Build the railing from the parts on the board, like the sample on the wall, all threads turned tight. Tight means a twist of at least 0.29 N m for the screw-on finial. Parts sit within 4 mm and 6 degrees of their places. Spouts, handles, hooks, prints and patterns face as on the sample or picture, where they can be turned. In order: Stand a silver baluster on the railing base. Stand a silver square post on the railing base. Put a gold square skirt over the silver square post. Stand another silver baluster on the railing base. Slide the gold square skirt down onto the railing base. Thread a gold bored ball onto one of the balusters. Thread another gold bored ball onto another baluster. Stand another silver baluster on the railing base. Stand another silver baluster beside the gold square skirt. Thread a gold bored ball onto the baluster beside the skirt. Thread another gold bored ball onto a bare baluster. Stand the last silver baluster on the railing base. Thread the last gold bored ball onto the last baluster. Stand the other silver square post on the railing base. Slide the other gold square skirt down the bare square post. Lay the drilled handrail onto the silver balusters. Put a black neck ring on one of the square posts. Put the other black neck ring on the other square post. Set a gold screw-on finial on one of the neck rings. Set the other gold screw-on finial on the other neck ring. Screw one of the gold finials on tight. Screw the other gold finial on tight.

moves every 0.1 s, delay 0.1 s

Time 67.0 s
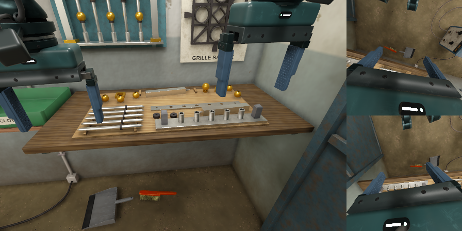C532 R534529318500600501402500478110e598493284 L449543312501600500403501478110e393500262 E487532

hold
R500498500 L500498500
R500493500e500493500 L500493500e500493500
R500486500e500485500 L500486500e500485500
R500479500e500479500 L500479500e500479500
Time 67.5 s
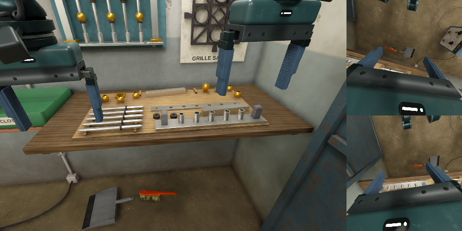C532 R534529318500600501402500478110e598494283 L449543312501600500403501478110e393501262 E487532

R500475500e499477500 L500475500e501477500
R500473500e499477500 L500473500e501476500
R500475500e499477500 L500475500e501477500
R500479500e500479500 L500478500e500479500
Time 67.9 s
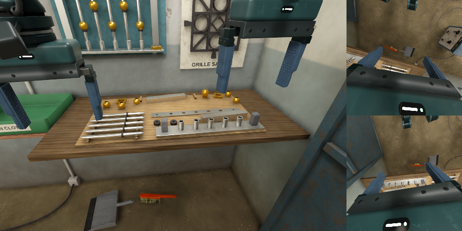C532 R534528318500600501402500478110e597494283 L449542312501600500403501478110e394501262 E487532

R500480500e500479500 L500480500e500480500
R500479500e500479500 L500479500e500479500
R500479500e500479500 L500480500e500479500
R500479500e500479500 L500479500e500479500
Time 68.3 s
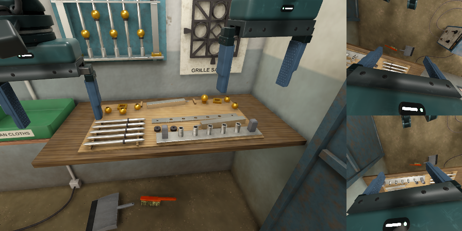C532 R534528318500600501402500478110e597494283 L449542312501600500403501478110e394501262 E487532

R500479500e500479500 L500479500e500479500
R500480500e500479500 L500480500e500479500
R500480500e500479500 L500480500e500479500
R500483500e501480500 L500483500e499480501
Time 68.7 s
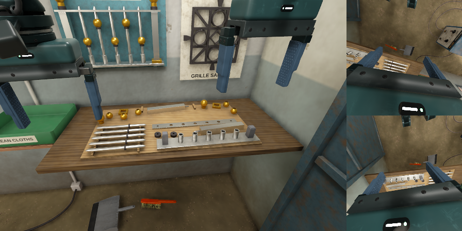C532 R534528318500600501402500478110e597494283 L449542312501600500403501478110e394501262 E487532

R500489500e502484501 L500488500e499484501
R500496500
hold
hold
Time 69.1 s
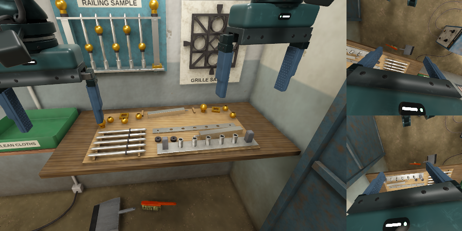C532 R534530318500600501402500478110e598494284 L449544312501600500403501478110e393500262 E487532

hold
hold
E502497
E509483
E517466
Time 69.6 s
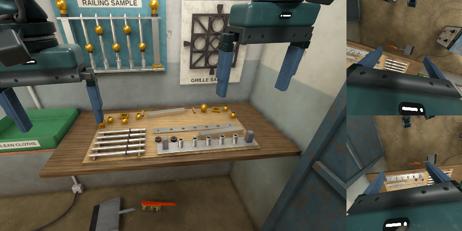C531 R535530318500600501402500479110e598494283 L450544312501600500402501478110e394501263 E488531

E521459
E516469
hold
hold
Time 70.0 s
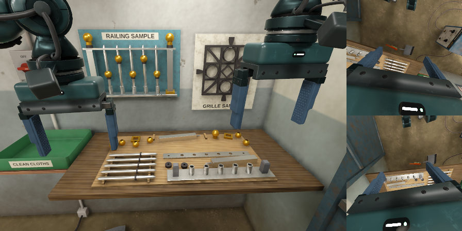C523 R542533314500600501401500486110e602497275 L456547314501600500401501485110e396504270 E492523

hold
hold
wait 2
R500501500500505500460 L500502499500495500460
R501503501500511500500 L499505499500489500500
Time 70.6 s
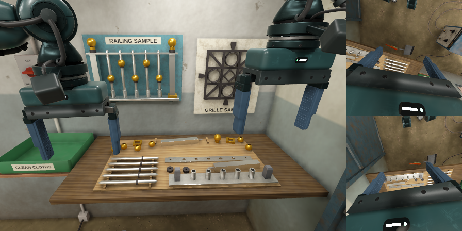C522 R542533314500600501401500486110e602497274 L457547315501600500401501486110e397504270 E492523

R502505502500521500500 L497509498500479500500
R502506504500529500500 L496513497500471500500
R502507504500534500500e501502501 L496515495500466500500e495496492
R502508504500536500500e501502502 L495515495500464500500e496495491
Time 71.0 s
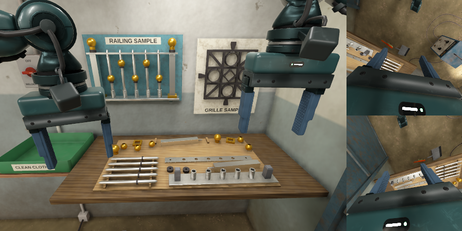C522 R542535315500600501401500513080e602497274 L456551314500600500408500460082e395504269 E492523

R503508504500537500500e502505504 L495515496500463500500e496496492
R503507504500538500500 L495516496500463500500e496497493
R503508504500538500500e502504503 L495516495500463500500e497497493
R503508504500537499500e502505504 L495516495501462500500e497497493
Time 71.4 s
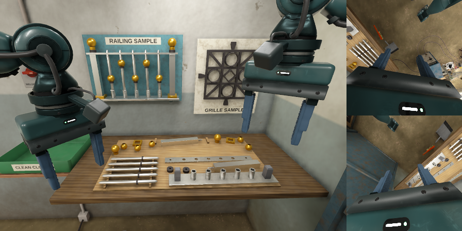C522 R544538317500600500421500562070e603498274 L454557312500600500441500419070e394503266 E492523

R503508504500537499500e501504503 L496516496501462500500e498497494
R502508504500537500500e502505503 L496516496500463500500e499496495
R502508504500538500500e502504502 L495515495500463500500e500496494
R503508505500537500500 L495515495500463500500e500496495
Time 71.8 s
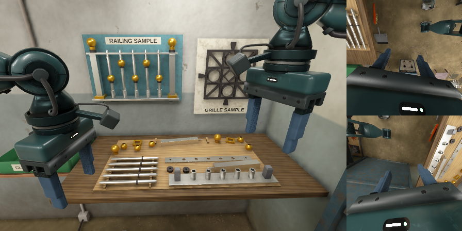C522 R545542319501600500464500593070e604500276 L452564310500600501491501400070e393501263 E492523

R503507505500536500500e502504502 L496515496500465500500e500496496
R502506504500533500500e502505503 L496514497500467500500e501496496
R502506502500525500500 L497511497500475500500
R501503501500516500500 L498506498500484500500
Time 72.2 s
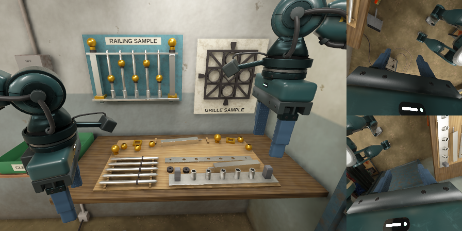C522 R546545320500600499515500599070e605502277 L450570308500600500541500409070e393499261 E492523

R500501501500508500500 L499503499500492500500
hold
hold
hold
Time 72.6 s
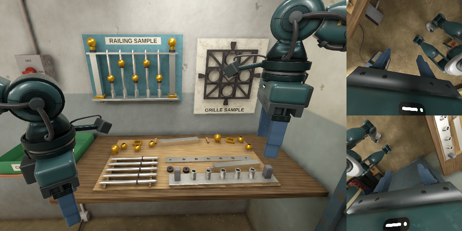C522 R546546321500600499530500595070e605501276 L449572308500600500555500416070e393499261 E492523

hold
B505502497
B513505491
B524508483
B533511477
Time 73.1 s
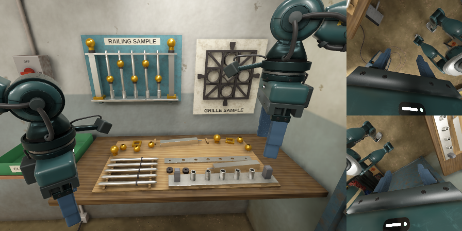C522 R546545321500600500530500595070e604501277 L449572308500600501554501416070e393499261 E492523

B542514471
B550517465
B557519461
B562520457
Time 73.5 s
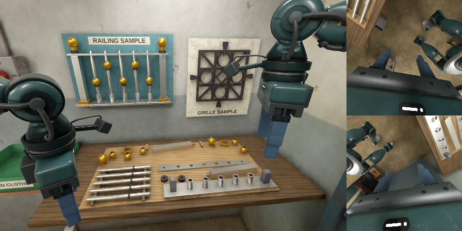C522 R546545321500600500530500596070e605501277 L449572308500600500554501416070e393499261 E492523

B565521455
B566521454
B568522453
L500500500 B567521454
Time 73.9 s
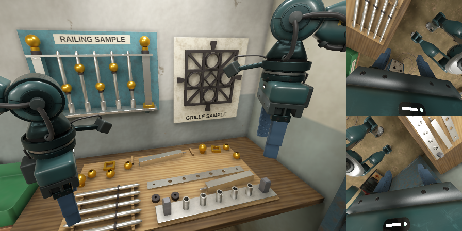C522 R546546321500600500530500596070e604501278 L449572308500600500554500416070e392499266 E492523

B564521455
B561520458
B554518462
B548516467
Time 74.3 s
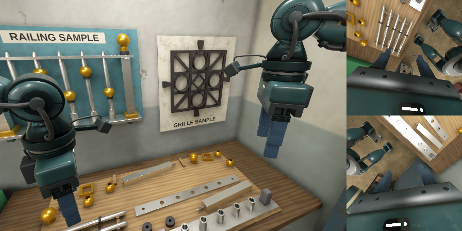C523 R546546321500600499530501596070e604501277 L449572308500600500554500416070e393499264 E492523

B541513471
B532511478
B522508485
B512505491
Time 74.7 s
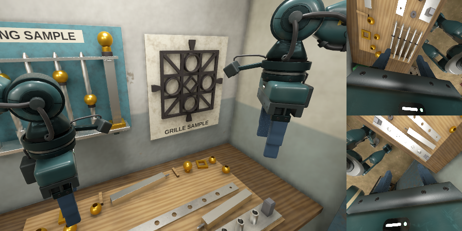C523 R546546321500600499530501596070e605501276 L449572308500600500554500416070e393499260 E492523

hold
hold
hold
hold
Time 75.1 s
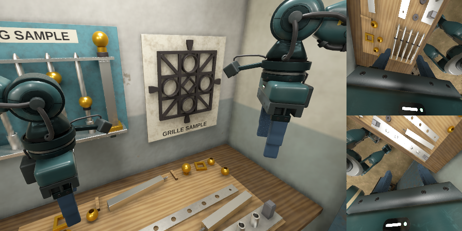C522 R546546321500600499530500596070e604501277 L449572308500600500554500416070e393499261 E492523

hold
hold
hold
E498507
E491529
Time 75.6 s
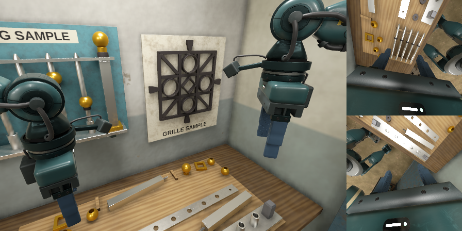C523 R546546321500600499530500596070e605501277 L449572308500600500554500416070e393499261 E492523

E482558
E475582
E474587
E480567
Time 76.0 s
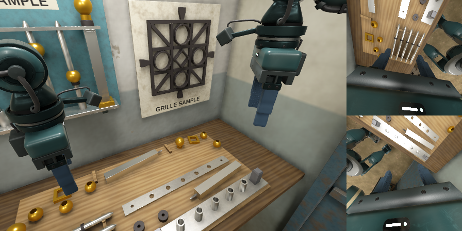C533 R540541324500600499524500597070e602497283 L445568306500600500559500419070e391495256 E489533

hold
hold
hold
hold
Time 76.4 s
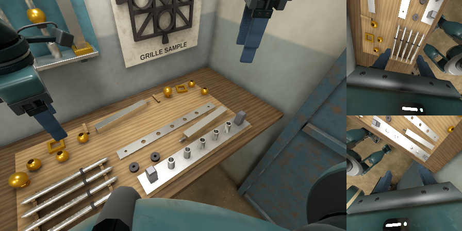C546 R534536329500600499517500598070e597492293 L440563304500600500564500424070e390490250 E485546

hold
hold
R500501500500500500478 L500501500500500500460
R500507502500498499500 L499503498500497500460
R499516504500495497500 L497507495499494501460
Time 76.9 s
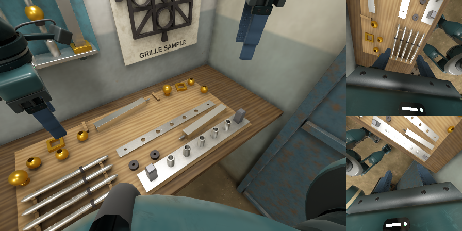C546 R533536330500600500517500599064e597492293 L439563304500600500565500424069e390490250 E485547

R498530507499490493500 L494513491498489502500e495505500
R497541510499487491500 L492518489497485502500e492510501
R496548513500485490500 L491520488497482502500e491512502
R495548513501484489500 L491519488496481503500e490514503
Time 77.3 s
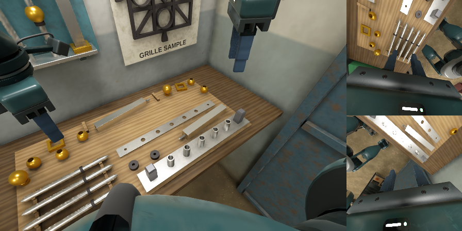C546 R533548332509600499505500600048e594494298 L437568301498600498575500434033e388492250 E485547

R495549513501484488500e476514527 L491518488496481503500e490515504
R494548514502484488500e475518528 L491517490495481503500e490517504
R493548515503484488500e471515525 L492515491495481502500e493514504
R492546515504484488500e468514522 L493514492495481502500e493514503
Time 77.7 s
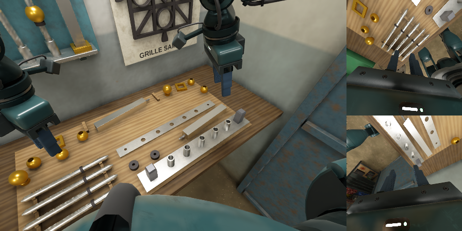C546 R530570339528596506479500598048e581500311 L433576295495599489592500460029e383499252 E485547

R491545515504485488500e470522523 L493513492495481502500e492515503
R491544515505486489500e470525522 L494513494494481501500
R491545515506485489500e471529520 L495512495494481501500e494512502
R491543515506485489500e471531518 L495511495494481500500e492516501
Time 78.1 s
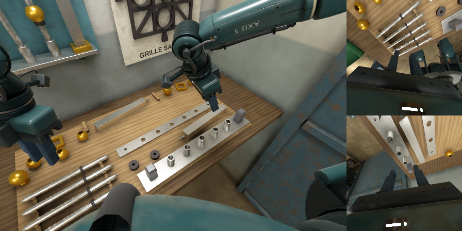C546 R527587345540590517461500592048e571507318 L431581293497598482599500483029e381504253 E485547

R490542515507485490500e471531515 L495510495494482500500e492515499
R489541515507485490500e474535513 L495510496494481500500
R491534511506488492500e480532509 L496510496494481499500e494511498
R493526508505491495500e486525506 L496509497494481499500e491517496
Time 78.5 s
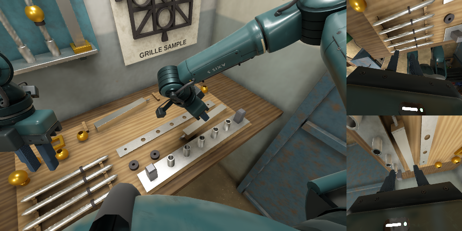C546 R523607352549579536441500580048e557524326 L428586291504596472599500514029e378510253 E485547

R496513505503495498500e494513502 L496509497494482498500e491517495
L497508498495482498500
L498508498495481498500
R500500500500500500500 L498508498495481498500
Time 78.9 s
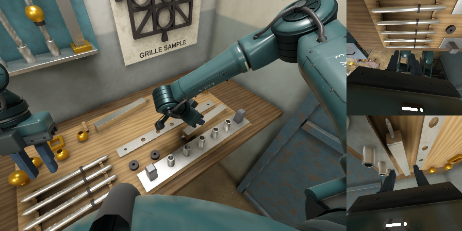C546 R521612354549576542436500577048e555527326 L427590289515593467592499540029e374516251 E485547

R500500500 L497508498495481497500e491516490
L498508498496482497500e490518488
L498508499496481496500
L498507499496481496500
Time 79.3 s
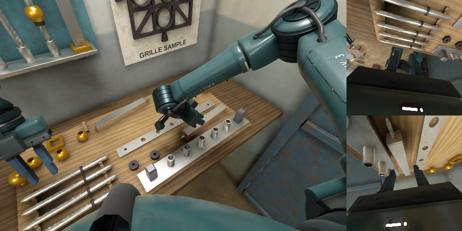C546 R521612354550576542436500577048e555527326 L426593289528590467577500564029e371522246 E485547

L498507499496481496500
L499508499497481496500
L499508499497481496500e493513483
L498508499498481496500e493516481
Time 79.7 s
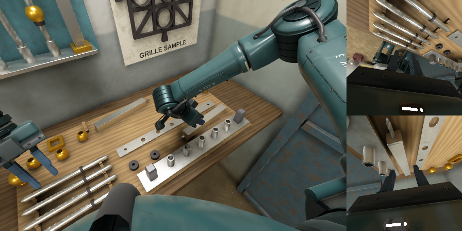C546 R521612354549576542436500577048e555527326 L425596288540587471559499581029e369525241 E485547

L498508499498481496500
L498508499498481496500
L499508499499481497500
L499509499499481497500
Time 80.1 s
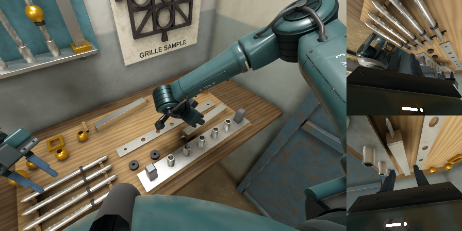C546 R521611354549576542436500577048e555527326 L424600288552583481535500594029e366530233 E485547

L499509498499481496500
L498509498499480496500
L498509498500480497500
L498510498500481497500
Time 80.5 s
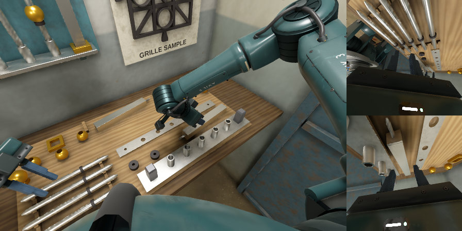C546 R521611354549576542436500577048e555527326 L424603287560580496507500600029e364534223 E485547

L498510497500481497500
L497511496500480497500
L497511496501480498500
L497511495501481499500
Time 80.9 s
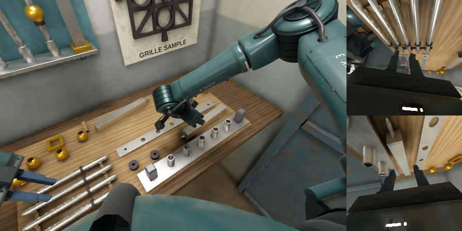C546 R521611354549576542436500577048e555527326 L423608286561578513479500598029e364538212 E485547

L497512495500481499500
L497512495500481499500
L497510495500484499500
L498507496501489499500
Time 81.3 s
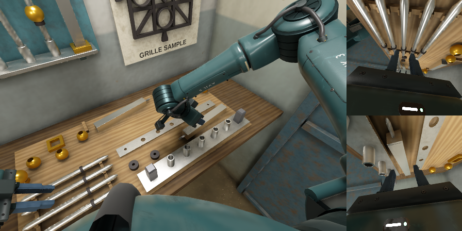C546 R521611354549576542436500577048e555527326 L421613283556577532450500586029e367541200 E485547

L499504498500494500500
L500502499500498500500
L500500500
hold
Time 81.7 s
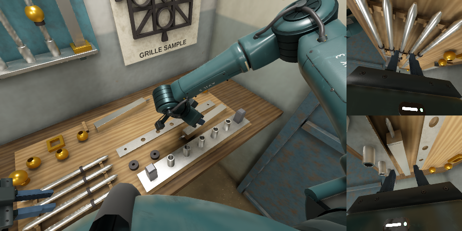C546 R521611354549576542436500577048e555527326 L421615282554576537443500582029e367541198 E485547

hold
hold
hold
R503503502 L503504501
R507507505 L506509502500499501500
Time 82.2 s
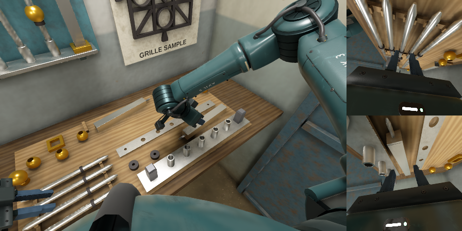C546 R522612354549576542436500577048e555527326 L421615283554576537444500583029e367541199 E485547

R512513509500500499500e509513501 L511516504
R515517511501500499500e514520501 L515520506500499501500
R516520512e513519501 L515522508500499501500e496503530
R515520512e512518500 L513520508e498507526
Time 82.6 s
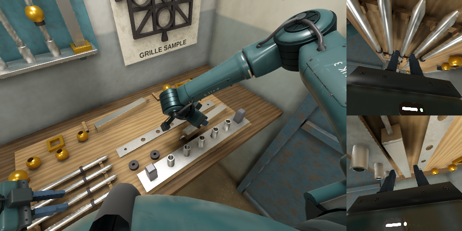C546 R527617357550575542436500577048e559532326 L426622284552577537443499582029e365541206 E485547

R513517511e512519499 L510515507e499508521
R510514509e509515499 L507509505e500506513
R507510506 L504505503
R504506503
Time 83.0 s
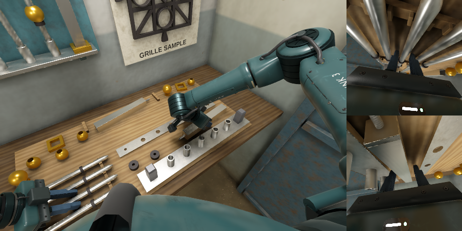C546 R531624362550575542436500577048e563539326 L430627287552577537442499582029e364543215 E485547

hold
hold
R500500500500500500460 L500500500500500500472
R500500500500500500460
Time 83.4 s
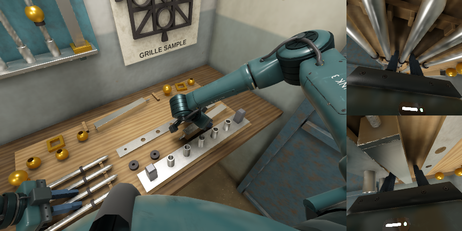C546 R532625362550575543436500577042e564540326 L430628287552577538442499582026e364544216 E485547

R500500500500500500460
R500500500500500500467
hold
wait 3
R500495500 L500495500
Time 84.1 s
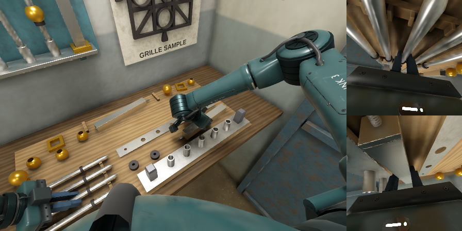C546 R532625362550575542436500577030e564540326 L430628287552577538442499582014e364544216 E485547

R500488500 L500488500
R501476500499502501500 L502480500499502502500
R502467498498505503500 L505476500497505504500
R505461497496509506500 L510476501496509507500
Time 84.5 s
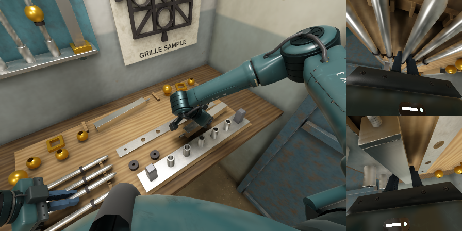C546 R533621362550576541436500577030e565537326 L430623287551578536443499582014e365543214 E485547

R508461496494512508500 L514479501495512509500
R509462496494514510500 L516482502495514511500
R509464496494515511500 L517483503495515512500
R509466497494515512500 L518484504495516512500
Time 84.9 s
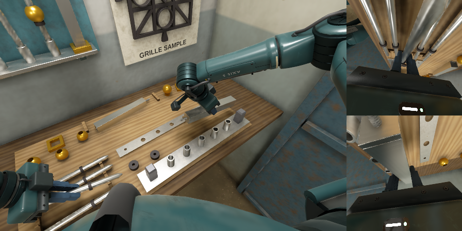C546 R535605360546584528449500586030e575529323 L435614288546586523457499590014e364541221 E485547

R509468498495515512500 L519485504496516511500e507488548
R509471498496515512500e512493494 L519486505497515511500e511485548
R508472497497514512500e520493489 L520487506498515511500
R508474497497514513500 L520488507498516511500
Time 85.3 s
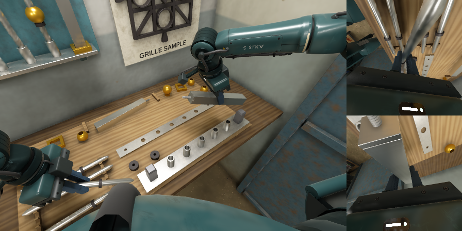C546 R539591359533594510472499596030e587524317 L444607290533594507481499598014e369535245 E485547

R508475498498514513500 L522488507499516511500
R508477499498515513500 L523488508500516511500
R508479500499514513500 L522490509500516511500
R508480500500514513500 L523490510501517511500
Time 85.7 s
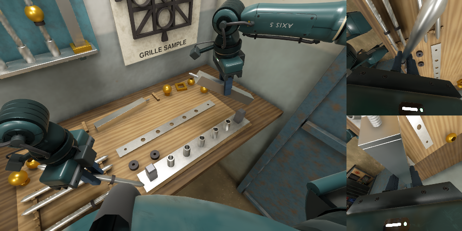C546 R543581358515599502493499600030e596523312 L454602294518598500505499600014e379529265 E485547

R508482500501514513500 L524491510502517510500
R507484500501514513500 L524491512503517510500
R507486501502514513500 L524491512503516510500
R507487502503514514500 L525492512503517510500
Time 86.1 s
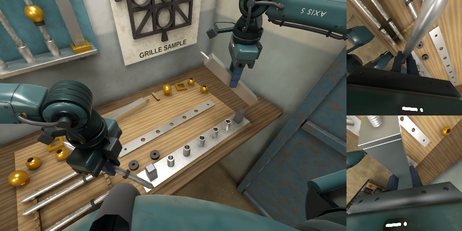C546 R546576358499600502511498599030e602524307 L462599298504600500526499597014e390525276 E485547

R509489501503514513500 L525492512504517509500e540486523
R509490501504514513500 L525493513505517508500
R508491502504514513500 L525493514505516508500
R508493502505514513500 L526493514505516508500
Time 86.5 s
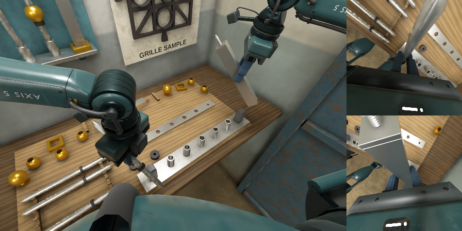C546 R549571358480598509531498595030e610527299 L473596303491599506549500587014e407520286 E485547

R509495503506514512500 L525493515506517508500
R510497503507514512500 L525493515507517507500
R510498503508513512500 L526493515507517507500
R510499503508513512500 L525494515508517507500
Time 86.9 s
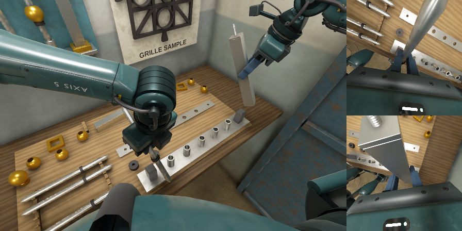C546 R553570360466591522550498586030e618531290 L484593309482597517569500573014e422517291 E485547

R510500503508513512500 L525494515508517506500
R510502503509514511500 L524493515509517505500
R511504503510514510500 L525493515509517505500
R511505502510513510500 L524493515509517505500
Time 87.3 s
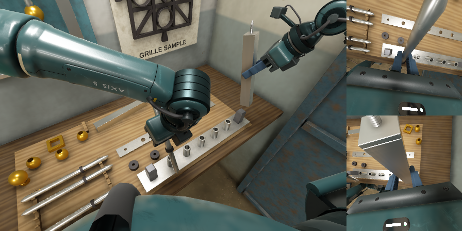C546 R557570361457581541567498575030e624536279 L494591316479592533584500554014e435514293 E485547

R512507503510513510500 L524493515509517504500
R510511502509511508500 L523492515510517503500
R508513502507508505500 L523492515511517503500
R504513501504505503500 L522492515511516503500
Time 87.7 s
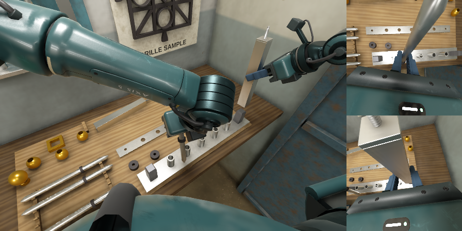C546 R561574363456568559579498561030e628539268 L504588322484586549595500531014e443513293 E485547

R502512500 L522492514510516502500e513492496
R501507499 L521491514511516501500
L521490514511516500500
L519491512511516500500
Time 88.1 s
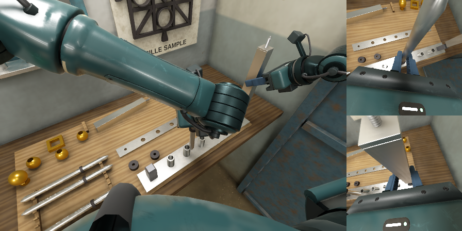C546 R563579363457565563582498557030e628540266 L514584328494576565600500508014e449510291 E485547

L518493512511515500500
L514499509508512499500
L510505506506508499500
L504508503503504499500
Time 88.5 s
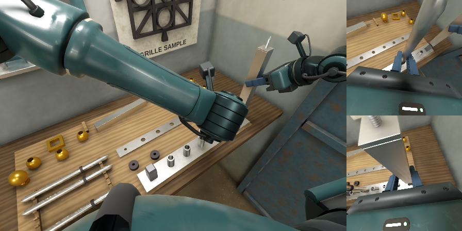C546 R563579363458565563582498557030e628540266 L521582333509566575599500487014e450509291 E485547

L501508500
L499505500
hold
hold
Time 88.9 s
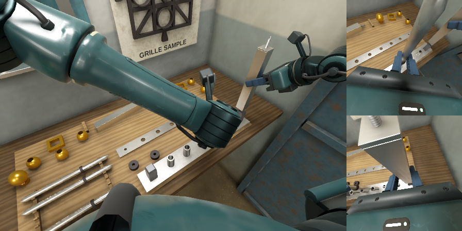C546 R563579363458565563582498557030e628540266 L522585334512564576599500484014e450512292 E485547

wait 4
R500500499 L502499500
R501501499 L503500501e499506502
R503503499 L504502501500501500500e498511504
R504505500500500501500 L503505501e497514505
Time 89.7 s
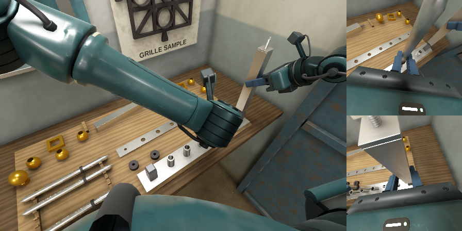C546 R563580363458565563582498557030e628540266 L523585334512564576599500484014e450512292 E485547

R504507500 L502507501
R503509499 L501510500
R501511499 L500512500
R500514499 L500513499
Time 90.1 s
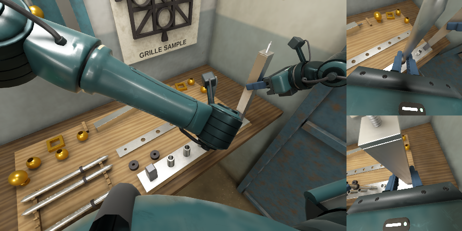C546 R564583363457565563582498557030e628540265 L524588335513564576599500483014e450517294 E485547

R501519500 L500513500
R501521500 L500513499e500513503
R501521500 L500512500e497517504
R501518500 L500509500e498515503
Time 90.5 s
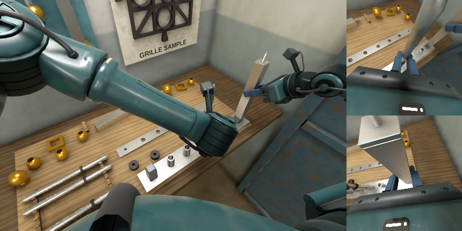C546 R564591363457565563582499557030e628540267 L524594335513564576599500483014e451522295 E485547

R501512500 L500505500e497510502
R501506500 Le498504501
hold
R501500500
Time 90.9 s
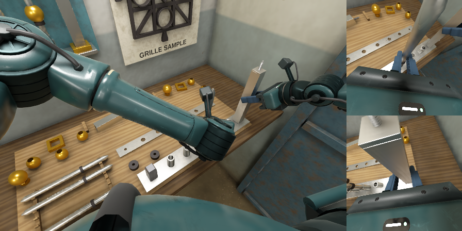C546 R564597363457565563582499558030e628540268 L524597335513564576599500483014e450526296 E485547

hold
hold
R501500500500500500512 L500500500500500500513
hold
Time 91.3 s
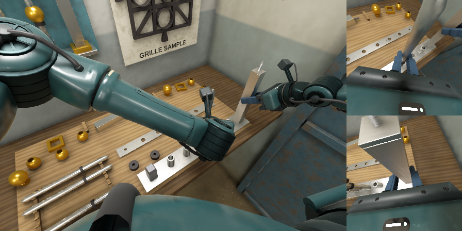C546 R564597363457565563582499558030e628540268 L524597335513564576599500483015e450526296 E485547

hold
hold
R501500499 L500499499
R502497496 L500496495
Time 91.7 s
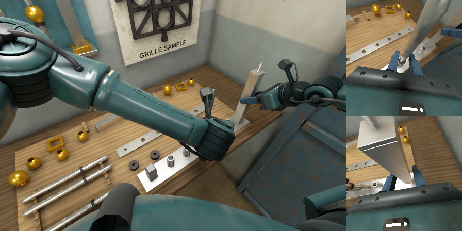C546 R565597363457565563582499558042e628540268 L524597335513564576599500483027e450526296 E485547

R505492493e502504487 L498492491
R508485486e504506477 L495488485499501500500
R509479480500499499513 L491486481497501500500
R503474473 L484490481494503501500
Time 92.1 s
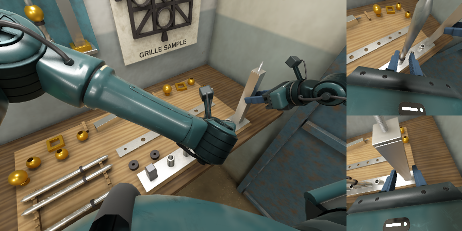C546 R567591357457565563582499558043e629541260 L522592329514565574598500482027e447523295 E485547

R494471469499498499500 L477499484490505502500
R481469470498497499500 L471506489486507503500e463491497
R470469473498496499500 L467511492484508504500e461491495
R461471484498497498500 L465513493483509505500
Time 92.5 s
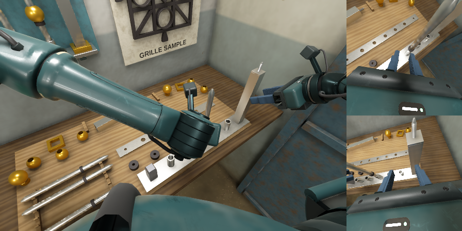C546 R563580346456566560580499560055e630542252 L512593324517576563597499475027e437520295 E485547

R455475495497499498500 L464512492483509506500
R453481510496502497500 L463512492483509506500
R454487522495504497500 L464512492483509507500
R457492532494506496500 L464512492483509507500
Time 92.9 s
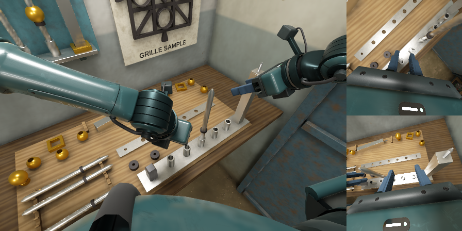C546 R542570348459571557581498559055e626537274 L495599320516591537592500461027e418518291 E485547

R460496537494508496500 L463511493483509508500
R464501540493509496500e459480563 L463511492484509508500e482502493
R466503544493510496500 L462510492485510509500
R470506546493511496500 L462509492485510510500
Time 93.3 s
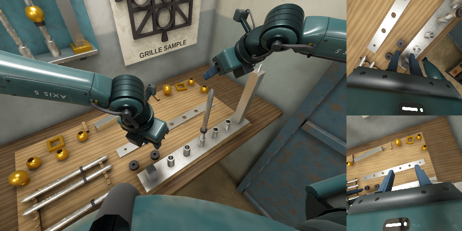C546 R528570362470578554586499550055e614532296 L482603317510598516587499451027e411519288 E485547

R473510547494512497500 L462510492485509510500
R477514548495511497500 L462510493485509510500
R480519549497511498500e454500529 L461510493486509511500
R483525549499510499500e458505523 L461509493486509512500
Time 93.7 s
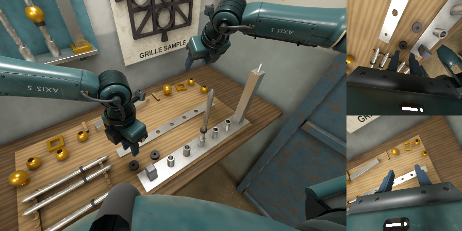C546 R517574382482584551593498536055e594528314 L465607314496600494580499440027e406521286 E485547

R487529547502508501500e464512518 L461508493487509512500
R491535544504506502500 L461508494487509512500
R493539541507504502500 L461508494487509512500
R495543538509502502500 L462508494488509513500
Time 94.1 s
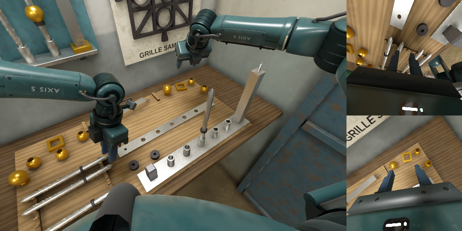C546 R512586401487582555597498525055e578532322 L449611312478595477571500430027e406523286 E485547

R496547536510501502500 L460507495488509514500
R497549532510500502500 L461507496489509514500
R498546528510499503500 L464506496490508513500
R499538522509499502500 L471505496492507510500e506501503
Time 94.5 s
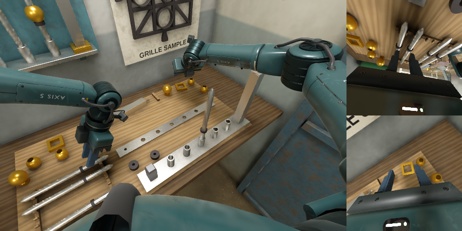C546 R509607417485573567597498523055e565547325 L431614309455582465561500420027e408527288 E485547

R500527515507499502500 L479503498495505507500e505502503
R500514508504499501500 L489501499498502504500e502500501
R502505503
L500500500
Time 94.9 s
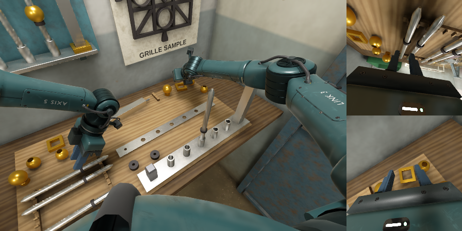C546 R509614421484568571597498524055e561553325 L425615308448577463557500418027e409527289 E485547

hold
hold
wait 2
R500504501 L498504498
R500508503 L495508496e493510498
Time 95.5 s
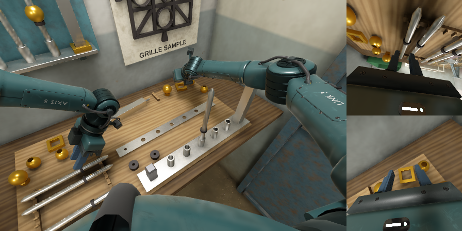C546 R510614421484568571597498524055e561553325 L425615308448577464557500418027e408527289 E485547

R499515503501500500500 L490515492499500501500e488517496
R500519504501501500500 L486520490e485519494
R500521502 L485521489e485518493
R501517501 L487519491e486518493
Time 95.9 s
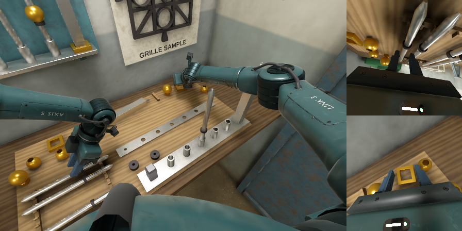C546 R509621422484568572597498524055e556558324 L420623304447576463557500418027e403534286 E485547

R500513500 L490515493e490514495
R501507501 L493510495
hold
L499502499
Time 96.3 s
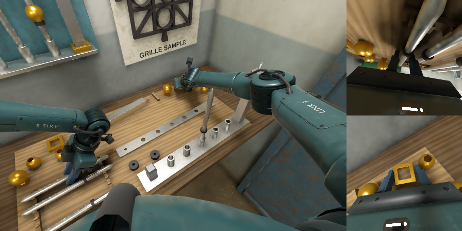C546 R510625423484568572597498524055e555560324 L417627302447576463557500418027e400538285 E485547

hold
R499500500500500500460 L500500500500500500473
R500500500500500500460
R500500500500500500460
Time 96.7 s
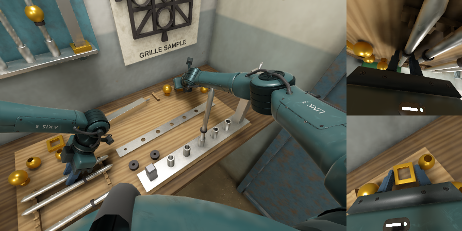C546 R509625423484568572597498524051e554560324 L417627302447576463557500418023e400538285 E485547

R500500500500500500490
R500500500500500500490
R500500500500500500490
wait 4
R500494499 L500495500
R500487499 L501488500
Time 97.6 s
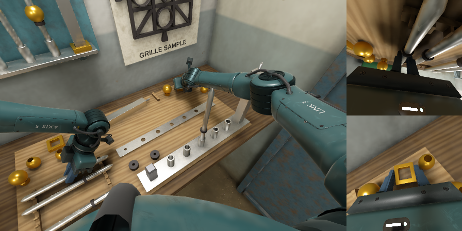C546 R510625422484568572597498524050e555560324 L417627302447576463557500418014e400538285 E485547

R503475497500499500500 L507479501502500498500
R507466492499498500500e527475504 L513473501504498495500
R512457485498497500500 L523471502507497491500
R516454479497496499500 L532473503509496487500
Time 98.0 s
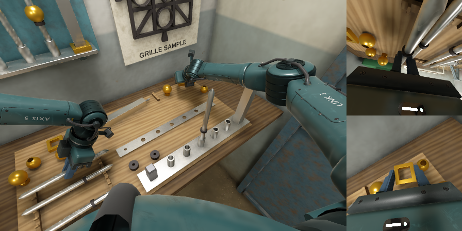C546 R511614420483568571597498525050e562554325 L420619302452580465559500419014e398533283 E485547

R520454476497495499500 L537474505511495486500
R522454474497494499500 L539473507511494486500
R525455472498494500500 L541473508512493485500
R526457471498494500500 L542474509512493485500
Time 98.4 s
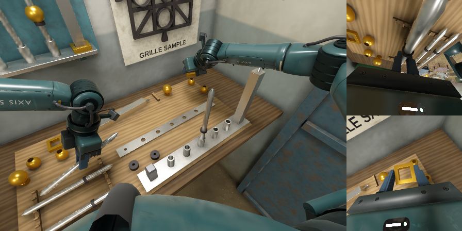C546 R519595410479571567595497532050e580542322 L436608305471593476564500424014e395527280 E485547

R527459470499494499500e540478477 L542475510513493486500
R528461469499493499500 L542475511513493487500e502490499
R531464468499493500500 L542476511513493487500e505488501
R533465467500493501500 L542476513513493488500
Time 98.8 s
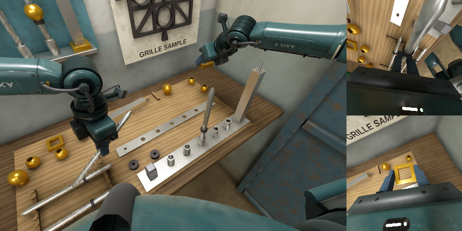C546 R533577395473572564591498542050e602531309 L456595310495600495573500432014e395521278 E485547

R534470466501493500500 L541480512513492488500
R535470466501492500500 L541480513514492488500
R535471465501493501500 L541482513515492489500
R536472465502494501500 L540483513515492489500
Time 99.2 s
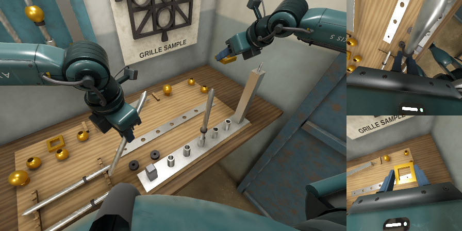C546 R547565381466571562586498551050e617532292 L473587316510598515581500441014e398518281 E485547

R536474465502494501500 L539486512515492489500
R536476466502495501500 L538487511515492490500
R530484472501496501500 L538490510515492491500e520492510
R522496480501497501500 L536491510516492491500
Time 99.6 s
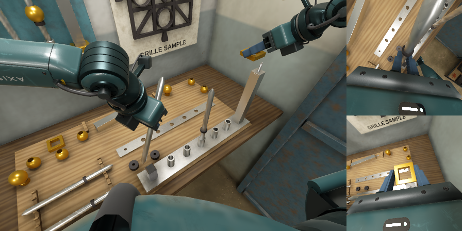C546 R561556367460569561583498556050e626536275 L489582320521590537587500450014e406516285 E485547

R512509489 L534494509516492491500
R505518496 L533495508516492492500
R501519499 L532497507517492492500
R501515500 L530499506516493493500
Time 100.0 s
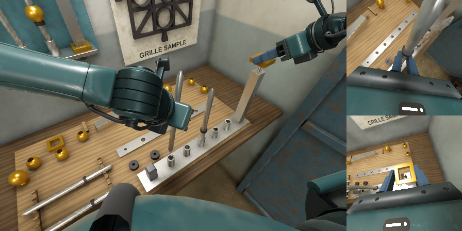C546 R564561364459568561582498558050e627538270 L504580324525576560592501461014e417517290 E485547

R500508500 L523504504513495494500
R500503500 L516509504510496496500
L509511502
L504510500502499499500
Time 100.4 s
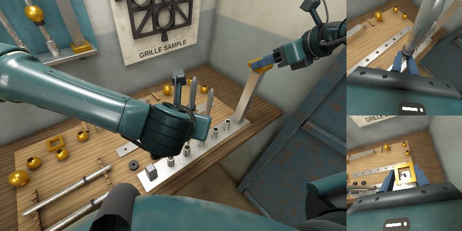C546 R564563364459568561582498558050e627539269 L511582325526565572594500466014e425522293 E485547

hold
L499502500
hold
L500500500
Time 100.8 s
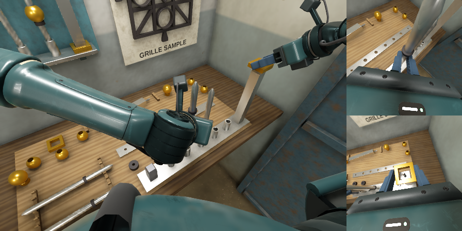C546 R564563364459568561582498558050e627539269 L511584325526564572594500467014e426524294 E485547

hold
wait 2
R499501499500500497500
R498502498499500493500
R497502497499500490500
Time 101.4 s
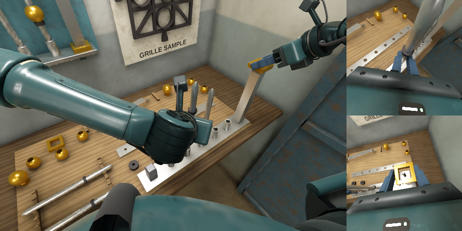C546 R564564364462570560582494557050e627538270 L511584325526564572594500467014e426524294 E485547

R497503498499500488500
R499503500499500488500
R501502500499500492500
R504500499
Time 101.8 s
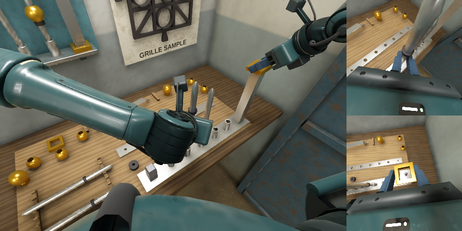C546 R563565363474576559580483558050e626537275 L511584325526564572594500467014e427524294 E485547

R505500499500500501500
R504500499501500506500
R502502500502500511500
R501503500502500514500
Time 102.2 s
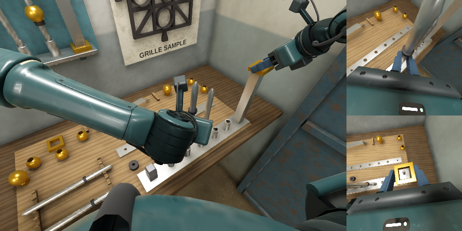C546 R564565363470574560581487558050e626537273 L511584325526564572594500467014e427524294 E485547

R500503500502500513500
R499504500501500508500
R499505500
hold
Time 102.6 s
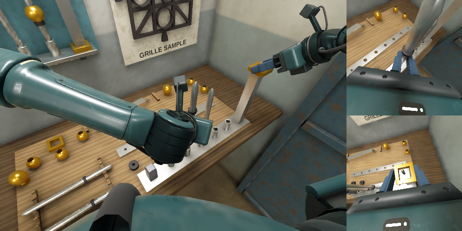C546 R564566363459567561582498557050e628539267 L511584325526564572594500467014e426524294 E485547

R500505500
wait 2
R500511500 L500502501e500498500
R500519501 L500504501e501498500
R501535500 L500506501
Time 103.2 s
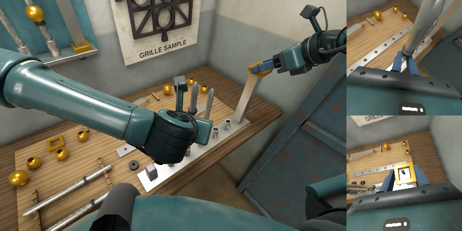C546 R564566363458566562582498557050e628539267 L511585325526564572594500467014e427524294 E485547

R501552501 L500509502
R502570500 L500512504
R502577501493500496490 L501514504
R503576500495500496490 L501513503
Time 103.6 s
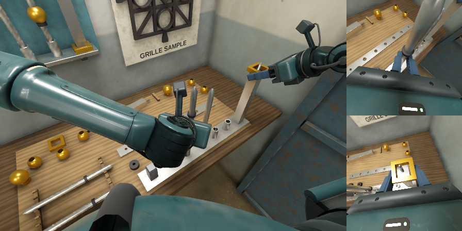C546 R564575364457563564582498557051e629539266 L511588326526564572594500467014e428526296 E485547

R500555503500500498460 L501512501
R500540498499500498460 L501508500
R502520500
R501499501499500500500 L501499501499500500500
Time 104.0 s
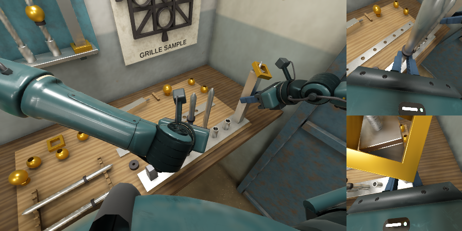C546 R564597364458566562582498558030e628539271 L511593326525564572594500467014e428529296 E485547

hold
L500497500
hold
hold
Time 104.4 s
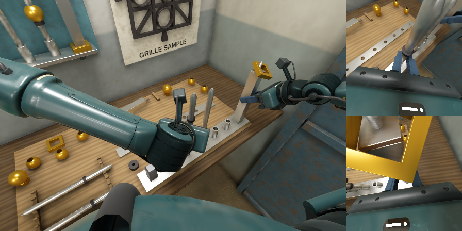C546 R564597363458566562582498558030e627539270 L511592325525565572594501467014e428529295 E485547

R501499500500500499537 L500502500
L500504500
L500507500
L501508500
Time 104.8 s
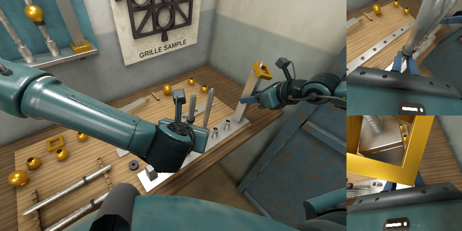C546 R564597363458567562582498558045e627539270 L511593325525565572594500467014e427530295 E485547

L501508500
L500505500
R500500500 L500503500
hold
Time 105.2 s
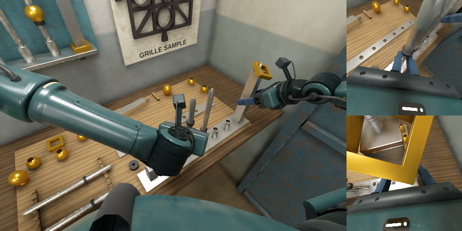C546 R564597363458567562582498558067e627539270 L511596325525565572594500467014e428532295 E485547

hold
L501501500500500500513
hold
hold
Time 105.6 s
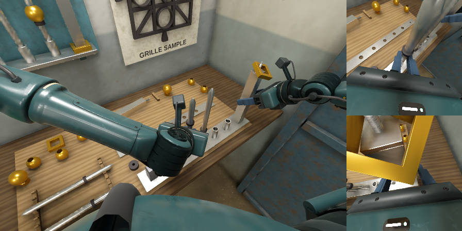C546 R564597363458567562582498558067e627539270 L511596325525565572594500467019e428532295 E485547

hold
L499499499
R502497497 L498496496
R504493494 L496492492
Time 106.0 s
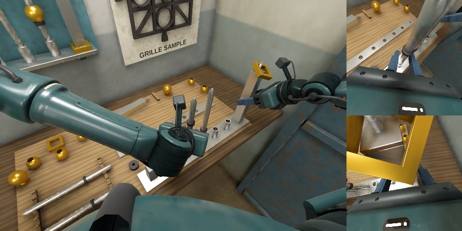C546 R564597363458567562582498558067e627539270 L511596325525565572594500467027e428532295 E485547

R508486488 L492488487
R511481484500501501500 L486485485e487486496
R512476482501503504500 L475487490499499500500e477485492
R511474483501505506500 L463493499498498501526e464488488
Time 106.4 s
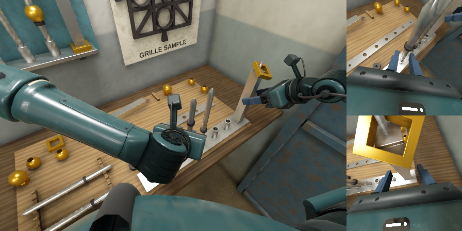C546 R567592359458567562582498557067e629539263 L508592320525565572594500467027e425529294 E485547

R510471486501508510500 L453500508497498501500e454492482
R508467488502511513500 L448505513497499501500e448494477
R505468492503512515500 L446509514497499501500e449497473
R502468498504513515500 L446511515497498501500e455499472
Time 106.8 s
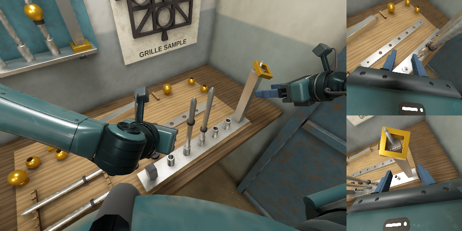C546 R571580352457560568587508548067e630540249 L489590322523568570595500469046e407524287 E485547

R499471505504513515500 L446513514497498500500e458501469
R495472511504513515500 L446514514498498500500e460502467
R494476513504513513500 L446515514
R495480511504512511500 L448516514499499501500e467514466
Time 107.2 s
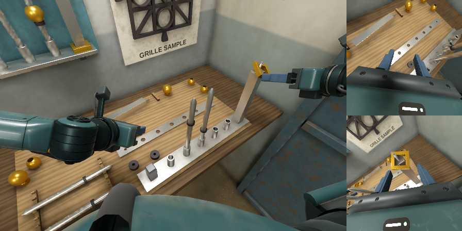C546 R571567354459546579591526532067e630542245 L466596328521570568596499471053e389525274 E485547

R498488507503508507500 L448517514499499501500e469520465
L448518514499498500500e475522467
L447518515e479521468
L448518516500498500500
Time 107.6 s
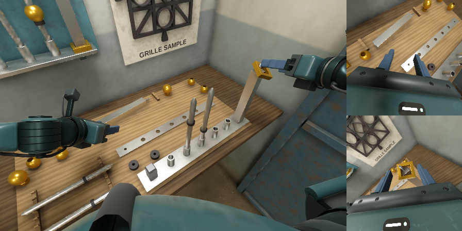C546 R570561357465538585591534523067e630544247 L444603334519571567596500472053e376532260 E485547

R500500500 L449517517
L452515516501499500500e492509485
L460513514501499500500
L471509510501499499500
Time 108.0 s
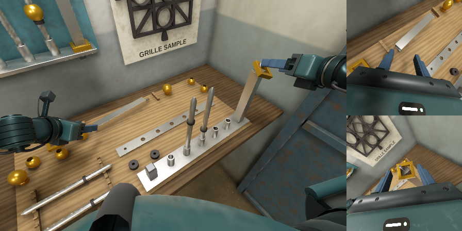C546 R570562357465538585591534523067e630543247 L420611341518571568597500475053e370538250 E485547

L485505506
L494501502
hold
hold
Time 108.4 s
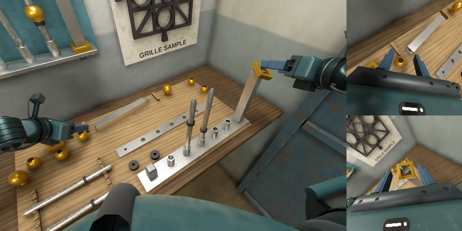C546 R570562357465538585591534522067e630544247 L415613343519570569597499475053e370538249 E485547

hold
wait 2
R499501501 L500505500500500501500
R498503503 L499511500
R497506506500499501500 L497519499
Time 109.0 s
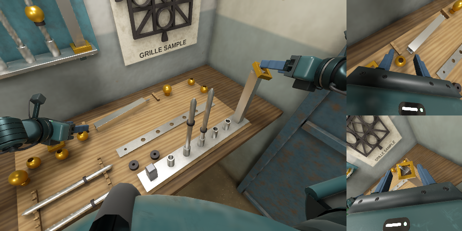C546 R570562357465538585591534522067e630544247 L415614343518571569597500475053e370538250 E485547

R496507508500499501493 L497525499499500501500
R495508508 L498526499
R496507508 L500522500
R497507506 L500516500
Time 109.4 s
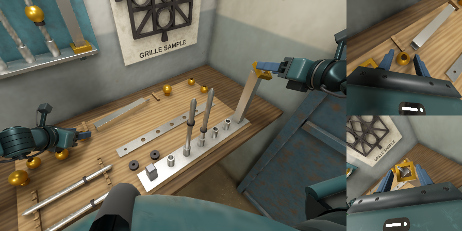C546 R568566361464538585591535523060e630543252 L414625343517571568597501475053e371546251 E485547

R498504505500500501500 L500509500
R499503503
hold
hold
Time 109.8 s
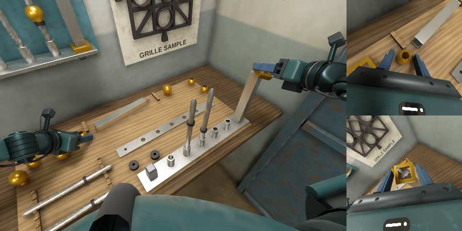C546 R567567362463538585591535523060e630543254 L414628343517571568597501475053e372548251 E485547

R500500499500500500460 L500500500500500500460
R500500500500500500460 L500500500500500500460
R500500500500500500460 L500500500500500500460
R500500500500500500490 L500500500500500500460
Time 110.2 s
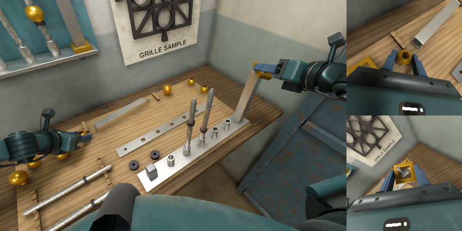C546 R567567362463538585591535523050e630543253 L414627343517571568597501475039e372548251 E485547

R500500500500500500490
R500500500500500500490
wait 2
R500499500499499498500
R500498500499498497500
R500498501499496495500
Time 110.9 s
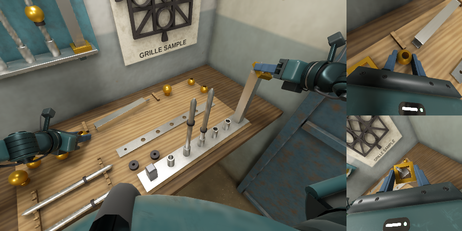C546 R567567362463539584591534524050e630543254 L414627343517571568597501475038e372548251 E485547

R500497501498494493500
R500497501497492491500
R499497502497491490500
R498498502497491490500
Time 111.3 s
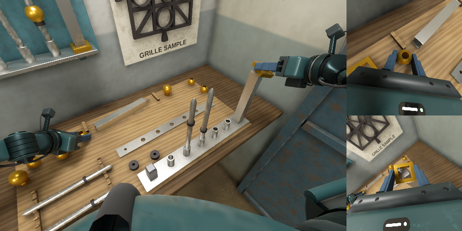C546 R567566362461545580592527530050e630541255 L414627343517571568597501475038e372548251 E485547

R498498503497491489500
R497498502497490489500
R496499502497490489500
R496499501497491489500
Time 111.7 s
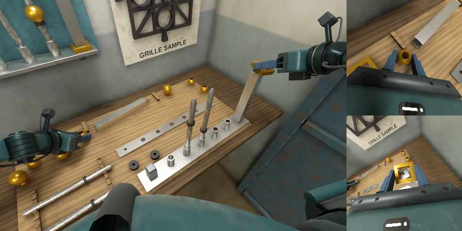C546 R566565363458555572590515542050e629539260 L414627343517571568597501475038e372548251 E485547

R497499501497491490500
R497500500497492491500
R497500499498493492500
R498500499498495494500
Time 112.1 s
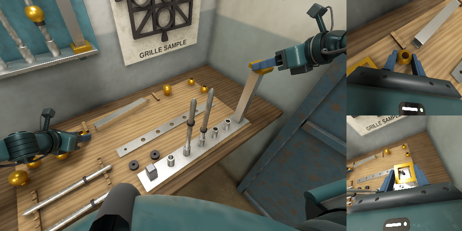C546 R565565364458564564585504553050e628538266 L414627343517571568597501475038e372548251 E485547

R499500499499497496500
R499500500500498498500
R500499500500499499500
hold
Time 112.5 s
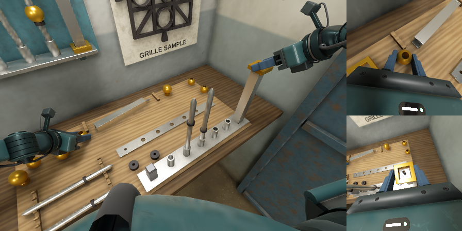C546 R564565363458568560582499557050e628538268 L414627343517571568597501475038e372548251 E485547

hold
R500500500
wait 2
R499500500500500498500
R497501500500500494500
R495501500499499492500
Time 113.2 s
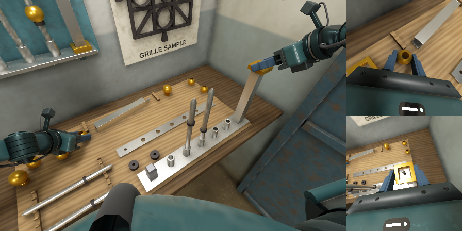C546 R564565363459569560582499557050e628538268 L414627343517571568597501475038e372548251 E485547

R496501500499499491500
R498502501499500489500
R499502500499500489500
R501501500499500493500
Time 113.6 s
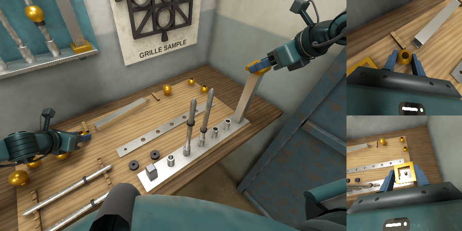C546 R563565363468574559581488558050e626537273 L414627343517571568597501475038e372548251 E485547

R504500499
R505501499500500503500
R504501499501500509500
R502502500502500512500
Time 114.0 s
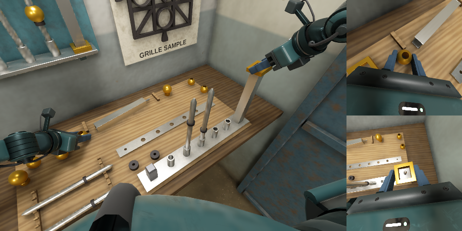C546 R564566363472576558580485558050e626537274 L414627343517571568597501475038e372548251 E485547

R501503500502500513500
R500504500502500511500
R499505500501500507500
R499505500
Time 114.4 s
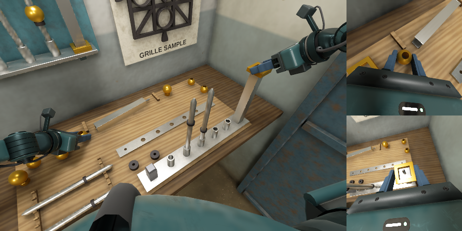C546 R564567363459568560581497558050e628538268 L414627343517571568597501475038e372548251 E485547

R499503500500500500500
hold
hold
R500506500
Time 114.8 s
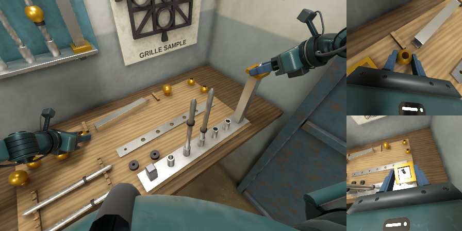C546 R564568363458567561581499558050e628538267 L414627343517571568597501475038e372548251 E485547

R500514500
R500526500
R501535500
R501541500
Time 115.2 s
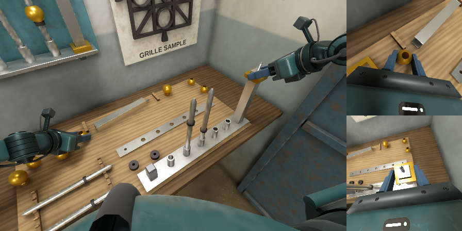C546 R564576363458567561581499558050e628538267 L414627343517571568597501475038e372548251 E485547

R501543500
R501545500
R501546499
R501546499
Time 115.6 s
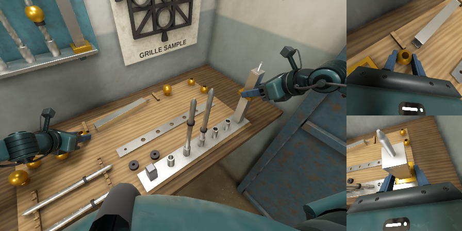C546 R564595364458567561581499558050e627539270 L414627343517571568597501475038e372548251 E485547

R501545500
R501544500
R502542500
R501534500
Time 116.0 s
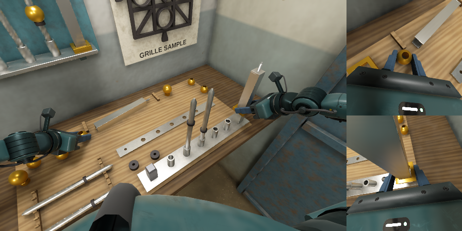C546 R564611364458567561581499558050e626541275 L414627343517571568597501475038e372548251 E485547

R502526500
R501516500
R501508500
R501503500
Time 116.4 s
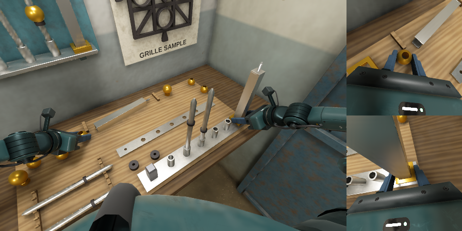C546 R564623364458567561581499558050e624543280 L414627343517571568597501475038e372548251 E485547

hold
hold
R501501500499501500511
hold
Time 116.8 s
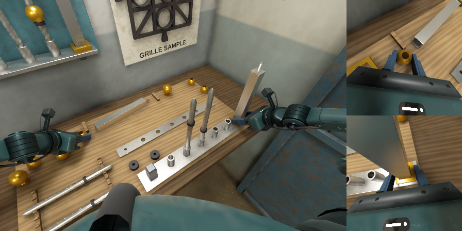C546 R564623364458567561581498558050e623544280 L414627343517571568597501475038e372548251 E485547

R501500500500500500500
hold
L500499500
R502496497 L500495500
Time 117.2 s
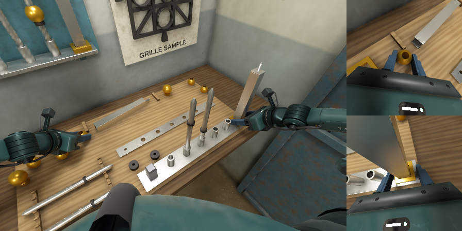C546 R565624363458568561581499558061e623544280 L414627343517571568597501475038e372548251 E485547

R505491493 L501489500
R509484487 L507479498500499500500
R511477484 L516471497
R510469483500501500500 L528468495500499500500e500490502
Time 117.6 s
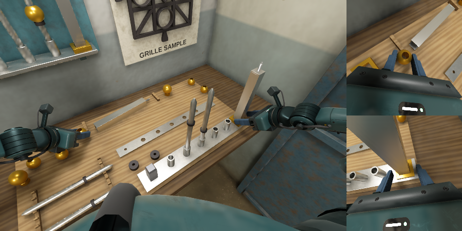C546 R567619360458568561582499558061e625542276 L416621342516571568597501476038e371545250 E485547

R507461486500501500492 L538468493500498500500e502491507
R502454490500502500500 L544468492500498500500e506492514
R498448494500503500500 L547468491500498500500e509492519
R497445496500503500500 L546469492500497500500e512494523
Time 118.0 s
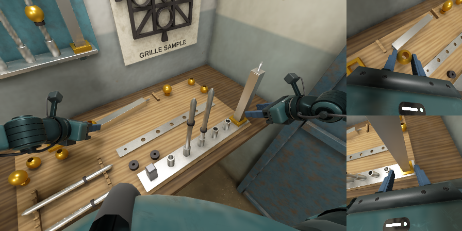C546 R569599354460568562583499555053e629536260 L434606339514571569598501479038e373541255 E485547

R497443497500503500500 L546469491e516492527
R497444500500504500500 L546469491500498500500e518490530
R496445504500506500500e500498498 L547468491500498500500e523487532
R495448511500509499500e498503515 L547469492500497500500e526486534
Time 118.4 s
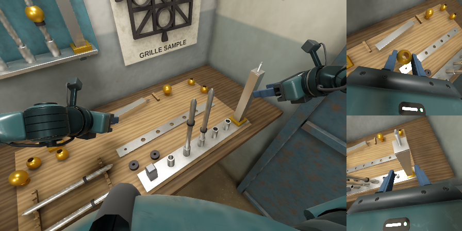C546 R568575354464567565587499550053e630535256 L454593336512571569598501482038e381537267 E485547

R491454519499511499500 L546470492e531485533
R488463530499514499500 L546469492500498500500e535482532
R484475537497517499500 L546469491500498500500
R482489542497519499500 L546469492500497500500
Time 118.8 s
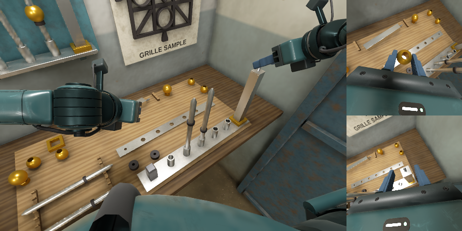C546 R564560363476569568594498535053e628537267 L471581333510571569599501485038e391531277 E485547

R480500543497520499500 L546469492500497500500
R479510544497520499500 L547468492
R479518543497519499500 L546469492501498500500e547478517
R478526541497518500500 L545470492501498500500e548478513
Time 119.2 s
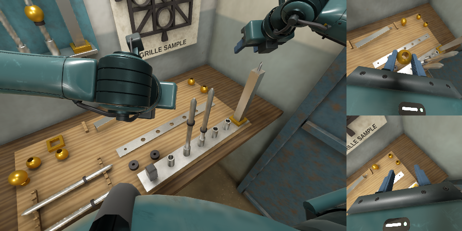C546 R556560381496573569600498507053e616537293 L490568329507571570599501489038e409524288 E485547

R478532540498518500500 L544472492500498500500e547480509
R480538537499516500500 L535482494500498500500
R482544533500515500500 L526492495
R485547528500513499500e463514523 L514502498
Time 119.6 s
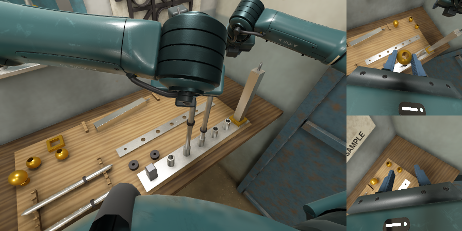C546 R546575398514574565598499480053e595542314 L508558326505571570600501492038e430515293 E485547

R486551525501512499500 L506506499
R488551523502510499500 L500506500
R490554520503508499500
R492553517503507499500
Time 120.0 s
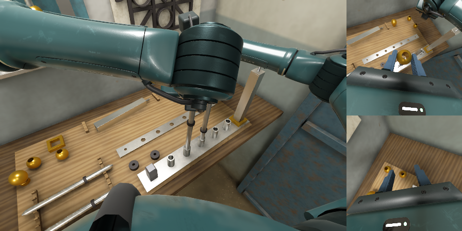C546 R541593407525573564594498466053e584548320 L509561326505571570600501492038e432516293 E485547

R494550514503506499500
R496540510502504499500
R498526506502503499500
R500513503
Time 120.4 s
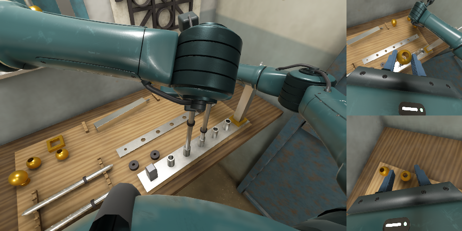C546 R539611413531570564591498459053e571557322 L509561326505571570600501492038e432516293 E485547

R500505501
hold
hold
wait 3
R500505500 L501500500
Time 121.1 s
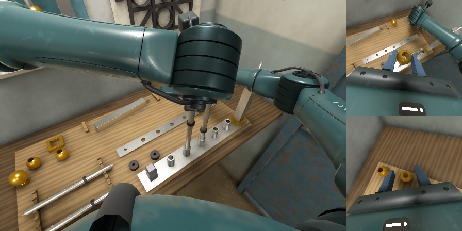C546 R539613413531570564591498458053e569559322 L509561326505571570600501492038e432516293 E485547

R500510500 L503500500500499500500
R499517499500499501500 L504502500
R500520500 L505503500
R500521500 L503506500
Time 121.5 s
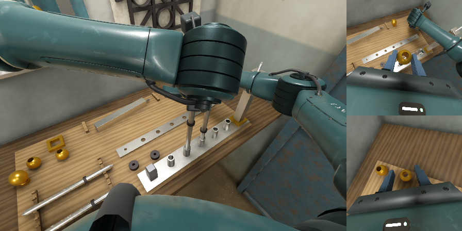C546 R538617413531570565591498458053e568560322 L510561326504571570600501493038e433517293 E485547

R500519500 L502509500
R500513500 L501513499
R500508499500500500460 L500516499
R500503499500500500460 L499520499
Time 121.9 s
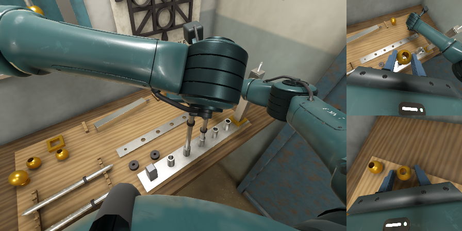C546 R539624413530570565591499459053e566564321 L511564326504571570600501493038e434518294 E485547

R500501500500500500460 L498523500
R500500501500500500461 L499525500500500499500
L499525499
R500500500 L498522499
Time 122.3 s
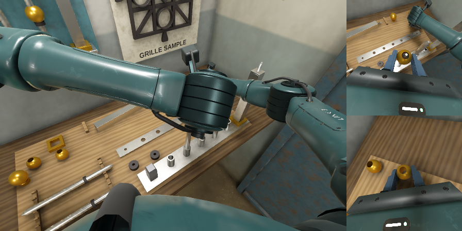C546 R538625413530570565591499459036e566564321 L511574326505571570600500493038e434523295 E485547

L499517500500500499500
L499512500
L499507500
L500502500
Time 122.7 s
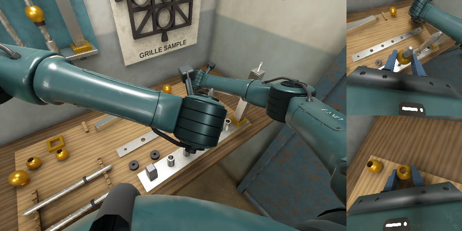C546 R538625413530570565591499459036e566564321 L510582325505571570600499493038e434528296 E485547

hold
hold
hold
L500500500500500500512
hold
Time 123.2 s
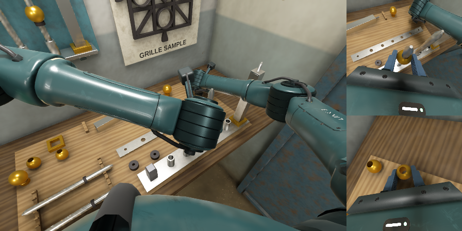C546 R538625413530570565591499459036e566564321 L510582325505571570600499493039e434528296 E485547

hold
hold
R500497500 L500498498
R500492500 L499495494
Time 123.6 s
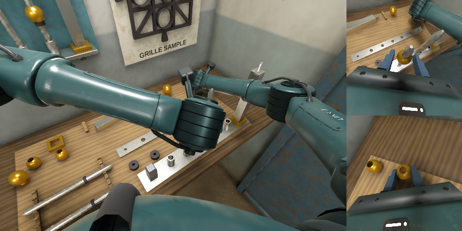C546 R538625413530570565591499459036e566564321 L510582325505571570600499493050e434528296 E485547

R497481499500499500500 L498489489
R493470496500497500500 L497484483499499500500
R488460493501494500500 L493486482497496501500
R483454489501490500500e520477502 L489493485495492501500
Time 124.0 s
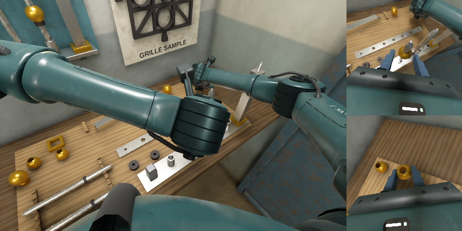C546 R536614412527570566593499463036e571559322 L509577319504572569600499495050e434525295 E485547

R482452488500487500500 L485501489492488500500
R485451489499484500500 L482507492490485499500
R491453492499481500500 L480511494489483499500
R497456495498480500500 L480512494489483499500e494504500
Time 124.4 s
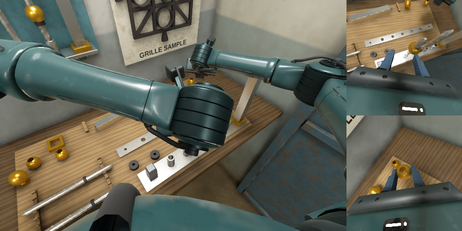C546 R530596407515570570598499481036e578552321 L503578316493579560599499512050e433526296 E485547

R502461498497480500500 L481512494490484498500e493494498
R505464499497480500500 L481512495490483497500e491495498
R508468500498481500500 L481511494490483497500
R509470501499481500500 L481511494489483496500
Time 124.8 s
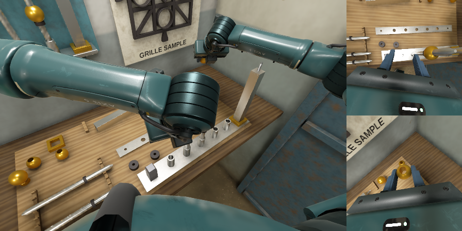C546 R531580406495573568600498509036e588544318 L495583313483588545593499536050e430526295 E485547

R508472501499480500500 L482511494490484495500
R508473501500480500500 L482511494490484495500
R506473500501480500500 L482511493491484494500
R504475499501481501500 L483511493491483494500
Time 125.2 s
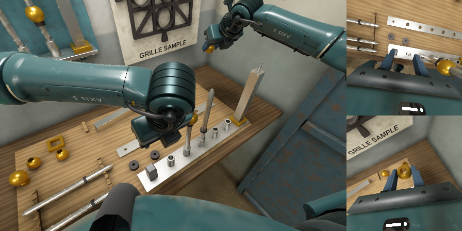C546 R534569406476573563593499537036e594540315 L487588311481594527582500557050e423531294 E485547

R501478498502484501500 L484511494492483493500
R501482498503487501500 L484510495492483493500
R500489499502492501500 L484510494493484492500
R500495500501496501500 L484511494493484492500
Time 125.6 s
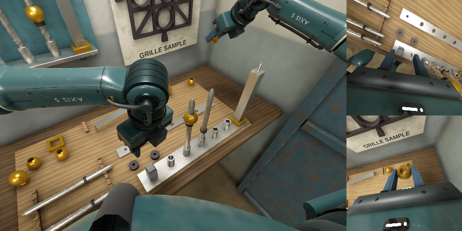C546 R535560406461571558582499557036e597538313 L479593308488599510564500577050e412539291 E485547

R499499500 L484511495493484491500
L485510495494484491500
L485509495495484491500
L485510495495483491500
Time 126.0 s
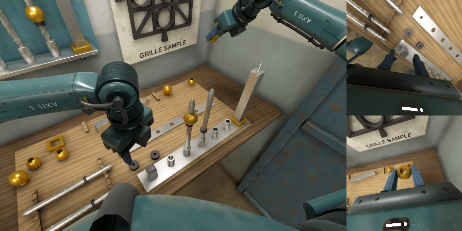C546 R535560405460571558582499558036e597539313 L473597306499600500544501590050e401545285 E485547

L486510496496483490500
L486509497497484490500e474519477
L487508497497486491500
L489507497498488492500
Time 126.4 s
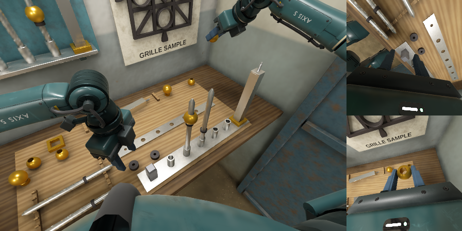C546 R535560405460571558582499558036e597538313 L467601304512599496524501597050e393550278 E485547

L493505499499492495500
L497502499500496498500
L499500500
L500500500500500500500
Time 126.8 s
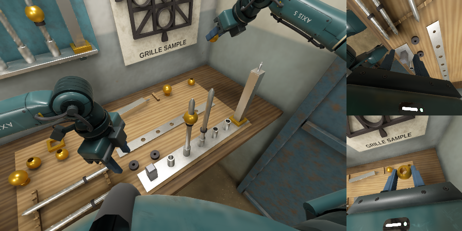C546 R535560406460571558582499558036e597538313 L465602303519598496514501599050e387553272 E485547

hold
B498502500
B492507500
B483514500
B474522499
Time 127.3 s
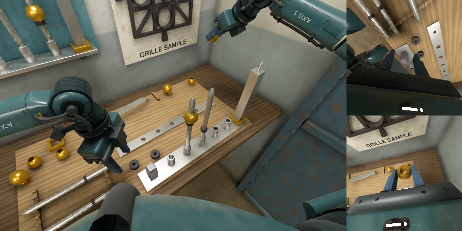C547 R535560405460571558582499558036e597538312 L465602303519598496515501599050e387553272 E485547

B467528499
B462532499
B460534499
B460534499
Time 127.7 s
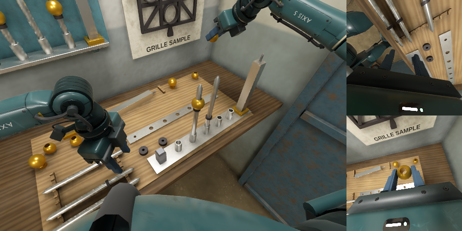C546 R535560405460571558582499558036e597538313 L465602303519598496515501599050e387553272 E485547

B463532499
B468528499
B474522499
B481516500
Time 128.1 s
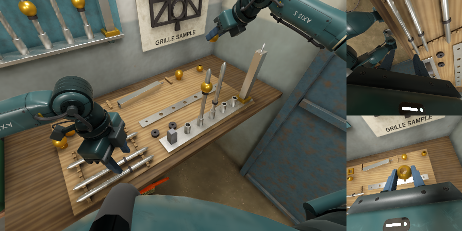C546 R535560406460571558582499558036e597539311 L465602304519598496515501599050e387553271 E485547

B491507500
hold
hold
hold
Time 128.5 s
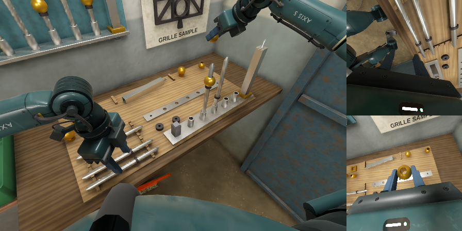C546 R535560405460571558582499558036e597538313 L465602304519598496515501599050e387553272 E485547

hold
hold
hold
R502498492500497500500 L497501503500498499479
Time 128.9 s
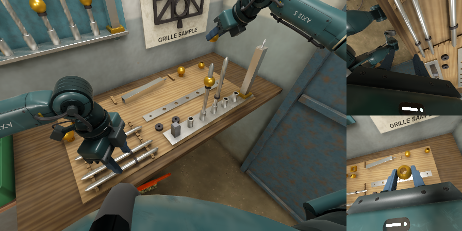C546 R535560405460571558582499558036e597538313 L465602304519598496515501599050e387553272 E485547

R503496482500494500500 L493503505500495497500
R506493467500489500500 L488506510499491493500
R508490455500485500500 L484508514499487491500
R510489449500483500500 L481509517500485490500
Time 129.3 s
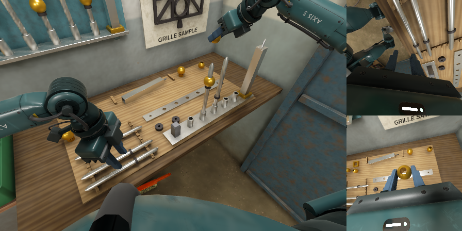C546 R536558398455571555577499564036e602539309 L462604306524597497508501600029e384554269 E485547

R510492449499483500500 L479509518501484489500
R508499459499486500500 L479509519501484489500
R505504471499490500500 L478509519502484489500
R503509485499494500500 L478509520503483489500
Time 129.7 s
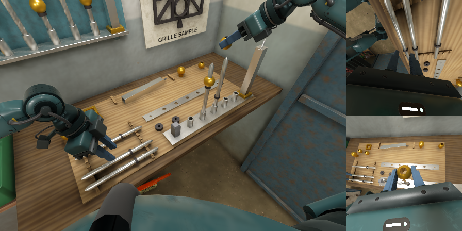C546 R540556377444571542559499581036e614539296 L452608314539592506483501598029e377559257 E485547

R501508495 L478510520503483490500
R500505500 L478509520504484490500
R500502500 L478509520504484490500
L479508519505485490500
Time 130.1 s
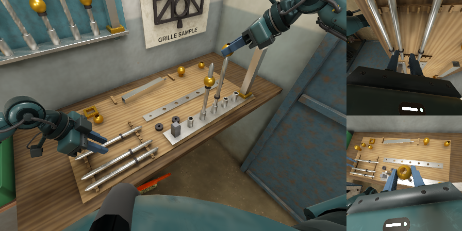C546 R540559375442571540556499583036e615540295 L444611321549585519462501593029e374561250 E485547

L480508518505486492500
L484506514504489494500
L489504509502492496500
L494502505501496498500
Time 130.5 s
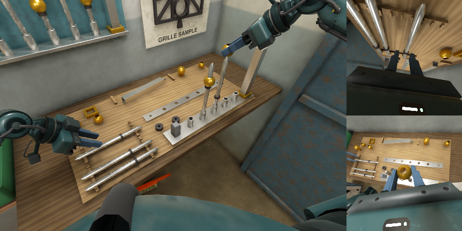C546 R540559375442571540556499583036e615540295 L435615329553577535444501583029e372563243 E485547

hold
hold
hold
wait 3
R501501500 L503503502501500500500
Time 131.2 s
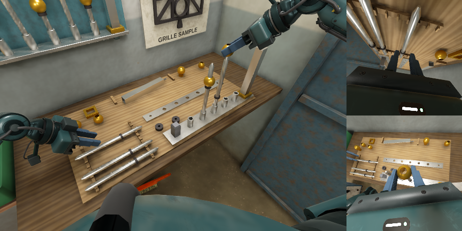C546 R540559375442571540556499583036e615540295 L434615330553576537442501582029e372563243 E485547

R501503500 L506508504
R502506500 L511516507
R501509500 L514520510500499501500
R501514500500499501500 L515521511
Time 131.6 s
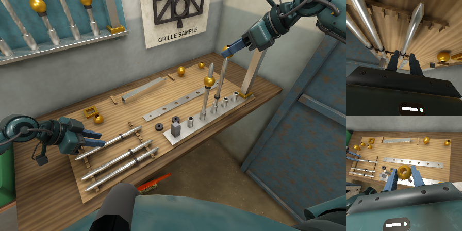C546 R541561375442571540556499583036e616540294 L438621332553576537442500581029e375567246 E485547

R501520500 L513519510
R501529500500500500500 L510515507
R500537500 L507510504501500500472
R500544500 L503505502
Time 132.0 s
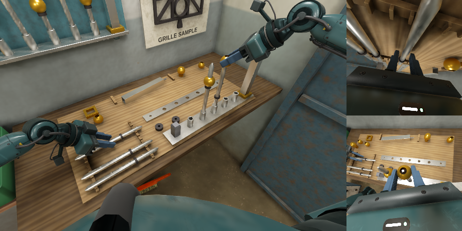C546 R541570375442571540556500583036e616542293 L443627335552577538442500581028e378570250 E485547

R501545500 L501502501
R501546500
R501544500e500506499
R501536500
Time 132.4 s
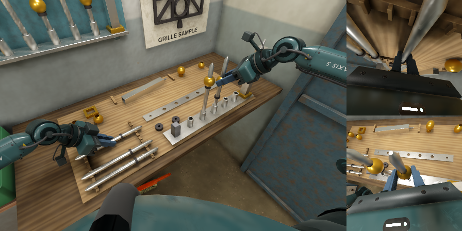C546 R541589375442571540556499583036e616546292 L443628336552576538442499581014e379571250 E485547

R501528500
R500517500
R500509500
hold
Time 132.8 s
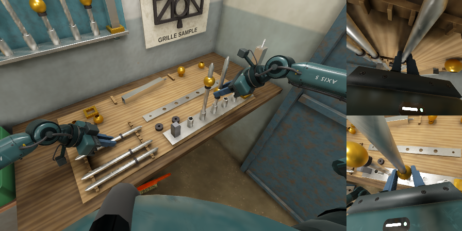C546 R542600375442571540556499583036e616548293 L443628336552576538442499581014e379571250 E485547

hold
hold
R500500500500500500513
hold
hold
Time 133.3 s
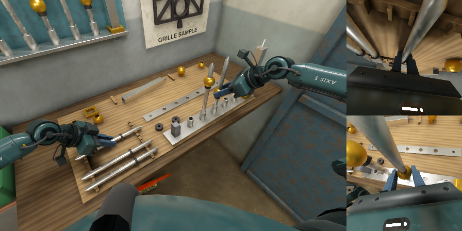C546 R542600375442571540556499583046e616548293 L443628336552576538442499581014e379571250 E485547

hold
R502498499 L500497500
R505494497 L500493500
R508488493 L499485501499502501500
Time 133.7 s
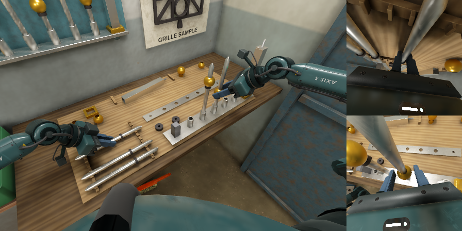C546 R542600375442571539556499583049e616548293 L443628336552576538442499581014e379571250 E485547

R510483487500499499500 L498480501498504502500
R506481479498497497500 L495479503498507504500
R495483469497494495500 L492484504497511506500
R482489462495490492479 L489488506495514508500
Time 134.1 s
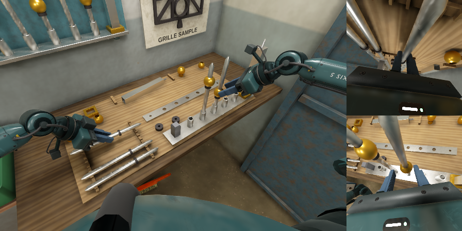C546 R545594370443572538554499584049e619545288 L442621336551579534446499584014e378567252 E485547

R472494458494487490500 L488491506495516509500
R466497458494486488500 L487491506496516510500
R465500460495486487500 L487492506496516511500
R465502464495485487500 L486492507497516511500
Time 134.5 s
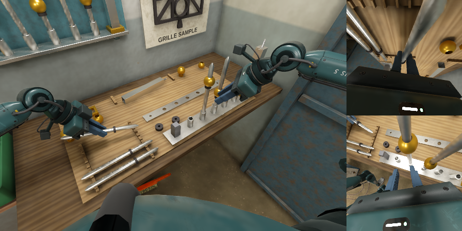C546 R533590351450584521538499593028e617544292 L436616339545588515469500595014e382562263 E485547

R466504467495485488500e476502531 L486492507498516511500
R466506470496485488500 L486492507499516511500
R466507472498485488500 L486492507499516511500
R465509474498484487500 L487491508499515510500
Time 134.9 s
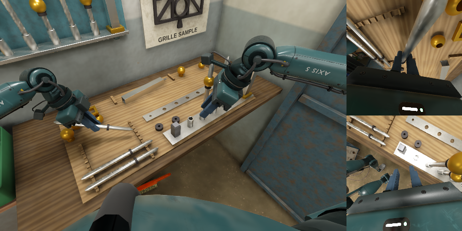C546 R521592339461592508520499598028e609545302 L431613341535594504489500599014e386558269 E485547

R465510476499484487500 L487491508500515510500
R465512478500485488500 L488493506501513509500
R464513480500485488500 L492495504501509507500
R463514481501485488500 L496497503500505504500
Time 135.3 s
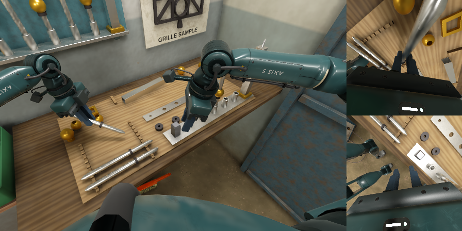C546 R506596329478598500497499600028e592547316 L426610344521598498511500599014e390553275 E485547

R462515482502484488500e441498522
R462516482502484488500e439499516 L499499500e499496500
R460517483503485489500
R458518483504485490500
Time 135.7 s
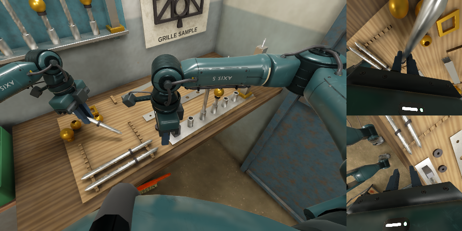C546 R488603321499600499472500596028e560548326 L425609345518598497515501599014e390551276 E485547

R456520483504484490500
R456520483505485490500
R456521482505486491500
R462518485504488493500
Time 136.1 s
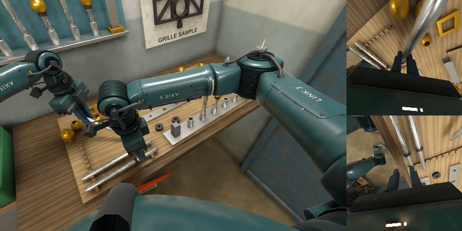C546 R470612314514599507452500588028e532550323 L425609345518598497515501599014e390551276 E485547

R472513489503491496500
R484507493502495498500
R494503497
hold
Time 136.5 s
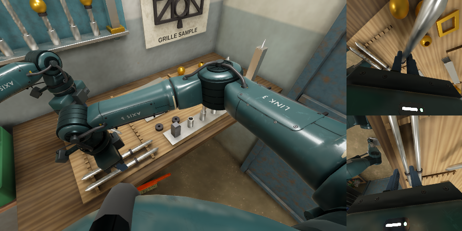C546 R459616310519597513443500582028e521552319 L425609345518598497515501599014e390551276 E485547

hold
hold
hold
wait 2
R500503501501499500500
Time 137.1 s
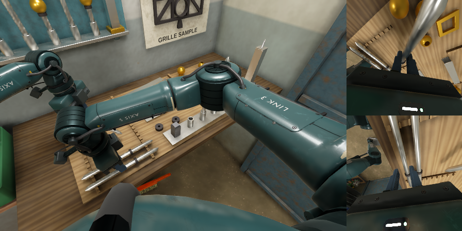C546 R459616310518597513443500582028e521552319 L425609345518598497515501599014e390551276 E485547

R501508503
R502515504
R503519504
R503519503
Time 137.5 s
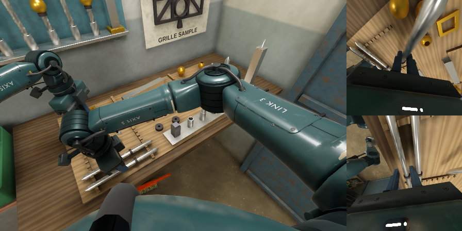C546 R460621311519597514442500581028e522553319 L425609345518598497515501599014e390551276 E485547

R503517503
R502512502501499500500
R501507501
hold
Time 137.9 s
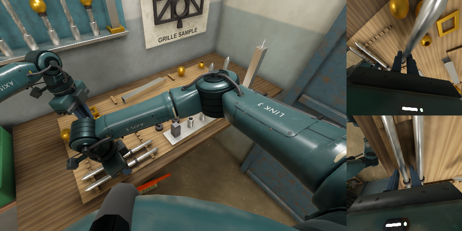C546 R461627313519597515441499581028e522556318 L425609345518598497515501599014e390551276 E485547

R500501500
R500500500500500500472
hold
hold
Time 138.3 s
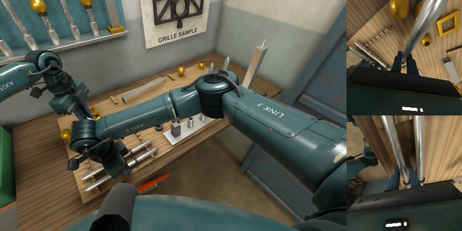C546 R461627313519597515441499581015e522556318 L425609345518598497515501599014e390551276 E485547

hold
hold
hold
R500494500 L505498500501502501500
R501488500500501501500 L510495499501505503500
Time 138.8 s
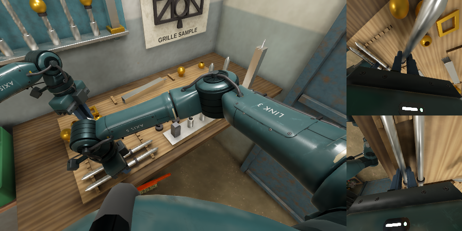C546 R461627313519597515441499581014e522556318 L425609345518598497515501599014e390551276 E485547

R508481500499502502500 L519490499501510505500
R518477501497503503500 L526487499502513507500
R532476502495505506500 L531485500503515509500
R542479504494507509500 L530486501504516510500
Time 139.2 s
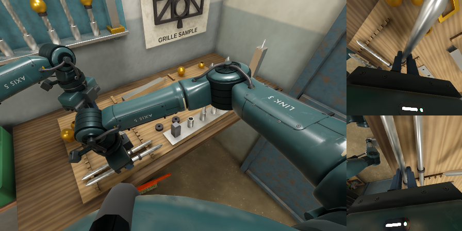C546 R466619313515598512444499583014e528553321 L434605345509600497530500595014e393549279 E485547

R548481506493508511500 L530486503505516511500
R549482509493509512500 L529487504505515511500
R549482512493510513500 L529487506506514511500
R547482514493510514500 L528487507507514511500
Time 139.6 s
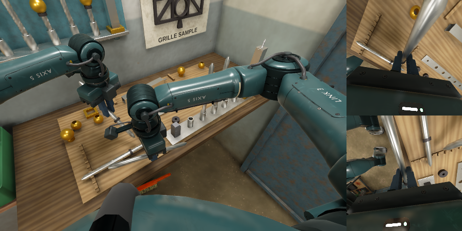C546 R488610316496600500456498590014e564550325 L447599347492600505553500585014e403543286 E485547

R545481517494510515500 L528488508509514511500
R542482519494511515500 L527488509509513510500
R539482520495511515500 L527489510509513510500
R538482522495511516500 L527489510510513510500
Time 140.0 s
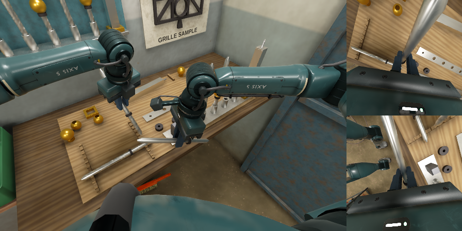C546 R504604322476597494469498595014e588549317 L458595350480596518567499574014e410540290 E485547

R536483523496510516500 L528489510511513510500
R534483525497510516500 L529489510511513509500
R532484526498510516500 L531490510511513508500
R531484527498511516500 L532490509512513507500
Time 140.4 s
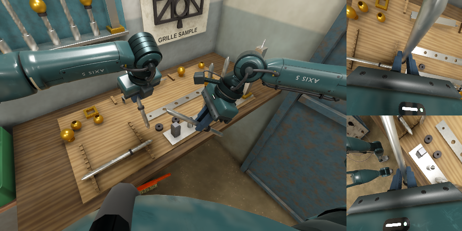C546 R519596332453588494483498599014e609547301 L470590354472589537580500560014e420536294 E485547

R530484528498511516500 L533490508512514507500
R529484529499510516500 L534490507511515506500
R528485531500510516500 L537490506510515505500
R528485532501511516500 L539491503510515504500
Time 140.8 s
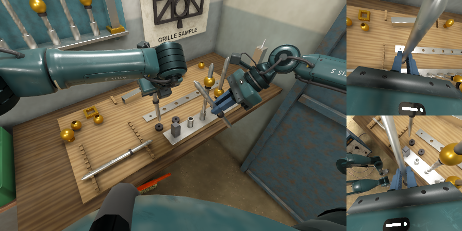C546 R531590344433574501499498600014e619545289 L484586358474578557591499542014e429533296 E485547

R528485533501511516500 L541491501510516503500
R527486534502511516500 L542490499509517502500
R527486537502512516500 L543491497507518501500
R527486539503512516500 L542494495506516501500
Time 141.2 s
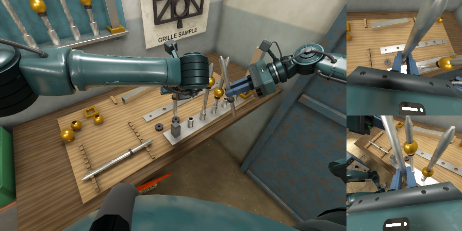C546 R543584358419556514515497599014e622544284 L501582358486569571598499520014e437532297 E485547

R528486542504512515500 L534500495504513500500e515497500
R529488545504512514500 L524505496503509500500e510501500
R528489547504513513500 L511508499501505500500e504503500
R527490549505513512500e489509517 L504508499e502505500
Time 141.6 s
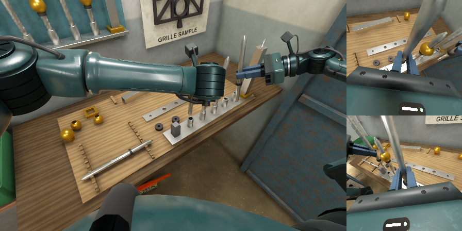C546 R555578375412537531532497595014e620546285 L514582356499564577600499503014e443531297 E485547

R525495545505512510500 L500505500
R520500538504509508500
R512508525502506505500
R505512513501503502500
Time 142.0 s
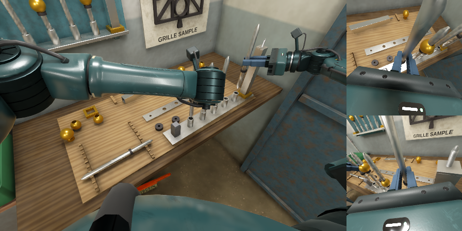C546 R565576393414522546546497588014e615550293 L515584356499565576600499502014e444532297 E485547

R501509504
hold
hold
hold
hold
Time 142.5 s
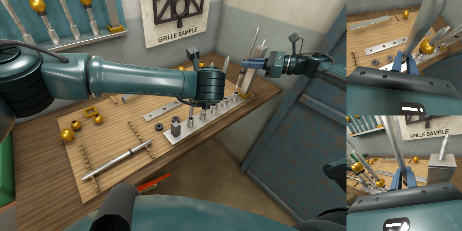C546 R565580395415522547548497588014e613553295 L514584356499565576600499502014e444532297 E485547

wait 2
R501500499 L500501500
R501502499 L501503500
R501505499500501500500 L501506500
R500507499 L501508500
R501508498 L500510501500500501500
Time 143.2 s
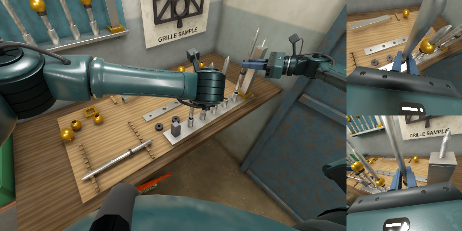C546 R566581395415522548548497587014e613553295 L515585356499565576600499502014e444533297 E485547

R501508498499500500500 L500511500
R501510499 L500512500
R500511499 L500512500
R500511500 L500513500
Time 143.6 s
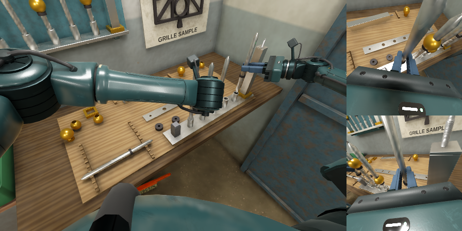C546 R566584394415522548549498587014e613554295 L515590357498565576600500502014e445536297 E485547

R500511500 L500514500
R500513500 L500512500
R500513500 L500509500
R501512500 L500505500
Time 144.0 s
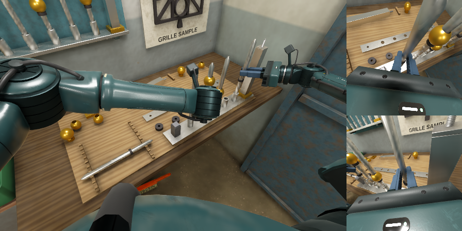C546 R566590394415522548549498587014e611558296 L515596357498565576600500502014e446539297 E485547

R501511500
R501509500
R501506500
hold
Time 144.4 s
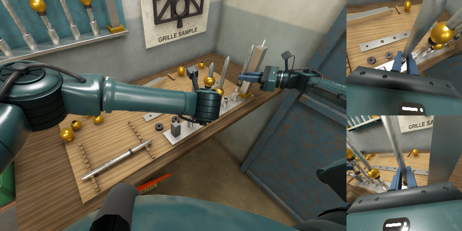C546 R566594394415522548549498587014e610559296 L515597357498565576600500502014e446540297 E485547

hold
hold
R500500500500500499513 L500501500500500500513
hold
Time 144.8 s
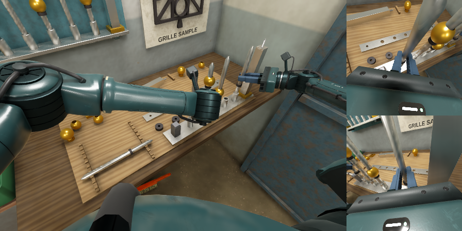C546 R566595394415522548549498587014e610560296 L515597357498565576600500502016e446540297 E485547

hold
R500500500500500500500
R502500499 L500498498
R506499496 L500494494
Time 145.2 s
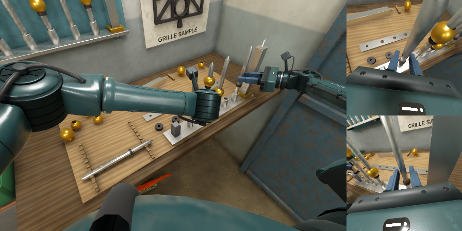C546 R566595394415522548549498587027e610559296 L515597356498565576600500502027e446540297 E485547

R513495492 L498489488
R519491487 L496484482500499500500
R520483483499500498500 L486483481500496500500
R514473479498501497500 L471484485500492500500
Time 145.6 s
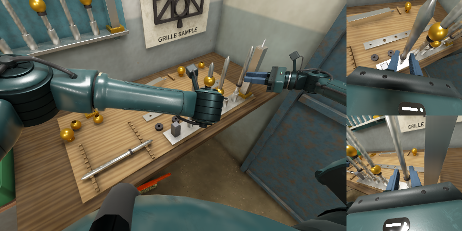C546 R572592390415522548549498587027e613557293 L514592351498565576600500503027e444537297 E485547

R505462478498501496526 L456487490499488500500e473486498
R495455477497501495500e520467472 L446489495499485500500
R487452478497500495500 L441490498499483500500
R479454479498500496500 L440491498499483500500
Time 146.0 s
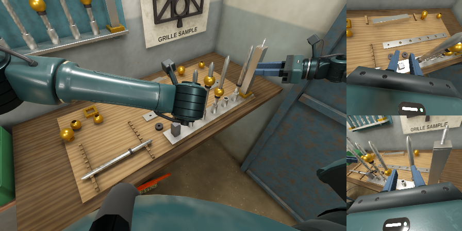C546 R573576381418530549550498586042e622546282 L495587347485565574598500521027e433532296 E485547

R470461481498499497500 L440492497499483500500
R462466484499499498500 L440491497499483500500
R455475487499498498500 L441491497499483500500
R450482489498498498500 L442491497499483500500
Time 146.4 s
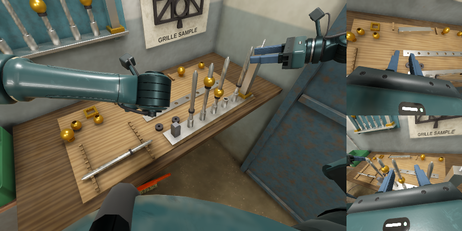C546 R558560373419535547549497587053e625539276 L467583346466567566589500546027e415529292 E485547

R446488491498498497500 L440491498499483500500
R446494493498498496500 L442492497499483500500
R444498493497498496500 L441491497499483500500e470494482
R445502494497498496500e484507530 L442491496499483500500e472492481
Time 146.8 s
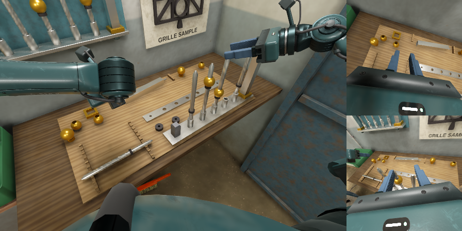C546 R534557370420541543547498588053e621543285 L442579345451568555575500567027e401528285 E485547

R445505495497499495500 L442491496499484500500
R445506495497499494500 L442491496499484500500
R445509495497499494500 L443491497500484499500
R446511495497499495500 L447492497500484499500
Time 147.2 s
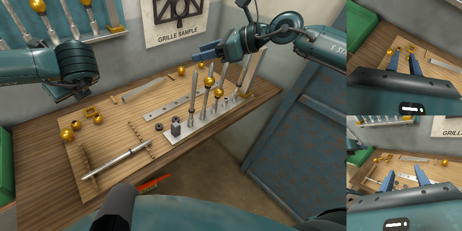C546 R511559368423549540545498589053e611544299 L418575343440569542557500582027e390526276 E485547

R446512495497500495500 L456493497500487500500
R446514496497500494500 L467495497500490500500
R448516497497500494500 L481497498500494500500
R449519496497500494500e457501528
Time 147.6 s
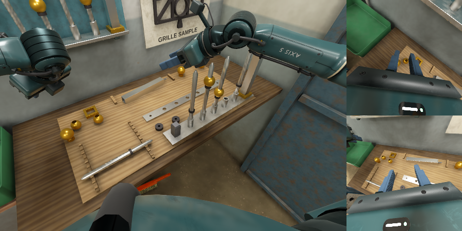C546 R489565366427557538544498590053e596546313 L403573342435569532544500590027e386526272 E485547

R449521496497500494500e455501525
R450523497497501495500e454504521
R451525497497501496500e453508517
R452528497498502496500e451508514
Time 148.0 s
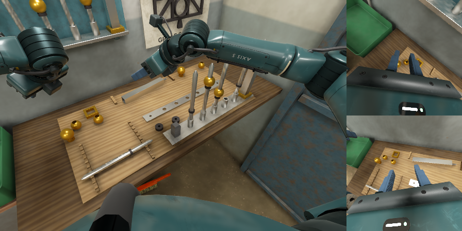C546 R467575365432564535545498589053e576548323 L403573342435569532544500590027e386526272 E485547

R453529498498502496500
R455532498498502496500
R456535498498503497500
R458537498499503497500
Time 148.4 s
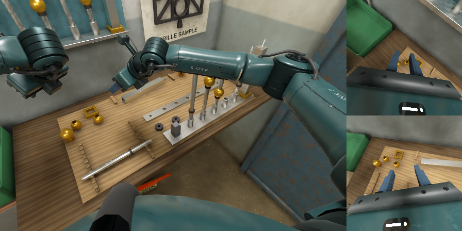C546 R450586364436568536547498588053e560551325 L403573342435569532544500590027e386526272 E485547

R460537499499504498500
R461540499499504499500
R463540500500504499500
R466540500500504499500
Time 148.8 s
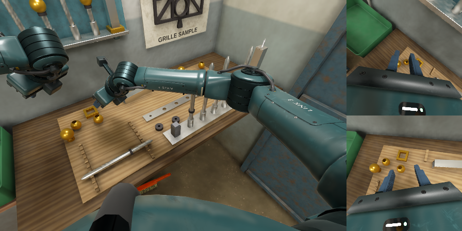C546 R433602364440571538552498586053e540558323 L403573342435569532544500590027e386526272 E485547

R472534500500504500500
R480525500500503500500
R489514501500502500500
R496506500
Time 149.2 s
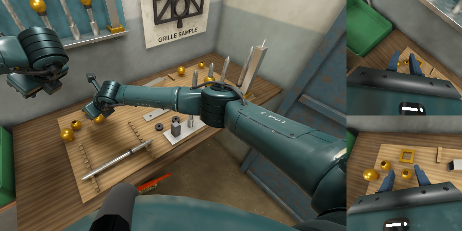C546 R422614364443571541556497583053e523564316 L403573342435569532544500590027e386526272 E485547

hold
hold
hold
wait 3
R500503502
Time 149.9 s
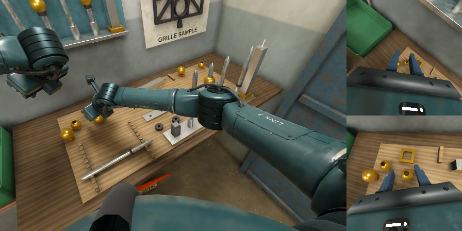C546 R422615364443571541556498583053e523564316 L403573342435569532544500590027e386526272 E485547

R500508503
R500515503
R500519502
R500520501
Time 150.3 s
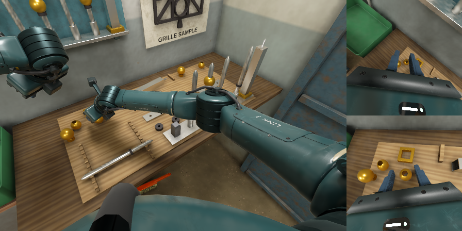C546 R422619365443571541556497583053e522565315 L403573342435569532544500590027e386526272 E485547

R500517501
R500512501
R500507500
hold
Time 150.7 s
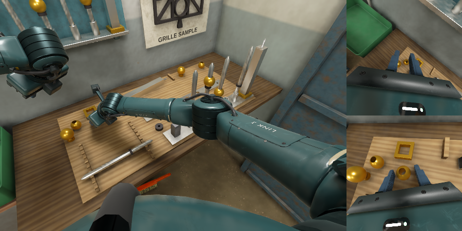C546 R422625366443571541556498583053e520569313 L403573342435569532544500590027e386526271 E485547

R500501500
R500500500500500501460
R500500500500500501460
R500500500500500500460
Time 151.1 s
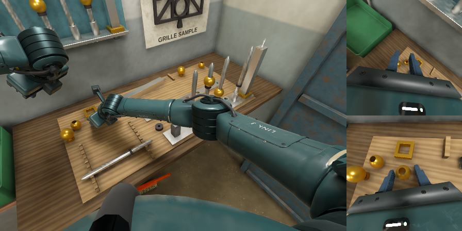C546 R422626365442571541556498583048e520569313 L403573342435569532544500590027e386526272 E485547

R500500500500500500460
R500500500500500500490
R500500500500500500490
R500500500500500500490
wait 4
R500495500 L500500500500500500515
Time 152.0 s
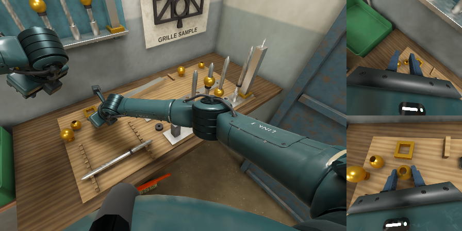C546 R422626365442571541556498583037e520569313 L403573342435569532544500590027e386526272 E485547

R501488500
R506477502
R514469504 L500501501
R525464508499500499500 L500507503500498500500
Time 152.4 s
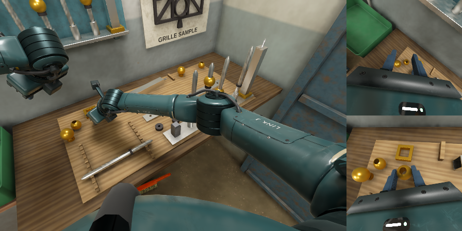C546 R424619366442571541556498583037e523567315 L403573342435569532544500590042e386526272 E485547

R533463510499501499500e537480519 L500516506499494500500
R539463512e542479518 L499529510499489499500
R543465512500501499500 L498539514499485498500
R544466513499501499500 L497545516499482498500e525524523
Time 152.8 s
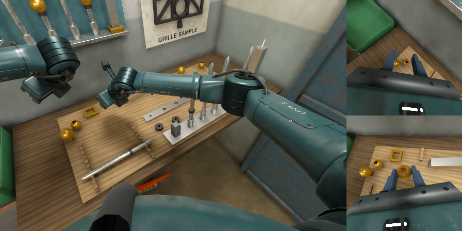C546 R438604370443571541557498582037e538560322 L402582345432570523533501594042e389529276 E485547

R545467514 L497545516500481498500e529523524
R547468514500501500500 L497546514500481499500e533527523
R547471513 L497546513500481499500
R548470514 L498543512500483500500
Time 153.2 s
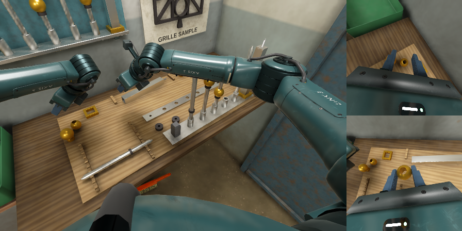C546 R457590375444572542558498581037e555552325 L401601351430571503506501600042e401540285 E485547

R549473514 L499536510501486501500
R550475514499500499500 L500522505501492501500
R550475514
R550477512
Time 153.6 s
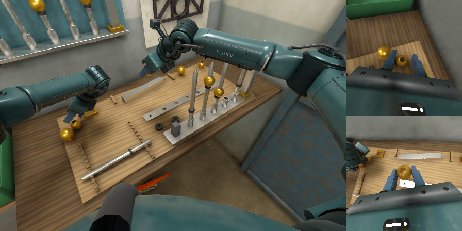C546 R480577381445572541558498581037e576546323 L400613354430571492489501599042e415551291 E485547

R552478513501501500500 L500500500500500500500
R552480513
R552480513e529491486 L500500500
R552482512e528489485
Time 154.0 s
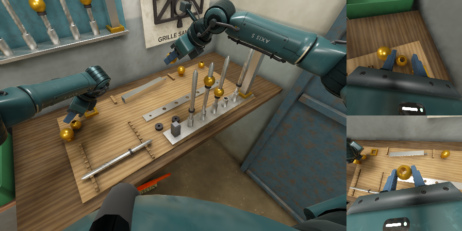C546 R499570386445572542559498581037e587544318 L400613354430571492489501599042e415551291 E485547

R553482512e525493485
R554484512e523495485
R554484511
R554485510500501500500
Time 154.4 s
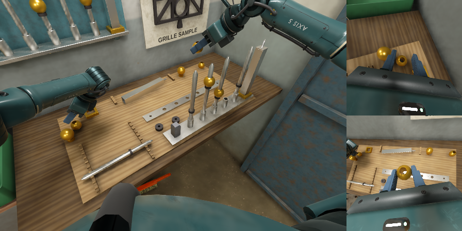C546 R522563390445572542559498581037e598541312 L400614354430571492489501599042e415551291 E485547

R555484510
R554485509501501500500
R555485509501502500500
R554486508
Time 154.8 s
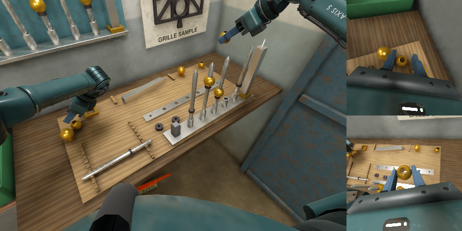C546 R547556394445571543560498580037e606539305 L400614354430571492489501599042e415551291 E485547

R551488506500502501500
R539495504
R528502503501501500500
R514508502
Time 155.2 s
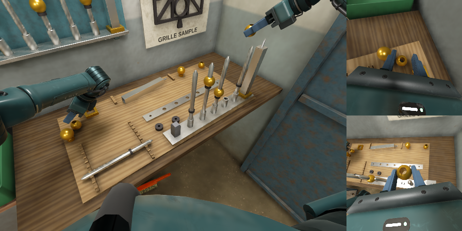C546 R563553396445571544561499579037e609538303 L400613354430571492489501599042e415551291 E485547

R506508501
R500505500
R499502500
hold
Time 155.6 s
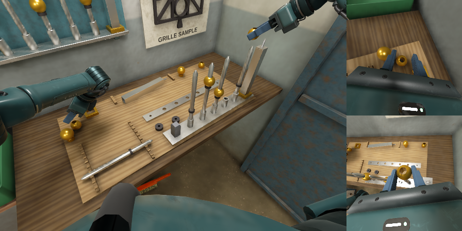C546 R566555396445571545562498579037e610539301 L400614354430571492489501599042e415551291 E485547

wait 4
R500501499 L500504500
R501502499500501501500 L500510500
R502504497 L501518500
R503506496499501501500 L501523500
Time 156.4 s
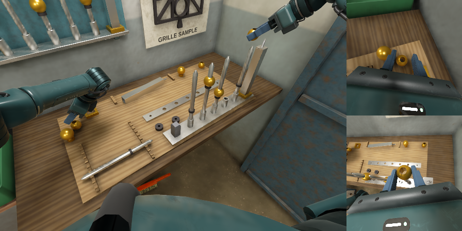C546 R566556396445571545562498578037e610539301 L400615354430571492489501599042e416552291 E485547

R503507496 L501524500
R502508496 L500521500
R502509496500500501500 L500514500
R502510497 L500508500501501499460
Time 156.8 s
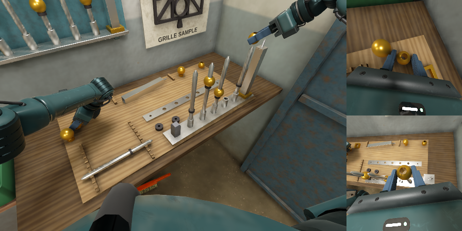C546 R567559394445570545563499578037e612541298 L401625354430571492489501599042e421558291 E485547

R501513499 L500503500501500500460
R500516500 L499501500500500500460
R500525500 L500500500500500500490
R500533500 L500500500500500500490
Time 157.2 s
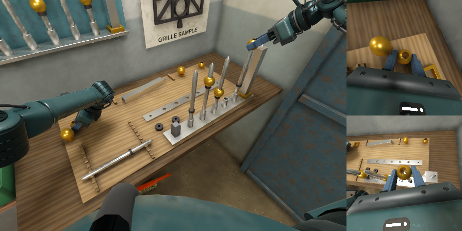C546 R567564394444570545563500578037e613542298 L401627354430571492489500599037e421559291 E485547

R500541500 L500500500500500500490
R500545500
R500548500500501500500
R500547500e499509499
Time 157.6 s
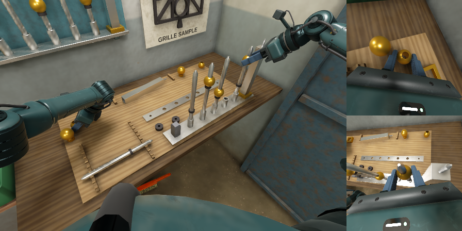C546 R567580394444570545563500578037e614546296 L401627354430571492490500599037e421559291 E485547

R500541500
R500532499
R500522499
R501512500
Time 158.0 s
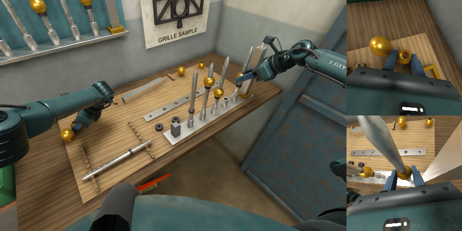C546 R567598394445570545563500578037e613551296 L401627354430571492490500599037e421559291 E485547

R500505500
hold
hold
R500501500
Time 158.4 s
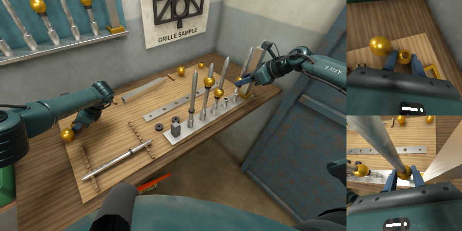C546 R567601394445570546563499577037e613552296 L401627354430571492490500599037e421559291 E485547

R500501500500500500512
hold
hold
hold
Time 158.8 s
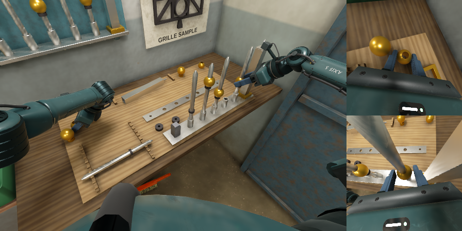C546 R567601394445570546563499577049e613552296 L401627354430571492490500599037e421559291 E485547

hold
R503496498 L500496500
R506492495 L500489500
R511483491 L502478499500502500500
R514475488500501500479 L506471499500506500500
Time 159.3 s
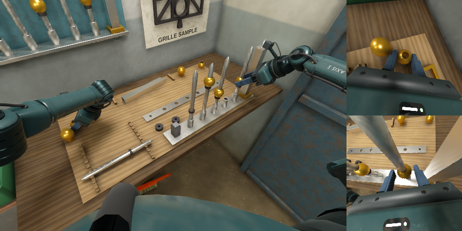C546 R568600393445570546563499577049e614551295 L401625354430571492490500599037e420558291 E485547

R512465486500502500500 L511465498500510500500
R507458486499504500500 L516463497500514500500
R501452487499506499500 L519461496500517500500
R496449487498507498500 L520461497500518500500
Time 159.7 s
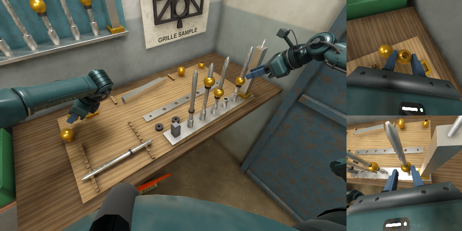C546 R573586387446570547566500575030e619545288 L405611353430571503504500600037e410548289 E485547

R491449486497509497500 L521461497500518500500
R486453485495511496500 L522462497499518500500
R481461484493513494500 L521463497499518500500
R476468484491514493500 L519466497500516500500
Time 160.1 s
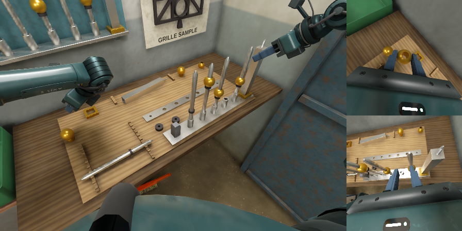C546 R569563381458575551577500564028e620540287 L415593352434571523533500594037e401535285 E485547

R473477484490514493500 L514475497500512500500
R471484483489514494500 L509483498500508500500
R471491483488514494500 L504492500500504500500
R470495483488514494500e476491529
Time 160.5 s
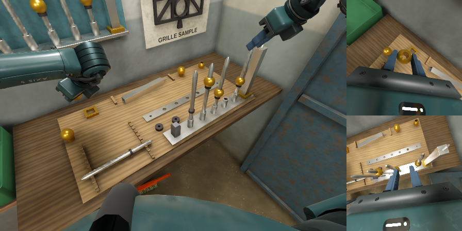C546 R558554374476585546588500548028e613538297 L420584351438571533547500588037e399531284 E485547

R469498483487514494500e473488529
R469499482487514495500e472491528 L500501500
R469501482487514496500e471493526
R468502482487514497500e470491524
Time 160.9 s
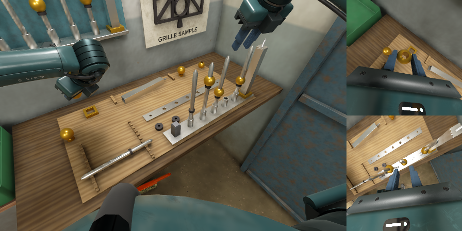C546 R545553366491594533596499529028e602533309 L420583351438571534548500588037e399530283 E485547

R468505481486514498500e473488519
R467505481486514498500e473482516
R467506481486514499500e473480514
R467507481487514499500e475481511
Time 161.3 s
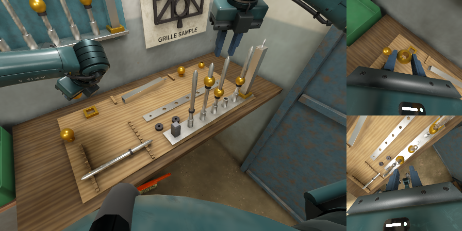C546 R533554360498598518599500511028e593529315 L420583351438571533548500588037e399530283 E485547

R466509480487514500500e476482509
R466510481487514501500e475487509
R466511481486514502500
R466512481486514502500
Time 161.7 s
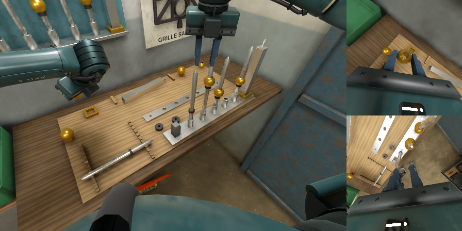C546 R517558351500600497599499488028e580522320 L421583351438571533548500588037e399531284 E485547

R465515481487514503500
R465516481488514504500
R465518481488515504500
R465520481488515505500
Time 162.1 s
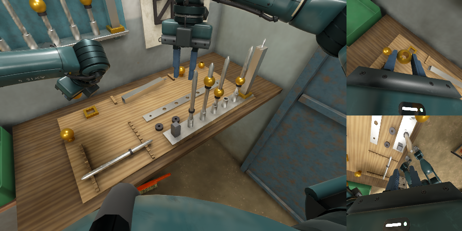C546 R504564344495598481596500471028e574525323 L421583351438571533548500588037e399530284 E485547

R465524482489515506500
R465527482489515506500
R466531483490514506500
R465535483490515507500e492530502 Le500501500
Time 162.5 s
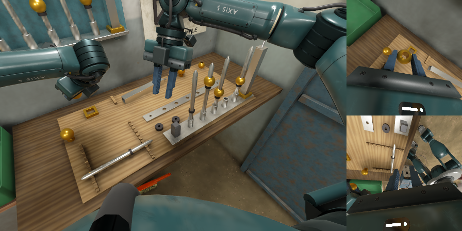C546 R490573337482593468587500451028e568532325 L421583351438571534548500588037e399530284 E485547

R467538485491515507500
R469541485492514507500
R471544486493513507500
R473547487494513506500
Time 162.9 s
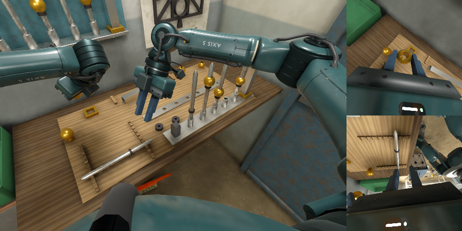C546 R474592329464585461573500432028e564548325 L420583351438571534548500588037e399531284 E485547

R477546490495512506500
R479543491496511505500
R485533494497508504500
R490521496499505503500
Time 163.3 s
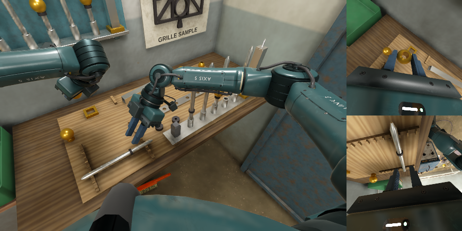C546 R464611325451579462561500421028e562559323 L420583351438571533548500588037e399531283 E485547

R496511498500503502500
hold
R500500500
hold
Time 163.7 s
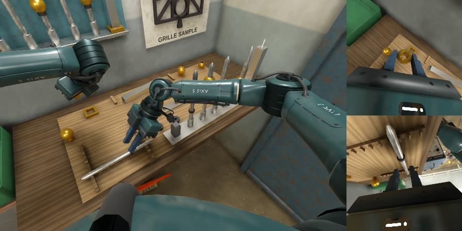C546 R463615324448577464558501419028e562561323 L420583351438571534548500588037e399531284 E485547

hold
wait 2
R497503498
R493508496
R488515493
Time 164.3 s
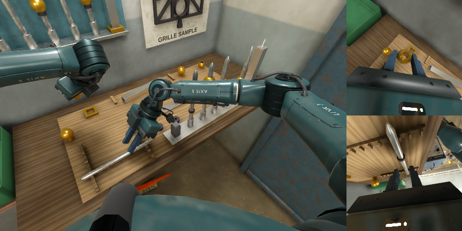C546 R461616324448577464558501419028e561562323 L420583351438571533548500588037e399531284 E485547

R485519492
R484520490500499500500
R487519491
R490515493
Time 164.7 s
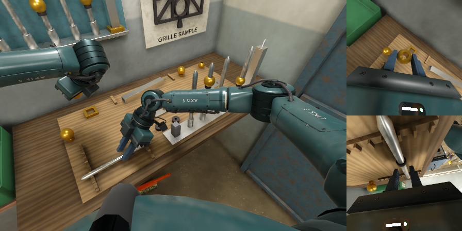C546 R456623320448577463559501419028e556565322 L420583351438571533548500588037e399531284 E485547

R494509496
R497504498
hold
hold
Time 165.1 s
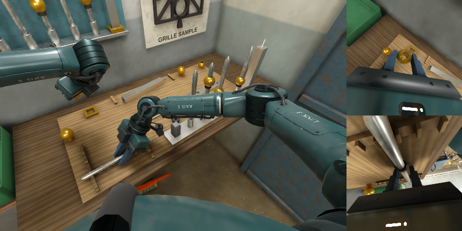C546 R453627319448577463559501419028e553567321 L421583351438571534548500588037e399531284 E485547

R500500500500500500472
hold
hold
hold
hold
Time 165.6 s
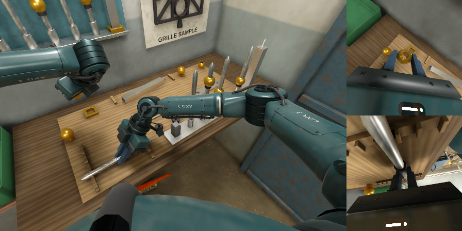C546 R453627319448577463559501419014e553567321 L420583351438571534548500588037e399531284 E485547

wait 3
R500495500
R501489501500500499500
R504481508502500497500
R508477517504500495500
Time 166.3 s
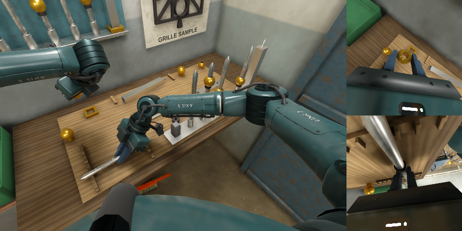C546 R454625319449578463559501419014e553566321 L420583351438571533548500588037e399531283 E485547

R515478531507499491500
R522481542509498488500
R526482548510497486500
R528483548511497485500
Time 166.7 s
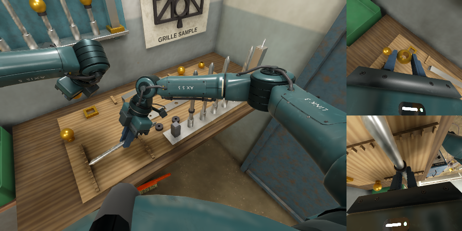C546 R459616331459586470560501420014e553556325 L420583351438571534548500588037e399531284 E485547

R530481548512496485500
R530480547512495485500 L501499500
R531478546512495486500 L508497501500503500500
R532476544513494486500 L518494502500506500500
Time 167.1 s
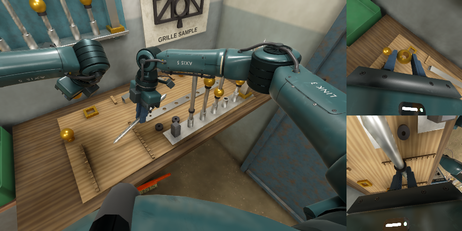C546 R473607353483597485565500424014e548543327 L421583351438571534548500588037e399530284 E485547

R533475540513493486500 L533490502500510500500
R533475538513492487500 L545486503500514500500
R534474536512491488500 L552483504500517500500e521487510
R535473534512490489500 L556482504500519500500
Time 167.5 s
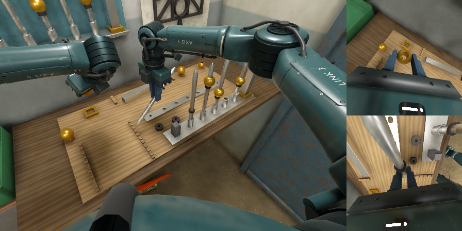C546 R486597368500600500572500430014e548536327 L433579352443571542559500581037e403529286 E485547

R534474529512489490500 L557482503500519500500
R534473527513488491500 L558483503500519500500
R533474524513487491500 L557482504500518500500
R533476521512487492500 L556482504500518500500
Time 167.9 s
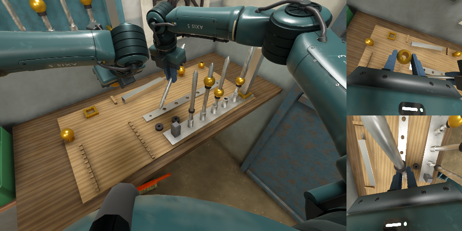C546 R502585382515597521583500444014e555526326 L460571354458571556581500559037e416523291 E485547

R532477518511486493500 L557483503500518500500
R531478516511485495500 L557483503500519500500
R530480513511485496500 L558482503500519500500
R530483510510484496500 L557482503500518499500
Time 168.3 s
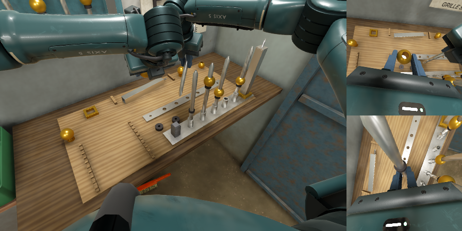C546 R514576389518591538592499460014e565522324 L481565355472571564592500539037e426521293 E485547

R529485507510484497500 L557483502500518499500
R528487506509483498500 L556484502501518500500
R526490503508483499500e539498483 L547490501501515500500
R525491502508483499500 L535498501500512500500
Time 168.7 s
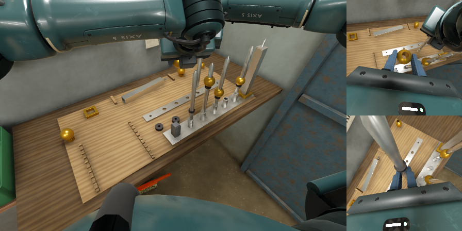C546 R527570392509583555599498486014e585520317 L507557357492571570599500511037e441519295 E485547

R524494500508482500500 L520505501500507499500
R524497499507482500500 L508508500
R523499498507482501500 L502506500500501500500
R522501496506482501500 L500503500
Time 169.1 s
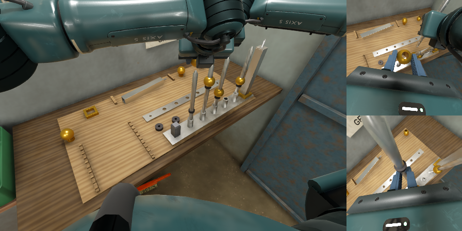C546 R536568392496577564600498508014e597522311 L515559357499571570600499502037e444520295 E485547

R521504495506481501500
R521506494505481501500
R520508492505481502500
R518511491504481502500
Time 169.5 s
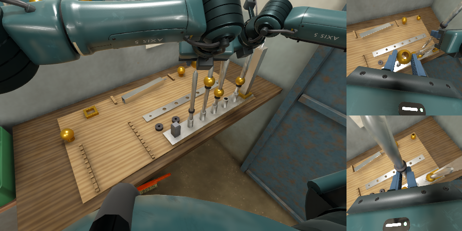C546 R545570390477571566594497535014e610528300 L515559357499572570600500502037e444520295 E485547

R517514490504481502500
R515516490504483502500
R512517492504487502500
R509518494502491501500
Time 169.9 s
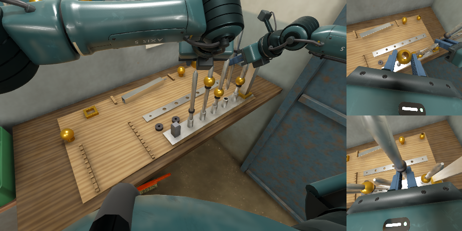C546 R553576386456566561580498560014e619535289 L515559357499572570600500502037e444521295 E485547

R504515497501495500500
R501511499
R500506500
hold
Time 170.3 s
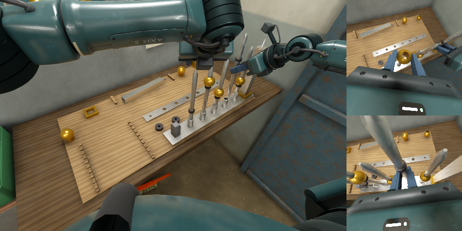C546 R555582385452565559576497565014e619536288 L515559357499572570600500502037e444520295 E485547

hold
hold
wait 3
R500501500500499500500 L500501499501500500500
R500502500 L499502499501500499500
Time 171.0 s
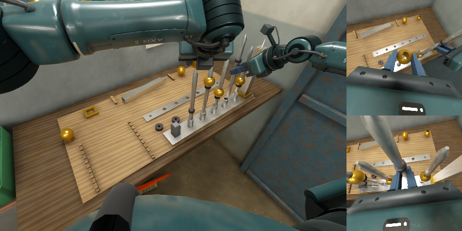C546 R555582385452565559576497565014e619536289 L515559357499571570600500502037e444520295 E485547

R499505500500500501500 L499505498
R499507500500500501500 L499508498501500499500
R499510500 L500512499
R500510501 L500514500
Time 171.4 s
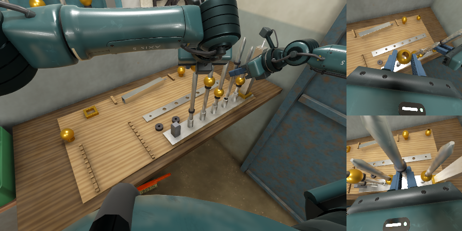C546 R554585385451565559575498566014e619537289 L515563356500570571600499502037e443522295 E485547

R500511500 L500521500e501505501
R500512500 L500529500e502510502
R500513500 L500539500
R500514500500500500500 L501545501
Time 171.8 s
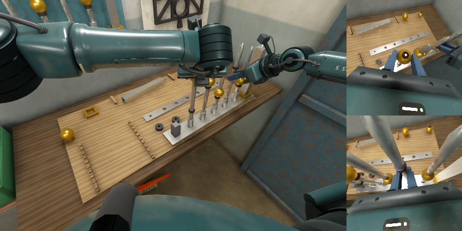C546 R554590385451565558575498566014e619537290 L515572356500570571600499502037e443525296 E485547

R500513500e499500503 L501547501
R500512500e499500503 L500546500
R500509500e499500503 L500543500499500500500
R500506500e499501502 L500537500
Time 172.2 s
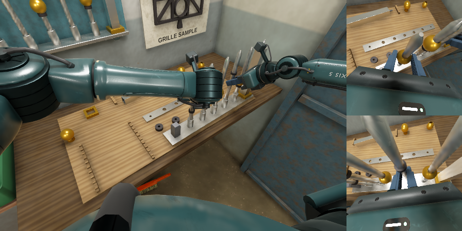C546 R554596385451565558575498566014e618538291 L515592357500570571600499502037e444535297 E485547

R500502500e499500501 L500526500
L500516500
L500507500
hold
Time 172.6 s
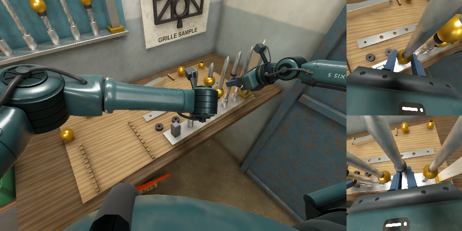C546 R554596385451564558575498566014e618538292 L515601357499571571600499502037e446541297 E485547

hold
hold
R500501500500499500513 L500501500500500500512
hold
hold
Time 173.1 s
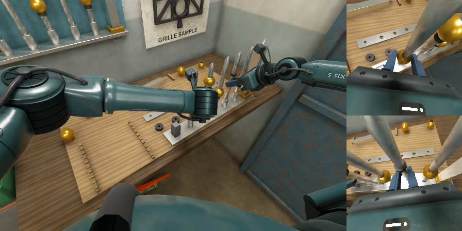C546 R554596385450564558575498566022e618538292 L515602357499570571600499502043e446541297 E485547

hold
R502498499 L500498498
R504495496 L500494494
R508488491499501500500 L498489489
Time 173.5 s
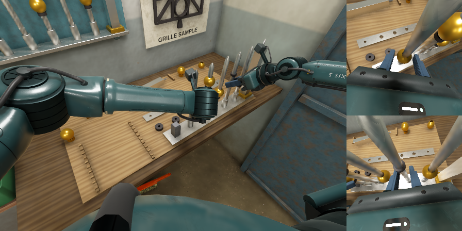C546 R555596385450564558575498566027e618538291 L515601356499571571600499502049e446541297 E485547

R512481486498501499500 L496484483
R513472485496500497500 L487483480500500501500
R510466488493501494500 L473488481
R508463491490502491500 L464494484500499501500
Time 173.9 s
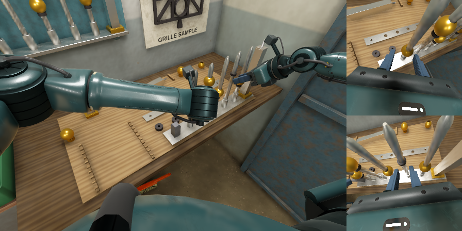C546 R559587379452568556575499566027e621537285 L511595349499570571600500502049e441537297 E485547

R509463492488504490500 L462496487
R509470493489504491500 L473498490
R509478496491504493500 L486499495
R506488499495503496500 Le497494499
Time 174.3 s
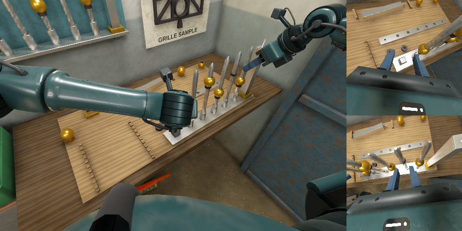C546 R563573376465581546579499562027e621534286 L498594344498570571600500502049e428535296 E485547

R503495500498501498500e498494502
Re499494501
hold
hold
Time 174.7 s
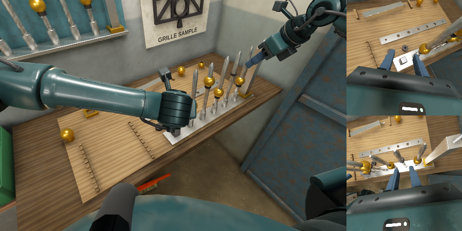C546 R564570376468584545580499560027e620531287 L498593344498570571600500502049e427533295 E485547

hold
hold
L500500501
hold
hold
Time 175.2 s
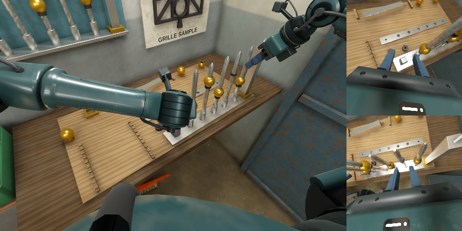C546 R564571376468584544580499560027e620531287 L498593344498570571600500503049e427533295 E485547

hold
R500498501 L500498500
R501492501e500493501 L500492500e499494500
R500483500e500484500 L500483500e499485500
R500476500e500478500 L500475500e499478500
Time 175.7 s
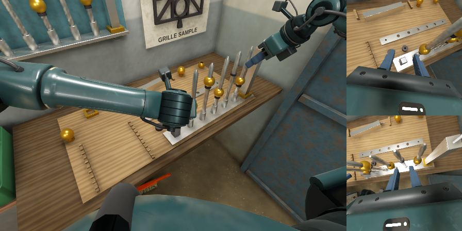C546 R564570376468584544580499561027e620532287 L498593344498571571600500502049e427533295 E485547

R500472500e500477500 L500472500e499475500
R500473500e500476500 L500473500e499475500
R500476500e500476500 L500476500e500476500
R500479500e500477500 L500479500e500477500
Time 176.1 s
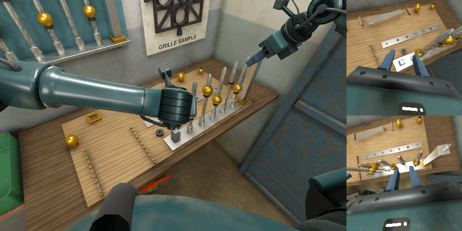C546 R564569376468584544580499560027e620532287 L498592344498570571600500503049e427533295 E485547

R500484500e500478500 L500484500e501480500
R500492500e500486500 L500492500
hold
hold
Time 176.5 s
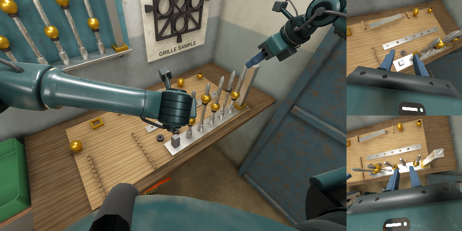C546 R564571376468584544580499560027e620531287 L498593344498570571600500502049e427533296 E485547

hold
hold
B501499501
L500500500 B506496507
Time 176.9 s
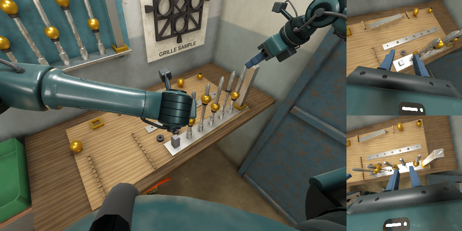C546 R564571376468584544580499560027e620532287 L498593344498570571600500502049e427533296 E485547

B516490521
B529482537
L500502503499500500500 B540476551
B548472561
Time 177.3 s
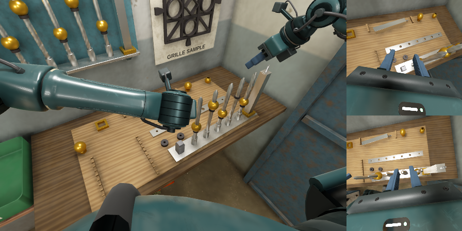C546 R564571376468583545580498560027e620532283 L498593344498570571600500502049e428534295 E485547

B551470565
B550471563
B545474557
B538478549
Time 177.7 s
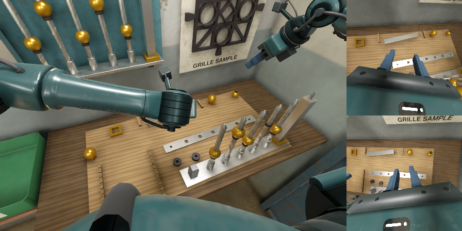C546 R564571376468584544580499561027e620532282 L498594344498571571600500502049e428533294 E485547

B526484534
B512493517
hold
hold
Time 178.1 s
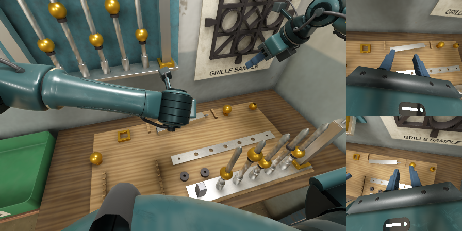C547 R564571376468584544580499561027e620531287 L498594344498571570600500502049e427533295 E485547

hold
hold
hold
hold
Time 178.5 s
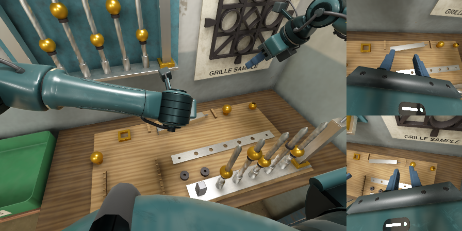C546 R564571376468584544580499560027e620532287 L498594344498571571600500502049e427533295 E485547

R504506503500503500526 L494505501501499500518
R508514507500506500500 L486512504502498500500
R515526512499510499500 L474521507503497500500
R521535517499514499500 L465528509504496500500
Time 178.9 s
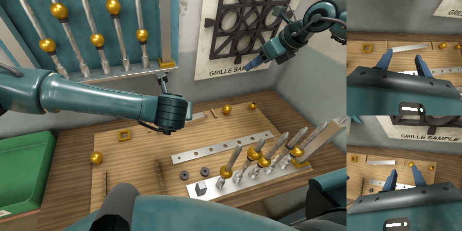C546 R567576379472584546584498554049e620532288 L493598346496569572600500505067e424536295 E485547

R524541519499518499500 L458532511503495500500
R526544520499519500500 L455533512502495500500e477516492
R527544521498519500500 L454533513502494500500e477514491
R528545521498519499500 L454534514501494500500e478516490
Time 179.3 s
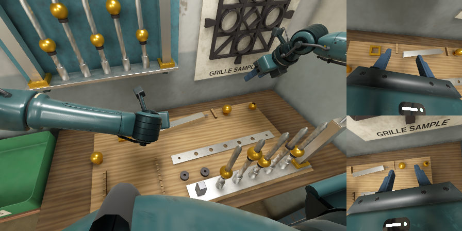C546 R577592386483585550594499534053e618534291 L477610350491566574599500511067e416542292 E485547

R527544520499519499500 L454534514500495500500e480515490
R527544520499519500500 L454533514499494500500
R527545520499519500500 L455532514498494500500
R526545520499519500500 L458531513498494499500
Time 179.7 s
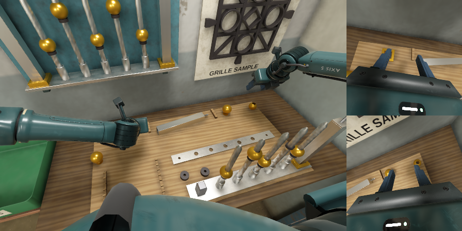C546 R590612395499586551600499504053e611539301 L455626356484567573598500521067e406549287 E485547

R525543519498519500500e473514526 L466525511499495499500
R523538517498517500500e472517524 L477516507499496500500
R518528513499513500500 L489508504
R512520508500508500500
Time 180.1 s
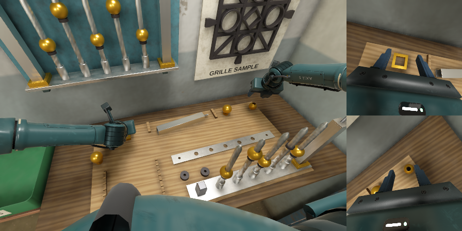C546 R599628402511587547598499480053e600546310 L445634360481568571597500526067e404553285 E485547

R505508504500504500500 L500500500
R502502501
R500500500
hold
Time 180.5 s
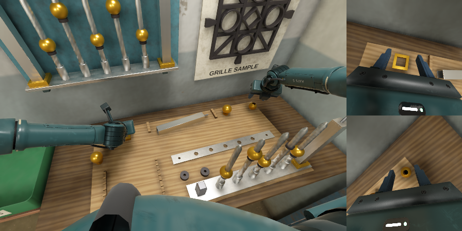C546 R601630403512587547597499476053e598548311 L445634360481568571597500526067e404553285 E485547

hold
R500500500
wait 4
R500499499 L500500499
hold
hold
hold
R500505500 L500504500
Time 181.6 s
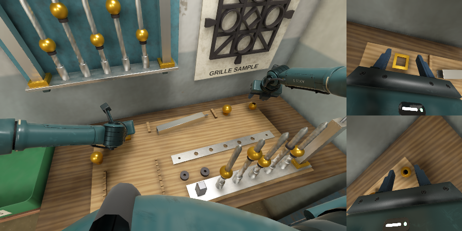C546 R601630403512587547597499477053e598547311 L445633359481568571597500526067e404553285 E485547

R500511499 L500510499
R499519499501500500500 L500518498e506509501
R499525500 L500522498499499500500
R500526500 L500523499
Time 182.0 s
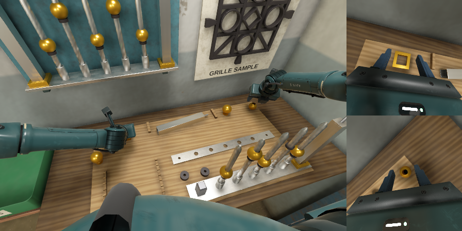C546 R600636403512587548597499477053e597550312 L444639359481568570597501526067e405556285 E485547

R500523500 L501521500500500499500
R500515500 L500514500
R499508500 L500507500
R500503500 L500503500
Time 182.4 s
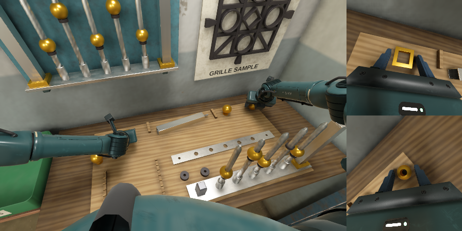C546 R600644403512587548597499477053e593557313 L445646359481569570596500527067e407561285 E485547

hold
hold
R500500500500500500460 L500500500500500500460
R500500500500500500460 L500500500500500500460
R500500500500500500460 L500500500500500500460
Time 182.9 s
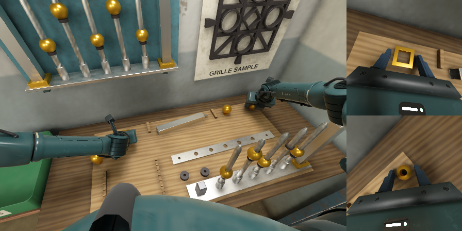C546 R600645403512587548597499477048e592557313 L445647359481569570596500526060e408562285 E485547

R500500500500500500460 L500500500500500500460
R500500500500500500490 L500500500500500500490
R500500500500500500490 L500500500500500500490
R500500500500500500490 L500500500500500500490
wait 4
R500495500 L500495500
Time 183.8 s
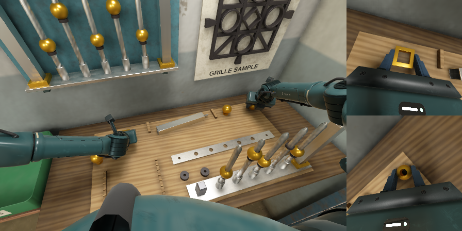C546 R600645403512587548597499477037e592557313 L445647359481569570596500526050e408562285 E485547

R500488499 L501488500
R499477493500498500500 L505478499500503500500
R498470485500496500500 L510472497499506500500e493479503
R496465473500492500500 L519468495499511500500e494474504
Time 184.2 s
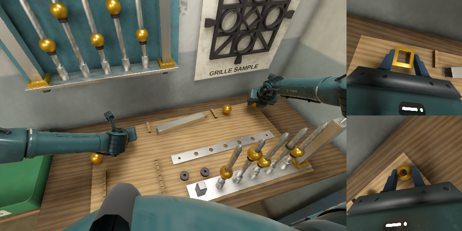C546 R600638401512587548598499478037e596553312 L446641358483569570597500524050e406559285 E485547

R493465463499489500500 L528469493499515500500e495475503
R492465457499487500500 L534470492500518500500e496478502
R491465455500487500500 L536470492500519500500e499477503
R491466454500487500500 L537471491500520500500e500475503
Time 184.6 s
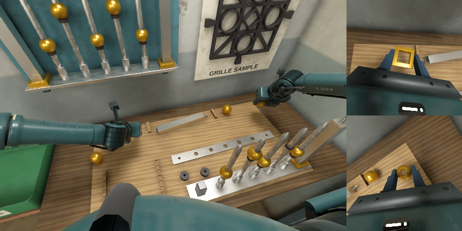C546 R597622384504587549600498496037e616540294 L460626355501570572600500499050e403546286 E485547

R491465454499486500500 L539471491500520500500
R492465455499486500500 L538472491500519500500
R492465454499486501500 L537470491501519500500
R492465454500486500500 L535469491501519500500e505473502
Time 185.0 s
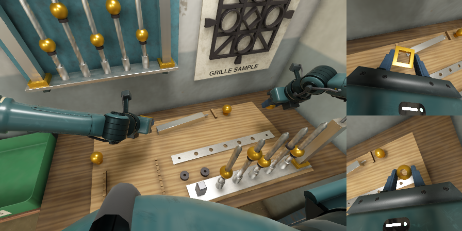C546 R593608364494587548599499515037e626540272 L475614352521569569596500471050e405537287 E485547

R491465454500486500500e511511450 L534468491501520500500e507470502
R491465455499486500500e506513453 L530469492500519500500e509466500
R492466455499486500500e503514455 L525470493500517500500e510466499
R492465454499486500500e500512457 L518475495500513499500e509471498
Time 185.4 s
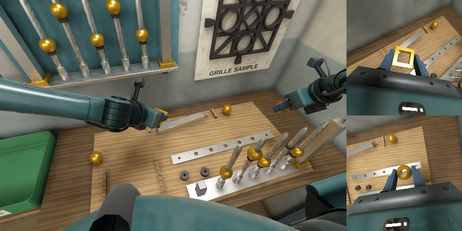C546 R589595348486587547595499531037e629543257 L487602349537569563586501449050e407527288 E485547

R492464454499486501500e498513459 L511483497500508499500
R491465453499486500500 L505492499500504500500
R492467455499486500500 L502497500
R493477463499488500500
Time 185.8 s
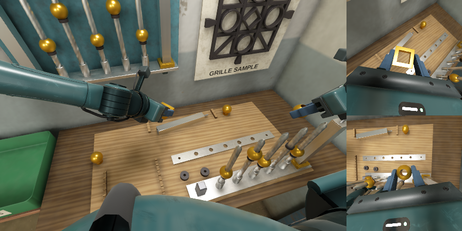C546 R586580326476587542586499551037e628549236 L491596348544569558580500440050e410518287 E485547

R495486471500491501500
R497498483500494501500
R499505492e497504492
R500506498499499500500e499503499
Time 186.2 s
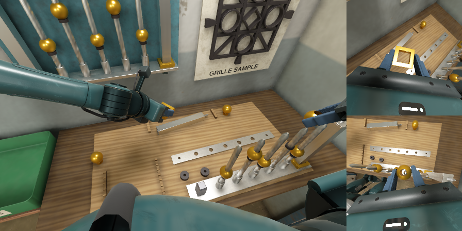C546 R584577318472587540581500558037e626551230 L491596348544568558580500440050e410518288 E485547

hold
hold
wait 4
R500501500
R500503500
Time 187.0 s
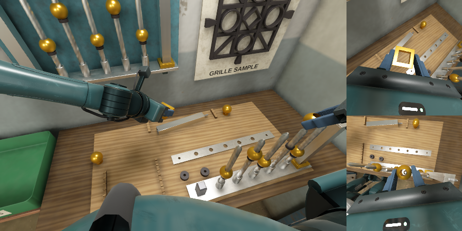C546 R584578318472587539581500559037e626552230 L491596348543568558580500440050e410518287 E485547

R501506499
R501507499500499501500
R501509499
R501510500
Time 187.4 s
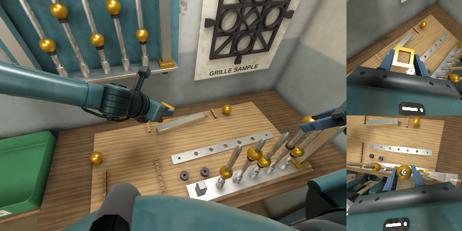C546 R584581318471587539580501559037e626552228 L491596348543568558580500440050e410518287 E485547

R500513500
R500516500
R500520500e498505495
R500524500
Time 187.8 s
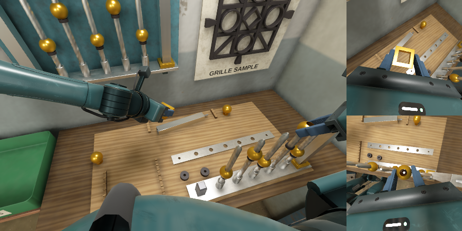C546 R584587318471587539580501559037e625552227 L491596348543568558580500440050e410518287 E485547

R500525500
R500525499
R500521499
R500517500
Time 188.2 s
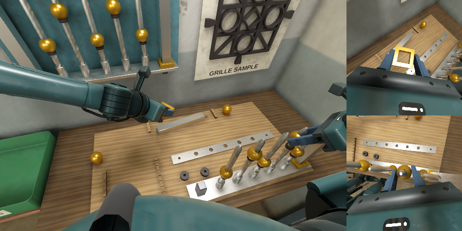C546 R584597318471587539580501559037e625553225 L491596348543568558580500440050e410518287 E485547

R500511500
R500507500e499504500
Re499505498
hold
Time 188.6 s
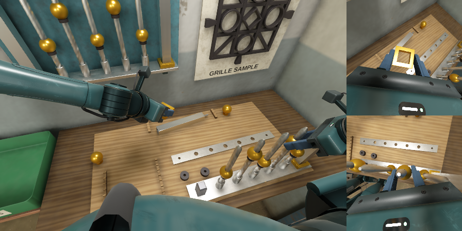C546 R584601318471587539580500559037e625553225 L491596348544568558580500440050e411518287 E485547

hold
R500500500500500500500
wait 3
R500500500500500500512
R500501500
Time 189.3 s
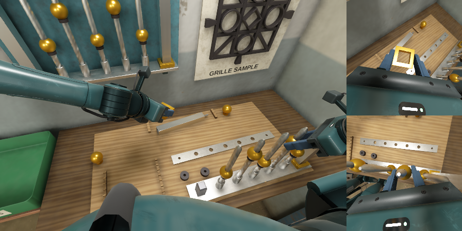C546 R584601318471587540580500559037e624554225 L491596348543568558580500440050e410518287 E485547

R500502499
hold
hold
R501496498
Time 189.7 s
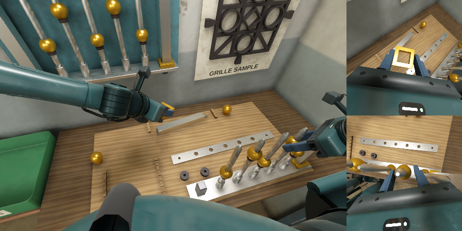C546 R584602318471587540580500559049e624554225 L491596348543568558580500440050e410518287 E485547

R503491496
R505484494499501499500
R506479494499502499500
R501483501497505498500
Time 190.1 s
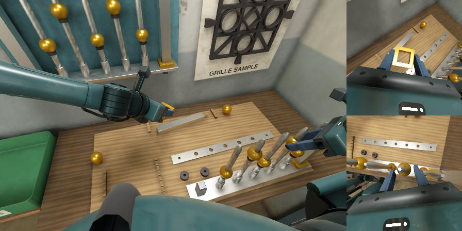C546 R586596316472587539581500558049e624553222 L491596348544568558580500440050e410518287 E485547

R495490510495509497500
R489499519492513495500e515490542
R485505524491515495500
R482509525491516495500
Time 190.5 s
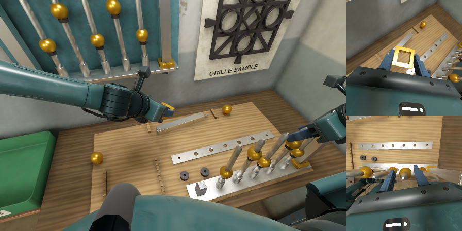C546 R582594322483592534590500544049e629548238 L491596348543568559580500440050e410518287 E485547

R481510523490517496500
R480511522490518497500
R480511521491517498500
R479512520491517498500
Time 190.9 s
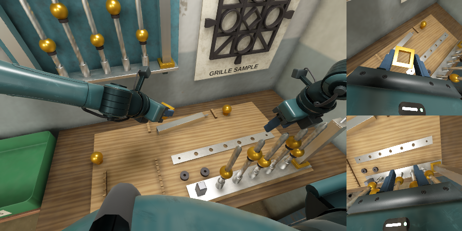C546 R575598331494597525597500524049e629542259 L491596348543569558580500440050e410518287 E485547

R478512519491518499500
R477513518491518500500
R477513517491517500500
R476514516492517500500
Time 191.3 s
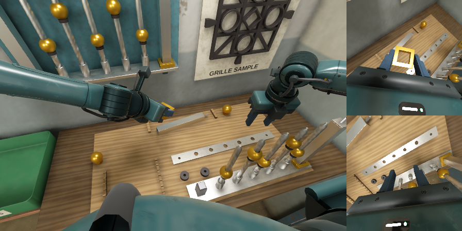C546 R566603339501599512600500498049e623537281 L491596348543569558580500440050e410518287 E485547

R475515516492518501500e476493538
R475515516492518502500e474495535
R475515516492518503500
R474515516492518503500
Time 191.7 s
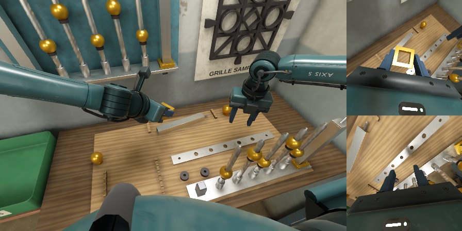C546 R556609346501600500596499473049e613534298 L491596348543568559580500440050e410518288 E485547

R474515517492517503500
R474516517492517504500
R473517517493518505500
R473517517493518505500
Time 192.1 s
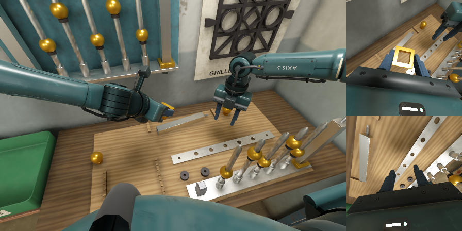C546 R544617354493599488585500447049e599538311 L491596348543569558580500440050e411518287 E485547

R473516518493517505500
R473515520494517506500
R473516520494517507500
R473516521494517507500
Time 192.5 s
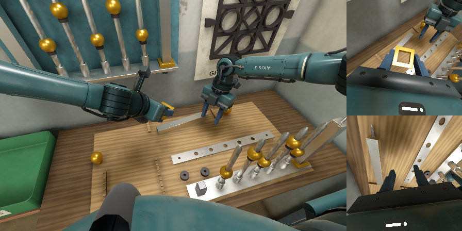C546 R534622361483597482571500429049e590542317 L491596348543568558580500440050e411518287 E485547

R472516523495517508500
R472515525495517508500
R474515525495517508500
R478513523496514508500
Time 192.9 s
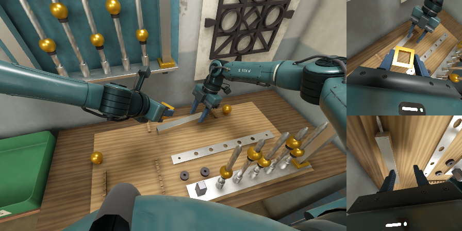C546 R522629370467592480552500414049e579550321 L491596348543569558580500440050e410518287 E485547

R483510518498511506500
R490506511499507504500
hold
hold
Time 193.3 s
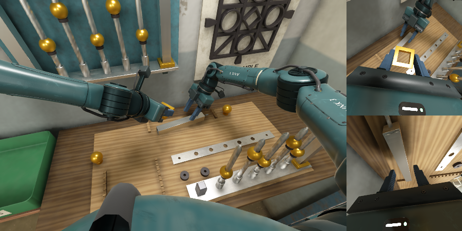C546 R516632377457589482539500408049e569557323 L491596348543568558580500440050e411518287 E485547

hold
hold
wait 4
R500499501
R499499502
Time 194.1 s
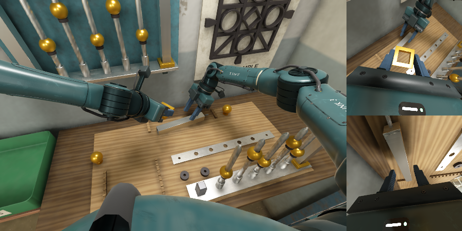C546 R516632377457589483539501408049e569557323 L491596348543568558580500440050e410518287 E485547

R499500501
hold
hold
R498504499
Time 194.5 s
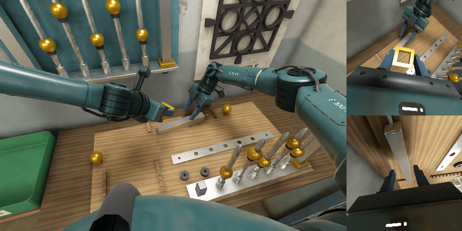C546 R516632377457589483539501408049e568557323 L491596348543568558580500440050e410518287 E485547

R494509498
R489516496500499500500
R487521495
R487522494
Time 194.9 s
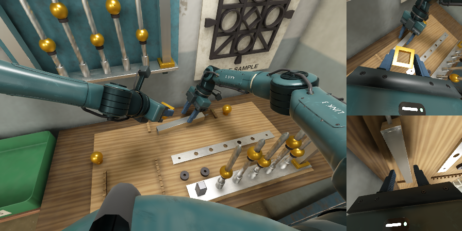C546 R512638376457589482540501408049e564561323 L491596348543568558580500440050e410518287 E485547

R489520495
R492515497
R495510498
R498504500
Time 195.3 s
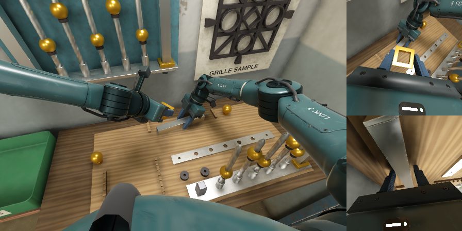C546 R509645374457589482540501408049e560564322 L491596348543568558580500440050e410518287 E485547

hold
hold
R501500499500500500460
R501500500500500500460
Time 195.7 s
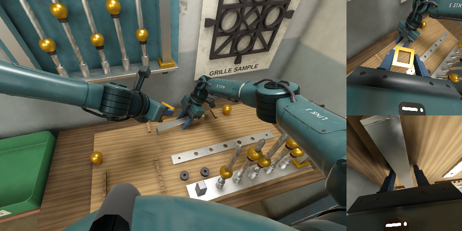C546 R508645374457589482540501408049e559565322 L491596348544568558580500440050e410518287 E485547

R500500500500500500460
R499500500500500500464
hold
hold
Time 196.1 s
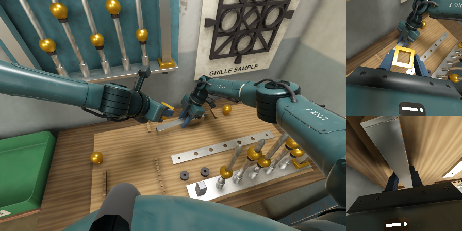C546 R508645374457589482540501408030e559565322 L491596348543568558580500440050e410518287 E485547

hold
hold
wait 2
R500495500
R500489500
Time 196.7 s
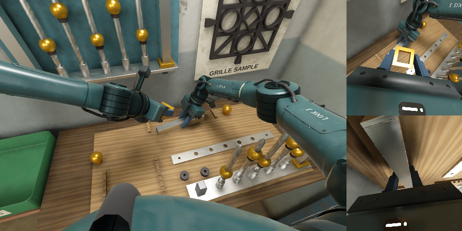C546 R508645374457589482540501408030e559565322 L491596348543568558580500440050e410518287 E485547

R500476501
R500465501
R500457500
R500457500
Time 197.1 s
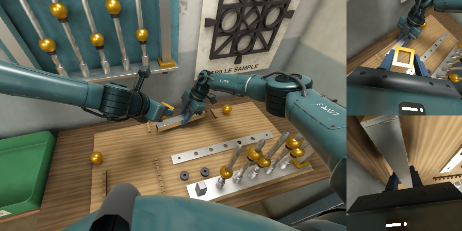C546 R508635374458589483540501408030e567557323 L491596348544568558580500440050e410518287 E485547

R500466500
R500478500499500500500
R500490499
hold
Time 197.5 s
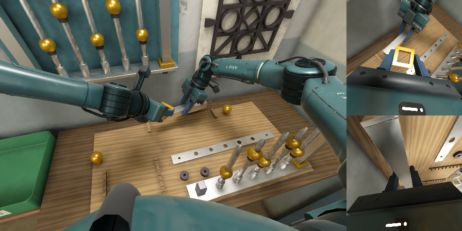C546 R508624374458589482540500408030e570552324 L491596348544568558580500440050e410518287 E485547

hold
hold
B497502498
B487506491
B473513481
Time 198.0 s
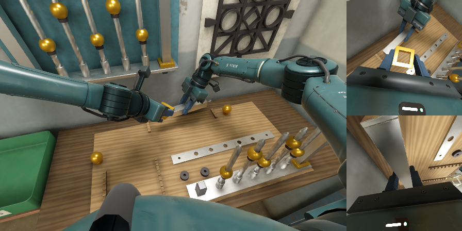C546 R508623374458589482540500408030e570552323 L491596348543569558580500440050e410518287 E485547

B460520472
B451526466
B448527464
B449526465
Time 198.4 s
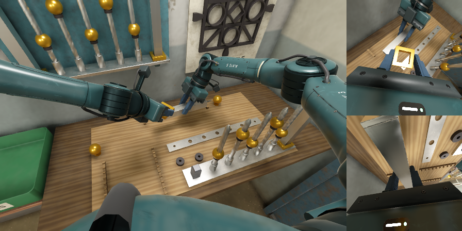C546 R508623374458589482540500408030e570552323 L491596348543569558580500440050e410518287 E485547

B456522470
R500499501 B466517477
B480510486
hold
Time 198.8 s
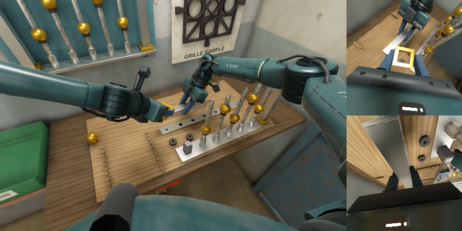C546 R508623374458589482540501408030e570552323 L491596348543568559580501440050e410518288 E485547

hold
hold
hold
hold
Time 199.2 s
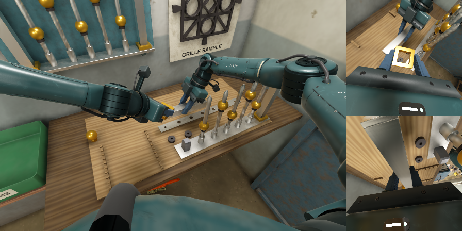C547 R508623374458589482540500408030e570552323 L491596348543569558580500440050e410518287 E485547

hold
hold
hold
hold
R501497498501500498500 L494496498500499500500
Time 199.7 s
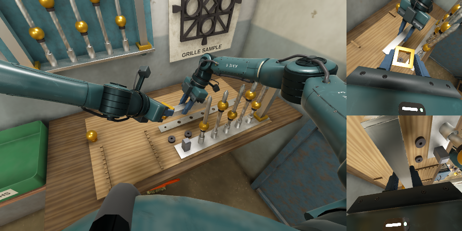C546 R508623374458589482540500408030e570552323 L491596348543569558580500440050e410518287 E485547

R501496495503500494500 L486492497500497500500
R501493492505499490500 L473486495500495500500
R502490488506499486500 L463481493500493500500
R503489487507499483500 L456477491500491500500e465490473
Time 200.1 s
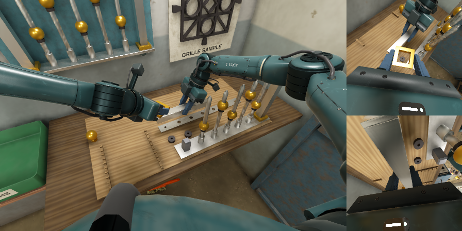C546 R509622372465592485540501408030e571548324 L486593347541569560582500443050e406516284 E485547

R503488486508499482500 L453476490500490500500e465488469
R503487485508499482500 L452476490500490500500e470484467
R503487485508500482500 L453475491500491500500e471488465
R503487486507500482500 L455477492500491500500e471495465
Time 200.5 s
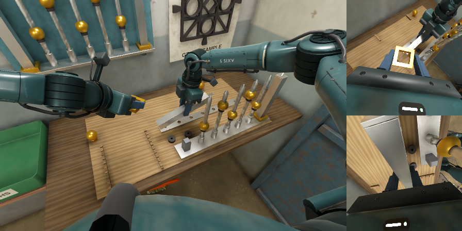C546 R510617367490599496541501409030e571538325 L466583343533568565589500455050e392510272 E485547

R503487486507499482500 L459479492500492500500e473500466
R503486486508499483500 L469484494500494500500e480504474
R503487486508499482500 L480489496500496500500e488504483
R503486486508499482500 L491495498
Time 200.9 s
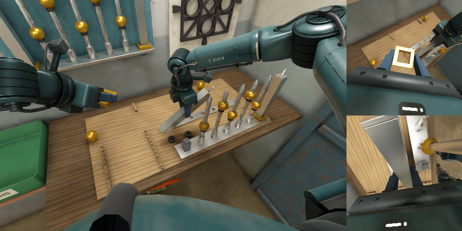C546 R512612360519598509542501409030e562527326 L449574340525568569594500466050e380510257 E485547

R503486486508499482500 L497498500500499500500
R502485486508500482500
R502484486508500482500
R502484485508499482500
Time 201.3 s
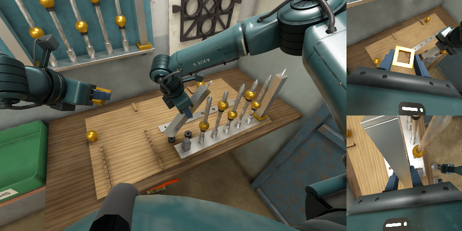C546 R512606355543588520542500409030e550522325 L447573339524568569594500467050e379510256 E485547

R502484485508499482500
R502485485508499482500
R501484486509500482500
R501484485509500482500
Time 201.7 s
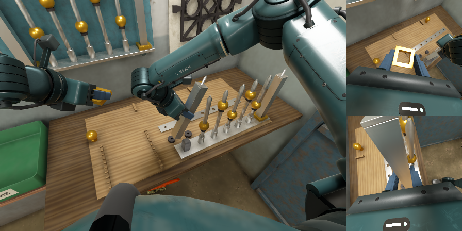C546 R513600349561573530543500410030e541520324 L447573339524568569594500467050e380510256 E485547

R501485485508499483500
R501491488506499485500
R500497490505500488500
R500505494504500493500
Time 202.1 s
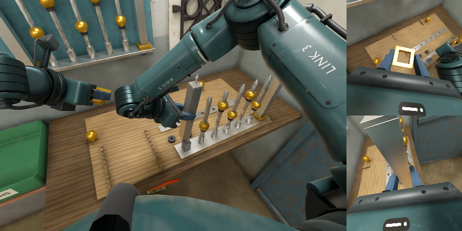C546 R513595343578551538544500410030e528521321 L447573339524568569594500467050e380510256 E485547

R500509497502500497500
R500507499
hold
hold
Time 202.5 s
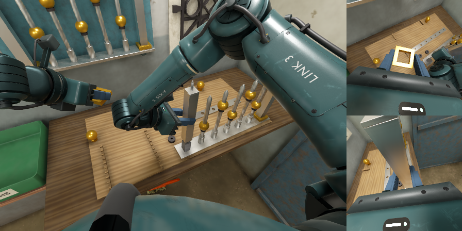C546 R513598342580546539544500410030e525523320 L447573339524568569594500467050e380510256 E485547

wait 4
R500501500
R500502500500500499500
R500505500
R500507500
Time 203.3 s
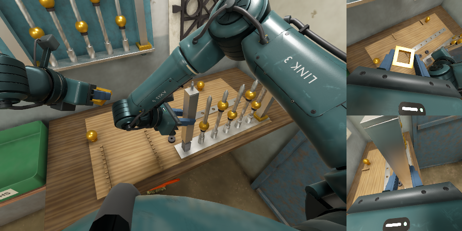C546 R513599342580546539544500410030e525524321 L447573339524568569594500467050e380510256 E485547

R500510500
R500511500
R500515500
R500519500
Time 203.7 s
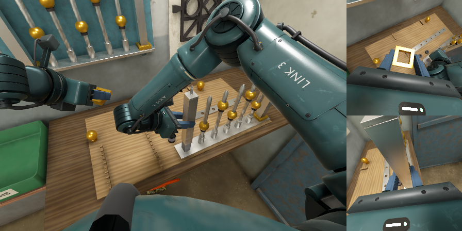C546 R514603343580546539544500410030e524528321 L447573339524568569594500467050e380510256 E485547

R500521500
R500521499
R500518499
R500513500
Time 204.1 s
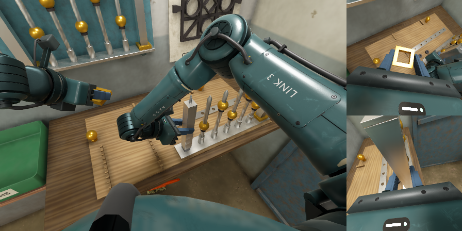C546 R514611343580546539544500410030e522534321 L447573339524568569594500467050e380510256 E485547

R500507500
hold
hold
R500501500500500500512
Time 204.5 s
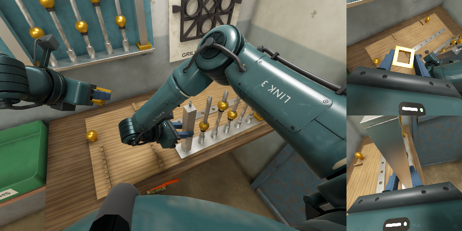C546 R514615343580546539544500410030e522536321 L447573339524568569594500467050e380510256 E485547

hold
hold
hold
R498499499
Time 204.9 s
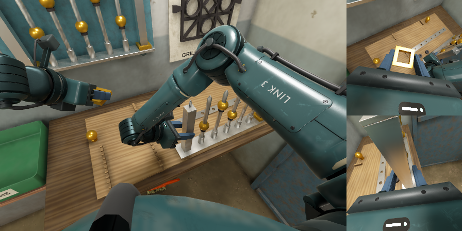C546 R514615343580546539544500410042e522537321 L447573339524568569594500467050e380510256 E485547

R494497497
R487493493
R481489490499500500500
R480490486497499501500
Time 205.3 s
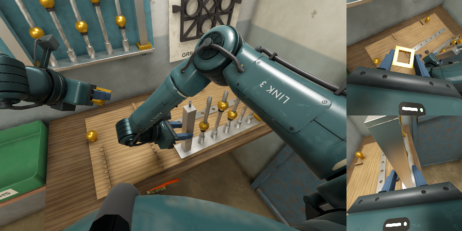C546 R511614341580546539544500410042e520536320 L447573339524568569594500467050e380510256 E485547

R484496484493497503500
R492504482489496504500
R498511482486496505500
R502515481484495506500e510500505
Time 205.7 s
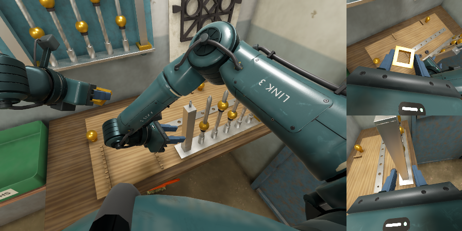C546 R504613334576554536548492413042e519535319 L447573339524568569594500467050e380510256 E485547

R502515480484495507500
R501514479484495507500
R500513479484495508500
R500512480485495509500 L504498501501499500500
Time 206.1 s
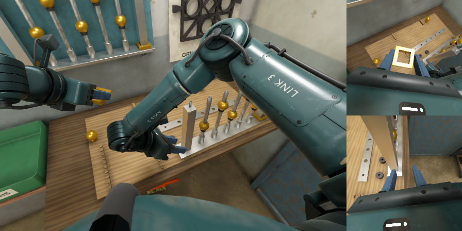C546 R505619326568568528556477420042e525535322 L447573339524568569594500467050e380510256 E485547

R499510481486496509500 L510494502502498499500
R498509481486496509500 L522489504503496499500
R497508481487496510500 L535484508504495499500
R497508482488496511500 L546482511503496499500e531488533
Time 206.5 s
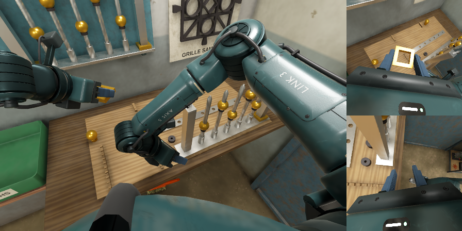C546 R504623318557581517564470430042e533536324 L453570341522566572596500471050e384509262 E485547

R497507482488496511500 L552484512500499500500e540483534
R497505483488497511500 L554487512496502501500e544483531
R496504484489497512500 L554493511493506502500e545486527
R495503486489497514500 L553497510490510503500
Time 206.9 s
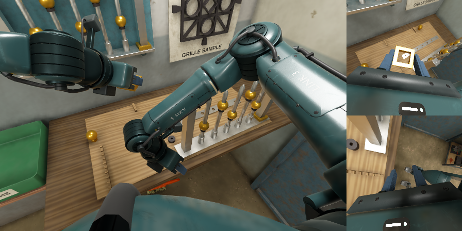C546 R503626311544590506572469438042e539537326 L472565345521567572596500472050e397504273 E485547

R495503487490498515500 L550500507489513504500
R496502489491498515500 L546503505489515505500
R497501491492499516500 L541506503490516505500
R498500497493500517500 L536508501492517504500
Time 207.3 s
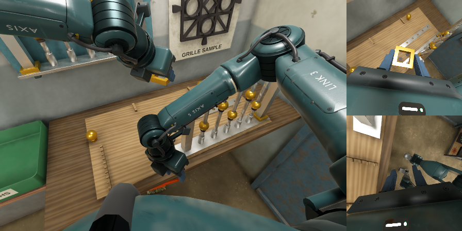C546 R501627306525597494580476445042e551539327 L493564349528578556590500456050e414502283 E485547

R502500502495501518500 L532509499494518504500
R508501509498502518500 L527509497496519503500
R515503516501503517500 L523509495499519501500
R524504524504504515500e557501482 L517509493502518498500
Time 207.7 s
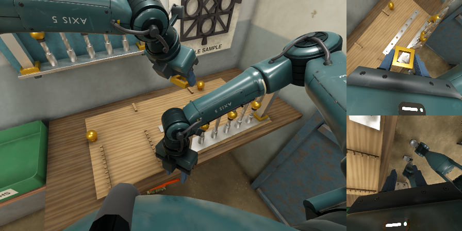C546 R502628306499599487584494445042e569541325 L507568348535585540576499435050e423509289 E485547

R534506530507506512500e557499477 L512509492504518495500
R542507532509506508500e551498474 L507507491506516492500
R546507531510505504500e547497472 L503507490507514489500
R550505529510504500500e543502469 L499507491507512488500
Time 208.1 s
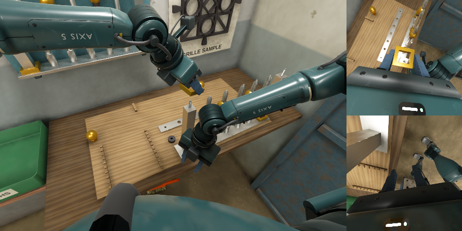C546 R518630319480598498578515440042e596540313 L513572345552579534555500417050e417519291 E485547

R552505526511503497500e539506467 L498509492506509489500
R554504523511502494500e534503468 L498514495504506492500
R556501521511501492500e531497468 L499520497502503496500
R555498519511499491500e527500467 L499522499
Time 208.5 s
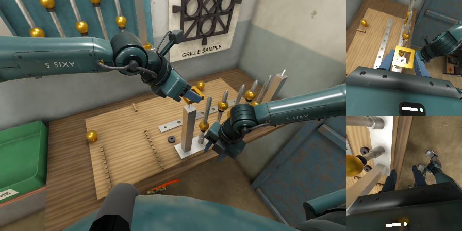C546 R537632328484598512577520439042e609542303 L513576342565569533545499411050e411527290 E485547

R556495517511497490500 L500520499
R554492515511496489500 L500515500
R550488514512495488500 L500507500
R544484512512493488500
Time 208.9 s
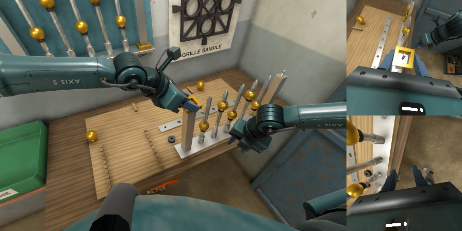C546 R563629336498596529582518446042e621541285 L512585342566568533545499411050e411531290 E485547

R538480511512492488500
R530477511512491489500
R522475512512490490500
R513473513512489491500
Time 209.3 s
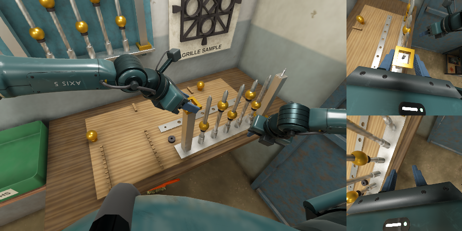C546 R578621340509589545591511459042e626540272 L512585342566568533545499411050e411531290 E485547

R505472513512489491500
R499472511510489491500
R496475510509488491500
R495480508507489493500
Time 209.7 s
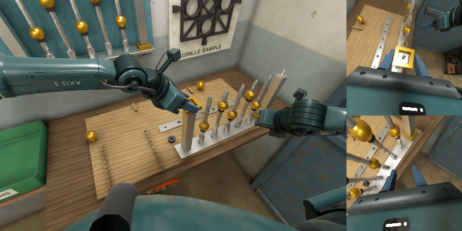C546 R579611345511580558596505474042e628540268 L512585342566568533545499411050e411531290 E485547

R496487506505492495500
R497492504503496497500
hold
hold
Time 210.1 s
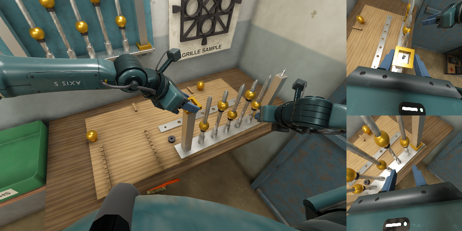C546 R578604347511575566599499486042e628540267 L512585342566568533545499411050e411531290 E485547

hold
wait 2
L502500500502501504500
L503501499504501508500
L504500499504500510500
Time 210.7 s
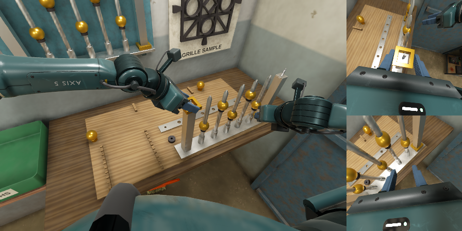C546 R578604347511575566599499486042e628540267 L513585342565569533544501410050e411530290 E485547

L503501499504499511500
L500502500504499511500e516481502
L498502500503500507500
L496501501
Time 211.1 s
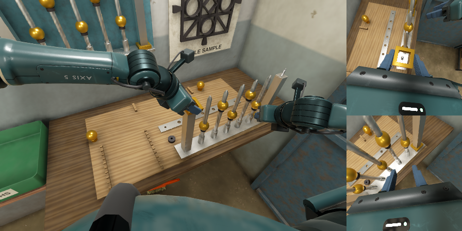C546 R578604347511575566599499486042e628540267 L513585341552576538543514411050e418522292 E485547

L495500502499500498500
L496501501497500493500
L498502501496500488500
L500503500496500486500
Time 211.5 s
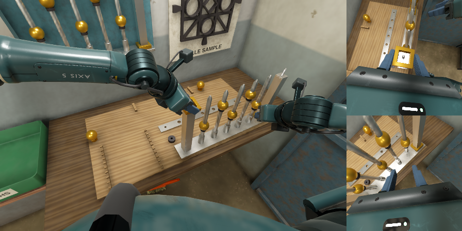C546 R578604347510575566599499486042e628540267 L512586342555575537544512411050e416524291 E485547

L500504500496500488500
L501504500
L502504500
hold
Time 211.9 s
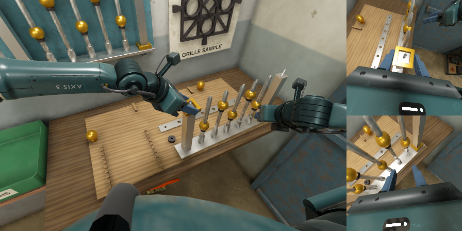C546 R578604347511575566599499486042e628540267 L512587342566567533545500410050e411532290 E485547

L500501500500500500500
hold
hold
hold
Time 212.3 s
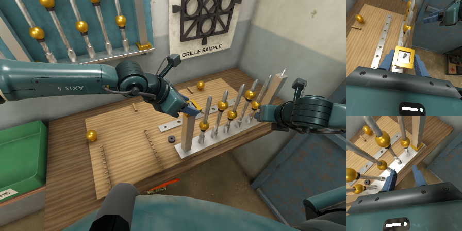C546 R578604347511575566599499486042e628540267 L512588342566567533544500410050e411532290 E485547

L500506500
L500514500
L500527500
L500536500
L500543499e505522502
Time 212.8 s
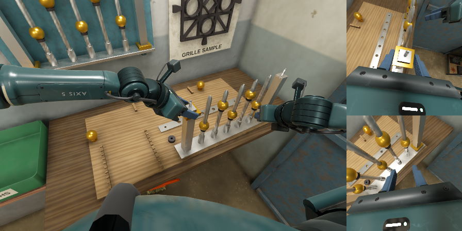C546 R578604347511575566599499486042e628540267 L512596342566567533545500410050e412538291 E485547

L500544499e507523502
L500545500e508526501
L500546500e509528500
L500546500e510528499
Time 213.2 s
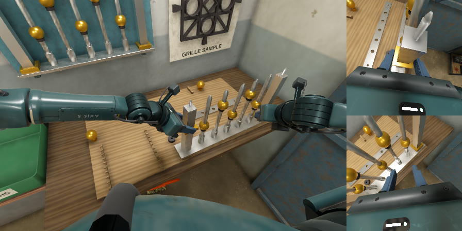C546 R578604347510575566599499486042e628540267 L512612342566567533544500410050e414545291 E485547

L499546500
L499544500
L500541499
L500534500
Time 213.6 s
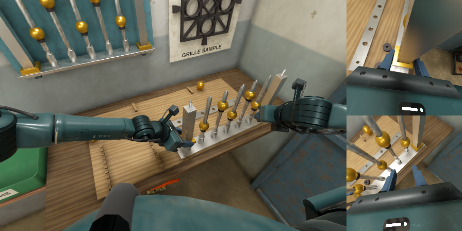C546 R578604347511575566599499486042e628540267 L512634341566567533544500410050e420560290 E485547

L500526500
L499516500e504515496
L500508500e500512495
Le499507497
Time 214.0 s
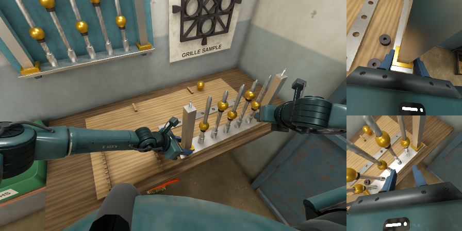C546 R578604347511575566599499486042e628540267 L512643341566568533544500410050e422565289 E485547

L500501501
hold
hold
L499501500500500500511
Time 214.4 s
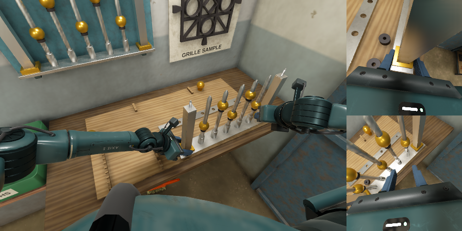C546 R578604347511575566599499486042e628540267 L512644341566568533544500410050e422567288 E485547

hold
hold
hold
R501500499500499500500 L500499500
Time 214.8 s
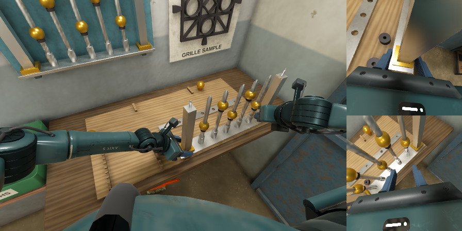C546 R578604347511575566599499486042e628540267 L512644341566568533544500410061e422567288 E485547

R503501494498497500500 L497496499
R506502488496495500500 L492492497
R509503480494491500500e505503467 L485485494
R512505473493487500500 L481480493500501501500
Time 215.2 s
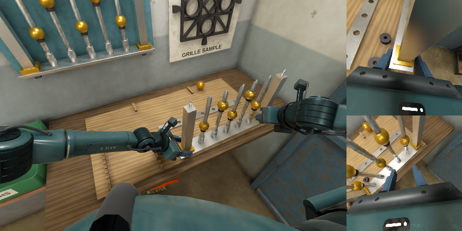C546 R579605345508576564599498489042e629540263 L511642340566568533544500410061e420566288 E485547

R512507471493484500500 L478479502499503503500e480485498
R510509472493482500500 L477482512498505505500e486490498
R509510475493481499500 L473488522497508507500e493500497
R509511477494481498500 L469495524497510508500
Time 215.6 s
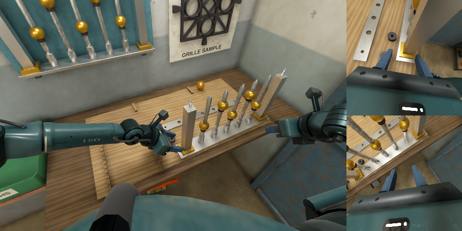C546 R583608334495583556599499511042e630540246 L502634342564571530541501409061e411560287 E485547

R510512478495480498500 L468501516498511503500
R511512478495481498500 L471504507501511497500
R511511480496483498500 L479505499502508493500
R509509484497486498500 L489503497503505493500
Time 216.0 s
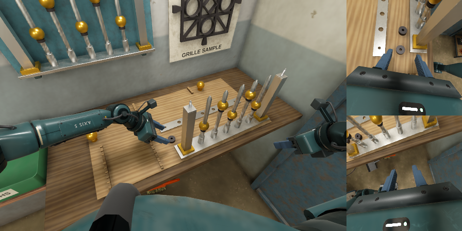C546 R588613324483587546592498538042e629534238 L489634348565574518528500404061e409566284 E485547

R506505491498491499500 L496501498502503495500
R502502497
hold
hold
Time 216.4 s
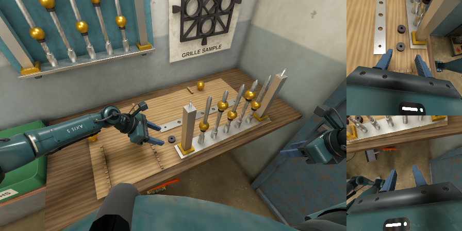C546 R590615320478589541586498550042e629531236 L486635347571569517523500403061e407570280 E485547

L500500500
hold
B501498502
B504493506
B509486513
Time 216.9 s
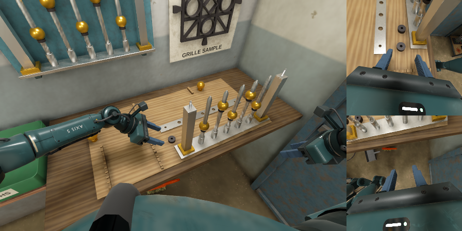C546 R590615320478589541586498550042e629531236 L486635347571569517523500403061e407570281 E485547

B514478519
B517472524
B520468528
B521467530
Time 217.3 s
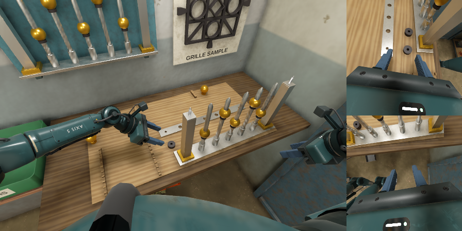C546 R590615320478589541586498550042e629531236 L486635347571569517523500403061e407570281 E485547

B521468530
B519470527
B516474524
B512480518
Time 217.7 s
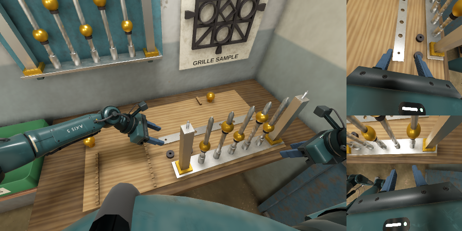C546 R590615319478589540586499550042e628531236 L486635347570569517523500403061e406570280 E485547

B508487512
hold
hold
hold
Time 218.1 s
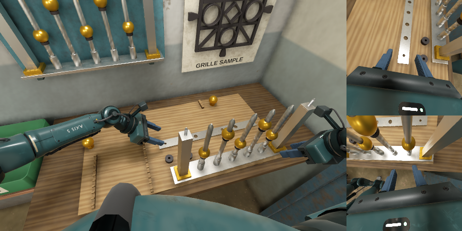C546 R590615319478589540586499550042e629531236 L486635347570569517523500403061e406570280 E485547

hold
hold
hold
hold
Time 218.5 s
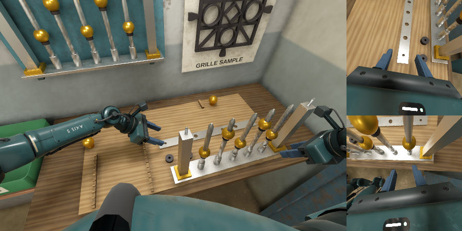C546 R590615319478589540586498550042e629531236 L486635347571569517523500403061e407570280 E485547

R500492500500500500506 L504500498500503500475
R501482500499500499500 L509500495500506500500
R501468500498499499500 L517500491500511501500
R501456501498498499500 L523501487500516501500
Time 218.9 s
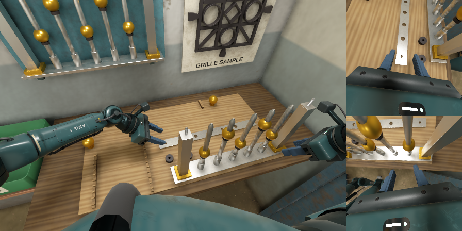C546 R590610319479589540586498550048e628531235 L488635346571569512517500401044e408571281 E485547

R498450503498495499500e498500491 L527501485500519501500
R493449506497492498500e501504503 L528501485500519501500
R486455512497488498500e504505520 L527501485500519501500
R481465516497485498500e506506532 L524501486500517501500
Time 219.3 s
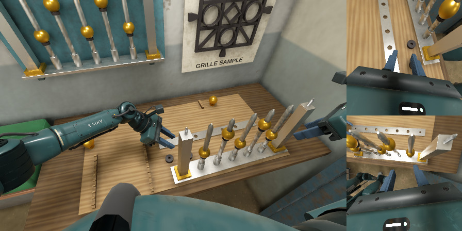C546 R589589321478591535582498557048e628530232 L500635340571570493491500400036e418572285 E485547

R477476519496482498500 L518501490500513501500
R476484520497481497500 L512500493500509501500
R475492520497481497500 L506501497500505501500
R475496521497481496500 L502500499
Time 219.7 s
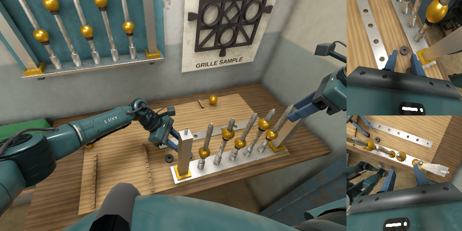C546 R578579330473594523562499579048e630533253 L507635336568571481473500404036e429571288 E485547

R475500521497481496500
R475503521498481496500
R475505521498481496500
R476508521498481495500
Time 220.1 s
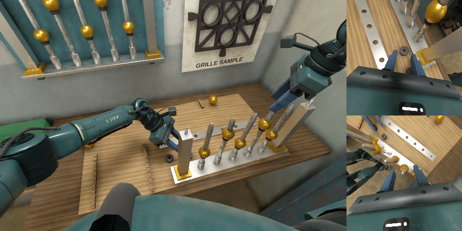C546 R568580339474596511538499593048e626537273 L507635336568571481473500404036e429571288 E485547

R475512521499481495500
R475515522499482494500
R475519521499482494500
R475524521500482494500
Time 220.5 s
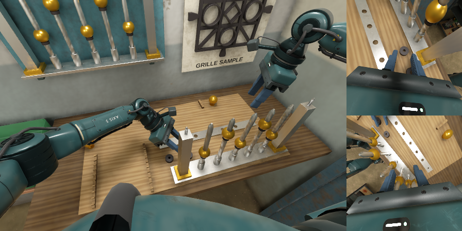C546 R559585347480598504515499599048e620540287 L507635336568571481473500404036e429571288 E485547

R476531521500483494500e474508534
R477537520500483493500e473510531
R479543518501485493500
R481548515501488494500
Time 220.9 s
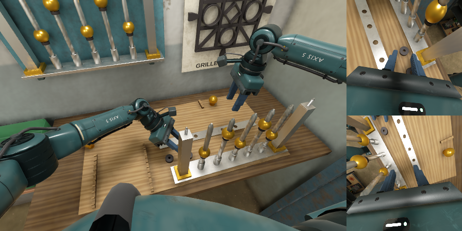C546 R549598355489599499489500599048e609545302 L507636336568571481473500404036e429571288 E485547

R484550512502491495500
R486549510502492495500
R488547507502494495500
R490543506502495496500
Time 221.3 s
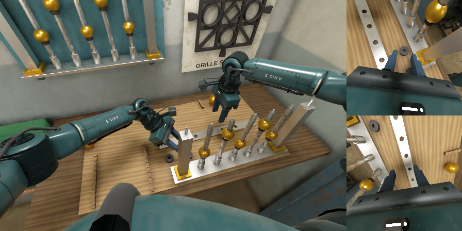C546 R542619360498600499476500597048e599553310 L507636336568571481473500404036e429571288 E485547

R494533503501497497500
R496521502
R498510501501499499500
hold
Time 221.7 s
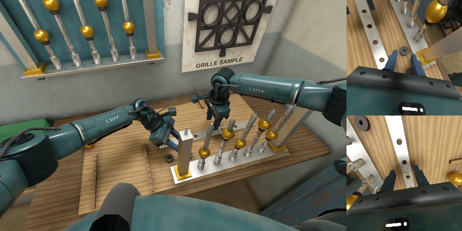C546 R539631362501600500472500596048e593559312 L507636336568571481473500404036e429571288 E485547

R500500500500500500500
hold
hold
hold
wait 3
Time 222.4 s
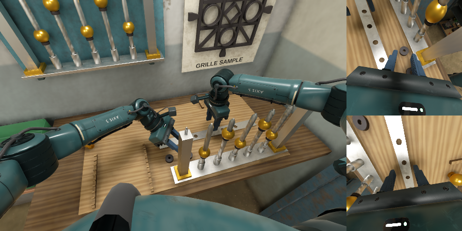C546 R540632362502600501472500596048e592559312 L507636336568571481473500404036e429571288 E485547

Re500490503
Re499481506
Re498478507
R499500500e495478508
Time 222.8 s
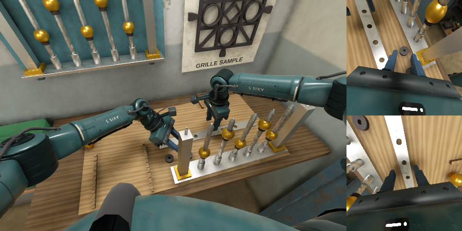C546 R540632362502600501472500596048e592555314 L507636336568571481473500404036e429571288 E485547

Re495478507
Re495478506
R500500499e495479505
Re492480506
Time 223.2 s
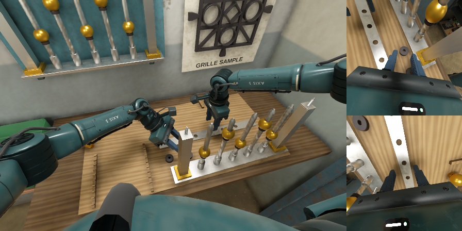C546 R539631362502600501472500596048e590546317 L507635336568571481473500404036e429571288 E485547

Re491478506
R500500500e488478506 Le501501500
Re488478505
Re488483505
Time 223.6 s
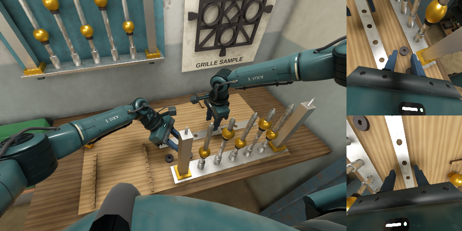C546 R539631362502600501472500596048e586537319 L507635336568571481473500404036e429571288 E485547

R501500500
hold
hold
hold
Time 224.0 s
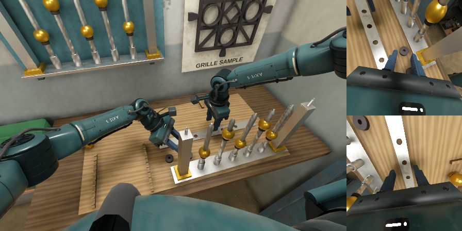C546 R540631362502600501472500596048e583533320 L507636336568571481473500404036e429572288 E485547

R499505500 L501504500
R500511500e500512501 L502509499
R500520501e501521500 L505515498e505503499
R501526501e501527499 L507519497e511507497
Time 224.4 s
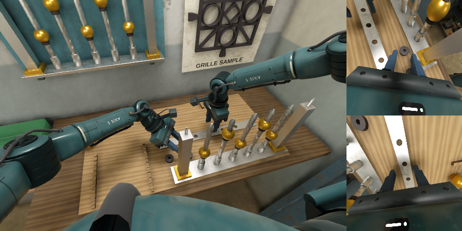C546 R540635362502600501472500596048e583535320 L507638335568571481473500404036e430573288 E485547

R500528500 L510519497e516511495
R500523501 L511515497e517508496
R500517500 L512512496
R500509500 L511508497
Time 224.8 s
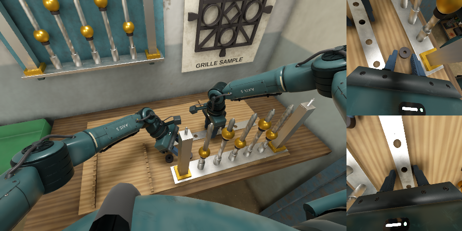C546 R540645362502600501472500596048e582544321 L511645334568571481473500404036e436576287 E485547

R500504500 L510504497
R500501500 L506503498
L503501499
R500499500500500501500
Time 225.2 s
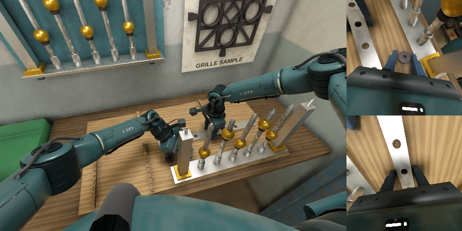C546 R540647362502600501472500596048e581546321 L515647333568571481473500404036e440577286 E485547

R500500500500500501460 L501500500500499500464
R500500500500500500460
R500500500500500500460 L500500500500500500500
R500500500500500500462 L499500500
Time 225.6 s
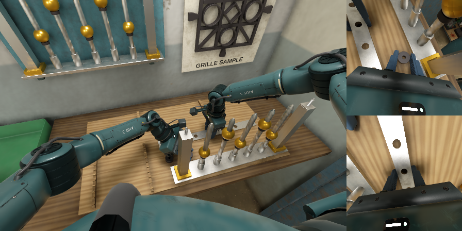C546 R540647362501600501472500596038e581546321 L515647333568571481473500404030e439577286 E485547

hold
hold
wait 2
L500495500
L499488500
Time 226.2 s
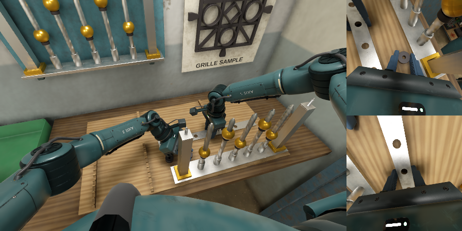C546 R540647362501600501472500596038e581546321 L515647333568571481473500404029e439577286 E485547

L496479500500497500500
L491472499500493500500
L483468498500489500500
R500499500 L477468495500485500500
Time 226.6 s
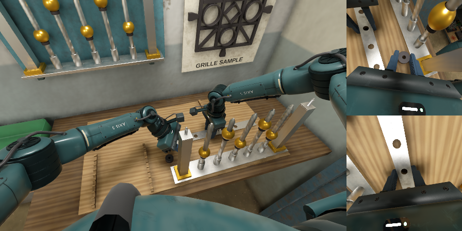C546 R540647362501600501472500596038e581546321 L511636333569572488482500402029e425572287 E485547

R500494500 L474469493500482500500
R500487500 L473470490500481501500
R500472499e515490494 L474472487499481501500
R501459497e520484492 L475472484499481501500
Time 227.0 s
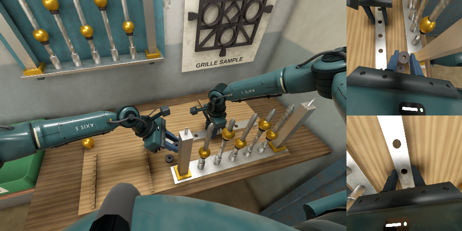C546 R540642361501600500472500596038e584544319 L500623329569572507509501400029e404560283 E485547

R503447493 L475473482499481501500
R505442490 L476474482499481501500
R506440487 L476475481499480501500
R507442485 L477475481499481500500
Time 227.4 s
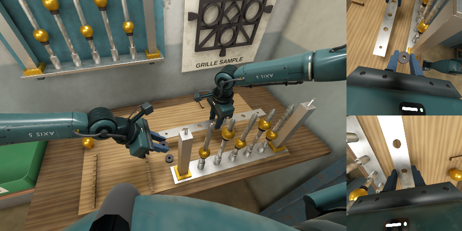C546 R542624358501600501472499596038e591536316 L491614323564573523532501405029e394547280 E485547

R507441485500500500500 L476474482500480499500
R507442484 L477473484500480499500
R508442483e519481481 L478473485501481498500
R509444482e518482480 L480475487502483498500
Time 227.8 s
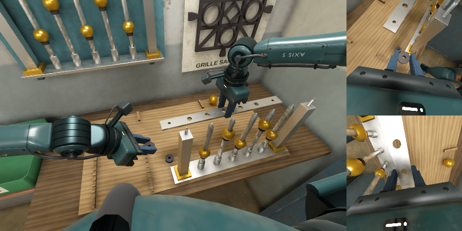C546 R545598351501600501472500596038e603526307 L480601316555572542560500420029e381544267 E485547

R510444479e518485479 L485481490501487498500
R511447476e518489478 L491487494501491499500
R515452471 L496493498
R517463467
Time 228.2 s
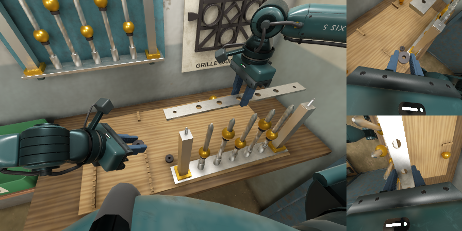C546 R549579342501600501472499596038e609522300 L476595313550571550571501429029e378545262 E485547

R516480468
R513495473
R508507483
R503511492 L499500500
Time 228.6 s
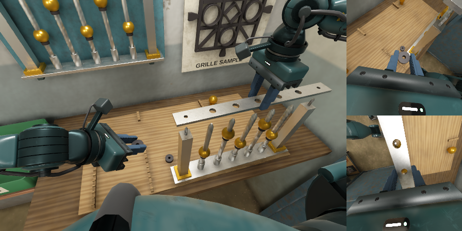C546 R555574330501600501472499596038e617525290 L475595313550571550571501429029e377545262 E485547

R500508498
hold
L500499499
hold
hold
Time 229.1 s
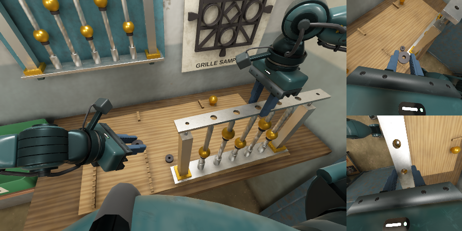C546 R556577329501600500472500596038e618527289 L475595313550571550571501429029e377545262 E485547

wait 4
R499497498
hold
hold
hold
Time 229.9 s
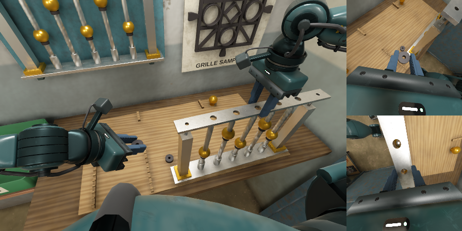C546 R556577329501600500472500596038e618527289 L475595313550571550571501429029e377545262 E485547

R500498500
R500500500
R500501500
R500502499
R501503499
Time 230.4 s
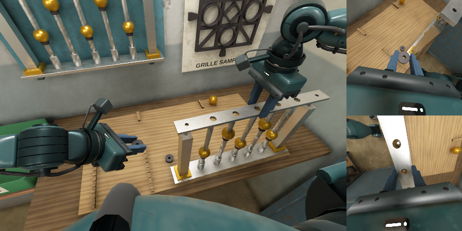C546 R556579329501600500472500596038e618527289 L475595313550571550571501429029e377545262 E485547

R501503500
R501502501
R500502500
R500503499
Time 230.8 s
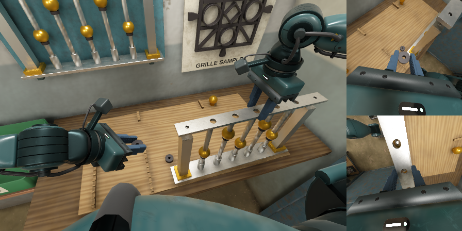C546 R556581329501600500472500596038e618528288 L475595313550571550571501429029e377545262 E485547

R500503499
R499503499
R499502499
R498502499
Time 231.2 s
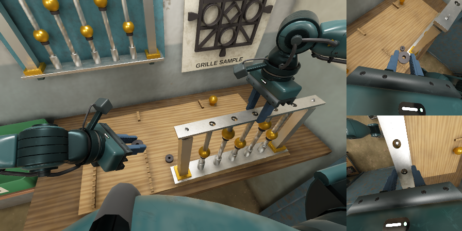C546 R556584329501600500472500596038e619528288 L475595313550571550571501429029e377545262 E485547

R498502499
R499503499
R500503500
R500502500
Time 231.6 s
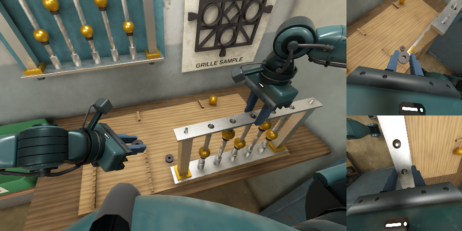C546 R556587329501600500472500596038e618529289 L475595313550571550571501429029e377545262 E485547

hold
hold
hold
R500501499500500500513
hold
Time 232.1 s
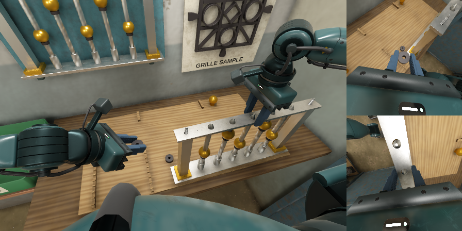C546 R555587329501600500472500596038e618529289 L475595313550571550571501429029e377545262 E485547

hold
hold
R500498500 L503498501500499500500
R500492500 L509494501500497500500
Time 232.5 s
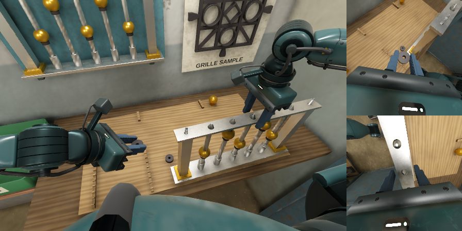C546 R556587329501600500472500596051e619529289 L476595313550571550571501430029e378545262 E485547

R499484500 L518486502500494500500
R498476501e497490502 L529478504500490500500e527497535
R492477504500497500500 L537473506500487500500e541492545
R484484508500492500500 L541470506500486500500e551488547
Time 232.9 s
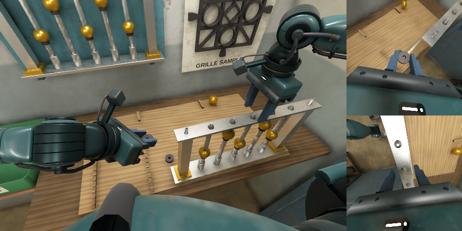C546 R555580330500600501472499596051e618527289 L485589314544571555578500437029e384545270 E485547

R473495513499487500500 L542469506499486500500e555487543
R465506517499484500500 L540471506500487499500e556484535
R459514518499482501497 L535479505500488499500
R458517517499481503500 L526490503500491500500
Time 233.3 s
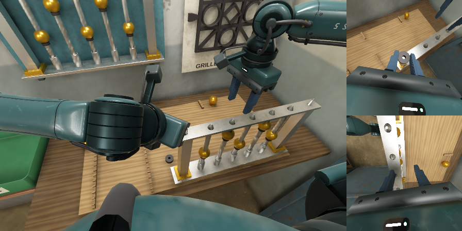C546 R540580336501600499450501587049e606520302 L504576317531571563590499456029e411538291 E485547

R459518516498481504500 L515498502500495500500
R461521513497481505500 L506504501
R463523509496482506500 L501506500
R465525505494482507500e474510519
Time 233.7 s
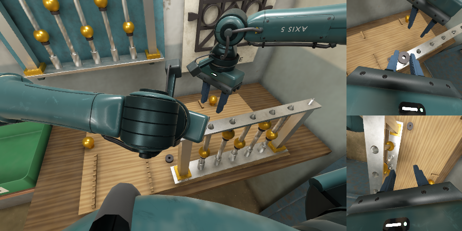C546 R524588342495600494429501570048e593522313 L508576317528571564592499460029e418538293 E485547

R468527500493483507500
R471529496492483506500
R473531492492484506500
R476532489491484506500
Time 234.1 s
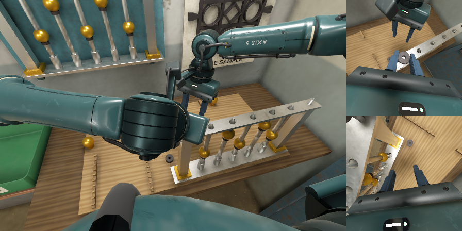C546 R513599341490598483415501553048e585526319 L508577317529571564592499460029e417539293 E485547

R479533486491484505500
R481535484491484504500
R481538483492483503500
R482539484493482503500
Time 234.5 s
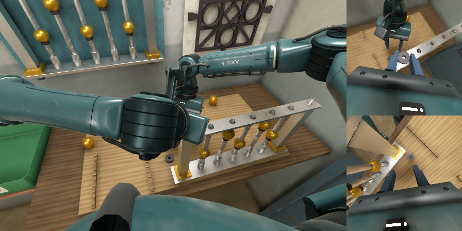C546 R504613336490594467405501531048e575537323 L508576317529571564592499460029e417538293 E485547

R484538486495482502500e470523505
R486537488497483501500
R488532490499485500500
R492523493500489500500
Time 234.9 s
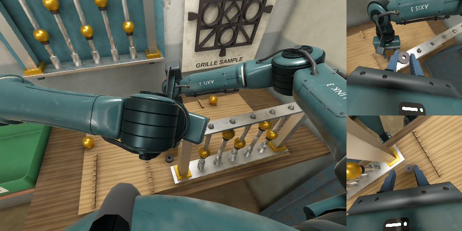C546 R497630330499591459400501504048e560549326 L508576317529571564592499460029e417538293 E485547

R495513497500494500500 L500500500
R498505500500498500500
hold
hold
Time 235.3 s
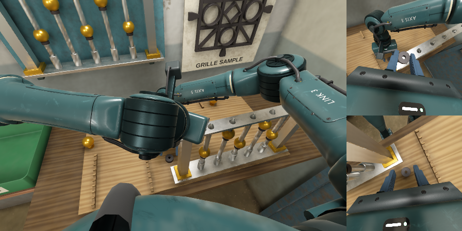C546 R496634329502591459400501498048e557551326 L508576317529571564592499460029e417538293 E485547

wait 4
R500504500 L500501500
R500509500 L500502500501500500500
R501516500 L500505500
R501521501 L500507499501500500500
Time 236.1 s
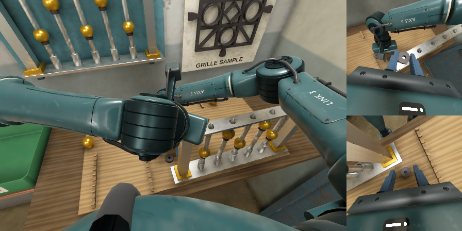C546 R496636329501591459400501498048e557552325 L508577317529571565592500460029e417539293 E485547

R501522501 L500509499
R500519501 L500511500
R500513500 L500511500
R500508500 L500510500
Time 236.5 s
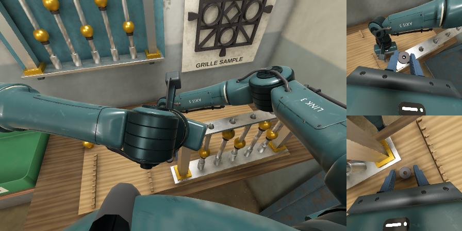C546 R496644330502591459400501498048e554557324 L508581317529570565592500460029e417541293 E485547

L500508500
R500501500 L500505500
hold
hold
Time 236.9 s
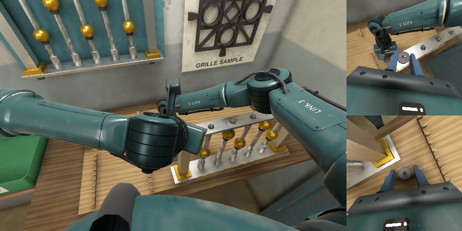C546 R496646329502591459400501498048e554559324 L508584317529570565592500460029e417543293 E485547

R500500500500499500460
R500500500500499500460
R500500500500500500460
R500500500500500500462
hold
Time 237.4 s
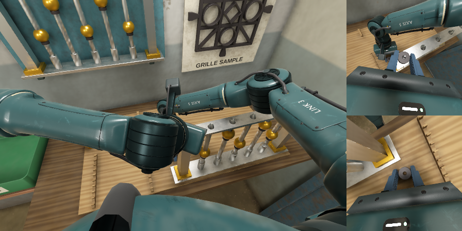C546 R496646329502591459400501497031e553559324 L508584317529570565592500460029e417543293 E485547

hold
hold
hold
L500501500500500500515
hold
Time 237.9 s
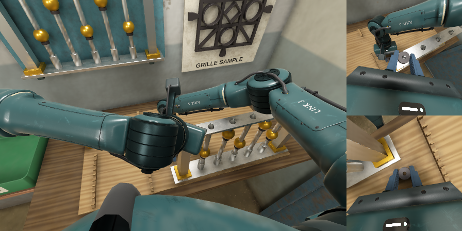C546 R496646329502591459400501497029e553559324 L508584317529570565592500460030e417543293 E485547

hold
hold
R500497500 L500497500
R500492500 L500492500
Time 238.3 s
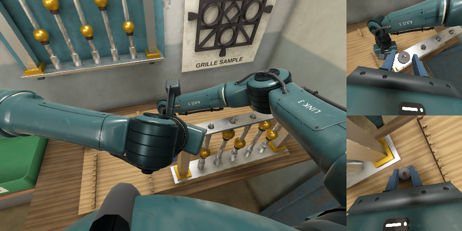C546 R496646329502591459400501497029e553559324 L508584317529570565592500460044e417543293 E485547

R504484502500502500500 L499484500
R510476506500504500500 L498476501e498483500
R520471511500506500500 L491479503498499501500
R531470516500509500500 L480491506496498502500
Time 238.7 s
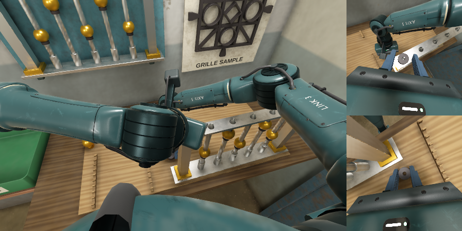C546 R498640330501591459400501500029e557555325 L507578317529570565592500460044e417540293 E485547

R539470519500511500500e540477497 L468507510493498503500
R543470520500512500500 L459520513491498503500
R543471518499512500500 L454527514490498504515
R544471516499512500500 L452530514489498504500
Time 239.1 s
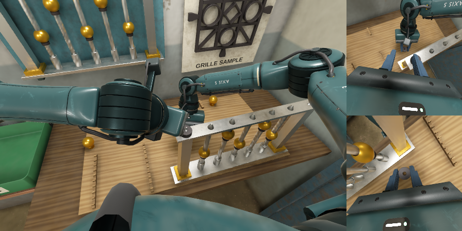C546 R513628337494591460401500515029e573546323 L495580321524577559593500462044e406539288 E485547

R545469515498512500500 L451530515489497504500
R546468514498512500500 L450530515489497504500
R545468512498512500500 L451530514489497505500
R544469511499512501500 L452529514489497504500e481502483
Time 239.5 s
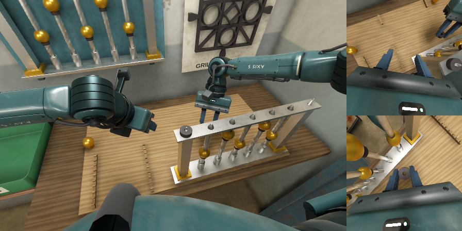C546 R534613344485590460406500534029e594539315 L472594328517587545594499466059e391544277 E485547

R545468511499513501500 L452529514489498504500
R546468509499513500500e527487478 L451529514489498504500
R546468508499513500500 L451530514489497504500
R546468506499512500500 L452529514489497504500
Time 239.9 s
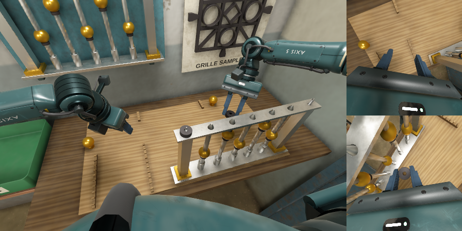C546 R550602348478590462413499549029e603535308 L454605333511594533595500469059e386545273 E485547

R547469505500512500500 L452528514489497504500
R547469503500512499500 L452528514489498503500
R547471500500512499500 L452528514489498503500
R548471497501511499500 L452528514489497503500
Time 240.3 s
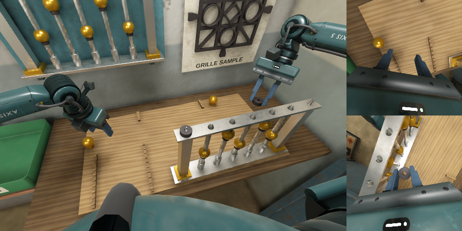C546 R572587349470589467425499566029e614533296 L431618339505599515596499473059e385549271 E485547

R548473493501510499500 L456525513490498503500
R549475489501510499500 L461523511491498503500
R545481486500510499500 L472516508494498503500
R538488484500508499500 L487507504497499502500
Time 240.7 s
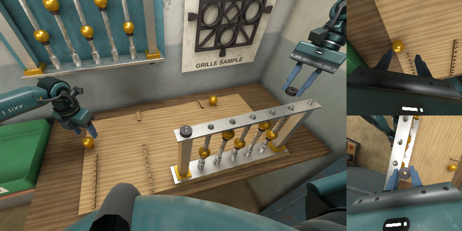C546 R590577346467590472434499575029e620533288 L415628344502600502597499476059e389552274 E485547

R527497487500505499500 L497501501
R515506492500502499500
R506508497500501499500
R502505499
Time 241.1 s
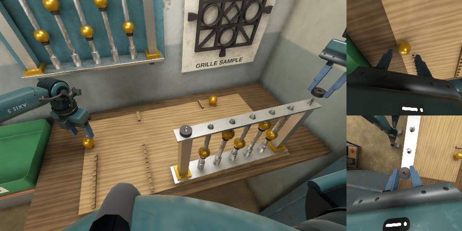C546 R602575341465590475441499581029e623535280 L412630345500600499597500477059e391553276 E485547

L500500500
hold
hold
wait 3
R499501501 L500505500
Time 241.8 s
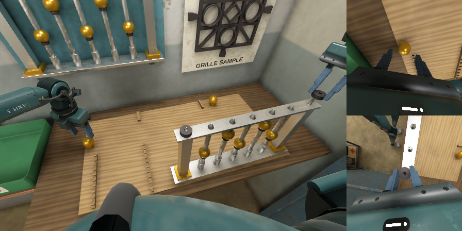C546 R603576341466591476441500581029e624535280 L412630345500600500597500477059e391553276 E485547

R499502501500500501500 L500511500
R499505502 L500520500
R500507502 L500525501
R500509502 L501526500
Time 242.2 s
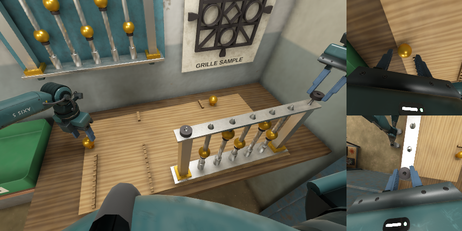C546 R602578341465590475441499581029e624535280 L412636345500600500597500477059e392555276 E485547

R499510501 L500522500
R499512500 L500515500
R500512500 L500509500
R500509500
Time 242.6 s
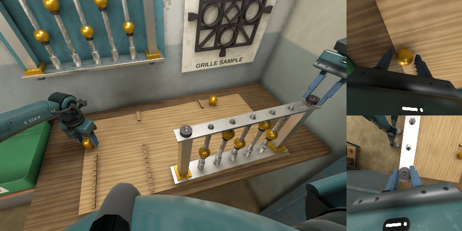C546 R602583342465590476441499581029e623536280 L412644344500600500597500477059e395560277 E485547

R500505500
R500502500
hold
L500500500500500500460
L500500500500500500460
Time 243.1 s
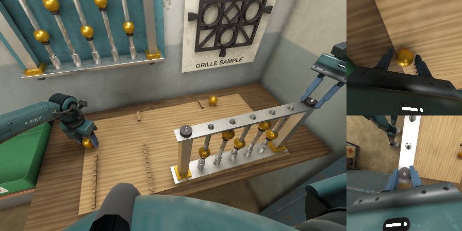C546 R602584342465590476441499581029e624536280 L412644344500600500597500477059e395561277 E485547

L500500500500500500460
L500500500500500500460
L500500500500500500460
L500500500500500500490
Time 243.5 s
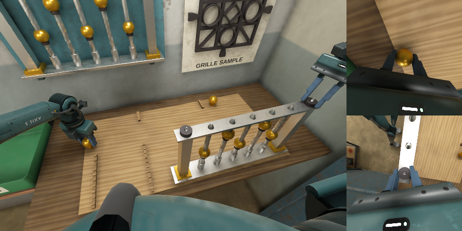C546 R602584342465591476441499581029e624536280 L412644344500600500597500477042e395561277 E485547

L500500500500500500490
L500500500500500500490
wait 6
R500501500
hold
hold
R500501500499500501515
hold
hold
hold
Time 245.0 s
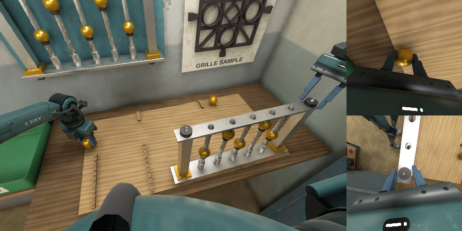C546 R602585342464590475441499581044e623536281 L412644344500600500597500477042e395561277 E485547

R501498500 L500497500
R501493500 L500492500
R500484501 L504483499
R499476501 L511475497
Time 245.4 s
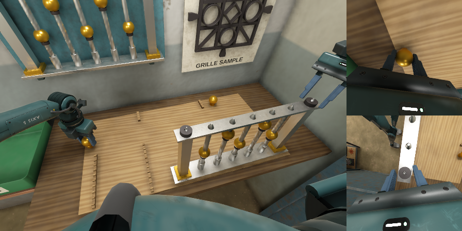C546 R602583342464590475441499581044e623536281 L412642344500600500597500477042e395560277 E485547

R496476504500503500500 L522469494
R493485508500508500500 L532467490
R489496513500512500500 L540467486
R485504517500516501500 L544468485e500483504
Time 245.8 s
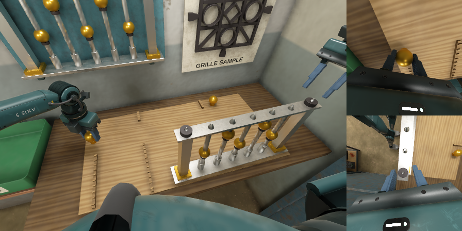C546 R600575344463590478447499585044e623535282 L422629341500600500597500477042e392554276 E485547

R483509520499519501500e497496505 L545469485e504482508
R482512521499520501500 L547468485e508483510
R482513521500520501515 L546468484499501500500e510487510
R482516520500519501500 L546468484e512487511
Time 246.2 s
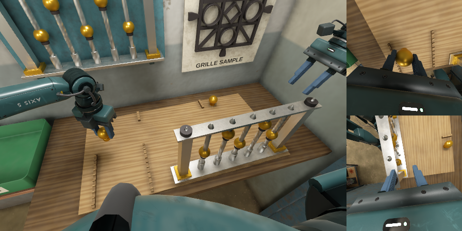C546 R593578353457589488472500596044e622533284 L441616335500600500597500477042e393547279 E485547

R483517521500519501500 L545469485
R483519522500520501500 L546468485
R483519522500520501500 L545468485
R484519521501520501500 L543470486
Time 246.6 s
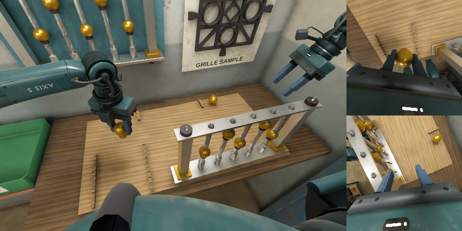C546 R586585361454589500500500600059e620534287 L461602329500600500597500476042e399541284 E485547

R484518520501519501500 L536475488
R484518521501519501500 L527481492
R484519521500520501500 L516489495
R484519521500520501500 L506495498
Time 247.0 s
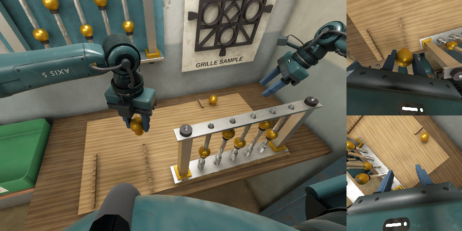C546 R579593371455588514528499596059e618535290 L474592325500600500597500476042e407536289 E485547

R484518521501519501500 L501499499
R484517521501519501500e492498511
R485516521501520501500
R485516521501520500500
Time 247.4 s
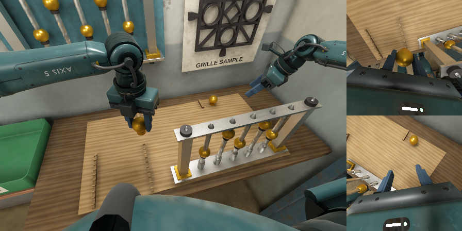C546 R572602381460587528557500582059e615535296 L475592324500600499597500476042e408535289 E485547

R485517521500520500500
R485516521501519501500
R486516521501520501500
R486516520501520501500
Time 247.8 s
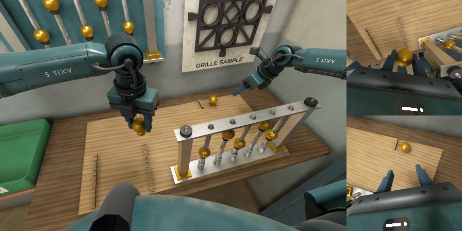C546 R567608388468587538575499566059e610536301 L475592324500600499597500476042e409536289 E485547

R486516520501520500500
R486516520501519500500
R486516520501520500500
R486516519501520501500e475505519
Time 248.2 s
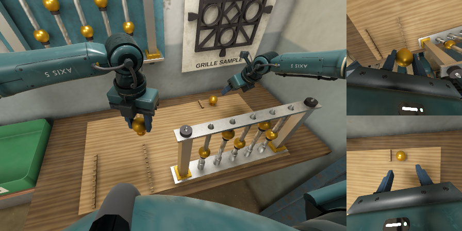C546 R561615397479586546591499542059e602536309 L475592324500600499597500476042e408536289 E485547

R486516520501520501500e473508519
R486516520501520500500e471513518 Le499500500
R487516519501519500500e470514516
R487515518501519500500e467515516
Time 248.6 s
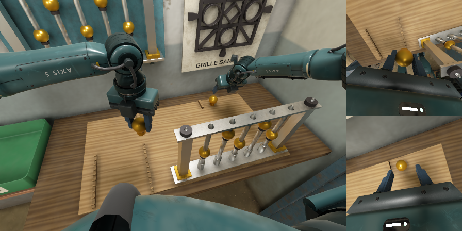C546 R554622406495585552599499512059e587541319 L475592324500600499597500476042e408536289 E485547

R489513515501516500500
R491509511501511500500
R496505505501507500500
R499501502
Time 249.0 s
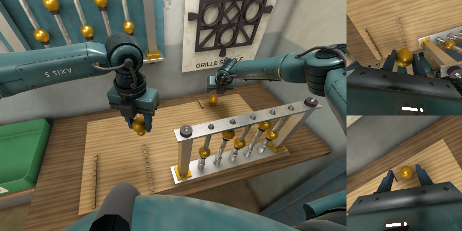C546 R551626411504585553600499495059e579544322 L475592324500600499597500476042e409536289 E485547

hold
hold
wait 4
R500505500
R501511501
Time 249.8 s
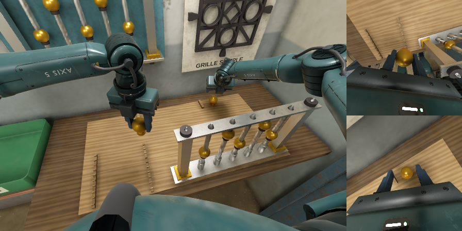C546 R551626411504584554600499494059e577545322 L475592324500600499597500476042e408536289 E485547

R501520501
R501526501
R500527500
R500523500
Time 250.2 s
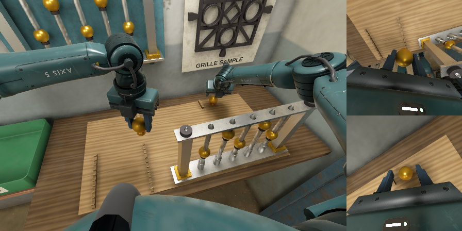C546 R551633412504584553600499494059e574550323 L475592324500600499597500476042e408536289 E485547

R500516500
R500509500
R500504500
hold
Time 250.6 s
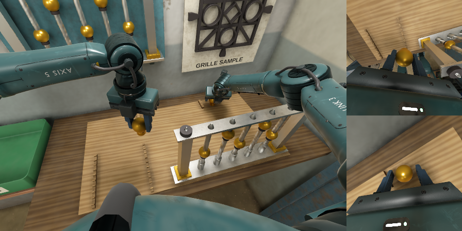C546 R551640412504584553600499494059e571555322 L475592324500600499597500476042e408536289 E485547

hold
R500499500499500500460
R500499500499500500460
R500500500500500500460
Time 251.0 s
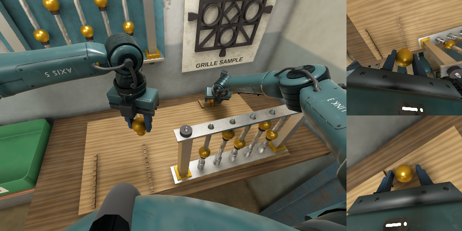C546 R551641412504585553600499494054e571556322 L475592324500600499597500476042e408536289 E485547

R500500500500500500460
R501500500500500500460
R500500500500500500490
R500500500500500500490
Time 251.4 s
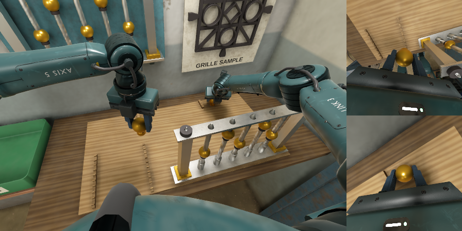C546 R551641412504585553600499494042e571556322 L475592324500600499597500476042e408536289 E485547

R500500500500500500490
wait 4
R500495500 L506495499
R501488499 L513490497
R505478494500501500500 L525482493
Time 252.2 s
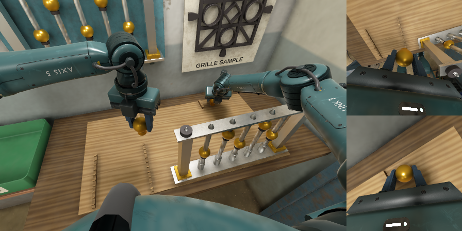C546 R551639412504585553600499494042e571555322 L477591324500600499597499476042e409535289 E485547

R510470488500503500500 L534476490
R518465479500505500500 L540471489
R524464471500507500500 L542469489
R528464466500508500500e547477478 L541471489
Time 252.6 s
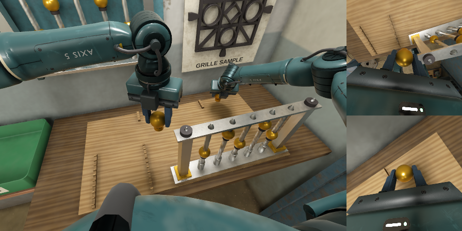C546 R556627405507585553599499489042e582545321 L491581320500600499597500476042e419530293 E485547

R529464465500508500500e546480473 L539474489e521491502
R529464465500508500500 L531484491e527492503
R529465465499508500500 L520495495e518493501
R530464464499508500500 L510503498e511498501
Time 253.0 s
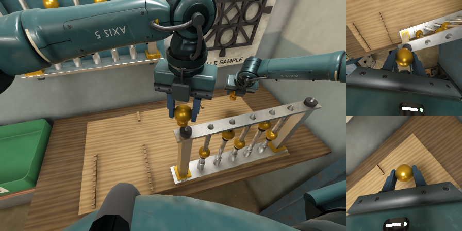C546 R570611389514584552597499476042e604534307 L506572316500600499597500476042e434525295 E485547

R530464464499508500500 L504506499
R530464464500509500500
R529465465499509500500
R529464465499508500500 L499500500
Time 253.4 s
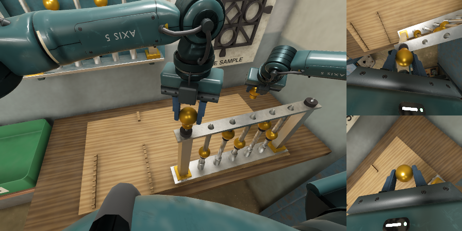C546 R582596374519585550593500464042e618533290 L507574316501600499597499476042e435525296 E485547

R530463464499508500500
R530462463500508500500
R530462464500508499500
R530463465499508499500
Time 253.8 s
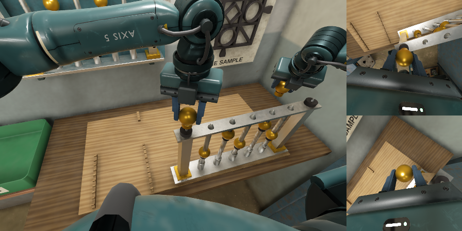C546 R592583360523585548589501455042e625537277 L507574316501600499597499476042e435525296 E485547

R529467466499508500500
R525476470499507500500e505518474
R519487476499506500500 L500500500501499500500
R512499486
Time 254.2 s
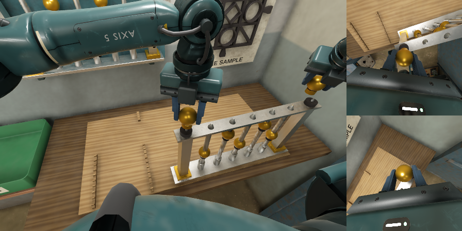C546 R603571347528585544584501446042e628543264 L507574316501600499597499476042e435525296 E485547

R506506494 L500500500500500500500
R502506498
hold
hold
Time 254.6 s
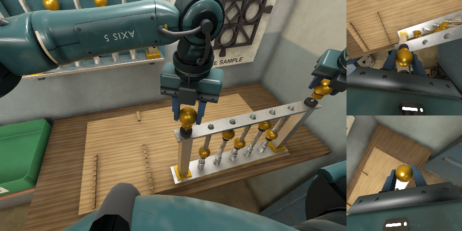C546 R605573344529585543583500444042e629546260 L507574316501600500597499476042e435525296 E485547

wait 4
R500500500
R500502501 L500501500
R500504501500501499500 L499503499
R500505501 L499505499
R499505501 L499506500
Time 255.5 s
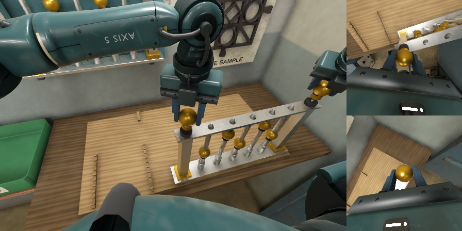C546 R605574344530585543583499444042e629546260 L507575316501600500597499476042e435526296 E485547

R499506500 L500506500
R500505500 L500504500
R500503500 L500502500
R500502499500500500500 L500501500
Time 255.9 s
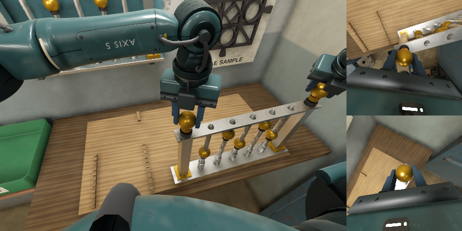C546 R605576345530585543583499444042e629546260 L507577316501600499597499476042e434527296 E485547

hold
hold
hold
R500500500500500500500
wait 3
R500500500500500500511
hold
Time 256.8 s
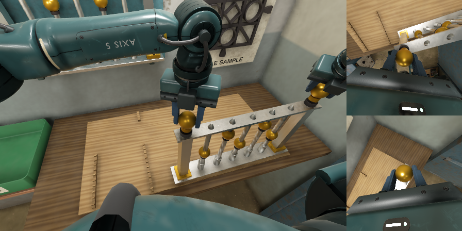C546 R605576344530585544583500444041e629546260 L507577316500600499597499476042e434527296 E485547

hold
hold
R500501500499500501500
R500502500497500502500
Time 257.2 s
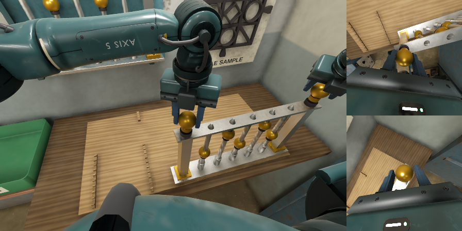C546 R605576344530585544583500444052e629546260 L507577316500600499597499476042e434527296 E485547

R500502500493500504500
R500502499489500507500
R499501499486500509500
R499501499484500510500
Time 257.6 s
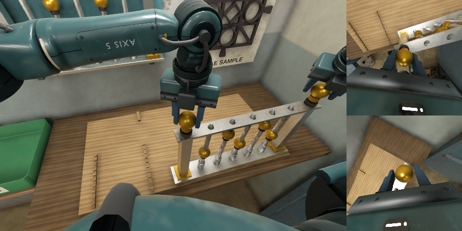C546 R605577344525590535583499444052e629544262 L507577316500600499597499476042e434527296 E485547

R498501499484500511500
R498501498484500511500
R499500498484501510500
R499500498487501508500
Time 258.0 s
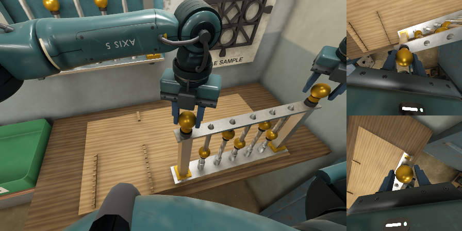C546 R604577344510599513583499444052e627540269 L507577316500600499597499476042e434527296 E485547

R499500499491500506500
R500500499495500503500
R500500500498500501500
hold
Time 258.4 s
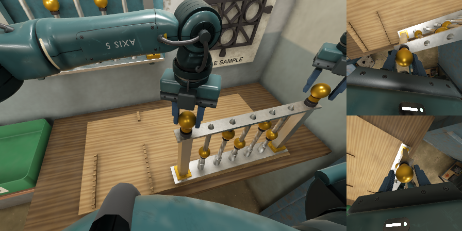C546 R604577343501600499583499444052e626537274 L507577316500600499597499476042e434527296 E485547

hold
R500500500500504500500 L500501500501522500504
L500501500501544500500
R500500500500485500500 L500501500500554500500
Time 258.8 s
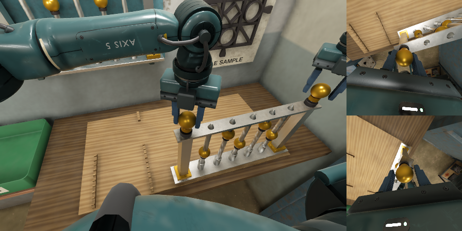C546 R604577343501600499581499442052e626537274 L507577316500600500594499466042e434527296 E485547

R500500500500462500500 L500501500500556500500
R500500500500449501500 L500501500500556500500
R500500500500446501500 L500501500500555500500
R500500500500445500500 L500501500500555500500
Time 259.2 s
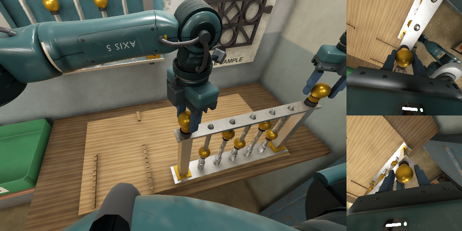C546 R604577343501600499598499481052e626537274 L507577316500600500543500410042e434529296 E485547

R500500500500445500500 L500501500500556500500
R500500500499445500500 L500500499500556500500
R500500500499445501500 L500500499500556500500
R500500500500446501500 L500500500500555500500
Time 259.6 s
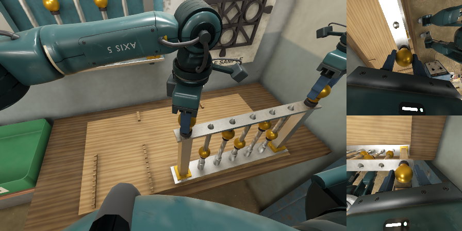C546 R604577343501600499582500557052e626537274 L507577316500600500466500406042e435530296 E485547

R500500500500445501500 L500500500500556500500
R500500500500446500500 L500500500500555500500
R500500500500446500500 L500500500500554500500
R500500500499446500500 L500500500500554500500
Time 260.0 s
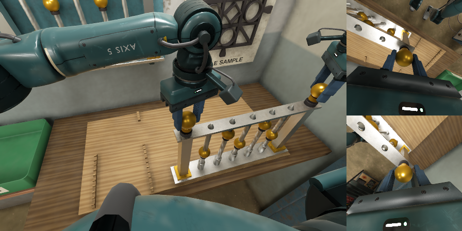C546 R604577343501600499509501600052e626537274 L507577316501600500405501467042e435531296 E485547

R500500500499445501500 L500500500500556500500
R500500500499445501500 L500500500500555500500
R500500500500445501500 L500500500500556500500
R500500500500445500500 L500500500500555500500
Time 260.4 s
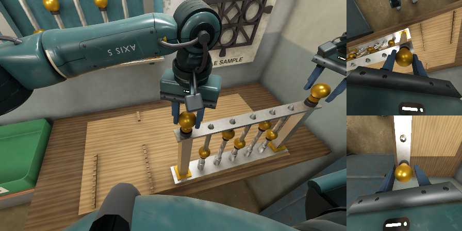C546 R604577343501600499444501583052e626537274 L507577316501600500406501535042e435532296 E485547

R500500500500446500500 L500500500500551500500
R500500500500445500500 L500500500500534500500
R500500500499449501483 L500500500500510501511
R500500500499466500500 L500500500500480500500
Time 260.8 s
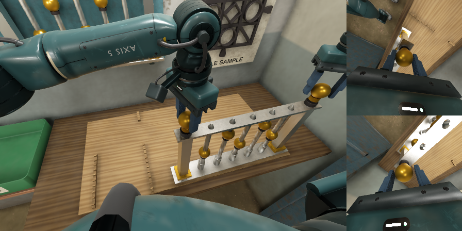C546 R604577343501600499402501519052e626537274 L507577316501600500449501586042e435533296 E485547

R500500500500485500500 L500500500500457500500
R501500500500498500500 L500500500500446500500
R501500500500506500500 L500500500500443500500
R501500500500525500493 L500500500500443500500
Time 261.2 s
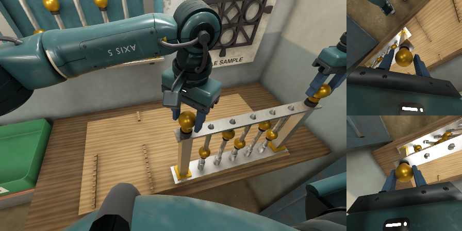C546 R604577343501600499401500488042e626537274 L507577316500600500415501553053e435532296 E485547

R501500499501544499500 L500501500500443500500
R501500499501554499500 L500501500500444500500
R500500500500557499500 L500500500500443500500
R500500500500556499500 L500499500500444500500e500501500
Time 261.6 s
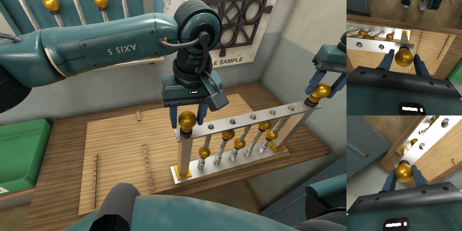C546 R604577343500600499409500540042e626537273 L507578316500600500404500474053e435531296 E485547

R500500500500557499500 L500500500500443500500
R500500500500556499500 L500500499500443500500
R500500500500557499500 L500500500501443500500
R500500500500556498500 L500500500501444500500
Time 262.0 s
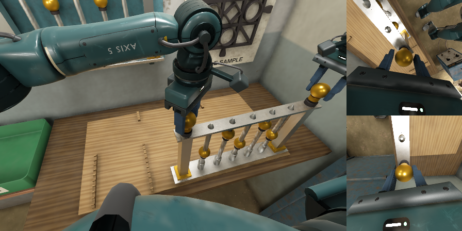C546 R604577343500600499467501594042e626537274 L507577315500600499453500412053e435530296 E485547

R500500500500556498500 L500500500500444499500
R500500500500557499500 L500500500500443499500
R500500500501556499500 L500500500500443500500
R500500500501557499500 L500500500500442500500
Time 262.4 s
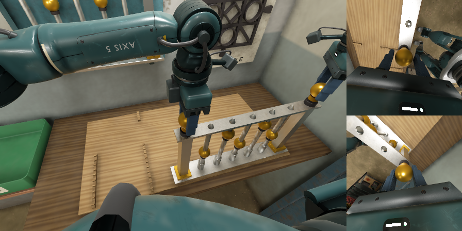C546 R604577343501600499544501590042e626537274 L507577316501600500531500405053e434529296 E485547

R500500501501557499500 L500500500500444500500
R500500501501557499500 L500500500500444500500
R501500501500557499500 L500500500500443500500
R501500501501557498500 L500500500500443500500
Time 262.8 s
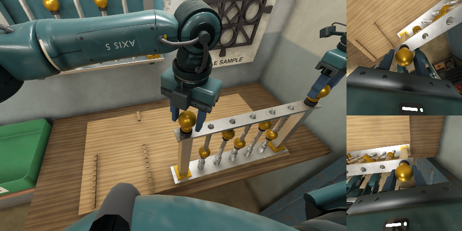C546 R604577343500600499596500529042e626537274 L507577316500600500591500458053e434527296 E485547

R501500501500557498500 L500500500500443500500
R501500500500556498500 L500500500500443500500
R501500500500557498500 L500500500500443500500e500498500
R502500500500556498504 L500500500500444500500
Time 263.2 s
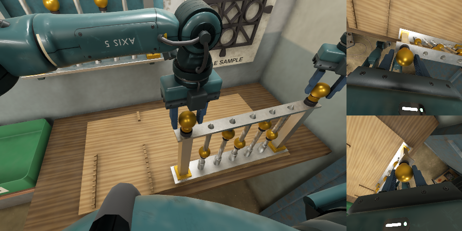C546 R604577343500600499587500450042e626537274 L507577315500600500593500538053e434525295 E485547

R502500500500557498500 L500500500500443500500
R502500499500557499500 L500501500500443500500
R501500499500557499500 L501500500500446500483
R501500500499556499500 L501500500500465500500
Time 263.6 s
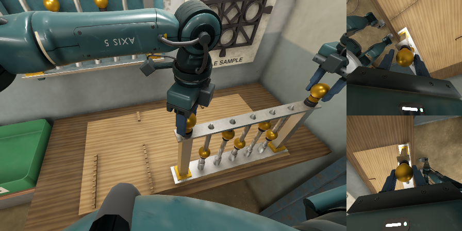C546 R604577343500600500523500403042e626537273 L507578316500600500536500593053e434523295 E485547

R501500500499557499500 L500500500500485500500
R500500500500558499500 L499500500500498500500
R500500500500553499500 L499500500500502500500
R500500500500534499500
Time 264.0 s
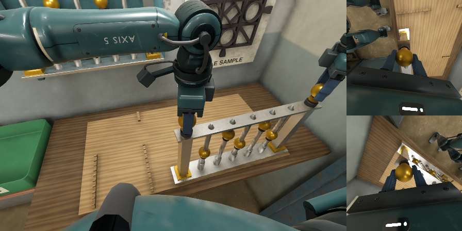C546 R604577343500600500446500416042e626537273 L507578316501600500505500600041e434522295 E485547

R501500500500514499500 L500500500500501500493
L501500500500501500504
hold
hold
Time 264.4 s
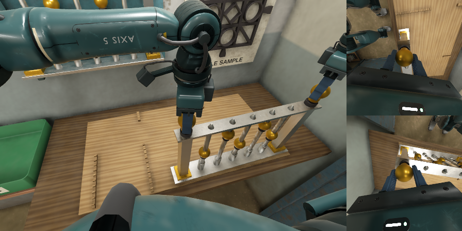C546 R604577343500600499423500437042e626537273 L507578316501600500507500600041e435522295 E485547

L500500499
hold
hold
hold
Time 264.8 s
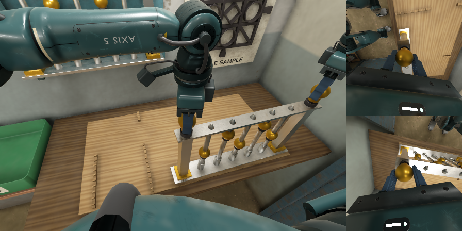C546 R604577343500600499423500437042e626537273 L507578315500600500508500600041e434522295 E485547

R500500499500504499511 L500500500500522500500
L500500500500545500500
R500500500500483500500 L500500500500556500500
R500500500500459500500 L500500500500556500500
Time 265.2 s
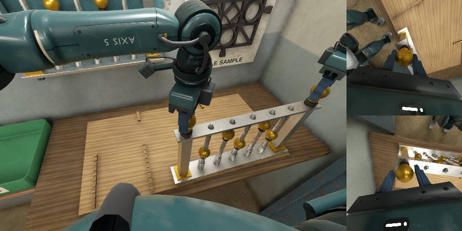C546 R604577343501600499421500438053e626537273 L507578316500600500546500589041e434523295 E485547

R500500500499445500500 L500500500500557500500
R500500500499443500500 L500500500500556500500
R500500500500443501500 L500500500500556500500
R500500500500443501500 L500500500500556500500
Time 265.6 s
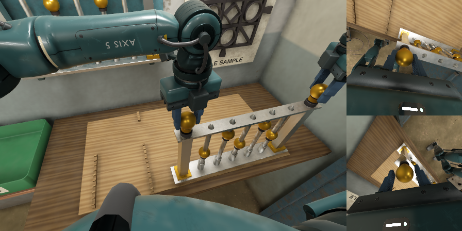C546 R604577343501600499497499400053e626537273 L507578316500600500598500517041e434526296 E485547

R500500500500443500500 L500500500500557500500
R500500500500442500500 L500500500500557500500
R499500500500442500500 L500500500500557500500
R500500500499443500500 L500500500500556500500
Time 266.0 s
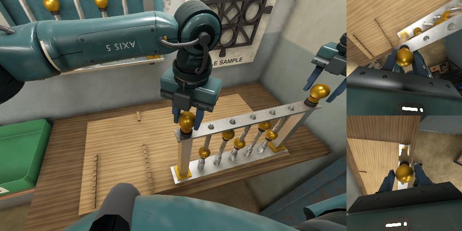C546 R604577343501600500564499423053e626537273 L507578316500600500586500449041e434528296 E485547

R500500500499443500500 L500500500500556500500
R500500500499442501500 L500500500500557500500
R500500500500442501500 L500500500500557500500
R500500500500443501500 L500500500500556501500
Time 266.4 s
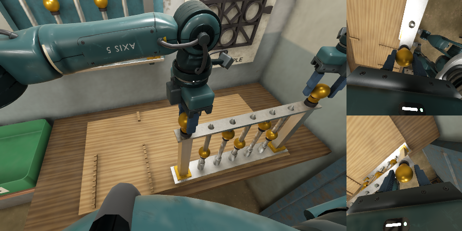C546 R604577343501600499600499495053e626537274 L507578316501600500522500402041e434529296 E485547

R500500500500443500500 L500500500500556501500
R500500500500442500500 L500500500500557500500
R500500500499443501500 L500500500500556500500
R500500499499443501500 L500500500500556500500
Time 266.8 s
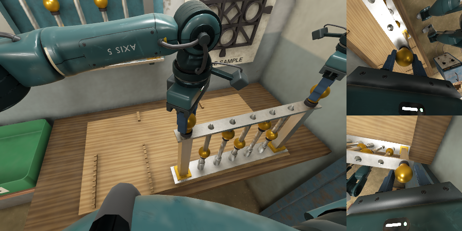C546 R604577343501600499564500577053e626537274 L507578316500600500437500423041e434531296 E485547

R500500500500442501500 L500500500500557500500
R500500500500443500500 L500500500500556500500
R500500500500443500500 L500500500500557501500
R500500500499443500500 L500500500500557501500
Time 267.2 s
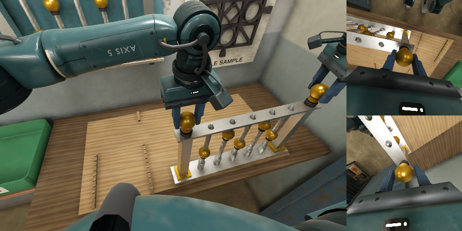C546 R604577343501600499497501600053e626537273 L507578316501600500401501483041e434531296 E485547

R500500500499442501500 L499500500500557501500
R500500500499442501500 L499500500500557501500
R500500500500442501500 L499500500500557501500
R500500500500442500500 L499500500500553501500
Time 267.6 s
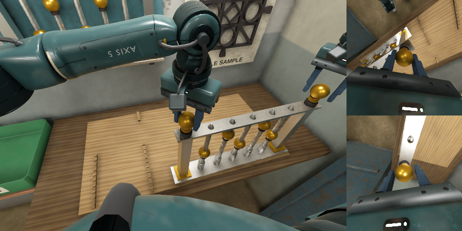C546 R604577343501600499425501566053e626537274 L507578316501600500420501560041e434532296 E485547

R500500500500443500500 L499500500500534501500
R500500500500446500483 L500500500500511501511
R500500500500464500500 L500500500500481501500
R500500500500484500500 L500499500500457500500
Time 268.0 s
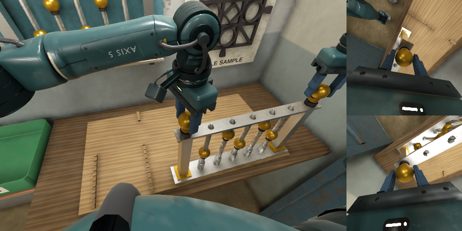C546 R604577343501600500400501494043e626537273 L507578316500600500447501585051e435533296 E485547

R500500500499498500500 L500499500500445500500
R500500499499506500500 L500500500500443500500
R500500499500525500493 L500501500500443500500
R500500499500544500500 L500500500500443500500e500500500
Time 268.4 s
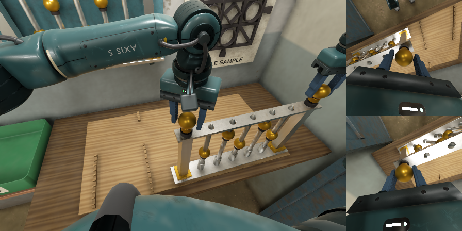C546 R604577343501600499400501502042e626537273 L507578316500600500401500514052e435531296 E485547

R500500500500555500500 L500500499500443500500
R500500500500557499500 L500500500500443500500
R500500500501556499500 L500500500500444500500
R500500500501557499500 L500500500501443500500
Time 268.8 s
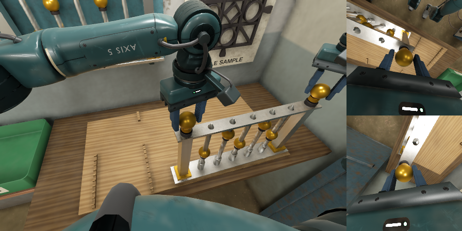C546 R604577343501600499425501566042e626537274 L507578316500600499416500446052e434531296 E485547

R500500500501556499500 L500500500501443500500
R500500500500557499500 L500500500500443500500
R500500500500556499500 L500500500500444500500
R500500500500557499500 L500500500500443500500
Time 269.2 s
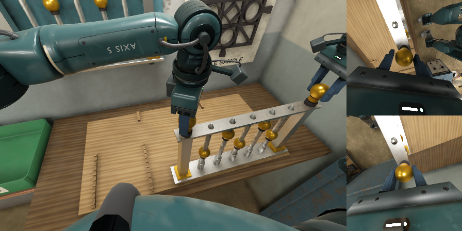C546 R604577343500600499496501600042e626537273 L507578316500600500482500402052e434529296 E485547

R500500500500556499500 L500500500500444500500e500500500
R500500500500557499500 L500500500500443499500
R500500500500557499500 L500500500500443500500
R501500500500556498500 L500500500500443500500
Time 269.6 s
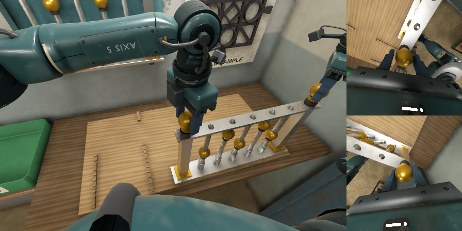C546 R604577343500600499569501572042e626537273 L507578316501600500559499419052e434529296 E485547

R501500500500557498500 L500500500501443500500
R501500500500557498500 L500500500501443500500
R501500500501557498500 L500500500500443500500
R501500500500557498500 L500500500500443500500
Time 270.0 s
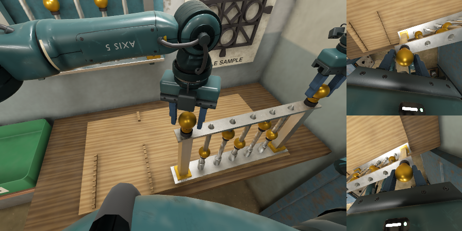C546 R604577343500600499600500499042e626537273 L507578316500600500599500488052e434527296 E485547

R501500500500557498500 L500500500500443500500
R501500500500557498500 L500500500500443500500
R502500500500557498500 L500500500500443500500
R502500500499556498500 L500500500500444500500
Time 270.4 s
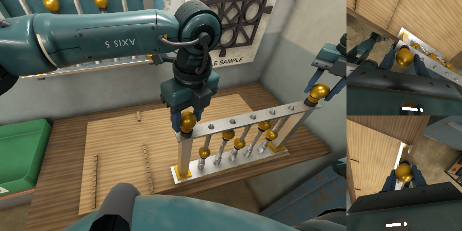C546 R604577343500600500567500426042e626536273 L507578316500600500576500564052e434525295 E485547

R502500500499556498500 L500500500500444500500e500499500
R501500499499556498500 L500500500500447500484
R501500499499557498500 L500500500500464500500
R501500499499557499500 L501500500500484500500
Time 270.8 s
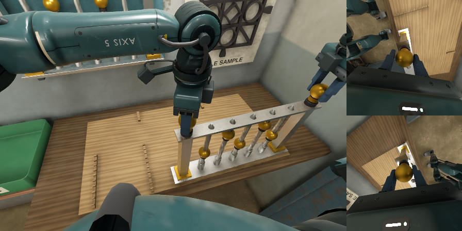C546 R604577343501600500493500400042e626536273 L507578316500600500511500599043e434524295 E485547

R501500499499556499500 L500500499500498500500
R501500500499553500500 L500500499500503500500
R501500500500535500500 L500500500500503500494
R500500499
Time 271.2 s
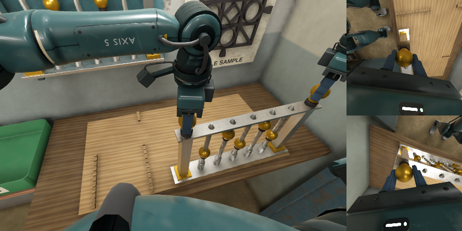C546 R604577343501600499426500433042e626536273 L507578316500600500507500600041e434523295 E485547

hold
hold
R500500500499504500511 L501500500500523500500
L501500500500545500500
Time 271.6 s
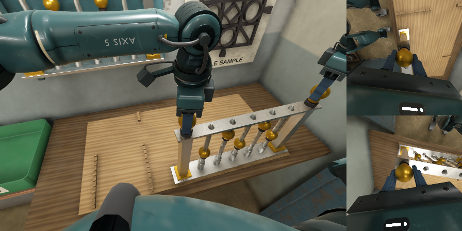C546 R604577343501600500423500437042e626536273 L507578316500600500510500600041e434523295 E485547

R500500500500484500500 L501500499500555500500
R500500500500459500500 L500500499500556500500
R500500500500445500500 L500499499499557500500
R500500500500443501500 L500499500499557500500
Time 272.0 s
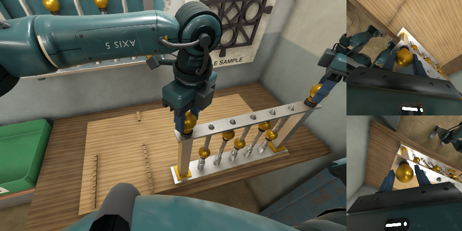C546 R604577343501600499448500414053e626536273 L507578316500600501577500564041e434525296 E485547

R500500500500442501500 L500499500499557500500
R500500500500442500500 L500499499500557500500
R499500500500443500500 L500499499500556500500
R499500500499442500500 L500499499500557500500
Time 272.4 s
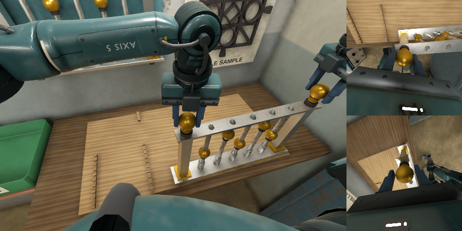C546 R604578343501600499527499404053e626536273 L507578316500600500599500488041e434527296 E485547

R500500500499442500500 L500499500499557500500
R500500500500443501500 L500499500499556500500
R500499500500443501500 L500499499500556500500
R500499499500442501500 L500499499500557500500
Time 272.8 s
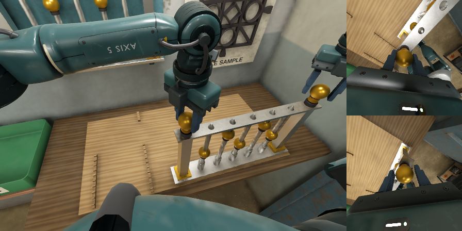C546 R604577343501600499594499465053e626536273 L507578316501600500551500414041e434529296 E485547

R500500499500443500500 L500499500500557500500
R500500500500443500500 L500499500500556500500
R500500500499443500500 L500499499500557500500
R500500500499443501500 L500499500500557500500
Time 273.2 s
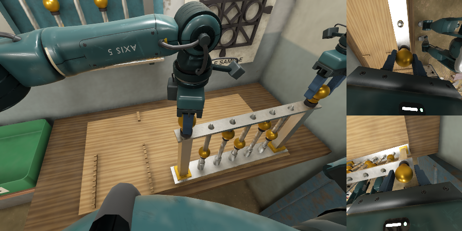C546 R604577343501600499593499536053e626536273 L507578316501600500482500402041e435530296 E485547

R500500500500443501500 L500499500500556500500
R500500500500443501500 L500499500500556500500
R500500499500443500500 L500499500500556500500
R500500500500443500500 L500499500500556500500
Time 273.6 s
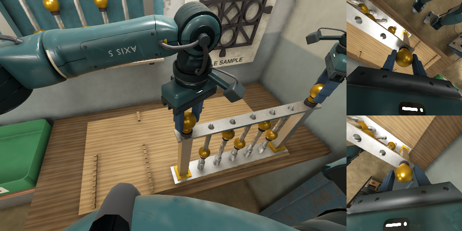C546 R604577343501600499538500593053e626536273 L507578315501600500416500446041e435531296 E485547

R500500500500442500500 L500499500500557500500
R500500500499443501500 L500499500500557500500
R500500500499442501500 L500499500500557500500
R500500500499442500500 L500499500500556500500
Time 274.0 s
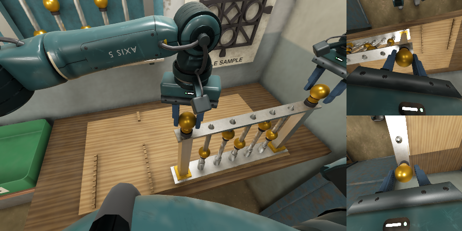C546 R604577343501600499457501590053e626536273 L507578315501600499403501524041e435532296 E485547

R500500500500443500500 L501499500500556500500
R500500500500443501500 L501499500500553500500
R500500500500442501500 L501499500500535500500
R501500500500446500483 L500499500500511500512
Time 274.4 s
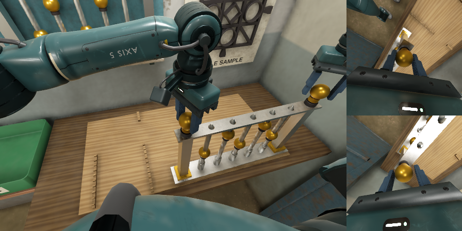C546 R604577343501600499402501520053e626536273 L507578316500600499449501586041e435533296 E485547

R500500499500465500500 L500499500500481500500
R500500499500485500500 L500499500501457500500
R500500500499498500500 L500500500501445500500
R500500500499506500500 L500501500500444500500
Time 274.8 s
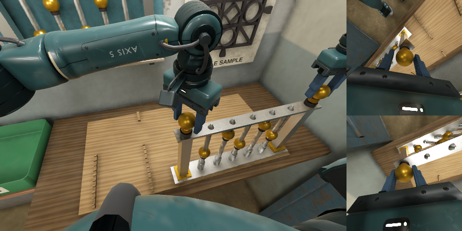C546 R604577343501600500401501488042e626536273 L507578316500600500420500560053e435532296 E485547

R500500500500525500493 L500501500500443500500
R500500499500544500504 L500500500500443500500
R500500500500555499500 L500500499500443499500
R500500500500556499500 L500500500500443499500e499501500
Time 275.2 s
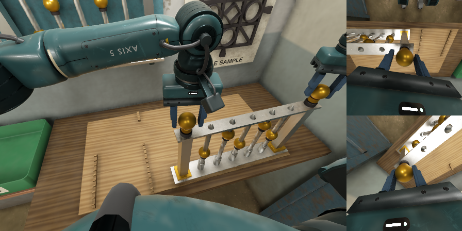C546 R604577343501600499408501540042e626536274 L507578316500600500403500474053e435531296 E485547

R500500500500557499500 L499500500500443500500
R500500500501556499500 L500500500500444500500
R500500500501557499500 L500500500500443500500
R500500500500557499500 L500500500500442500500
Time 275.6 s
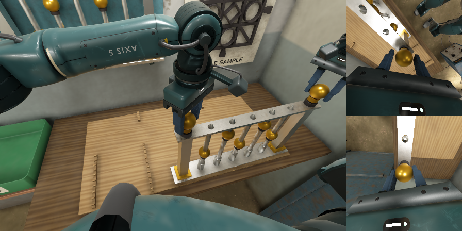C546 R604577343501600499456501590042e626536273 L507578315500600500444500417053e435531296 E485547

R500500500500556499500 L500500500500443500500
R500500500500557499500 L500500500500443500500
R500500500500557499500 L500500500500444500500
R500500500500556499500 L500500500501444500500
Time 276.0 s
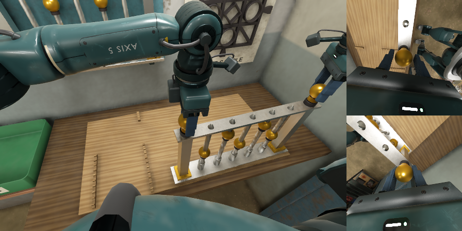C546 R604577343500600499536501593042e626536273 L507578315500600499523499403053e435529296 E485547

R500500500500556499500 L499500500501443500500e499500500
R500500500500557499500 L500500500500443500500
R501500500500557499500 L500500501500443499500
R501500500500556499500 L500500500500444500500
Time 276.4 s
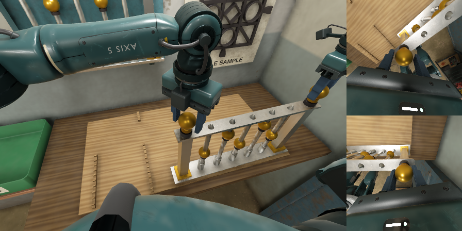C546 R604578343500600499592500538042e626536273 L507578316500600500587500450053e435529296 E485547

R501500500500556498500 L500500500500444500500
R501500501500556498500 L500500500500444500500
R501500501500557498500 L500500500500444500500
R501500500500557498500 L500500500500443500500
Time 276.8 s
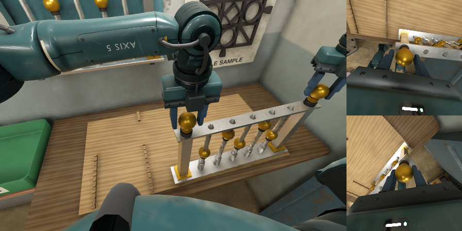C546 R604578343500600499591500460042e626536273 L507578316500600500596500528053e434527296 E485547

R501500500500556498500 L501500500500443500500
R502500500500557498500 L500500500500443500500
R502500500500557498500 L500500500500443500500
R502500499500557499500 L500500500500446500483
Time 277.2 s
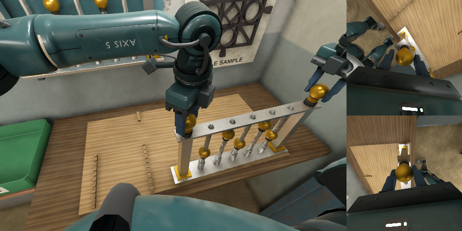C546 R604578343500600500533500406042e626536273 L507578316500600500545500589053e434525295 E485547

R501500499499556499500 L500500500500465500500
R501500500499557499500 L500500500500485500500
R500500500499557499500 L500500500500498500500
R500500500500554499500 L500500500500502500500
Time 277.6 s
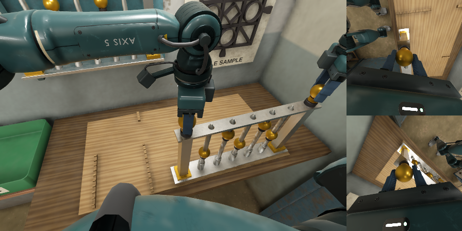C546 R604578343501600500454500411041e626536273 L507578316500600500504500600042e434523295 E485547

R500500499500534500500 L500500499500503500493
L500500499500502500504
R500500500500502500500
L500500500
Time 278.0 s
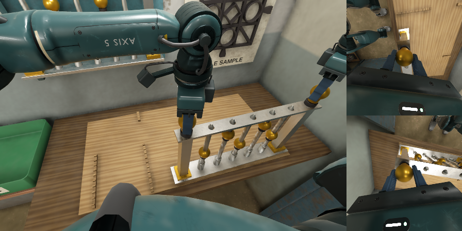C546 R604578343501600500423501436041e626536273 L507578316500600500507500600042e434523295 E485547

hold
hold
hold
R500500500500504500511 L500500500500522500500
L500500500500545500500
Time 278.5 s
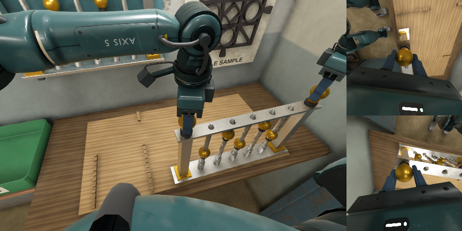C546 R604578343501600499423500436041e626536273 L507578316501600500507500600042e434523295 E485547

R500500499500484500500 L500500500500556500500
R500500499500459500500 L500500500500556500500
R500501499499445500500 L500500500500557500500
R501501500499443500500 L500500500500557500500
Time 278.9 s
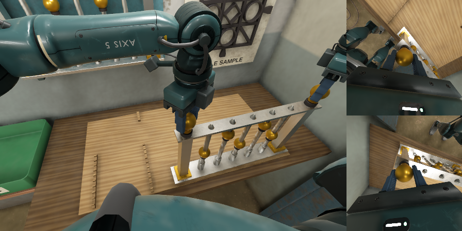C546 R604578343501600500440501420041e626536273 L507578316501600500571500571042e434525295 E485547

R500500500499442501500 L500500500500557500500
R500499500500442501500 L500500500500556500500
R500500500500442501500 L500500500500556500500
R500500500500443500500 L500500500500556500500
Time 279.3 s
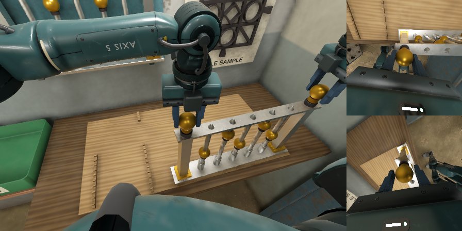C546 R604578343501600499518499402052e626536273 L507578316501600500600499497042e434527296 E485547

R500500500500443500500 L500500500500556500500
R500500500499443500500 L500500500500556500500
R500500500499442500500 L500500500500557500500
R500500500500443501500 L500500500500557500500
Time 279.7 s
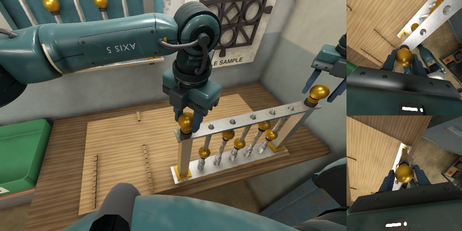C546 R604578343501600499584499446052e626536273 L507578316501600500567499426042e434529296 E485547

R500500500500443501500 L500500500500557500500
R500500500500443501500 L500500500500556500500
R500500500500443500500 L500500500500556500500
R500500500500442500500 L500500499500557500500
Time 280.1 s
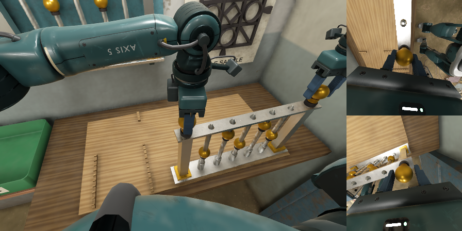C546 R604578343501600499594500535052e626536273 L507578316501600500482500402042e434531296 E485547

R500500500499442500500 L500500499500557500500
R500500500499442501500 L500500500500557500500
R500500500499443501500 L500500500500556500500
R500500499500443500500 L500500500500556500500
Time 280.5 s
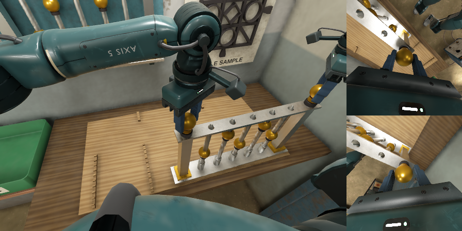C546 R604578343501600499546500589052e626536273 L507578316500600500422500438042e434531296 E485547

R500500500500442500500 L500500500500557500500
R500500500500442501500 L500500500500557500500
R500500500499443501500 L500500500500556500500
R500500500500443500500 L500500499500556500500
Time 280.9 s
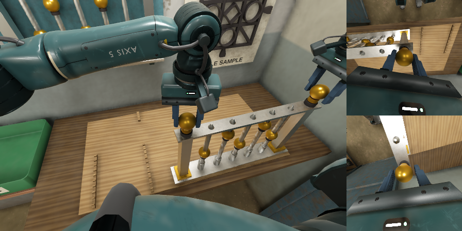C546 R604578343501600499466501594052e626536273 L507578316500600500401500513042e435532296 E485547

R500500500500443500500 L500500499500557500500
R500500500499443500500 L500500500500553500500
R500500500499443501500 L500500500500534500500
R500500500499446501483 L500500500500510500511
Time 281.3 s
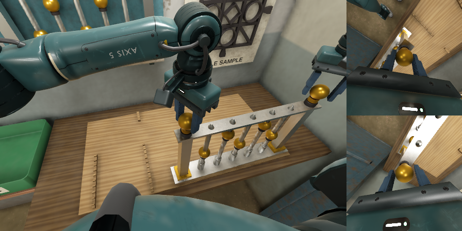C546 R604578343501600499404502530052e626536273 L507578316500600500446500584042e435533296 E485547

R500499499500464500500 L500500500500480500500
R500500500500484500500 L500500500500457500500
R500500500500498500500 L500500500500446500500
R500500500500506500500 L500500500500443500500
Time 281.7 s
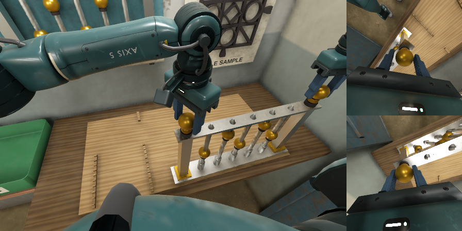C546 R604578343501600499401501487042e626536273 L507578316500600500427500568053e435533296 E485547

R500500500500525500493 L500500500500443500500
R500500500500545500500 L499500500500443500500
R500500500501555499500 L499500500500443500500
R500500500501556499500 L500500500500444500500e500500500
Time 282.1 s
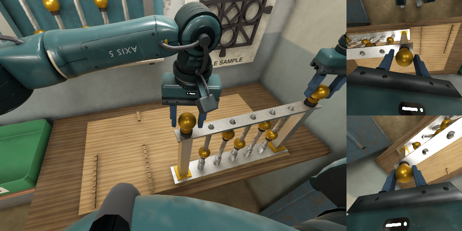C546 R604578343501600499402501521042e626536273 L507578316500600500400500493053e435531296 E485547

R501500500500556499500 L500500500501443500500
R500500500500557499500 L500500500501443500500
R500500500500556499500 L500500500500444500500
R500500500500556499500 L501500500500443499500
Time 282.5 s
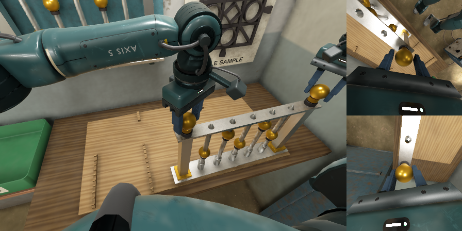C546 R604578343500600499456501590042e626536273 L507578316500600500444500417053e435530296 E485547

R501500500500557499500 L500500500500443499500
R500500500500557498500 L499500500500443500500
R500500500500557498500 L500500500500443500500
R500500500500556499500 L501500500500444500500e500500500
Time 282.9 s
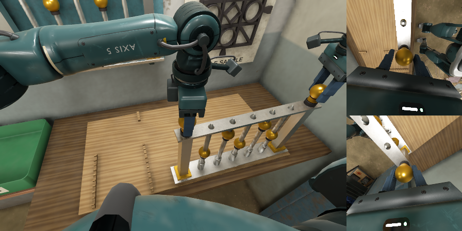C546 R604578343501600499526501597042e626536273 L507578316500600500513500401053e434529296 E485547

R501500500501557499500 L500500500500443500500
R501500500501557499500 L500500500500443500500
R501500500501557499500 L500501500500443500500
R501500500500556498500 L500500500500444500500
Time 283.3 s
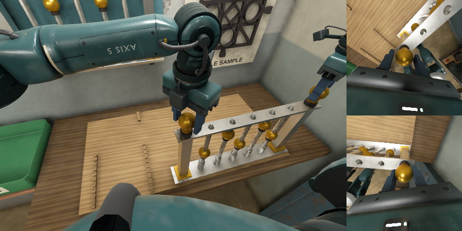C546 R604578343500600499588500547042e626535273 L507579316500600500581499442053e434529296 E485547

R500500500500557498500 L500500500500443500500
R501500500500557498500 L500500500500443500500
R501500500500556498500 L500500500500444500500
R501500500500557498500 L500500500500443500500
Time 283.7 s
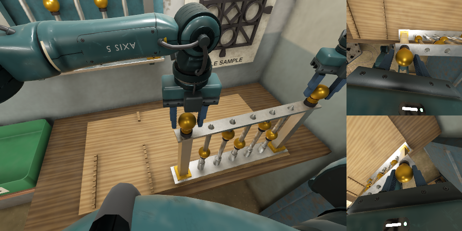C546 R604578343500600499595500469042e626535273 L507579316501600500598500518053e434527296 E485547

R501500500500556498500 L500500500500443500500
R501500499499557498500 L500500500500443500500
R501501499499557498500 L500500500500443500500
R501501499499556499500 L500500500500447500483
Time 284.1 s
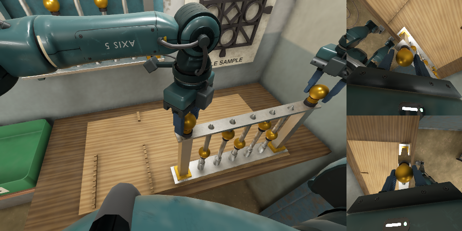C546 R604578343500600500543500410042e626535273 L507579316501600500553500585053e434525295 E485547

R501501499499556499500 L500500500500465500500e501499500
R501501499499556499500 L500500500500485500500
R501501500499557499500 L500500500500498500500
R501501500499554499500 L500500499500503500500
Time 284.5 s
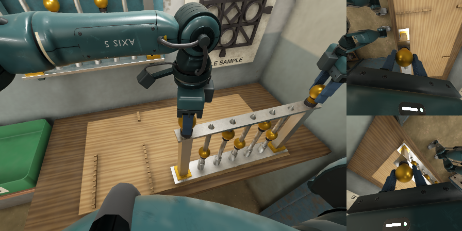C546 R604578343501600500455500411042e626535273 L507578316500600500504500600042e434523295 E485547

R501500499499534500500 L500500499500503500492
hold
R500500500500502500500 L500500500
hold
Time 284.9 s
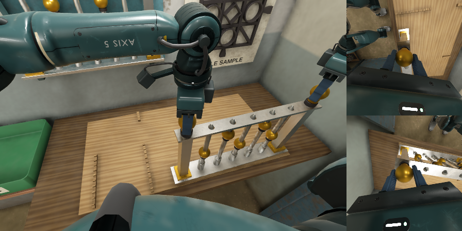C546 R604578343501600499423500436042e626535273 L507578316500600500507500600042e434523295 E485547

hold
R500500500500504500511 L501500500500523500500
L501500500500545500500
R500500500500484500500 L501500500500556500500
R500500500500459500500 L500500500500556500500
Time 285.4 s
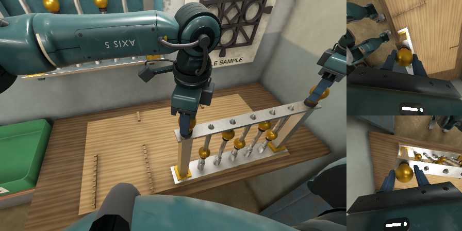C546 R604578343501600499421500439053e626535273 L507578316500600500537500593042e434524295 E485547

R500500500499445500500 L500500499500557500500
R500500500499443500500 L500500499500557500500
R500500500500442501500 L500500500500557500500
R500500499500442501500 L500500500499557501500
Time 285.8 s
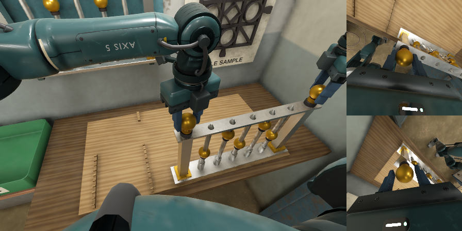C546 R604578343501600499476499403053e626536273 L507578316501600500593499538042e434527296 E485547

R500500499500442500500 L500500500500557501500
R500500500500443500500 L500500499500556500500
R500500500500443500500 L500500500500556501500
R500500500499443501500 L500500500500557501500
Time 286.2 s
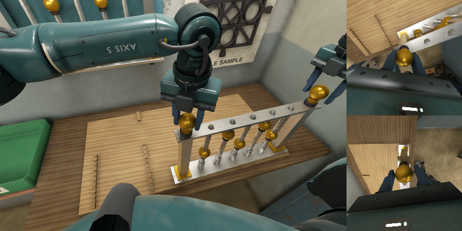C546 R604578343501600499564499423053e626535273 L507579316501600500586499449042e434529296 E485547

R500500500499443501500 L499500500500556500500
R500500500500443501500 L500500500500556500500
R500500500500442500500 L500500500500557501500
R499500500500443500500 L500500500500557500500
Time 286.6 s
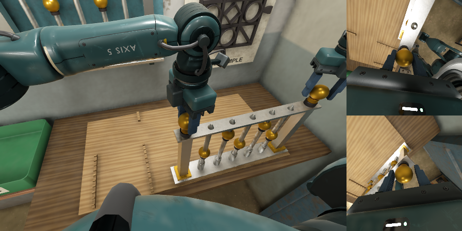C546 R604578343501600499599499485053e626535273 L507579316501600500532499405042e434530296 E485547

R500500500500442500500 L500500500500558500500
R500500500500446501500 L500500500500555500500
R500500500500514500500 L500500500500487500500
hold
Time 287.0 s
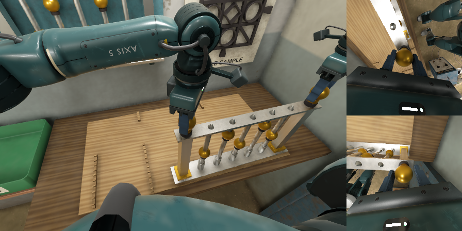C546 R604578343501600500579499561053e626535273 L507579316500600500455500411042e435531296 E485547

L500500501500473500504
hold
hold
R500500500500504500500
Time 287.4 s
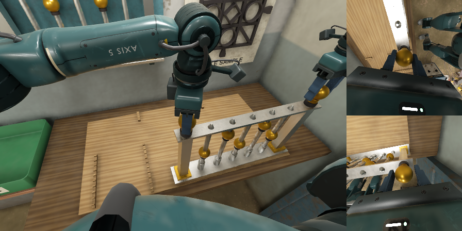C546 R604578343501600499594499534053e626535273 L507579316501600499484500401041e435530296 E485547

R500500500500505500500
R500500500500486500500
R500500500500463500500
R500499500500450500500
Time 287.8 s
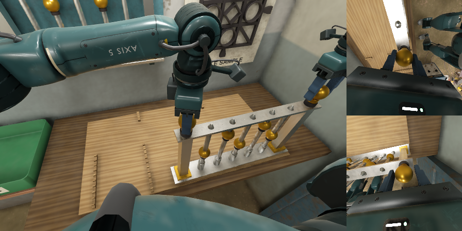C546 R604578343501600499593499537053e626535273 L507579316501600499484500401041e435530296 E485547

R500499500499448501500
R500500500499449501500
R499501501499448500500
R500500500500448500500
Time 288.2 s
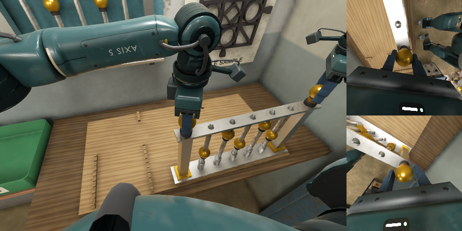C546 R604578343501600499545500589053e626535273 L507579316501600499484500401041e435530296 E485547

R500500500500448501500
R500500500500448501500
R500501500499448500500
R500500500499448500500
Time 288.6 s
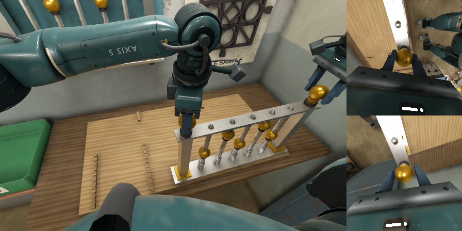C546 R604578343501600500472501596053e626535273 L507579316501600499484500401041e435530296 E485547

R500500500499448500500
R500500500500448501500
R500500500500447501500
R500500500500448500500
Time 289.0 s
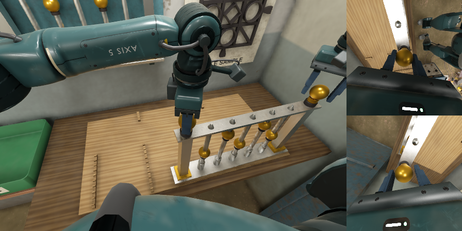C546 R604578343501600499410501544053e626535273 L507579316501600499484499401041e435530296 E485547

R500500500500451500483
R500500500499468500500
R500500500499486500500
R500500500500498500500
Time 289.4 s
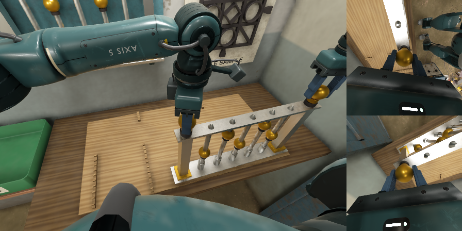C546 R604578343501600499400501490042e626535273 L507579316501600499484500401041e435530296 E485547

R500500500500506500500 L500500500
R500500500500525500493
R500500500501544500500
R500500500501555499500
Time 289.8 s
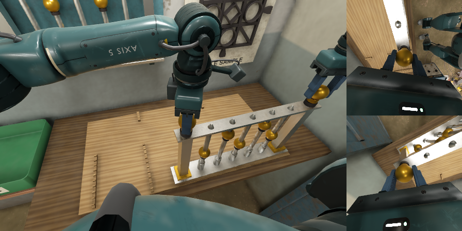C546 R604578343501600499400501502042e626535273 L507579316501600499484500401041e435530296 E485547

R500500501501556499500
R500500501500557499500
R500500500501556499500
R501500500501556499500
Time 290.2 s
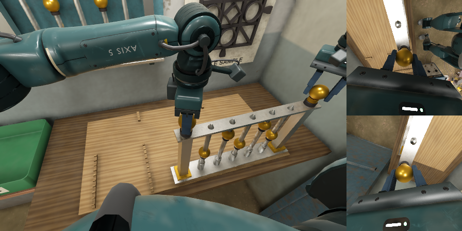C546 R604578343501600499432501573042e626536273 L507579316501600499484500401041e435530296 E485547

R500500500500557499500
R500500500500557499500
R500500500500557499500
R500500500500558499500
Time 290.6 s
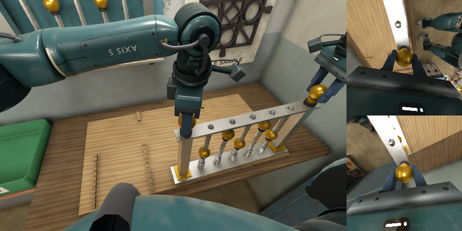C546 R604578343501600499504501600042e626535273 L507579316501600499484499401041e435530296 E485547

R500501500500556499500
R500500500500489500500 L500500500500500500500
hold
hold
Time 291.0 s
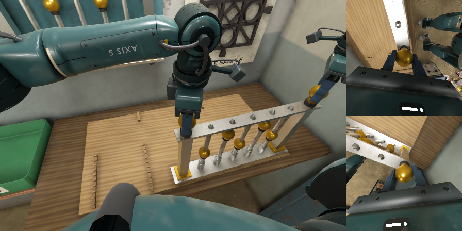C546 R604578343501600499541500591041e626535273 L507579316501600499484500401041e435530296 E485547

hold
hold
R500500500500509500500 L500500500500512500500
R500500500500519500500 L500500500500525500500
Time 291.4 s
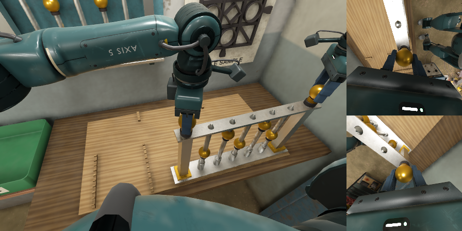C546 R604578343501600500534500594041e626535273 L507579316501600499484500401041e435530296 E485547

R500500500500525500500 L500500500500532500500
R501500500500528500500 L500500500500533500500
R501500500500529500500 L500500500500533500500
R500500500500527500500 L500500500500532500500
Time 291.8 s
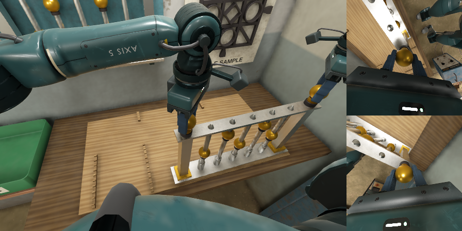C546 R604578343501600499562500578042e626535273 L507579316500600499445500416041e435531296 E485547

R500500500500518500500 L501500500500522500500
hold
R500500500500502500504
L500500500
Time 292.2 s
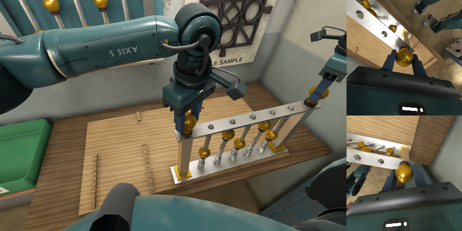C546 R604578343501600499576500565041e626535273 L507579316500600500428500431042e435531296 E485547

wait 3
R500500500500512500490
R500500500500523500500
R500500500500529500500
R500500500500531500500
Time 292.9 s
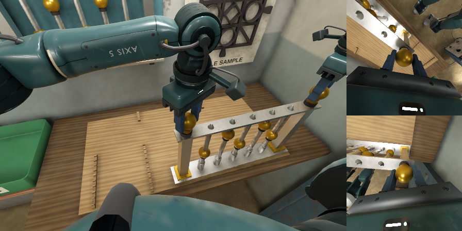C546 R604578343501600499585500553042e626535273 L507579316500600500428500431042e435531296 E485547

R500500500500532500500
R500500500500530499500
R500500500500520499500
R500500500500509500500
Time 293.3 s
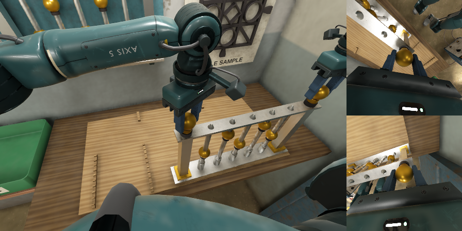C546 R604578343501600499599499516041e626535273 L507579316500600500428500431042e435531296 E485547

L500500500500502500500
hold
R500500500500501500516 L500500500500502500515
hold
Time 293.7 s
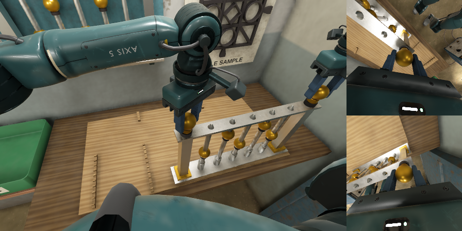C546 R604578343501600499600499509041e626535273 L507579316500600500428500431042e435531296 E485547

hold
hold
R500499500 L500499500
R500495500 L500495500
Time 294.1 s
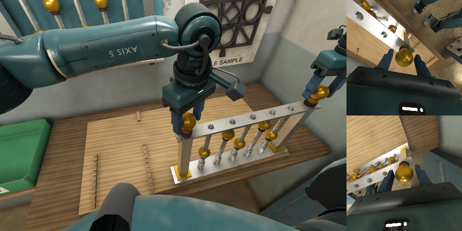C546 R604578343501600499600499509057e626535273 L507579316500600500426500432057e435531296 E485547

R500489500 L500488500
R500480499 L499478501
R500473498501500499500 L498470501
R499468494502498496500 L497463500499501499500e498472495
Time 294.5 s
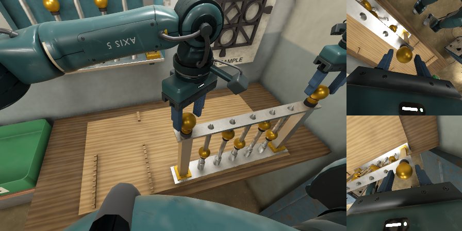C546 R604573343501600499600499509057e626536274 L507574316500600500426500432057e435529296 E485547

R497467489504496493500 L497458499e500468494
R491467484508494491500 L500457499e503467492
R483468481511492492500 L503462499501499500500e508467491
R472472483513490496500e503465473 L503477499e506477493
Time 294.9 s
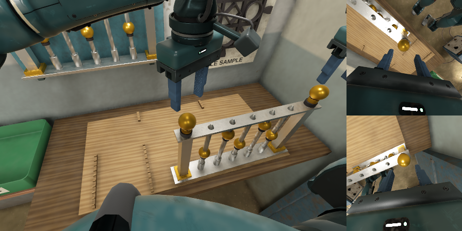C546 R601558338511599509598488514057e627531270 L507555316502600499426500433057e436513293 E485547

R463477487513489500500e500461473
R455487494509489505500e498474488 L500500501
R453498500504490509500e498496507
R461510505498493509500e496497515
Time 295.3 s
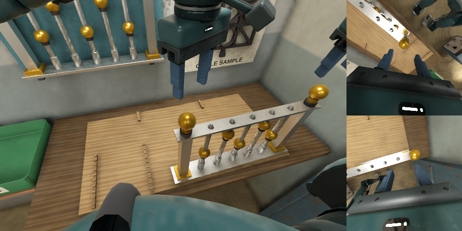C546 R586550333507596526595486527057e627521265 L507551316501600500427501432057e437511292 E485547

R471518507493497508500e493484513
R480519506491499506500e491480512
R487516505492500504500e493485511
R493512503495500502500
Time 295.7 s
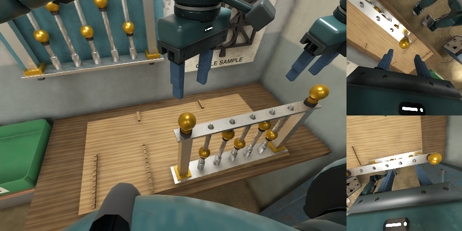C546 R575556335498598518595496532057e624515269 L507551316501600500427501432057e437511292 E485547

hold
hold
hold
hold
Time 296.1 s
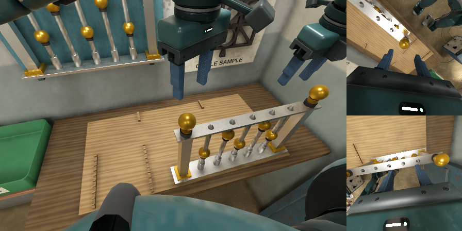C546 R573559336496599514595499532057e623514271 L507551316501600500427501432057e437511292 E485547

hold
hold
hold
hold
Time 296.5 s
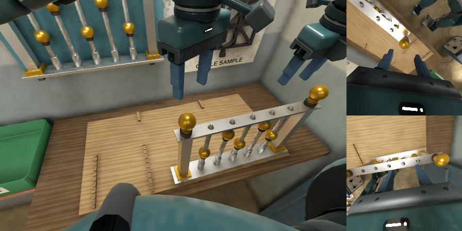C546 R573559336496599514595499532057e623514271 L507551316501600500427501432057e437511292 E485547

hold
hold
hold
hold
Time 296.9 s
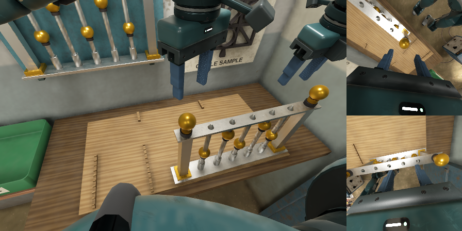C546 R573559336496599514595499532057e623514271 L507551316501600500427501432057e437511292 E485547

done
